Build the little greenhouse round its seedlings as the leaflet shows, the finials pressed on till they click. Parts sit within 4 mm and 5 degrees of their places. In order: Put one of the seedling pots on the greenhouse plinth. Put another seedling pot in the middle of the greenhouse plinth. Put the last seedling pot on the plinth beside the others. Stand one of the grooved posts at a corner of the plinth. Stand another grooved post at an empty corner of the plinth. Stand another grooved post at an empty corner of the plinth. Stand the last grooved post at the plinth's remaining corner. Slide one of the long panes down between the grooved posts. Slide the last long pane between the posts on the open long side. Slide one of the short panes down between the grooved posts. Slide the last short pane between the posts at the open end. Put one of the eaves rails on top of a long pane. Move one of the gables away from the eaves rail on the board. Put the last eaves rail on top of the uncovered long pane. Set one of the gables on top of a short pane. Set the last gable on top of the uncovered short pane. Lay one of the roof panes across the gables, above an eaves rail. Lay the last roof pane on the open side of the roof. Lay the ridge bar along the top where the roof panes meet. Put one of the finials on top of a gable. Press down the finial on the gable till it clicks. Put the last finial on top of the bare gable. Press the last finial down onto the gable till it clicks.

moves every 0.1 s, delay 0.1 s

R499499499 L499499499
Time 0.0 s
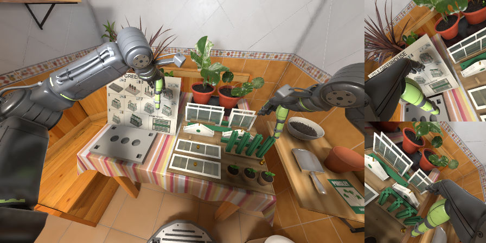C543 R579575329499600500506500600096t515488623i521606624m504606625r487607622l472604602e627565262 L479565354500600500494500400096t515512623i521394624m504394625r487393622l472396602e409545305 E503543

R499497499 L499497499
R499492499e500494500 L499492499e500494500
R499485499e500486500 L499486499e500487500
R499479499e500480500 L499480499e500481500
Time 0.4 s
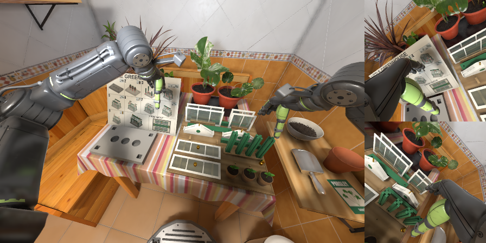C543 R579575329499600500506500600096t515488623i521606624m504606625r487607622l472604602e627566262 L479564354500600500494500400096t515512623i521394624m504394625r487393622l472396602e409545305 E503543

R499475499e499479502 L499476499e501478500
R499473499e499478503 L499473499e501477500
R499477499e499480502 L499476499e501479500
R499481499e500482500 L499480499e500481500
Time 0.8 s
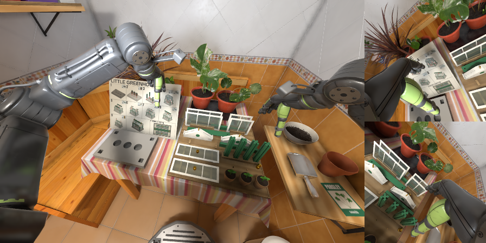C543 R579573329499600500505500600096t515488623i521606624m504606625r487607622l472604602e627565262 L479563354500600500494500400096t515512623i521394624m504394625r487393622l472396602e410545305 E503543

R499480499e500481500 L499480499e500481500
R499480499e500481500 L499481499e500482500
R499479499e500481501 L499480499e500481500
R499482499e500483500 L499482499e500483500
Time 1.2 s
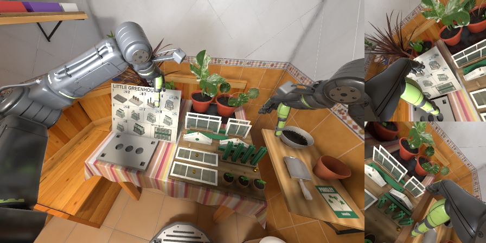C543 R579573329499600500505500600096t515488623i521606624m504606625r487607622l472604602e627564262 L478563354500600500494500400096t515512623i521394624m504394625r487393622l472396602e410543305 E503543

R499481499e499483500 L499481499e500483500
R499479499e500481500 L499479498e500481500
R499478499e500480500 L499479498e500480500
R499479498e500480500 L499480499e500480500
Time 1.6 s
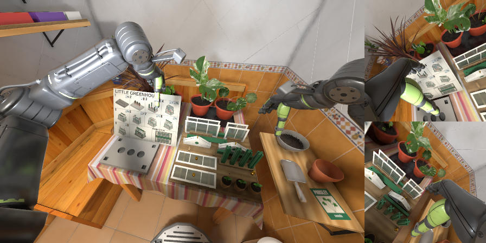C543 R579573329499600500505500600096t515488623i521606624m504606625r487607622l472604602e627565262 L479563354500600500494500400096t515512623i521394624m504394625r487393622l472396602e410545305 E503543

R499479499e500481500 L499480499e500480500
R499480499e500481500 L499480499e500481500
R499484499e500482498 L499483499e499483500
R499490499e501487497 L499490499e499488500
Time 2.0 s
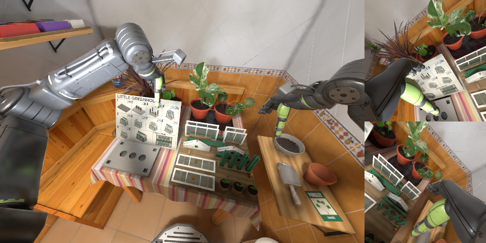C543 R579573329499600500506500600096t515488623i521606624m504606625r487607622l472604602e627564262 L479563354500600500494500400096t515512623i521394624m504394625r487393622l472396602e410544305 E503543

hold
hold
hold
hold
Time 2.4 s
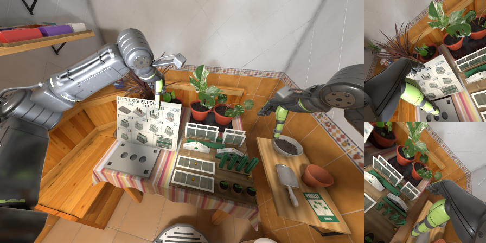C543 R579576329499600500505500600096t515488623i521606624m504606625r487607622l472604602e627565261 L479565354500600500494500400096t515512623i521394624m504394625r487393622l472396602e409545305 E503543

hold
B500502500
B501508501
B502519503
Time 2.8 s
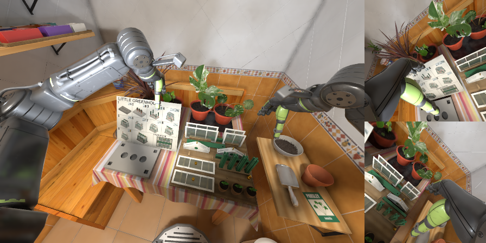C543 R579575329499600500505500600096t515488623i521606624m504606625r487607622l472604602e627565261 L479565354500600500494500400096t515512623i521394624m504394625r487393622l472396602e409545305 E503543

B502531504
B503541506
B504549507
B504556508
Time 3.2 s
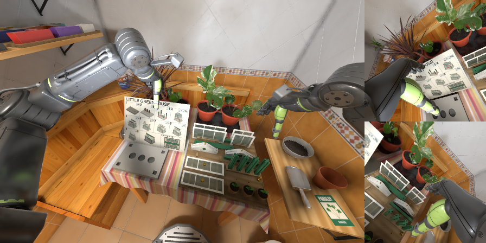C543 R577575329499600500505500600096t515488623i521606624m504606625r487607622l472604602e628565262 L477565354500600500495500400096t515512623i521394624m504394625r487393622l472396602e410545305 E503543

B504561508
B504563508
L500498498 B505563509
B504561509
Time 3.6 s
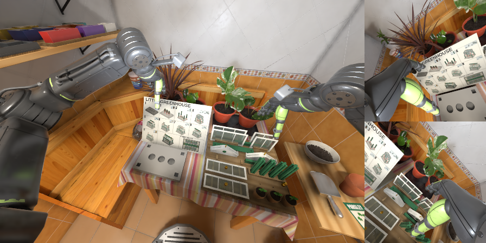C543 R578575329499600500505500600096t515488623i521606624m504606625r487607622l472604602e631565261 L478565354500600500494500400096t515512623i521394624m504394625r487393622l472396602e413545305 E503543

B504559508
B504553507
B504544506
B502535505
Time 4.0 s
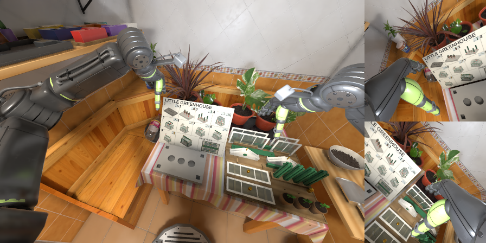C543 R579575329500600500506500600096t515488623i521606624m504606625r487607622l472604602e631565260 L479565354500600500494500400096t515512623i521394624m504394625r487393622l472396602e413545305 E503543

B502525503
B501514502
hold
hold
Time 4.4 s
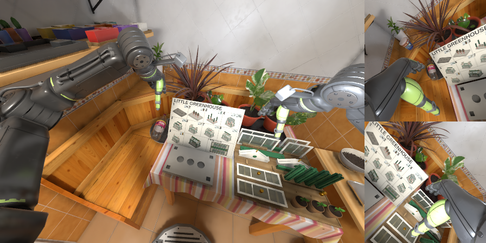C543 R579575329500600500506500600096t515488623i521606624m504606625r487607622l472604602e629565260 L479565354500600500494500400096t515512623i521394624m504394625r487393622l472396602e411545305 E503543

hold
hold
hold
hold
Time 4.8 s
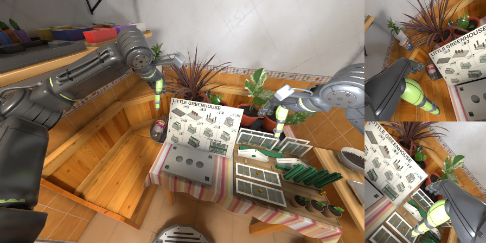C543 R579575329499600500506500600096t515488623i521606624m504606625r487607622l472604602e627565261 L478565354500600500494500400096t515512623i521394624m504394625r487393622l472396602e409545305 E503543

hold
hold
hold
E493503
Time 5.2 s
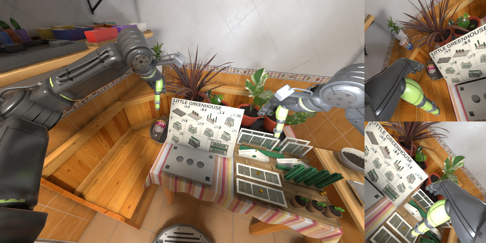C543 R579575329499600500505500600096t515488623i521606624m504606625r487607622l472604602e628565261 L479565354500600500494500400096t515512623i521394624m504394625r487393622l472396602e409545305 E503543

E470512
E438525
E408536
E392543
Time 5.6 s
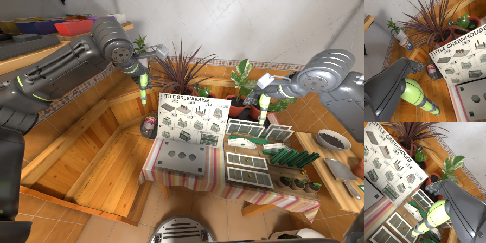C547 R563574340499600500491500600096t515488623i521606624m504606625r487607622l472604602e621564280 L460564350500600500509500400096t515512623i521394624m504394625r487393622l472396602e399543291 E494546

E396541
E421531
hold
hold
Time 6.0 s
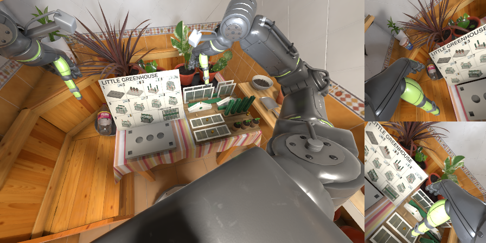C556 R513571358499600500452500588096t515488623i521606624m504606625r487607622l472604602e591560327 L415561326500600500548500412096t515512623i521394624m504394625r487393622l472396602e382540248 E471555

hold
hold
hold
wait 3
L501500498500501499500
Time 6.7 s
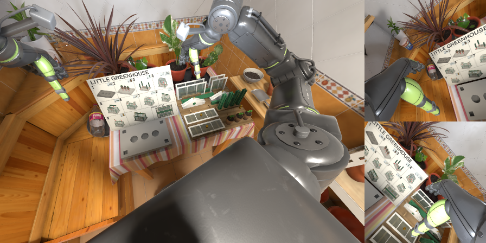C557 R508570359499600500448500585096t515488623i521606624m504606625r487607622l472604602e587560330 L411560323500600500552500415096t515512623i521394624m504394625r487393622l472396602e382540243 E468556

L503503498499502499500
L505505498499504498500e500509502
L507508498499507497500e500513502
L509510498499509495500e500517502
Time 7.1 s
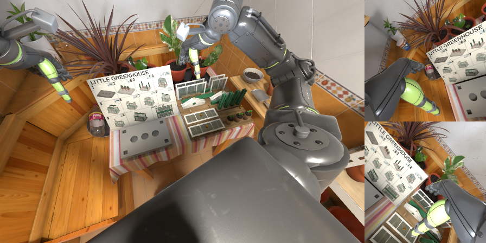C557 R508571359499600500448500585096t515488623i521606624m504606625r487607622l472604602e586560330 L413562323502600499548498412096t515512623i521394624m504394625r487393622l472396602e382542243 E468556

L511512497498510494500e500521502
L513513496498511493500e501524502
L513515495499513493500e502527502
L514515494500514492500e501530498
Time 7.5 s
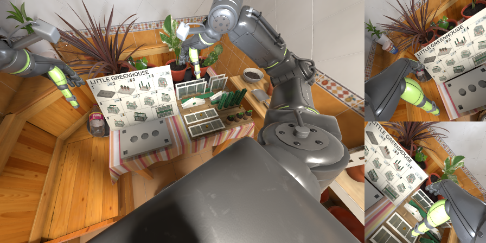C557 R508570359499600500448500585096t515488623i521606624m504606625r487607622l472604602e586560330 L418568322511599495533492406096t515512623i521394624m504394625r487393622l472396602e382550244 E468556

L514516493500514491500e503533498
L513516492501515490500e504535496
L511516491502515489500e505538493
L509516490504515489500e507539491
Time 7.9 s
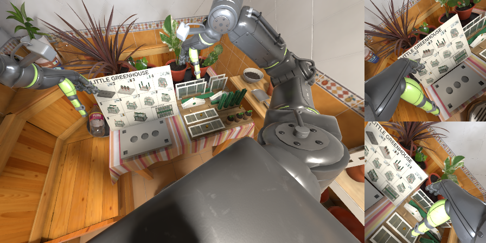C557 R508570359499600500448500585096t515488623i521606624m504606625r487607622l472604602e586560330 L425575319522597492511490401096t515512623i521394624m504394625r487393622l472396602e383564243 E468556

L507516489505515489500e509541488
L505517488507513488500e510541485
L501517486508511488500e512541481
L497517484509510489500e514541478
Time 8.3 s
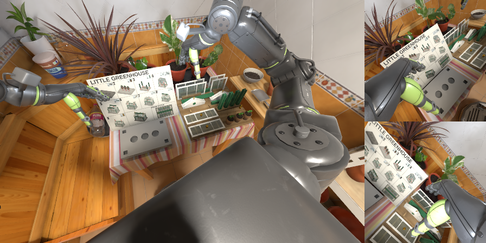C557 R508570359499600500448500585096t515488623i521606624m504606625r487607622l472604602e587560330 L428582315537593494489499401096t515512623i521394624m504394625r487393622l472396602e386581237 E468556

L494517483510509490500e516539476
L491520483511506491500e518537473
L488520481511504492500e519534470
L485521478512502493500e521532468
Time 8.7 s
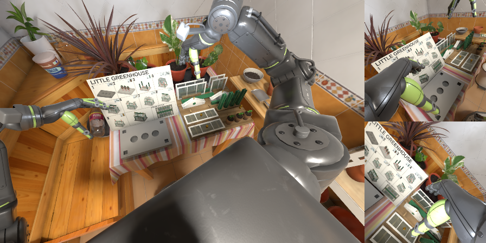C557 R508570359499600500448500585096t515488623i521606624m504606625r487607622l472604602e587560331 L426589309549587502479514403096t515512623i521394624m504394625r487393622l472396602e393598227 E468556

L483522476512500494500e522529466
L481522474511498496500e522525464
L480523472510497498500e522520464
L479524471509495500500e523517463
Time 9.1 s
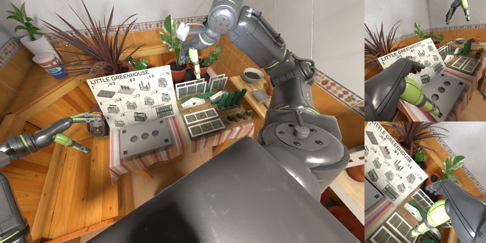C557 R508570359499600500448500585096t515488623i521606624m504606625r487607622l472604602e586560331 L418599299556580519482535408096t515512623i521394624m504394625r487393622l472396602e402611212 E468556

L479523469508494501500e523513463
L479521467507494502500e522509464
L480521466506494504500
L481519466505493505500
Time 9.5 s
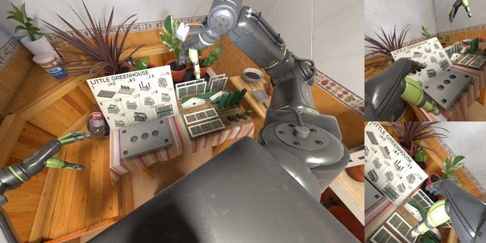C557 R508571359499600500448500585096t515488623i521606624m504606625r487607622l472604602e586560331 L408609287552578534489545412096t515512623i521394624m504394625r487393622l472396602e412617196 E468556

L482517467504493506500
L483515468503494506500
R500499499 L485513469502495506500
L488511471501495506500e513496475
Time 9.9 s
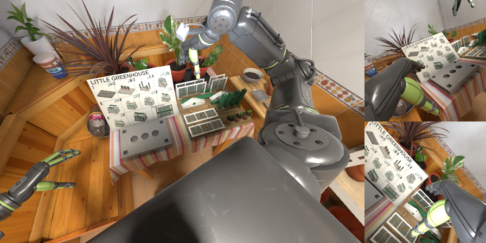C557 R508571359499600500448500585096t515488623i521606624m504606625r487607622l472604602e586560331 L400616273542580543494550414096t515512623i521394624m504394625r487393622l472396602e421618182 E468556

L490509474501496506500e511495476
L491507478500497505500e509495481
L492505482500497504500e507495486
L494503486500498504500
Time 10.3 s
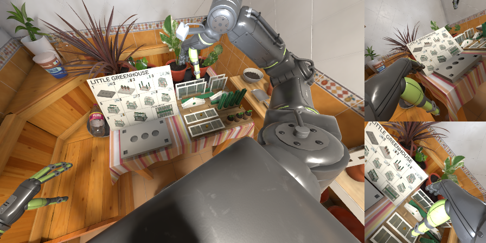C557 R508570359499600500448500585096t515488623i521606624m504606625r487607622l472604602e586560331 L395620263532582546495550414096t515512623i521394624m504394625r487393622l472396602e426616173 E468556

L497502490500498503500
L498501494
hold
hold
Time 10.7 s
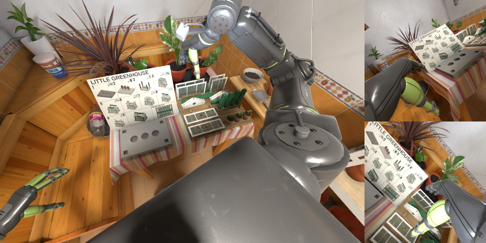C557 R508570359499600500448500585096t515488623i521606624m504606625r487607622l472604602e586560331 L394621260528583547495550414096t515512623i521394624m504394625r487393622l472396602e429615169 E468556

hold
hold
L501499499
L501498499
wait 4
Ri501500500r500489501l500498501
Ri502500500m501500500r500458494l502476507
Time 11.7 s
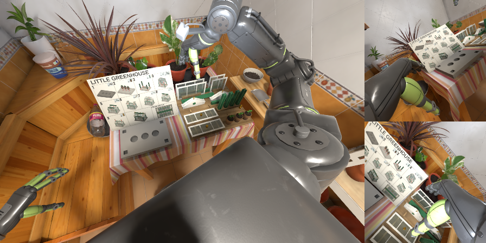C557 R508570359499600500448500585096t515488623i521606624m504606625r487607622l472604602e586560331 L394621260528583547495550414096t515512623i521394624m504394625r487393622l472396602e429615169 E468556

Ri502500500m502500500r502437467l506446496
Rm502500500r503451448l507440468
Rl505463455
Rl501490466
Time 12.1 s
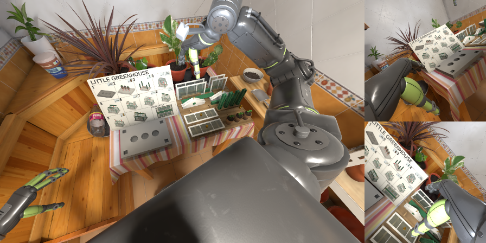C557 R508570359499600500448500585096t515488623i523605624m506606625r489542589l477548596e586560331 L394621260528583547495550414096t515512623i521394624m504394625r487393622l472396602e429615169 E468556

Rl500500486
Rt500501500i500499500m500499500r500500495l500501494
R504503499500499500500t500512501i500485501m500488500
R510509498500497500500
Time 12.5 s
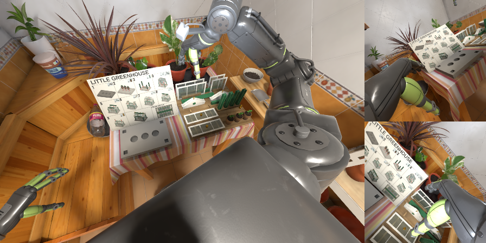C557 R508570359499600500448500585096t515488623i523605624m506606625r490540570l478538563e586560331 L394621260528583547495550414096t515512623i521394624m504394625r487393622l472396602e429615169 E468556

R519517498499495499500t500514501i501487500m500488500
R527524497499492499500t500512500i501496500m500488500
R533530496499490499500t500506500i500495500m500494500
R537533496499490499500t500505500i500496500m500495500
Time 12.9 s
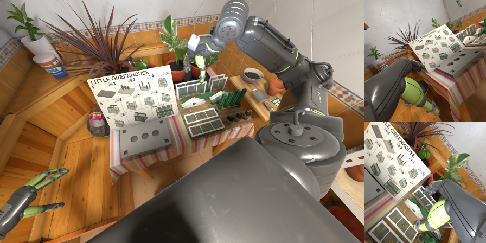C557 R513576359500600499443501582073t515503625i524589625m506592625r490540566l479539560e597558323 L394621260528583547495550414096t515512623i521394624m504394625r487393622l472396602e429615169 E468556

R538534496498489498500t500505500
R537535495498489498500t501517499i499493500m500492499r500501498l500501498
R536535496499489499500t500507500i500495500m500496500r500501499l500500499
R536535497499489499500t500495500i500501500m500501500r500500501e510474475
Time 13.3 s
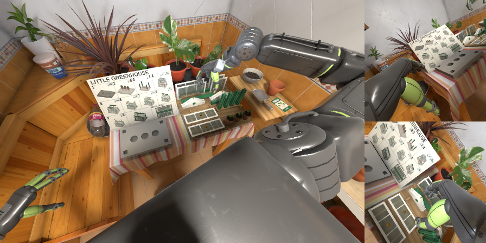C557 R530592357504600497429505571055t515514624i524583625m506584625r490540566l478539559e612542306 L394621260528583547495550414096t515512623i521394624m504394625r487393622l472396602e429615170 E468556

R537534497499489499500r500500501l501500501
R536534496499488499500m500502500
R536535496498488498500
R536535496498489498500
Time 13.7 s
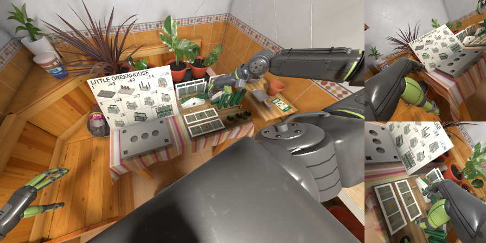C557 R546608356506600496419507558059t515510624i524584625m506584625r490540566l479539559e615533297 L394621260528583547495550414096t515512623i521394624m504394625r487393622l472396602e429615170 E468556

R536535496499488498500
R535534496499488498500
R533533496499489498500
R529530497499490498500
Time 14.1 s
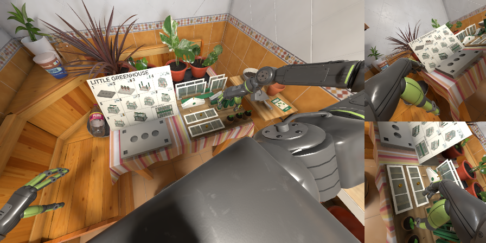C557 R562623354510599495411511544060t515509624i524584625m506584625r490540566l479539559e616534296 L394621260528583547495550414096t515512623i521394624m504394625r487393622l472396602e429615170 E468556

R520524498500493499500
R510517499500496499500
R504510499500498499500
hold
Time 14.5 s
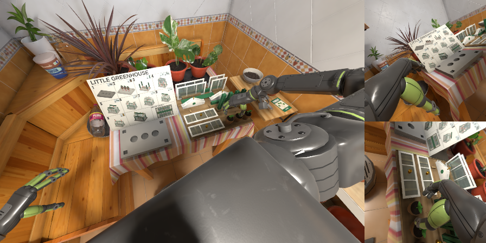C557 R572634353512599495407512535060t515509624i524584625m506584625r490540566l479539559e616538298 L394621260528583547495550414096t515512623i521394624m504394625r487393622l472396602e429615169 E468556

hold
hold
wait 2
R499498500
hold
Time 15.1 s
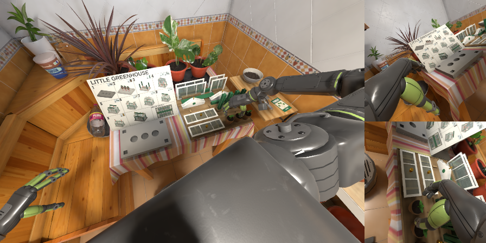C557 R572635353512599495407513534060t515509624i524584625m506584625r490540566l479539559e616539298 L394621260528583547495550414096t515512623i521394624m504394625r487393622l472396602e429615169 E468556

hold
R499500499
R498505501
R498512502500500499500
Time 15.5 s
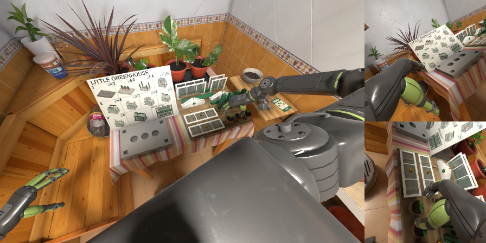C557 R572635353512599495407513534060t515509624i524584625m506584625r490540566l479539559e616539298 L394621260528583547495550414096t515512623i521394624m504394625r487393622l472396602e429615169 E468556

R498515502
R498516502
R499514501
R499513500t500506500i500495500m500495500
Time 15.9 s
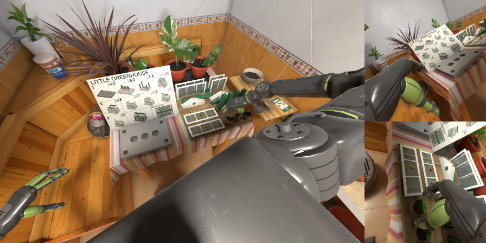C557 R572642354513599495407514534060t515509624i524584625m506584625r490540566l479539559e614542301 L394621260528584547495550414096t515512623i521394624m504394625r487393622l472396602e429615169 E468556

R500512500
R499510499i500495500m500495500
R499505499t500504500i500495500m500495500
Rt500504500i500495500m500495500
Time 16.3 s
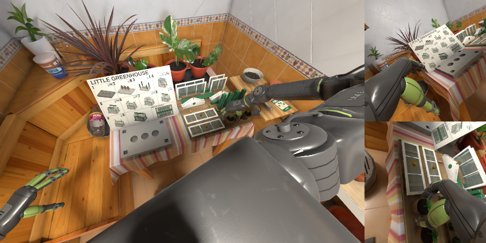C557 R572647354513599495407514534049t515515624i524579625m506579625r490540566l479539559e613545303 L394621260528583547495550414096t515512623i521394624m504394625r487393622l472396602e429615169 E468556

Rt500504500i500495500m500495500
Rt500504500i500495500m500495500
Rt500499500i500499500m500495500
Rt500502500i500499500m500499500
Rt500508499i500498499m500499499r500500498l500500499
Rt501513498i499495499m500497499r500500497l500500497
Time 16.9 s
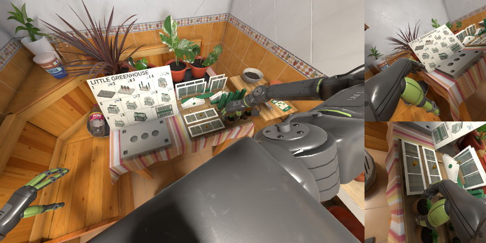C557 R572647354513599495407514534042t515516625i524574626m506572626r490540566l479539559e613545304 L394621260528583547495550414096t515512623i521394624m504394625r487393622l472396602e429615169 E468556

R499498500m500496498
R499490500t500512498i499493499m500494498r500500497l501500497
R499481500t500511498m500493498r500500497
R496473499r500500497l500500498
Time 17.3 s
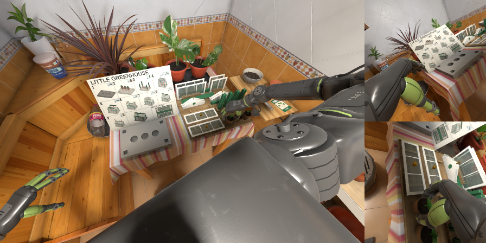C557 R572646354513599495407514534039t515519624i524573625m506573625r490540563l479539556e614544303 L394621260528584547495550414096t515512623i521394624m504394625r487393622l472396602e429615169 E468556

R489470497m500494499r500500497l500500498
R473477494
R457489490r500501497l500501498
R447497489
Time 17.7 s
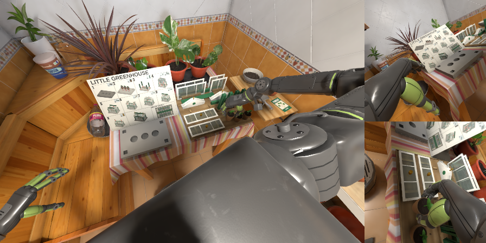C557 R568636354513599495407514534039t515519624i524573625m506573625r491540560l479540554e615540300 L394621260528583547495550414096t515512623i521394624m504394625r487393622l472396602e429615169 E468556

R445499489
R445500489r499501499l500501499
R446500488501501500500
R446500488
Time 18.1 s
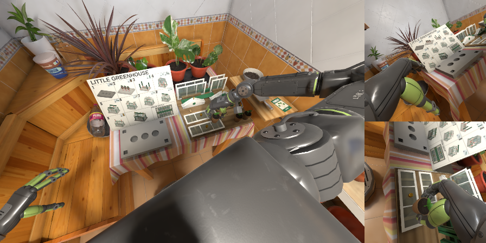C557 R544635348513599495407514533039t515519624i524573625m506573625r490541557l479541552e612546306 L394621260528584547495550414096t515512623i521394624m504394625r487393622l472396602e429615169 E468556

R445499489r500501499l500501499
R445499489
R446500488
R446500488e467533525
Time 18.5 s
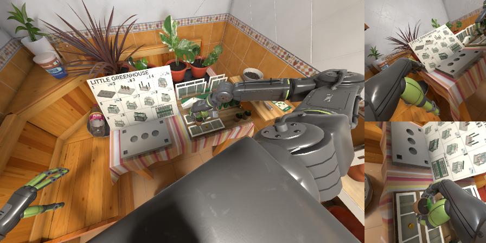C557 R520635343513599495407514534039t515519624i524573625m506573625r490542556l478542551e604560316 L394621260528584547495550414096t515512623i521394624m504394625r487393622l472396602e429615169 E468556

R446500488501500501500
R446500488
R447500488
R447499488
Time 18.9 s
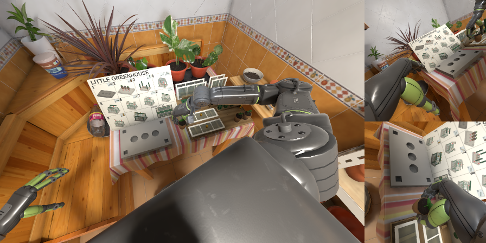C557 R497636338512599496407513534039t515519624i524573625m506573625r490542556l478542551e589574326 L394621260528584547495550414096t515512623i521394624m504394625r487393622l472396602e429615169 E468556

R447500488
R447500488501500500500e446519512
R447500488
R447500487
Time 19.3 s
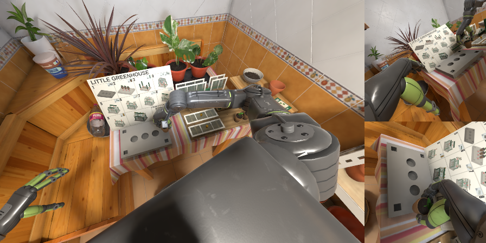C557 R474636333512599496407513534039t515519624i524573625m506573625r490542556l478542551e567585332 L394621260528584547495550414096t515512623i521394624m504394625r487393622l472396602e429615169 E468556

R448500487
R447499488501500501500
R449500488
R453500489
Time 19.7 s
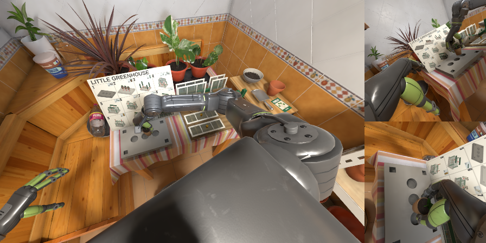C557 R451637328513599496407513535039t515519624i524573625m506573625r490542556l478542551e543590332 L394621260528584547495550414096t515512623i521394624m504394625r487393622l472396602e429615169 E468556

R460501490e459499493
R474504493
R487506497
R497505499
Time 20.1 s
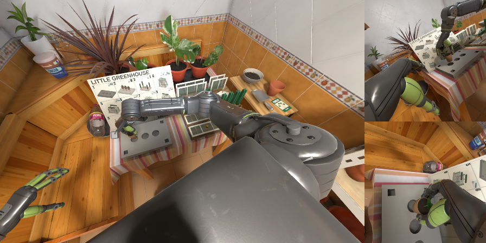C557 R435638324513599496407513534039t515519624i524573625m506573625r490542556l478542551e526591329 L394621260529583547495550414096t515512623i521394624m504394625r487393622l472396602e430615169 E468556

hold
hold
hold
hold
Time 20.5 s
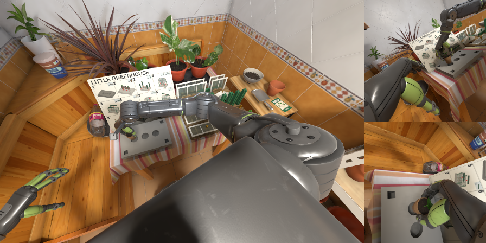C557 R433640324512599496407513535039t515519624i524573625m506573625r490542556l478542551e525591329 L394621260529583547495550414096t515512623i521394624m504394625r487393622l472396602e430615169 E468556

hold
R502499500
R503499500
hold
hold
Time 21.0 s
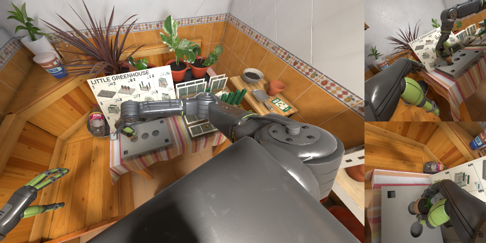C557 R433640324512599496407513535039t515519624i524573625m506573625r490542556l478542551e526591329 L394621260529583547495550414096t515512623i521394624m504394625r487393622l472396602e430615169 E468556

hold
R502503499
R502506498499500501500
R502508498
R502506500
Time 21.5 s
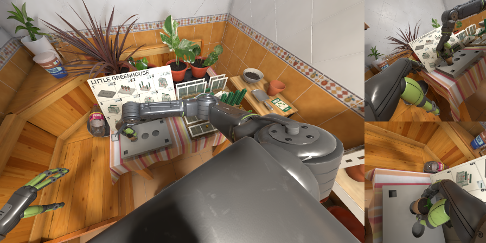C557 R434642324511599495407512535039t515519624i524573625m506573625r490542556l478542551e526592328 L394621260529583547495550414096t515512623i521394624m504394625r487393622l472396602e430615169 E468556

R502507500
R501509499
R501510499
R501509500
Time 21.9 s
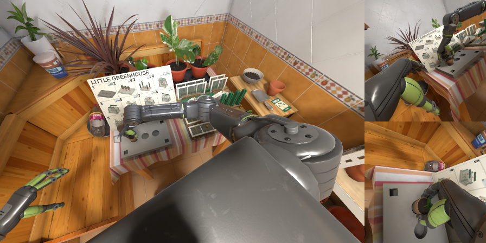C557 R434646323511599495407512534039t515519624i524573625m506573625r490542556l478542551e527594327 L394621260529583547495550414096t515512623i521394624m504394625r487393622l472396602e430615169 E468556

R501505500
hold
hold
R501500500t501509499i500495500m500495499r500501500
Rt500503500i500498500m500498500r500501500
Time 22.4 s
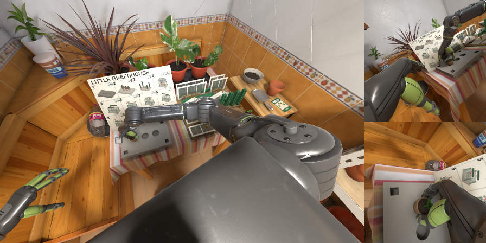C557 R434648324511599495407512534039t515519624i524573625m506573625r490542556l478542551e527595327 L394621260529583547495550414096t515512623i521394624m504394625r487393622l472396602e430615169 E468556

Rt500499500i500501500m500501500r500499500
Rt500497500i500504500m500504500r500499500
Rt500495500i500505500m500505500
Rt500493500i500508500m500509500r500499504l500498503
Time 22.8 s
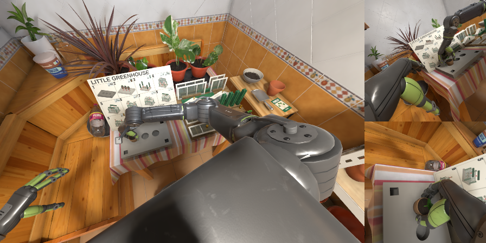C557 R434648324511599495407512535043t515517624i524575626m506574626r490542556l478542551e527595327 L394621260529583547495550414096t515512623i521394624m504394625r487393622l472396602e430615169 E468556

Rt500496500m500506500l501497505
Rr500499507l500499503
R501497500l501498503
R501488500r500500504l501499503
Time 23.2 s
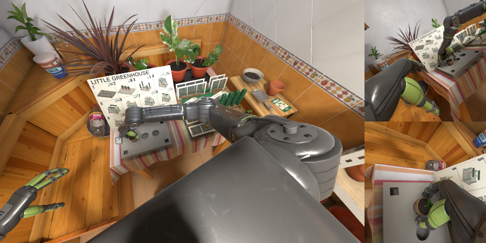C557 R434648324511599495407512534056t515511624i524582626m506582626r490541562l478540555e527595326 L394621260529583547495550414096t515512623i521394624m504394625r487393622l472396602e430615169 E468556

R503477500l501499503
R507467501r500500502
R515464502l500500502
R531471506e527487514
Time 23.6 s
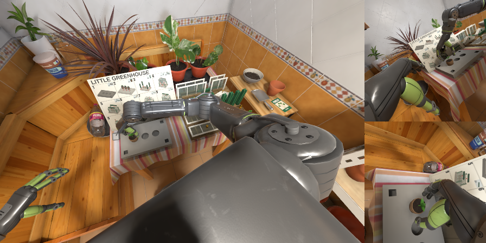C557 R435640324511599495407512534056t515511624i524582626m506582626r490541565l479539558e528592329 L394621260529583547495550414096t515512623i521394624m504394625r487393622l472396602e430615169 E468556

R545483510t500498500i500502500m500502500e542490513
R553492512499500500500
R556496513
R556498512
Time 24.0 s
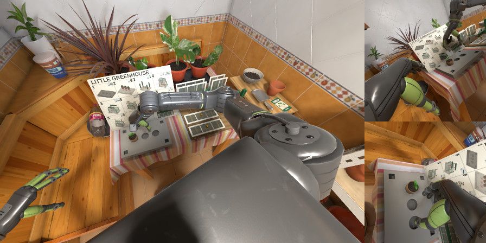C557 R454631328511599495407512535059t515510624i524584626m506584626r490540566l479539559e544588334 L394621260529583547495550414096t515512623i521394624m504394625r487393622l472396602e430615169 E468556

R556498512
R556498512
R556498513
R556498513499500499500
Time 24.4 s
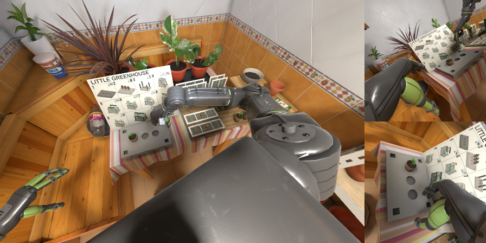C557 R478630334511599496407511534059t515510624i524584626m506584626r490540566l479539559e568583332 L394621260529583547495550414096t515512623i521394624m504394625r487393622l472396602e429615169 E468556

R556498512
R556498512
R555498512
R555498513
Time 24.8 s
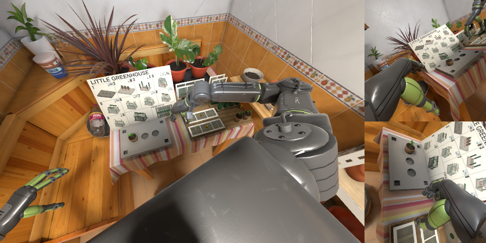C557 R502630339511599495407512534059t515510624i524584626m506584626r490540566l479539559e591572325 L394621260528583547495550414096t515512623i521394624m504394625r487393622l472396602e429615169 E468556

R556498512
R556498512
R555498512
R555498513500500499500
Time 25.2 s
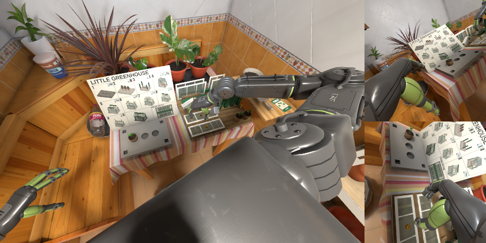C557 R522629344511599495407512534060t515510624i524584626m506584626r490540566l479539559e606556314 L394621260528583547495550414096t515512623i521394624m504394625r487393622l472396602e429615169 E468556

R555498512
R555498512e512475477
R555498512
R554498513
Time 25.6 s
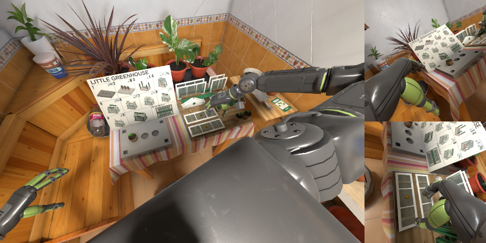C557 R546628349512599496407513535060t515510624i524584626m506584626r490540566l479539559e613542303 L394621260528583547495550414096t515512623i521394624m504394625r487393622l472396602e429615169 E468556

R555498512499499499500
R554498512
R552500512
R546506511
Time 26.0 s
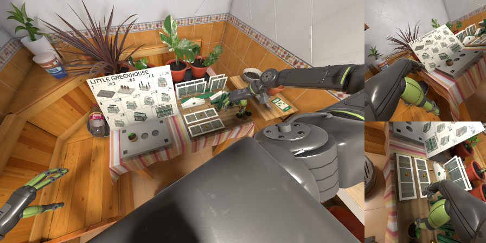C557 R573627356513599495407513534060t515510624i524584626m506584626r490540566l479539559e616536297 L394621260528583547495550414096t515512623i521394624m504394625r487393622l472396602e428615169 E468556

R537512508
R521516505
R507515502
R500508500
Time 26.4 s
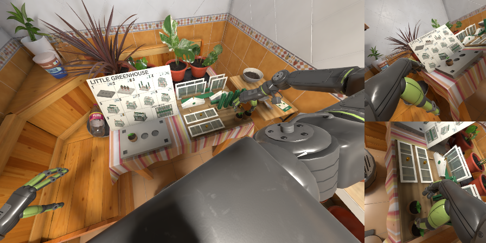C557 R586633359512599495407513534060t515510624i524584626m506584626r490540566l479539559e616539297 L394621260528583547495550414096t515512623i521394624m504394625r487393622l472396602e428615169 E468556

hold
R499499499
hold
hold
hold
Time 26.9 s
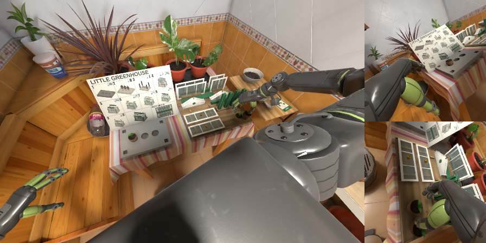C557 R587634359513599495407514534060t515510624i524584626m506584626r490540566l479539559e616540298 L394621260528583547495550414096t515512623i521394624m504394625r487393622l472396602e428615169 E468556

R498499500
R497499500
hold
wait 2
R499506500
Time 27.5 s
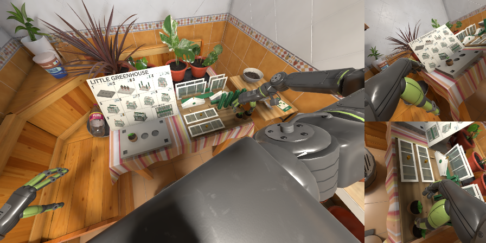C557 R586634359513599495407514534060t515510624i524584626m506584626r490540566l479539559e616540298 L394621260528583547495550414096t515512623i521394624m504394625r487393622l472396602e428615169 E468556

R499512500
R499515500
R500515500
R500515500
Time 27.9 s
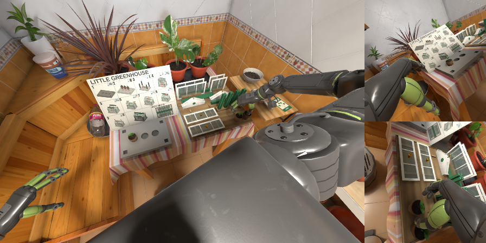C557 R586638359513599495407514534060t515510624i524584626m506584626r490540566l479539559e615542300 L394621260528583547495550414096t515512623i521394624m504394625r487393622l472396602e428615169 E468556

R499513500t500505500i500495500m500495500
R499511500
R499509500t500505500i500495500m500495500
R499505499t500504500i500495500m500495500
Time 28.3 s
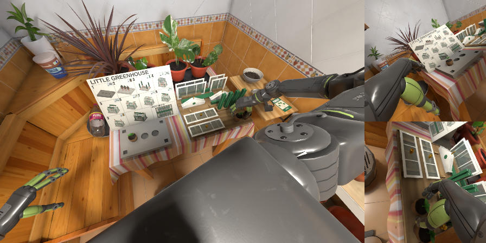C557 R586644359513599495407514534055t515512624i524582626m506582626r490540566l479539559e614545302 L394621260528584547495550414096t515512623i521394624m504394625r487393622l472396602e428615169 E468556

R499501499t500504500i500495500m500495500
Rt500504500i500494500m500494500
Rt500504500i500494500m500494500
Rt500499500i500499500m500494500
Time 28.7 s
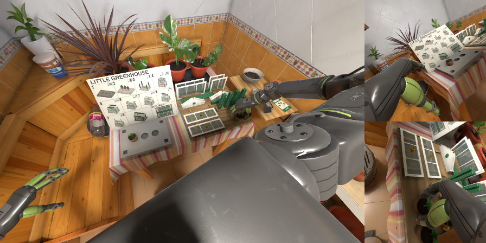C557 R586647359513599495407514534043t515517624i524575626m506575626r490540566l479539559e614545303 L394621260528584547495550414096t515512623i521394624m504394625r487393622l472396602e428615169 E468556

Rt500503499i499498499m500499499
Rt501508499i499497499m500498499r500500499l500501499
Rt501512498i499495499m500498498r500500497l501500497
R499497500t501512498m500496498l501500497
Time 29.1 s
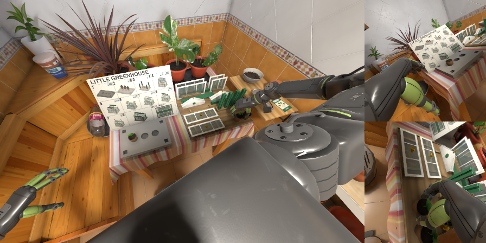C557 R586647359513599495407514534041t515517624i524573625m506572625r490540566l479539559e614545303 L394621260528584547495550414096t515512623i521394624m504394625r487393622l472396602e428615169 E468556

R499490500i500494499m500495498r500500497l501500497
R499481500r500500497l500500497
R496473498t500510499m500495499
R489470497500501500500r500500497l500500498
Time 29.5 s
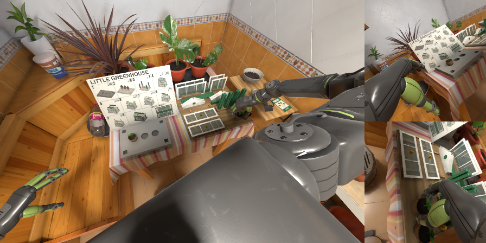C557 R586643359513599495407514534039t515519624i524573625m506572625r490540562l479539555e614544301 L394621260528584547495550414096t515512623i521394624m504394625r487393622l472396602e428615169 E468556

R473477494500502500500
R457489490500502500500i499494499r500501497l500501498
R447497488500503500500
R445499489500503500500
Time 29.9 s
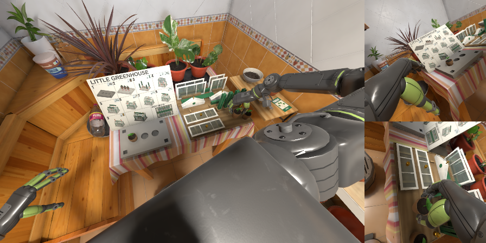C557 R575634357513599495408514536039t515518624i524573625m506572625r491541559l479539553e615539299 L394621260528583547495550414096t515512623i521394624m504394625r487393622l472396602e428615170 E468556

R445500489499503500500r499501498l500501499
R446500488500503500500
R445500488500504500500
R445500489500504501500
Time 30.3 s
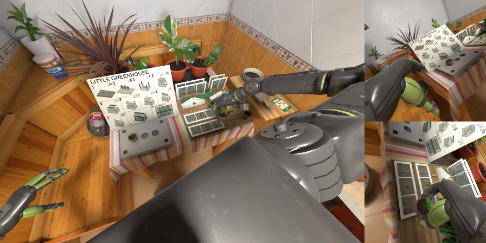C557 R552634352513599494409514539039t515518624i524573625m506572625r490542556l478541551e613542304 L394621260528584547495550414096t515512623i521394624m504394625r487393622l472396602e429615169 E468556

R446501489500503501500
R446500489501503500500
R446500489501503500500
R446500489500504500500e473534525
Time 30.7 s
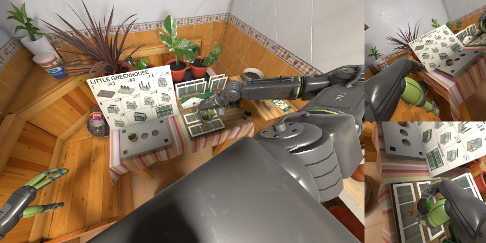C557 R529635346512599494411514543039t515518624i524573625m506572625r490542556l478541551e608554312 L394621260528584547495550414096t515512623i521394624m504394625r487393622l472396602e429615169 E468556

R446500488500504500500e467533526
R446500488501503500500
R446501488501503500500
R446500488500503500500
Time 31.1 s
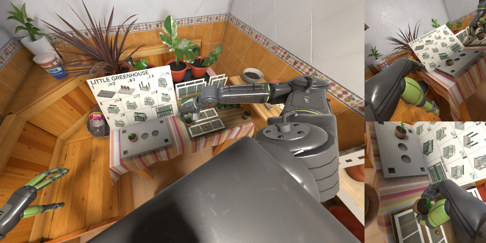C557 R506636341512599493413514548039t515518624i524573625m506572625r490542556l478541551e595569322 L394621260528584547495550414096t515512623i521394624m504394625r487393622l472396602e429615169 E468556

R446500488500503500500
R447500488
R447500487500502501500
R447500487500503501500
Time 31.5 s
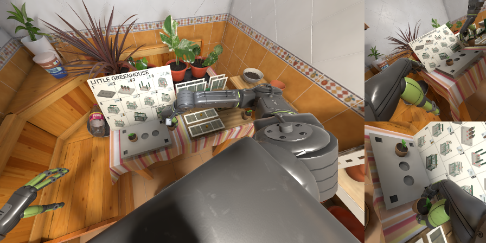C557 R483637337512599492415514551039t515518624i524573625m506572625r490542556l478541551e574583330 L394621260528584547495550414096t515512623i521394624m504394625r487393622l472396602e429615169 E468556

R447500488501503500500e444515506
R448500488501503500500
R452500489501503501500
R460502490500502501500
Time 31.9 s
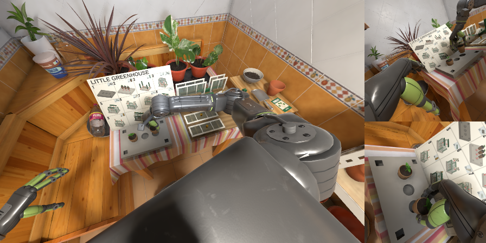C557 R460637332512599492418514555039t515518624i524573625m506572625r490542556l478541551e550590332 L394621260528583547495550414096t515512623i521394624m504394625r487393622l472396602e429615169 E468556

R474505493500501500500
R487507496
R496504498
R500501499
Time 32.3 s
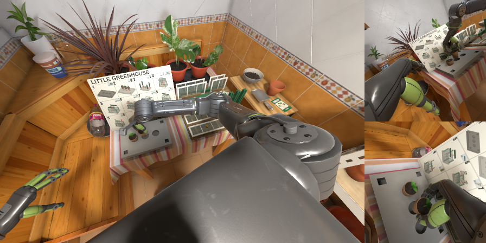C557 R447640329512599492419514557039t515518624i524573625m506572625r490542556l478541551e538593330 L394621260529583547495550414096t515512623i521394624m504394625r487393622l472396602e430615169 E468556

hold
hold
hold
hold
R503499500
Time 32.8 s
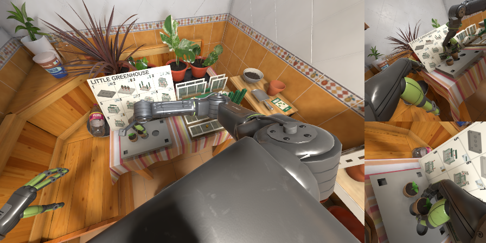C557 R447640328511599492419514557039t515518624i524573625m506572625r490542556l478541551e537593330 L394621260529583547495550414096t515512623i521394624m504394625r487393622l472396602e429615169 E468556

R504498500
hold
hold
hold
R502502500499501502500
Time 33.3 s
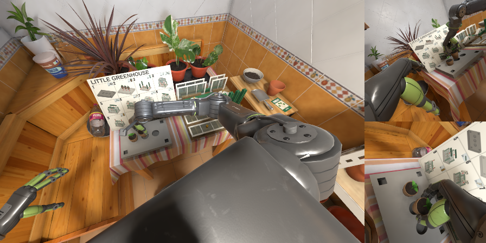C557 R447640328511599492419514557039t515518624i524573625m506572625r490542556l478541551e538593330 L394621260529583547495550414096t515512623i521394624m504394625r487393622l472396602e429615169 E468556

R504506501497501503500
R504507501498500503500
R502506500
R501507499
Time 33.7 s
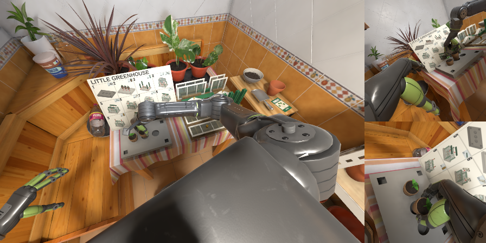C557 R448642329508599489419513557039t515518624i524573625m506572625r490542556l478541551e540595329 L394621260529583547495550414096t515512623i521394624m504394625r487393622l472396602e429615169 E468556

R501508499
R501509499
R501509499
R501505499
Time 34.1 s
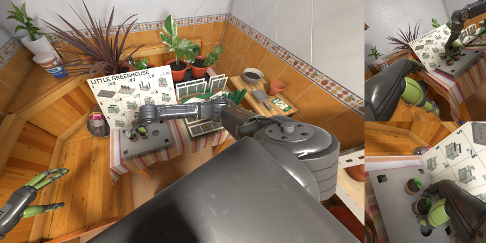C557 R448647329508599489419513557039t515518624i524573625m506572625r490542556l478541551e540596328 L394621260529583547495550414096t515512623i521394624m504394625r487393622l472396602e429615169 E468556

R501501500
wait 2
R501500500t501508499i499495499m500497499r500501500l500501500
Rt500503500i500498500m500499500
Rt500499500i500501500m500501500r500499500l500499500
Rt500497500i500503500m500503500r500499500l500499500
Rt500495500i500505500m500505500
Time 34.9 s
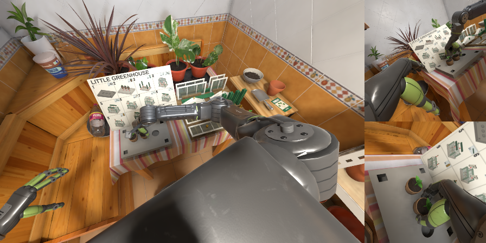C557 R448648329508599489419513557041t515517624i524573625m506573625r490542556l478541551e540597328 L394621260529583547495550414096t515512623i521394624m504394625r487393622l472396602e429615169 E468556

Rt500493500i500509500m500509500r500499504l500500503
Rt500496500i500507500m500507500l501499503
Rr500499507l501499506
Rl501500503
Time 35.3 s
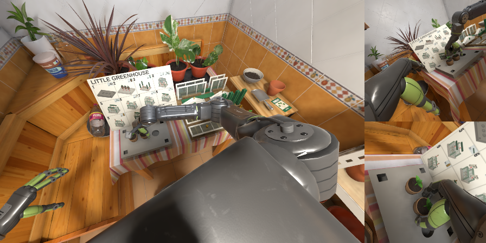C557 R448648329508599489419513557055t515511624i524582625m506581625r490540559l478540553e540597328 L394621260529583547495550414096t515512623i521394624m504394625r487393622l472396602e429615169 E468556

R501495500r500500504l500500503
R501486500l500500502
R503474500r500500502e500488508
R505464500500501500500e500484511
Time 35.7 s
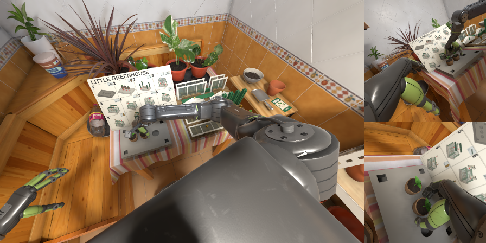C557 R448646329508599489419513557057t515511624i524583625m506582625r490540565l478540558e540596328 L394621260529583547495550414096t515512623i521394624m504394625r487393622l472396602e429615169 E468556

R512461502500504500500l501500501
R525466505500509500500
R538475507501513500500t500498500i500502500m500502500
R547487509501517499500
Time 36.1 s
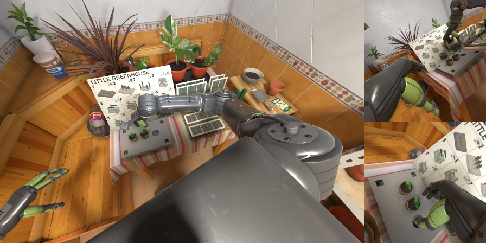C557 R453631330507599489423512562057t515511624i524583625m506582625r490540566l479539559e544590332 L394621260529583547495550414096t515512623i521394624m504394625r487393622l472396602e430615169 E468556

R552496511501519499500
R553500511501519499500
R553501511501519499500e544492494
R552501511501519499500e543489493
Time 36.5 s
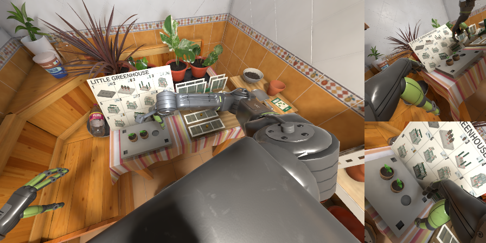C557 R474628334505599490442511580060t515509624i524584625m506584625r490540566l479539559e561589331 L394621260529583547495550414096t515512623i521394624m504394625r487393622l472396602e429615169 E468556

R552501511501519499500e543488490
R552502511501519499500e542486488
R552502510501519499500
R552502511501519499500
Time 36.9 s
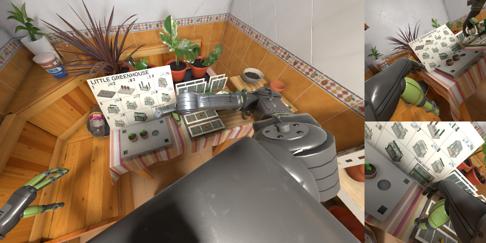C557 R493628338503599490463510592060t515509624i524584625m506584625r490540566l479539559e579584327 L394621260529583547495550414096t515512623i521394624m504394625r487393622l472396602e429615169 E468556

R552501511501518499500
R552501511502519499500
R552501510502519499500
R552502510501519499500
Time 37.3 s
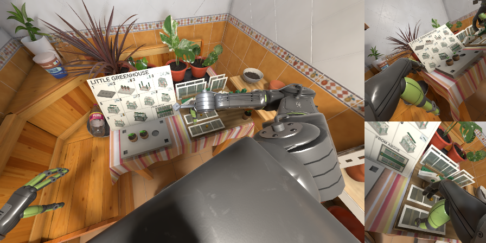C557 R518629344501600492494508599060t515509624i524584625m506584625r490540566l479539559e595574320 L394621260528583547495550414096t515512623i521394624m504394625r487393622l472396602e429615169 E468556

R552502511501519500500
R551502511501519499500
R551501511501519499500
R551501511501519499500
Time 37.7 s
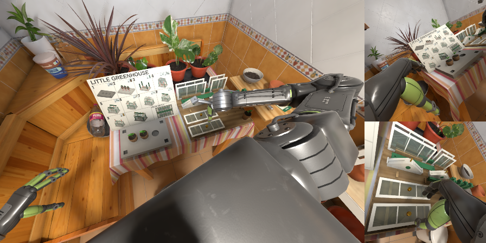C557 R537630348500600493519507598060t515509624i524584625m506584625r490540566l479539559e607559313 L394621260528583547495550414096t515512623i521394624m504394625r487393622l472396602e429615169 E468556

R551501511502518499500
R551502510502518499500
R552501510501519499500
R551501510501519499500e504482489
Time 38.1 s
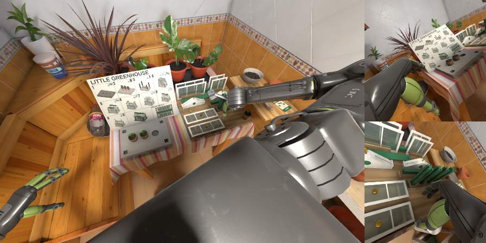C557 R559631353499600496545504589060t515509624i524584625m506584625r490540566l479539559e611544307 L394621260528583547495550414096t515512623i521394624m504394625r487393622l472396602e429615169 E468556

R550501510501519499500
R551501511501519499500
R549501510501518499500
R545502509502517499500
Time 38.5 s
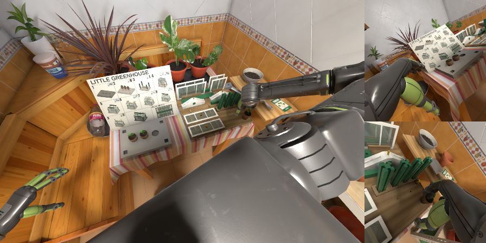C557 R584632358499600498571502570060t515509624i524584625m506584625r490540566l479539559e613536303 L394621260528583547495550414096t515512623i521394624m504394625r487393622l472396602e429615169 E468556

R536504507501514499500
R522507504500508499500
R510507502500504499500
R503503501
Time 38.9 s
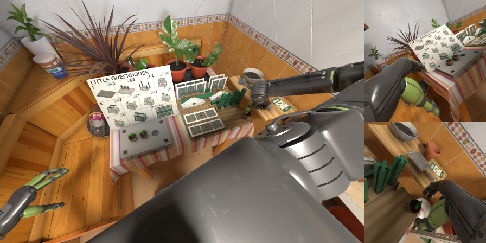C557 R600634362499600499584501555060t515509624i524584625m506584625r490540566l479539559e613535302 L394621260528583547495550414096t515512623i521394624m504394625r487393622l472396602e428615169 E468556

hold
hold
hold
hold
R497499500
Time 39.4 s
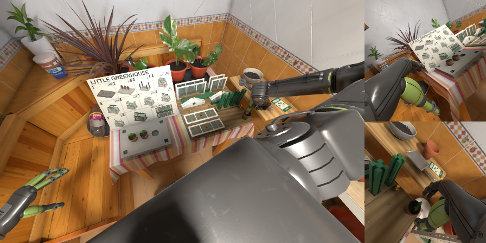C557 R601635362500600500584501554060t515509624i524584625m506584625r490540566l479539559e613536303 L394621260528583547495550414096t515512623i521394624m504394625r487393622l472396602e429615169 E468556

hold
hold
R499500500
R499508502501500500500
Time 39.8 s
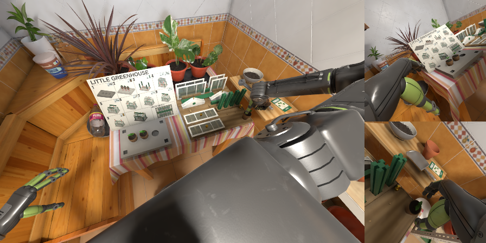C557 R600635362500600500584501554060t515509624i524584625m506584625r490540566l479539559e613536303 L394621260528584547495550414096t515512623i521394624m504394625r487393622l472396602e429615169 E468556

R500516503
R500519502501499500500
R500518501t500505500i500495500m500495500
R500515500
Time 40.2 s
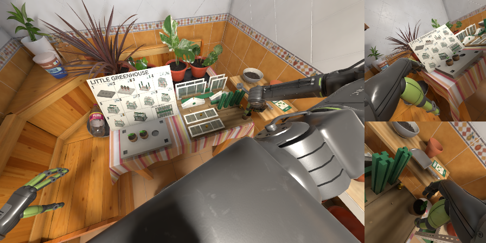C557 R600642363499600501584500554060t515509624i524584625m506584625r490540566l479539559e612540305 L394621260528584547495550414096t515512623i521394624m504394625r487393622l472396602e429615169 E468556

R499513500t500505500i500495500m500495500
R499507500t500504500i500495500m500495500
Rt500504500i500495500m500495500
Rt500504500i500495500m500495500
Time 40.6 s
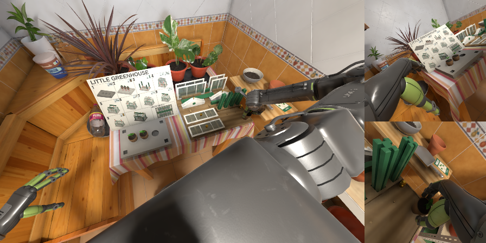C557 R601647363499600501584500554047t515515624i524577625m506577625r490540566l479539559e612544306 L394621260528584547495550414096t515512623i521394624m504394625r487393622l472396602e429615169 E468556

Rt500504500i500495500m500495500
Rt500504500i500495500m500495500
Rt501500500i499500500m500499500
Rt501505499i499499499m500499499r500500499
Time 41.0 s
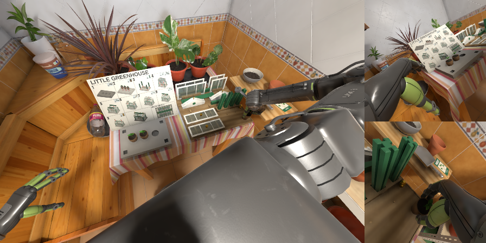C557 R601646363499600501584500554040t515517625i524572626m506572626r490540566l479539559e612544306 L394621260528583547495550414096t515512623i521394624m504394625r487393622l472396602e429615169 E468556

Rt501510498i499497499m500497498r500500497l500500498
R499498500t500513498i500494499m500495498
R499490500t500511498r500500497l500500497
R499481499m500494499r500500497
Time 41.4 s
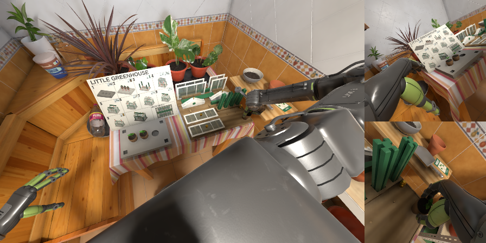C557 R600646363499600501584500554039t515519624i524573625m506573625r490540564l479540557e612544306 L394621260528584547495550414096t515512623i521394624m504394625r487393622l472396602e429615169 E468556

R496473499500499500500i499494499r500500497l501501498
R489469498500497500500r500500497l501501498
R473477494500493500500
R456488491500489500500r500501497l500500498
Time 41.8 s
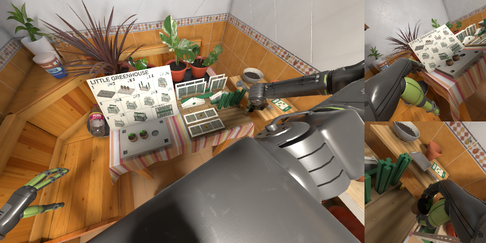C557 R597635362499600501582500557039t515519624i524573625m506573625r490540560l479540554e612538304 L394621260528584547495550414096t515512623i521394624m504394625r487393622l472396602e429615169 E468556

R448497489500486500500
R445500489500486500500r500501498l500500498
R445501489500486500500
R445500489500485501500
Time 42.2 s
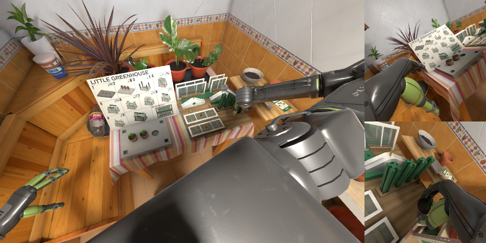C557 R575634358500600501569500572039t515519624i524573625m506572625r490541558l479541552e612542306 L394621260528583547495550414096t515512623i521394624m504394625r487393622l472396602e429615169 E468556

R446500489500485501500r499501499l500501499
R446501488500486500500
R446501488500486500500
R446500489500485500500r500501499
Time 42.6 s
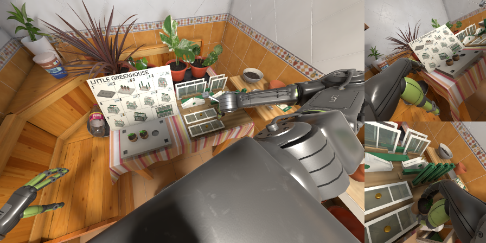C557 R555635353499600501555500584039t515519624i524573625m506572625r490542557l478541551e608555311 L394621260528583547495550414096t515512623i521394624m504394625r487393622l472396602e429615169 E468556

R445500489499485500500
R446501489500486500500e472537517
R446500488500486500500
R446500488500485500500
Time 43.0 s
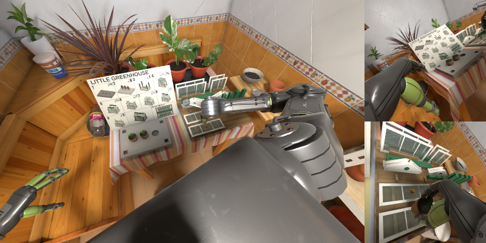C557 R529635348499600500533500594039t515519624i524573625m506572625r490542556l478542551e598572318 L394621260528584547495550414096t515512623i521394624m504394625r487393622l472396602e429615169 E468556

R446501488500485500500
R447501488500486501500
R447500488500486501500
R447500488500485500500e457518511
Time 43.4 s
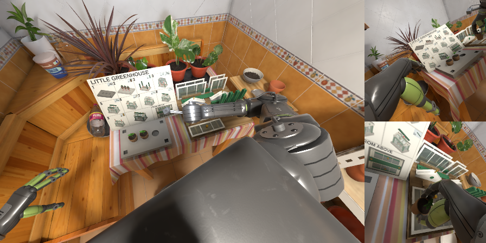C557 R507636343499600500512500599039t515519624i524573625m506572625r490542556l478542551e582586324 L394621260528584547495550414096t515512623i521394624m504394625r487393622l472396602e429615169 E468556

R446500489500485500500e455514510
R446500489500486500500e456512508
R447501488500486500500e456510506
R448500488500485501500
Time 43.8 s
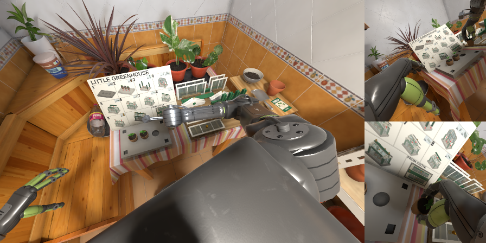C557 R483637338500600499490501600039t515519624i524573625m506572625r490542556l478542551e563593328 L394621260528583547495550414096t515512623i521394624m504394625r487393622l472396602e429615169 E468556

R453500489500487501500
R460501491500489501500
R473505494500492501500
R486507496500496500500
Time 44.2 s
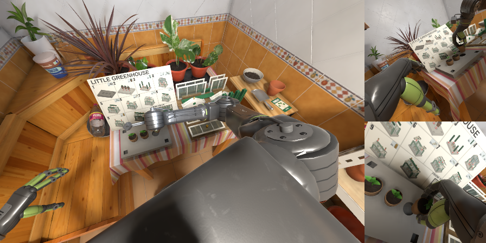C557 R464638334500600499472501596039t515519624i524573625m506572625r490542556l478542551e547596328 L394621260529583547495550414096t515512623i521394624m504394625r487393622l472396602e429615169 E468556

R496505498
R501501499500499501500
hold
hold
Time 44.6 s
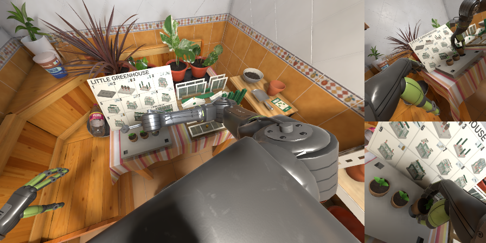C557 R462640333500600499470501595039t515519624i524573625m506572625r490542556l478542551e544597328 L394621260529583547495550414096t515512623i521394624m504394625r487393622l472396602e429615169 E468556

R501499500
hold
R502501499501500500500
R504505498502500501500
R504507498
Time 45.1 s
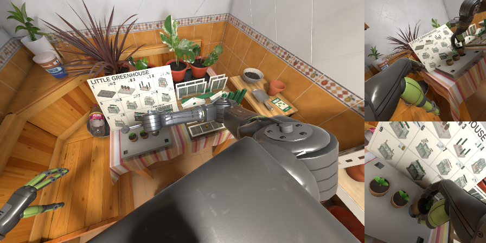C557 R462640333499600499469500595039t515519624i524573625m506572625r490542556l478542551e544597328 L394621260529583547495550414096t515512623i521394624m504394625r487393622l472396602e429615169 E468556

R503507499
R502507500
R501508500
R501509500e500500500
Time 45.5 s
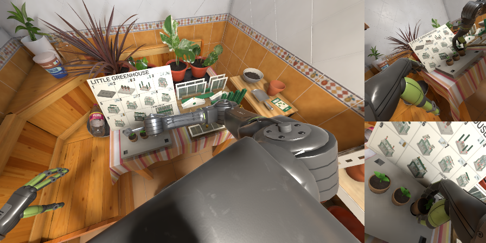C557 R463644333499600501469499595039t515519624i524573625m506572625r490542556l478542551e545599327 L394621260529583547495550414096t515512623i521394624m504394625r487393622l472396602e429615169 E468556

R501510500
R501508500
hold
hold
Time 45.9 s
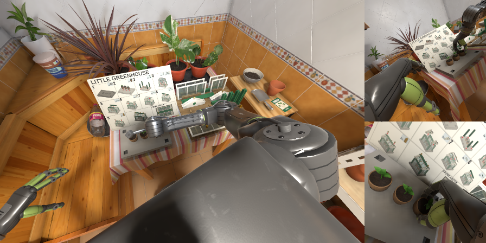C557 R463648333499600501470499595038t515519624i524573625m506572625r490542556l478542551e546599326 L394621260529583547495550414096t515512623i521394624m504394625r487393622l472396602e429615169 E468556

R501500500t500508499i500496500m500495499
R501501500t500503500i500499500m500498500
Rt500499500i500501500m500501500
Rt500497500i500503500m500503500
Rt500495500i500505500m500505500
Rt500493500i500508500m500509500r500500503l500500503
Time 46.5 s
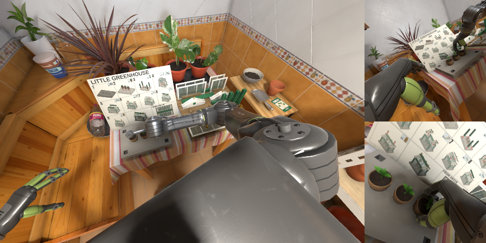C557 R463648333499600500470499595043t515517624i524575625m506575625r490542556l478542551e546599326 L394621260529583547495550414096t515512623i521394624m504394625r487393622l472396602e429615169 E468556

Rt500495500m500507500r500499504l500499503
Rr500500505l501498506
R502499500r500500504l500499503
R503499500r500500503l500500503
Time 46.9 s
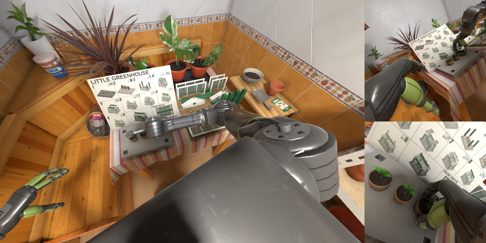C557 R463648333499600501470499595056t514511624i524582625m506582625r490542560l478540555e546599326 L394621260529583547495550414096t515512623i521394624m504394625r487393622l472396602e429615169 E468556

Rr500500502l500500502
Rr500500502
hold
Rr500499501l501500501
R501495499r500499501
R502486499l500499501
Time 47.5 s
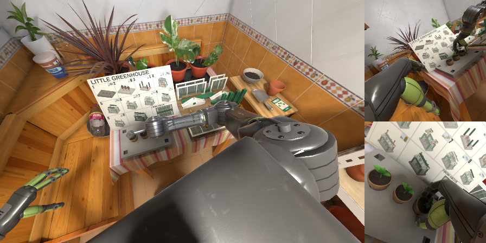C557 R463648333499600501470499595057t514511624i524582625m506583625r490541564l478540559e546599326 L394621260529583547495550414096t515512623i521394624m504394625r487393622l472396602e429615169 E468556

R505477501r500499501l500499501
R512471505
R523472510t501510500i500495500m500490500
R537479517t501511500e537481509
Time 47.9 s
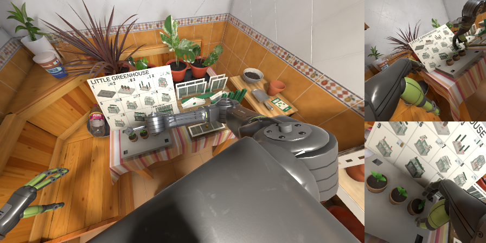C557 R464641333498600501470499595057t514511624i524582625m506583625r490540565l478539560e548597328 L394621260529583547495550414096t515512623i521394624m504394625r487393622l472396602e429615169 E468556

R547486522t500505500i500495500m500495500e549478506
R551489524t500503500i500495500m500497500e554476501
R551489524499500500500t500499500i500499500m500499500e555474496
R550489523t500504499i499498499m500496499r500500499l500500499e553471492
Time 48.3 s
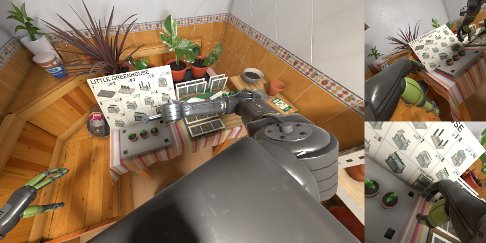C557 R483632342498600501469499595041t515519624i524576625m506574626r490540566l478539560e567588330 L394621260529583547495550414096t515512623i521394624m504394625r487393622l472396602e429615169 E468556

R550489523t500501500i500499500m500499500r500500501e551468488
R550489523t500504500i500497500m500498500r500500499e548464485
R550490523t500499500i500501500m500501500r500500501l501500500
R550490523t500499500i500499500
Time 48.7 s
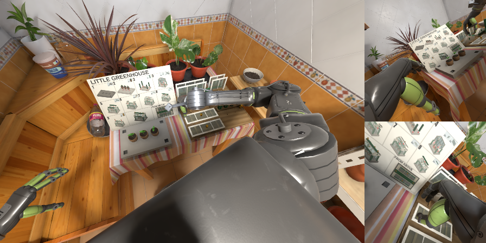C557 R504628352499600500469499595036t515522624i524574625m506571625r490540566l478539559e589574325 L394621260528583547495550414096t515512623i521394624m504394625r487393622l472396602e429615169 E468556

R550490523t500499500
R550489524
R550489524i500499500
R549489523
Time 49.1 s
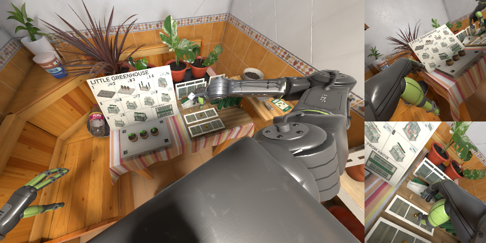C557 R525624363498600501469499595036t515521624i524573625m506572625r490540566l479539559e604558316 L394621260528583547495550414096t515512623i521394624m504394625r487393622l472396602e429615169 E468556

R549489523
R549489523499500500500
R548490522
R544491521
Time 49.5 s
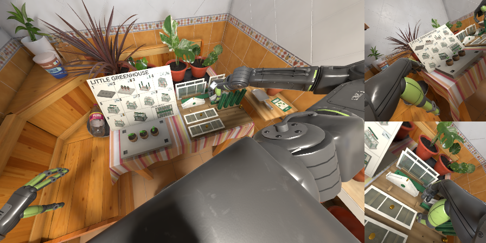C557 R546619373498600500469499595036t515521624i524572625m506572625r490540566l479539559e612545306 L394621260528583547495550414096t515512623i521394624m504394625r487393622l472396602e429615169 E468556

R536495517
R523501511
R512505505
hold
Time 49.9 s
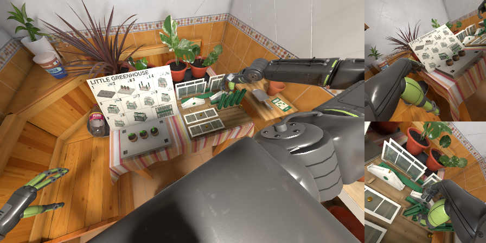C557 R562617380498600500469499595036t515521624i524572625m506572625r490540566l479539559e613540302 L394621260528583547495550414096t515512623i521394624m504394625r487393622l472396602e429615169 E468556

hold
hold
hold
hold
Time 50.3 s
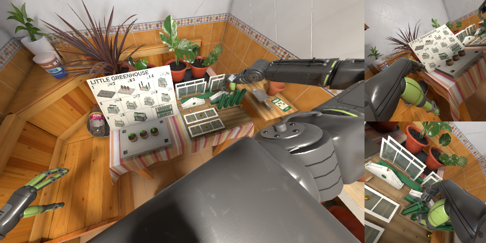C557 R563618380498600500469499595036t515521624i524572625m506572625r490540566l479539559e613540303 L394621260528583547495550414096t515512623i521394624m504394625r487393622l472396602e429615169 E468556

R498499500
R497500500
hold
R499499499
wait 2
R500504500500500499500
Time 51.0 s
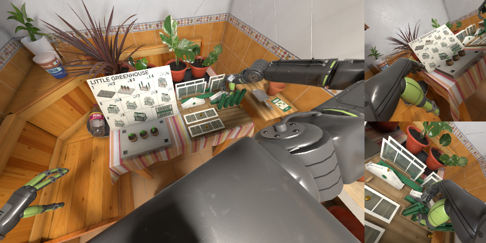C557 R562619380498600500469499595036t515521624i524572625m506572625r490540566l479539559e613540303 L394621260528584547495550414096t515512623i521394624m504394625r487393622l472396602e429615169 E468556

R500510500
R499513500
R499513500t500503500i500497500m500497500
R499512499t500504500i500496500m500495500
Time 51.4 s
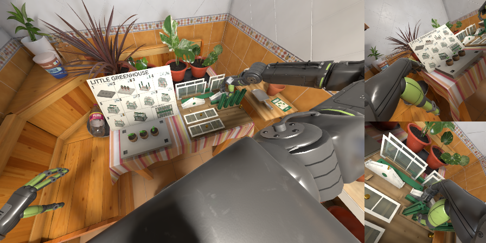C557 R562622381499600500469500595036t515521624i524572625m506572625r490540566l479539559e613542304 L394621260528583547495550414096t515512623i521394624m504394625r487393622l472396602e429615169 E468556

R500510499t500504500i500496500
R500506500t500503500i500496500m500495500
Rt500503500i500496500m500495500
Rt500503500i500496500m500495500
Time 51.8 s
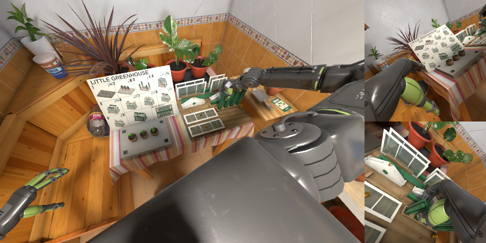C557 R562627381499600500469500595027t515526624i524567625m506567625r490540566l479539559e612544305 L394621260528584547495550414096t515512623i521394624m504394625r487393622l472396602e429615169 E468556

R499499499t500503500i500495500m500495500
Rt500503500i500496500m500495500
Rt499504500i500495500m500495500
Rt499499500i500495500m500501500
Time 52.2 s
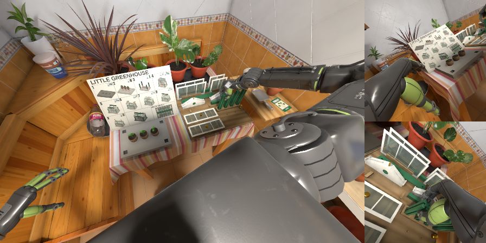C557 R562627381499600500469500595018t516528624i524562625m506561625r490540566l479539559e612544305 L394621260528583547495550414096t515512623i521394624m504394625r487393622l472396602e429615169 E468556

Rt500503499i500499499m500499499
Rt501508498i499499499m500497498r500500498l500501499
R499492500t502513497i499497499m500494498r500500497l500500497
R499483500i499495499r500500497
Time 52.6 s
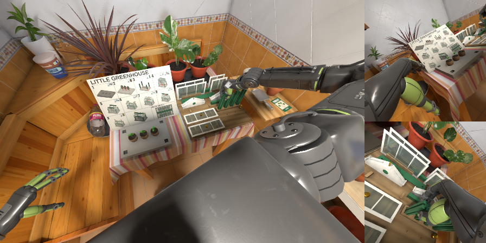C557 R562627381499600500469500595017t515528624i524561625m506560625r490540566l479539559e612544305 L394621260528583547495550414096t515512623i521394624m504394625r487393622l472396602e429615169 E468556

R496474498500499500500t501511497i499494498m500493498r500500497l501500497
R490469496500497500500r500500497
R475476492500492500500r500500497l501501498
R459488488500487500500r500500497l500500498
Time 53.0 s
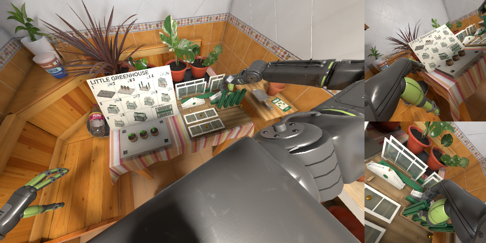C557 R560618380499600500467500594015t516530624i524560625m507560626r490540562l479539555e613540303 L394621260528584547495550414096t515512623i521394624m504394625r487393622l472396602e429615169 E468556

R449496485500485500500
R447499485500484500500m499494497r500501497l500500498
R447500484500484500500
R447500484500484500500t500510498i499496499l500501499
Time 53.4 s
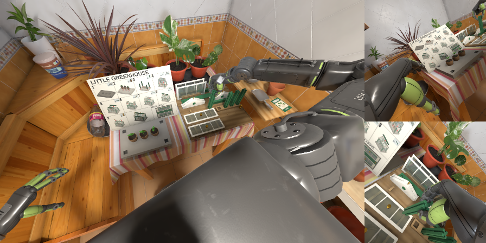C557 R541615374499600500448500586015t516529624i524560625m507560626r490540559l479539553e611546308 L394621260528584547495550414096t515512623i521394624m504394625r487393622l472396602e429615169 E468556

R447500484500484500500t500508498i500497499m500496498r499501499l500501499
R448500483499483500500l500501499e478526523
R447500483500483500500r500502499l500501499
R447500484500484500500
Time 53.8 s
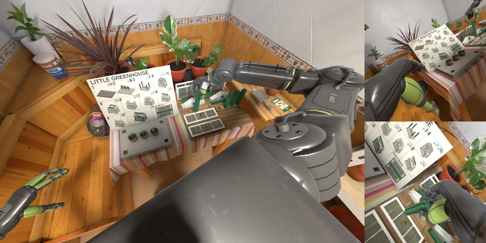C557 R519616367500600499429501571016t516529624i524560625m507560625r490541557l478541552e603558317 L394621260528584547495550414096t515512623i521394624m504394625r487393622l472396602e429615169 E468556

R448501484500484500500
R448500484500484501500
R448500483500484501500
R448499483500484500500
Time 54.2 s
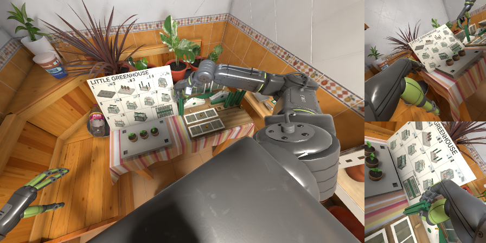C557 R497617360500600499414500551016t515529624i524560625m507560625r490543556l478541551e590570327 L394621260528584547495550414096t515512623i521394624m504394625r487393622l472396602e429615169 E468556

R448500483500484500500e455513519
R448500483501483500500
R449500484501483500500
R449500483500484500500t501509498m499494498
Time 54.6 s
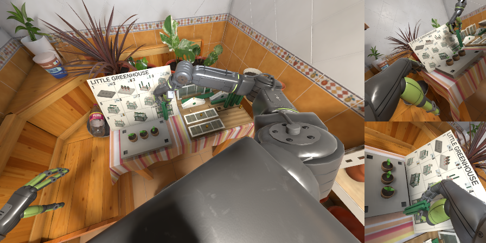C557 R477617354500600499405501532016t515529624i524560625m507560625r490543556l478541551e571576334 L394621260528584547495550414096t515512623i521394624m504394625r487393622l472396602e429615169 E468556

R449500483500484500500t501510498
R449499483500484501500t501511497i499496499
R450500483500484501500t501512497i499495499m500494497
R449499484500484500500
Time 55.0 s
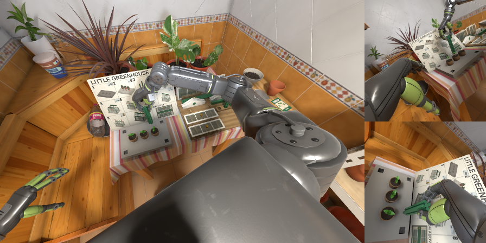C557 R452618347501600499400501505016t516529624i524560625m506560626r490543556l478541551e549579338 L394621260528584547495550414096t515512623i521394624m504394625r487393622l472396602e429615169 E468556

R449500483501484500500m500493497
R450500483501484501500
R454500485500485501500
R460500487500487500500
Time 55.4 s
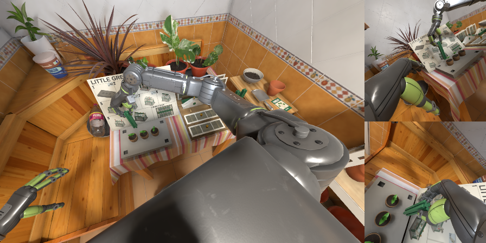C557 R430618340501600499402501481015t516530624i524560625m507560625r490543556l478541551e525579335 L394621260528583547495550414096t515512623i521394624m504394625r487393622l472396602e430615169 E468556

R472503491500491500500
R485506495501495501500
R495505498t501510498i499496499m499494498
Rt500508498i499497499m499495498
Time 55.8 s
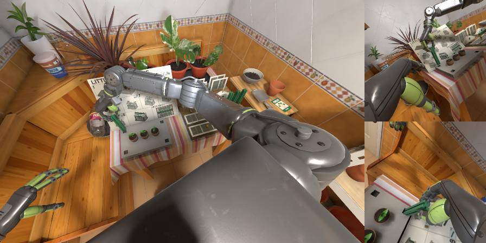C557 R417620336502600500406501467015t516530624i524560625m507560625r490543556l478541551e511577330 L394621260529583547495550414096t515512623i521394624m504394625r487393622l472396602e430615169 E468556

R502499500500500500500
hold
hold
hold
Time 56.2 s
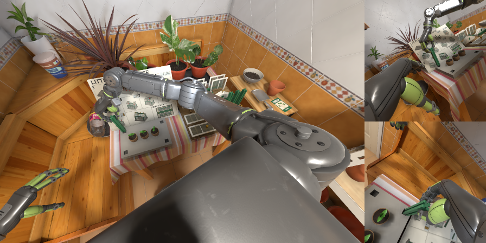C557 R416621336501600500406501467016t516529624i524561626m506560625r490543556l478541551e510577330 L394621260528583547495550414096t515512623i521394624m504394625r487393622l472396602e430615169 E468556

hold
hold
R504498501
hold
hold
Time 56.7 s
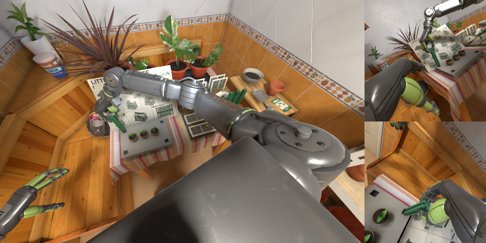C557 R416621336501600500406501467016t516529624i524561625m506560625r490543556l478541551e510577330 L394621260529583547495550414096t515512623i521394624m504394625r487393622l472396602e430615169 E468556

hold
R501501498499500500500
R500502497
R500503497499500501500
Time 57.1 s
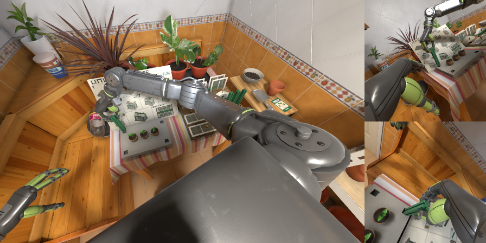C557 R417621336501600500406501467016t516529624i524561625m506560625r490543556l478541551e510577330 L394621260529583547495550414096t515512623i521394624m504394625r487393622l472396602e430615169 E468556

R501503499
R502503500
R502503500
R502503500
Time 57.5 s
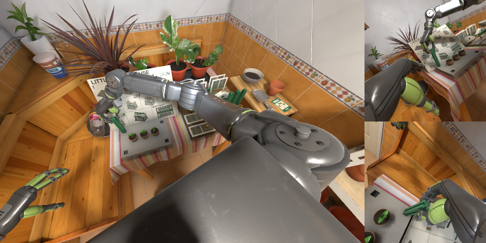C557 R416623335501600498406500467016t516529624i524561625m506560625r490543556l478541551e510578329 L394621260529583547495550414096t515512623i521394624m504394625r487393622l472396602e430615169 E468556

hold
hold
hold
R501502499
R501506500500501500500e499499500
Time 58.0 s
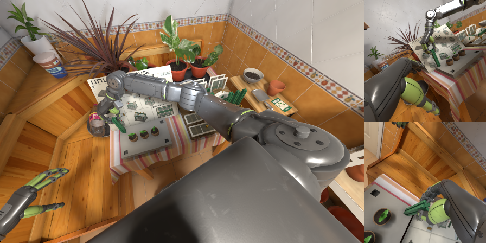C557 R417624335501600498406500467016t516529624i524561625m506560625r490543556l478541551e510579329 L394621260529583547495550414096t515512623i521394624m504394625r487393622l472396602e430615169 E468556

R501508500
R501506501
R502504499
hold
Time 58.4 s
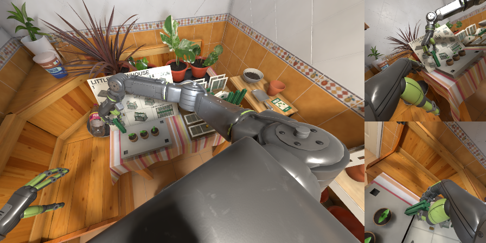C557 R416627335501600498405500468016t516529624i524561625m506560625r490543556l478541551e510579329 L394621260529583547495550414096t515512623i521394624m504394625r487393622l472396602e430615169 E468556

hold
hold
R501499500t499506498i500498499m500497498
R501500500t500502500i500499500m500499500
Rt500499500i500501500m500501500
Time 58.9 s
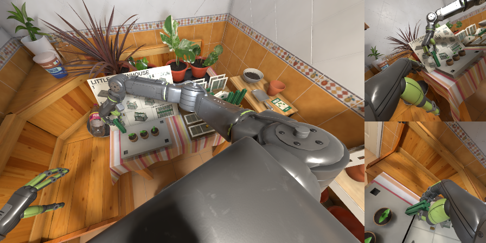C557 R417628335501600498405500468016t515529624i524561625m506560625r490543556l478541551e510580329 L394621260529583547495550414096t515512623i521394624m504394625r487393622l472396602e430615169 E468556

Rt500497500i500503500m500503500
Rt500495500i500505500m500505500
Rt500493500i500509500m500510500r500499502l500500503
Rt500497500i500507500m500508500r500498506l500499503
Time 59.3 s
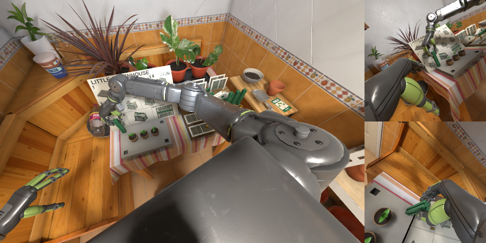C557 R416628335501600498405500468022t515526624i524564625m506563625r490543556l478541551e510580329 L394621260529583547495550414096t515512623i521394624m504394625r487393622l472396602e430615169 E468556

Rm500504500r500498506l501498506
R501495500t500501500m500501500r500499502l500499504
R501487500r500500502l500500503
R504477500500501500500r500500502l500500502
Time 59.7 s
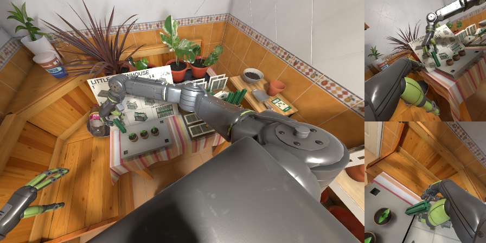C557 R416628335501600498405500468033t515523624i524570625m506570625r490540562l478540557e510580329 L394621260529583547495550414096t515512623i521394624m504394625r487393622l472396602e430615169 E468556

R511470502500503500500
R522470506500506500500t500498500i500502500m500502500r500500502
R537480511500510500500r500500502l501500501
R548491515499513500500
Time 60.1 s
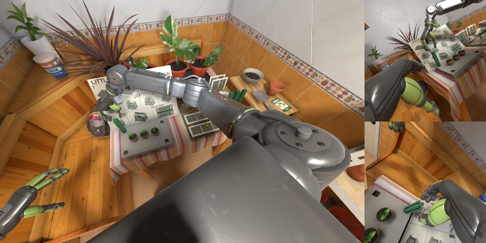C557 R421617337501600499404500472033t515523625i524571625m506571625r490540564l478540558e516576333 L394621260529583547495550414096t515512623i521394624m504394625r487393622l472396602e430615169 E468556

R552497516499515500500
R553499516500515500500e555503508
R552500515500514500500e554499505
R552500515500515500500
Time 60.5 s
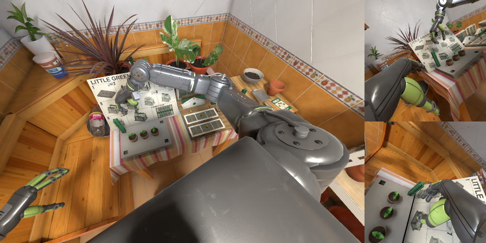C557 R441615343500600499400500492036t515521625i524572625m506572625r490540566l479540559e538578338 L394621260529583547495550414096t515512623i521394624m504394625r487393622l472396602e430615169 E468556

R552499515500515500500
R552500515499515500500
R552500516499515500500
R552500516500515500500
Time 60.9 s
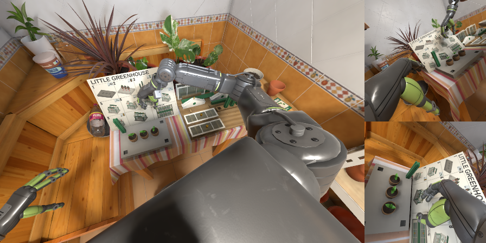C557 R464615350499600498401500515036t515521625i524572625m506572625r490540566l479540559e561577337 L394621260529583547495550414096t515512623i521394624m504394625r487393622l472396602e429615169 E468556

R552500516500514499500
R552500515500514499500
R552500515500515500500
R551500515500515500500
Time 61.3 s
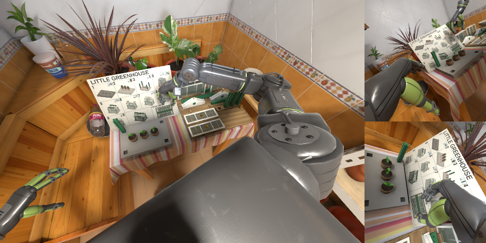C557 R486615357500600499407500536036t515521625i524572625m506572625r490540566l479540559e581573331 L394621260529583547495550414096t515512623i521394624m504394625r487393622l472396602e429615169 E468556

R552500515500515500500
R552500515500515500500
R551499516500515500500
R551499516500515500500
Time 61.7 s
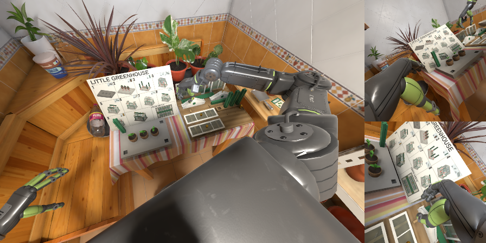C557 R508615364499600499417500556036t515521625i524572625m506572625r490540566l479540559e598564321 L394621260528583547495550414096t515512623i521394624m504394625r487393622l472396602e429615169 E468556

R552500515500515499500
R551500515500514499500
R551500515500514500500
R551500515500515500500
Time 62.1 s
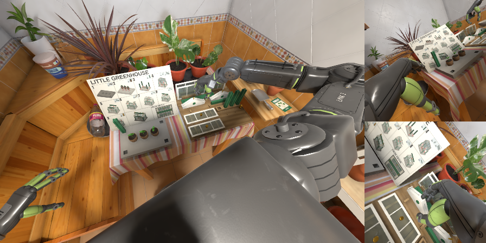C557 R530615371499600499431500573036t515521625i524572625m506572625r490540566l479540559e608552312 L394621260528583547495550414096t515512623i521394624m504394625r487393622l472396602e429615169 E468556

R551500515500515500500
R551500515500515500500e508484485
R551500516500515499500
R548500515500514499500
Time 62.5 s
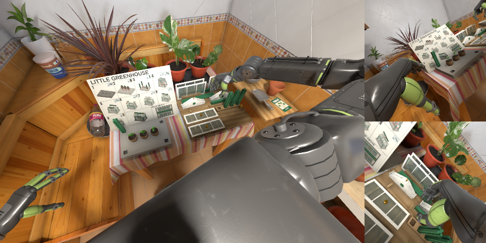C557 R552615377498600499449500586036t515521625i524572625m506572625r490540566l479540559e613542304 L394621260528583547495550414096t515512623i521394624m504394625r487393622l472396602e429615169 E468556

R544501513500513499500
R535502511500511500500
R522505506500507500500
R511507503
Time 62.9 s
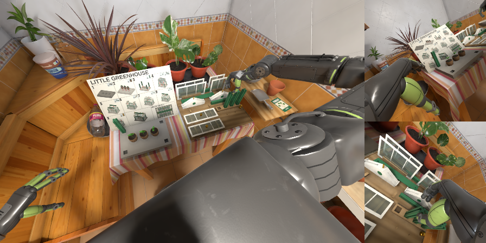C557 R569616383499600500465500594036t515521625i524572625m506572625r490540566l479540559e614539301 L394621260528583547495550414096t515512623i521394624m504394625r487393622l472396602e429615169 E468556

hold
R499500500
hold
hold
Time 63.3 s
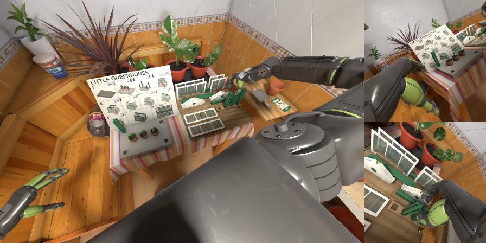C557 R573618384499600500469500595036t515521625i524572625m506572625r490540566l479540559e614539301 L394621260528583547495550414096t515512623i521394624m504394625r487393622l472396602e429615169 E468556

hold
hold
R498499500
R497499500
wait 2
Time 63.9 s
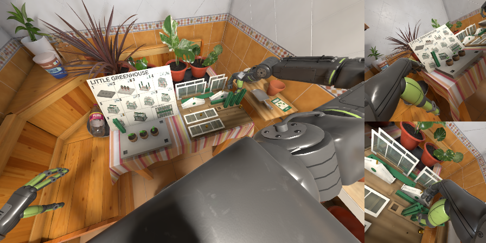C557 R573618384499600500469500595036t515521625i524572625m506572625r490540566l479540559e614539301 L394621260528584547495550414096t515512623i521394624m504394625r487393622l472396602e429615169 E468556

R499500499
R499505499
R499511499500501499500
R499514499
R499514499t500506500i500495500m500495500
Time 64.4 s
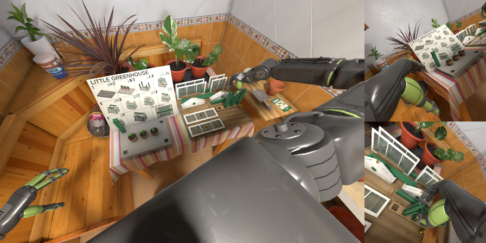C557 R573621384499600500469500595036t515521625i524572625m506572625r490540566l479540559e614540302 L394621260528583547495550414096t515512623i521394624m504394625r487393622l472396602e429615169 E468556

R499512499
R499510499501500500500t500506500i500495500m500495500
R499505500t500505500i500495500m500495500
R500501500t500504500i500495500m500495500
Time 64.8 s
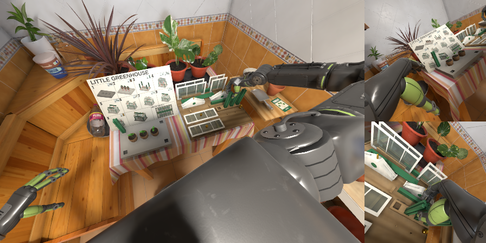C557 R573626384499600500470500595026t515527625i524568625m506568625r490540566l479540559e613542303 L394621260528584547495550414096t515512623i521394624m504394625r487393622l472396602e429615169 E468556

Rt500504500i500494500m500495500
Rt500504500i500494500m500495500
R499499499t500501500i500499500m500499500
Rt500506498i499498499m500498499
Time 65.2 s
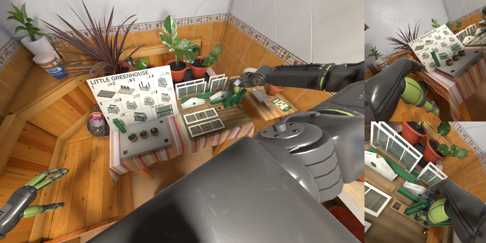C557 R573627384499600501470499595018t515530625i524562626m506563626r490540566l479540559e613542304 L394621260528584547495550414096t515512623i521394624m504394625r487393622l472396602e429615169 E468556

Rt501511496i499497498m500496497r500500497l500500498
Rt501513496i499495498m500495497
R499497500t501511497i499494498l500500497
R499490500m500494498r499500497
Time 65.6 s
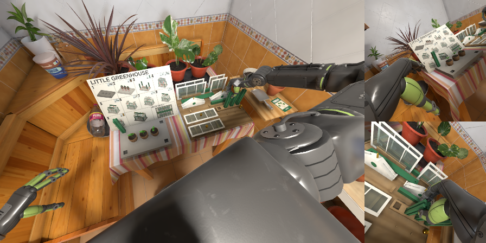C557 R573627384499600501470499595016t515532624i524562625m506562625r491540563l479540558e613542304 L394621260528584547495550414096t515512623i521394624m504394625r487393622l472396602e429615169 E468556

R498482499l501500498
R489479494500497500500r500500497l501501498
R478480488500493500500
R465485481500490500500t501511497m499495498r500501497l500500498
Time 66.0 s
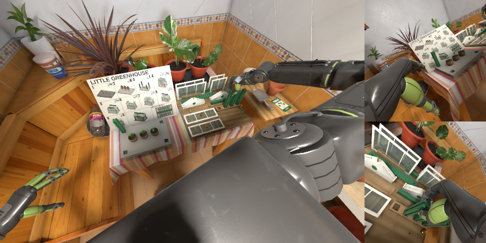C557 R572622384499600501469499595015t515531624i523562625m507562625r490540561l479540555e614540302 L394621260528584547495550414096t515512623i521394624m504394625r487393622l472396602e429615169 E468556

R456489477500487500500
R452492475500485501500r500501498l500500498
R451492474500485501500
R452492474500486500500
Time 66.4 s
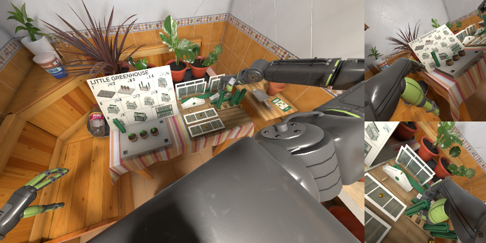C557 R554617374499600501451499587015t515531624i523562625m506562625r490541558l479540553e614539302 L394621260528584547495550414096t515512623i521394624m504394625r487393622l472396602e429615169 E468556

R452492474500486500500r499501499l500501499
R451492474500486500500
R452492475500486500500
R452492475500485501500
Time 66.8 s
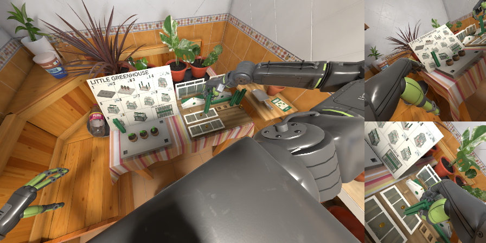C557 R534614363499600500434499575015t515531624i523562625m506562625r490542557l478541551e612545306 L394621260528583547495550414096t515512623i521394624m504394625r487393622l472396602e429615169 E468556

R452492475499485501500
R452492474499486501500
R452492474500486500500
R452492474500485500500e470526527
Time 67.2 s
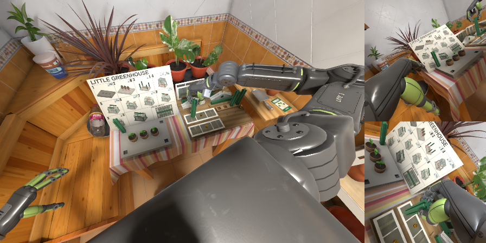C557 R513611352498600500420499560015t515531624i523562625m506562625r490542556l478541551e605556315 L394621260528584547495550414096t515512623i521394624m504394625r487393622l472396602e429615169 E468556

R452492474500485500500e466525527
R452492474500486501500
R452492473500486501500
R453492475501486500500
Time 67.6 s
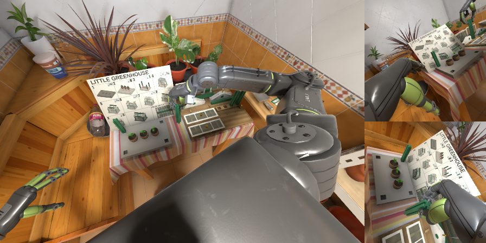C557 R493608341498600499409499541015t515531624i523562625m506562625r490542556l478541551e591567326 L394621260528584547495550414096t515512623i521394624m504394625r487393622l472396602e429615169 E468556

R453492475501486500500
R453492473500486500500
R453492473500486500500
R453492474500485501500
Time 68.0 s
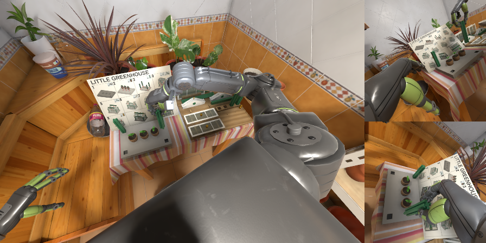C557 R473605330499600499402499521015t515531624i523562625m506562625r490542556l478541551e569575335 L394621260528584547495550414096t515512623i521394624m504394625r487393622l472396602e429615169 E468556

R453492474500485501500e447501509
R454492474500486501500
R454493473500486500500
R454496473500486500500
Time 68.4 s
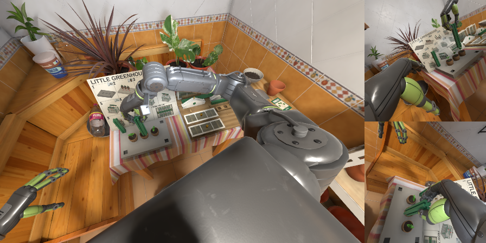C557 R452602319499600499400499499015t515531624i523562625m506562625r490542556l478541551e546576339 L394621260528583547495550414096t515512623i521394624m504394625r487393622l472396602e429615169 E468556

R455501474501486501500
R459513476501487501500
R465524479500488501500
R478534487500492501500
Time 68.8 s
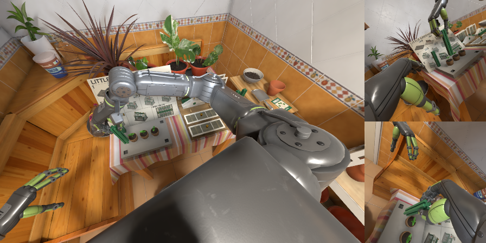C557 R432604308499600499402499479015t515531624i523562625m506562625r490542556l478541551e525577336 L394621260528583547495550414096t515512623i521394624m504394625r487393622l472396602e430615169 E468556

R490537494t500511497r500501499
R498530498
R501519500500500501500
R502509501
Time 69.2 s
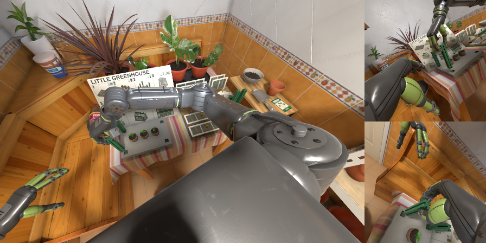C557 R426618304499600499404499471015t515531624i523562625m506562625r490543556l478541551e520584331 L394621260528583547495550414096t515512623i521394624m504394625r487393622l472396602e430615169 E468556

R502503500
hold
hold
hold
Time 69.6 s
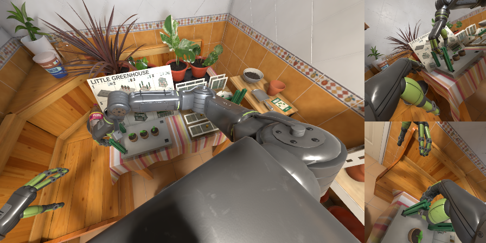C557 R426621305498600499404498471015t515531624i523562625m506562625r490543556l478541551e521585331 L394621260529583547495550414096t515512623i521394624m504394625r487393622l472396602e430615169 E468556

hold
R502498500
R503498499
R503498499
hold
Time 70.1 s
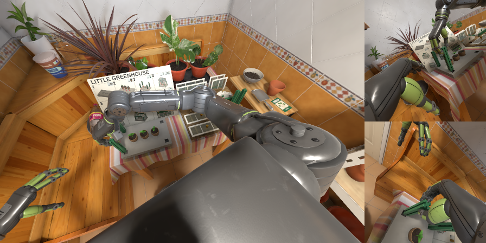C557 R426621305498600499404498472015t515531624i523562625m506562625r490543556l478541551e521585331 L394621260529583547495550414096t515512623i521394624m504394625r487393622l472396602e430615169 E468556

R502499500
hold
hold
R502501499499500499500
R503503499
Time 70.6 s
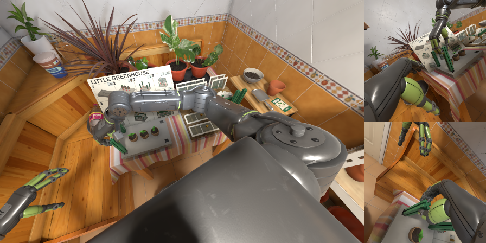C557 R426621305498600499404498472015t515531624i523562625m506562625r490543556l478541551e521585331 L394621260529583547495550414096t515512623i521394624m504394625r487393622l472396602e430615169 E468556

R503504499499499500500
R502503500
R501503500500500500500
R501503500
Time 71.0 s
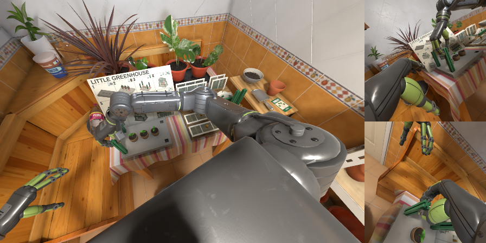C557 R427623304499600498404499471015t515531624i523562625m506562625r490543556l478541551e522586331 L394621260529583547495550414096t515512623i521394624m504394625r487393622l472396602e430615169 E468556

R501502499
hold
hold
R501503500
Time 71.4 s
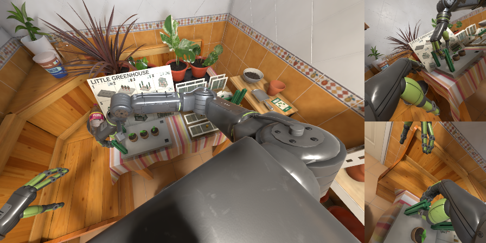C557 R427624304499600498404499471015t515531624i523562625m506562625r490543556l478541551e522587331 L394621260529583547495550414096t515512623i521394624m504394625r487393622l472396602e430615169 E468556

R501507500
R502508500
R502507500
R501504500
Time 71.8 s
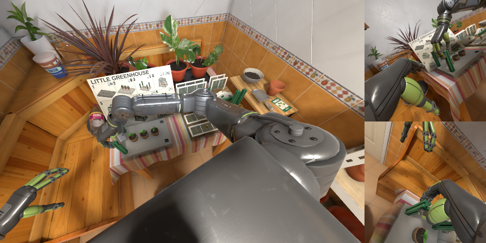C557 R427627304499600498404499471015t515531624i523562625m506562625r490543556l478541551e522588330 L394621260529583547495550414096t515512623i521394624m504394625r487393622l472396602e430615169 E468556

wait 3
Rt500505499i500497499m500497499
R501500500t499500500i500499500m500499500
Rt500498500i500502500m500502500
Rt500496500i500505500m500505500
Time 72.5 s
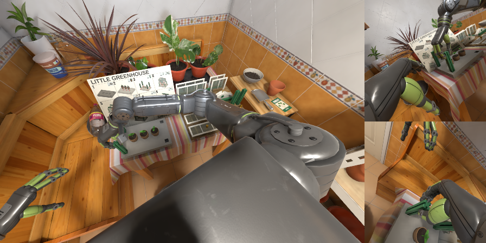C557 R427628305499600498404499471017t515530624i524562625m506562625r490543556l478541551e522588330 L394621260529583547495550414096t515512623i521394624m504394625r487393622l472396602e429615169 E468556

R502500499t500493500i500508500m500508500r500499502l500499502
Rr500497503l500499504
Rt500497500r500498506l500499503
R501499500r500499504l501499505
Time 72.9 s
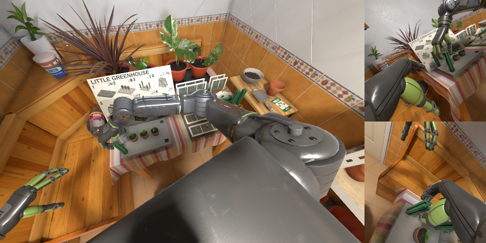C557 R427628304499600498404499471030t515524624i524569625m506569625r490541558l478540553e522588330 L394621260529583547495550414096t515512623i521394624m504394625r487393622l472396602e430615169 E468556

Rl501499504
Rr500500502l501499504
Rr500500502
Rr500500502
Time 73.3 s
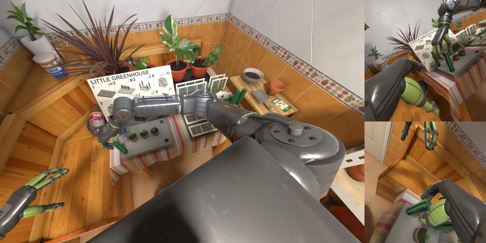C557 R427628304499600498404499471032t514523624i524570625m506570625r490540562l479539558e522589330 L394621260529583547495550414096t515512623i521394624m504394625r487393622l472396602e430615169 E468556

Rr500500502
Rr500500502
hold
hold
hold
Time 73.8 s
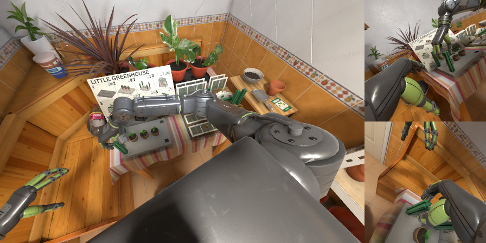C557 R427628304499600498404499471032t514523624i524570625m506570625r490540566l479539560e522589330 L394621260529583547495550414096t515512623i521394624m504394625r487393622l472396602e430615169 E468556

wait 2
R501490500
R503479500
R509470503500502500500
R517469508500505500500t501498500i500502500m500502500e513485512
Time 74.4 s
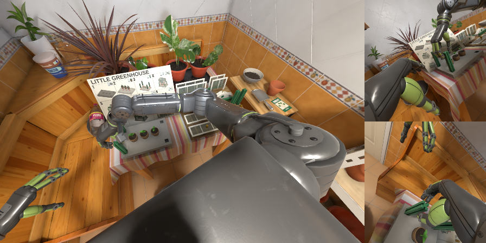C557 R427624304499600498404499471032t514523624i524570625m506570625r490540566l479539560e522587330 L394621260529583547495550414096t515512623i521394624m504394625r487393622l472396602e430615169 E468556

R530477516500509500500e528489513
R542488522500512500500t500498500e543496511
R549497525500513500500e550499508
R549499525500513500500
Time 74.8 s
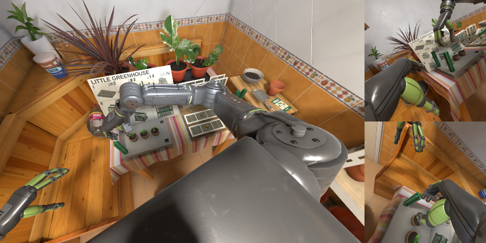C557 R439615311499600498401499483036t515522624i524572625m506572625r490540566l479539560e534583336 L394621260529583547495550414096t515512623i521394624m504394625r487393622l472396602e430615169 E468556

R549500525500513500500
R548499524499513500500
R549500525499514499500
R549500525500514499500
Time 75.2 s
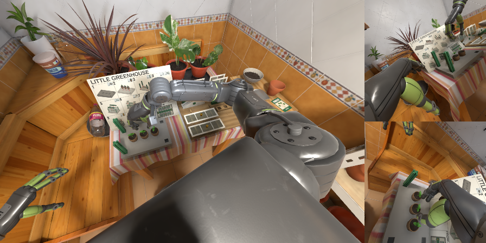C557 R459615321498600498400498502036t515521624i524572625m506572625r490540566l479539560e557582336 L394621260529583547495550414096t515512623i521394624m504394625r487393622l472396602e429615169 E468556

R549500525500513500500
R549499525500513500500
R548499524500514499500
R548500524500514499500
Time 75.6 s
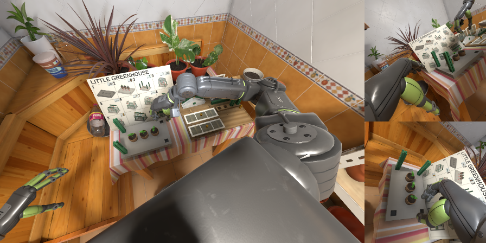C557 R477615331498600499402498520036t515521624i524572625m506572625r490540566l479539560e579576331 L394621260529583547495550414096t515512623i521394624m504394625r487393622l472396602e429615169 E468556

R548500525500513500500
R549500525500513500500
R548500525500513500500
R548500525500514499500
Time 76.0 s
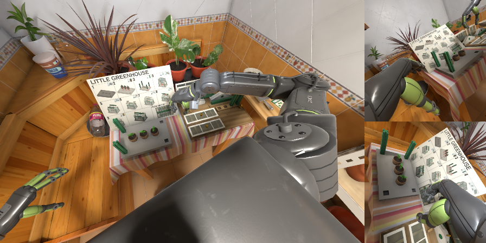C557 R500615343498600499409499542036t515521624i524572625m506572625r490540566l479539560e598565321 L394621260528583547495550414096t515512623i521394624m504394625r487393622l472396602e429615169 E468556

R548500525500514499500
R548500525500514500500
R548500525499514500500
R548500525500514500500
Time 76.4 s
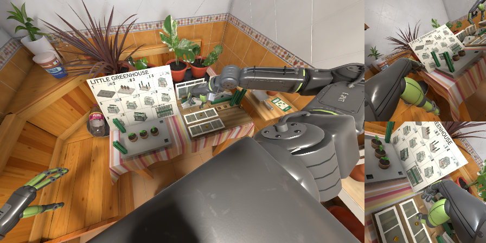C557 R518615353498600499418499557036t515521624i524572625m506572625r490540566l479539560e609551311 L394621260528583547495550414096t515512623i521394624m504394625r487393622l472396602e429615169 E468556

R548500525500513499500
R548500524500513499500
R548500525500514500500e507486485
R547500525500514500500
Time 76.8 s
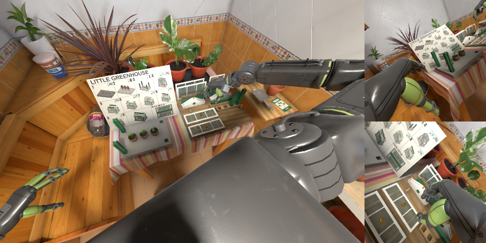C557 R542615365498600499433499574036t515521624i524572625m506572625r490540566l479539560e613540303 L394621260528583547495550414096t515512623i521394624m504394625r487393622l472396602e429615169 E468556

R547500525500513499500
R548500524500513499500
R548500525500514500500
R546500524500513499500
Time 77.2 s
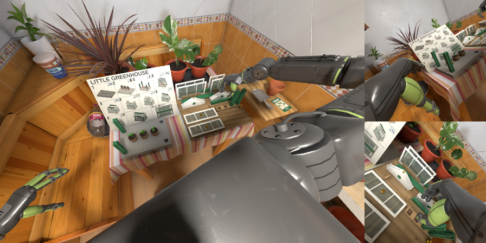C557 R562615376498600500450499586036t515521624i524572625m506572625r490540566l479539560e615536299 L394621260528583547495550414096t515512623i521394624m504394625r487393622l472396602e429615169 E468556

R542500522500512499500
R536501519500510499500
R524504513500507500500
R512507506501504500500
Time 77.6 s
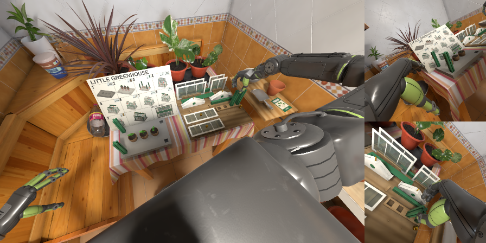C557 R581616386498600500466500594036t515521624i524572625m506572625r490540566l479539560e614537300 L394621260528583547495550414096t515512623i521394624m504394625r487393622l472396602e428615169 E468556

R504505502
R500501500500500499500
hold
hold
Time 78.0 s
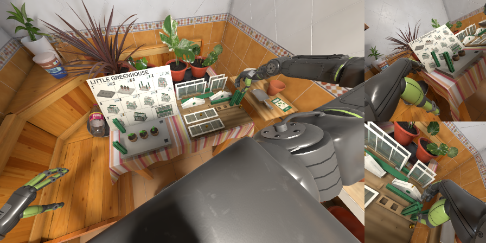C557 R584618388498600500469499595036t515521624i524572625m506572625r490540566l479539560e614538300 L394621260528584547495550414096t515512623i521394624m504394625r487393622l472396602e428615169 E468556

hold
hold
R498499499
R497499499
hold
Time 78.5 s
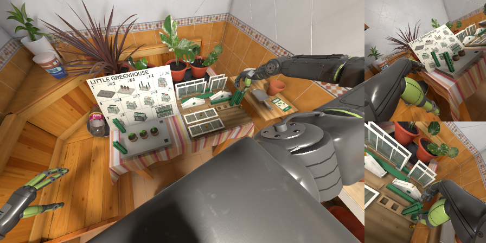C557 R584618387499600500469500595036t515521624i524572625m506572625r490540566l479539560e614538300 L394621260528584547495550414096t515512623i521394624m504394625r487393622l472396602e428615169 E468556

R498499500
hold
hold
R500505500500501500500
R499511500
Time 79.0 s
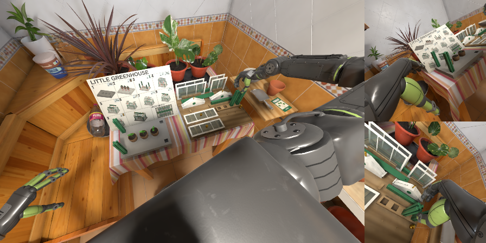C557 R583618388499600500469500595036t515521624i524572625m506572625r490540566l479539560e614538301 L394621260528584547495550414096t515512623i521394624m504394625r487393622l472396602e429615169 E468556

R499514500
R499513500t500506500i500495500m500495500
R499512499
R499509499t500505500i500495500m500495500
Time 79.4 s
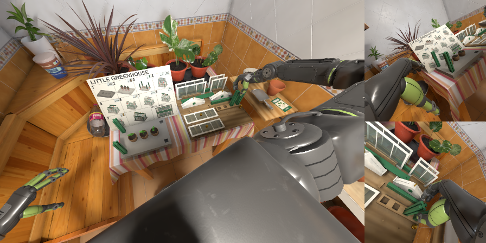C557 R584624388499600500470500595034t515522624i524571625m506571625r490540566l479539560e613540302 L394621260528584547495550414096t515512623i521394624m504394625r487393622l472396602e428615169 E468556

R500505499t500504500i500495500m500495500
Rt500504500i500495500m500495500
Rt500504500i500495500m500495500
Rt500504500i500495500m500495500
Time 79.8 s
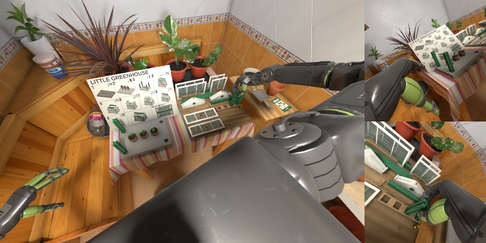C557 R584627388499600500470500595022t515528624i524565625m506565625r490540566l479539560e613541303 L394621260528584547495550414096t515512623i521394624m504394625r487393622l472396602e428615169 E468556

Rt500499500i500497500m500499500
Rt500505499i500498499m500498499
Rt501510497i499497499m500497498r500500498l500501498
Rt501514496i499496498m500495497r500500497l501500497
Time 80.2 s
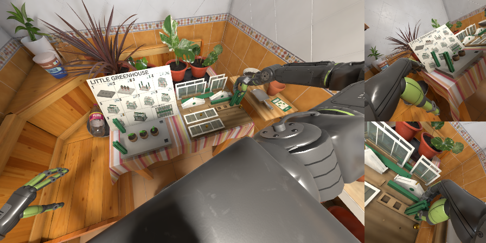C557 R584627388499600500470500595018t515529625i524561626m506562626r490540566l479539560e613541303 L394621260528584547495550414096t515512623i521394624m504394625r487393622l472396602e429615169 E468556

R499497500t501512497r500500497l501500497
R499490500i499494498m500494498r500500497l501501497
R498481500r500500497l501500497
R495473498500498500500r500500497l500500498
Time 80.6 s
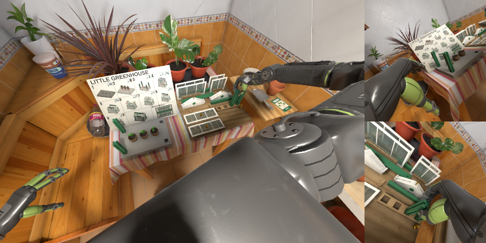C557 R584626388499600500470500595015t515531624i524561625m506562625r490540563l479539557e613541303 L394621260528584547495550414096t515512623i521394624m504394625r487393622l472396602e428615169 E468556

R488470495500496500500t501512497r500501497l500500498
R474478491500490500500
R460489488500485500500r500501498l500501498
R452498486500482500500
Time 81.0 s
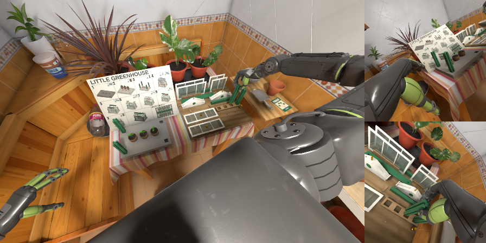C557 R578615386499600500463499593015t515531624i524561625m507562625r490541558l479540553e614537300 L394621260528583547495550414096t515512623i521394624m504394625r487393622l472396602e428615169 E468556

R450500485500482500500
R451501485500482500500r499501499l500501499
R450500485500482500500
R451500485500481500500
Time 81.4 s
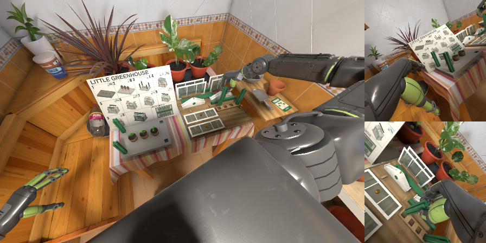C557 R558615380499600500440500580015t515531624i524561625m507562625r490541557l478541552e613541303 L394621260528584547495550414096t515512623i521394624m504394625r487393622l472396602e429615169 E468556

R451500485500481501500r500501499
R451500485500482501500
R452500485500482500500
R451500485500482500500
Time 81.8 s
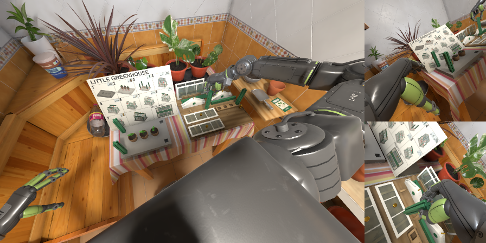C557 R537616373499600500420499560015t515531624i524561625m507562625r490542556l478541551e610549310 L394621260528584547495550414096t515512623i521394624m504394625r487393622l472396602e429615169 E468556

R451501485500482500500
R452500485500482500500e477523522
R452500485500482500500e473521523
R452500485500482500500
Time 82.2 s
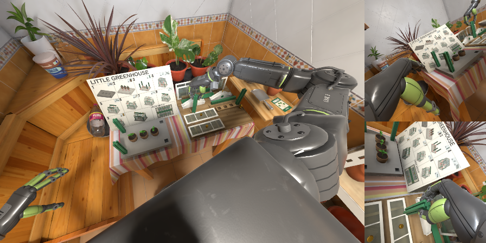C557 R516617367500600499407500537015t515531624i524561625m507562625r490543556l478541551e601560319 L394621260528584547495550414096t515512623i521394624m504394625r487393622l472396602e429615169 E468556

R452501484500482500500
R452500484500482501500
R452500484500482500500
R452500484500482500500
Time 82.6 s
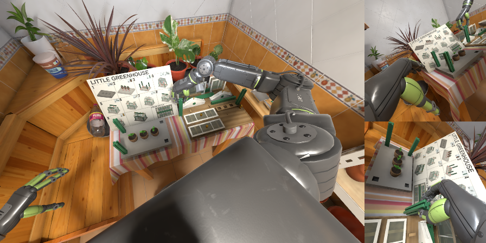C557 R499617361500600499401500514015t515531624i524561625m507562625r490543556l478541551e587570328 L394621260528584547495550414096t515512623i521394624m504394625r487393622l472396602e429615169 E468556

R453500485500482500500
R457501486500483500500
R462502487500485500500
R475505491500490501500
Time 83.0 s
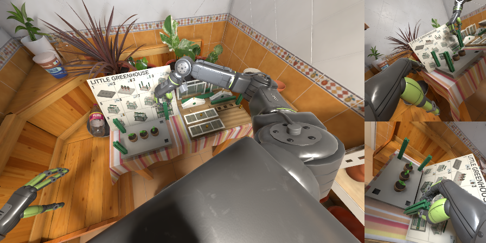C557 R476618354500600499401500484015t515531624i524561625m507562625r490543556l478541551e568576335 L394621260528584547495550414096t515512623i521394624m504394625r487393622l472396602e429615169 E468556

R487507494500495501500
hold
R500501499501500500500
Re500496502
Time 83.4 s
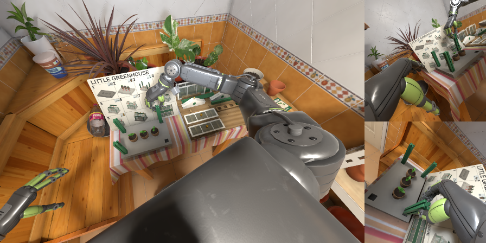C557 R469621352500600498403500474015t515531624i524561625m507562625r490543556l478541551e561579336 L394621260528583547495550414096t515512623i521394624m504394625r487393622l472396602e429615169 E468556

hold
R501498500
hold
hold
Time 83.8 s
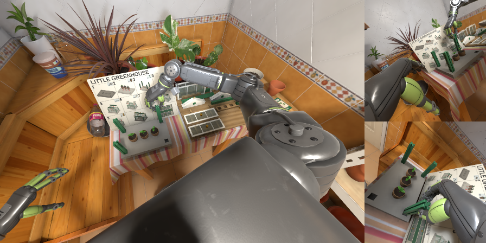C557 R468621352500600499403500474015t515531624i524561625m507562625r490543556l478541551e561577337 L394621260529583547495550414096t515512623i521394624m504394625r487393622l472396602e429615169 E468556

R502499499
R503499500
hold
hold
hold
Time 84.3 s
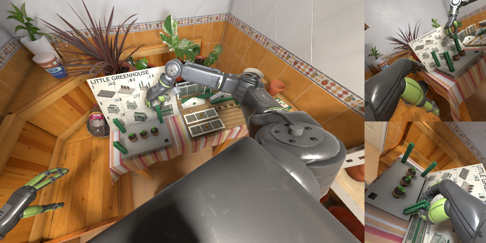C557 R469621352500600499403500474015t515531624i524561625m507562625r490543556l478541551e561577337 L394621260528583547495550414096t515512623i521394624m504394625r487393622l472396602e429615169 E468556

R501502499
R501504498
R501506499t502512496i500495499m499493497
R500505499
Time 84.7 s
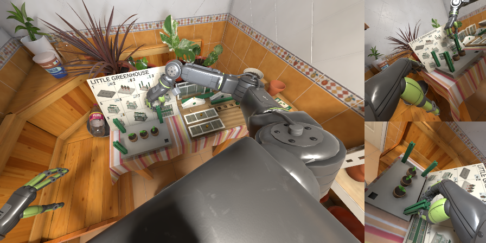C557 R469622352500600499403500475015t515531624i524561625m507562625r490543556l478541551e561578336 L394621260528583547495550414096t515512623i521394624m504394625r487393622l472396602e429615169 E468556

hold
R501500499
hold
hold
R501503500
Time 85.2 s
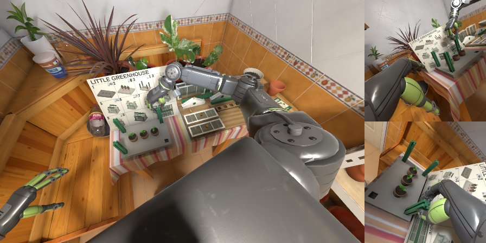C557 R469624352500600499403500474015t516531624i524561626m506562625r490543556l478541551e561579336 L394621260528583547495550414096t515512623i521394624m504394625r487393622l472396602e429615169 E468556

R501507500
R501509500499499500500
R500507500
R500504500
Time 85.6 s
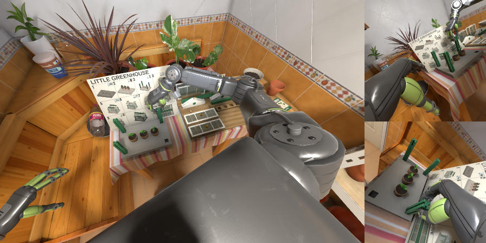C557 R469626352500600499403500474015t516531624i524561626m506562625r490543556l478541551e561580336 L394621260528583547495550414096t515512623i521394624m504394625r487393622l472396602e429615169 E468556

hold
hold
Rt500509498i499496499m500495499
R501500500t500503500i500499500m500498500
Rt500499500i500501500m500501500
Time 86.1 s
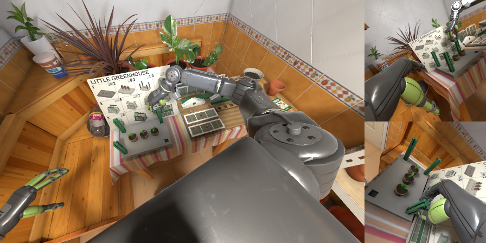C557 R469628352500600498404500474015t516531624i524561626m506562625r490543556l478541551e560580336 L394621260528583547495550414096t515512623i521394624m504394625r487393622l472396602e429615169 E468556

Rt500497500i500503500m500503500
Rt500495500i500505500m500505500
R501500499t500493500i500508500m500508500r500500503l500499502
Rt500495500m500506500r500499504l501498505
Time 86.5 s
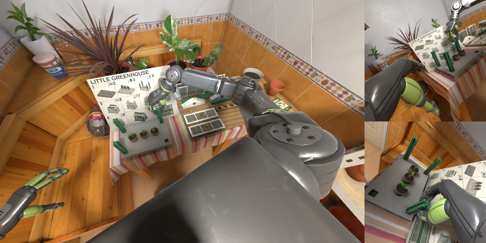C557 R469628352500600498404500474022t516528625i524565626m506565626r490543556l478541551e560580336 L394621260529583547495550414096t515512623i521394624m504394625r487393622l472396602e429615169 E468556

Ri499503500r500498507l500499504
Rr500499504
R500499499r500501503l500500502
Rr500500502
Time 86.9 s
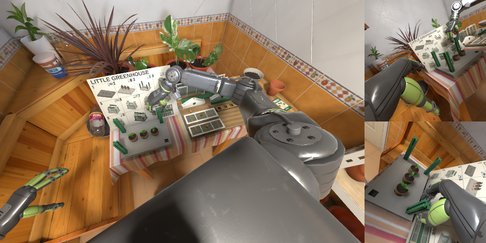C557 R469628352500600498404500474032t515523625i524570626m506571626r490541562l478540556e561580336 L394621260528583547495550414096t515512623i521394624m504394625r487393622l472396602e429615169 E468556

Rr500499503
Rl501500502
hold
R501494499
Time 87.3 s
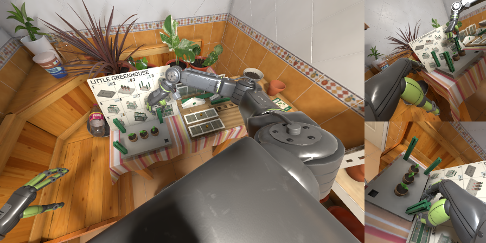C557 R469628352500600498404500474033t515523625i523570626m506571626r490540565l478540558e560581336 L394621260528583547495550414096t515512623i521394624m504394625r487393622l472396602e429615169 E468556

R501485499l500499501
R505475501500501500500
R512468503500504500500
R526472507500508500500t500498500i500502500m500502500
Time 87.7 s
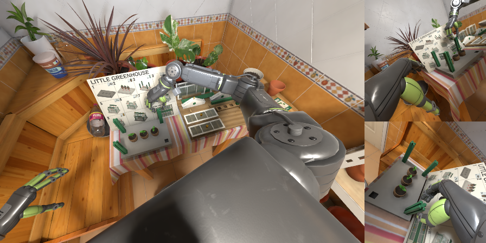C557 R470621352500600498403500475033t515523625i523570626m506571626r490540566l478539559e561578336 L394621260529583547495550414096t515512623i521394624m504394625r487393622l472396602e429615169 E468556

R540483511500513500500
R550493514499517500500
R553498516500518500500
R553500515500518500500
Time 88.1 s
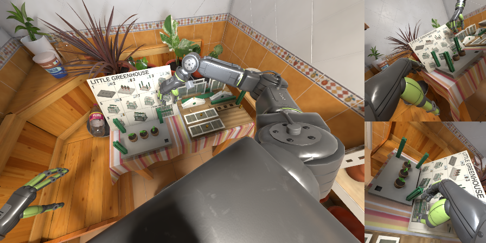C557 R487614358500600498400500495036t515521625i523572626m506573626r490540566l478539559e576573333 L394621260529583547495550414096t515512623i521394624m504394625r487393622l472396602e429615169 E468556

R553500515500518500500e544477478
R552500515500518500500
R552500516500519500500
R552500515500518500500
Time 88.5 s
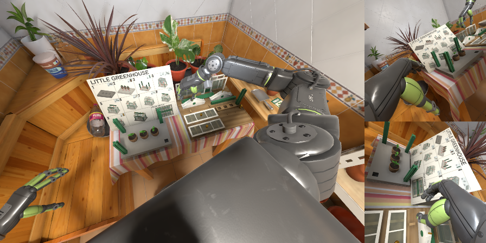C557 R507615364499600499402500519036t515521625i523572626m506573626r490540566l478539559e595564324 L394621260528583547495550414096t515512623i521394624m504394625r487393622l472396602e429615169 E468556

R553500515500518500500
R552500515500518500500
R552500516500518500500
R552500516500518499500
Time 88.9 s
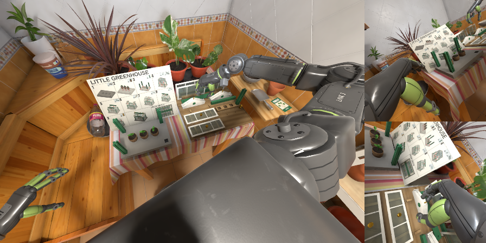C557 R529615371499600499411499545036t515521625i523572626m506573626r490540566l478539559e607553313 L394621260528583547495550414096t515512623i521394624m504394625r487393622l472396602e429615169 E468556

R552500515500518499500
R552500515500518500500
R551500515500518500500
R552500516500519499500
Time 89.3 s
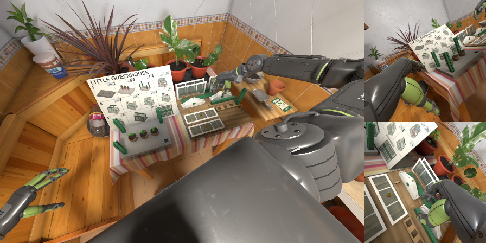C557 R555615378498600499428499569036t515521625i523572626m506573626r490540566l478539559e612544305 L394621260528583547495550414096t515512623i521394624m504394625r487393622l472396602e429615169 E468556

R552500515500518499500
R551499515500518500500
R551499515500518500500
R548500514500517499500
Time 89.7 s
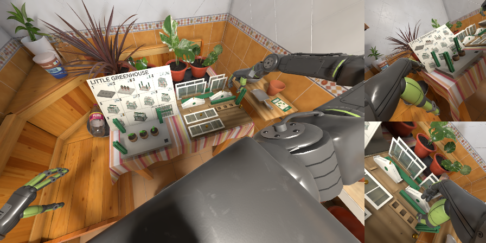C557 R577615385498600500450499586036t515521625i523572626m506573626r490540566l478539559e614538301 L394621260528583547495550414096t515512623i521394624m504394625r487393622l472396602e429615169 E468556

R543501513500515499500
R533503510500512499500
R519506506500507499500
R508506503500503499500
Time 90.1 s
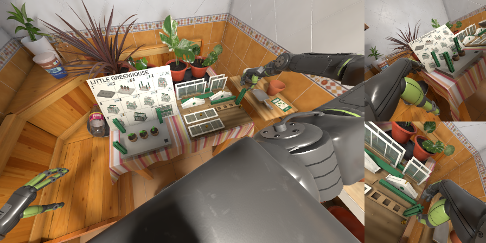C557 R594616391498600500468500595036t515521625i523572626m506573626r490540566l478539559e614538301 L394621260528584547495550414096t515512623i521394624m504394625r487393622l472396602e428615169 E468556

hold
hold
R499499499501500500500
R499499499
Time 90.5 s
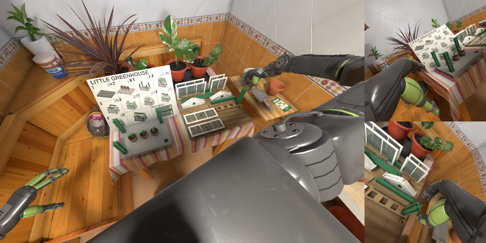C557 R595618391499600500469500595036t515521625i523572626m506573626r490540566l478539559e614539301 L394621260528583547495550414096t515512623i521394624m504394625r487393622l472396602e428615169 E468556

R499499499500500500500
hold
R499500500
R498505500
R496511500
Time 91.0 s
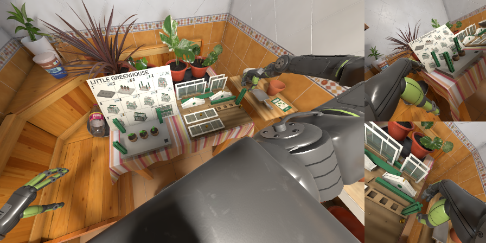C557 R595618391499600500470500595036t515521625i523572626m506573626r490540566l478539559e614539301 L394621260528584547495550414096t515512623i521394624m504394625r487393622l472396602e428615169 E468556

R496513500
R498513500t500506500i500494500m500494500
R499511500
R499510499t500506500i500493500m500494500
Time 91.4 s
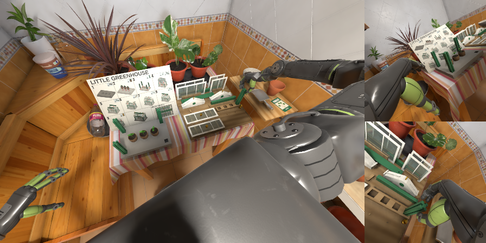C557 R594624391499600500470500595030t515524625i524569626m506570626r490540566l478539559e613541303 L394621260528584547495550414096t515512623i521394624m504394625r487393622l472396602e429615169 E468556

R499505499t500505500i500493500m500494500
Rt500504500i500493500m500494500
Rt500504500i500493500m500494500
Rt500500499i500498499m500494499
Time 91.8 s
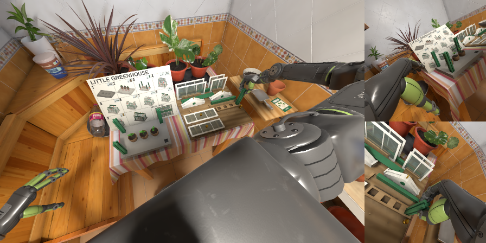C557 R594627391499600500470500595018t515529625i524561626m506562626r490540566l478539559e613543304 L394621260528584547495550414096t515512623i521394624m504394625r487393622l472396602e428615169 E468556

Rt500503499i500497499m500498499
Rt500509497i499496498m500498498r500500499l501501499
Rt501514497i499494498m500497498r500500497l501500497
Rt501514497i499494498m500495498l501500497
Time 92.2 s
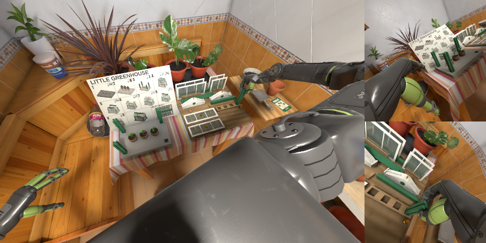C557 R594627391499600500470500595017t515528624i524560626m506561625r490540566l479539559e613542304 L394621260528584547495550414096t515512623i521394624m504394625r487393622l472396602e428615169 E468556

Rr500500497l501500497
Rr500500497l501501497
R498499500i499493498r500500497
hold
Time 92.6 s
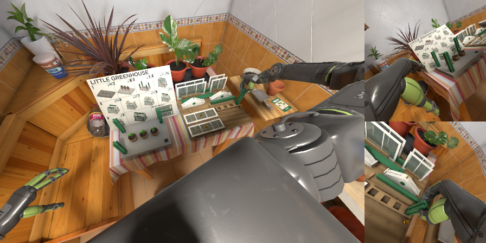C557 R594627391499600500470500595015t515530624i524560626m507561626r490540561l479540555e613542304 L394621260528583547495550414096t515512623i521394624m504394625r487393622l472396602e428615169 E468556

R498498500r500501497l500500498
hold
hold
Rt502512497r500501498l500501499
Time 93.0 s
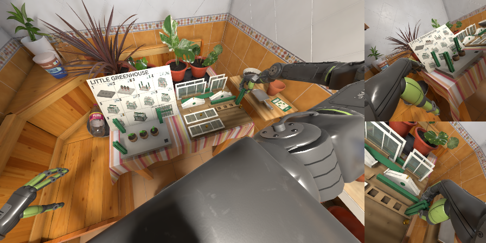C557 R594626391499600500470500595015t515530624i524560626m507561626r490541558l479540553e613543304 L394621260528584547495550414096t515512623i521394624m504394625r487393622l472396602e428615169 E468556

R499494499
R499486499
R494481496500498499500r499501499l500501499
R484481490500494500500
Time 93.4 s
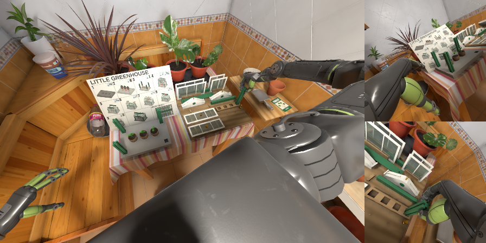C557 R594624391499600500470500595015t515530624i524560626m507561626r490541557l479541552e613541303 L394621260528584547495550414096t515512623i521394624m504394625r487393622l472396602e428615169 E468556

R472487483500490500500
R460493476500486500500
R454497472500483500500
R452498472500482501500
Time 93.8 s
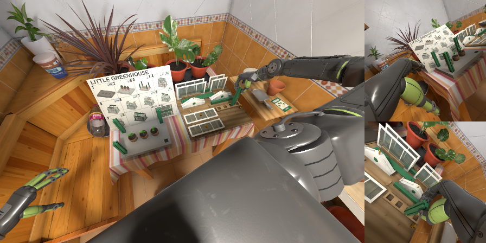C557 R580619383499600500454500589015t515530624i524560626m507561626r490542556l478542551e614537300 L394621260528584547495550414096t515512623i521394624m504394625r487393622l472396602e428615169 E468556

R452498472499483501500
R452498471499483500500
R453498471500483500500
R452499471500482501500
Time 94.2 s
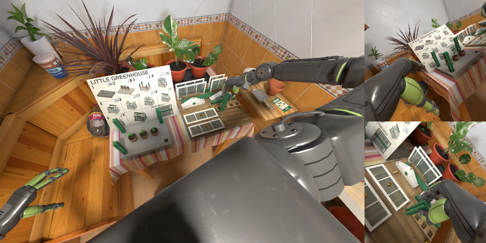C557 R560619371500600500433500574015t515530624i524560626m507561626r490542556l478542551e614535299 L394621260528584547495550414096t515512623i521394624m504394625r487393622l472396602e429615169 E468556

R452498472500482501500
R452498472499483500500
R452498472499483500500
R452498472500483500500
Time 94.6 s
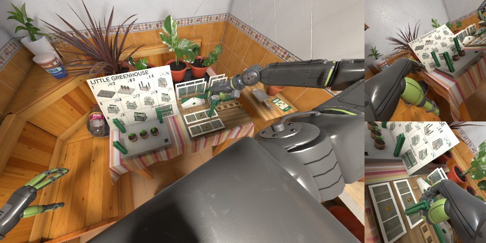C557 R540618359500600499416500554015t515530624i524560626m507561626r490542556l478542551e613539303 L394621260528584547495550414096t515512623i521394624m504394625r487393622l472396602e429615169 E468556

R453498472500483501500
R453498472500482501500
R453499472500482500500
R452498471500483500500
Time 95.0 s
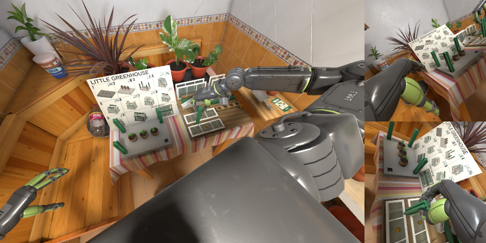C557 R520618347500600499405500530015t515530624i524560626m507561626r490542556l478542551e610549310 L394621260528583547495550414096t515512623i521394624m504394625r487393622l472396602e429615169 E468556

R452498472500483501500e476534524
R453498472500483501500t503512497r500501499e468532526
R453498471500483500500
R453499470500482500500
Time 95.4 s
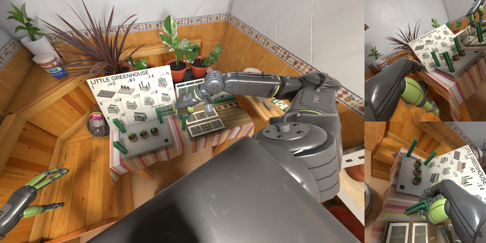C557 R500618334500600499400500505015t516530625i524560626m507561625r490543556l478542551e599564320 L394621260528584547495550414096t515512623i521394624m504394625r487393622l472396602e429615169 E468556

R456499473500483500500
R460499476500485500500
R469502481500489500500
R482505488500493501500
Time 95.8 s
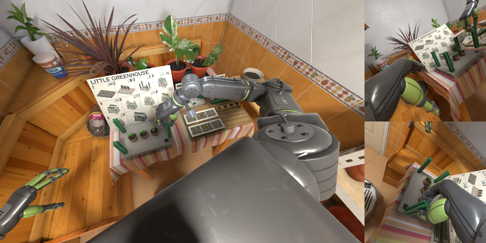C557 R482618323500600499402500481015t517530625i524560626m507561625r490543556l478542551e581577329 L394621260528583547495550414096t515512623i521394624m504394625r487393622l472396602e429615169 E468556

R492506494
hold
R501500499500500500500
hold
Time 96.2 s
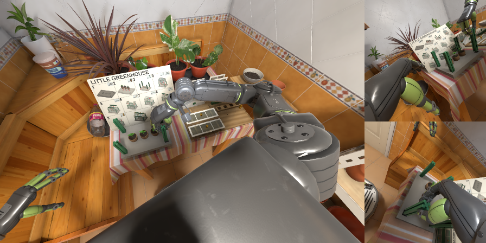C557 R478620321500600499403500477015t517530625i524560626m507561625r490543556l478542551e575580331 L394621260528583547495550414096t515512623i521394624m504394625r487393622l472396602e429615169 E468556

hold
hold
Rt501512497
R502499500
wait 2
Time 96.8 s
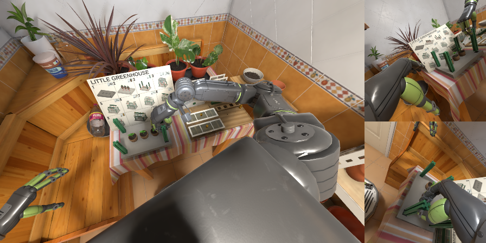C557 R479620321500600499403500477015t516530625i524560626m507561625r490543556l478542551e576580331 L394621260528583547495550414096t515512623i521394624m504394625r487393622l472396602e429615169 E468556

hold
R499501499500497499500
R499503499499495499500
R499504499499496499500
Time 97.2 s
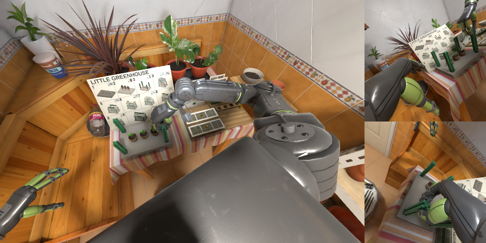C557 R479621321501600498403500476015t516530625i524560626m507561625r490543556l478542551e575580331 L394621260528583547495550414096t515512623i521394624m504394625r487393622l472396602e429615169 E468556

R500504500
R501504499
R501504499
R501503499
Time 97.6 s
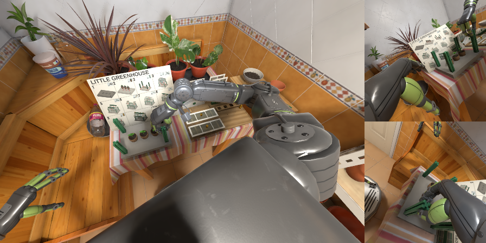C557 R478623321502600498404501472015t516530625i524560626m507561625r490543556l478542551e574581331 L394621260528583547495550414096t515512623i521394624m504394625r487393622l472396602e429615169 E468556

hold
hold
hold
R500503500t500512496
R500507500
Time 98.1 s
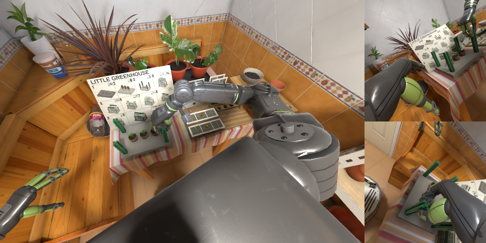C557 R478624321502600498404501472015t516530625i524560626m507561625r490543556l478542551e574581331 L394621260528583547495550414096t515512623i521394624m504394625r487393622l472396602e429615169 E468556

R501508500
R501507500
R501504500
hold
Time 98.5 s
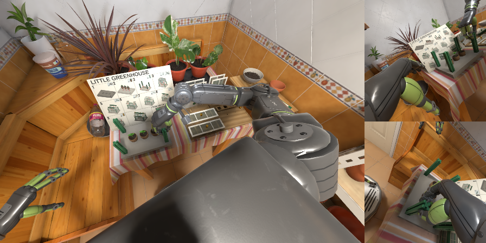C557 R478627321502600498404501472015t515530624i524560626m507561625r490543556l478542551e574583330 L394621260528583547495550414096t515512623i521394624m504394625r487393622l472396602e429615169 E468556

hold
R500500500t501509498i499495499m500496499
Rt500503499i500498499m500499499
Rt500499500i500501500m500501500
Rt500497500i500503500m500503500
Rt500495500i500505500m500505500
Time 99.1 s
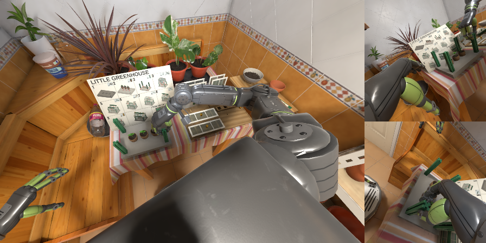C557 R478628321502600498404501472018t515528624i524561626m507562625r490543556l478542551e574583330 L394621260528583547495550414096t515512623i521394624m504394625r487393622l472396602e429615169 E468556

R501500499t500492500i500511500m500509500r500498504l500498504
Rt500496500i499508500m500507500r500499503l500499503
Rt500499500r500498506l501498506
Rr500499504l501499504
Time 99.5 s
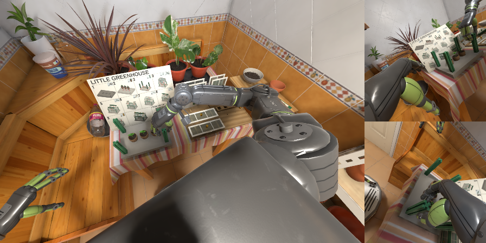C557 R478628321502600498404501472033t515522624i524570626m507570625r490541559l478540554e574583330 L394621260528583547495550414096t515512623i521394624m504394625r487393622l472396602e429615169 E468556

Rl500500503
Rr500500502l500500502
Rr500500502
Rr500500502
Rr500500502l501500501
Rr500500502
hold
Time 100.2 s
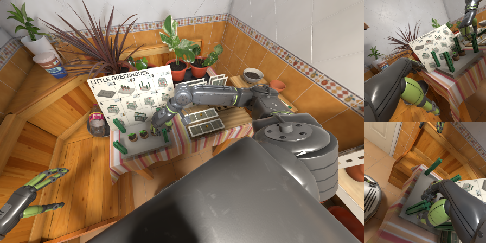C557 R478628321502600498404501472033t515523624i523571626m507571625r490540565l479539559e574583330 L394621260528583547495550414096t515512623i521394624m504394625r487393622l472396602e429615169 E468556

hold
R501490500
R502481502500501500500
R506478512500506500500
R511483523499512501500t500505500i500494500m499494500
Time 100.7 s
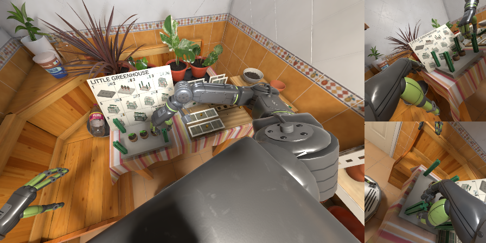C557 R479624322502600498404501473033t515523624i523571626m507571625r490540566l479539559e574581331 L394621260528583547495550414096t515512623i521394624m504394625r487393622l472396602e429615169 E468556

R515491532498516502500
R518497537498518502500t500505500i500494500m500494500
R519500539498519502500t500504500
R518501538498519502500t500503499i500496499m500498499r500500499
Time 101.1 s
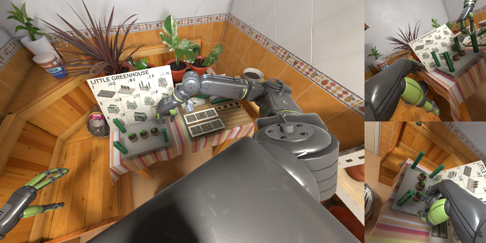C557 R484620334499600495400499494022t516527624i523565626m506565626r490540566l479539559e582577329 L394621260528583547495550414096t515512623i521394624m504394625r487393622l472396602e429615169 E468556

R517501538498519501500t499502500i500499500m500499500r500500501e514489495
R517500538498519501500r500500501
R517500538498519502500i500501500r500500501
R518501537498519502500
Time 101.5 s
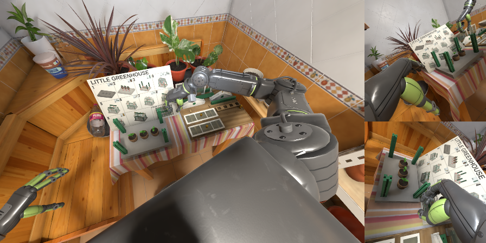C557 R490620349495600493402497519017t515530624i523562626m506563625r490540566l479539559e588573326 L394621260528583547495550414096t515512623i521394624m504394625r487393622l472396602e429615169 E468556

R518500538498519501500r500500499
R518500538499519501500
R517501537499519502500
R517501537498519502500
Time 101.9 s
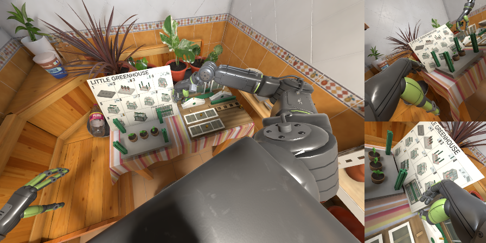C557 R499621367490599492413496549017t515530624i523563625m506563626r490540566l479539559e591571325 L394621260528583547495550414096t515512623i521394624m504394625r487393622l472396602e429615169 E468556

R518500537498519501500
R517500538499518501500
R517500537499518501500
R517500537499519501500
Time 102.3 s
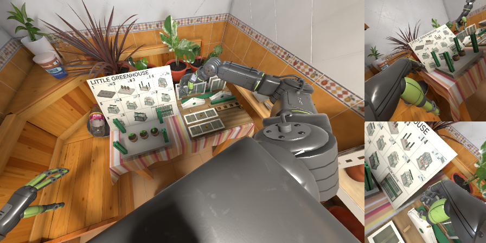C557 R506621384485599492430495571017t515531624i523563625m506563626r490540566l479539559e590572325 L394621260528583547495550414096t515512623i521394624m504394625r487393622l472396602e429615169 E468556

R517499537498519502500
R517500537498519502500
R517500536499518501500
R515501533499517501500
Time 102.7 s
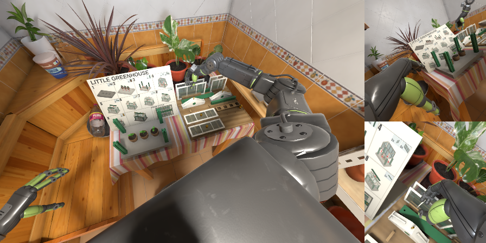C557 R513622400481598493453497588017t515531624i523563625m506563626r490540566l479539559e586573327 L394621260528583547495550414096t515512623i521394624m504394625r487393622l472396602e429615169 E468556

R511504523499512501500
R506507512500507500500
R502504504
hold
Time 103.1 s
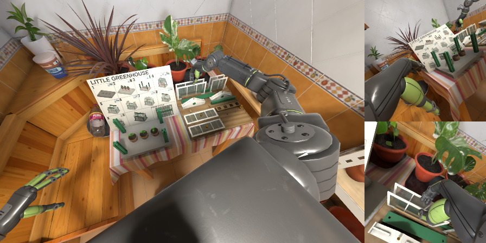C557 R518624411478597495470498595017t515531624i523563625m506563626r490540566l479539559e582575329 L394621260528584547495550414096t515512623i521394624m504394625r487393622l472396602e429615169 E468556

hold
hold
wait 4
R499505499
R499512499500501500500t500505500i500495500m500494500e498502501
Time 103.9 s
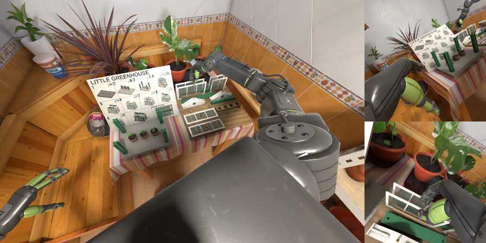C557 R518624411478598496470497595017t515531624i523563625m506563626r490540566l479539559e582575329 L394621260528584547495550414096t515512623i521394624m504394625r487393622l472396602e429615169 E468556

R499515499
R500512499t500505500i500495500m500494500
R500507498t500505500i500495500m500494500
Rt500504500i500495500m500494500
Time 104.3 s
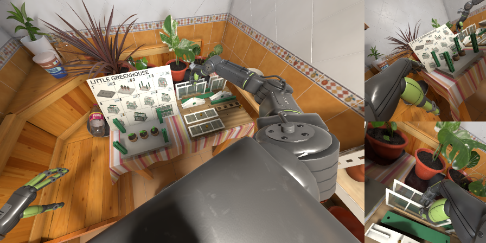C557 R518630411478598496471498596007t515535624i524558626m506557626r490540566l479539559e581576330 L394621260528584547495550414096t515512623i521394624m504394625r487393622l472396602e429615169 E468556

Rt500504500i500494500m500495500
Rt500502499i500499499m500498499
Rt501507497i499498498m499497497r500500499l500500499
Rt501511496i499497498m499495497r500500497l500500497
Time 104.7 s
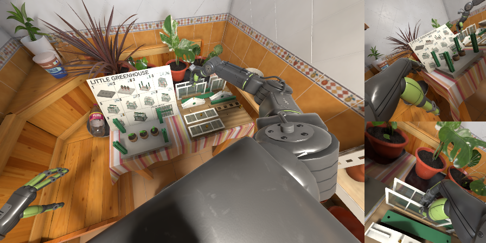C557 R518631411478598496471498596001t515537625i524553626m507553626r490540566l479539559e581577330 L394621260528584547495550414096t515512623i521394624m504394625r487393622l472396602e429615169 E468556

Rt501512496m499495497
Rm500494497r500500497l501500497
R500496499t501510497i499496499r500500497
R500489499r500500497l501501498
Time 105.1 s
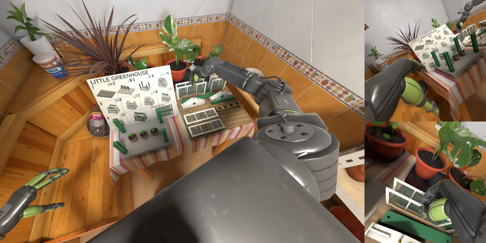C557 R518631411478598496471498596000t515539624i524554625m506553625r490540563l479539556e581577329 L394621260528584547495550414096t515512623i521394624m504394625r487393622l472396602e429615169 E468556

R500480500r500500497l500500498
R500471500
R500464499i499496498r500501497l500500498
R500458499
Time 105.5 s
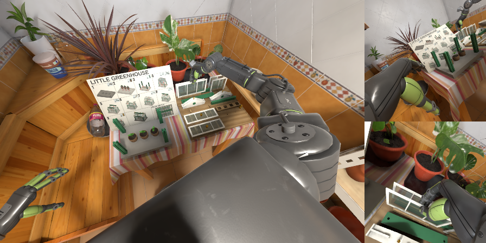C557 R518624411478598496471497596000t515539624i523554625m507553625r490540559l479540554e582574330 L394621260528584547495550414096t515512623i521394624m504394625r487393622l472396602e429615169 E468556

R500455499
R500453499r499501499l500501499
R500453498
R499453498
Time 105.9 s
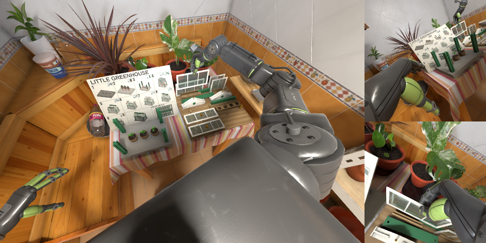C557 R518606411478598496471497596000t515539624i523554625m507553625r490541557l479540552e583569331 L394621260528584547495550414096t515512623i521394624m504394625r487393622l472396602e429615169 E468556

R498453496r500501499l500501499
R491457490e497484505
R483462483
R473473474500501500500
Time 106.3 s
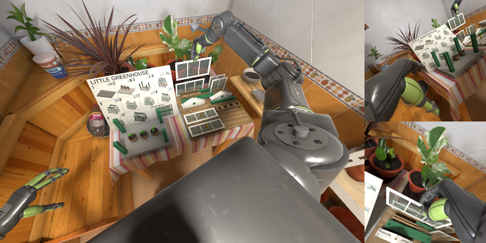C557 R516587409478598496471497596000t515539624i523554625m507553625r490542556l478542551e581562333 L394621260528584547495550414096t515512623i521394624m504394625r487393622l472396602e429615169 E468556

R464485467
R460496463500501500500
R459502462500501500500
R459506462500501500500
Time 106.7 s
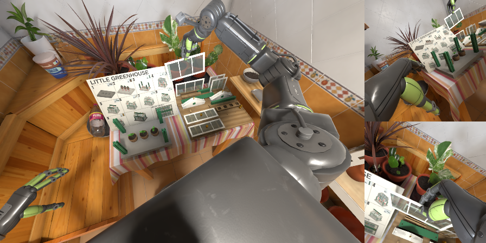C557 R502580397478598496472497596000t515539624i523554625m507553625r490542556l478542551e578561335 L394621260528584547495550414096t515512623i521394624m504394625r487393622l472396602e429615169 E468556

R459507462500501500500
R460507461500501500500
R460507462500501500500e473504508
R460506462500501500500
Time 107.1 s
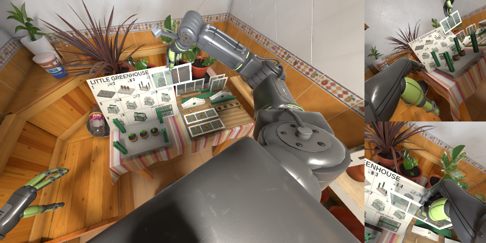C557 R487583383478598497474497596000t515539624i523554625m507553625r490542556l478542551e570565338 L394621260528584547495550414096t515512623i521394624m504394625r487393622l472396602e429615169 E468556

R460506462500501500500
R460506462500501501500
R460506462
R460507462500501500500
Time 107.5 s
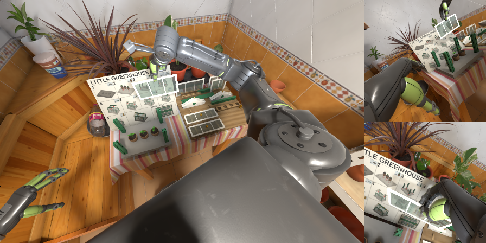C557 R467587365478598497476497597000t515539624i523554625m507553625r490542556l478542551e555568341 L394621260528584547495550414096t515512623i521394624m504394625r487393622l472396602e429615169 E468556

R461507463
R464506466501501500500e458503497
R469506470501501500500e463501496
R480508480500501500500
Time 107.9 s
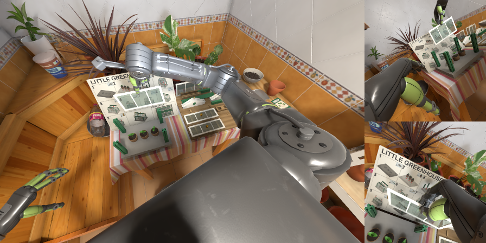C557 R450590350478598498477497597000t515539624i523554625m507553625r490542556l478542551e537571340 L394621260528583547495550414096t515512623i521394624m504394625r487393622l472396602e429615169 E468556

R491509489
R498506496
Ri500497499r500501500
hold
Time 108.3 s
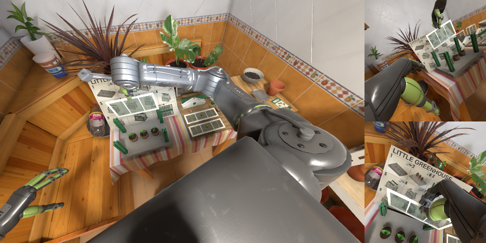C557 R444594344479598498478497598000t515539624i523554625m507553625r490542556l478542551e530572339 L394621260529583547495550414096t515512623i521394624m504394625r487393622l472396602e430615169 E468556

hold
hold
hold
R502499500
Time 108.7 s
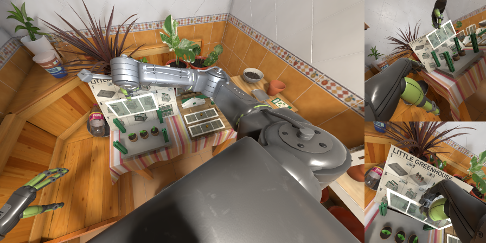C557 R444594344478598498478497597000t515539624i524554625m507553625r490543556l478542551e530572339 L394621260529583547495550414096t515512623i521394624m504394625r487393622l472396602e429615169 E468556

R503499501
hold
hold
hold
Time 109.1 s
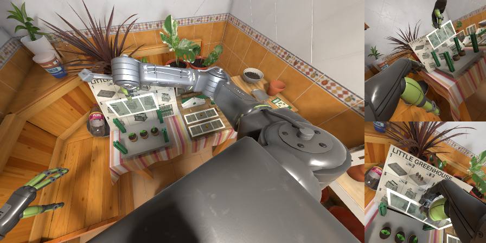C557 R444594344478598498478497597000t515539624i524554625m507553625r490543556l478542551e531572339 L394621260529583547495550414096t515512623i521394624m504394625r487393622l472396602e429615169 E468556

R501497499
R501495499
hold
hold
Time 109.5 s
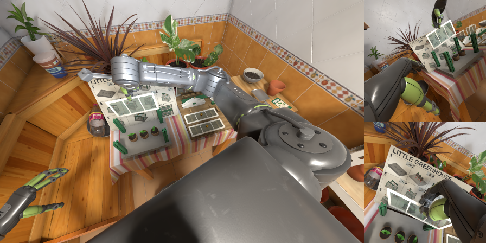C557 R444593344478598498478497597000t515539624i524554625m507553625r490543556l478542551e530572339 L394621260529583547495550414096t515512623i521394624m504394625r487393622l472396602e429615169 E468556

hold
R502501499501496504500t500511496
R502504499501492507500
R503505500501492507500
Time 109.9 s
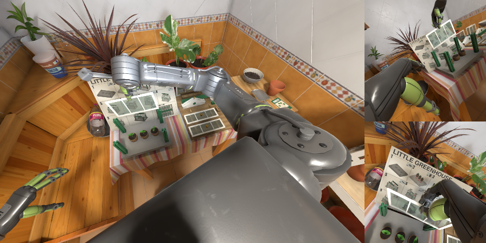C557 R444593344478597498477497597000t515539624i524554625m507553625r490543556l478542551e532573339 L394621260529583547495550414096t515512623i521394624m504394625r487393622l472396602e429615169 E468556

R502503500501494505500
R501501499500497503500
R501501499
hold
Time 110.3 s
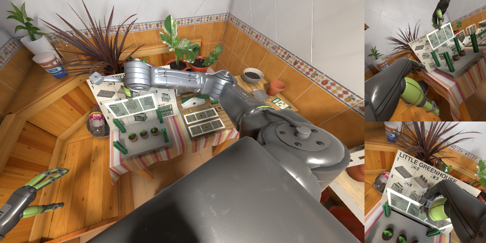C557 R444595344469595496468493594000t515539624i524554625m507553625r490543556l478542551e537575339 L394621260528583547495550414096t515512623i521394624m504394625r487393622l472396602e429615169 E468556

R501501500
R501501500
R502502499
R502503499
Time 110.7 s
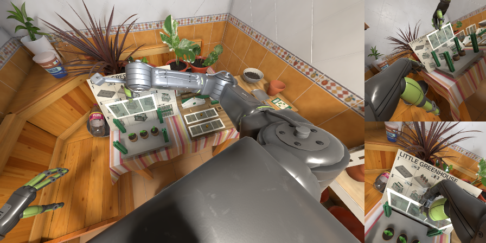C557 R444596344469595496468493594000t515539624i524554625m507553625r490543556l478542551e538576339 L394621260529583547495550414096t515512623i521394624m504394625r487393622l472396602e429615169 E468556

R501504500
R501502500
hold
hold
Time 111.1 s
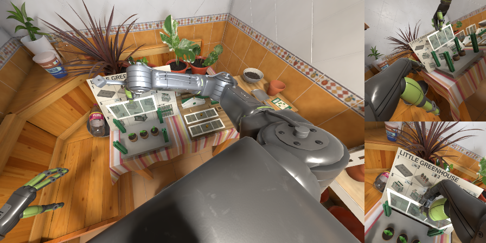C557 R444598344469595496468493594000t515539624i524554625m507553625r490543556l478542551e538577339 L394621260529583547495550414096t515512623i521394624m504394625r487393622l472396602e429615169 E468556

hold
R502507499
R502516500
R501521500500499500500
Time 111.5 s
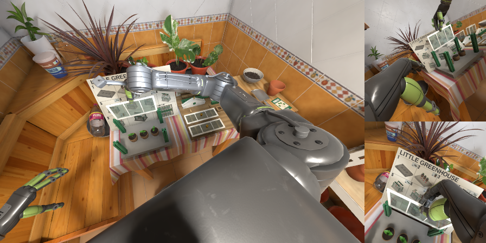C557 R444599344469595496468493594000t515539624i524554625m507553625r490543556l478542551e538578338 L394621260529583547495550414096t515512623i521394624m504394625r487393622l472396602e429615169 E468556

R501521500
R501522499500500501500e506509496
R501522499e505508496
R501522499e504509496
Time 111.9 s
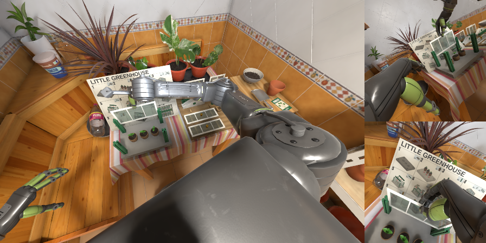C557 R444609344469595496467493594000t515539624i524554625m507553625r490543556l478542551e541582336 L394621260528583547495550414096t515512623i521394624m504394625r487393622l472396602e429615169 E468556

R502522499
R502521500
R501520500
R501517500
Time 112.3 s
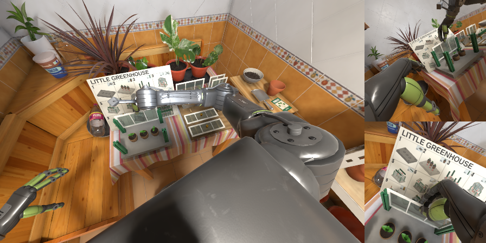C557 R444619344469595496467493594000t515539624i524554625m507553625r490543556l478542551e542586335 L394621260529583547495550414096t515512623i521394624m504394625r487393622l472396602e429615169 E468556

R501513499
R501509499
R501507499
R501504500
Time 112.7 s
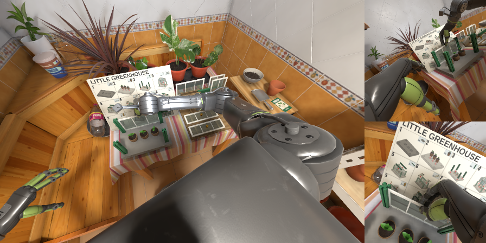C557 R444625344469595496467493594000t515539624i524554625m507553625r490543556l478542551e543589333 L394621260529583547495550414096t515512623i521394624m504394625r487393622l472396602e429615169 E468556

hold
R501500500500499500500
hold
hold
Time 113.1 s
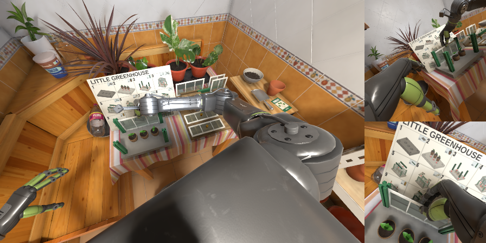C557 R444627344469595496467493594000t515539624i524554625m507553625r490543556l478542551e543590333 L394621260529583547495550414096t515512623i521394624m504394625r487393622l472396602e429615169 E468556

Rt500508497i499498499m499496498
R502501499t500503499i500499500m500499499
Rt500499500i500501500m500501500
Rt500497500i500503500m500503500
R501500500t500495500i500505500m500505500
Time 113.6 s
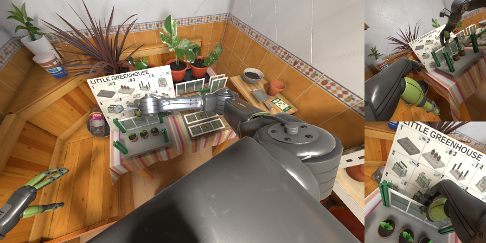C557 R444627344469595496467493594002t515538624i524555625m507554625r490543556l478542551e543590333 L394621260529583547495550414096t515512623i521394624m504394625r487393622l472396602e429615169 E468556

Rt500492500i500507500m500509500r500499502l500499504
Rt500495500i500505500m500506500r500498506l500499503
Rr500499504l501498506
Rl500499503
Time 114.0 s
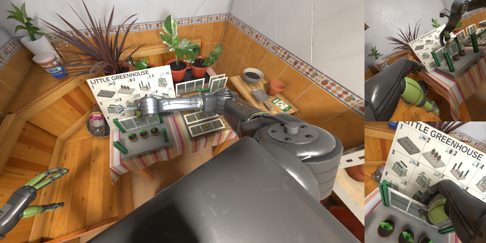C557 R444627344469595496467493594016t515531624i524562625m507562625r490541560l478541554e543590332 L394621260529583547495550414096t515512623i521394624m504394625r487393622l472396602e429615169 E468556

R500498499r500500502l500500503
Rl500500502
Rr500500502
Rr500500502l501500501
Rr500500502l501500501
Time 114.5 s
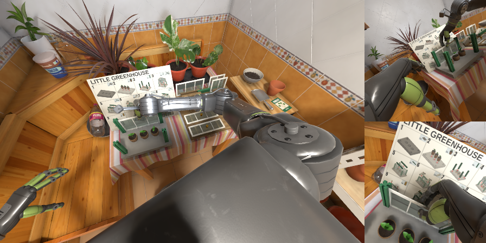C557 R444627344469595496467493594016t515531624i524562625m507562625r490541563l478540558e543590333 L394621260529583547495550414096t515512623i521394624m504394625r487393622l472396602e429615169 E468556

R502494500r500500502
R502485500
R506476504r500499501e503487507
R514472513r500499501e512483509
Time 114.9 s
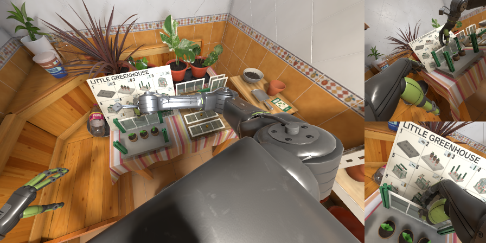C557 R444623344469595496467493594016t515531624i524562625m507562625r490541565l479540559e543589333 L394621260529583547495550414096t515512623i521394624m504394625r487393622l472396602e429615169 E468556

R524474524499501501500t500499500i500501500m500501500e524483508
R533480532e534484506
R537486537499501502500e539484503
R538489538499501502500
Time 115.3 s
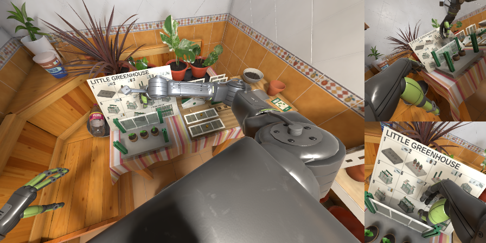C557 R455613355468595495468494594018t515530624i524563625m507563625r490540566l479540559e552582336 L394621260529583547495550414096t515512623i521394624m504394625r487393622l472396602e429615169 E468556

R538489539499501502500
R538490539
R538489539499500501500
R537489538498501501500
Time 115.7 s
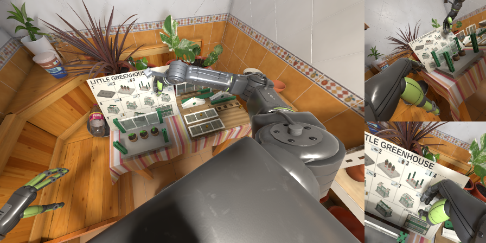C557 R470609372465594494469494595018t515530624i524563625m507563625r490540566l479540559e568576335 L394621260529583547495550414096t515512623i521394624m504394625r487393622l472396602e429615169 E468556

R537489538498501502500
R538489538e521485495
R538489538499501501500e518485496
R537489538499501502500
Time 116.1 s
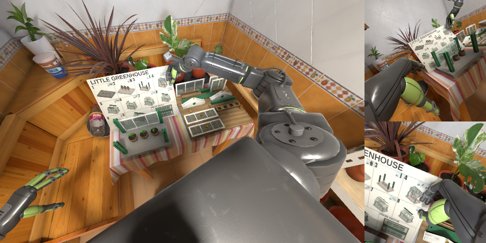C557 R486605389463593493470496595018t515530624i524563625m507563625r490540566l479540559e578570333 L394621260528583547495550414096t515512623i521394624m504394625r487393622l472396602e429615169 E468556

R537490537
R538489538499501501500
R537494538499501501500
R536500538
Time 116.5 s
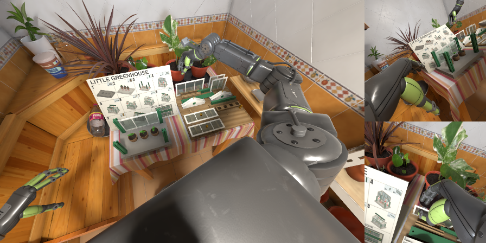C557 R502600405461592491471497596018t515530624i524563625m507563625r490540566l479540559e582566333 L394621260528583547495550414096t515512623i521394624m504394625r487393622l472396602e429615169 E468556

R532513533500500501500
R526529527500501501500
R518540517
R508542507500500500500
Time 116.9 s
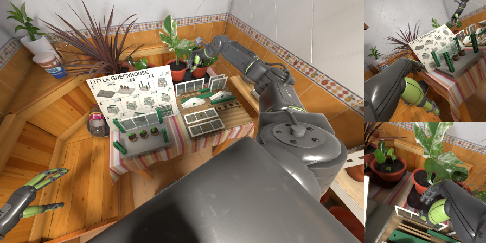C557 R515609419459591491472497596018t515530624i524563625m507563625r490540566l479540559e578568334 L394621260528584547495550414096t515512623i521394624m504394625r487393622l472396602e429615169 E468556

R502536501
R500525499
R500513499
R500505498
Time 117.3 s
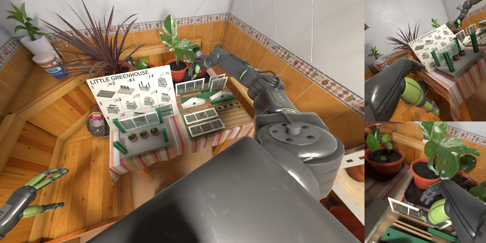C557 R516623420459591491472497596018t515530624i524563625m507563625r490540566l479540559e575574333 L394621259528584547495550414096t515512623i521394624m504394625r487393622l472396602e429615169 E468556

hold
R500498499
hold
R499502499
R498509499e497501500
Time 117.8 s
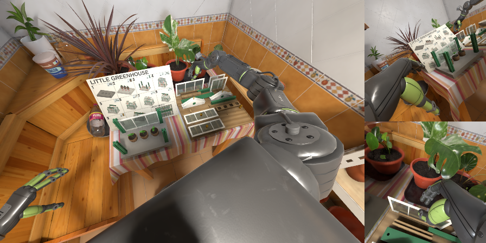C557 R516624420459591491472497596018t515530624i524563625m507563625r490540566l479540559e574575333 L394621260528584547495550414096t515512623i521394624m504394625r487393622l472396602e429615169 E468556

R498514499t500504500i500496500m500495500
R500514499
R500511498i500495500m500495500
Rt500503500i500495500m500495500
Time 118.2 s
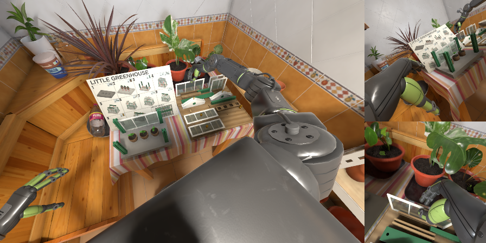C557 R516630420459591491472497596012t515533624i524560625m507559625r490540566l479540559e572576333 L394621260528584547495550414096t515512623i521394624m504394625r487393622l472396602e429615169 E468556

Rt500503500i500495500m500495500
Rt500503500i500495500m500495500
Rt500503500i500495500m500495500
Rt500504500i500496500
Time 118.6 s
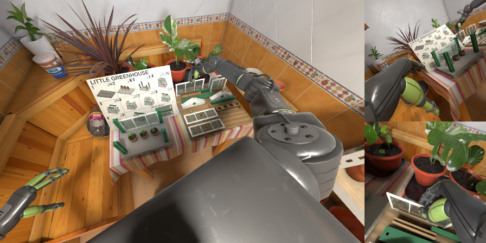C557 R515631420459591491472497596004t515536624i524555625m507554625r490540566l479540559e572577333 L394621260528584547495550414096t515512623i521394624m504394625r487393622l472396602e429615169 E468556

Rt500503499i499499499m500499499
Rt501507497i499498498m499497497r500500498l500500499
Rt501511496i498496498m499495497r500500497l500500497
Rr500500497
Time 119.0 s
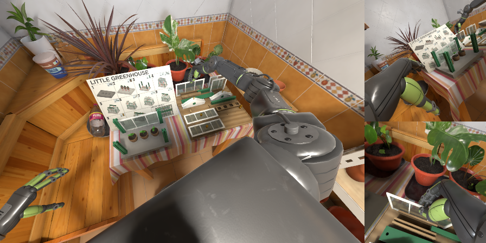C557 R515631420459591491472497596001t515537624i524553625m507552625r490540566l479540559e572577333 L394621260528583547495550414096t515512623i521394624m504394625r487393622l472396602e429615169 E468556

Rr500500497l501501498
Rr500500497l501501498
Rr500500497l501501498
hold
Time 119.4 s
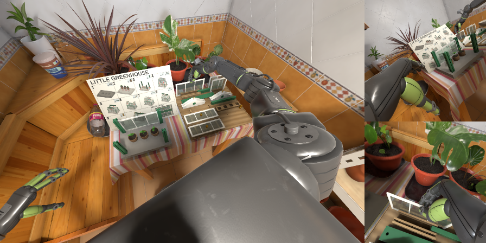C557 R515631420459591491472497596000t515538624i523552625m506552625r490540562l479540556e572577333 L394621260528584547495550414096t515512623i521394624m504394625r487393622l472396602e429615169 E468556

Rr500501497l500500498
hold
R500497499r500501497l500500498
R500490499
R500480499
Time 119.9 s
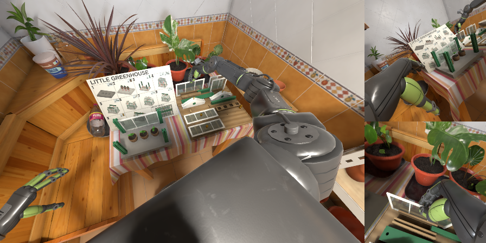C557 R515631420459591491472497596000t515538624i523552625m506552625r490541558l479541553e572577333 L394621260528584547495550414096t515512623i521394624m504394625r487393622l472396602e429615169 E468556

R499471499r499501499l500501499
R500465499
R500459499
R500456499
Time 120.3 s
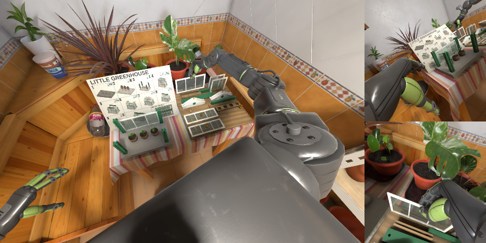C557 R515620420459591491472497596000t515538624i523553625m506552625r490542556l478542551e575573333 L394621259528584547495550414096t515512623i521394624m504394625r487393622l472396602e429615169 E468556

R500454499499500500500
R500453499
R500453499e501480504
R500454498
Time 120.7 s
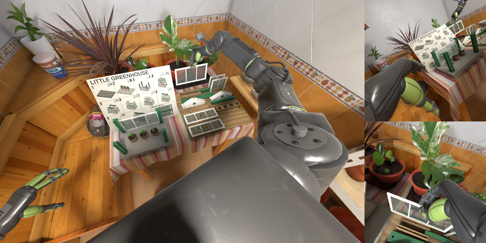C557 R515601420459591490472498596000t515538624i523553625m506552625r490542556l478542551e577566335 L394621259528584547495550414096t515512623i521394624m504394625r487393622l472396602e429615169 E468556

R498454495
R495456490
R490462481500501500500
R484470470
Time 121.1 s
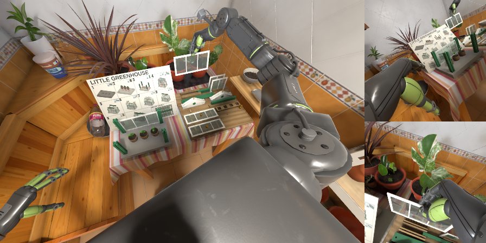C557 R514583418459591490472498596000t515538624i523553625m506552625r490542556l478542551e577559336 L394621259528584547495550414096t515512623i521394624m504394625r487393622l472396602e429615169 E468556

R478482460500501500500
R474492455t500509497i500496498r500501500
R473500452500501500500
R473503452e512499493
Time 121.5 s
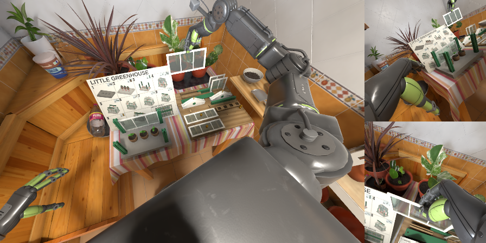C557 R505575403459591491473498596000t515538624i523553625m506552625r490542556l478542551e583557333 L394621260528583547495550414096t515512623i521394624m504394625r487393622l472396602e429615169 E468556

R472505452
R472505452500500501500
R472506451500501500500
R473505451500501500500
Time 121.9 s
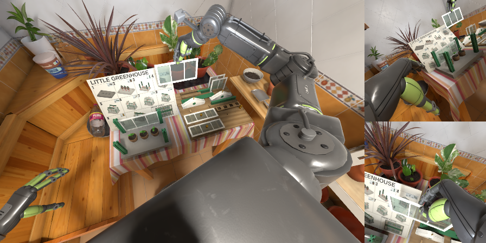C557 R494577383459591492474497597000t515538624i524552625m506552625r490543556l478542551e586558332 L394621260528584547495550414096t515512623i521394624m504394625r487393622l472396602e429615169 E468556

R472504452
R473505452
R473505452500501500500
R473505452e471506512
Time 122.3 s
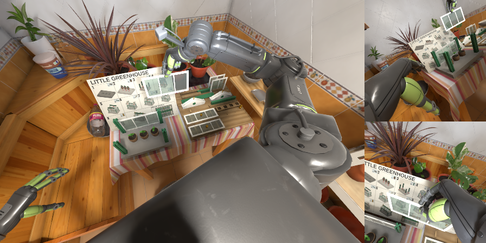C557 R482580362459591493475497597000t515538624i524552625m506552625r490543556l478542551e580560334 L394621260528583547495550414096t515512623i521394624m504394625r487393622l472396602e429615169 E468556

R472505452e466504513
R473505453500501500500
R473505452m500494497
R473505452
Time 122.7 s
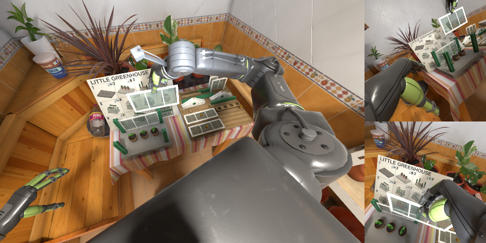C557 R470583342459591494477497597000t515538624i524552625m506552625r490543556l478542551e566563340 L394621260528583547495550414096t515512623i521394624m504394625r487393622l472396602e429615169 E468556

R473505452500500500500
R474507454500501500500e442504501
R477512459e449502498
R482517467e461499496
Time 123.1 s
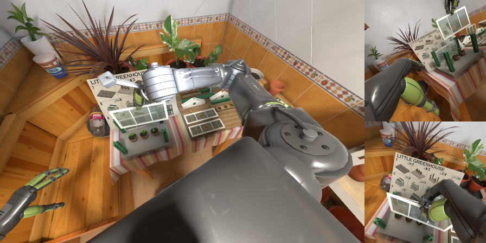C557 R458586322459591494478497598000t515538624i524552625m507552625r490543556l478542551e543566342 L394621260528583547495550414096t515512623i521394624m504394625r487393622l472396602e429615169 E468556

R491518481500500500500e480500497
R498515492
R502509498
hold
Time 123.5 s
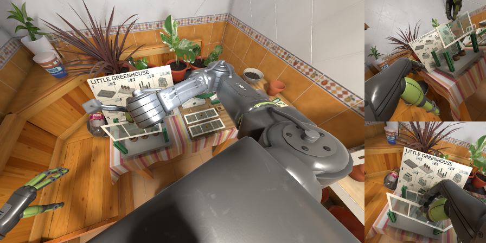C557 R453593313459591494479497598000t515538624i524552625m507552625r490543556l478542551e533567341 L394621260529583547495550414096t515512623i521394624m504394625r487393622l472396602e430615170 E468556

hold
hold
hold
hold
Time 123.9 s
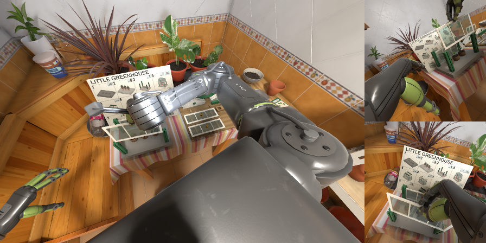C557 R453594313459591494479497598000t515538624i524552625m507552625r490543556l478542551e533568341 L394621260529583547495550414096t515512623i521394624m504394625r487393622l472396602e429615169 E468556

R502499501
R503499501
hold
Rt501509497i499497499
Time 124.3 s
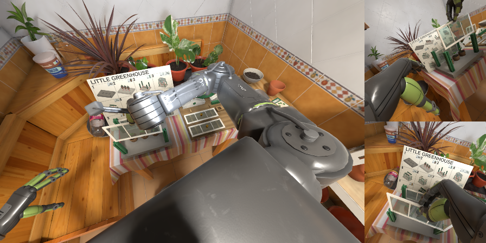C557 R453594313459591494479497598000t515538624i524552625m507552625r490543556l478542551e533568341 L394621260529583547495550414096t515512623i521394624m504394625r487393622l472396602e429615169 E468556

hold
hold
R502501499504496502500
R503503499507493503500
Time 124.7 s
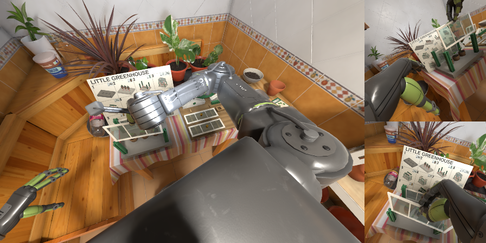C557 R453594313459591494479497598000t515538624i524553625m507552625r490543556l478542551e533568341 L394621260529583547495550414096t515512623i521394624m504394625r487393622l472396602e429615169 E468556

R504503499506494503500
R503502500503497502500
R502502500
hold
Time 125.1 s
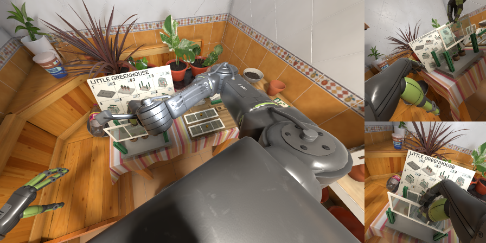C557 R454595313456590498472488595000t515538624i524553625m507552625r490543556l478542551e537568341 L394621260529583547495550414096t515512623i521394624m504394625r487393622l472396602e429615169 E468556

R501501499
R501501499
R501503500
R501505500
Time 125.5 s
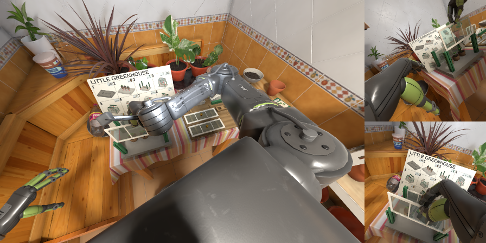C557 R454596313456590498472488595000t515538624i524553625m507552625r490543556l478542551e537569341 L394621260529583547495550414096t515512623i521394624m504394625r487393622l472396602e429615169 E468556

hold
hold
hold
R502495499
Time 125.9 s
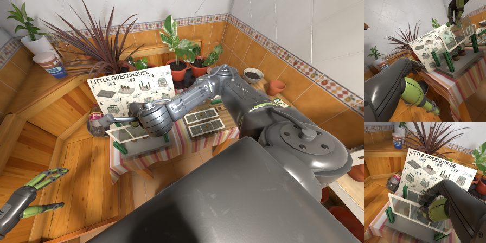C557 R454598313456590498472488595000t515538624i524553625m507552625r490543556l478542551e537570341 L394621260529583547495550414096t515512623i521394624m504394625r487393622l472396602e429615169 E468556

R502490499
R501488500
R501489500
R501493500
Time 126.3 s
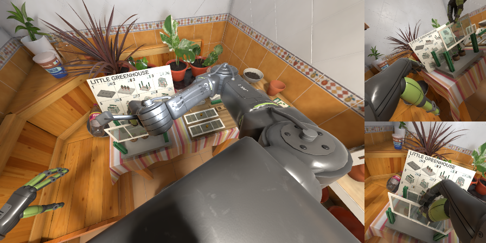C557 R454595313456590498472488595000t515538624i524553625m507552625r490543556l478542551e537569341 L394621260529583547495550414096t515512623i521394624m504394625r487393622l472396602e429615169 E468556

Re500496501
R502499500
hold
hold
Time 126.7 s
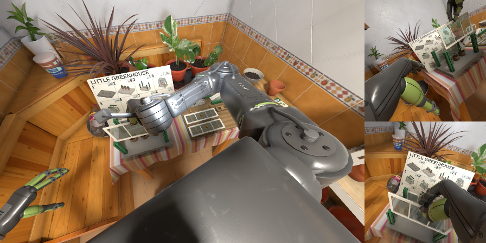C557 R454594313456590498472488595000t515538624i524553625m507552625r490543556l478542551e536567341 L394621260528583547495550414096t515512623i521394624m504394625r487393622l472396602e429615169 E468556

R502502500502497503500
R502504499503495504500
R503504499502497503500
R502502499501499502500
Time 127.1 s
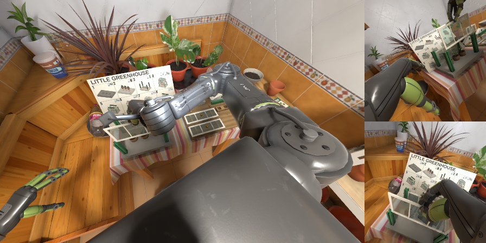C557 R454595313454589498469485594000t515538624i524553625m507551625r490543556l478542551e539568341 L394621260529583547495550414096t515512623i521394624m504394625r487393622l472396602e429615169 E468556

R501501500i499497499m499494496
R501501500
R501501500
R501502499
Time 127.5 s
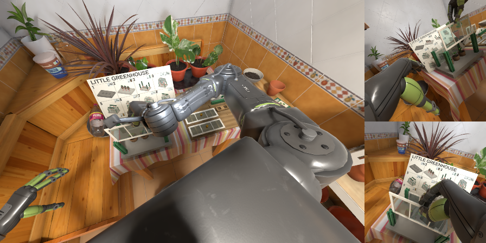C557 R454596313452588499468484593000t515538624i524553625m507551624r490543556l478542551e540569341 L394621260529583547495550414096t515512623i521394624m504394625r487393622l472396602e429615169 E468556

R502504499
R502504499
R502502500
R501500500
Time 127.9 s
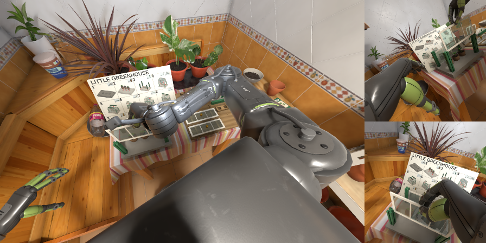C557 R454598313452588499468484593000t515538624i524553625m507551624r490543556l478542551e541571341 L394621260529583547495550414096t515512623i521394624m504394625r487393622l472396602e429615169 E468556

hold
hold
R501494500t500510497m499495498
R501490500
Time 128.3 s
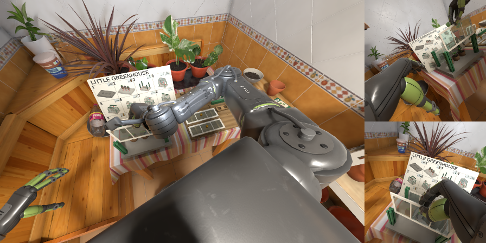C557 R454598313452588499468484593000t515538624i524553625m507551624r490543556l478542551e541571341 L394621260529583547495550414096t515512623i521394624m504394625r487393622l472396602e429615169 E468556

R502488500
R502490499
R501493499
hold
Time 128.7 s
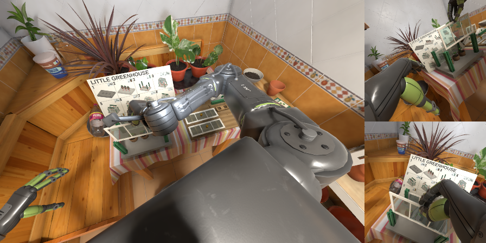C557 R454594313452588499468484593000t515538624i524553625m507551625r490543556l478542551e540569341 L394621260529583547495550414096t515512623i521394624m504394625r487393622l472396602e429615169 E468556

hold
hold
R502502500501497502500e507498500
R502505500502495503500
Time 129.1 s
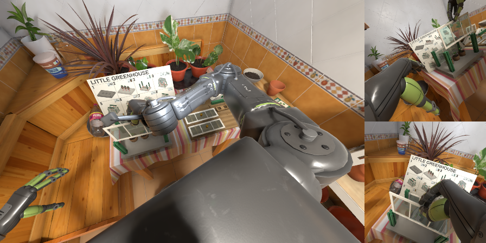C557 R454594313452588499468484593000t515538624i524553625m507551625r490543556l478542551e540569341 L394621260529583547495550414096t515512623i521394624m504394625r487393622l472396602e429615169 E468556

R502504500
R502503500
R501502500
R501502500
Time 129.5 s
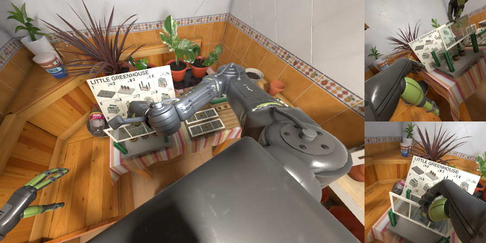C557 R454596313450587498464481592000t515538624i524553625m507551625r490543556l478542551e543569341 L394621260528583547495550414096t515512623i521394624m504394625r487393622l472396602e429615169 E468556

R501503500
R501505500
hold
hold
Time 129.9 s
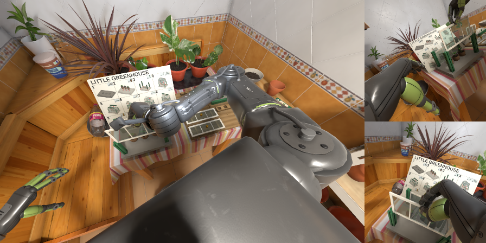C557 R454597313450587498464482592000t515538624i524553625m507551625r490543556l478542551e543570341 L394621260529583547495550414096t515512623i521394624m504394625r487393622l472396602e429615169 E468556

R502499499
hold
hold
hold
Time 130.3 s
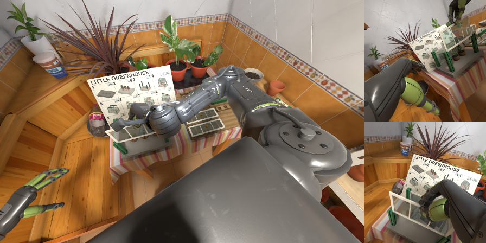C557 R454598313450587498464481592000t515538624i524553625m507551625r490543556l478542551e544571341 L394621260529583547495550414096t515512623i521394624m504394625r487393622l472396602e429615169 E468556

R501507500
R501516500t499509497
R501521500
R501521499
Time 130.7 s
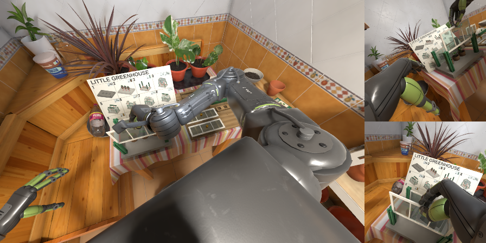C557 R454602313450587498464482592000t515538624i524553625m507551625r490543556l478542551e544573340 L394621260529583547495550414096t515512623i521394624m504394625r487393622l472396602e429615169 E468556

R501522499501499501500e505510497
R501522500e505509496
R502521500e505509496
R501521499
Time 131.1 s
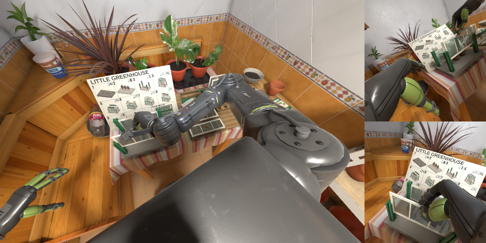C557 R454611313450586498464481591000t515538624i524553625m507551625r490543556l478542551e546578339 L394621260529583547495550414096t515512623i521394624m504394625r487393622l472396602e429615169 E468556

R501522499
R501521499
R501517500
R501513500
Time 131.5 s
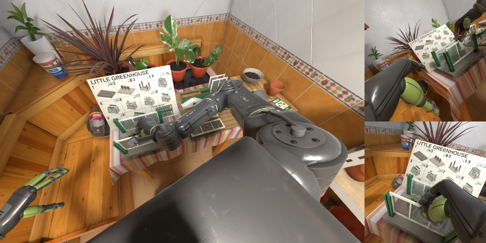C557 R454621313450586498464480591000t515538624i524553625m507551625r490543556l478542551e548583336 L394621260529583547495550414096t515512623i521394624m504394625r487393622l472396602e429615169 E468556

R501509499
R502507499e500501499
R501504500
hold
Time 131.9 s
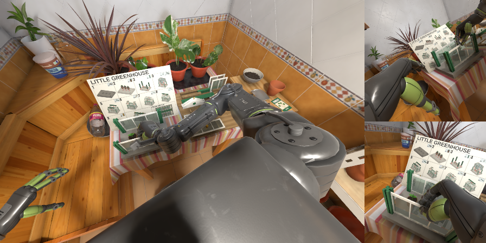C557 R454626313450586498464481591000t515538624i524553625m507551625r490543556l478542551e549585335 L394621260528583547495550414096t515512623i521394624m504394625r487393622l472396602e429615169 E468556

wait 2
R501500500t499505499i500498500m499498499
Rt501500500i500499500m500499500
R501501500t500498500i500502500m500502500
Rt500496500i500504500m500504500
Rt499493500i500509500m500511500r500499502l500499501
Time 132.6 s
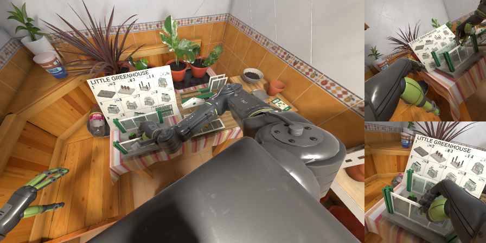C557 R454627313449586498464480591001t516537624i524554626m506552625r490543556l478542551e549585335 L394621260529583547495550414096t515512623i521394624m504394625r487393622l472396602e429615170 E468556

Rm500509500r500499504l500499503
Rt500498500i500504500l500499503
R501497499r500499506l501499506
R501489499
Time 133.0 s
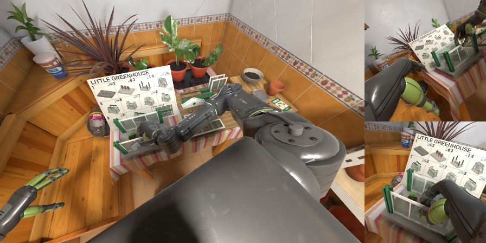C557 R454627313450586498464481591017t515531624i524562626m506562625r490542559l478541554e549585335 L394621260529583547495550414096t515512623i521394624m504394625r487393622l472396602e429615169 E468556

R503480502r500499505l501499504
R511476511500501499500r500500502
R522478521500501497500t500499500i500501500m500501500r500500502e524474509
R531485531500501496500r500500501
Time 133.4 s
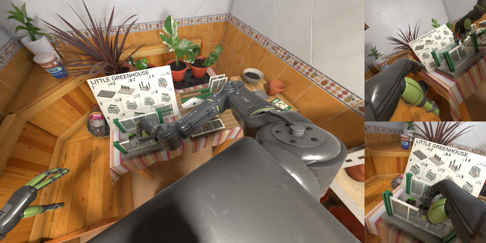C557 R455621315450587499464481591016t515532624i524562626m506563625r490540565l479539559e551582337 L394621260529583547495550414096t515512623i521394624m504394625r487393622l472396602e429615170 E468556

R537494536500501495500
R539500538500501495500
R540501539500501495500e549475489
R539501540500501495500e546474487
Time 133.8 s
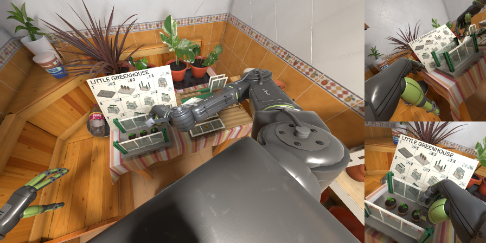C557 R468617327455589499464483592018t515531624i524563626m506563625r490540566l479539559e570570337 L394621260529583547495550414096t515512623i521394624m504394625r487393622l472396602e429615169 E468556

R539500539500502495500e540478484
R539501538500502495500e537481482
R538501538500501495500
R538501539500501495500
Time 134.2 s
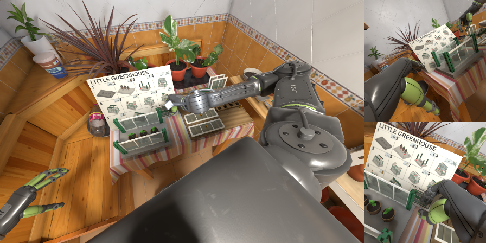C557 R486618346463593500465486593018t515531624i524563626m506563625r490540566l479539559e588561330 L394621260528583547495550414096t515512623i521394624m504394625r487393622l472396602e429615169 E468556

R538500539500501495500
R538501538500501495500
R538501539501502495500
R538501539501502494500
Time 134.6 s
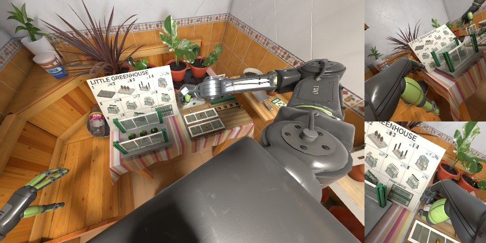C557 R503619363469595500465488593018t515531624i524563626m506563625r490540566l479539559e598555323 L394621260528583547495550414096t515512623i521394624m504394625r487393622l472396602e429615169 E468556

R538500538500501494500
R538500538500501495500
R538501539501501495500
R538501538501501495500
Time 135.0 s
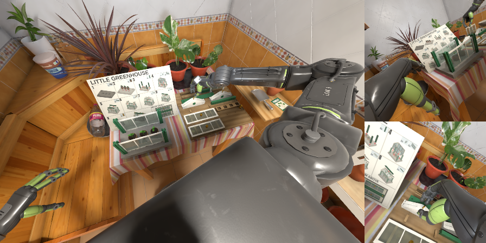C557 R518619378476597501466490594018t515531624i524563626m506563625r490540566l479539559e602553319 L394621260528583547495550414096t515512623i521394624m504394625r487393622l472396602e429615169 E468556

R538500538500501495500
R538500539500501494500
R537500538501501494500e493498508
R537500538501501495500e491498510
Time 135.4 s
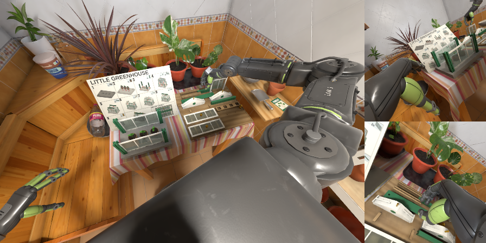C557 R534620395483599502467493594018t515531624i524563626m506563625r490540566l479539559e601553320 L394621260528583547495550414096t515512623i521394624m504394625r487393622l472396602e429615169 E468556

R537500538501501495500
R537501538500501494500
R537500537500501494500
R534501534501501495500
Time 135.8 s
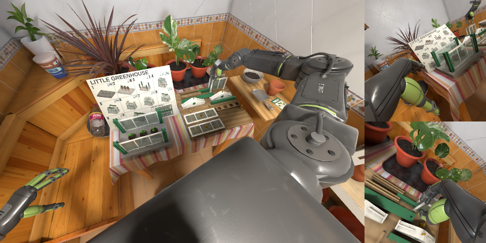C557 R553621413491600502469495595018t515531624i524563626m506563625r490540566l479539559e596553324 L394621260528584547495550414096t515512623i521394624m504394625r487393622l472396602e429615169 E468556

R529502529501501496500
R520505519501501497500
R511506510501501498500
R504504503
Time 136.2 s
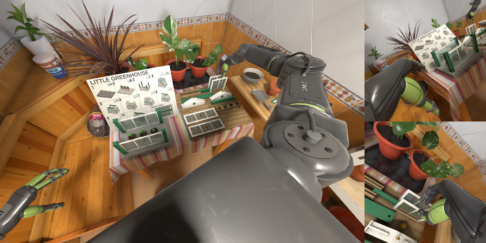C557 R565622426497600503470496595018t515531624i524563626m506563625r490540566l479539559e588557330 L394621260528584547495550414096t515512623i521394624m504394625r487393622l472396602e429615169 E468556

hold
R500498499500500499500
hold
hold
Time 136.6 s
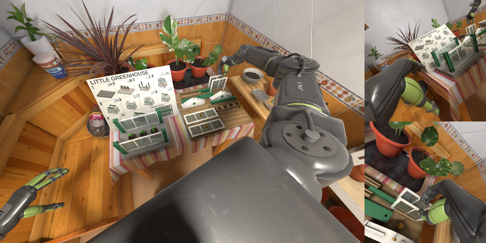C557 R566624427498600503470496595018t515531624i524563626m506563625r490540566l479539559e586558331 L394621260528584547495550414096t515512623i521394624m504394625r487393622l472396602e429615169 E468556

hold
hold
R499498498
R498498498
hold
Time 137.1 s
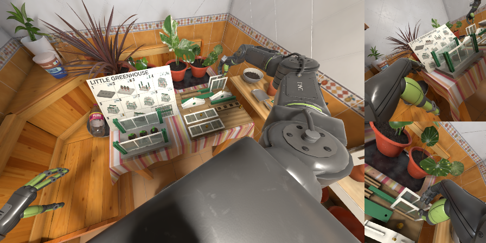C557 R566624427498600503470497595018t515531624i524563626m506563625r490540566l479539559e586558331 L394621260528584547495550414096t515512623i521394624m504394625r487393622l472396602e429615169 E468556

hold
hold
R499504498
R499509498
R499511498
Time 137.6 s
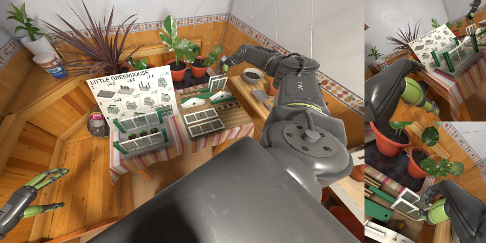C557 R566624427498600503470497595018t515531624i524563626m506563625r490540566l479539559e586558331 L394621260528584547495550414096t515512623i521394624m504394625r487393622l472396602e429615169 E468556

R499511498500500501500t500504500i500494500m500495500
R500510498
R501507499t500504500i500494499m500495500
R500503499t500504500i500493499m500495500
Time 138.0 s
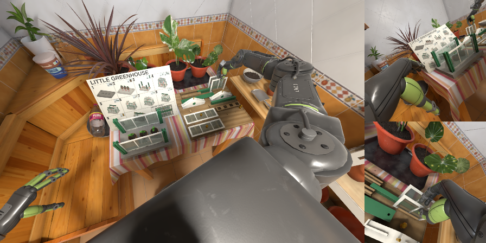C557 R566630426498600502470497595011t515533624i524559626m506560625r490540566l479539559e585561332 L394621260528584547495550414096t515512623i521394624m504394625r487393622l472396602e429615169 E468556

Rt500504500m500495500
Rt500504500i500496500m500495500
Rt500499500i499500500
Rt500504499i499498499m500499499r500500499
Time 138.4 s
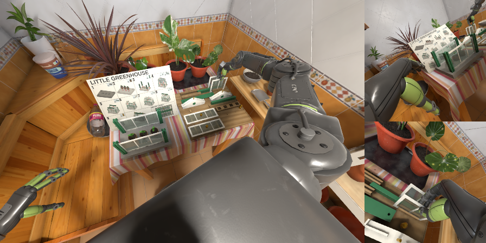C557 R566631426497600503470497595002t515537625i524553625m506554625r490540566l479539559e584561332 L394621260528584547495550414096t515512623i521394624m504394625r487393622l472396602e429615169 E468556

Rt501509497i499497498m500498498r500500497l500500498
Rt501512496i499495498m499497498
Rt501510496r500500497l501500497
R500497499m499495498r500500497
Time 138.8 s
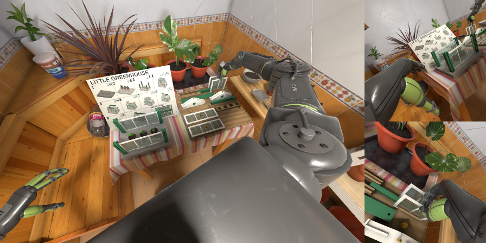C557 R566631426497600503470497595000t515538624i524553625m506553625r490540564l479539558e584561332 L394621260528584547495550414096t515512623i521394624m504394625r487393622l472396602e429615169 E468556

R500489499t501509497i499494498m500495498r500500497l501501498
R499479499r500500497l500500498
R499471498m500496498r500500497l500500498e508485498
R496467495500498500500e510482496
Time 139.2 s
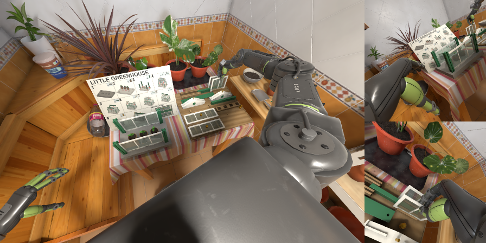C557 R566627427497600503470497595000t515538624i524552625m506553625r490540560l479540555e586559331 L394621260528584547495550414096t515512623i521394624m504394625r487393622l472396602e429615169 E468556

R483469486500495500500r500501498l500501498
R469475476500491500500
R460481470500488500500
R457484467500488500500r499501498l500501499
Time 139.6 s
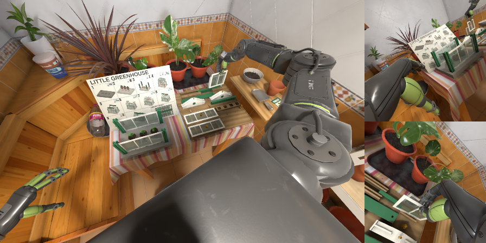C557 R561616423497600503465497594000t515538624i524552625m506553625r490541558l479540553e592553328 L394621260528584547495550414096t515512623i521394624m504394625r487393622l472396602e429615169 E468556

R456486467500488500500
R456487466500487501500
R456486467499486501500r500502499l500501499
R456486467499487500500
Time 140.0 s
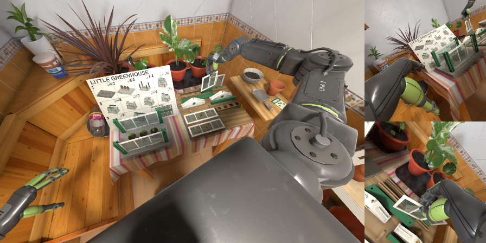C557 R540610408497600503447496584000t515538624i524552625m506553625r490542556l478541551e596551325 L394621260528584547495550414096t515512623i521394624m504394625r487393622l472396602e429615169 E468556

R455486467500487500500e497495503
R456487467500487501500e496494505
R456487467500487501500
R456488466499487500500
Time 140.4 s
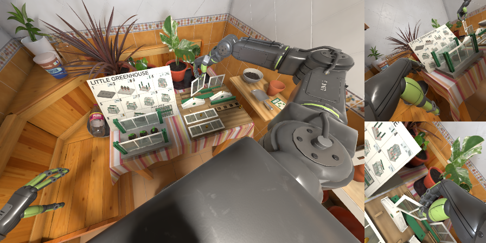C557 R521605394496600502431496572000t515538624i524552625m506553625r490543556l478542551e595550325 L394621260528584547495550414096t515512623i521394624m504394625r487393622l472396602e429615169 E468556

R456486466499487500500
R456486467500487500500
R456487467500487501500e482495512 Le500501500
R456487468500487501500e480494513
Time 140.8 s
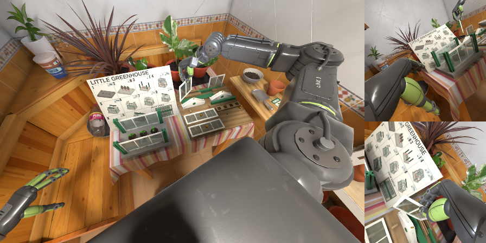C557 R502599380496600501418496558000t515538624i524552625m506553625r490543556l478542551e590549330 L394621260528584547495550414096t515512623i521394624m504394625r487393622l472396602e429615169 E468556

R456486467500487500500e476493514
R456486467500487500500
R457487467500488500500
R457486467500488501500
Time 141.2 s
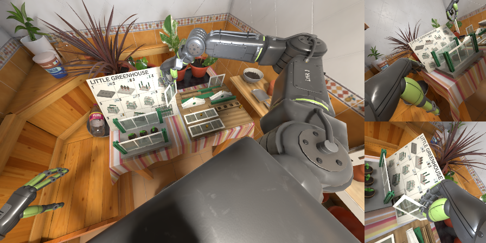C557 R483594366496600500409496541000t515538624i524552625m506553625r490543556l478542551e580545335 L394621260528584547495550414096t515512623i521394624m504394625r487393622l472396602e429615169 E468556

R457487467500487501500
R456487467500487501500e464492511
R457487467500487500500e459491510
R457486467500487500500e458492508
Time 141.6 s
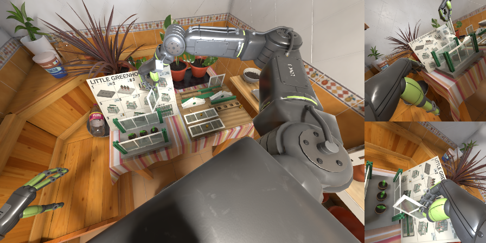C557 R467589354495600499403495525000t515538624i524552625m506553625r490543556l478542551e565543341 L394621260528584547495550414096t515512623i521394624m504394625r487393622l472396602e429615169 E468556

R456486467500487501500e457494506
R457488467500487501500e456494503 L501500499
R458487467500487501500
R458489467500487500500
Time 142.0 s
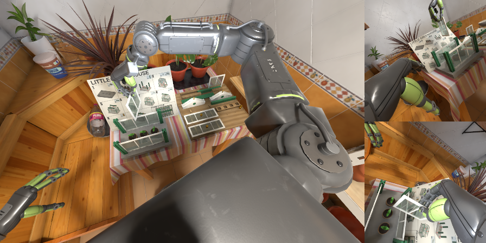C557 R446584338495600498400495504000t515538624i524552625m506553625r490543556l478542551e547540343 L394622260528583547495550414096t515512623i521394624m504394625r487393622l472396602e430615169 E468556

R457496467500488500500
R459505468500488501500e453503492
R469519475500490501500
R480528484500494501500
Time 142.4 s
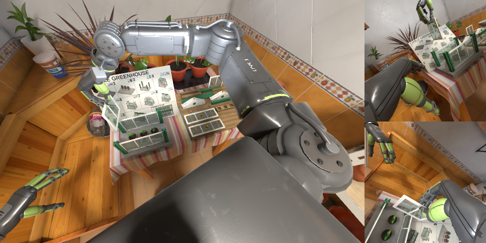C557 R427582324496600497401496485000t515538624i524552625m506553625r490543556l478542551e527540341 L394621260529583547495550414096t515512623i521394624m504394625r487393622l472396602e430615169 E468556

R491527492500497501500
R498519497
R502510500
hold
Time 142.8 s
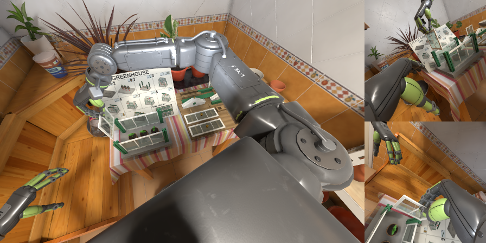C557 R421593320496600497402495479000t515538624i524552625m506553625r490543556l478542551e521546340 L394621260528583547495550414096t515512623i521394624m504394625r487393622l472396602e430615169 E468556

Rt501510497m500497499
hold
hold
hold
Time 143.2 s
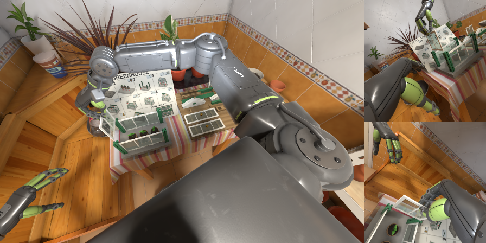C557 R421594320495600497402495479000t515538624i524552625m506553625r490543556l478542551e521546340 L394621260529583547495550414096t515512623i521394624m504394625r487393622l472396602e430615169 E468556

hold
R503499500
hold
R503499500
hold
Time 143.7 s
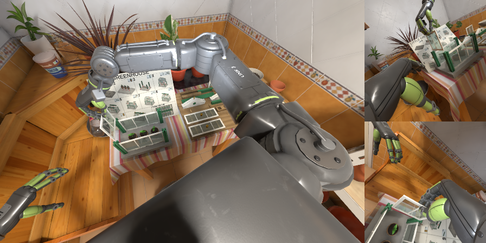C557 R421594320495600497402495479000t515538624i524552625m506553625r490543556l478542551e521546340 L394621260529583547495550414096t515512623i521394624m504394625r487393622l472396602e430615169 E468556

hold
R501500498501498501500
R501501498501496503500
R502501498
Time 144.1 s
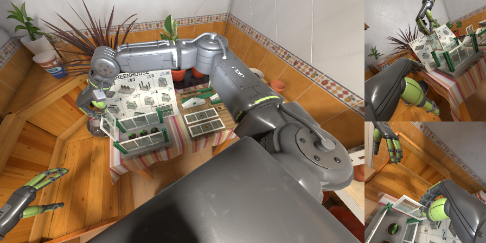C557 R422594320495600498403494478000t515538624i524552625m506553625r490543556l478542551e521547340 L394621260529583547495550414096t515512623i521394624m504394625r487393622l472396602e430615169 E468556

R502501499
R502502500
R501503500
R501503500
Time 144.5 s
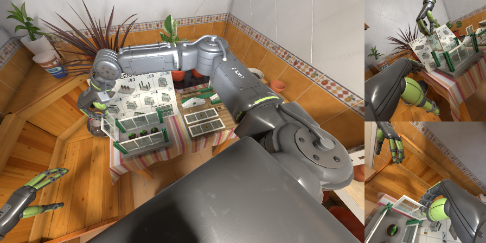C557 R422595319493600498403493476000t515538624i524552625m506553625r490543556l478542551e522548341 L394621260529583547495550414096t515512623i521394624m504394625r487393622l472396602e430615169 E468556

R502504499
R502503499
hold
hold
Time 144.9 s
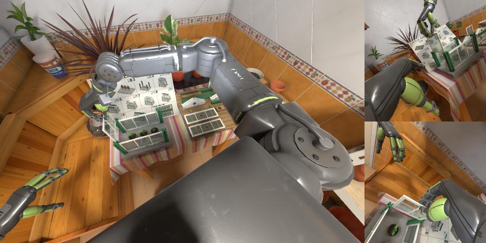C557 R422597319493600498403493476000t515538624i524552625m506553625r490543556l478542551e522549341 L394621260529583547495550414096t515512623i521394624m504394625r487393622l472396602e430615169 E468556

R501506500
R501515500
R502521500
R502521500e499510499
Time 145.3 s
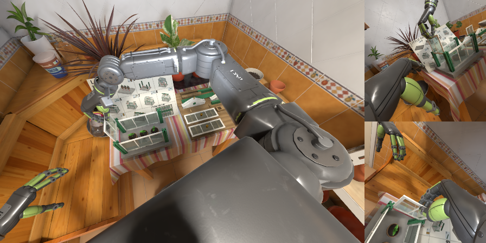C557 R422599319493600498403493476000t515538624i524552625m506553625r490543556l478542551e522551341 L394621260529583547495550414096t515512623i521394624m504394625r487393622l472396602e430615169 E468556

R501521500e499509499
R501522499500500501500e499509499
R502523499
R501520500
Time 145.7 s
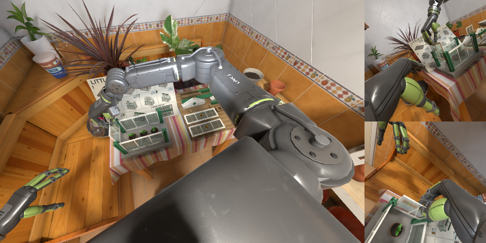C557 R422611319493600498403492476000t515538624i524552625m506553625r490543556l478542551e522556340 L394621260529583547495550414096t515512623i521394624m504394625r487393622l472396602e430615169 E468556

R501522500
R501521500
R502517500
R502512500
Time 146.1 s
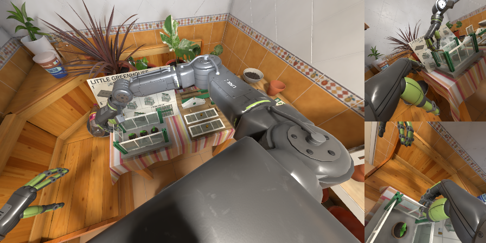C557 R421620320493600498403492476000t515538624i524552625m506553625r490543556l478542551e521561339 L394621260528583547495550414096t515512623i521394624m504394625r487393622l472396602e430615169 E468556

R501509500
R501507499
R501504499
hold
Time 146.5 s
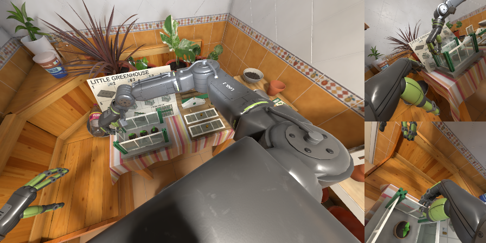C557 R422626320493600498403492476000t515538624i524552625m506553625r490543556l478542551e521564339 L394621260529583547495550414096t515512623i521394624m504394625r487393622l472396602e430615169 E468556

Rm499496497
hold
Rt501507498i499496499m500497499
R502499500t500502499i500499499m500499500
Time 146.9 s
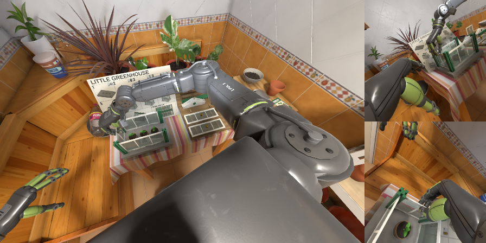C557 R421626320492600498403492476000t515538624i524552625m506553625r490543556l478542551e521565339 L394621260529583547495550414096t515512623i521394624m504394625r487393622l472396602e430615169 E468556

Rt500499500i500501500m500501500
R501500500t500497500i500503500m500503500
Rt500495500i500505500m500505500
Rt500493500i500509500m500508500r500498504l500498503
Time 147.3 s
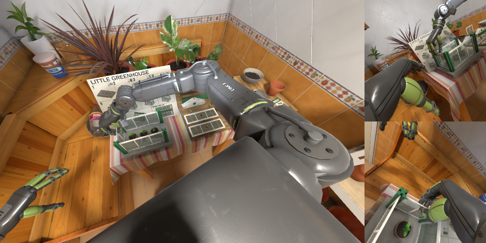C557 R422626320492600498403492476003t515536624i524554625m506555625r490543556l478542551e521565339 L394621260529583547495550414096t515512623i521394624m504394625r487393622l472396602e430615169 E468556

Rt500497500i500507500m500506500l501497505
Rt500499500r500498507l501498506
Rr500500504
Rr500500502l500500504
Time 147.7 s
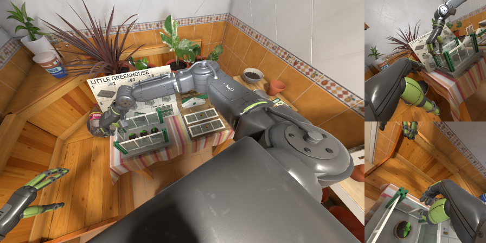C557 R421626320492600498403492476016t515531624i524562625m506562625r490541560l478539555e521565338 L394621260529583547495550414096t515512623i521394624m504394625r487393622l472396602e430615169 E468556

Rr500500502l500500502
R502498499r500500502
R502490499r500500502l501500501
R503481501r500500502
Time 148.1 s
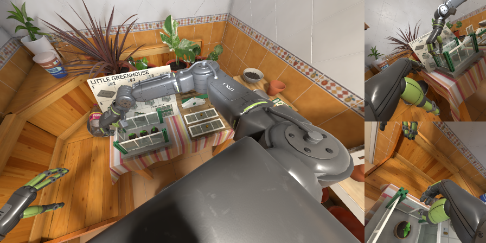C557 R422626320493600498403492476016t515531624i524562625m506563625r490541564l478539559e521565339 L394621260529583547495550414096t515512623i521394624m504394625r487393622l472396602e430615169 E468556

R511475508500503500500
R523476517501507499500t500499500i500501500m500501500r500499501e523481509
R534483526501510499500e534483510
R541493531501512499500e540491508
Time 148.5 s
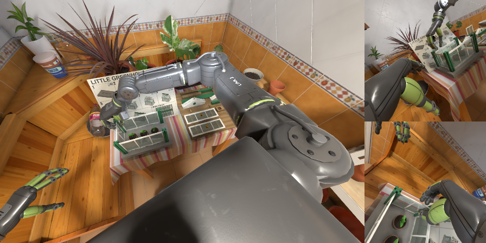C557 R426617323493600499402493481016t515531624i524562625m506563625r490541566l479539560e527559341 L394621260529583547495550414096t515512623i521394624m504394625r487393622l472396602e430615169 E468556

R544499534501513499500e545493506
R544499534501513499500
R544499534501513499500
R543499534501513499500
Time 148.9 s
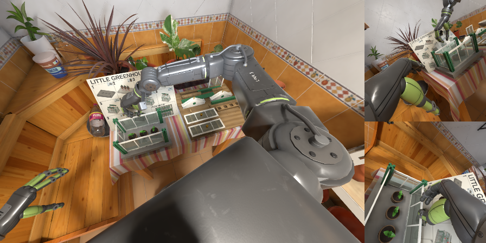C557 R446616339494600502400494501018t515530624i524563625m506563625r490540566l479539560e544555344 L394621259529583547495550414096t515512623i521394624m504394625r487393622l472396602e429615169 E468556

R543500534501513499500
R544500535501513498500e537495494
R544499534501513498500e534493493
R543499534501513499500
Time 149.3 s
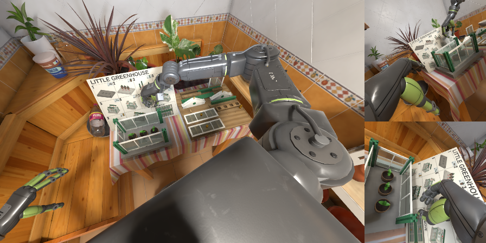C557 R464616355497600504402496521018t515530624i524563625m506563625r490540566l479539560e562554342 L394621259528583547495550414096t515512623i521394624m504394625r487393622l472396602e429615169 E468556

R543499534501513499500
R544499534501513499500
R544500534502513498500
R543499534502513498500e521497490
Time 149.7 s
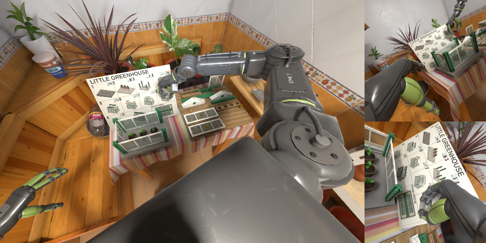C557 R483615369499600506408497539018t515530624i524563625m506563625r490540566l479539560e575553338 L394620260528583547495550414096t515512623i521394624m504394625r487393622l472396602e429615169 E468556

R542499534501513499500e520495490
R542499534501513499500e518497490
R543500534502513499500e516498491
R543498534502513499500
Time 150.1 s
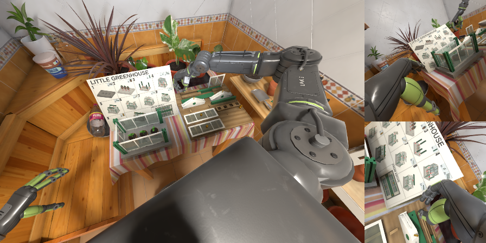C557 R499616383502600507416498554018t515530624i524563625m506563625r490540566l479539560e584552333 L394621260528583547495550414096t515512623i521394624m504394625r487393622l472396602e429615169 E468556

R543499533501513498500
R543499534501513498500
R543500534502513499500
R543499534502513499500
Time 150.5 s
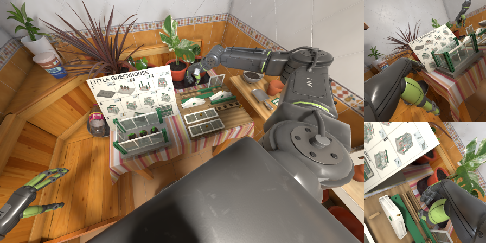C557 R520616400506599509430498571018t515530624i524563625m506563625r490540566l479539560e589552330 L394621260528583547495550414096t515512623i521394624m504394625r487393622l472396602e429615169 E468556

R542498534502513499500
R542499534501513498500
R542499534501513498500e494499504
R542498534502513499500e491499507
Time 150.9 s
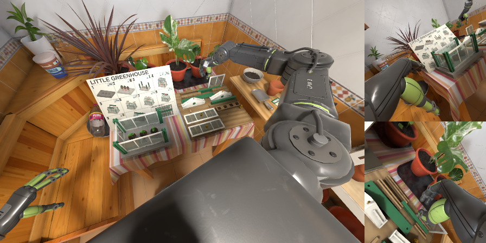C557 R539616415509599509445498583018t515530624i524563625m506563625r490540566l479539560e589553330 L394621260528584547495550414096t515512623i521394624m504394625r487393622l472396602e429615169 E468556

R542498534502513499500
R541500533502513498500
R537506530502512498500
R530512525502510499500
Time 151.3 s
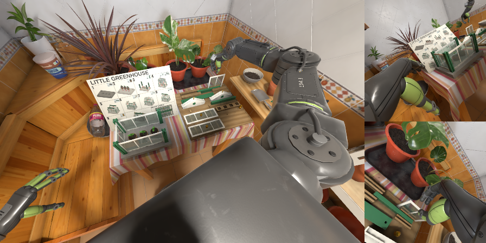C557 R557617429512599508462497592018t515530624i524563625m506563625r490540566l479539560e584554333 L394621260528584547495550414096t515512623i521394624m504394625r487393622l472396602e429615169 E468556

R518515515501506499500
R508514506
R502509500
hold
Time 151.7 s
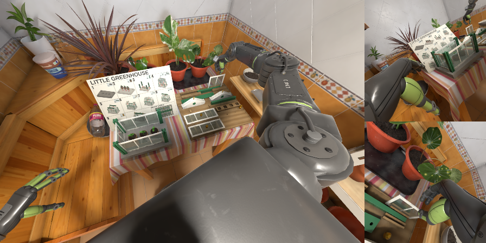C557 R564624435514599508469497595018t515530624i524563625m506563625r490540566l479539560e576559336 L394621259528584547495550414096t515512623i521394624m504394625r487393622l472396602e429615169 E468556

hold
hold
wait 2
R498498499
R497498498
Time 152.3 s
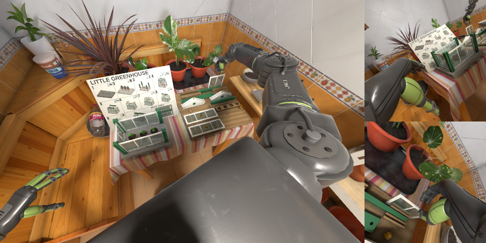C557 R564624435514599508469496595018t515530624i524563625m506563625r490540566l479539560e576559336 L394621259528584547495550414096t515512623i521394624m504394625r487393622l472396602e429615169 E468556

hold
hold
hold
R500505499
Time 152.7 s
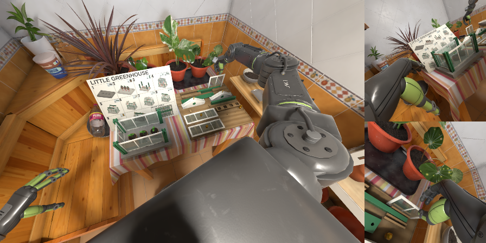C557 R563624435514599508469496595018t515530624i524563625m506563625r490540566l479539560e576559336 L394621260528584547495550414096t515512623i521394624m504394625r487393622l472396602e429615169 E468556

R500513500500501500500t500504500i500496500m500495500
R500516499
R500513498499500500500t500504500m500495500
R500507499t500504500i499496500m500495500
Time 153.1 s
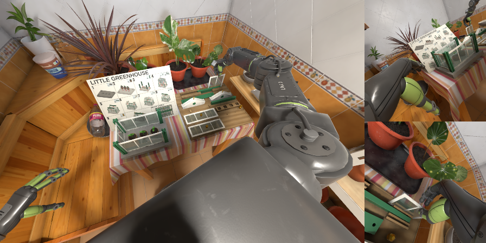C557 R563630435514599508470497595011t515534624i524560625m506559625r490540566l479539560e574562337 L394621259528584547495550414096t515512623i521394624m504394625r487393622l472396602e429615169 E468556

Rm500495500
Rt500504500i500496500m500495500
Rt500504500i500496500m500495500
Rt500500501i500496500m500499499
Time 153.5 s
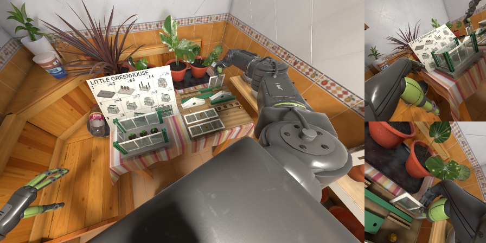C557 R563631435514599507470497595002t515537624i524555625m506554626r490540566l479539560e572563337 L394621259528584547495550414096t515512623i521394624m504394625r487393622l472396602e429615169 E468556

Rt500499500i500496500m500500499
Rt501505499i500500499m500497499
Rt501510497i499499499m500495499r500500498l500500498
Rt501514495i499497498m500493497r500500497
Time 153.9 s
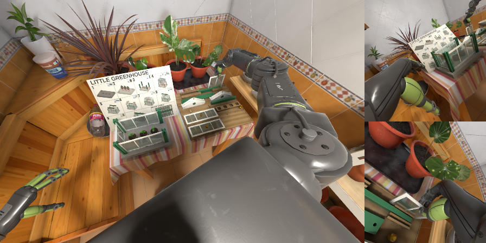C557 R563631435514599507470497595001t515537625i524553625m506553625r490540566l479539560e572563337 L394621259528584547495550414096t515512623i521394624m504394625r487393622l472396602e429615169 E468556

R500498498r500500497l501500497
R500493498i499495498m499493496r500500497
R500485499i499496499r500500497l501500498
R500476499r500500497l500500498
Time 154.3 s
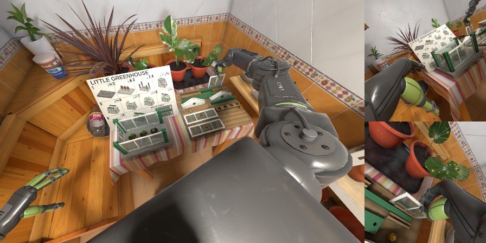C557 R563630435514599507470497595000t515539624i524553625m507552625r490540562l479539556e573563337 L394621259528584547495550414096t515512623i521394624m504394625r487393622l472396602e429615169 E468556

R499470498e510482498
R493468491500497500500m499493497r500500497l500500498
R482473479500491500500
R473479468500487500500r500501498l500501498
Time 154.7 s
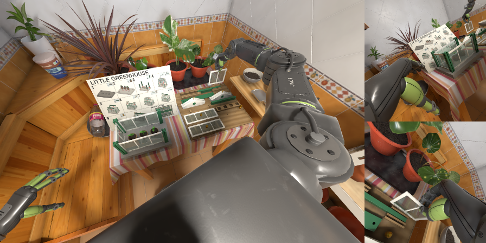C557 R561618433514599508466497594000t515539624i524554625m506552625r490540559l479540554e578556336 L394621259528584547495550414096t515512623i521394624m504394625r487393622l472396602e429615169 E468556

R468484461500484500500
R465487459500483501500
R464489459500483501500r499501499l500501499
R463489459500483500500
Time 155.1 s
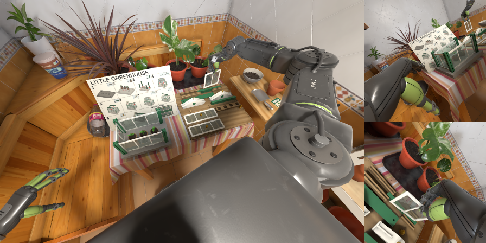C557 R547612417511599512445496584000t515539624i524554625m506552625r490541558l479540552e591552329 L394621260528584547495550414096t515512623i521394624m504394625r487393622l472396602e429615169 E468556

R464489460500482500500
R464488460499482501500r500501499l500501499
R464488460499483501500e507495495
R464488460500483501500e505495497
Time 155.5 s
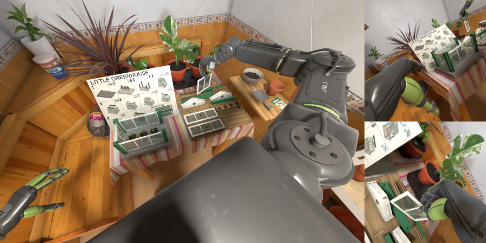C557 R532608400508599514426496567000t515539624i524554625m506552625r490542556l478542551e597551324 L394621260528584547495550414096t515512623i521394624m504394625r487393622l472396602e429615169 E468556

R464489460500483501500e502497498
R465490459499482500500
R465488460499482500500
R465489461500483500500
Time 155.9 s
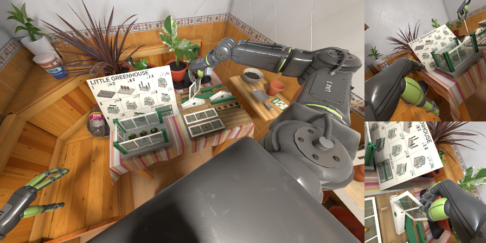C557 R518604385504599516413496549000t515539624i524554625m506552625r490542556l478542551e598549323 L394621260528583547495550414096t515512623i521394624m504394625r487393622l472396602e429615169 E468556

R464488461500483501500
R465489460500483501500
R465489460500483500500e488495510 Le500501500
R465489460500483500500
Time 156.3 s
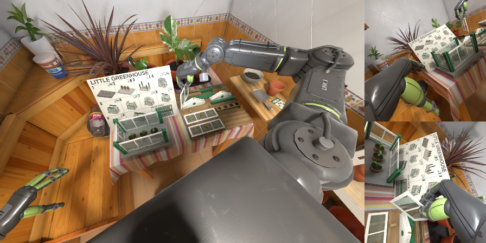C557 R501599367499599517403495522000t515539624i524554625m506552625r490542556l478542551e595549326 L394621260528584547495550414096t515512623i521394624m504394625r487393622l472396602e429615169 E468556

R465489461499483500500t500511496r500501500
R465489461499483501500
R466489461500483501500
R467489462500484500500
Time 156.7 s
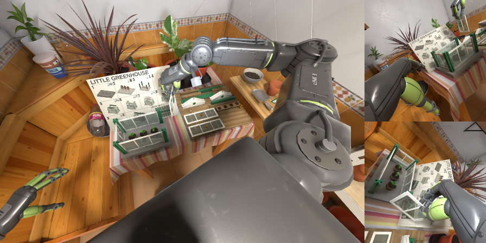C557 R488595352495599516400495500000t515539624i524554625m506552625r490543556l478542551e587547332 L394621260528583547495550414096t515512623i521394624m504394625r487393622l472396602e429615169 E468556

R470491466500485500500e472494514
R477495474500489501500e478495510
R486502483500493501500e486499506
R495505492
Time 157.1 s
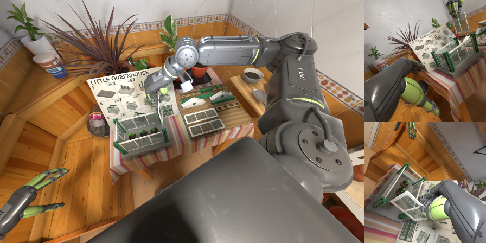C557 R474592337491598515403495478000t515539624i524554625m506552625r490543556l478542551e577546337 L394621260528583547495550414096t515512623i521394624m504394625r487393622l472396602e429615169 E468556

R500503497500499500500
hold
hold
hold
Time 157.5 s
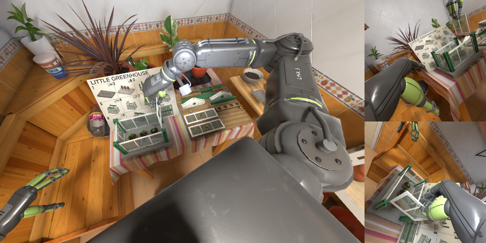C557 R473594336491599515403495476000t515539624i524554625m506552625r490543556l478542551e575546338 L394621260528583547495550414096t515512623i521394624m504394625r487393622l472396602e429615169 E468556

hold
hold
R502499500
R502500500
hold
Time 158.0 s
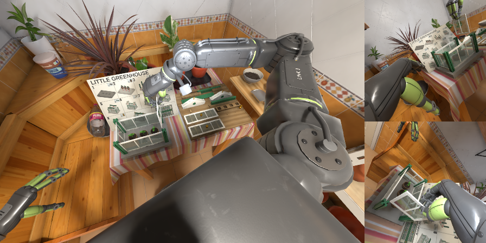C557 R474594336491599515403495476000t515539624i524554625m506552625r490543556l478542551e575546338 L394622260528583547495550414096t515512623i521394624m504394625r487393622l472396602e429615169 E468556

R501499500
hold
R500499500500499500500
R500500500499494501500
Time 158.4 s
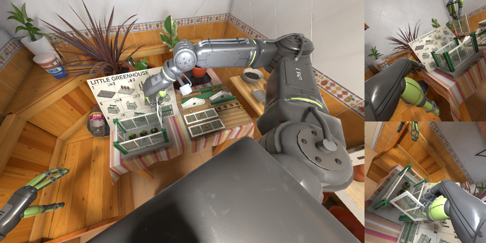C557 R474594336491599515403495476000t515539624i524554625m506552625r490543556l478542551e576546338 L394621260528583547495550414096t515512623i521394624m504394625r487393622l472396602e429615169 E468556

R501501499498489502500
R501501499498489503500t499511496m500493496
R501501500498492502500
R501501500
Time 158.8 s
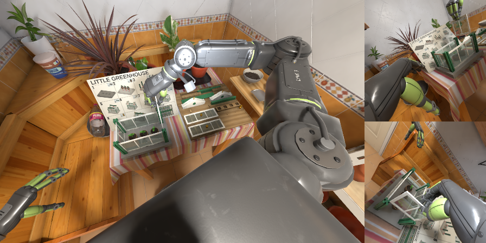C557 R474595336486598511407491463000t515538624i524553625m506552625r490543556l478542551e576548338 L394621260528583547495550414096t515512623i521394624m504394625r487393622l472396602e429615169 E468556

R501502499500499500500
R501502499
R501502499
R501503499
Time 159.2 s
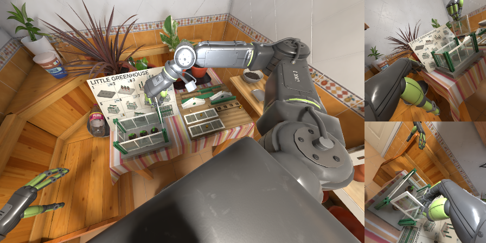C557 R474596336486598510408491461000t515538624i524553625m507551625r490543556l478542551e576549338 L394622260528583547495550414096t515512623i521394624m504394625r487393622l472396602e429615169 E468556

R500505499
hold
hold
R501499499
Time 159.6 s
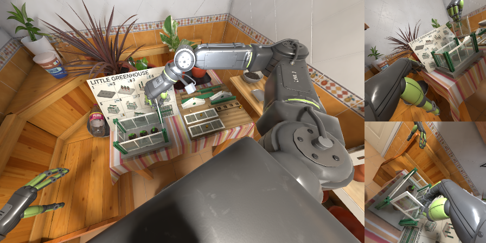C557 R474598336486599510408491461000t515538624i524553625m507551625r490543556l478542551e575550338 L394621260528583547495550414096t515512623i521394624m504394625r487393622l472396602e429615169 E468556

hold
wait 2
R501507499
R501516499
R501521499
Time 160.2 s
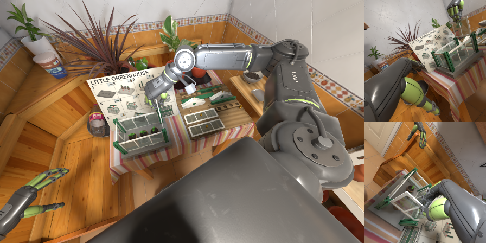C557 R474599336486598510408491461000t515538624i524553625m507551625r490543556l478542551e576550338 L394621260528583547495550414096t515512623i521394624m504394625r487393622l472396602e429615169 E468556

R500521500
R500522499e497504501
R500522499e497504501
R500521499501499500500e496507501
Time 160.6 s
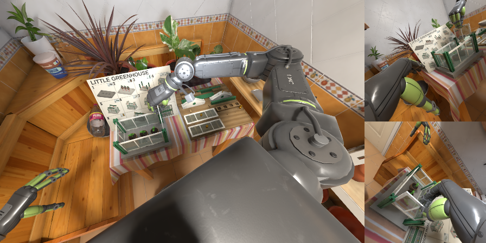C557 R474608336486599510408491462000t515538624i524553625m507551625r490543556l478542551e575553338 L394621260528583547495550414096t515512623i521394624m504394625r487393622l472396602e429615169 E468556

R501522499e498510500
R501522499500500499500
R501521500
R501518499
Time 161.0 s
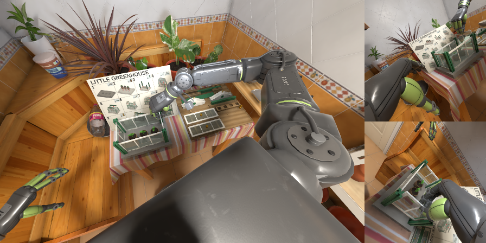C557 R474618336487599511408492461000t515538624i524553625m507551625r490543556l478542551e574557338 L394621260528583547495550414096t515512623i521394624m504394625r487393622l472396602e429615169 E468556

R500512499
R500509499
R501508499
hold
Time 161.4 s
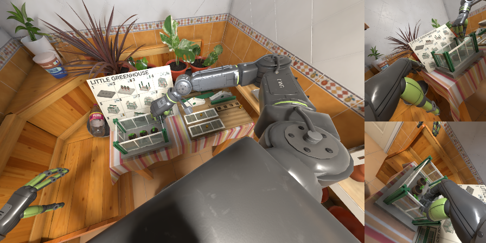C557 R473625336487599510408492461000t515538624i524553625m507551625r490543556l478542551e572560338 L394621260528583547495550414096t515512623i521394624m504394625r487393622l472396602e429615169 E468556

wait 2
R500500500t500505498i500498499m499496498
Rt500501500i500499500m500499500
Rt500498500i500502500m500502500
Rt500496500i500505500m500505500
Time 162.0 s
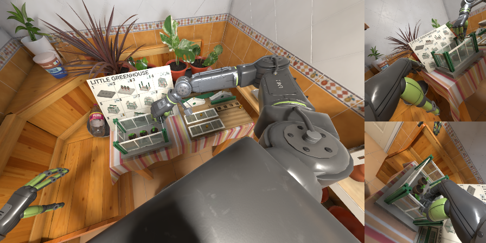C557 R473626336487599510408492461001t515537624i524554625m507552625r490543556l478542551e572560338 L394621260528583547495550414096t515512623i521394624m504394625r487393622l472396602e429615169 E468556

Rt500493500i500508500m500511500r500499502l500499501
R501500499i500507500r500499504l501498505
Rt500498500m500505500l500499503
R501497499r500499506l501498505
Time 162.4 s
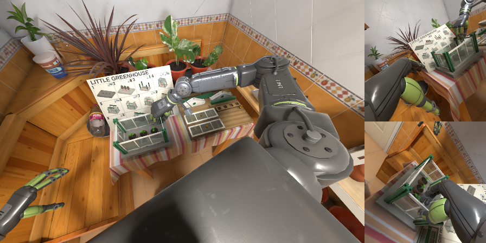C557 R474626336487599510408492461016t515530625i524561625m507562625r490542559l478540554e572560338 L394621260528583547495550414096t515512623i521394624m504394625r487393622l472396602e429615169 E468556

R501489500l501499504
R502481502500501500500r500499505
R510479510499506500500r500500502l500500502
R519482521498512500500t500496500i500504500m500504500r500500502
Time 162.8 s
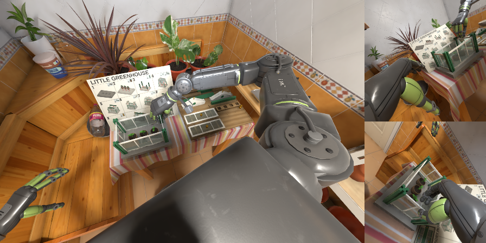C557 R474621337488599510408492462016t515531624i524562625m507562625r490540565l479539558e573559338 L394621260528583547495550414096t515512623i521394624m504394625r487393622l472396602e429615169 E468556

R526493529498516501500l500500501
R529504533498518500500e523495489
R530509535498519500500e521496489
R530509535498519500500e519498489
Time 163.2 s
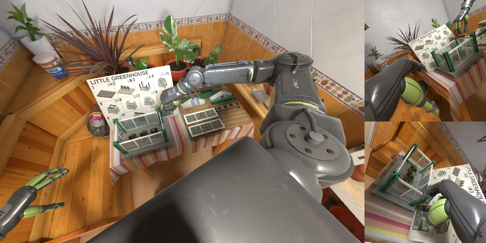C557 R485620350490599510401491486024t515527624i524566625m507566625r490541566l479539559e582556334 L394621260528583547495550414096t515512623i521394624m504394625r487393622l472396602e429615169 E468556

R530510534498518500500e516500490
R530510534498518500500e514499491
R530510534498519500500
R530509535499519500500
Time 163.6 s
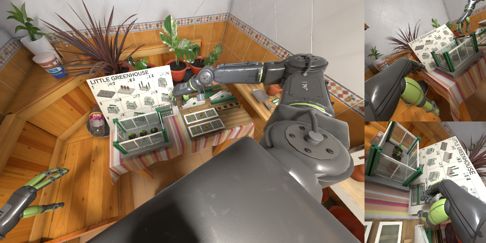C557 R498624365492599509401491514024t515527624i524566625m507566625r490541566l479539559e589556330 L394621260528583547495550414096t515512623i521394624m504394625r487393622l472396602e429615169 E468556

R529510535499519500500
R529509535498519500500
R530510535498519499500
R530509535498518499500
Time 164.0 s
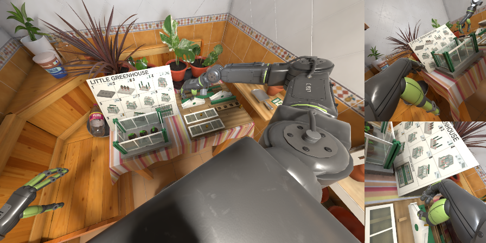C557 R511629380494600508409492541024t515527624i524566625m507566625r490541566l479539559e592556327 L394621260528583547495550414096t515512623i521394624m504394625r487393622l472396602e429615169 E468556

R529509534498518500500
R529510534499519500500
R529510535499519500500e494501504
R529509535498519500500e492501505
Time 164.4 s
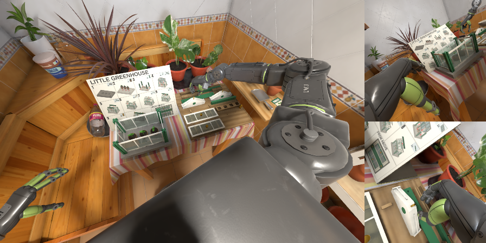C557 R524634395497600506424494565024t515527624i524566625m507566625r490541566l479539559e592558328 L394621260528584547495550414096t515512623i521394624m504394625r487393622l472396602e429615169 E468556

R530508535498519499500e490503506
R529510534498518499500e486506509
R530509535499518499500
R529509534499519500500
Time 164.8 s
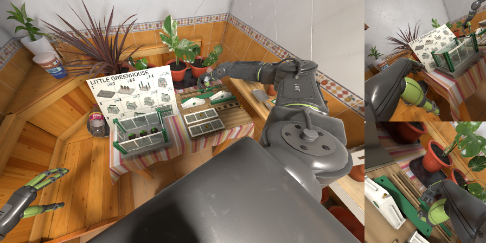C557 R537638410498600502445497583024t515527624i524566625m507566625r490541566l479539559e587559330 L394621260528583547495550414096t515512623i521394624m504394625r487393622l472396602e429615169 E468556

R528509532499518500500
R524509529499516500500
R516509520499511499500
R508509510500505499500
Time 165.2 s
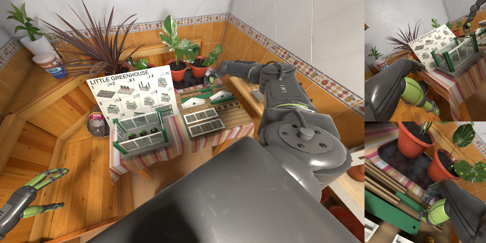C557 R547642423498600501465499594024t515527624i524566625m507566625r490541566l479539559e578564334 L394621259528584547495550414096t515512623i521394624m504394625r487393622l472396602e429615169 E468556

R503505504501502500500
hold
R500498499
hold
hold
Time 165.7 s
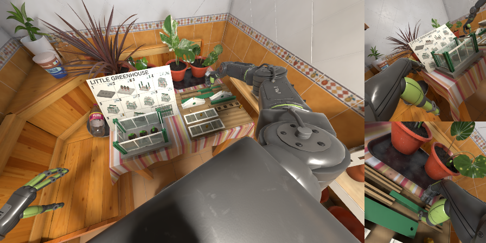C557 R549645426498600501470499595024t515527624i524566625m507566625r490541566l479539559e574567336 L394621259528584547495550414096t515512623i521394624m504394625r487393622l472396602e429615169 E468556

hold
R499498498
hold
hold
R500498499
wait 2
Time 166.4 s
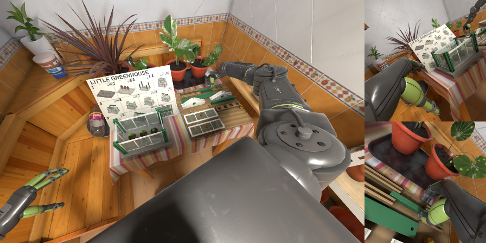C557 R549645425498600501470499595024t515527624i524566625m507566625r490541566l479539559e575567335 L394621260528584547495550414096t515512623i521394624m504394625r487393622l472396602e429615169 E468556

R500504498
R500509498499500499500
R500512498
R499511498t500506500i500496500m500495500
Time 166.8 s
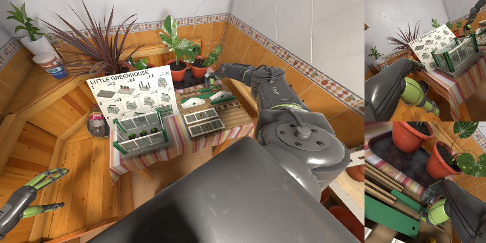C557 R549648425499600500470500595024t515527624i524566625m507566625r490541566l479539559e573568336 L394621260528584547495550414096t515512623i521394624m504394625r487393622l472396602e429615169 E468556

R500510498
R500507499t500505500i500496500m500495500
R501504499t500505500i500496500m500495500
Rt500504500i500496500m500495500
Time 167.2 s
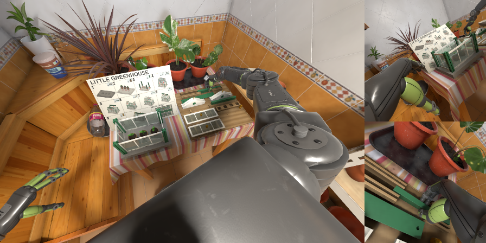C557 R549652425499600500470500595014t515533624i524562625m507561625r490541566l479539559e571572336 L394621259528584547495550414096t515512623i521394624m504394625r487393622l472396602e429615169 E468556

Rt500499500i500496500m499500500
Rt500503499i500499500m499498499
Rt501508497i499499499m499496498r500500498l500500499
Rt501513496i499497499m500494498r500500497l501500497
Rt501513496i499496498
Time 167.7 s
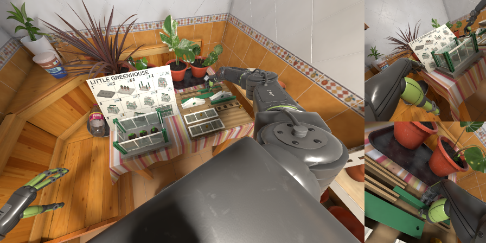C557 R549652425499600500470500595011t515534624i524560625m506559625r490541566l479539559e570572336 L394621260528584547495550414096t515512623i521394624m504394625r487393622l472396602e429615169 E468556

Rr500500497l501501497
R500497499t501511497i499495498m500494497r500500497
R499489499r500500497l500500498
R500480499r500500497l500500498
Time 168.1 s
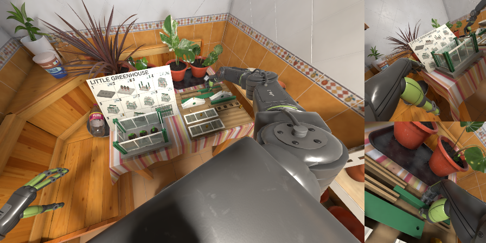C557 R549652425499600500470500595010t515535624i523560625m507559626r490541562l479540556e571572336 L394621260528584547495550414096t515512623i521394624m504394625r487393622l472396602e429615169 E468556

R501470499e514478501
R501463499r500501497l500501498
R500457499
R499454498
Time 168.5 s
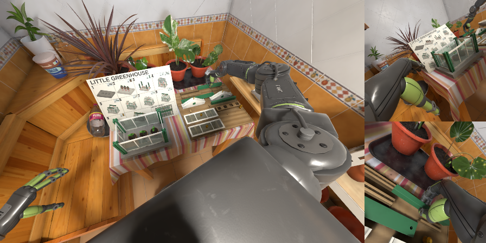C557 R549641425499600500470500595010t515535624i523560625m507559625r490541559l479540553e576564335 L394621259528584547495550414096t515512623i521394624m504394625r487393622l472396602e429615169 E468556

R498453498r499501498l500501498
R496454496
R489457491
R481462484
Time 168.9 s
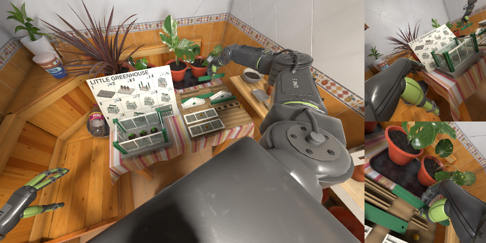C557 R549625425499600500470500595010t515535624i523560625m507559625r490542557l478541551e583555334 L394621259528584547495550414096t515512623i521394624m504394625r487393622l472396602e429615169 E468556

R470471476e511485494
R462480470e509488495
R458489467500500500500e503492497
R456496465e499497501
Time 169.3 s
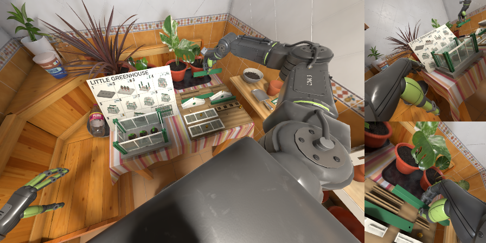C557 R539611417499600500470500595010t515535624i523560625m507559625r490542556l478542551e587549331 L394621260528584547495550414096t515512623i521394624m504394625r487393622l472396602e429615169 E468556

R454499465e495498503
R455499465501500500500e490497506
R455499465
R455499465
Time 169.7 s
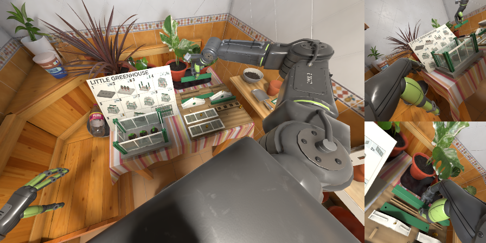C557 R517609401499600501470499595010t515535624i523560625m507559625r490542556l478542551e586547332 L394621260528584547495550414096t515512623i521394624m504394625r487393622l472396602e429615169 E468556

R455500466
R455500466500499501500t499511497r500501500
R456500465e472499512
R456499465e470497512
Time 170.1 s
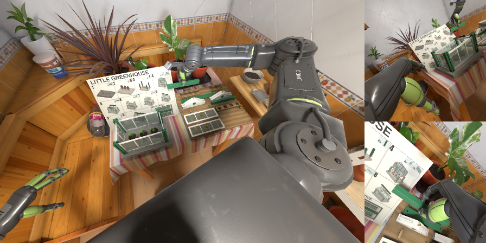C557 R498610386499600501469499595010t515535624i523560625m507559625r490542556l478542551e577548337 L394621260528584547495550414096t515512623i521394624m504394625r487393622l472396602e429615169 E468556

R456499465e465500512
R455499465501500500500e462500511
R456499465e458501510
R456499466e456502507
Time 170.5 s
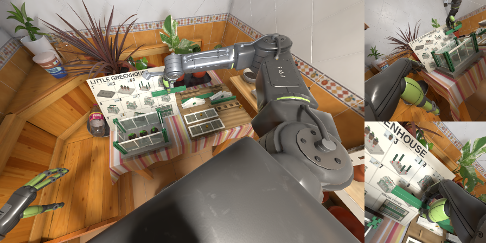C557 R481610374499600501469499595010t515535624i523560625m507559625r490543556l478542551e563547342 L394621260528584547495550414096t515512623i521394624m504394625r487393622l472396602e429615169 E468556

R456500466e455502505
R457500466e452501501
R456499465501499501500e450502499
R458501466e451503495
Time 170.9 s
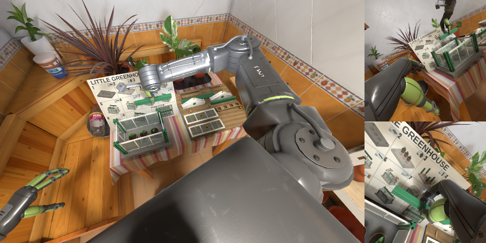C557 R460610357499600501469498595010t515535624i523560625m507559625r490543556l478542551e543548344 L394621259528583547495550414096t515512623i521394624m504394625r487393622l472396602e430615169 E468556

R462506470
R469513476500500500500
R483516485
R494515494
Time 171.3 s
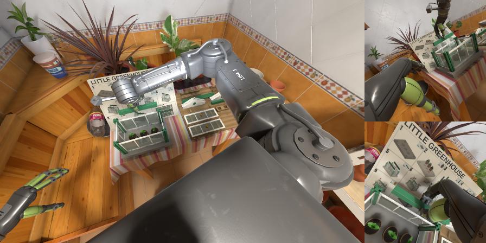C557 R445613346499600502468497595010t515535624i523560625m507559625r490543556l478542551e524551341 L394621260528583547495550414096t515512623i521394624m504394625r487393622l472396602e430615169 E468556

R501509499
hold
R501499500
hold
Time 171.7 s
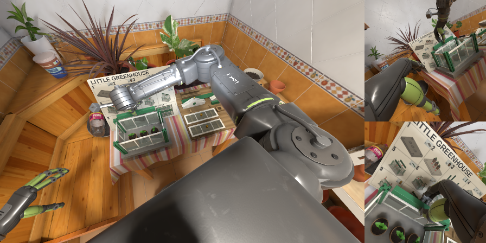C557 R441618343499600502469497595010t515535624i523560625m507559625r490543556l478542551e522554340 L394621260528583547495550414096t515512623i521394624m504394625r487393622l472396602e430615169 E468556

R501500499
R501502498499501499500
R501504498497502498500
R501503498498502498500
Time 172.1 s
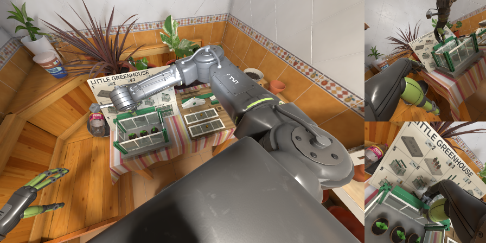C557 R441619343499600502469498595010t515535624i523560625m507559625r490543556l478542551e521554340 L394621260529583547495550414096t515512623i521394624m504394625r487393622l472396602e430615169 E468556

R502502499499501499500
R502502500
R502502500t501511496i500496499m499493497
R501502500
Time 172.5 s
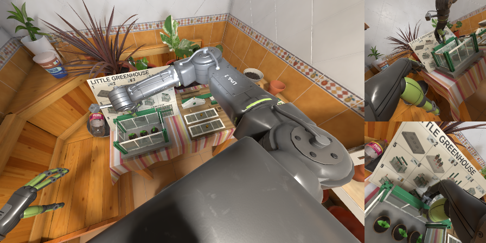C557 R441620342501600499471501596010t515535624i523560625m507559625r490543556l478542551e520555340 L394621260529583547495550414096t515512623i521394624m504394625r487393622l472396602e430615169 E468556

R501503500
R501504500
R502505499
Re499498500
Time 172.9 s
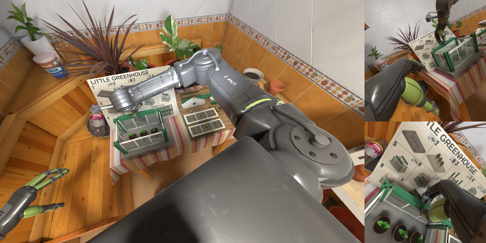C557 R441622343501600500471501596009t515535624i524560625m506559625r490543556l478542551e520556340 L394621260529583547495550414096t515512623i521394624m504394625r487393622l472396602e430615169 E468556

R502504499
hold
hold
R501503501498499500500
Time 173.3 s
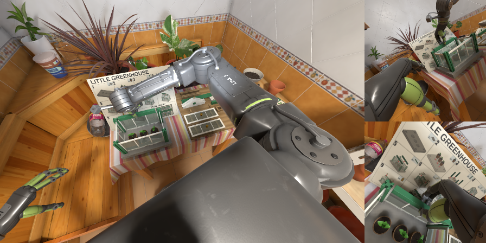C557 R441622343501600500471500596009t515535624i524560625m506559625r490543556l478542551e520555340 L394621260529583547495550414096t515512623i521394624m504394625r487393622l472396602e429615170 E468556

R501504502496499500500
hold
R502504500498500499500
hold
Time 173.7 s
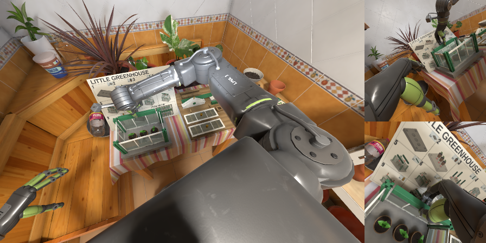C557 R441623343501600496470504595010t515535624i524560625m506559625r490543556l478542551e521556340 L394621260528583547495550414096t515512623i521394624m504394625r487393622l472396602e429615169 E468556

hold
Rt501508498i499497499m500496499
R502500500t500503500i500499500m500498500
Rt500499500i500501500m500501500
R501501500t500497500i500503500m500503500
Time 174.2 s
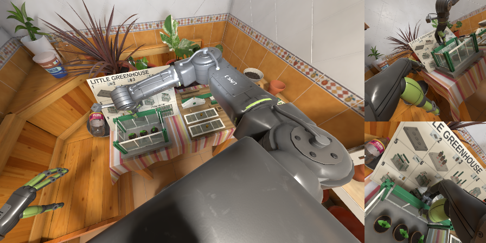C557 R441623343501600496470504595011t515534625i524560625m507560626r490543556l478542551e521556340 L394621260529583547495550414096t515512623i521394624m504394625r487393622l472396602e430615169 E468556

Rt500495500i500505500m500505500
Rt500494500i500505500m500506500r500500503l500498504
Rt500496500m500504500r500499504l500499503
Rr500498507l501498505
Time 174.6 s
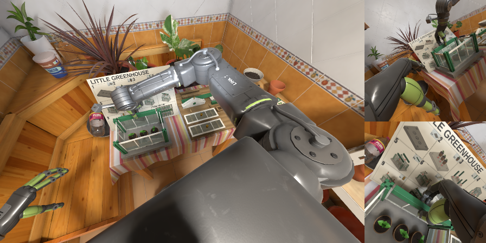C557 R441624343502600496470505595022t515528624i524565625m507565625r490542558l478540553e521556340 L394621260529583547495550414096t515512623i521394624m504394625r487393622l472396602e430615169 E468556

R503498500r500499504l501499503
Rr500501503l500500502
Rr500500502l500500502
Rr500500502
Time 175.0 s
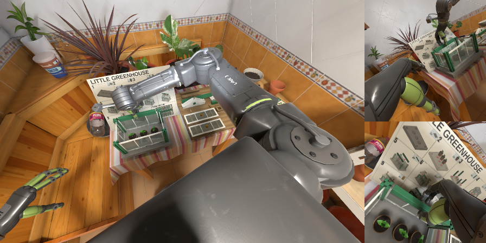C557 R442623343501600496470505595024t515527624i524566625m507566625r490542563l478540556e521556340 L394621260529583547495550414096t515512623i521394624m504394625r487393622l472396602e430615169 E468556

Rl500500502
Rr500499501
R502494499r500499501l501500501
R502485499r500499501
R506476502
R514470506l500500501
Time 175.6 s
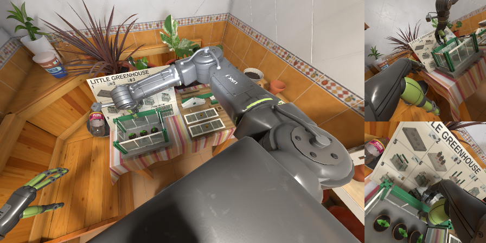C557 R442622343502600496470505595024t515527624i524566625m507566625r490540565l479539559e521554340 L394621260529583547495550414096t515512623i521394624m504394625r487393622l472396602e430615169 E468556

R527473512t500490500i500510500m500510500
R539485519e541488509
R547497523
R550504524500500501500
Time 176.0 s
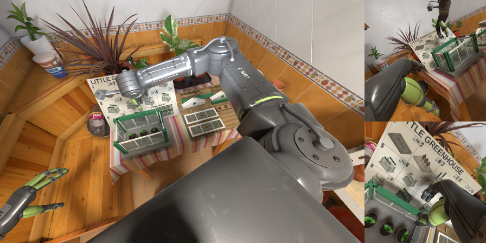C557 R452611348501600496470504595038t514520625i524574625m507574625r490540566l479539560e533549343 L394621260529583547495550414096t515512623i521394624m504394625r487393622l472396602e430615169 E468556

R550507523
R550508523501500500500e551500497
R549508523
R549507524
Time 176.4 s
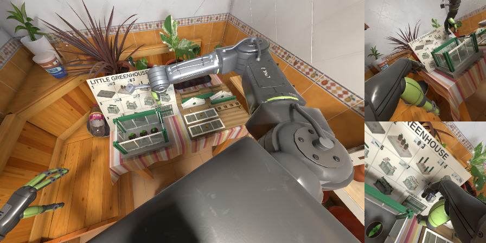C557 R472614358500600497470503595044t514518624i524576625m507576625r490540566l479539560e555549343 L394621259528583547495550414096t515512623i521394624m504394625r487393622l472396602e429615169 E468556

R549507524
R549508523e543501485
R549508523e540498483
R548507523501500501500
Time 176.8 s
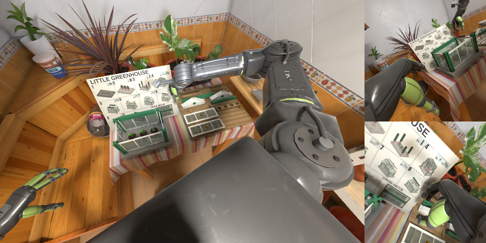C557 R493617369500600497470503595044t514518624i524576625m507576625r490540566l479539560e575550338 L394621260528583547495550414096t515512623i521394624m504394625r487393622l472396602e429615169 E468556

R548507523
R549508523
R549507524
R548507523
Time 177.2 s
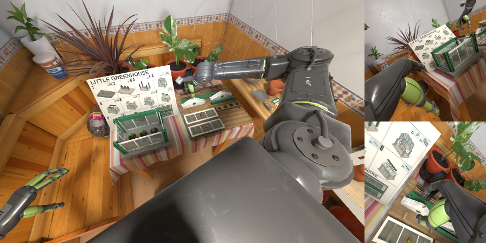C557 R514621379499600498469502595044t514518624i524576625m507576625r490540566l479539560e590551329 L394621260528583547495550414096t515512623i521394624m504394625r487393622l472396602e429615169 E468556

R549507524501500500500
R548507524
R548508523
R548507523
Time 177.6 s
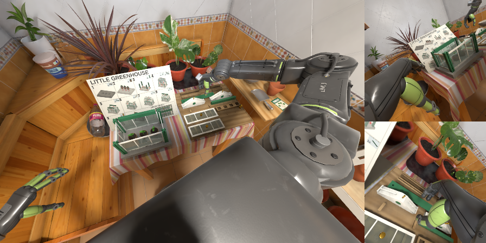C557 R535625390499600499469501595044t514518624i524576625m507576625r490540566l479539560e599552322 L394621260528583547495550414096t515512623i521394624m504394625r487393622l472396602e429615169 E468556

R548507523501500501500
R548507523
R546507522
R541507520e498499504
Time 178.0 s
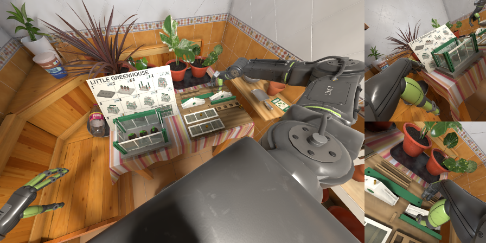C557 R553628399498600500470500595044t514518624i524576625m507576625r490540566l479539560e602552319 L394621260528583547495550414096t515512623i521394624m504394625r487393622l472396602e429615169 E468556

R531507515
R518508509501499500500
R507508503
hold
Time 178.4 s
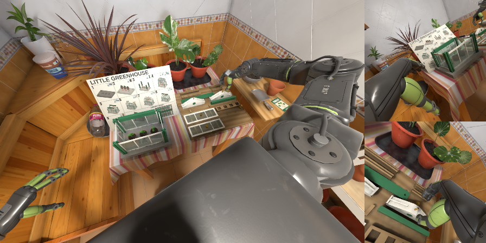C557 R570632407498600500469499595044t514518624i524576625m507576625r490540566l479539560e601552320 L394621260528584547495550414096t515512623i521394624m504394625r487393622l472396602e429615169 E468556

R500499499
hold
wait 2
R499499499
R498499499
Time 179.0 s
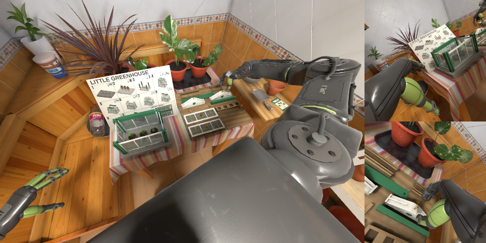C557 R570633408498600501469499595044t514518624i524576625m507576625r490540566l479539560e601553320 L394621260528584547495550414096t515512623i521394624m504394625r487393622l472396602e429615169 E468556

hold
R498499499
hold
hold
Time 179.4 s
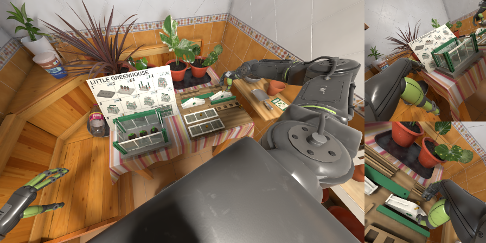C557 R570633407498600501469499595044t514518624i524576625m507576625r490540566l479539560e600553320 L394621260528584547495550414096t515512623i521394624m504394625r487393622l472396602e429615169 E468556

R500505498
R500512498500501500500
R499516498
R499516498
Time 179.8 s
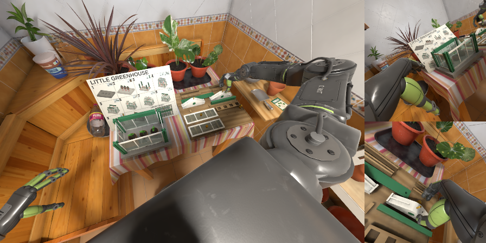C557 R570637407498600500470499595044t514518624i524576625m507576625r490540566l479539560e600554321 L394621260528584547495550414096t515512623i521394624m504394625r487393622l472396602e429615169 E468556

R499515499500500500500
R500514499t501506500i500495500m500495500
R499512499
R500509499t500505500m500495500
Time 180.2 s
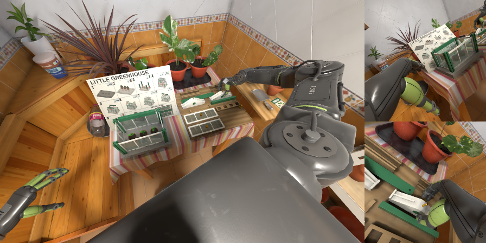C557 R570644407498600500470499595038t515520624i524573625m507574625r490540566l479539560e597556323 L394621260528584547495550414096t515512623i521394624m504394625r487393622l472396602e429615169 E468556

R499505499t500504500i500496500m500495500
Rt500504500i500496500m500495500
Rt500504500i500496500m500495500
Rt500504500i500496500m500494500
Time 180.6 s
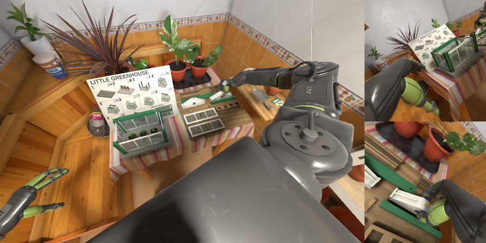C557 R569646407498600500470499595028t515525625i524568625m507568626r490540566l479539560e596557324 L394621260528584547495550414096t515512623i521394624m504394625r487393622l472396602e429615169 E468556

Rt500499500i500495500m500500499
Rt500504499i500499500m500498499l500500499
Rt501510497i499499499m500496498r500500498l500500498
Rt501514496i499497498m499494498r500500497l501500497
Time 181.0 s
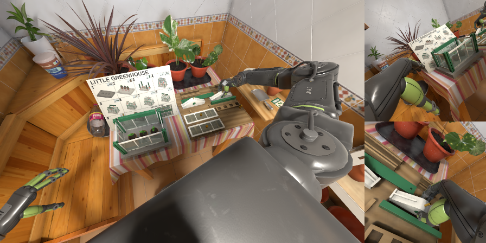C557 R569646407498600500470499595026t515525625i524566626m507566625r490540566l478539559e596557324 L394621260528584547495550414096t515512623i521394624m504394625r487393622l472396602e429615169 E468556

R500497499t501512497i499496499r500500497
R500489499i499495499r500500497l501501497
R500480498r500500497
R502473492r500500497l500500498
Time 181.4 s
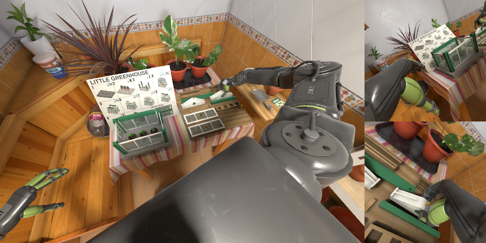C557 R570644407498600500470499595025t516527624i523567625m506566625r490540562l479540556e597557323 L394621259528584547495550414096t515512623i521394624m504394625r487393622l472396602e429615169 E468556

R505471483t500510498i500495499r500500497l500500498
R509478468
R513487455r500501498l500501498
R515493448
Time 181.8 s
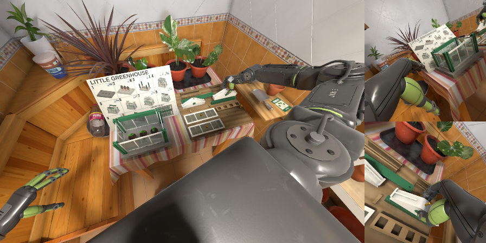C557 R573634397498600500470499595025t515527624i524567625m506566625r490540559l479540553e606552315 L394621260528584547495550414096t515512623i521394624m504394625r487393622l472396602e429615169 E468556

R515495447500500500500e526494455
R515497447r500501499l500501498e524495454
R515499448e520496454
R512504455e514495462
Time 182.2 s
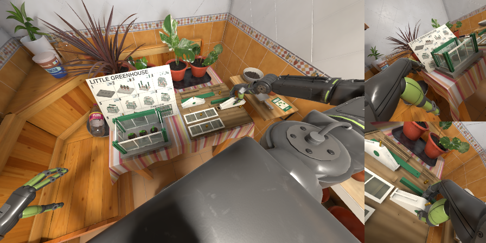C557 R580632375499600501470499595025t515527624i524567625m506566625r490541557l478542551e617548296 L394620260528583547495550414096t515512623i521394624m504394625r487393622l472396602e428615169 E468556

R509511463r499501499e509498472
R505515478499500499500
R502515491
R500509499
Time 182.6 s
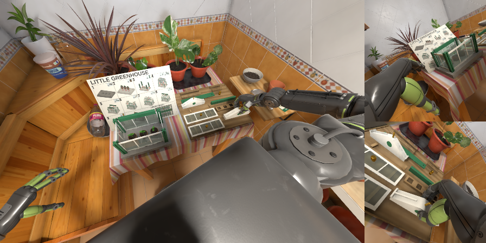C557 R583638362499600501470499595025t515527624i524567625m506566625r490542556l478542551e621549284 L394621260528583547495550414096t515512623i521394624m504394625r487393622l472396602e429615170 E468556

hold
R499499500
hold
R499499500
R500504499500499500500
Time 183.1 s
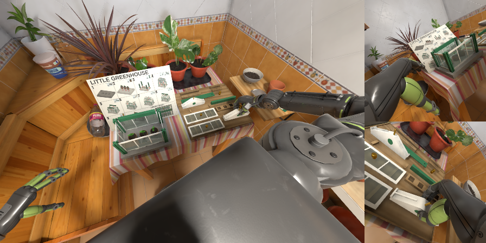C557 R583639362499600500470500595025t515527624i524567625m506566625r490542556l478542551e621549284 L394621260528583547495550414096t515512623i521394624m504394625r487393622l472396602e429615170 E468556

R500510498501498501500
R500512498501498501500
R499510499501498501500
R499507499
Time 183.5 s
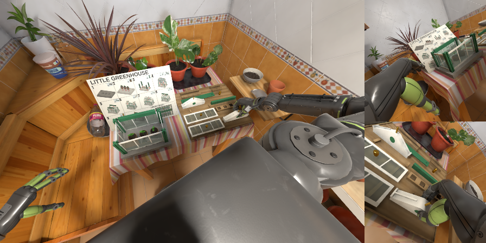C557 R584643361498600501468498595025t515527624i524567625m506566625r490542556l478542551e621550286 L394621260528583547495550414096t515512623i521394624m504394625r487393622l472396602e429615170 E468556

R499505500
R499502500t499511498r500501499
hold
hold
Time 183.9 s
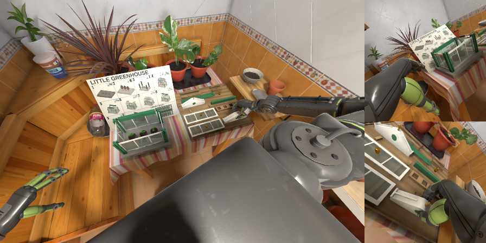C557 R584646361498600502467498594025t515527624i524567625m506566625r490542556l478542551e620551287 L394621260528583547495550414096t515512623i521394624m504394625r487393622l472396602e429615170 E468556

hold
R499500500t500505499i500498500m500497499
Rt501500500i500501500m500499500
R499500500t500498500i500502500m500502500
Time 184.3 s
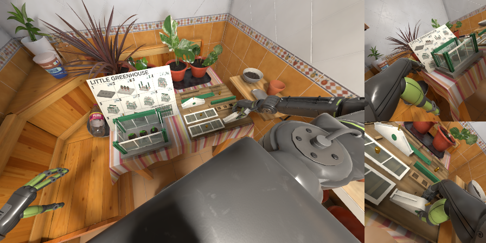C557 R584646361498600502467498594025t514526625i524567625m506567625r490543556l478542550e620551287 L394621260528583547495550414096t515512623i521394624m504394625r487393622l472396602e429615170 E468556

Rt500496500i500504500m500504500
Rt500491500i500508500m500509500r500499502l500499501
Rt500493500i500506500m500507500r500498506l501498505
Rt501496500r500499504l500499504
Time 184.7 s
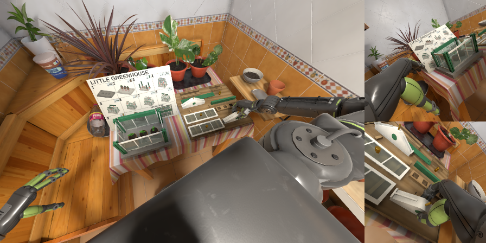C557 R584646361498600502467498594039t514520625i524573625m506574626r490542557l478541551e620551287 L394621260528583547495550414096t515512623i521394624m504394625r487393622l472396602e429615170 E468556

Rr500497504l501498504
Rr500498504l500499504
R499499501l501499504
hold
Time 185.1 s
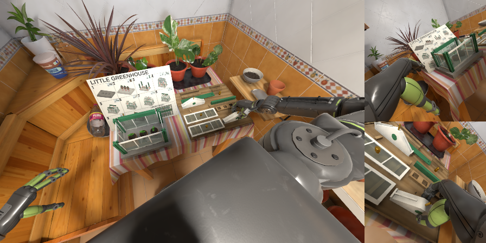C557 R584646361498600502467498594043t515518625i524575625m506576626r490539563l478539557e620551287 L394621260528583547495550414096t515512623i521394624m504394625r487393622l472396602e429615170 E468556

Rr500501501
Rr500501501l500500501
Rr500501501
R499495500r500500501
R499487500r500500501
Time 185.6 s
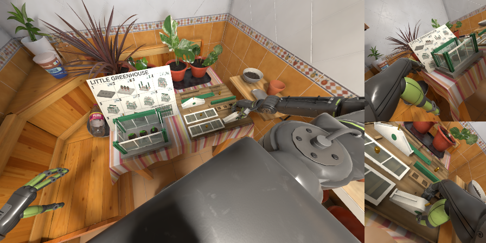C557 R584646361498600502467498594043t515518625i524575625m506576626r490540565l479539559e620551287 L394621260528583547495550414096t515512623i521394624m504394625r487393622l472396602e429615170 E468556

R498477501
R497468502
R494471512
R487484527499501500500
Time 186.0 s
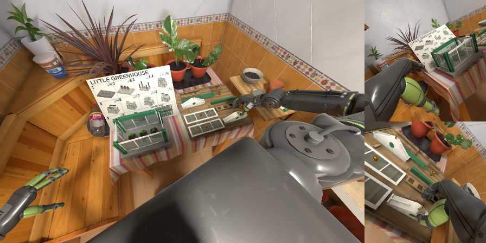C557 R583636363498600502467498594043t515518625i524575625m506576626r490540566l479539560e621547285 L394621260528583547495550414096t515512623i521394624m504394625r487393622l472396602e429615170 E468556

R481498539t500506500i500495500m500495500
R479508544500501499500
R480513545500501499500t500506500i500495500m500495500
R480513544t500505500i500495500m500495500
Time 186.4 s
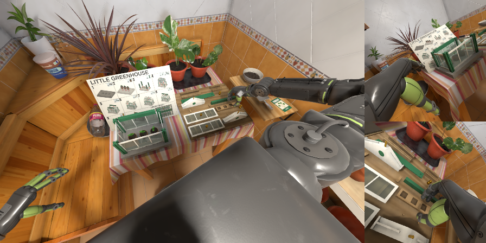C557 R576636379498600501468499595033t515523625i524571625m506571626r490540566l479539560e617548297 L394621260528584547495550414096t515512623i521394624m504394625r487393622l472396602e429615169 E468556

R481512540500502500500t500504499i500498500m500498499
R484512535t500503500i500498500m500497500
R488511526t500504499i500498499m500498499
R493510515t500499500i500499500m501500500
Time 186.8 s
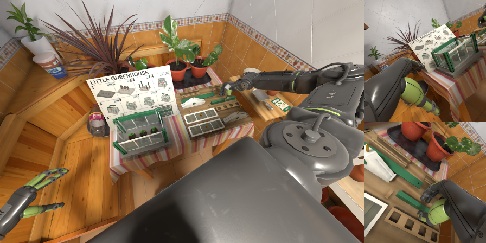C557 R568642395498600500470500595025t515527624i524567625m506567625r490540566l479539560e606553314 L394621260528584547495550414096t515512623i521394624m504394625r487393622l472396602e429615169 E468556

R498507506t500499500m500499500
R500503501
hold
hold
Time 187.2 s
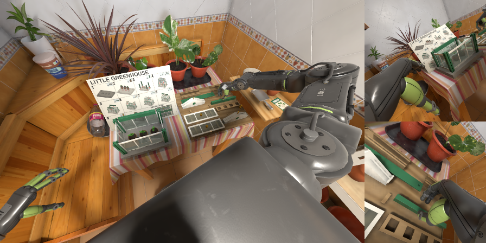C557 R567645398498600500470499595024t515527624i524567625m506566625r490540566l479539560e602555319 L394621260528584547495550414096t515512623i521394624m504394625r487393622l472396602e429615169 E468556

hold
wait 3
R500499498
hold
hold
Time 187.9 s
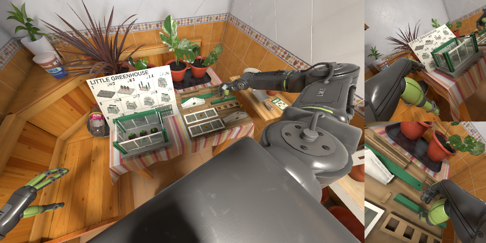C557 R567645398498600500470499595024t515527624i524567625m506566625r490540566l479539560e602555318 L394621260528584547495550414096t515512623i521394624m504394625r487393622l472396602e429615169 E468556

hold
R499506499500501499500e496499505
R499513498t500505500i500495500m500496500
R499515499
R500514498499500500500t500505500i500495500m500495500
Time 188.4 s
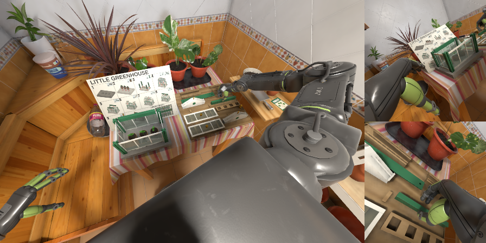C557 R567648397499600500471499596022t515528624i524566625m506565625r490540566l479539560e601555320 L394621260528583547495550414096t515512623i521394624m504394625r487393622l472396602e429615169 E468556

R499507499t500504500i500495500m500495500
Rt500504500i500495500m500495500
Rt500499500i500494500m500495500
Rt500503499i500498499m500499499
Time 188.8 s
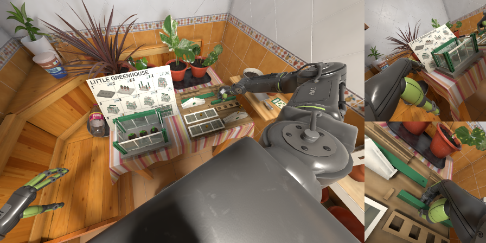C557 R567652397499600499471500596012t515533625i524559626m506559625r490540566l479539560e599556321 L394621260528584547495550414096t515512623i521394624m504394625r487393622l472396602e429615169 E468556

Rt501509497i499498498m500499498r500501498l500500499
Rt501514496i499497498m500498498r500500497l501500497
Rm500496498r500500497
Rt501510497i499494498m500495498r500500497l501501497
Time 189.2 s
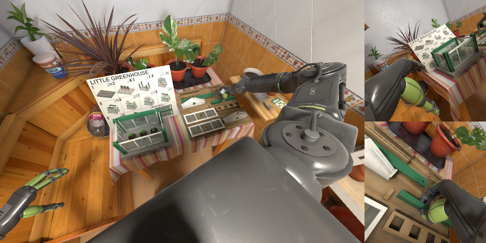C557 R567652397499600499471500596010t515534624i524559625m506559625r490540564l479539558e599556321 L394621260528584547495550414096t515512623i521394624m504394625r487393622l472396602e429615169 E468556

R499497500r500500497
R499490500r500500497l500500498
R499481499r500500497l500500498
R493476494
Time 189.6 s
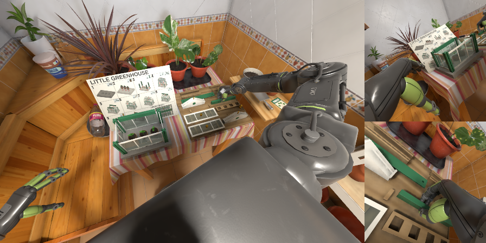C557 R567652397499600499471500596010t515534624i524559625m506559625r490540561l479540555e600556321 L394621260528584547495550414096t515512623i521394624m504394625r487393622l472396602e429615169 E468556

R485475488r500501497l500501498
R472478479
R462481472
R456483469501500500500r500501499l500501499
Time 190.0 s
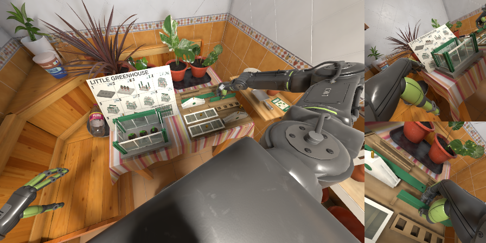C557 R561641392499600499471500596010t515534624i524559625m506559625r490541557l479540553e604553316 L394621260528584547495550414096t515512623i521394624m504394625r487393622l472396602e429615169 E468556

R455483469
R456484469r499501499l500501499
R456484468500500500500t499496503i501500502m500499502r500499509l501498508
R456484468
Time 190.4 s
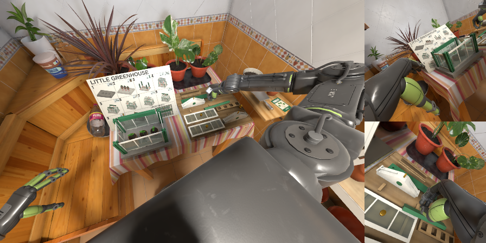C557 R542634379499600500471499596000t516543621i523554624m506555623r490542556l478541551e605553316 L394621260528583547495550414096t515512623i521394624m504394625r487393622l472396602e429615169 E468556

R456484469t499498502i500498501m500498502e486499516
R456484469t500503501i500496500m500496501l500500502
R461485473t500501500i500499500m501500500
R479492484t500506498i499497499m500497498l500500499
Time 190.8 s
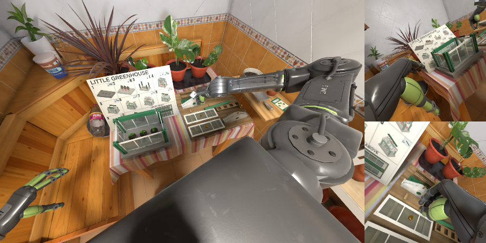C557 R523628366499600501471499596000t515540624i524553626m506552626r490541566l479539560e600553322 L394621260528584547495550414096t515512623i521394624m504394625r487393622l472396602e429615169 E468556

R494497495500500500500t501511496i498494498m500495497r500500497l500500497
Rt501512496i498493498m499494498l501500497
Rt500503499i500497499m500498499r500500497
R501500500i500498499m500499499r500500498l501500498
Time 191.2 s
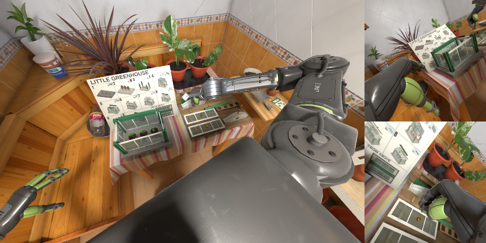C557 R518626362499600500471499596000t515543624i523551625m507551625r490541564l479539558e597553324 L394621260528583547495550414096t515512623i521394624m504394625r487393622l472396602e429615169 E468556

R505505501t500498500i500503500m500503500r500500499l500500499
R511513502501500500500t500490501i501511501m500511501r500500502l500500502
R518521503501500501500t500484501i500518501m500516501
R523527505501500501500t500486500i500514500m500514500l500500503
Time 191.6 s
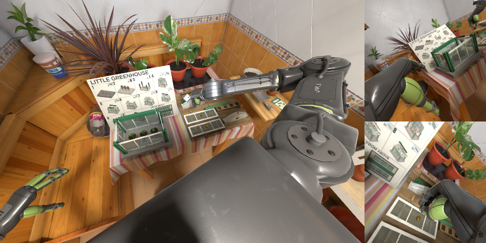C557 R520629362499600501471499596000t515539624i524554625m506555625r491540562l479539556e598554323 L394621260528583547495550414096t515512623i521394624m504394625r487393622l472396602e429615169 E468556

R524529505502499501500r500500502
R521528504
R513522503501500501500
R506515501
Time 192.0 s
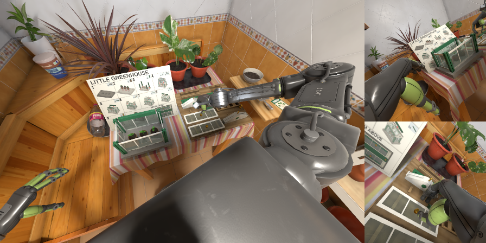C557 R529641365498600503470497595027t515526624i524568625m506569625r491540565l479539559e601555320 L394621260528583547495550414096t515512623i521394624m504394625r487393622l472396602e429615169 E468556

R502507500
hold
hold
hold
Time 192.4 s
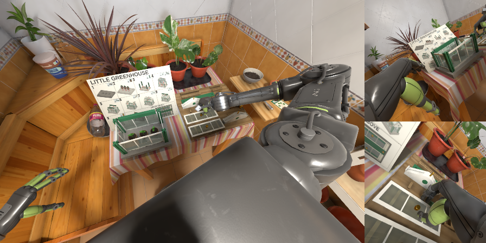C557 R531645365497600503471496595028t515526624i524568625m506569625r491540565l479539559e601557320 L394621260528583547495550414096t515512623i521394624m504394625r487393622l472396602e429615169 E468556

R498505500
R498512500t500505500i500495500m500496500
R498514499
R500512500i500494500m500496500
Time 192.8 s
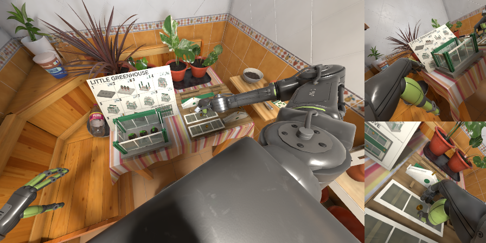C557 R531649365497600503470496595023t515528624i524566626m506567625r491540565l479539559e600558321 L394621260528583547495550414096t515512623i521394624m504394625r487393622l472396602e429615169 E468556

R500507499t500504500i500494500m500496500
Ri500494500m500496500
Rt500503500i500494499m500496500
Rt500503500i500494499m500496500
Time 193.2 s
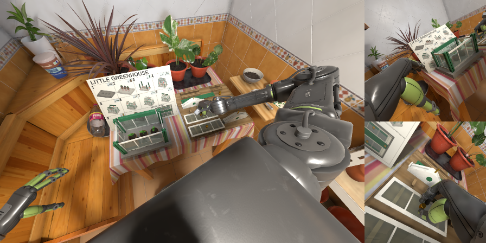C557 R531651365497600503471496595013t515532624i524558626m506562625r491540565l479539559e598559322 L394621260528583547495550414096t515512623i521394624m504394625r487393622l472396602e429615169 E468556

Rt500502500i500498500m500496500
Rt500499500i499500500m500495500
Rm500495500
Rt500502500i500499500m499500500
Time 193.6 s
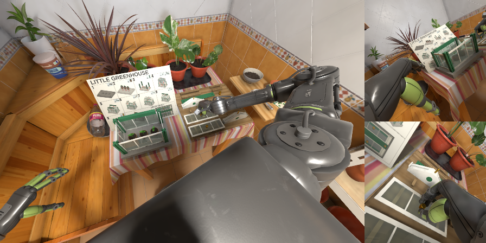C557 R531651365497600503471496595010t515532625i524557626m506557625r491540565l479539559e598559322 L394621260528583547495550414096t515512623i521394624m504394625r487393622l472396602e429615169 E468556

Rt501508498i500496499m500500499
Rt501511497i499495498m500499498r500500497l500500497
R500499500m500497498
R500499501t501508498m500496499
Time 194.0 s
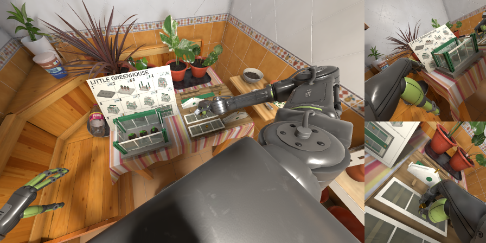C557 R531651365497600503471496596007t515534624i524556625m506557625r491540564l479539558e598559322 L394621260528583547495550414096t515512623i521394624m504394625r487393622l472396602e429615169 E468556

Ri499495499m500496499r499500497l501501498
Rl501501498
Rr500500497l501501498
Rr500501497l500500498
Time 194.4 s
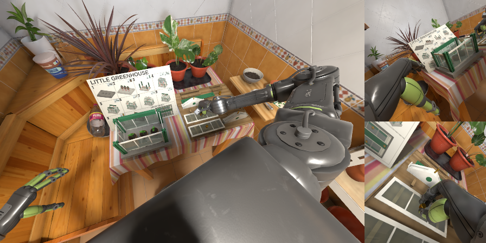C557 R531651365497600503471496596007t515534624i524556626m506556625r490540561l479540555e598559322 L394621260528583547495550414096t515512623i521394624m504394625r487393622l472396602e429615169 E468556

R498499498t501509497i499495498l500500498
R496498496r500501497l500500498
R493498495
R490498495
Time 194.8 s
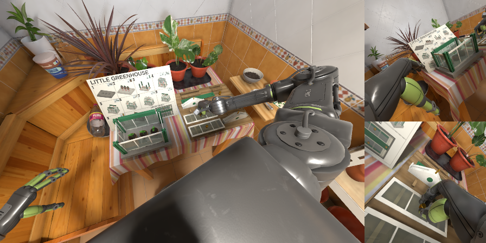C557 R530651364497600503471496596007t515534624i524556626m506556625r490541557l479540552e598559322 L394621260528583547495550414096t515512623i521394624m504394625r487393622l472396602e429615169 E468556

R489499495t501509498r499501499l500501499
R489500496e492501507
R492500497
R496499499t501510497i499494498r500501499
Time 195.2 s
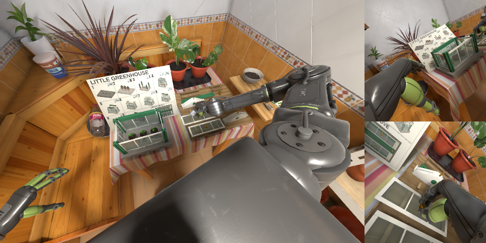C557 R525651363497600503471496595007t515534624i524556626m506556625r490542556l478541551e596560324 L394621260528583547495550414096t515512623i521394624m504394625r487393622l472396602e429615169 E468556

Rl500501500
Rm500496498
hold
Rt501505499i499497499m500498499
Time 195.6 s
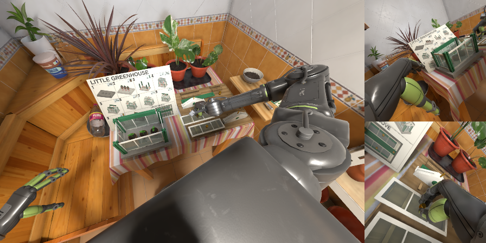C557 R525651363497600503471496596007t515534624i524556626m506556625r490543556l478542551e595560325 L394621260528583547495550414096t515512623i521394624m504394625r487393622l472396602e429615169 E468556

R500500500t499500500i499500500m499500500
Rt500498500i500502500m500502500
R500500499t500496500i500504500m500504500
Rt501491500i501512500m500511500r500499502l500499501
Rt500493500i500511500r500498506l501497503
Rt500497500i500506500m500506500r500499504l500499503
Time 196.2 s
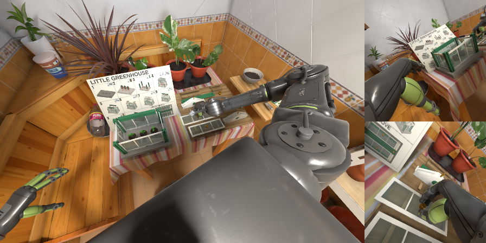C557 R525651363497600503471496596017t515529625i524561626m506562625r490542556l478542551e595560325 L394621260528583547495550414096t515512623i521394624m504394625r487393622l472396602e429615169 E468556

Ri499501500r500497504l501499505
R500495500r500499505
R500487500l500500503
R507483503504500500500r500501503l500500502
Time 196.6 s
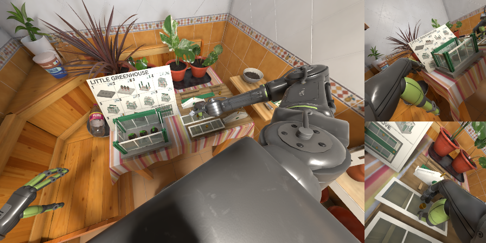C557 R525651363497600503471496595027t515526625i524568626m506568625r490540561l478540556e595560325 L394621260528583547495550414096t515512623i521394624m504394625r487393622l472396602e429615169 E468556

R519486508511500501500
R530492512515500502500t500504500i500498500m500499500r500500501l501499501
R533496513517500503500t501508498i500496499m500497499r500500499l501500500
R533498514518500503500t500503500i500498500m500499500r500500501l501500501
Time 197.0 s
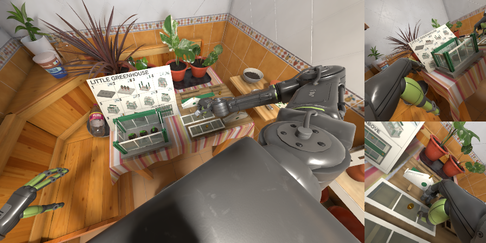C557 R530646366497599513471486595026t515526625i524567626m506568625r490540565l478540559e601558319 L394621260528583547495550414096t515512623i521394624m504394625r487393622l472396602e429615169 E468556

R532498515518500502500t500505498i500497499m500497499r500500499l500500499
R532498515517500502500t500499500i500499500m500500501r500500501l500500501
R531499514517500502500t500503499i500498499m500498499r500500499l500500499
R525502511514500502500t500506499i499496499m500497499r500500497l500500497
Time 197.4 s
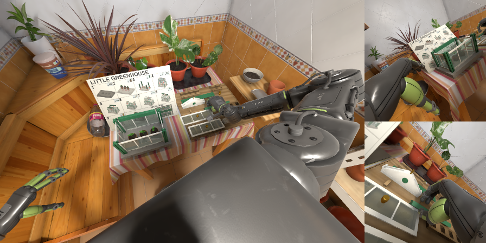C557 R544645373494592538472462588016t515533623i524564625m506565624r490540565l479539559e606557314 L394621260528583547495550414096t515512623i521394624m504394625r487393622l472396602e429615170 E468556

R515505507509499501500t500496501i500502500m500501500r500500501l500500501
R506506503504500501500t500495501i500502501m500501501r500500502l500500502
Rr500500502l500500502
Rt500498501
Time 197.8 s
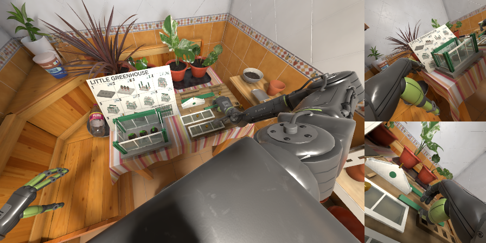C557 R554646378491584553473446580018t515531624i523564625m506565625r490540566l479539559e605559314 L394621260528583547495550414096t515512623i521394624m504394625r487393622l472396602e429615169 E468556

hold
hold
hold
R498504503501499499500
R498509507
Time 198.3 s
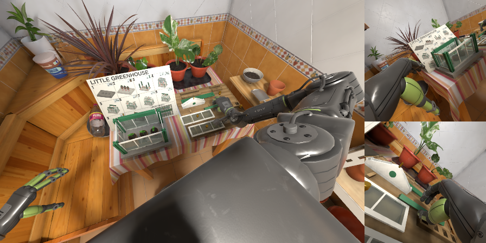C557 R554647378491584554473446580020t515529625i523564625m506565625r490540566l478539559e605559314 L394621260528583547495550414096t515512623i521394624m504394625r487393622l472396602e429615170 E468556

R497511508e490507510
R497508507t500506500i500495500m500496500
R497506507
R498506505t500506500i500495500m500495500
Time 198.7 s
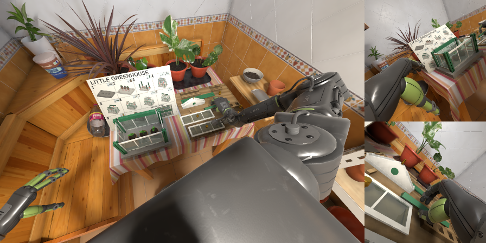C557 R553651381491584554472446579018t515531625i523563625m506564625r490540566l478539559e602562318 L394621260528584547495550414096t515512623i521394624m504394625r487393622l472396602e429615169 E468556

R498503503t500501500i500499500m500495500
Rm500495500
Rt501510497i500496499m500498499r500500499
Rt502520493i499492497m499496497r500500497l501500498
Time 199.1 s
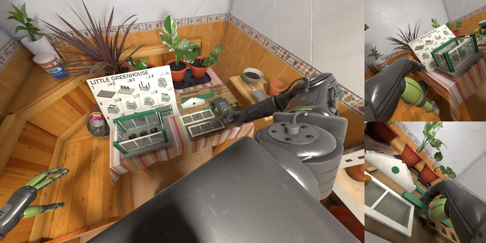C557 R552652383492584554472446579012t515532625i524560626m506559626r490540566l478539559e601563319 L394621260528583547495550414096t515512623i521394624m504394625r487393622l472396602e429615170 E468556

Rt502525490i498489496m499492495
Rt502522491r500500497l501500497
Rt503521492r500500497
Ri498488496m500490496r500500497l500500498
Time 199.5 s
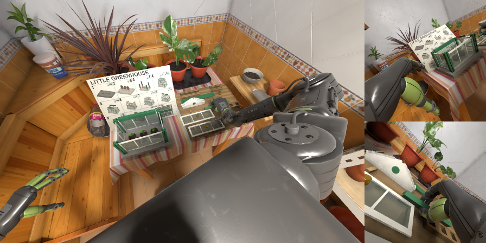C557 R552653383492584554472446579009t515536624i523559625m506560625r490540563l479539557e601563319 L394621260528583547495550414096t515512623i521394624m504394625r487393622l472396602e429615169 E468556

R500498499r500500497l500500498
R501491496
R503483493m499490495r500501497l500501498
R503473493
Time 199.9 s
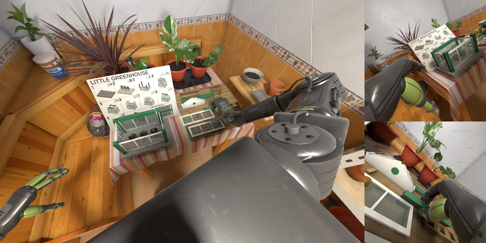C557 R553650381492584554472446579009t515536624i524559626m507560625r490540559l479540554e601562318 L394621260528584547495550414096t515512623i521394624m504394625r487393622l472396602e429615169 E468556

R501465496l500501498
R499458499
R498456499r500501499l500501498
R490457497499500499500
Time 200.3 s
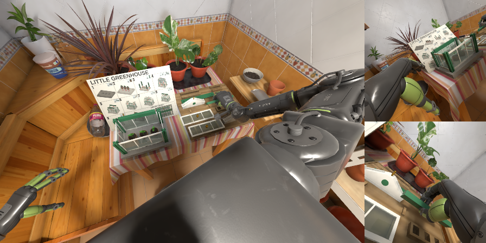C557 R553635380492584554472446579009t515536624i524559626m506560625r490541557l478541552e608555311 L394621260528583547495550414096t515512623i521394624m504394625r487393622l472396602e429615169 E468556

R479461494497500499500
R466469491496501498500r499501499
R456477488494501497500
R449485485493501497500
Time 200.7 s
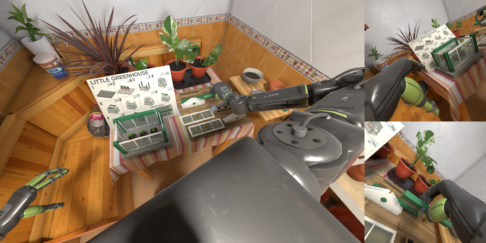C557 R543621377494586550472450582009t515536624i524559626m506560625r490542556l478542551e612550307 L394621260528583547495550414096t515512623i521394624m504394625r487393622l472396602e429615170 E468556

R447491484493501497500
R447494483493500497500
R448495483493500497500e463513537
R448494480493501497500e457511538
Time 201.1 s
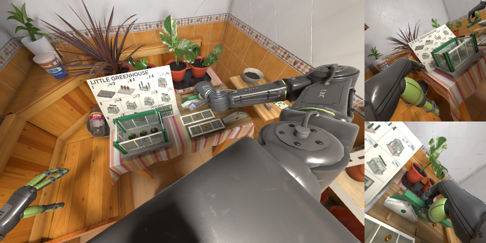C557 R523617371497591542470459586009t515536624i524559626m506560625r490542556l478542551e603556318 L394621260528584547495550414096t515512623i521394624m504394625r487393622l472396602e429615169 E468556

R448494478493501497500e449509537
R450495475492501497500e447510532
R452495474493501497500e445511527
R454495471493501497500e443508523
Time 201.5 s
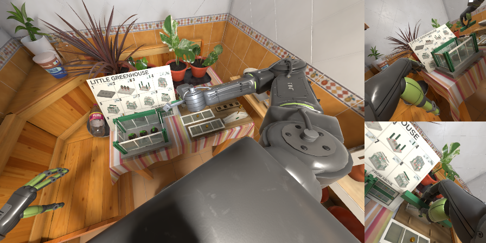C557 R499615359502595530470472591009t515536624i524559626m506560625r490542556l478542551e582560333 L394621260528584547495550414096t515512623i521394624m504394625r487393622l472396602e429615169 E468556

R455494469493501497500
R456494466493501497500
R458495464493501497500
R460496463494500497500e442506503
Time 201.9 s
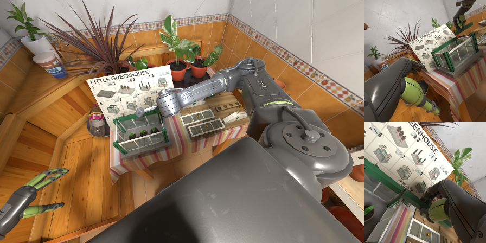C557 R480614345507598520470483594009t515536624i524559626m506560625r490542556l478542551e557564341 L394621260528584547495550414096t515512623i521394624m504394625r487393622l472396602e429615169 E468556

R461495462494500498500e441498499
R462495461494501498500e440485497
R463495461493501497500e441475494
R463496461493501497500t502520492i498488495r500501500e442469489
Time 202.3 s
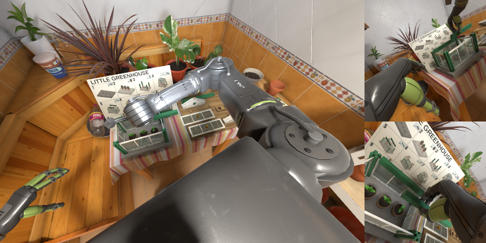C557 R465613331511599511471492595009t515536624i524559626m506560625r490542556l478542551e532563341 L394621260528584547495550414096t515512623i521394624m504394625r487393622l472396602e429615169 E468556

R463497461494501498500e444470483
R468503466495501498500e453480481
R474510472495500498500e466498483
R485514483e481509489
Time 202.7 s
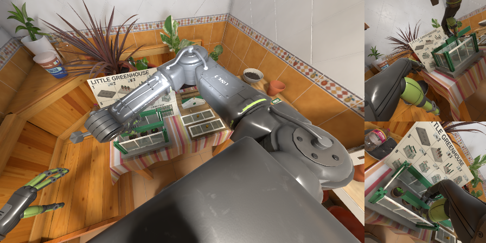C557 R448613313516599501472503596009t515536624i523559625m506559625r490543556l478542551e509552335 L394621260529583547495550414096t515512623i521394624m504394625r487393622l472396602e430615170 E468556

R495514493e491509494
R500509499
hold
hold
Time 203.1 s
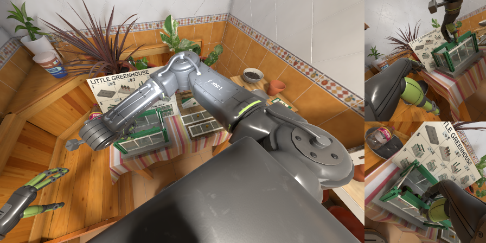C557 R445618310516599500472505596009t515536624i523559625m506559625r490543556l478542551e503555332 L394621260529583547495550414096t515512623i521394624m504394625r487393622l472396602e430615169 E468556

hold
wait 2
R503498499
hold
hold
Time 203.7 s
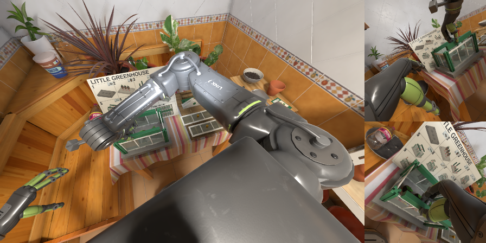C557 R445618309516599500472505596009t515536624i523559625m506559625r490543556l478542551e503555332 L394621260529583547495550414096t515512623i521394624m504394625r487393622l472396602e430615170 E468556

hold
R502503501501501501500
R502506501501501502500
R502506500
R501503500501500501500
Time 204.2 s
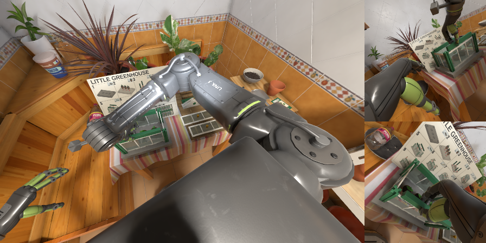C557 R445620310515599500473504596009t515536624i523559625m506559625r490543556l478542551e504556332 L394621260529583547495550414096t515512623i521394624m504394625r487393622l472396602e430615170 E468556

R501503500
R501504499
R501505499
R501505500t503520493
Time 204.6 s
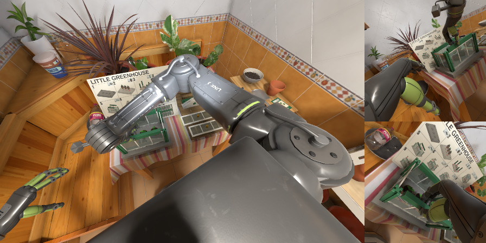C557 R445622310514599501473503596009t515536624i523559625m506559625r490543556l478542551e504557332 L394621260529583547495550414096t515512623i521394624m504394625r487393622l472396602e430615170 E468556

hold
hold
hold
R502500500t502510497i499494498m500495498
Rt500501500i500499500m500499500
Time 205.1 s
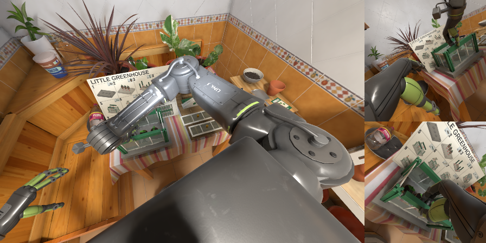C557 R445623310514599501473503596009t515535624i523559625m506559625r490543556l478542551e503558332 L394621260529583547495550414096t515512623i521394624m504394625r487393622l472396602e430615170 E468556

Rt500498500i500502500m500502500
Rt500496500i500504500m500504500
Rt500493500i500507500m500507500r500499502l500499501
Rt500494500r500498504l501497503
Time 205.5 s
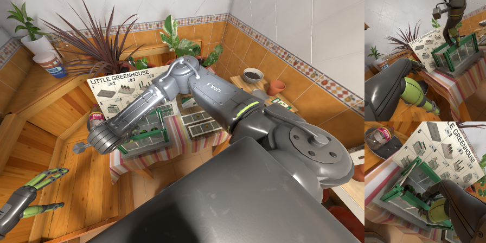C557 R445623310514599501473503596016t515532625i524562625m506562625r490543556l478542551e504558332 L394621260529583547495550414096t515512623i521394624m504394625r487393622l472396602e430615170 E468556

R501499499t500497500i500503500m500503500r500499503l501498505
Rr500499506
R501498499l500500502
R501490500r500499505l500500502
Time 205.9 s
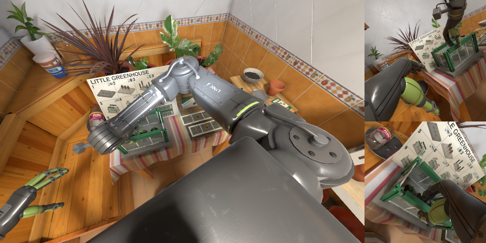C557 R445623310514599501473503596024t514527625i524566625m506567625r490541561l479539555e503558332 L394621260529583547495550414096t515512623i521394624m504394625r487393622l472396602e430615170 E468556

R502480500r500500502
R505471504r500500502l501500502
R510466509e510470508
R519471519500500501500l500500502e521465512
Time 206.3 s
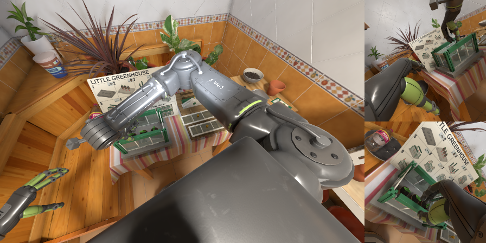C557 R446616310514599501472503596024t514527625i524566625m506567625r490540565l478539557e505554333 L394621260529583547495550414096t515512623i521394624m504394625r487393622l472396602e430615170 E468556

R528480528500500502500t501494500i500506500m500505500e536475517
R534494534499500502500t501490500i500510500m500510500l500500501e545491518
R537504537499499502500e550500516
R537509537t500495500e553503514
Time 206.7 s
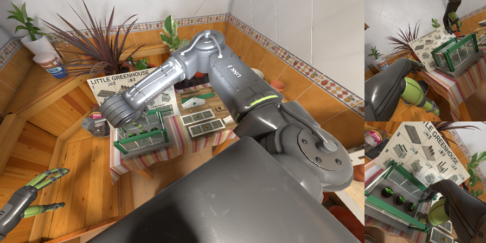C557 R456608321512599501472502596035t515522625i524572625m506572625r490540566l478539559e519545340 L394622260529583547495550414096t515512623i521394624m504394625r487393622l472396602e430615170 E468556

R536511537500500502500e553503510
R536512537500500502500
R536512537500500502500
R537512537500499502500
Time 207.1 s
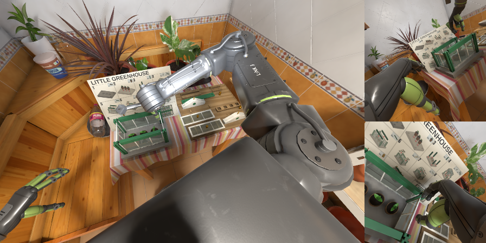C557 R473614339509600500471502596044t515517625i524576625m506577625r490540566l478539559e541546344 L394622260529583547495550414096t515512623i521394624m504394625r487393622l472396602e430615169 E468556

R537512537500499502500
R537512537500500502500e547504492
R536512537500500502500e545502490
R535511537500500503500e540502488
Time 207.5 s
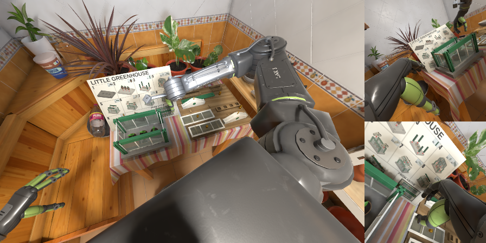C557 R488620356506600500471501596044t515517625i524576625m506577625r490540566l478539559e563549342 L394622260529583547495550414096t515512623i521394624m504394625r487393622l472396602e429615169 E468556

R536511536e537504486
R536511536500500502500e533503486
R536512537500499502500e527502487
R536512537500499502500e522503488
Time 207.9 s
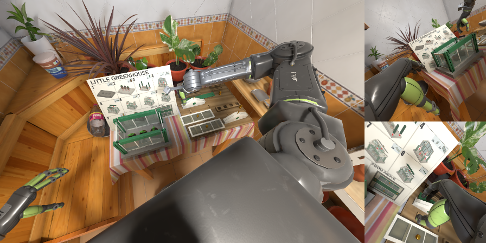C557 R501624370503600500470501595044t515517625i524576625m506577625r490540566l478539559e579550336 L394621260528583547495550414096t515512623i521394624m504394625r487393622l472396602e429615169 E468556

R534511536500500502500e518502490
R532511533500500502500
R527510528500500502500
R518510518
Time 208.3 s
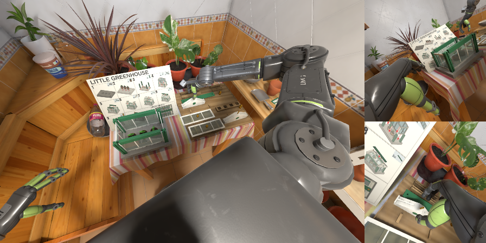C557 R517630387499600499469500595044t515517625i524576625m506577625r490540566l478539559e586550332 L394621260528583547495550414096t515512623i521394624m504394625r487393622l472396602e429615169 E468556

R509509509
R503505502
hold
R500499499
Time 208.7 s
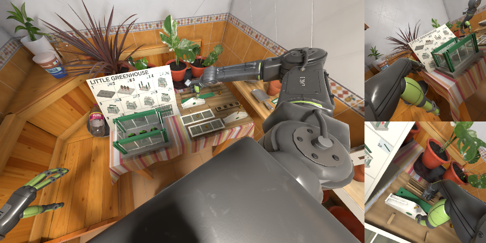C557 R521633391499600499469500595044t515517625i524576625m506577625r490540566l478539559e587552331 L394621260528584547495550414096t515512623i521394624m504394625r487393622l472396602e429615169 E468556

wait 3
R499499499
R498499499
hold
hold
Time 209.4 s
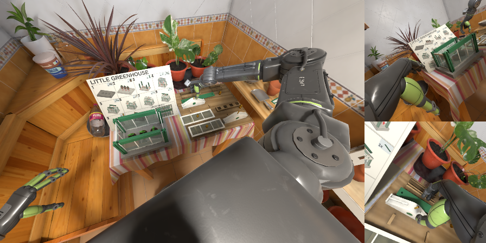C557 R520633391499600499469500595044t515517625i524576625m506577625r490540566l478539559e587552332 L394621260528584547495550414096t515512623i521394624m504394625r487393622l472396602e429615169 E468556

hold
R500505498500500501500
R499512498
R499516498
R499516499
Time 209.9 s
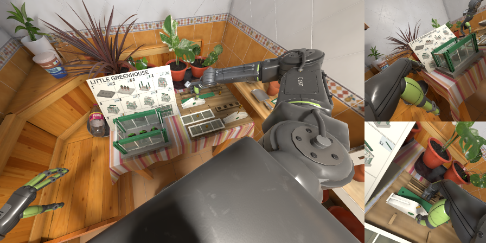C557 R520636390498600499470500595044t515517625i524576625m506577625r490540566l478539559e586553332 L394621260528583547495550414096t515512623i521394624m504394625r487393622l472396602e429615169 E468556

R499515499
R500514499t500507500i500495500m500495500
R500512499
R500510499t500507500i500495500m500495500
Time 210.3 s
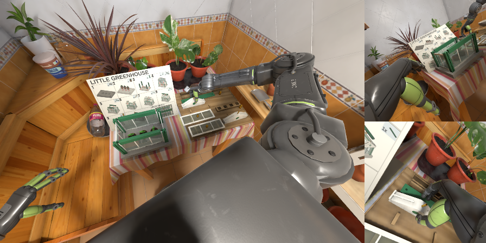C557 R520643390498600499470500595042t515519625i524575625m506576625r490540566l478539559e584556333 L394621260528584547495550414096t515512623i521394624m504394625r487393622l472396602e429615169 E468556

R500505499t500505500i500495500m500495500
Rt500505500i500495500m500495500
Rt500505500i500495500m500495500
Rt500500499i500499500m500495500
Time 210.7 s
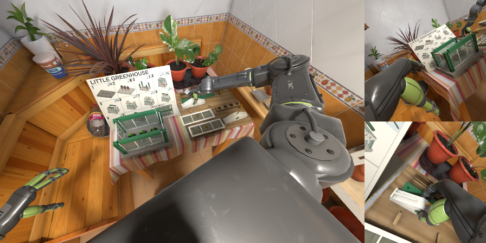C557 R520646390498600499470500595027t515526625i524568625m506569625r490540566l478539559e583558333 L394621260528584547495550414096t515512623i521394624m504394625r487393622l472396602e429615169 E468556

Rt500505498i500498499m500499499
Rt501512497i499496499m500497499r500500498l501500498
Rt501518495i499493498m500495497r500500497
Ri499492498m500493497r500500497l501500497
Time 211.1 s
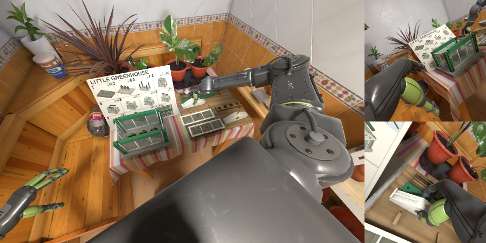C557 R520646390498600499470500595025t515527624i524567625m506567625r490540566l479539559e583557333 L394621260528584547495550414096t515512623i521394624m504394625r487393622l472396602e429615169 E468556

R500497499r500500497
R500490499t501515496r500500497l501500498e503493499
R500479499r500500497l501501498e504489499
R500468499r500500497l500500498e509486496
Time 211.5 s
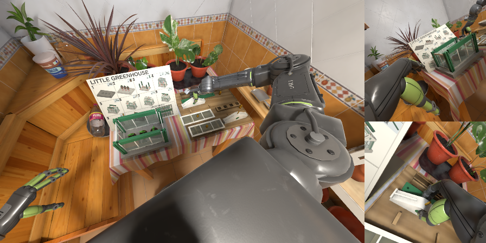C557 R520645390498600499470500595024t515528624i524567625m507568625r490540562l479539556e583556333 L394621260528584547495550414096t515512623i521394624m504394625r487393622l472396602e429615169 E468556

R500460499l500500498e513485493
R500454499r500501497l500500498e513484493
R500453499500499500500
R497454497500498500500
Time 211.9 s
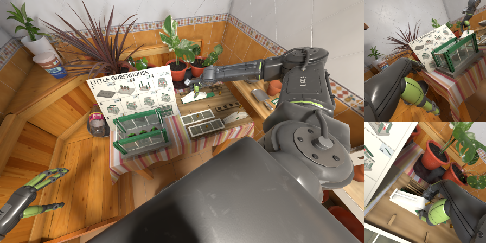C557 R520629390498600500470500595024t515528624i524567625m507567625r490540559l479539553e588550331 L394621260528584547495550414096t515512623i521394624m504394625r487393622l472396602e429615169 E468556

R492456493500497500500t502515496r500501498l500501499
R483461487500492500500
R474467481500488500500
R466477475500485500500r499502499l500501499
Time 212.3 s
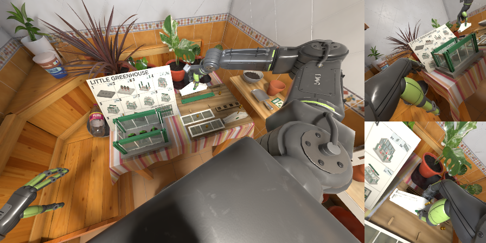C557 R516611388497600500463499593024t515528624i524567625m507567625r490541557l479540552e591546329 L394621260528583547495550414096t515512623i521394624m504394625r487393622l472396602e429615169 E468556

R460486471500482500500e488493508
R458493469500481500500e484491510
R458498470500481501500
R459500469500481501500
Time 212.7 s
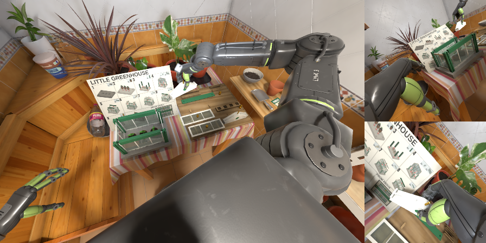C557 R500605376498600500441499581024t516528624i524567625m507567625r490543556l478541551e586543332 L394621260528584547495550414096t515512623i521394624m504394625r487393622l472396602e429615169 E468556

R458500469500481500500
R458499469500481500500
R459499470500481501500e471496512
R459499469500481501500e470495511
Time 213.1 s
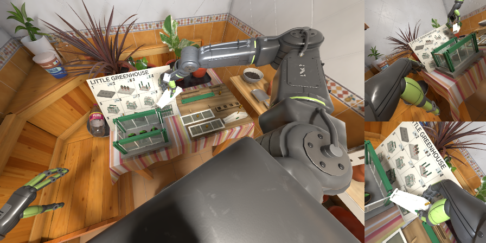C557 R484605365498600499423499564024t516528624i524567625m507567625r490543556l478541551e576542337 L394621260528584547495550414096t515512623i521394624m504394625r487393622l472396602e429615169 E468556

R460499470500481501500e467496510
R460500469500481501500e465498509
R459498469500481501500
R459499469500481500500
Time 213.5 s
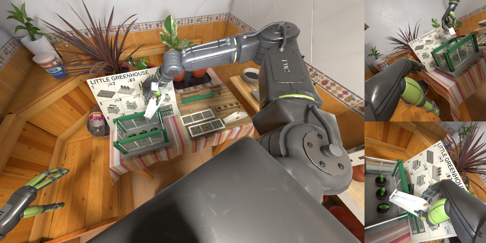C557 R464605350497600498407498536024t516528624i524567625m507567625r490543556l478541551e562540341 L394621260528583547495550414096t515512623i521394624m504394625r487393622l472396602e429615169 E468556

R459499470500481500500
R460499470500481501500
R460499469500481501500e459504500
R460500469500481501500e455503497
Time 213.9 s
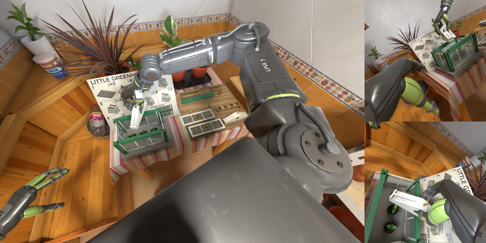C557 R448605339498600498401498512024t516528624i524567625m507567625r490543556l478541551e545542344 L394621260528583547495550414096t515512623i521394624m504394625r487393622l472396602e430615169 E468556

R460499470501481501500
R462499472501482501500
R467500474500484501500
R478504482500489500500
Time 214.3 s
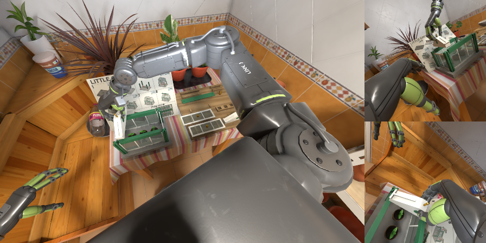C557 R429605325498600498402497481024t516528624i524567625m507567625r490543556l478541551e526544342 L394621259529583547495550414096t515512623i521394624m504394625r487393622l472396602e430615169 E468556

R490507491500495500500
R497504497500498501500
hold
hold
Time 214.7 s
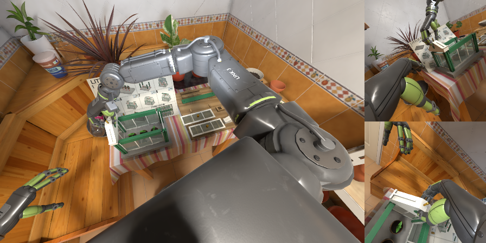C557 R422608320498600497405497470024t516528624i524567625m507567625r490543556l478541551e519548340 L394621260529583547495550414096t515512623i521394624m504394625r487393622l472396602e430615169 E468556

hold
hold
hold
R503499500
hold
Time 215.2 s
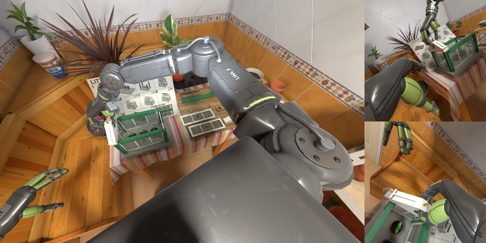C557 R422608320497600497405497470024t516528624i524567625m507567625r490543556l478541551e519548340 L394621260529583547495550414096t515512623i521394624m504394625r487393622l472396602e430615169 E468556

hold
R502498500
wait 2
R501499500499500500500
R500500500498500500500
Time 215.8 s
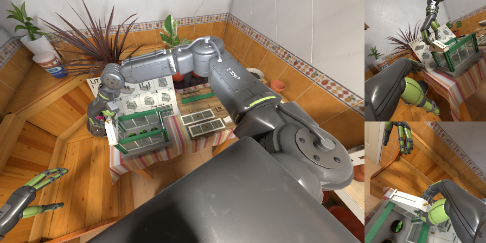C557 R422607320497600497405497470024t516528624i524567625m507567625r490543556l478541551e519548340 L394621260529583547495550414096t515512623i521394624m504394625r487393622l472396602e430615169 E468556

R500502499498500500500
R501504499
R502505500
R502505500
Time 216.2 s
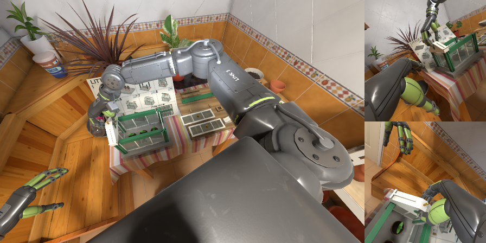C557 R422609320498600495405496470024t516528624i524567625m507567625r490543556l478541551e519550340 L394621260529583547495550414096t515512623i521394624m504394625r487393622l472396602e430615169 E468556

hold
hold
hold
R501502499
R500504499
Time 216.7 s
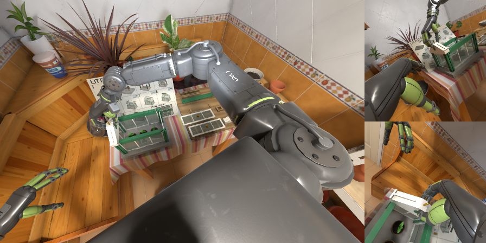C557 R422610320498600495405496470024t516528624i524567625m507567625r490543556l478541551e519551340 L394621260529583547495550414096t515512623i521394624m504394625r487393622l472396602e430615169 E468556

R501503500
hold
hold
hold
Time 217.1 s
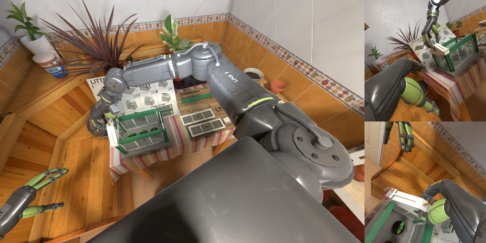C557 R422612320498600495405496470024t516528624i524567625m507567625r490543556l478541551e519552339 L394621260529583547495550414096t515512623i521394624m504394625r487393622l472396602e430615169 E468556

R501500499t500507499i500496499m499496499
Rt501500500i500499500m500499500
Rt500498500i500502500m500502500
R502501500t500496500i500505500m500505500
Rt500492500i500508500m500508500r500499502l500499501
Ri500506500m500506500r501496503l501498505
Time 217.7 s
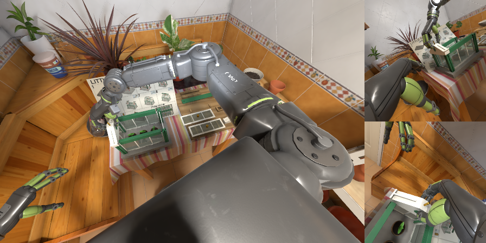C557 R422612320498600495405496470032t516524624i524571625m506571625r490543556l478541551e519552339 L394621260529583547495550414096t515512623i521394624m504394625r487393622l472396602e430615169 E468556

Rt500495500r500499505l500499504
R501496499r500499503l500499503
R501488499t499500500r500501505l501499504e499491500
R502479500l501499504e501485501
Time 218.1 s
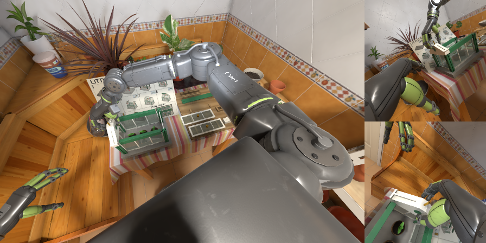C557 R422612320498600495405496470042t516518624i524575625m507575625r490541561l478539555e519552339 L394621260529583547495550414096t515512623i521394624m504394625r487393622l472396602e430615169 E468556

R507469501500501500500r500501503
R514465503500504500500r500500502
R530476507500508499500l500500501
R545492511499512499500t500499500i500501500m500501500
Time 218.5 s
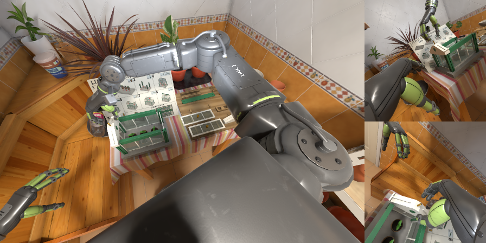C557 R424602320498600495404496473042t515518625i524576625m507576625r490541564l479539559e522545340 L394622260529583547495550414096t515512623i521394624m504394625r487393622l472396602e430615169 E468556

R553504514499514498500r500499501e550488507
R556509515499514498500e552491504
R555510514500514498500e552496501
R554510513500514498500e550498497
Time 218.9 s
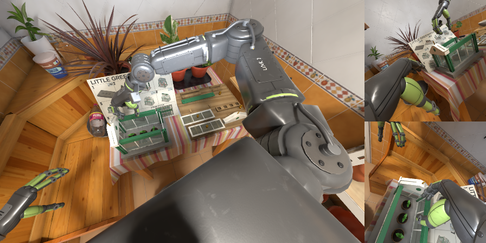C557 R448602326499600495400499494044t515518625i524576625m507576625r490540566l478539560e542540343 L394622259529583547495550414096t515512623i521394624m504394625r487393622l472396602e430615169 E468556

R554511513499514498500
R554510513499515498500
R554509513499515498500
R554510513499514498500
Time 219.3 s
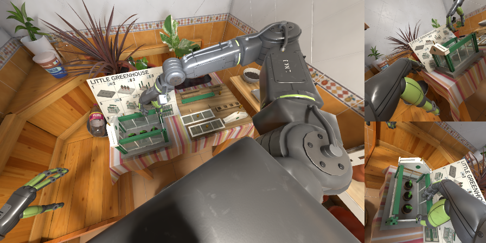C557 R470606332500600494401501516044t515518625i524576625m507576625r490540566l478539560e565540341 L394621260529583547495550414096t515512623i521394624m504394625r487393622l472396602e429615169 E468556

R554511513499514497500
R554511513500514497500e548507475
R553511513500514498500e547506471
R553510513499514498500
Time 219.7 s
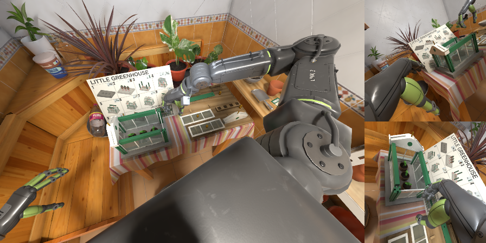C557 R494612338502600493407504536044t515518625i524576625m507576625r490540566l478539560e587545332 L394621260528583547495550414096t515512623i521394624m504394625r487393622l472396602e429615169 E468556

R553510513499514498500
R554511513499514498500
R553511514500514498500
R553511514500515497500
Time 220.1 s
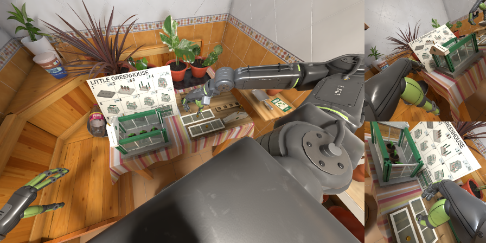C557 R516617344502600491417507555044t515518625i524576625m507576625r490540566l478539560e604549317 L394621260528583547495550414096t515512623i521394624m504394625r487393622l472396602e429615170 E468556

R553510514499515497500
R553510513499514498500e521507462
R553511513500514498500e517508464
R552510514500514498500e513506469
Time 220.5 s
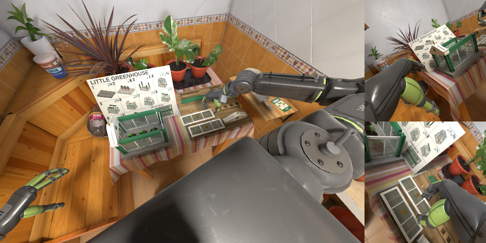C557 R540621350503599490431509572044t515518625i524576625m507576625r490540566l478539560e615552300 L394621260528583547495550414096t515512623i521394624m504394625r487393622l472396602e429615170 E468556

R552510514499514498500e510504473
R553511514499514498500e507504477
R553511514500515498500e506503479
R552510514500515497500e504500485
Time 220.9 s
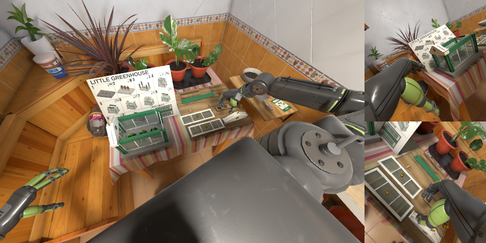C557 R562626356503599488448512585044t515518625i524576625m507576625r490540566l478539560e620554288 L394621260528583547495550414096t515512623i521394624m504394625r487393622l472396602e429615170 E468556

R548510513499513497500e503500489
R541509511500511498500e501502494
R527511508500508499500
R514511503500504499500
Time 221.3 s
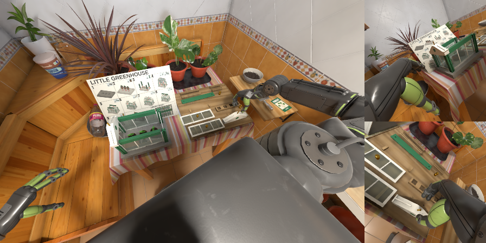C557 R582631361503599487465513593044t515518625i524576625m507576625r490540566l478539560e621554283 L394621260528583547495550414096t515512623i521394624m504394625r487393622l472396602e429615170 E468556

R505506502
hold
hold
hold
hold
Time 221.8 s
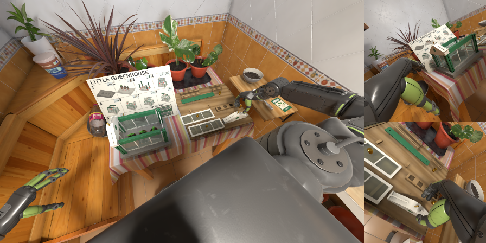C557 R585633362504599487467514593044t515518625i524576625m507576625r490540566l478539560e621554283 L394621260528583547495550414096t515512623i521394624m504394625r487393622l472396602e429615170 E468556

hold
R497499500
R496499500
hold
hold
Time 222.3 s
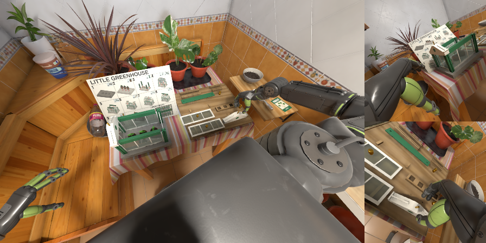C557 R584633362504599487467513593044t515518625i524576625m507576625r490540566l478539560e621554283 L394621260528583547495550414096t515512623i521394624m504394625r487393622l472396602e429615170 E468556

R499506499
R499513498
R500516499500501500500
R500516499
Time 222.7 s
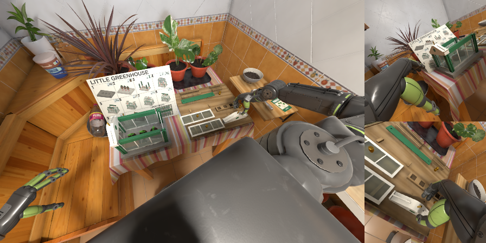C557 R584637362504599487467514593044t515518625i524576625m507576625r490540566l478539560e621554284 L394621260528583547495550414096t515512623i521394624m504394625r487393622l472396602e429615170 E468556

R499516499
R499514500t500506500i500495500m500496500
R499512500
R499510499t500505500i500495500m500496500
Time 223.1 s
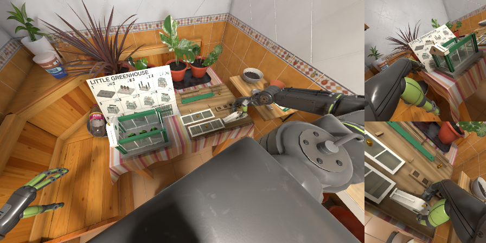C557 R584644361503599487468514594038t515521625i524574625m507574625r490540566l478539560e620554288 L394621260528583547495550414096t515512623i521394624m504394625r487393622l472396602e429615170 E468556

R500506499t500505500i500495500m500496500e498496507
Rt500504500i500495500m500496500e499495504
Rt500504500i500495500m500496500
Rt500502500i499500500m500496501
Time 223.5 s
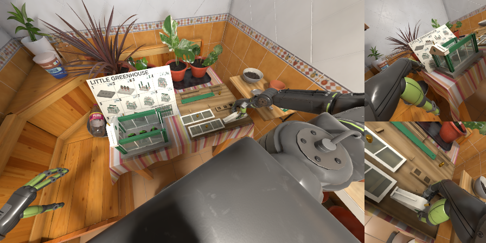C557 R584646361503599487468514594029t515526625i524569625m507570625r490540566l478539560e619553290 L394621260528583547495550414096t515512623i521394624m504394625r487393622l472396602e429615170 E468556

Rt500500499i500501500m500496501
Rt500504499i500497499m500500499
Rt501511498i500494499m500497498r500500499l500501499
Rt501516496i499492498m499495497r500500497l501500497
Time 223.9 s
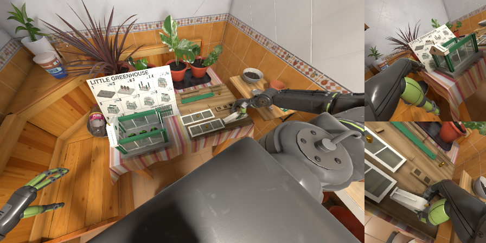C557 R584646361503599487468514594027t515526624i524567625m507568625r490540566l478539560e619553290 L394621260528583547495550414096t515512623i521394624m504394625r487393622l472396602e429615170 E468556

R499497500t502517496i499491498m499493498l501501497
R498490500r500500497
R496481500500499500500r500500497l501500498
R484477497500494500500r500500497l500500498
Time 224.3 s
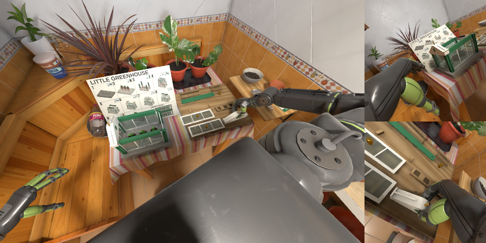C557 R583644361503599487468514594024t515528624i524567626m506568625r490540562l479540556e619553289 L394621260528584547495550414096t515512623i521394624m504394625r487393622l472396602e429615169 E468556

R469478493500488500500r500500497l500500498e501501497
R458480491500483500500e499502503
R453481490500481500500r500501497l500501498
R450481490499481501500
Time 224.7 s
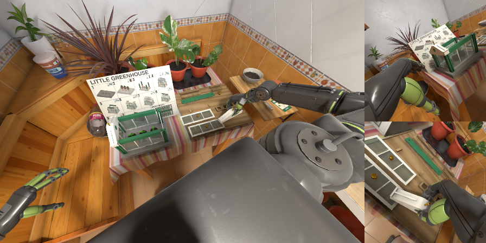C557 R570635358506599488450513586024t515528624i524567626m506568625r491540559l479540554e620553288 L394621260528583547495550414096t515512623i521394624m504394625r487393622l472396602e429615170 E468556

R451483489499481501500
R451482489500481501500t501515496m500493497r499501499l500501498
R451482489500481500500
R451482489500481500500
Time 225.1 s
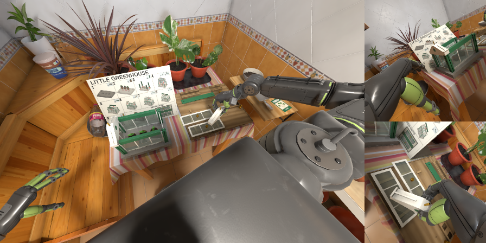C557 R549628354508599490428513568024t515528624i524567626m506567625r490541557l478541552e617551296 L394621260528584547495550414096t515512623i521394624m504394625r487393622l472396602e429615170 E468556

R451482489500481501500r500501499
R451482489500481501500
R451482489500481500500
R451482489500481500500
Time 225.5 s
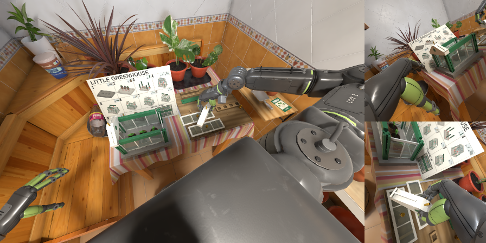C557 R529620349511599493412513545024t515528624i524567626m506568625r490542556l478541551e611550308 L394621260528584547495550414096t515512623i521394624m504394625r487393622l472396602e429615170 E468556

R452482489500481501500e471492534 Le500500499
R452482489500480501500
R452481489500481500500
R452482488500481500500
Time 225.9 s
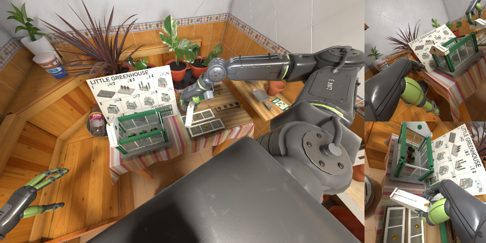C557 R508613344512599496402512517024t515528624i524567626m506568625r490542556l478541551e599547323 L394621260528584547495550414096t515512623i521394624m504394625r487393622l472396602e429615169 E468556

R452482489500481501500
R452483489500481501500
R453484488500481500500e452490523
R456490489500482500500e453493519
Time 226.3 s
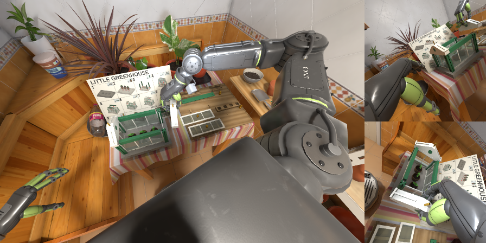C557 R487606340512599500401512489024t515528624i524567626m506568625r490542556l478541551e581544335 L394621260528584547495550414096t515512623i521394624m504394625r487393622l472396602e429615169 E468556

R461497491500484501500e458497514
R476508494500490501500
R491512497
R500508499
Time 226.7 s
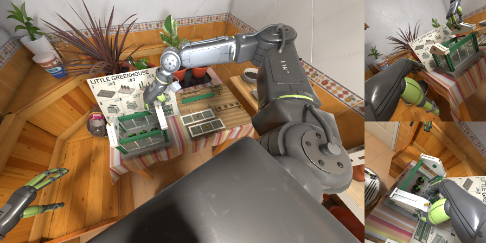C557 R474606337512599502405512470024t514528624i524567626m506568625r490542556l478541551e564542341 L394621260529583547495550414096t515512623i521394624m504394625r487393622l472396602e430615169 E468556

hold
R501499500500500500500
Rt503515496i498490498r500501500
R500499499
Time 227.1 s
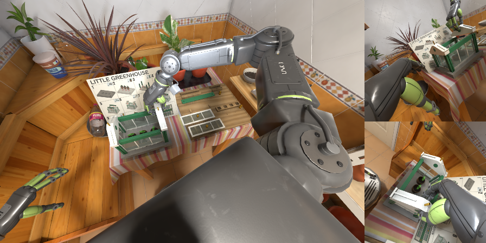C557 R473608337512599502405512470024t514528624i524567626m506568625r490542556l478541551e563543342 L394621259528583547495550414096t515512623i521394624m504394625r487393622l472396602e429615169 E468556

R502501498499501502500
R503503498498502503500
R503503499
R501502499
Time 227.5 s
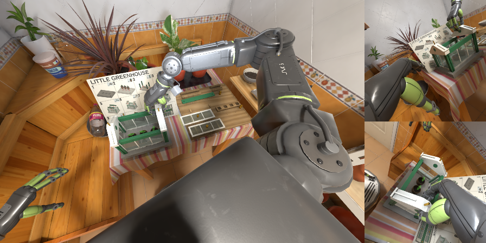C557 R474609336510600500405509472024t515528624i524567626m506567625r490543556l478541551e564544341 L394621260528583547495550414096t515512623i521394624m504394625r487393622l472396602e429615169 E468556

R500503499
R500504499
R500505499
R500505499
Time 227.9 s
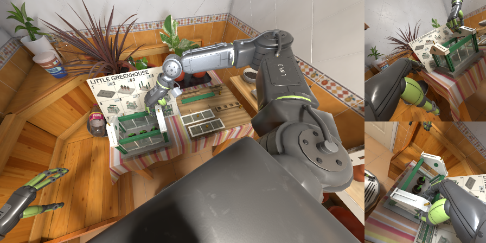C557 R474611336510600500405509472024t515528624i524567626m506567625r490543556l478541551e564545341 L394621260529583547495550414096t515512623i521394624m504394625r487393622l472396602e429615169 E468556

Rt501515496i499490497
hold
hold
hold
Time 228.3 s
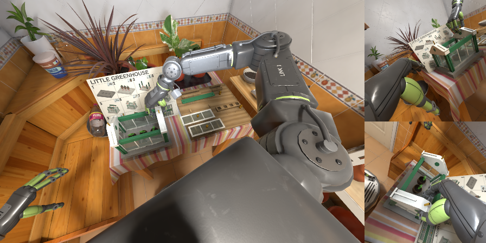C557 R473612336510600500405509472024t515528624i524567626m506567625r490543556l478541551e564546342 L394621260528583547495550414096t515512623i521394624m504394625r487393622l472396602e429615169 E468556

hold
R503499499
hold
hold
R501498499
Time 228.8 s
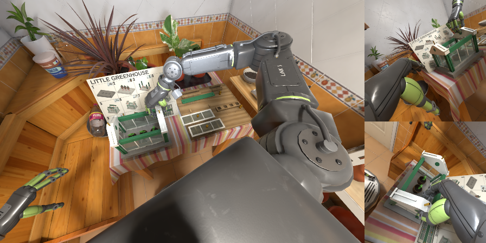C557 R474612336509600500404509472024t515528624i524567626m506567625r490543556l478541551e564546341 L394621260528583547495550414096t515512623i521394624m504394625r487393622l472396602e429615169 E468556

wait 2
R500501500
R500503500499500500500
R500503499
hold
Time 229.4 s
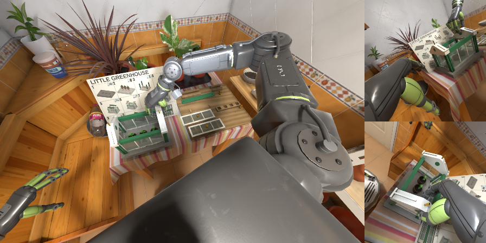C557 R474613336510600499405509472024t515528624i524567626m506567625r490543556l478541551e564546342 L394621260528583547495550414096t515512623i521394624m504394625r487393622l472396602e429615169 E468556

R501499499
hold
Rt501511497i499493498m500495499
R501500499t500504499i500497499m500498499
Rt500499500i500501500m500501500
Rt500497500i500503500m500503500
Rt500496500i500505500m500505500
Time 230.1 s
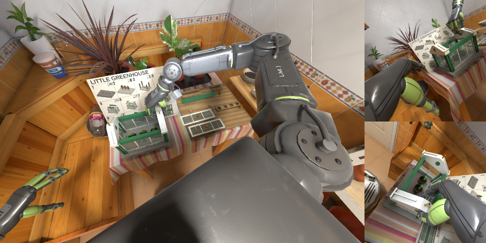C557 R474614336510600499404509472027t514526624i524568626m506568625r490543556l478541551e564547342 L394621260528583547495550414096t515512623i521394624m504394625r487393622l472396602e429615169 E468556

Rt500491500i500509500m500509500r500498503l500500503
Rt500494500i500506500m500505500r500499503l500499503
Rr500498506l501498506
R501498500r500500504l500499504
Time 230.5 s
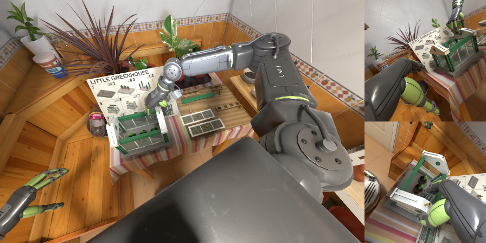C557 R474614336510600499405509472042t514518624i524576626m506576625r490542559l478541554e564547342 L394621260528583547495550414096t515512623i521394624m504394625r487393622l472396602e429615169 E468556

R501490500t501500500r500500504l500500503
R501480499r500500502l500500502
R502470499r500500502e505485498
R505465502500500501500
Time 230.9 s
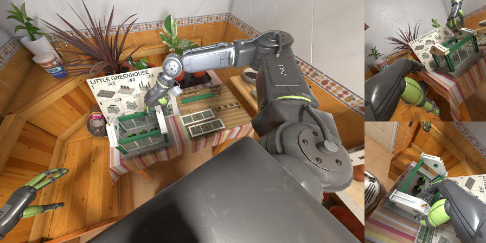C557 R474610336509600499405509472042t515518624i524576626m506576625r490541564l478540558e564545341 L394621260528583547495550414096t515512623i521394624m504394625r487393622l472396602e429615169 E468556

R518473508r500499501l501500501
R531489515499499502500t500505500i500494500m500496501r500499502l501499501
R539508519499499503500
R541521520499499503500t500505500i500494500m500495500
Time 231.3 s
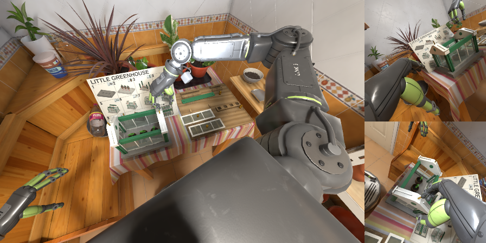C557 R483600341507600499405506471037t515521624i524573626m506574625r490540566l479539559e572542339 L394621260529583547495550414096t515512623i521394624m504394625r487393622l472396602e429615169 E468556

R541527520500499503500t500501500i500498500m500499500e531512485
R540529520500499503500t500506499i499496499m500496499r500500499l500500499
R539529520500500503500t500502499i500498499m500498499l500501500
R539529520500500502500t500508499i499496499m500496499r500500498l500501499
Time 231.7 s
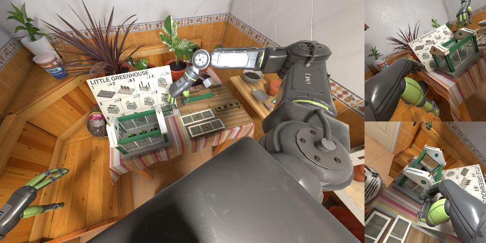C557 R497611349503600498405502470030t515524624i524568625m506570625r490540566l479539559e585549332 L394621260528583547495550414096t515512623i521394624m504394625r487393622l472396602e429615169 E468556

R539528519500499502500t500501500i500499500m500499500r499500500l500500501
R538529519500499503500t500506499i500497500m500497500r500500499l500500499
R536532518500499503500t500496501i501503501m500501501r500500501l500500501
R532535516500499502500
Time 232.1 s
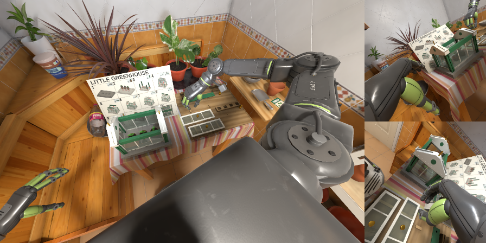C557 R516625359498600498405497470020t515530623i523565625m506566625r490540565l479539559e593553327 L394621260528583547495550414096t515512623i521394624m504394625r487393622l472396602e429615169 E468556

R524536512e497509501
R515535508501500501500i500501500e494507504
R507527504e493508505
R502518501
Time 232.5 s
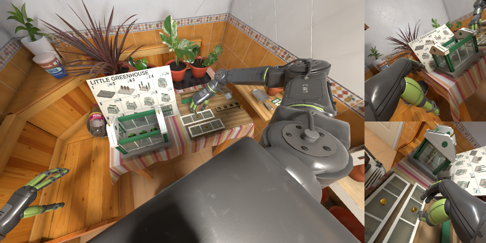C557 R525639363496600498405496469027t515526624i524568626m506568625r490540566l479539560e592557327 L394621260528584547495550414096t515512623i521394624m504394625r487393622l472396602e429615169 E468556

R500507499
hold
hold
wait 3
R499499499
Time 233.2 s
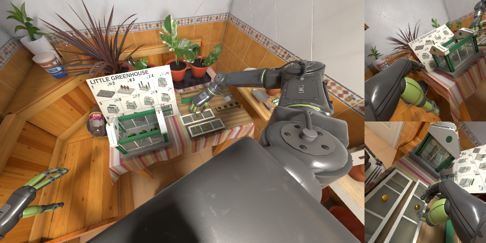C557 R525644364496600499405496469028t515526624i524568625m506568625r490540566l479539560e591559328 L394621260528584547495550414096t515512623i521394624m504394625r487393622l472396602e429615169 E468556

hold
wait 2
R499507499
R498514499499500501500t500506500i500495500m500495500
R499516499
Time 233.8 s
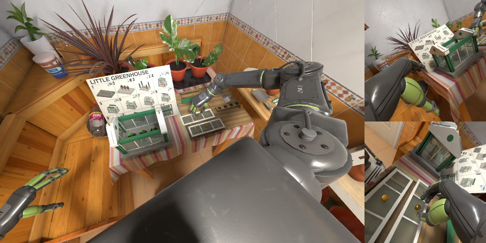C557 R525646364496600498405496469027t515526625i524568625m506568625r490540566l479539560e591559328 L394621260528583547495550414096t515512623i521394624m504394625r487393622l472396602e429615169 E468556

R500513499i500494500m500494500
R500507498t500505500i500494500m500494500
R500502499t500504500i500494500m500495500
Rt500505500i500494500m500494500
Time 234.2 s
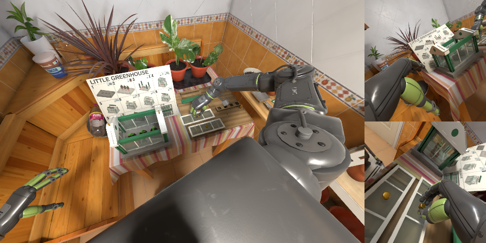C557 R524651363495600498405495469012t515533625i524560626m506560626r490540566l479539560e589563329 L394621260528584547495550414096t515512623i521394624m504394625r487393622l472396602e429615169 E468556

Rm500494500
Rt500500499i499499500m500494500
Rt500505499i499496499m500498499
Rt501511497i499494498m500497498r500500499l500500498
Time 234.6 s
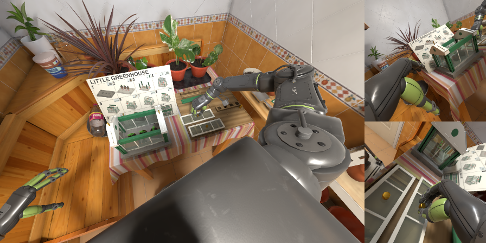C557 R524651363495600498405495469008t515533625i524558626m506555626r490540566l479539560e588563329 L394621260528583547495550414096t515512623i521394624m504394625r487393622l472396602e429615169 E468556

Rt501514496i499493498m500497497r500500497l501500497
hold
R500499499m499496498r500500497l501501497
R500494499i498493497r500500497
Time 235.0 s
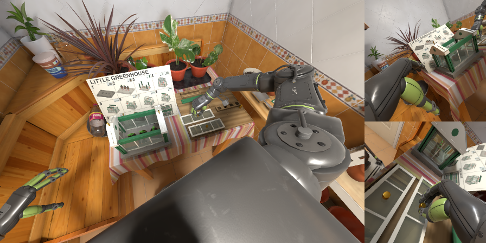C557 R525651363495600498405495469006t515535624i525557626m507556625r490540563l479539557e588563329 L394621260528583547495550414096t515512623i521394624m504394625r487393622l472396602e429615169 E468556

R500485499l500500498
R500474499i498492497r500500497l500500498
R499463499t502512496l500500498
R500457499t502513496i498491497m500495497r500501497l500501498
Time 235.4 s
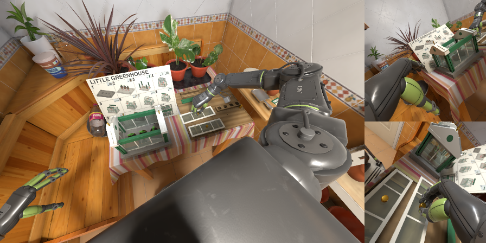C557 R525643363495600498405495469006t515536624i524557626m506555625r490540560l479540554e591560328 L394621260528584547495550414096t515512623i521394624m504394625r487393622l472396602e429615169 E468556

R500455499t502515495m500494497l500501498e511484493
R500455499e509483495
R499454500r500501499l500501499
R498455499t502514495i498490496l500501499
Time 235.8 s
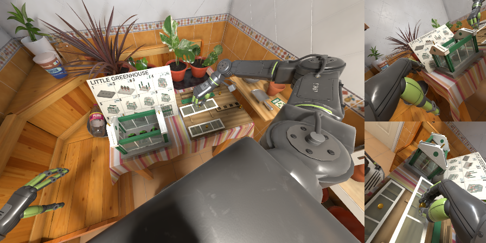C557 R524625363495600498405495469005t515536624i525557626m506555625r490541557l478541552e596553325 L394621260528583547495550414096t515512623i521394624m504394625r487393622l472396602e429615169 E468556

R494455498499500499500
R487458496498500499500m500495498r499501499
R477463494496500498500
R465470492494501498500
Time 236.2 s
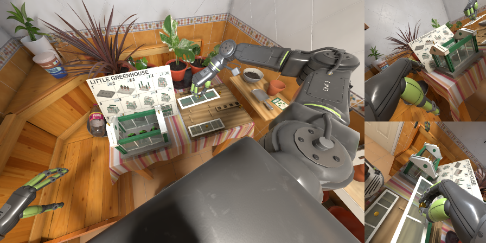C557 R521607362496600496405495469005t515536624i525557626m506554625r490542556l478542551e597550324 L394621260528584547495550414096t515512623i521394624m504394625r487393622l472396602e429615169 E468556

R455479491492501497500
R449487489491501497500
R447492488491502497500e461494523
R447496487491502497500e458496522
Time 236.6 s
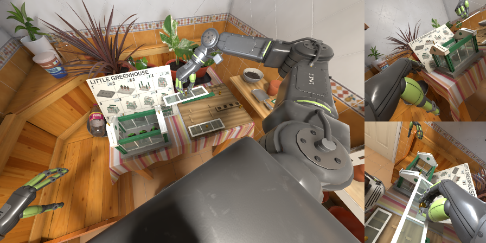C557 R504599358500599485404495471005t515536624i525557626m506555625r490542556l478542551e586548332 L394621260528584547495550414096t515512623i521394624m504394625r487393622l472396602e429615169 E468556

R447496488491502497500e454496520
R447498487491502497500
R448497487491502497500
R448497487491502497500
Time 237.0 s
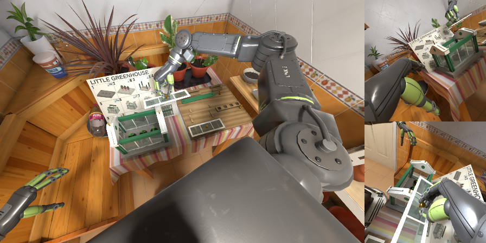C557 R479598352505595470403497474005t515536624i525557626m506555625r490542556l478542551e567546341 L394621260528584547495550414096t515512623i521394624m504394625r487393622l472396602e429615169 E468556

R448497488491502497500e448502507
R448499487491502497500e445503504
R449503488492502497500e445505500
R455512489493501498500
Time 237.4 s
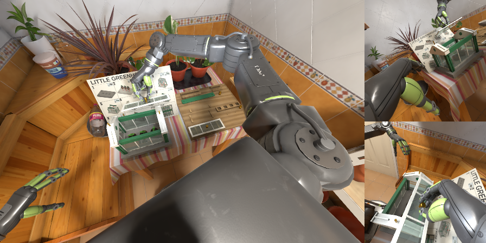C557 R459598347508590458403498477005t515536624i525557626m506555625r490542556l478542551e545548344 L394621259528584547495550414096t515512623i521394624m504394625r487393622l472396602e429615169 E468556

R466521491494501499500
R480525494496501499500t503514496r500501500
R492520498
R499512500
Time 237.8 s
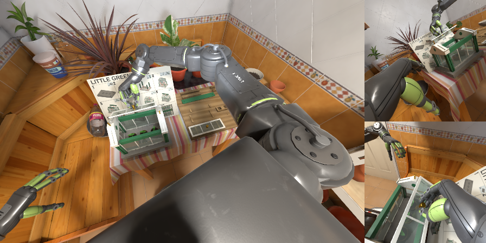C557 R444605343511585449402499478005t515536624i525557626m506554625r490543556l478542551e527554342 L394621259529583547495550414096t515512623i521394624m504394625r487393622l472396602e430615169 E468556

R502504500
R502500499
hold
R501499500
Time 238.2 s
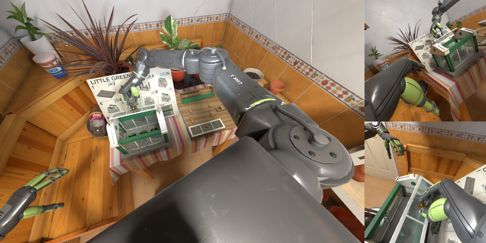C557 R443609343510586449402499479005t515536625i525557626m506554625r490543556l478542551e526557341 L394621259529583547495550414096t515512623i521394624m504394625r487393622l472396602e430615169 E468556

hold
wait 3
R503499499t503515495i496489496m500496498
hold
hold
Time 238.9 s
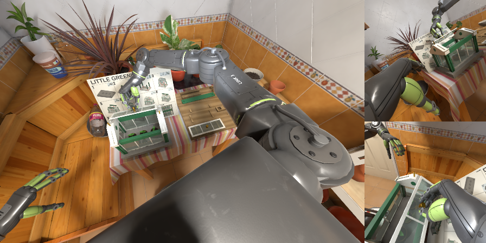C557 R443609343510586449402499478005t515536625i525557626m506554625r490543556l478542551e526557341 L394621259529583547495550414096t515512623i521394624m504394625r487393622l472396602e430615169 E468556

hold
R502500499498497502500
R502502498496494503500
R502503497496495503500
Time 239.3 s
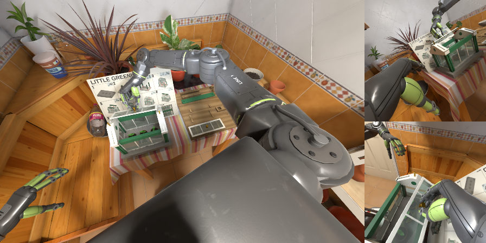C557 R444609343510585449403498477005t516536625i524558626m507554625r490543556l478542551e526557341 L394621259529583547495550414096t515512623i521394624m504394625r487393622l472396602e430615169 E468556

R502504496
R502504496500499500500
R502503497
R502503498
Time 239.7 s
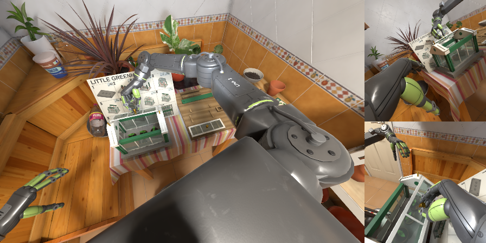C557 R444611342511584446404495473005t516536625i524558626m507554625r490543556l478542551e524560340 L394621259529583547495550414096t515512623i521394624m504394625r487393622l472396602e430615169 E468556

R502503499
hold
R501500500
hold
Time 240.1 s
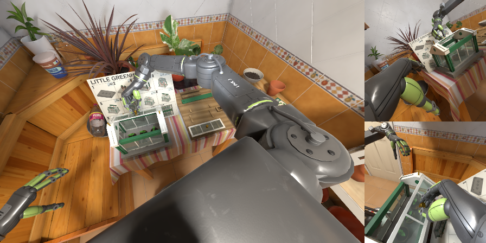C557 R444613341511584447404495472005t516536625i524558626m507554625r490543556l478542551e524561340 L394621259529583547495550414096t515512623i521394624m504394625r487393622l472396602e430615169 E468556

hold
R501499499t501511496i499491497m500498499
R501500499t500504499i500497499m500499500
Rt500499500i500501500m500501500
Rt500497500i499503500m500503500
Rt500495500i499505500m500505500
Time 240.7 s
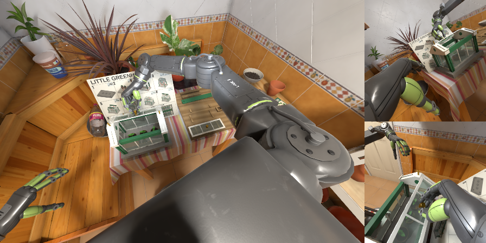C557 R444613341511584446404495472008t516534625i525559626m507555625r490543556l478542551e524561340 L394621259529583547495550414096t515512623i521394624m504394625r487393622l472396602e430615169 E468556

R502499499t500490499i500510499m500513500r500498503l501498503
Rt500493500i500508499m500512500r500499503l500499503
Ri500504500m500507501r500498506l500499504
R501497500r500499505l500499502
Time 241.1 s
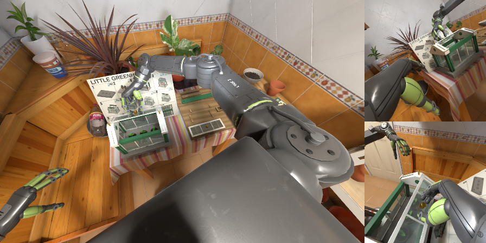C557 R444613341511584446404495472026t515526624i524568625m507566625r490542559l478541553e524561340 L394621259529583547495550414096t515512623i521394624m504394625r487393622l472396602e430615169 E468556

R501489501t500501500i500499500m500499500r500500504l500500502
R501480502r500500502l501499504e502487501
R507470503501500501500r500500502l501499503e508481505
R515464504502499502500l501499503e519479506
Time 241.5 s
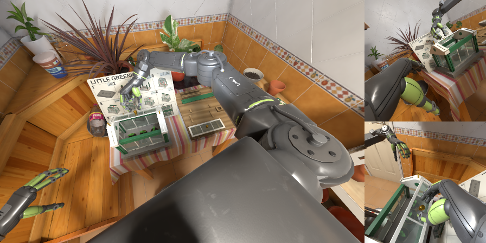C557 R444609342511584446404495472026t515526624i524568625m507568625r490541564l478540557e525559340 L394621259529583547495550414096t515512623i521394624m504394625r487393622l472396602e430615169 E468556

R530469504504498502500r500500502
R543480503507497503500t500499500i500501500m500501500
R552493501508496504500
R555503499508495504500e554497500
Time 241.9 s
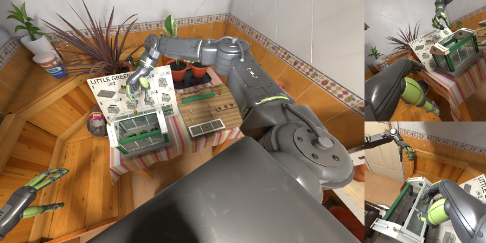C557 R458597344509588454405493469027t515526624i524568625m507568625r490541566l479539560e539551344 L394621259529583547495550414096t515512623i521394624m504394625r487393622l472396602e430615169 E468556

R555508499508495503500e554496495
R555509499508495503500e553498491
R555510498508496504500e551501488
R555509498508496504500
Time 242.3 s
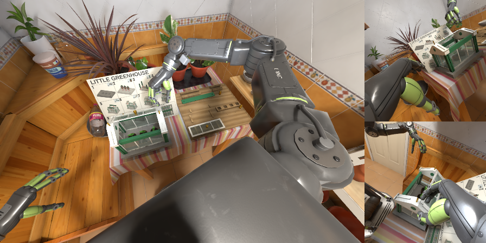C557 R478600344507593465408493462028t515525624i524568625m507568625r490541566l479539560e562549342 L394621259529583547495550414096t515512623i521394624m504394625r487393622l472396602e429615169 E468556

R555509498508495503500
R555510499508495503500
R555510498508496504500
R555510498508496504500
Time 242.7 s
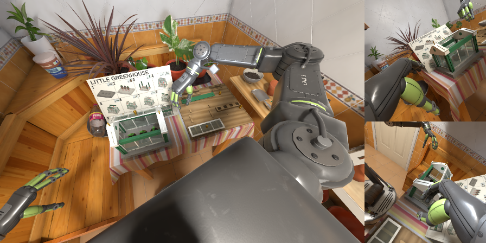C557 R504606344503598479411493455028t515525624i524568625m507568625r490541566l479539560e584551334 L394621260528583547495550414096t515512623i521394624m504394625r487393622l472396602e429615169 E468556

R553513498508496503500
R551518498508496503500
R547526498507496503500
R540534499506496502500
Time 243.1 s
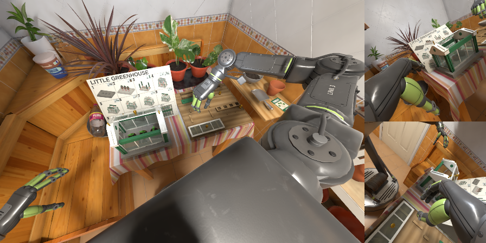C557 R524611344499600490414494450028t515525624i524568625m507568625r490541566l479539560e601551320 L394621260528583547495550414096t515512623i521394624m504394625r487393622l472396602e429615169 E468556

R527543499504497501500
R515549500502499501500
R506548500
R501543500501500500500e490506512
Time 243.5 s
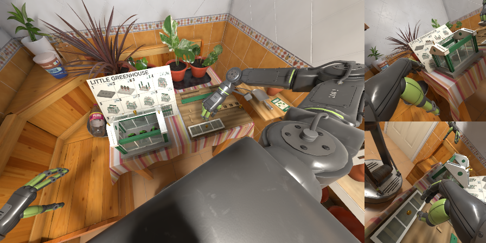C557 R537632344496600497416495447028t515525624i524568625m507568625r490541566l479539560e605553316 L394621260528583547495550414096t515512623i521394624m504394625r487393622l472396602e429615169 E468556

R499532499e490506510
R499520500e493505507
R500510499
hold
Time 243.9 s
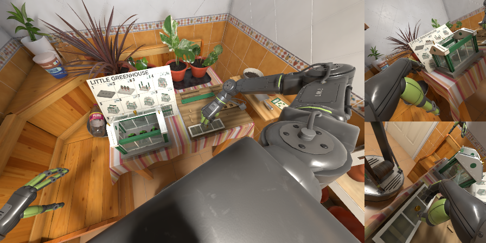C557 R537645344496600497416495446028t515525624i524568625m507568625r490541566l479539560e601556319 L394621260528584547495550414096t515512623i521394624m504394625r487393622l472396602e429615169 E468556

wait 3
R499499500
R498499500
hold
hold
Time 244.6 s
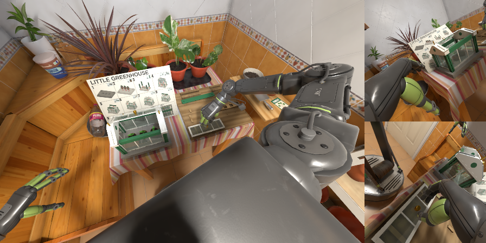C557 R537645344496600497416496446028t515525624i524568625m507568625r490541566l479539560e601556320 L394621260528583547495550414096t515512623i521394624m504394625r487393622l472396602e429615169 E468556

hold
R500506499
R500513499t500505500i500495500m500495500
R500515499
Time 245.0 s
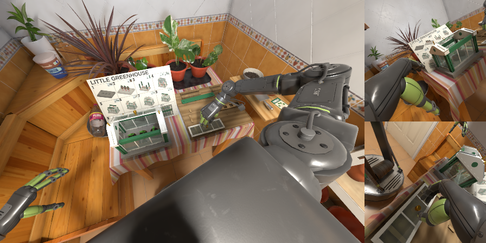C557 R537647344496600497416496446028t515526624i524568625m507568625r490541566l479539560e600556320 L394621260528583547495550414096t515512623i521394624m504394625r487393622l472396602e429615169 E468556

R500513499t500505500i500495500m500495500
R500507500t500505500i500495500m500495500
Rt500504500i500495500m500495500
Rt499505500i500495500m500495500
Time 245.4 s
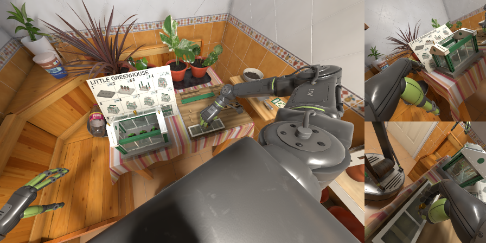C557 R537651344497600497416496447016t516531625i524562625m507562625r490541566l479539560e599558322 L394621260528583547495550414096t515512623i521394624m504394625r487393622l472396602e429615169 E468556

R500499499t499505500i500495500m500495500
Rt499500500i500494500m500495500
Rt500504499i499498499m500499499
Rt501510497i499497498m499497498r500500498l500500498
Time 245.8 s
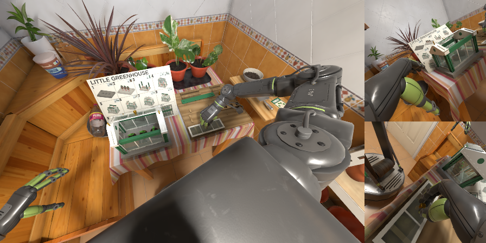C557 R537651344496600497416496447008t515533625i524557626m507556626r490541566l479539560e599558322 L394621260528583547495550414096t515512623i521394624m504394625r487393622l472396602e429615169 E468556

Rt502517494i498496497m499496497r500500497
R499498499i498493497m499494497r500500497l501500497
R499489499m500493497r500500497
R500479500i499491497r500500497l501501497
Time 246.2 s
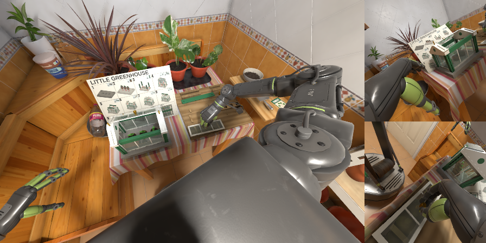C557 R537651344496600497416496446006t515537624i524558625m506557625r490541563l479539557e599558322 L394621260528584547495550414096t515512623i521394624m504394625r487393622l472396602e429615169 E468556

R500468500r500500497
R500459499r500500497l500500498
R500455500r500501497l500500498
R499454500
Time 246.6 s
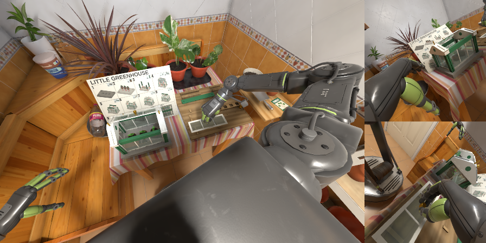C557 R537636344496600498416496446006t515536624i525557625m506557625r490541560l479540554e603554318 L394621260528583547495550414096t515512623i521394624m504394625r487393622l472396602e429615169 E468556

R499454499r500501497l500501498
R499455499
R495455498500500500500
R490457496501500500500r499501499l500501499
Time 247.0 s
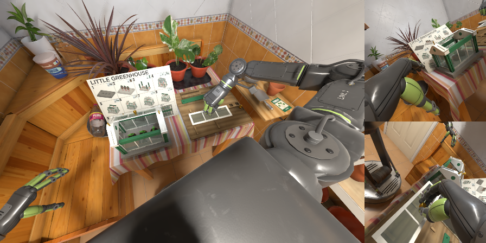C557 R537617344496600498416496446006t515536624i525557625m506557625r490542557l479541552e607551313 L394621260528583547495550414096t515512623i521394624m504394625r487393622l472396602e429615169 E468556

R480462492503500501500
R469469488505501502500
R458479484507501503500
R451487481508501503500
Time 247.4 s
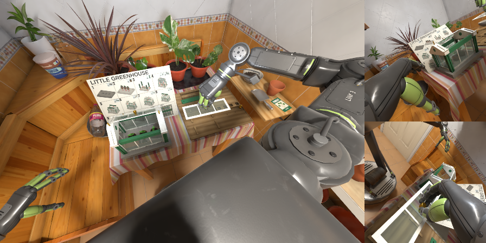C557 R529604341495600502416497447006t515536624i525557625m506557625r490542556l478542551e608549312 L394621260528583547495550414096t515512623i521394624m504394625r487393622l472396602e429615169 E468556

R449494479508502503500
R448498479508502504500e479498523 Le500500499
R448500479508502504500e474496526
R448500480509501504500
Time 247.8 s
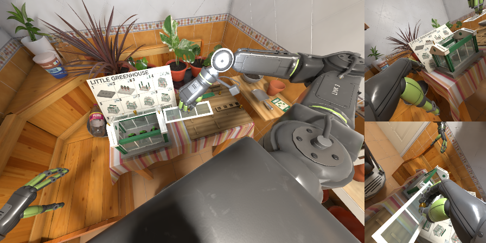C557 R504600332490598515414500448006t515536624i525557625m506557625r490542556l478542551e601549320 L394621260528584547495550414096t515512623i521394624m504394625r487393622l472396602e429615169 E468556

R448501479509501504500
R448501479509502504500
R449501479509502504500
R449501480508502504500e443499526
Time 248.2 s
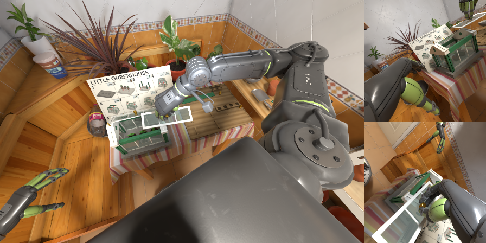C557 R482601324486595528413502450006t515536624i525557625m506557625r490542556l478542551e585549333 L394621260528584547495550414096t515512623i521394624m504394625r487393622l472396602e429615169 E468556

R448502480508502504500
R449503480509501504500
R455508482508501503500
R464514486507501503500
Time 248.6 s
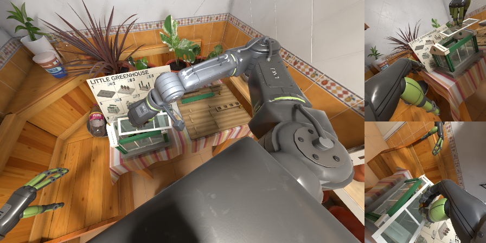C557 R460601315482590539412503452006t515536624i525557625m506557625r490542556l478542551e559550343 L394621260528583547495550414096t515512623i521394624m504394625r487393622l472396602e429615169 E468556

R479517492
R493516497502501501500
R501510500
R502503500
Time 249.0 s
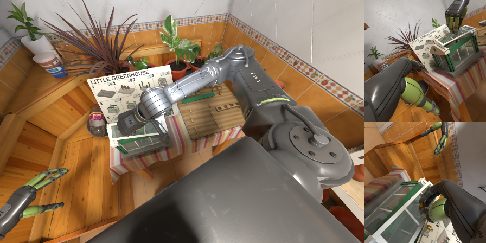C557 R452608313481588544411504454006t515536624i525557625m506557625r490542556l478542551e546556344 L394621260529583547495550414096t515512623i521394624m504394625r487393622l472396602e429615169 E468556

hold
hold
hold
hold
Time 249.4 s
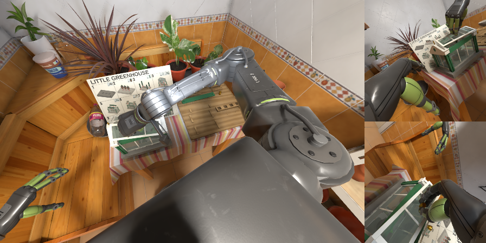C557 R452609313481588544411504454006t515536624i525557625m506557625r490542556l478542551e545557344 L394621260529583547495550414096t515512623i521394624m504394625r487393622l472396602e429615169 E468556

R503499500
hold
hold
hold
R502500501502494499500
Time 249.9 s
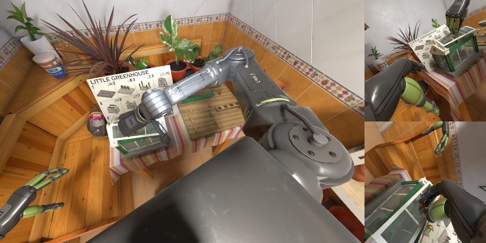C557 R452609313481588544411504454006t515536624i525557625m506557625r490542556l478542551e546557344 L394621260529583547495550414096t515512623i521394624m504394625r487393622l472396602e429615169 E468556

R503502503503489497500
R502502504503490497500
R501503503502494498500
R501504502
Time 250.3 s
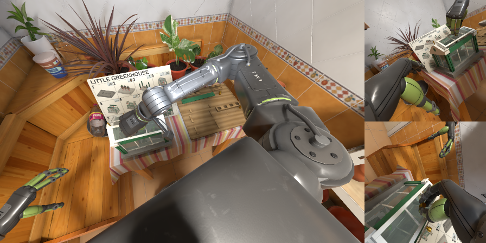C557 R453609314479587545417508444006t515536624i525557625m506557625r490542556l478542551e547554344 L394621260529583547495550414096t515512623i521394624m504394625r487393622l472396602e429615169 E468556

R501504502500499500500
R501504502
R501503501
R501502499
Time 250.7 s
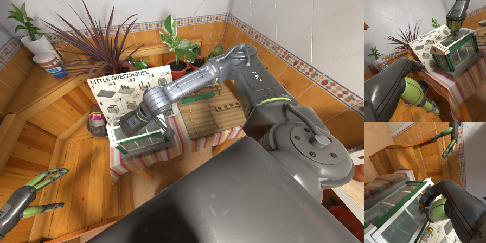C557 R453612315478587545419509442006t515536624i525557625m506557625r490542556l478542551e547555344 L394621260529583547495550414096t515512623i521394624m504394625r487393622l472396602e429615169 E468556

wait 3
R501500500t500507498i499496499m500496498
R501500501t500501500i500500501m500499500
Rt500498500i500502500m500502500
Rt500496500i500504500m500504500
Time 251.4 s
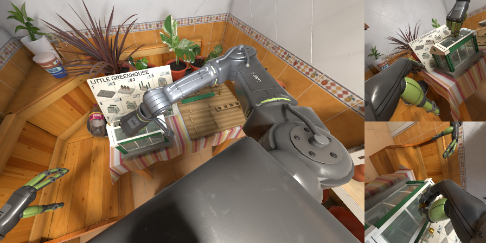C557 R452612315478587545419509442007t515535624i525558626m506557625r490542556l478542551e547555344 L394621260529583547495550414096t515512623i521394624m504394625r487393622l472396602e429615169 E468556

Rt500491500i500509499m500510500r500499502l500499501
Ri500510499m500511500r501497503l501497503
Ri499506500m500506500r500499506l501498505
Rt500497500i499501500r500500504l500499503
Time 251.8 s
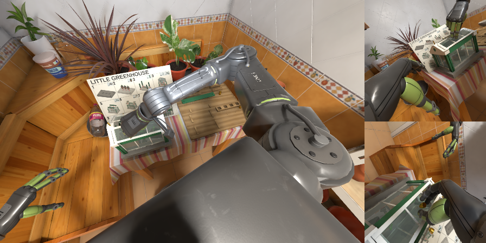C557 R452613315478587545419509443023t515528624i525566625m506566625r490541558l478540552e547556344 L394621260529583547495550414096t515512623i521394624m504394625r487393622l472396602e429615169 E468556

R502496499t500498500m500499500r500500503l500500502
R502488498t500498500i500499500r500500502l500500502e500488501
R501476498t500499500r500500502e499481501
R501465497t500501500r500500502l501500502
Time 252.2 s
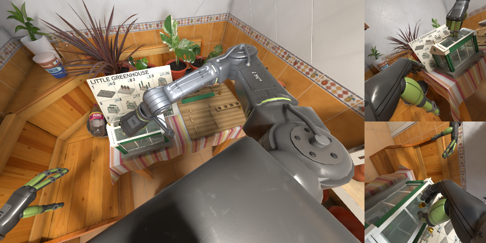C557 R453612315478587545419509442027t515526624i524567625m506568625r490540562l478539556e547554344 L394621260529583547495550414096t515512623i521394624m504394625r487393622l472396602e429615169 E468556

R504460498499501501500r500500502l501500502
R509458502499504501500r500500502
R515463510498508501500l500500501
R523477519496512502500l500500501
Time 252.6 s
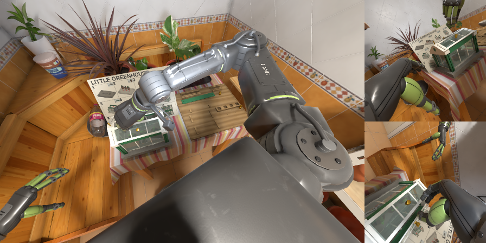C557 R454595315479587545417508444026t515526624i524567625m506567625r490540565l479539559e549545344 L394622260529583547495550414096t515512623i521394624m504394625r487393622l472396602e430615169 E468556

R529492528495516503500t500491500i500509500m500509500
R531504532495517504500
R531511533495518504500
R531515532495518503500e540511488
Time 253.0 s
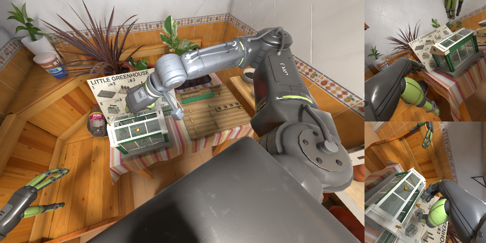C557 R465591325484589543407501463039t515520624i524574625m506574625r490540566l479539560e565545341 L394622260529583547495550414096t515512623i521394624m504394625r487393622l472396602e429615169 E468556

R531517532495518503500e536509486
R530517533495517503500
R530517533495517503500
R530517533495518503500
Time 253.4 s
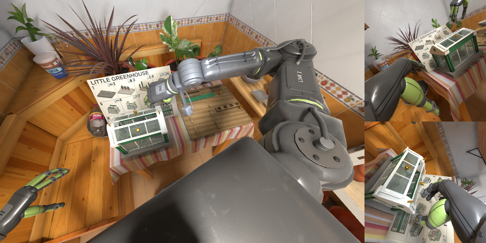C557 R478598339491592539401495489044t515518624i524576625m506576625r490540566l479539560e581549335 L394622260529583547495550414096t515512623i521394624m504394625r487393622l472396602e429615169 E468556

R530517533495518503500
R530516533495518503500
R530516532495517503500
R530516533496517503500
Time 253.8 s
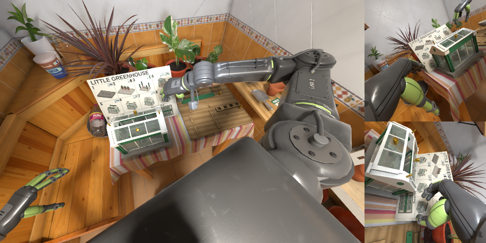C557 R490605352496594534401491512044t515518624i524576625m506576625r490540566l479539560e591552329 L394622260528583547495550414096t515512623i521394624m504394625r487393622l472396602e429615169 E468556

R530517533496517503500
R530517533495518503500
R530516533495518503500
R530516533495518503500
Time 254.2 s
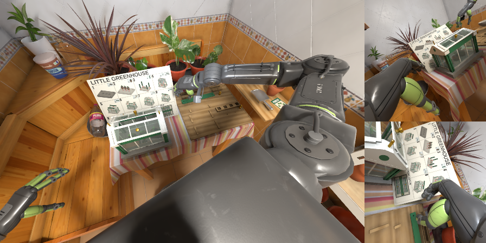C557 R504613368499597526410488541044t515518624i524576625m506576625r490540566l479539560e597554324 L394622260528583547495550414096t515512623i521394624m504394625r487393622l472396602e429615169 E468556

R531517533495518503500
R531517533495517503500
R530516532495517503500
R530516532495518503500e497501503
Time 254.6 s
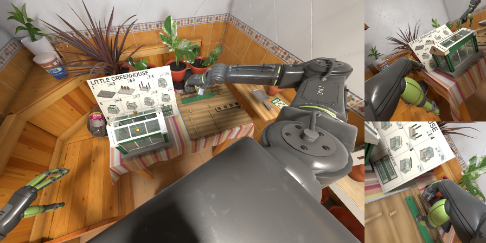C557 R517621382501598518424489564044t515518624i524576625m506576625r490540566l479539560e599555322 L394622260528583547495550414096t515512623i521394624m504394625r487393622l472396602e429615169 E468556

R529516533496518503500e494499506
R530516534496517503500e493503506
R530519533495517502500e491506507
R530524531495517502500
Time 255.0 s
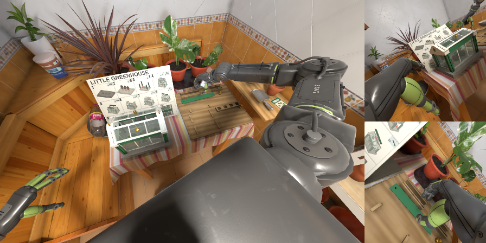C557 R530628396499599511444491582044t515518624i524576625m506576625r490540566l479539560e597555324 L394621260528583547495550414096t515512623i521394624m504394625r487393622l472396602e429615169 E468556

R527528528496516503500
R521532522497512502500
R513531514499508501500
R506524506500504500500
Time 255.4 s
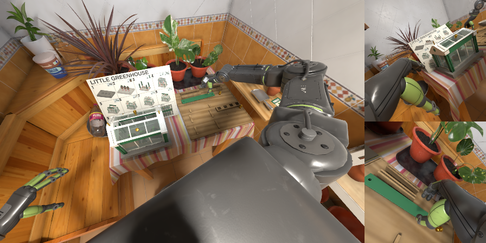C557 R541638407497600504463495593044t515518624i524576625m506576625r490540566l479539560e590560328 L394621260528584547495550414096t515512623i521394624m504394625r487393622l472396602e429615169 E468556

R502515501
R500506499
hold
hold
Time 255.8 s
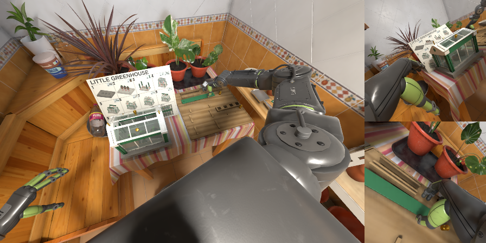C557 R544648410497600503468496595044t515518624i524576625m506576625r490540566l479539560e587563330 L394621260528584547495550414096t515512623i521394624m504394625r487393622l472396602e429615169 E468556

hold
hold
R498498499
R498498498
hold
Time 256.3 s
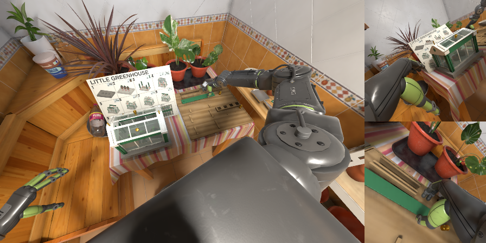C557 R543648410497600504468496594044t515518624i524576625m506576625r490540566l479539560e587563330 L394621260528584547495550414096t515512623i521394624m504394625r487393622l472396602e429615169 E468556

hold
R500506500
R500513500t500505500i500495500m500495500
R500516499
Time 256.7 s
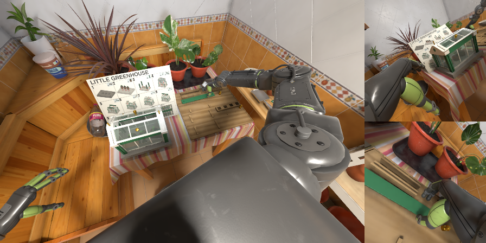C557 R543649410497600504468496595044t515518624i524576625m506576625r490540566l479539560e587564330 L394621260528584547495550414096t515512623i521394624m504394625r487393622l472396602e429615169 E468556

R501513499t500505500m500495500
R500507499t500504500i500496500m500495500
Rt500499500i500496500m500498500
Ri500501500
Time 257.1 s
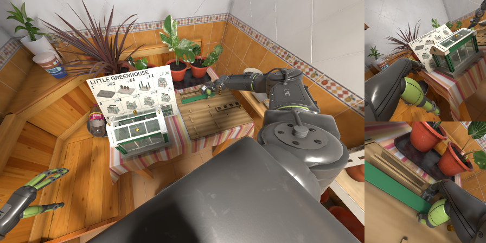C557 R543655410497600504468496594034t515522624i524571625m506571625r490540566l479539560e584567331 L394621260528584547495550414096t515512623i521394624m504394625r487393622l472396602e429615169 E468556

Rt501510498i499497499m500496498r500500499l500500499
Rt502521495i499492498m499491497r500500497l501500497
Rt502528492i498488497m499488496
Rt502526492i499488497r500500497l501501497
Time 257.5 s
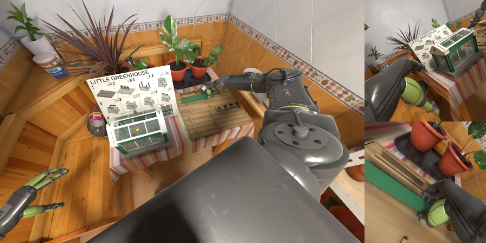C557 R543655410497600503468496594032t515523624i524570625m506570625r490540565l479539558e584567331 L394621260528583547495550414096t515512623i521394624m504394625r487393622l472396602e429615169 E468556

Ri499487497m500487496r500500497l501501497
hold
R500495499r500500497l500500498
R499491498
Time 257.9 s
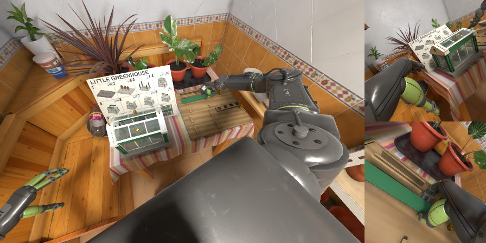C557 R543655410497600503468496594030t515524624i524570625m506569625r490540561l479540554e584567331 L394621260528583547495550414096t515512623i521394624m504394625r487393622l472396602e429615169 E468556

R498487497501501499500r500501497l500500498
R499486496
R499488496
R499490497m499487495r500501498l500501499
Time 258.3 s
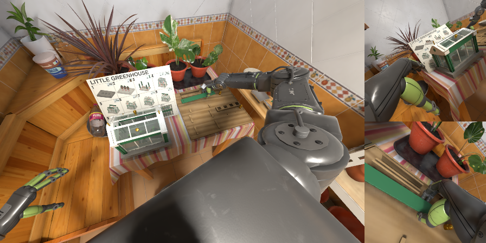C557 R543650409498600504468496595030t515524624i524570625m506569625r490541558l479540552e587565330 L394621260528584547495550414096t515512623i521394624m504394625r487393622l472396602e429615169 E468556

R498493498
hold
Rr499502499l500501499
hold
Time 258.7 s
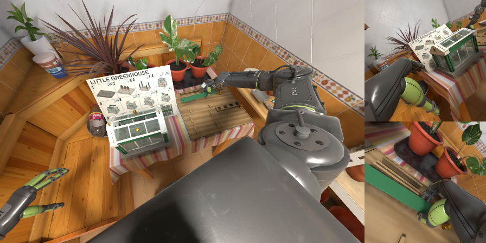C557 R542648408498600504468496595030t515524624i524570625m506569625r490542556l478541551e588564329 L394621260528584547495550414096t515512623i521394624m504394625r487393622l472396602e429615169 E468556

R500497499
R500488499
R500477499
R500466499e509484497
R500459499
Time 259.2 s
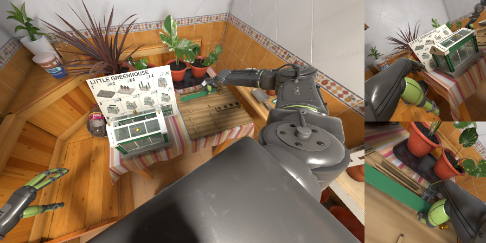C557 R542644408498600504468496595030t515524624i524570625m506569625r490543556l478542551e590562328 L394621259528584547495550414096t515512623i521394624m504394625r487393622l472396602e429615169 E468556

R500455499
R500455498
R498454497
R495455494
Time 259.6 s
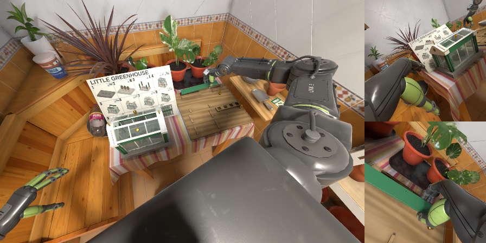C557 R542628408498600504468495595030t515524624i524570625m506569625r490543556l478542551e594555326 L394621260528584547495550414096t515512623i521394624m504394625r487393622l472396602e429615169 E468556

R488459488
R480464481
R472473473
R465479468499500501500
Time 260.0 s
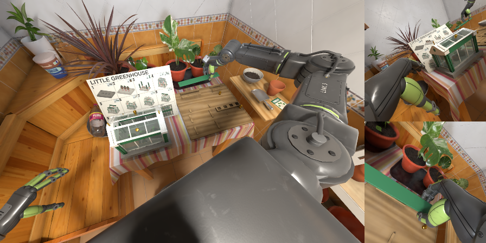C557 R537609404498600504468495595030t515524624i524570625m506569625r490543556l478542551e597552323 L394621260528584547495550414096t515512623i521394624m504394625r487393622l472396602e429615169 E468556

R461487464
R460492463499500501500e493497507
R460495462e490497509
R461495462499500501500e486499511
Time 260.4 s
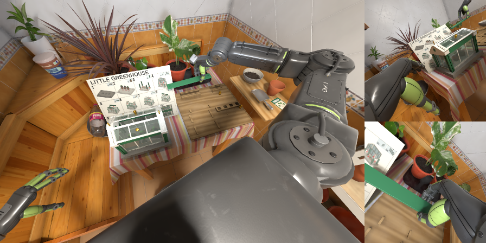C557 R524603391497600503468496595030t515524624i524570625m506569625r490543556l478542551e596551325 L394621260528584547495550414096t515512623i521394624m504394625r487393622l472396602e429615169 E468556

R461496462499500501500e483500513
R460495462499500501500
R461495463499500501500
R461496462499500501500
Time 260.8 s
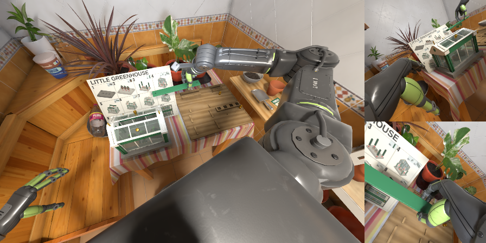C557 R505602373496600502468497595030t515524624i524570625m506569625r490543556l478542551e589551330 L394621260528584547495550414096t515512623i521394624m504394625r487393622l472396602e429615169 E468556

R461496462499500501500e468500518
R461495462499500501500e462499518
R461494463499500501500e458498517
R461495463t501525492m500488496e453500515
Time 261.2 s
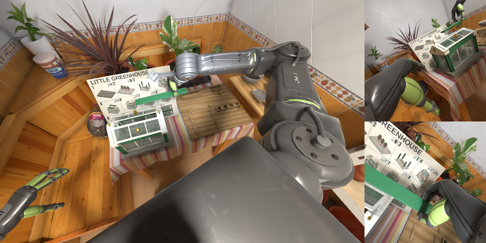C557 R488600357495600501469497595030t515524624i524570625m506569625r490543556l478542551e575551338 L394621260528583547495550414096t515512623i521394624m504394625r487393622l472396602e429615169 E468556

R461495462499500501500e452500513
R462496463e451499510
R465497466499500501500e452499506
R470497470
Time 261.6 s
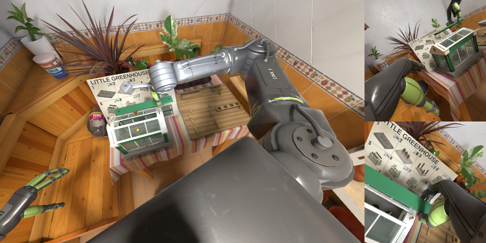C557 R471599341494600500469498595030t514524624i524569625m506569625r490543556l478542551e554550343 L394621260529583547495550414096t515512623i521394624m504394625r487393622l472396602e429615169 E468556

R481502479
R491505489500499501500
R498504496
hold
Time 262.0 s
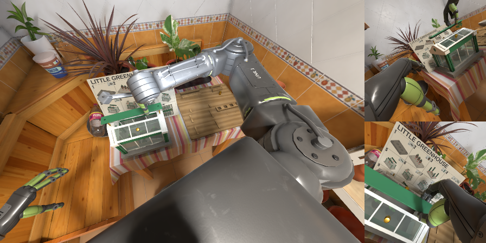C557 R462599332493600499469499595030t514524624i524569625m507569625r490543556l478542551e541551344 L394621260529583547495550414096t515512623i521394624m504394625r487393622l472396602e430615169 E468556

hold
hold
hold
hold
R502499500
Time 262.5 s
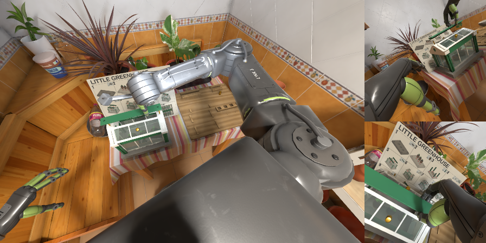C557 R461600332493600499468499595030t514524624i524569625m507569625r490543556l478542551e541551344 L394621260529583547495550414096t515512623i521394624m504394625r487393622l472396602e429615169 E468556

R503500500
hold
R502499500
hold
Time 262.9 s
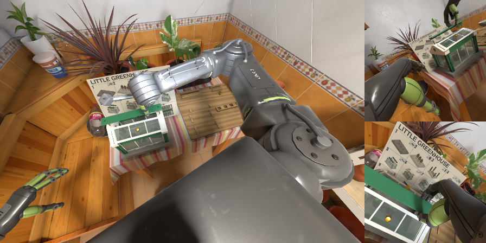C557 R462600332493600499468499595030t514524624i524569625m507569625r490543556l478542551e541552344 L394621260529583547495550414096t515512623i521394624m504394625r487393622l472396602e429615169 E468556

hold
R501502500500502500500t503525492i498487496
R500505500501504500500
hold
R501501499
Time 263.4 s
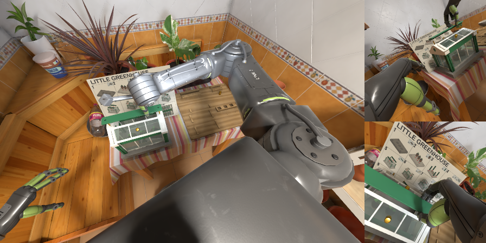C557 R462601332493600500471498596030t515524624i524569625m507569625r490543556l478542551e540552344 L394621260528583547495550414096t515512623i521394624m504394625r487393622l472396602e429615169 E468556

hold
hold
hold
R503499500499499500500
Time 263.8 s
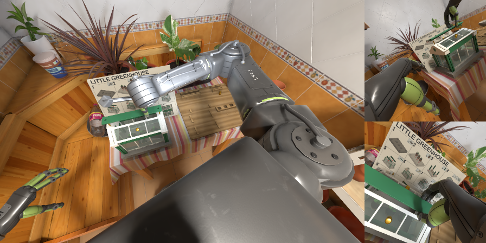C557 R462602332493600500472498596030t515524624i524569625m506569625r490543556l478542551e540553344 L394621260529583547495550414096t515512623i521394624m504394625r487393622l472396602e429615169 E468556

hold
R502499499500499500500
hold
hold
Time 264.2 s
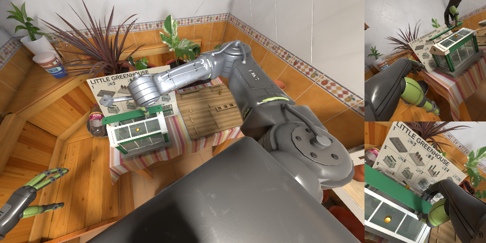C557 R462602332493600499471499596030t515524624i524569625m506569625r490543556l478542551e541553344 L394621260529583547495550414096t515512623i521394624m504394625r487393622l472396602e429615169 E468556

R500501499
R500504499
R501506499
R501506500
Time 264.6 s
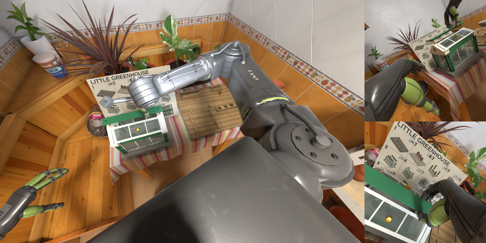C557 R462603332493600499470499595030t515524624i524569625m506569625r490543556l478542551e540553344 L394621260529583547495550414096t515512623i521394624m504394625r487393622l472396602e429615169 E468556

R501503500
hold
hold
R502503499
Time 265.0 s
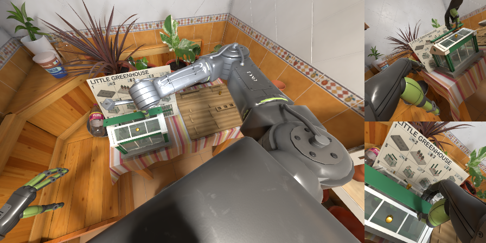C557 R462605332493600499470499595030t515524624i524569625m506569625r490543556l478542551e540554344 L394621260529583547495550414096t515512623i521394624m504394625r487393622l472396602e429615169 E468556

R502507499
R502508500
R501507500
R501504500
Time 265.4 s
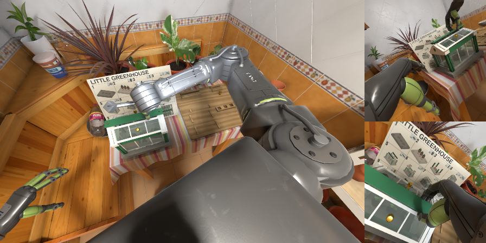C557 R462607332493600499470499595030t515524624i524569625m506569625r490543556l478542551e540556344 L394621260529583547495550414096t515512623i521394624m504394625r487393622l472396602e429615169 E468556

hold
hold
Rt502513497i499493499m500494498
Rt500499500i500499500m500499500
Rt500498500i500502500m500502500
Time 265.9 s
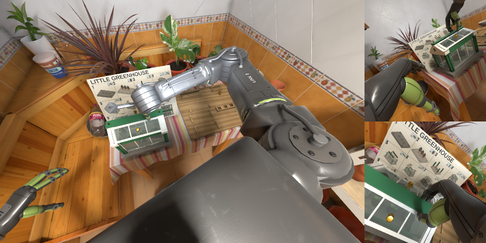C557 R462608332493600499470498595031t515523624i523570625m507570625r490543556l478542551e540557344 L394621260529583547495550414096t515512623i521394624m504394625r487393622l472396602e429615169 E468556

R501499499t500497500i500504500m500504500
Rt500494500i500508500m500507500r500499502l500499501
Ri500506500m500506500r501496504l501497503
Rt500497500i500503500r500499505l501498505
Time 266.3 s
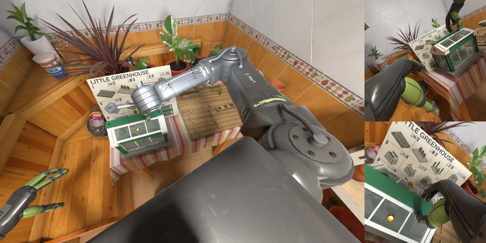C557 R462608332493600499470499595043t515518624i524576625m507575625r490543557l478541551e540557343 L394621260529583547495550414096t515512623i521394624m504394625r487393622l472396602e429615169 E468556

R502497500r500499503
R502489500r500501504l500500502e501490501
R503480501r500500503l500501503
R510473506500503500500r500501503
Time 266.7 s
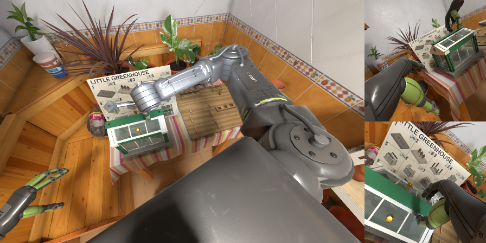C557 R462606332493600499470498595046t515516624i524577625m507578625r490541562l478539556e540555344 L394621260529583547495550414096t515512623i521394624m504394625r487393622l472396602e429615169 E468556

R519473513500506500500t500506500i500495500m500494500r500499503l501500503
R531485522500510500500t501502500i500499500m500499500
R540501529499513500500t501511499i500495500m500495499r500499500l500499500
R544511533499515500500t500504500i500496500m500495500r500500501l500500501e540504495
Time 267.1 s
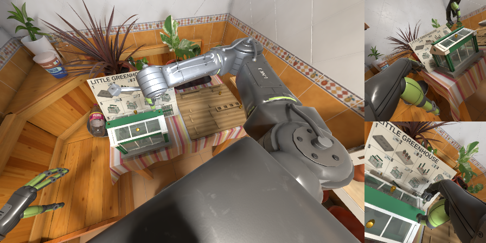C557 R471598339493600500481499598040t515520624i524575625m507575625r490540565l479539559e548551344 L394621260529583547495550414096t515512623i521394624m504394625r487393622l472396602e429615169 E468556

R543514533500514499500t500503500m500496500e540502494
R542516532500514499500t500502500i500496500m500496500
R542516531500515499500t500502500i500496500m500497500
R541515531500514500500t500505499r500500499l500500499
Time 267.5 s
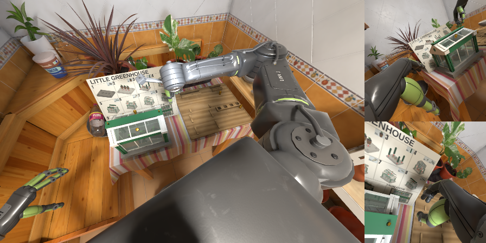C557 R487603352494600500500500600030t515524624i524570625m507570625r490541566l479539560e565552341 L394621260529583547495550414096t515512623i521394624m504394625r487393622l472396602e429615169 E468556

R542516532500514500500t501515496i499493498m499493498r500500497l500500497
R543516532499515499500t500502500i500498500m500498500r500499500l500500499e526501489
R542516532500515499500t501509498i500494499m500495498r500500499l500500499e521499490
R541516531500514499500t499492502i501503501m500503501r500500502l500500501
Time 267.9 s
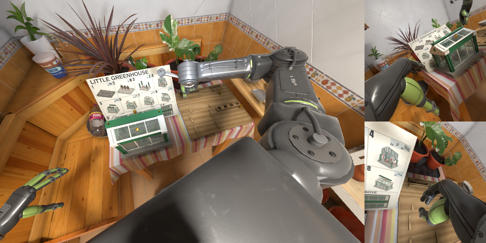C557 R505610366495600501521501598014t516534622i523564624m506564624r490540564l478539558e578554336 L394621260528583547495550414096t515512623i521394624m504394625r487393622l472396602e429615169 E468556

R542516531500514499500t499493502
R542516531500514499500
R541515532500514500500m500501501l501500501
R541515532500514500500
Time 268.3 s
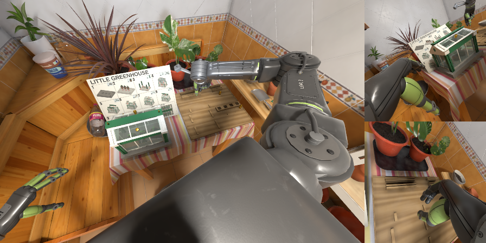C557 R525619381496600501544501590024t515527624i524566625m506567625r490540566l478539559e585555332 L394621260528583547495550414096t515512623i521394624m504394625r487393622l472396602e429615169 E468556

R541515531500514499500e504502497
R542515531500515499500e501501499
R541515531500515499500e498502501
R541516532500514499500e494505503
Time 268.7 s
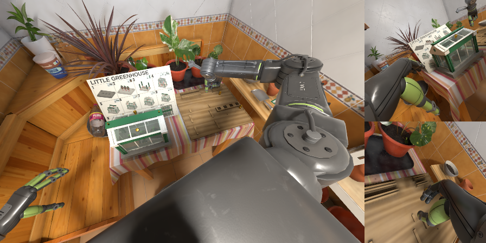C557 R543626395497600501562501578025t515527624i524566625m506567625r490540566l479539560e588557331 L394621260528583547495550414096t515512623i521394624m504394625r487393622l472396602e429615169 E468556

R540515532500514499500e490507505
R541515531500514499500e487507507
R539517530500514499500
R533520526501512499500
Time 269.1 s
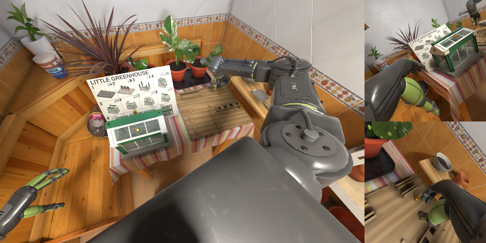C557 R559633408498600500576501565025t515527624i524566625m506567625r490540566l479539560e584559333 L394621260528583547495550414096t515512623i521394624m504394625r487393622l472396602e429615169 E468556

R526523520501509500500
R515521511501505500500
R505516504
R500509500
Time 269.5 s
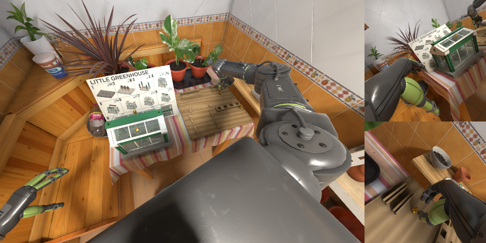C557 R571643417498600501584501554025t515527624i524567625m506567625r490540566l479539560e575565335 L394621259528584547495550414096t515512623i521394624m504394625r487393622l472396602e429615169 E468556

hold
hold
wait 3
R499498498
R498498498
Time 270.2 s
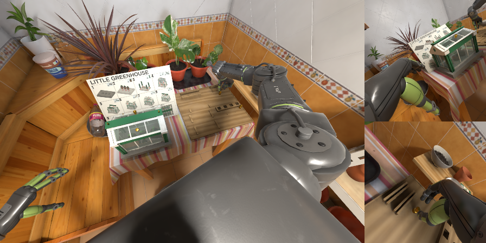C557 R571645417499600501584501554025t515527624i524567625m506567625r490540566l479539560e574567336 L394621260528584547495550414096t515512623i521394624m504394625r487393622l472396602e429615169 E468556

R499498498500501500500
hold
hold
hold
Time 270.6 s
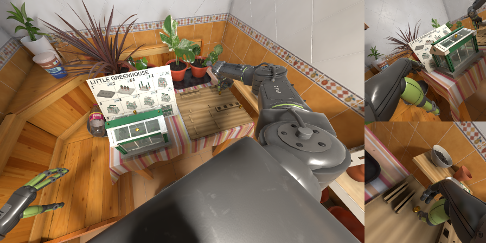C557 R570645417499600501584501554025t515527624i524567625m506567625r490540566l479539560e574567336 L394621260528584547495550414096t515512623i521394624m504394625r487393622l472396602e429615169 E468556

R500505498
R500511497
R500513497499499500500
R500512498t500506500i500496500m500495500
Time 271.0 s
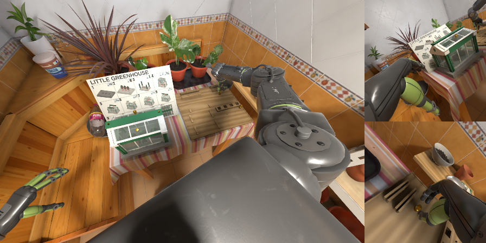C557 R570648416499600501584501554025t515527624i524567625m506567625r490540566l479539560e573568336 L394621260528584547495550414096t515512623i521394624m504394625r487393622l472396602e429615169 E468556

R500511499500500500500
R500508499t500506500i500495500m500495500
R500504499t500505500i500495500m500495500
Rt500505500i500495500m500495500
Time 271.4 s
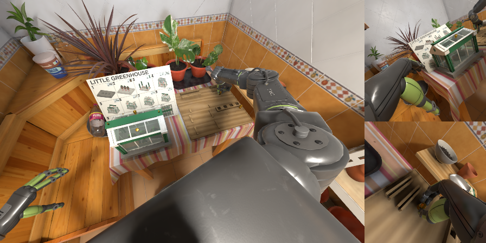C557 R570653416499600500584501554014t515533625i524562625m506561626r490540566l479539560e571571336 L394621259528584547495550414096t515512623i521394624m504394625r487393622l472396602e429615169 E468556

Rt500505500i500495500m500494500
Rt500500499i499500500m500494500
Rt501505498i499498499m500498498r500500499
Rt501510497i499496499m500498498r500500497l500500498
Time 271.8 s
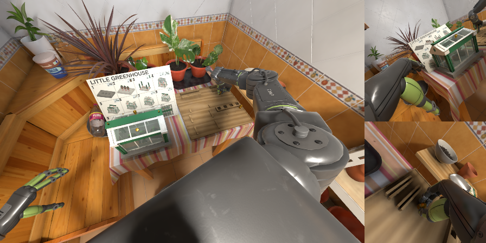C557 R570653416499600500584501554009t515534625i524559626m506557626r490540566l479539560e570571336 L394621260528584547495550414096t515512623i521394624m504394625r487393622l472396602e429615169 E468556

Ri499496499
Rr500500497l500500497
R500497499i499495498m500497498r500500497
R500489499m500496498r500500497l501501498
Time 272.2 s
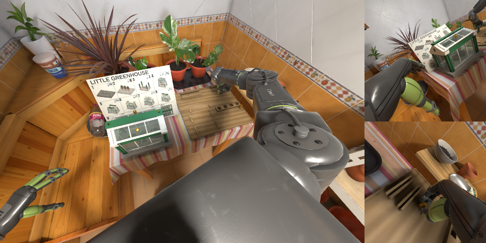C557 R570653416499600500584501554007t515536624i524559626m506557626r490540563l479539557e570571336 L394621260528584547495550414096t515512623i521394624m504394625r487393622l472396602e429615169 E468556

R498480497500499500500r500500497l501501498
R486476489501494500500r500500497l500501498e520481498
R471477480501488500500l500500498
R462480473500484500500r500501497l500500498
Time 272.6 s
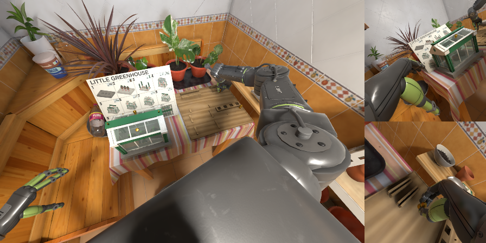C557 R566646413499600501581501559007t515536624i524559625m506557625r491540559l479541554e575567335 L394621259528584547495550414096t515512623i521394624m504394625r487393622l472396602e429615169 E468556

R457481471500483501500t501510497i499494498l500501498
R455481470500482501500t501511497m499495498l500501498
R455481470500482500500r499501499
R456481470500482500500
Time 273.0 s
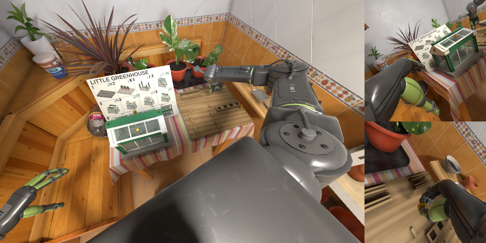C557 R547638401498600501563500578007t515536624i524559625m506557625r491541557l479541552e584561332 L394621260528583547495550414096t515512623i521394624m504394625r487393622l472396602e429615169 E468556

R455481470500482501500r499501499e502492500
R455481470501482501500
R455481470501482500500
R456481471500482500500
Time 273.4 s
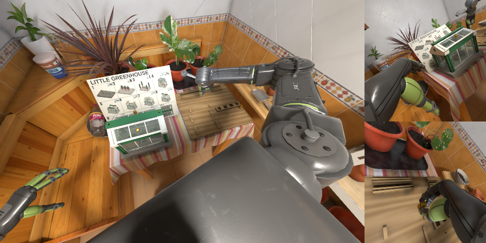C557 R528630389498600502540499592006t515537624i524559625m506556625r490542556l478541551e585559332 L394621260528584547495550414096t515512623i521394624m504394625r487393622l472396602e429615169 E468556

R455481471500482501500
R455481470500482501500e489495507
R456481470500482500500e485493509
R456481471500482500500
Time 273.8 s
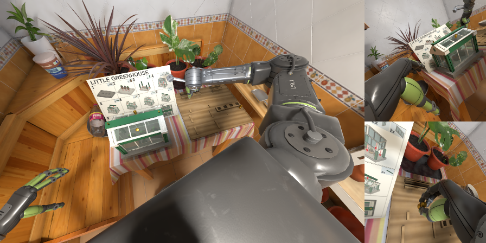C557 R509622376497600502514499599006t515537624i524559625m506556625r490542556l478541551e581558334 L394621260528583547495550414096t515512623i521394624m504394625r487393622l472396602e429615169 E468556

R456482470500482500500
R456481471501482501500t500510496r500501500
R456481471501482501500
R456481470500482500500e472493510
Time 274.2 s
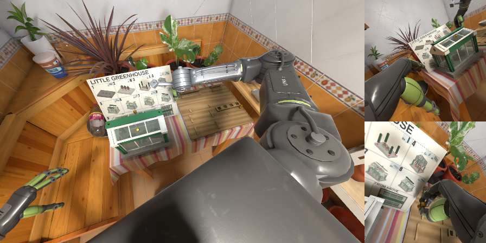C557 R490615364496600502487497599006t515537624i524559625m506556625r490542556l478541551e573556338 L394621260528583547495550414096t515512623i521394624m504394625r487393622l472396602e429615169 E468556

R456481470500482500500e469492509
R456481471500482500500e468493508
R457481471500482501500e466493506
R457482470501482501500e466492505
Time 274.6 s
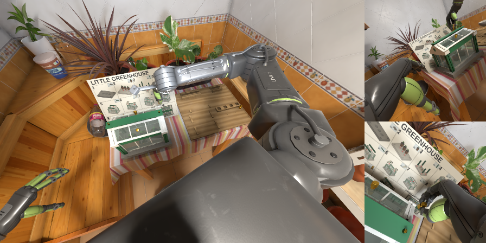C557 R471607351496600501461497592006t514537624i524559625m505556625r490543556l478541551e560554342 L394622260528583547495550414096t515512623i521394624m504394625r487393622l472396602e429615169 E468556

R456480470501482501500
R457481470500482500500
R457481471500482500500i498493497m501497498
R457481471501482501500e463490498
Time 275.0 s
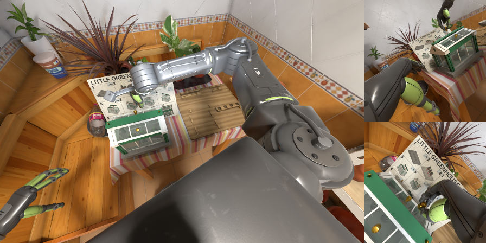C557 R454600340495600501441497580006t514537624i524559625m505556625r490543556l478541551e544551344 L394621260528583547495550414096t515512623i521394624m504394625r487393622l472396602e429615169 E468556

R457481471501482501500e463489495
R457483471501482501500e462490493
R458489471500482501500t500508498i499494498m500497499
R463500474500484501500t500506498
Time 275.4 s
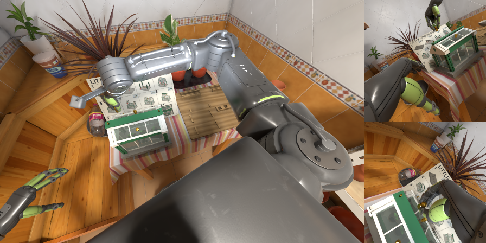C557 R433591326495600501419495559006t514537624i524559625m507557625r490543556l478541551e528545342 L394621260529583547495550414096t515512623i521394624m504394625r487393622l472396602e429615169 E468556

R471513480500488501500
R485519489500493500500t501508498
R496517496t501510497
R501510500t501509498
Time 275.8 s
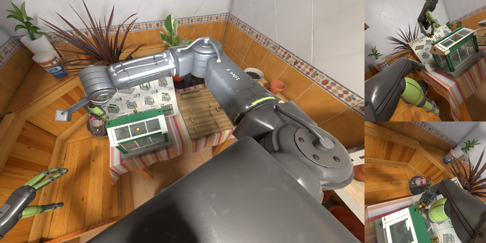C557 R422597319495600500411496546007t514536624i524559625m507557625r490543556l478541551e517548339 L394620260529583547495550414096t515512623i521394624m504394625r487393622l472396602e430615169 E468556

Rt501506498i499495499
R502499500501500501500
hold
Rm500498499
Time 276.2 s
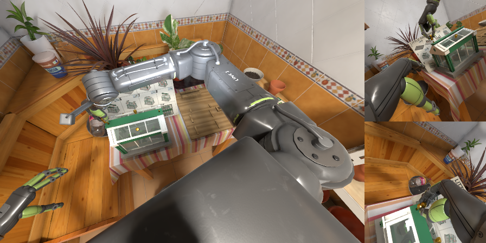C557 R422599319494600500411495546007t514536624i524559625m507557625r490543556l478541551e517550339 L394620260529583547495550414096t515512623i521394624m504394625r487393622l472396602e429615169 E468556

hold
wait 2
R503499500
hold
hold
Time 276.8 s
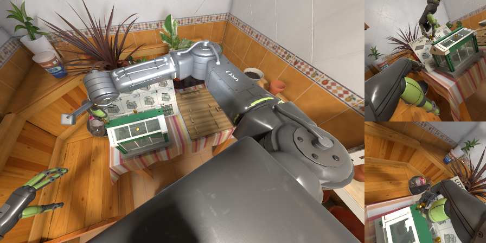C557 R422599319494600500411495546007t514536624i524559625m507557625r490543556l478541551e517550339 L394620260529583547495550414096t515512623i521394624m504394625r487393622l472396602e429615169 E468556

Rt502507498
hold
R502499500
R502502500501500500500
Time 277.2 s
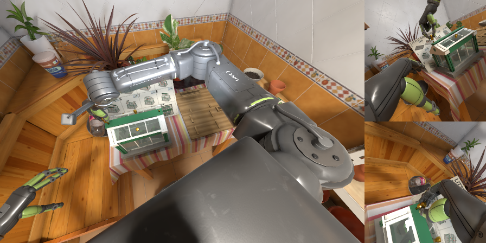C557 R422599319494600500411495546007t515536624i524559625m507557625r490543556l478541551e517550339 L394620260529583547495550414096t515512623i521394624m504394625r487393622l472396602e429615169 E468556

R502504500502500500500
R502506499
R502505499
hold
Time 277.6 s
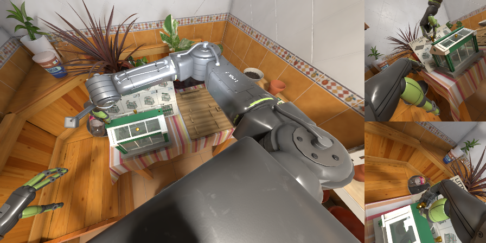C557 R423601320494600502411494546007t515536624i524559625m507557625r490543556l478541551e517551339 L394620260529583547495550414096t515512623i521394624m504394625r487393622l472396602e429615169 E468556

R501500500
hold
hold
R502500499501500501500t501504499i499497499m500499500
R502502499502500501500t500501500i500499500m500499500
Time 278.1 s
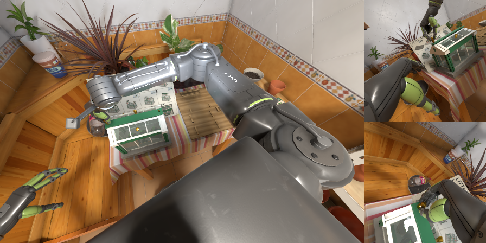C557 R423602320494600502411494546007t515536624i524559625m507557625r490543556l478541551e517552339 L394620260529583547495550414096t515512623i521394624m504394625r487393622l472396602e429615169 E468556

Rt500498500i500502500m500502500e500498500
Rt500496500i500504500m500504500
Rt500492500i500508500m500510500r500499501l500499501
R501499500t500493500m500509500r500499504l500499504
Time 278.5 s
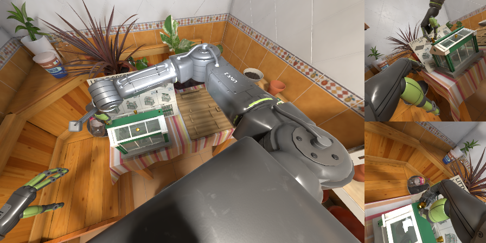C557 R423603319494600504411493546010t515534624i525561626m507558625r490543556l478541551e517552339 L394621260528583547495550414096t515512623i521394624m504394625r487393622l472396602e429615169 E468556

R500491500i499504500l500499503
R499484501499500500500t501506500i499494500m500495500r500499508l501498507
R499483501t501506500i499494500m500495500
R500486500499500500500t500505500i500494500m500495500
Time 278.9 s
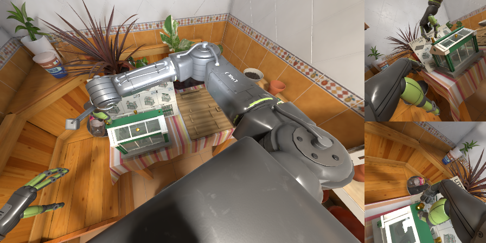C557 R422600320494600503411493546023t515528624i524566626m507566625r490541561l478540556e517551339 L394621260529583547495550414096t515512623i521394624m504394625r487393622l472396602e430615169 E468556

R500491500t500504500i500494499m500495500
R501497500t500504500i500494500m500495500
R501501500t500504500i500494500m500495500
Rt500504500i500495500m500495500
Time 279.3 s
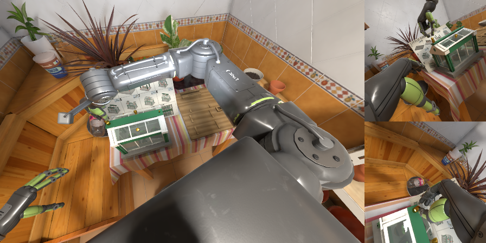C557 R422597320494600502411493546008t515535624i524558625m507559625r490541566l479539560e517549339 L394621260529583547495550414096t515512623i521394624m504394625r487393622l472396602e430615169 E468556

R501501500t500504500i500494500m500495500
R502501499t500504500m500495500
R503503499t500504500
R503504499t500504499i499497499m499498499
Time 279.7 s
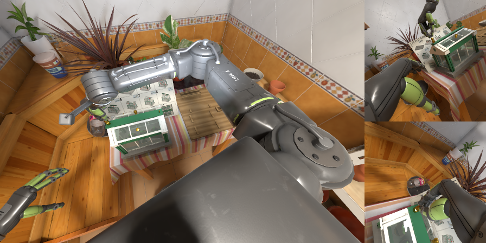C557 R422598320494600502411493546000t515539624i524552626m507553625r490541566l479539560e517550339 L394621260529583547495550414096t515512623i521394624m504394625r487393622l472396602e430615169 E468556

R503506499t500508497i499496498m499496498r500500498l500501498
R503509499t501510496i498495497m499494497r500500497l501500497
R503512500t501511496i498494497r500500497l501500497
R502515500r500500497l501501497
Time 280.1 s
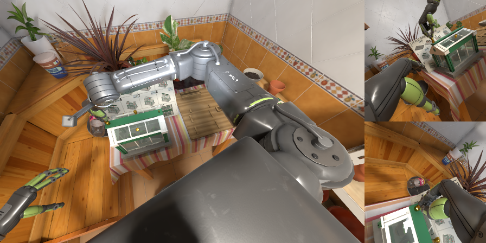C557 R422599320493600503411492546000t515543623i524551625m506551625r490541564l479539558e517551339 L394621260528583547495550414096t515512623i521394624m504394625r487393622l472396602e429615169 E468556

R502515500t501505499i499493499m500496499r500500497l501500497
Rr500500497l500501498
Rr500501498
hold
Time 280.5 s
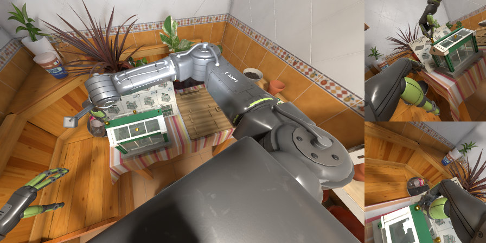C557 R421600320492600503411491546000t515544623i524551626m506551625r490541561l479539555e516552340 L394621260528583547495551414096t515512623i521394624m504394625r487393622l472396602e429615170 E468556

R503513501
R503508501
R502501501e499494500
R500496501i498495498e497493499
R499493501i498496498m500497498
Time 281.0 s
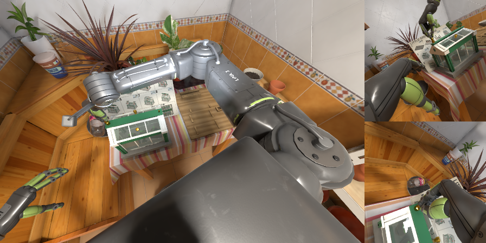C557 R422599320493600503411493546000t515544624i525550626m506550625r490541559l479540554e517550339 L394621260528583547495550414096t515512623i521394624m504394625r487393622l472396602e429615169 E468556

R500493501t500501499i499502500m500502499r500500502l500500501
Rt500491500i501510501m500511500r500500503l500500503
Rt500484501i501516501m500516501r500500504l500500503
Rt500485501i500514500m500514501l500500503
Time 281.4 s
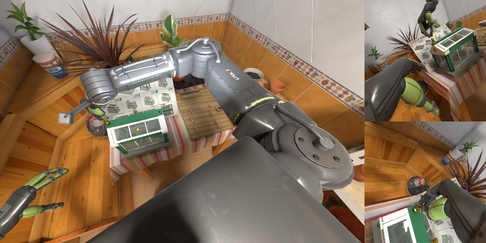C557 R422597320494600502411493546003t515539624i524556626m506557625r490541562l479540556e517549339 L394621260529583547495550414096t515512623i521394624m504394625r487393622l472396602e429615169 E468556

Rm500507500r500500502
Rr500500502
Rl500500501
Rr500499501
Rr500499501
Rl501499501
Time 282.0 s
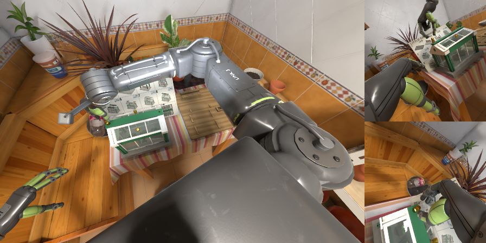C557 R422597320494600502411493546026t515527625i524567626m506567625r490540566l479539559e517549339 L394621260529583547495550414096t515512623i521394624m504394625r487393622l472396602e429615169 E468556

hold
R501498500
R502499500
R502501499
R503507499
R503511499t500506500i500494500m500494500
R503513499m500490500
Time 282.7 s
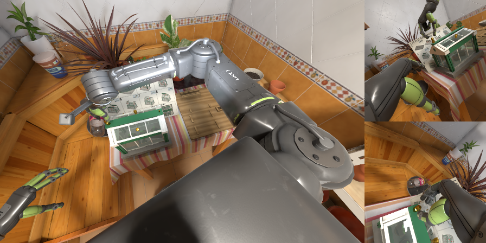C557 R422598320494600502411493546026t515527625i524567626m506567625r490540566l479539560e517550339 L394621260529583547495550414096t515512623i521394624m504394625r487393622l472396602e429615169 E468556

R503511499t500506500i500493500m500495500
R503507499t500505500i500493500m500495500
Rt500505500
Rt500504499i499497499m500497499l500500499
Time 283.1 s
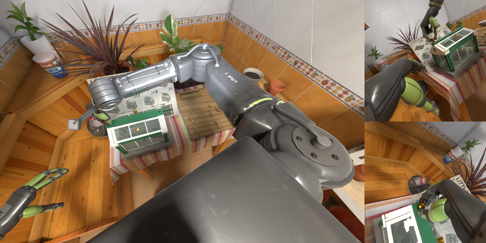C557 R422603320494600502411493546011t515533625i524560626m506559626r490540566l479539560e517553339 L394621260529583547495550414096t515512623i521394624m504394625r487393622l472396602e429615169 E468556

Rt501507497i499496498m500497498r500500497l500500497
Rt501506497i499497498
Rt501508498i499494498m500496499r500500497l501500497
R501496500m500496499r500500497l501501498
R501495500r500500497l501501498
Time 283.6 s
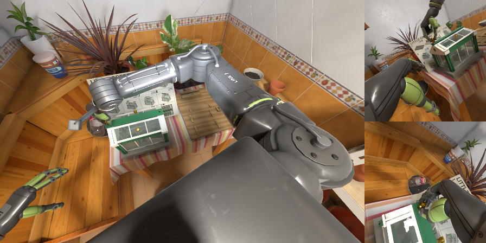C557 R423603320494600502411493546007t515535624i524559626m506556625r490540563l479539556e517553339 L394621260529583547495550414096t515512623i521394624m504394625r487393622l472396602e429615169 E468556

Rt501509498r500500497l500500498
R502497499r500500497l500500498
Rl500500498
hold
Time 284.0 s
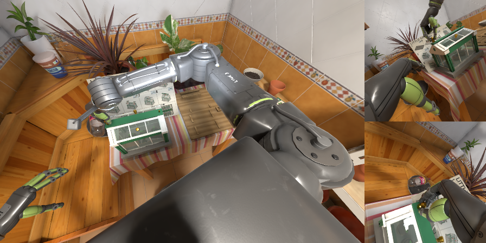C557 R423603320494600502411493546007t515535625i524558626m506556625r491540559l479540554e517552339 L394621260529583547495550414096t515512623i521394624m504394625r487393622l472396602e429615169 E468556

R501498500t500506498i499495499m500497499r499501499l500501499
R501499500
R501500500t501508497i499494498r500502500
R502501500t501510497m500496498r500502499
R502501500t500507498i499496499m500498499r500501499
Rt500502500i499499500m500499500r500499500
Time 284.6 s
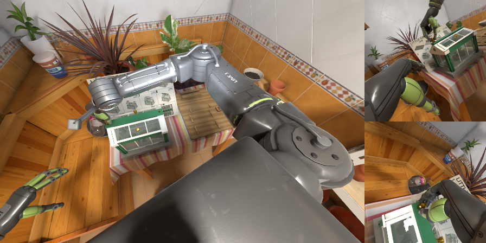C557 R422603320494600502411493546007t515535624i524558626m506556625r490542558l479541552e518553339 L394621260529583547495550414096t515512623i521394624m504394625r487393622l472396602e429615169 E468556

R502500499t500499500i500501500m500501500
Rt500497500i500503500m500503500
Rt500495500i500505500m500505500
R501500500t500490500i500510499m500512500r500499504l500499503
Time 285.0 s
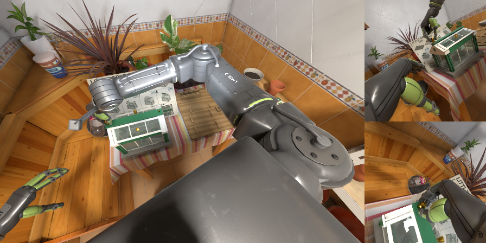C557 R423603320494600502411493546012t515533625i524561626m506558625r490541558l479541552e518553339 L394621260529583547495550414096t515512623i521394624m504394625r487393622l472396602e429615169 E468556

Rt500494500i499507499m500510500
Ri499503500m500505500
R502497499r500500502l500500502
R502489499i500499500r500500502
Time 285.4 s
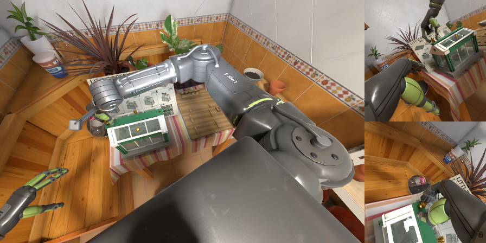C557 R423604320494600502411493546027t515526625i524568626m506568626r490540562l478540555e517553339 L394621260529583547495550414096t515512623i521394624m504394625r487393622l472396602e429615169 E468556

R502479500r500500502l500500502
R506469502500502500500r500500502e503480501 Le500499500
R512464504500504500500r500500502l500500502e509476503
R525469508500509500500r500500502
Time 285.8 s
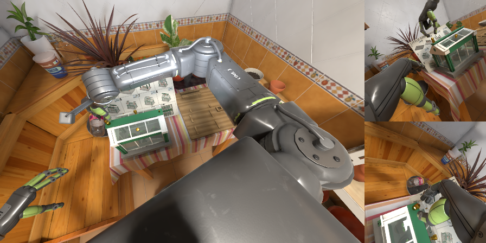C557 R424594320494600502412493548027t515526625i524567625m506568626r490540564l478540557e518549339 L394621260529583547495550414096t515512623i521394624m504394625r487393622l472396602e430615169 E468556

R538481512499514500500t500501500i500499500m500499500
R546493516499517501500l501499501
R549505518499518500500
R550512518499519500500e534504505
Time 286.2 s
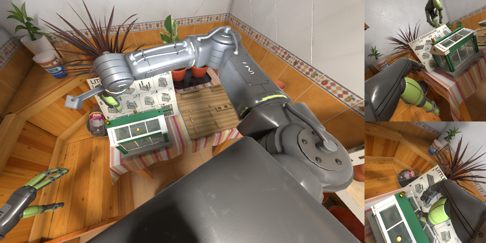C557 R440588326493600503424493565025t515527625i524567625m506567625r490540566l479539559e529543342 L394621260529583547495550414096t515512623i521394624m504394625r487393622l472396602e429615169 E468556

R550515518499519500500e535505503
R550515517499519500500e537507502
R551515517499519499500e537509500
R550513518499519500500e538507498
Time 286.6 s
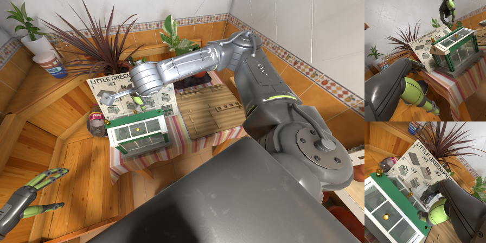C557 R461595333494600503445494583025t515527625i524566625m506567625r490540566l479539559e545547344 L394621260529583547495550414096t515512623i521394624m504394625r487393622l472396602e429615169 E468556

R550515517499519500500e539508495
R550514517500518500500e538506493
R550515517499518499500
R550514518499519500500
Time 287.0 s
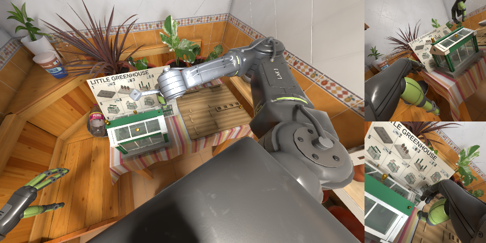C557 R482601341495600504470495595025t515527625i524566625m506567625r490540566l479539559e562550342 L394621260529583547495550414096t515512623i521394624m504394625r487393622l472396602e429615169 E468556

R550514518499519500500
R550515517499519500500
R549515517500519499500
R549514517500519499500e533501482
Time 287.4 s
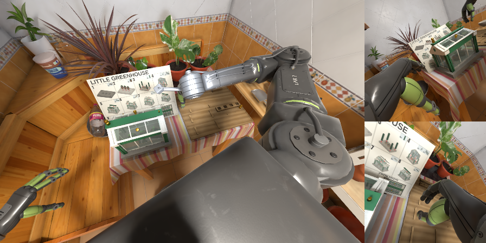C557 R501607348495600503495497600025t515527625i524566625m506567625r490540566l479539559e579553336 L394621260528583547495550414096t515512623i521394624m504394625r487393622l472396602e429615169 E468556

R549514517499518500500e533498479
R549514518499519500500
R549514518499519500500
R549515517500519500500
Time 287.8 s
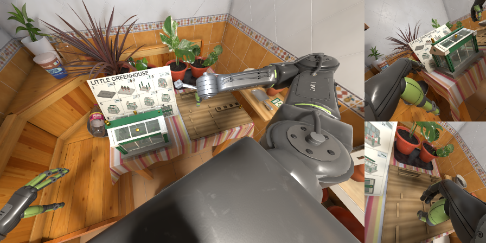C557 R522614356497600503523498597025t515527625i524566625m506567625r490540566l479539559e593554328 L394622260528583547495550414096t515512623i521394624m504394625r487393622l472396602e429615169 E468556

R549514517500518500500
R548514517499518499500
R549514518499519499500
R548514518500519500500
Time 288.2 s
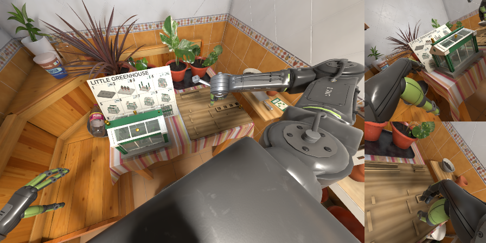C557 R545621365498600502552499586025t515527625i524566625m506567625r490540566l479539559e602553319 L394622260528583547495550414096t515512623i521394624m504394625r487393622l472396602e429615169 E468556

R548515517500519500500
R549514517499519500500
R549514518499519500500
R549514518500518499500
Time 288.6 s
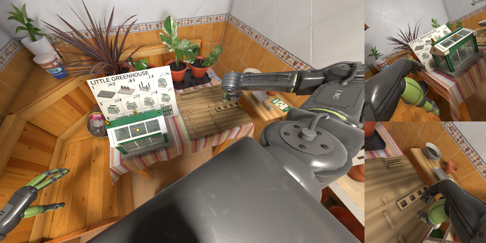C557 R567628372498600502574500567025t515527625i524566625m506567625r490540566l479539559e607552314 L394622260528583547495550414096t515512623i521394624m504394625r487393622l472396602e429615169 E468556

R548514517500518499500
R548515517499519500500
R546516517499518500500
R540519514500515499500
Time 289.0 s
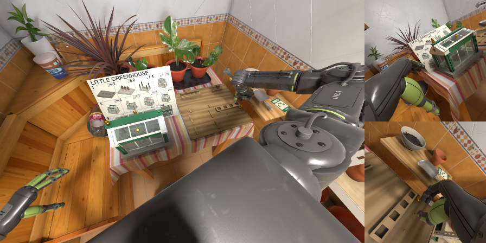C557 R585634379498600501588501548025t515527625i524566625m506567625r490540566l479539559e607553313 L394622260528583547495550414096t515512623i521394624m504394625r487393622l472396602e429615169 E468556

R531522511500512499500
R518521506500507500500
R506516502500503500500
R500508500
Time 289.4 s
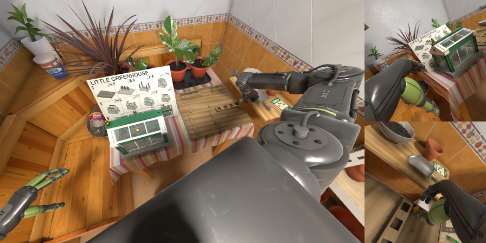C557 R599644384498600500595501531025t515527625i524566625m506567625r490540566l479539559e604556317 L394622260528584547495550414096t515512623i521394624m504394625r487393622l472396602e429615169 E468556

R499501499
hold
hold
hold
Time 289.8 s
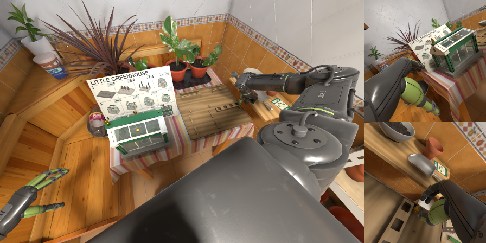C557 R599646384499600501595501530025t515527625i524566625m506567625r490540566l479539559e603557318 L394622260528584547495550414096t515512623i521394624m504394625r487393622l472396602e429615169 E468556

hold
R498499499
R497499499
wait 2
R499504499501500500500
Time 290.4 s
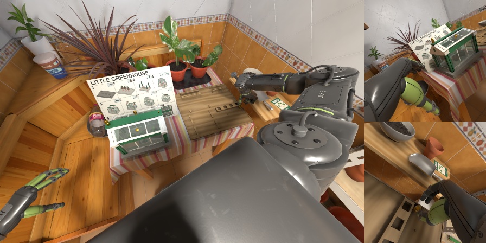C557 R599646384499600501595501530025t515527625i524566625m506567625r490540566l479539559e603557318 L394622260528584547495550414096t515512623i521394624m504394625r487393622l472396602e429615169 E468556

R499510498
R500513498
R500512498t500506500i500495500m500495500
R500510499
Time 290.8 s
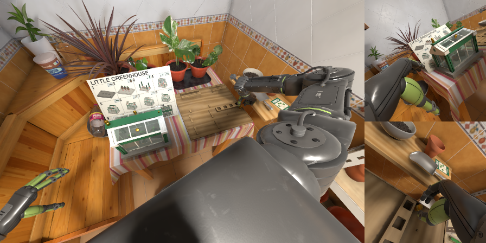C557 R599649384499600501595501530025t515527625i524566625m506567625r490540566l479539559e602558318 L394622260528584547495550414096t515512623i521394624m504394625r487393622l472396602e429615169 E468556

R499508499t500505500i500495500m500494500
R499504499t500505500i500495500m500494500
Rt500505500i500495500m500494500
Rt500505500i500494500m500494500
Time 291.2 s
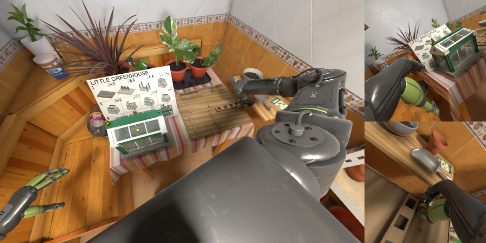C557 R599653383499600501595501530012t515533625i524560626m506560626r490540566l479539559e601560319 L394622260528584547495550414096t515512623i521394624m504394625r487393622l472396602e429615169 E468556

Rt500500499i500499499
Rt500506498i499497499m500498499
Rt501512496i499495498m500497497r500500498l500501498
R499499500t501515496i499494498m499496497r500500497l501500497
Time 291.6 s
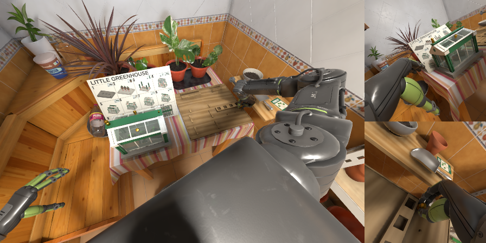C557 R599653383499600501595501530009t515533625i524559626m507556626r490540566l479539559e601560320 L394622260528583547495550414096t515512623i521394624m504394625r487393622l472396602e429615169 E468556

Rt501513496i499493498m499495497l501500497
R499497500r500500497l501500498
R499489500t501510497i499494498m500496498r500500497l500500498
R497481499501499500500t501508498m500497499r500500497l500500498
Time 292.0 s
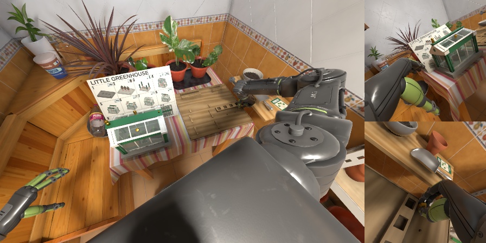C557 R599653384499600501595501530006t515536624i524559626m506556625r490540563l479539556e601560320 L394622260528583547495550414096t515512623i521394624m504394625r487393622l472396602e429615169 E468556

R483477493500494499500r500500497l500500498
R467477487500489499500r500500497l500501498
R456478483501485500500r499501498l500501498
R453479481501483500500t502510497m500496498r499501498
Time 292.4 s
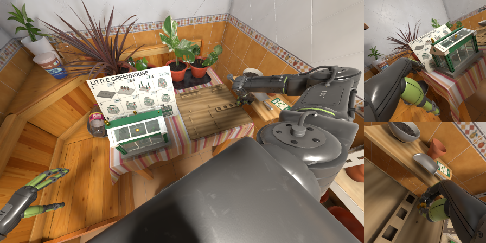C557 R592645381499600502592500538007t515536625i524558626m506556625r491540559l479540553e604556316 L394622260528584547495550414096t515512623i521394624m504394625r487393622l472396602e429615169 E468556

R451479481500482500500t502511497i498493498l500501499
R450479481500482500500t502512496i498493497m500495498r500501499l500501499
R449479481500482500500i498492497
R450480481500482500500r500502499l500501499
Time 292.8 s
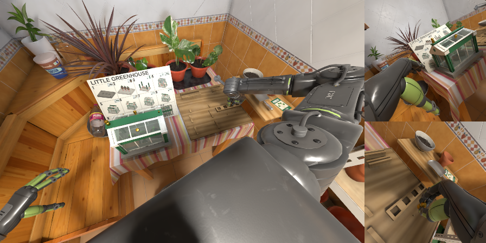C557 R571636373499600503579499561006t515536625i524559626m506556625r490541557l478541552e605554315 L394622260528583547495550414096t515512623i521394624m504394625r487393622l472396602e429615169 E468556

R450480481500482500500
R450480481500482500500t501509497i499493498m500496498
R451480481500483500500t501508498m500497499e485502515
R451480481500483500500i499494498
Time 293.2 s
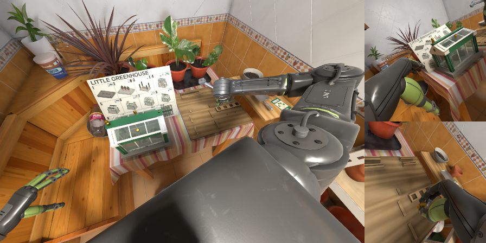C557 R550628365499600503560498580006t515536624i524559626m506556625r490542556l478542551e603556318 L394622260528583547495550414096t515512623i521394624m504394625r487393622l472396602e429615169 E468556

R450479481500482500500
R451480481500482500500
R451479481500482500500
R451480481500482500500
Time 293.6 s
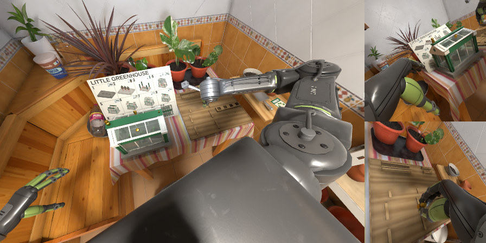C557 R529619357499600503537498593007t515536625i524558626m506556625r490543556l478542551e594557326 L394622260528584547495550414096t515512623i521394624m504394625r487393622l472396602e429615169 E468556

R451480481500483500500e466500522
R451480481500483500500e463499521
R451479481501482499500e460498520
R451480481501482500500e460495518
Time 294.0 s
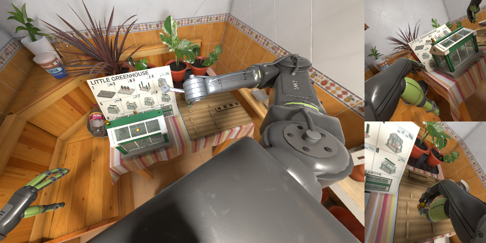C557 R508611349498600503512497599007t515536625i524558626m506556625r490543556l478542551e580558335 L394622260528583547495550414096t515512623i521394624m504394625r487393622l472396602e429615169 E468556

R451480481500482500500
R453480481500483500500
R456482482500484500500
R462485484500486500500
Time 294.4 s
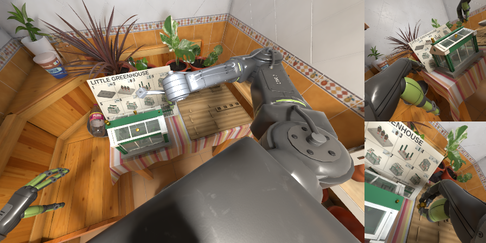C557 R487602341498600503485497599007t515536625i524558626m506556625r490543556l478542551e562556342 L394622260528583547495550414096t515512623i521394624m504394625r487393622l472396602e429615169 E468556

R474493489500490500500
R486500494500494501500
R496503497
hold
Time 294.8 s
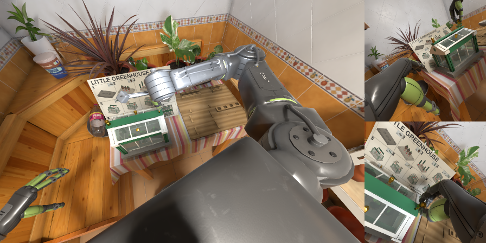C557 R474599336498600503470497595007t515536625i524558626m506556625r490543556l478542551e552555343 L394622260529583547495550414096t515512623i521394624m504394625r487393622l472396602e430615169 E468556

hold
hold
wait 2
R502499500
R503499500
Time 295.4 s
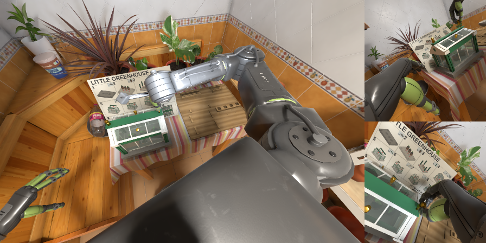C557 R474600336498600503470497595007t515536625i524558626m506556625r490543556l478542551e552556343 L394622260529583547495550414096t515512623i521394624m504394625r487393622l472396602e429615169 E468556

hold
hold
hold
R501501499501500498500
R502503499502500497500
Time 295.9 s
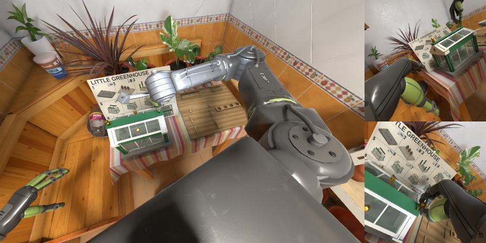C557 R474600336498600503470497595007t515536625i524558626m506556625r490543556l478542551e552556343 L394622260528583547495550414096t515512623i521394624m504394625r487393622l472396602e429615169 E468556

R502503499
R501503499
R501504499
R501505499e500500500
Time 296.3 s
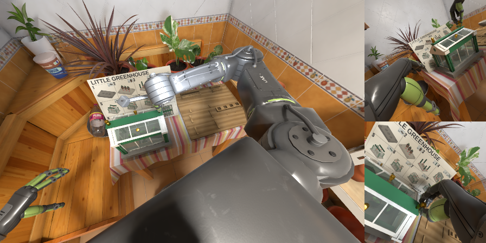C557 R475602336500600504470496595007t515536625i524558626m506556625r490543556l478542551e551556343 L394622260529583547495550414096t515512623i521394624m504394625r487393622l472396602e429615169 E468556

R501503499
hold
hold
R502502500499500501500t501504499i499497499m500499499
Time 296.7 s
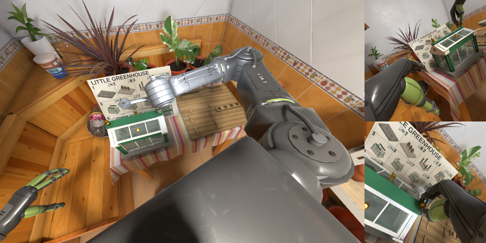C557 R475603336500600504470496595007t515536625i524558626m506556625r490543556l478542551e551557343 L394622260529583547495550414096t515512623i521394624m504394625r487393622l472396602e429615169 E468556

R502503500t499500500i500499500m500499500
Rt500498500i500502500m500502500
R501500499t500496500i500504500m500504500
Rt500490500i500510500m500512500r500499502l500499501
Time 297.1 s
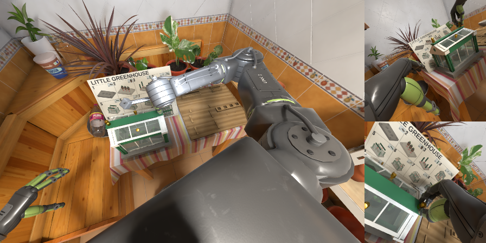C557 R475604336500600503470497595010t515534625i525560626m506557626r490543556l478542551e552557343 L394622260529583547495550414096t515512623i521394624m504394625r487393622l472396602e429615169 E468556

R501498500t500492500i499509500r500499504l501497503
R501492501t500495500i499504500m500506500l500499504
R500485501t500509500i499493500m500494500r500499508l501498508
R500483501t500509500i500494500m500494500
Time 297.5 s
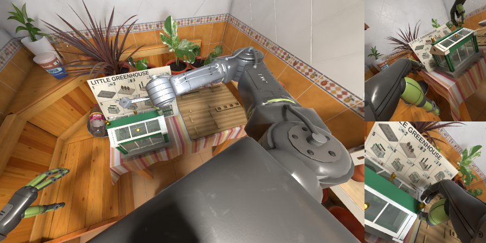C557 R475603336500600503470497595027t515526625i524568626m506567626r490541560l478540554e552557343 L394622260529583547495550414096t515512623i521394624m504394625r487393622l472396602e429615169 E468556

R500486501501500499500t500508499i500493499m500494499
Rt500507499i500493499m500494499
Ri500494500m500495500
R501500500i500496500m500496500
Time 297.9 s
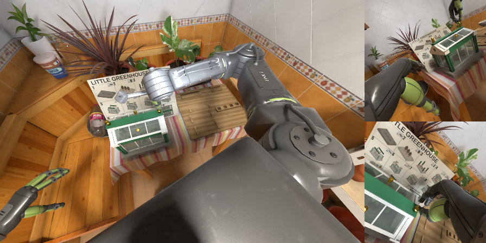C557 R474598337500600504470496595009t515536624i524560625m506560625r490541566l479539560e551554344 L394622260529583547495550414096t515512623i521394624m504394625r487393622l472396602e429615169 E468556

R501501500t500503500i500495500m500495500
Rt500503500i500495500m500495500
R501501499t500504500i500495500m500495500
R501503498t500503499i499498499m500499499l500501499
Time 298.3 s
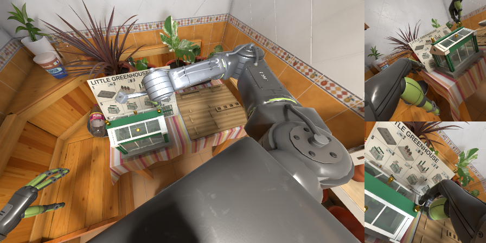C557 R474599337501600504470496595000t515540624i524553626m506553625r490541566l479539560e551555344 L394622260529583547495550414096t515512623i521394624m504394625r487393622l472396602e429615169 E468556

R501505498t501508497i499496498m500496498r500500498l500501498
R502507498t501507498r500500497l501500497
R502510498t501508497i499495498m499495498r500500497l501500497
R502513499t501510497i499494498m499494498r500500497
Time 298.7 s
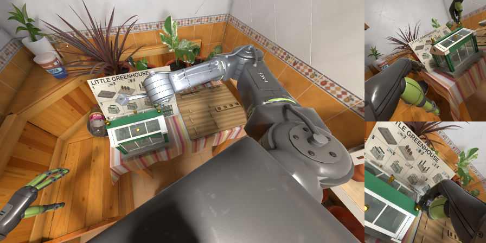C557 R474600336500600505470495595000t515544623i524551625m507552625r490541564l479539558e551556344 L394622260528583547495550414096t515512623i521394624m504394625r487393622l472396602e429615170 E468556

R502517499t501509497r500500497l500500498
Rt501504499i499496499m500496498r500500497l500500498
R502516501l500501498
Rr500501498
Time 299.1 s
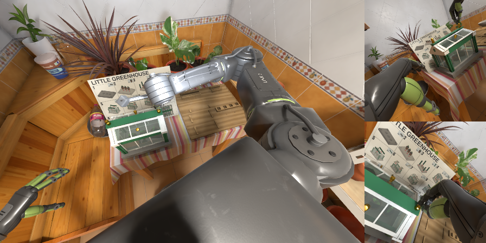C556 R474600337499600506470494595000t515546623i525552625m506552625r490540561l479539555e550556345 L394622260528583547495551414096t515512623i521394624m504394625r487393622l472396602e429615170 E468556

hold
R502515501
R502509501
R502503501e501495501
R501498503e501493501
R501494503r499500500e500496500
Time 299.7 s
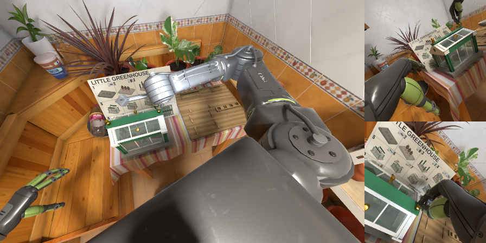C557 R474600336500600505470495595000t515545623i524552626m506552625r490541559l479540554e550555344 L394622260528583547495550414096t515512623i521394624m504394625r487393622l472396602e429615170 E468556

R501494502t501500500i499501500m500501500r500500502l500500501
R501496500t500490500i500510500m500509500r500500503l500500502
Rt500483501i501516501m500515501r500500504l501498503
Ri500513500r500500504l501498503
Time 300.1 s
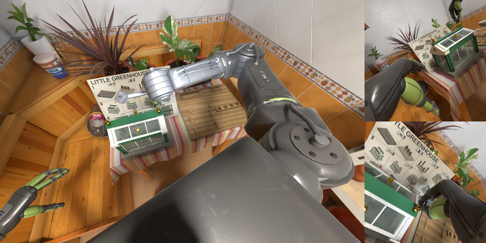C557 R474598337501600504470496595000t515542624i524554625m506555625r490541561l478540555e551554344 L394622260528583547495550414096t515512623i521394624m504394625r487393622l472396602e429615169 E468556

Rm500507500r500500502l500499503
Rr500500502
Ri500501500
Rl500500501
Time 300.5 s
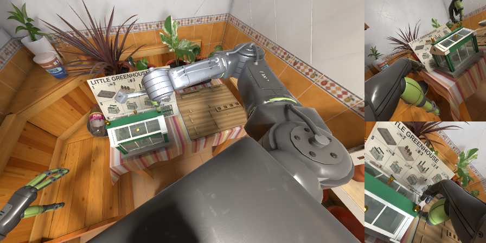C557 R474598337500600504470496595024t515527625i524566626m506567625r490541564l479538558e551554344 L394622260529583547495550414096t515512623i521394624m504394625r487393622l472396602e429615169 E468556

Rr500499501
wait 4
R502501499
R502507498
R502512498t500506500i500494500m500494500
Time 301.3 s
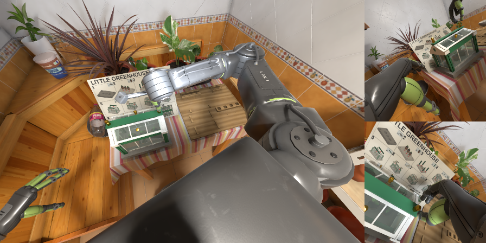C557 R474599337500600504470496595025t515527625i524567626m506567625r490540566l478539559e551554344 L394622260529583547495550414096t515512623i521394624m504394625r487393622l472396602e429615169 E468556

R502513498m500489500
R502511498t500506500i500494500m500495500
R502506498t500505500i500494500m500495500
Rt500501500i500498500m500499500
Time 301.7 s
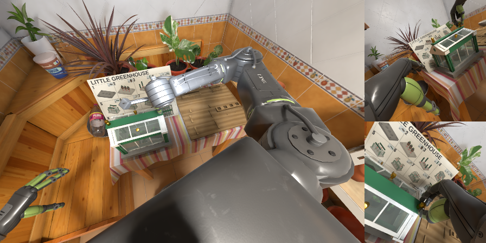C557 R475604336501600504470496595012t515533625i524561626m506559625r490540566l478539559e551557343 L394622260529583547495550414096t515512623i521394624m504394625r487393622l472396602e429615169 E468556

Rt500505498i499497499m500497499r500500499l501501499
Rt501507497i499496498m500497498r500500497l501501497
hold
Ri499495498m500497499r500500497l500500497
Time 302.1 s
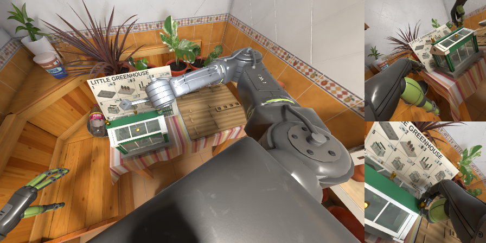C557 R475605336501600504470496595008t515535624i524560626m506557624r490540564l479539557e551557343 L394622260529583547495550414096t515512623i521394624m504394625r487393622l472396602e429615169 E468556

R501497500t500507499r500500497
R501496500r500500497l500500498
R501496500r500500497l501501498
R501497499t501507498r500500497l501501498
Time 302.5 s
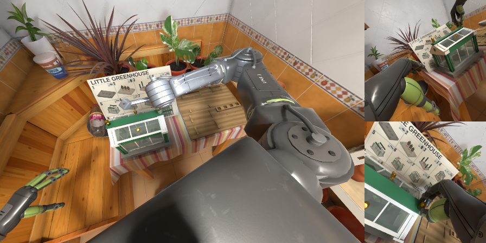C557 R475604336501600504470496595007t515535624i524559625m506556625r490540561l479540555e551557343 L394622260529583547495550414096t515512623i521394624m504394625r487393622l472396602e429615169 E468556

hold
Ri499495499m500497499r500501498l500501498
Rt501508498i499494499
R501499499t501509497i499493498m500496498
R501500499t501508497i499494498r499501499l499501499
R501501499t501507498i499495498m499497499
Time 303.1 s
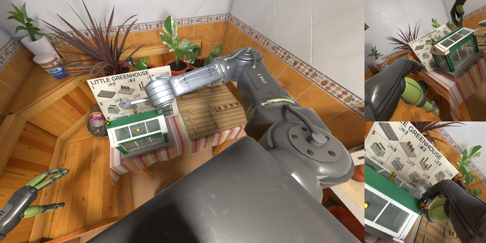C557 R475604336501600504470496595007t515535624i524559626m507556625r491541557l479541552e551557343 L394622260529583547495550414096t515512623i521394624m504394625r487393622l472396602e429615169 E468556

R500501499t500505499i499497499m500498500
Rt500502500i500499500m500499500r501500500l501499500
R501501499t500499500i500501500m501501500r501499501
Rt500497500i500503500m500504500
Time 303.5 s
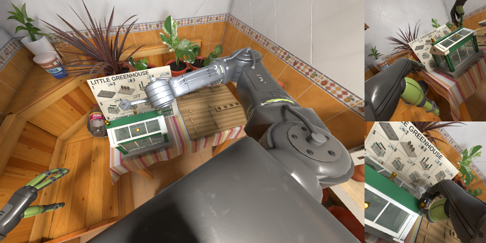C557 R475604336500600504470496595007t515535624i524559626m506555625r490541557l478542551e551558343 L394622260528583547495550414096t515512623i521394624m504394625r487393622l472396602e429615169 E468556

Rt500495500i500505500m500506500
Rt500491500i500509500m500512500r499500503l500499501
R501499500t500494500i500506500m500509500r500499504l500499505
Ri500502500r500500506l500499504
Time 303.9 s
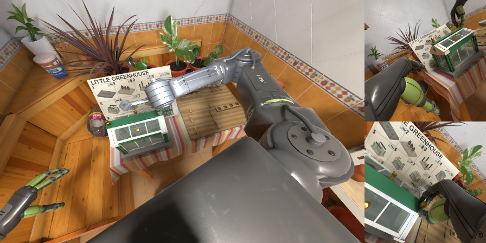C557 R475605336501600504470496595020t515529625i524565626m507563625r491540558l478541552e551558343 L394622260529583547495550414096t515512623i521394624m504394625r487393622l472396602e429615169 E468556

R501498500m500501501r500500505
R501491500l500500502
R502484500m500499500r499500502
R506478501
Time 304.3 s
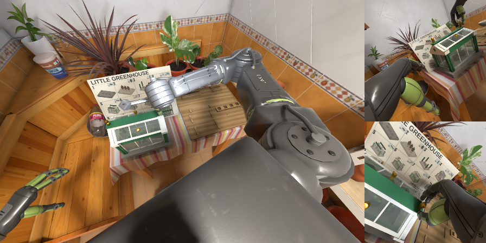C557 R475604336501600504470496595027t515526625i524567626m507568626r490540564l478540556e551557343 L394622260529583547495550414096t515512623i521394624m504394625r487393622l472396602e429615169 E468556

R512476502t500495500i500505500m500505500r500500501l500500502e512484500
R523478506t500488500i500512500m500512500
R532482509
R535487509l501500501
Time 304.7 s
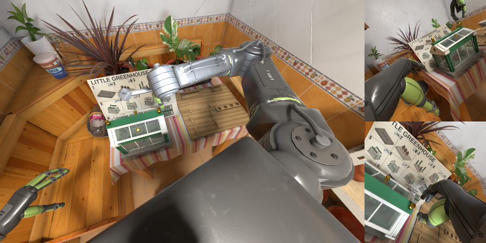C557 R480595337500600505470496595037t515521625i524573626m507573626r490540566l478540558e557552343 L394622260529583547495550414096t515512623i521394624m504394625r487393622l472396602e430615169 E468556

R531490508
R523493506
R515495504l500499501
R508498502
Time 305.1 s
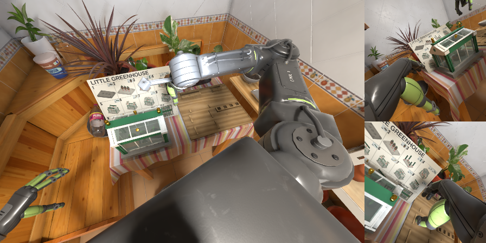C557 R492590341500600505470496595050t515514625i524579626m507579625r490540566l479540559e571550339 L394622260528583547495550414096t515512623i521394624m504394625r487393622l472396602e429615169 E468556

hold
hold
hold
hold
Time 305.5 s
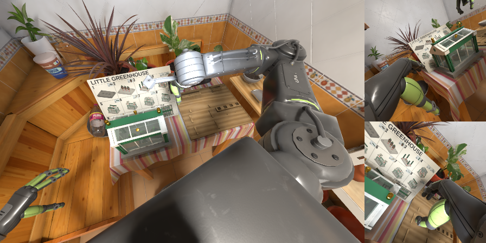C557 R494590342500600504469496595050t515514625i524579626m507579625r490540566l479539560e574550338 L394622260528583547495550414096t515512623i521394624m504394625r487393622l472396602e429615169 E468556

hold
hold
hold
hold
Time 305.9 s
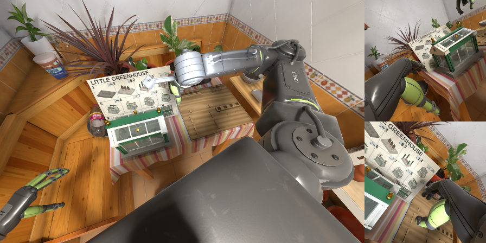C557 R494590342500600504470496595050t515514625i524579626m507579625r490540566l479539560e574550338 L394622260528583547495550414096t515512623i521394624m504394625r487393622l472396602e429615169 E468556

hold
hold
hold
hold
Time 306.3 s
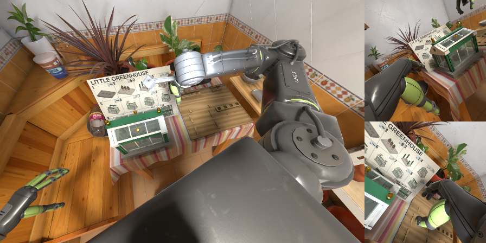C557 R494590342500600504470496595050t515514625i524579626m507579625r490540566l479539560e574550338 L394622260528583547495550414096t515512623i521394624m504394625r487393622l472396602e429615169 E468556

done
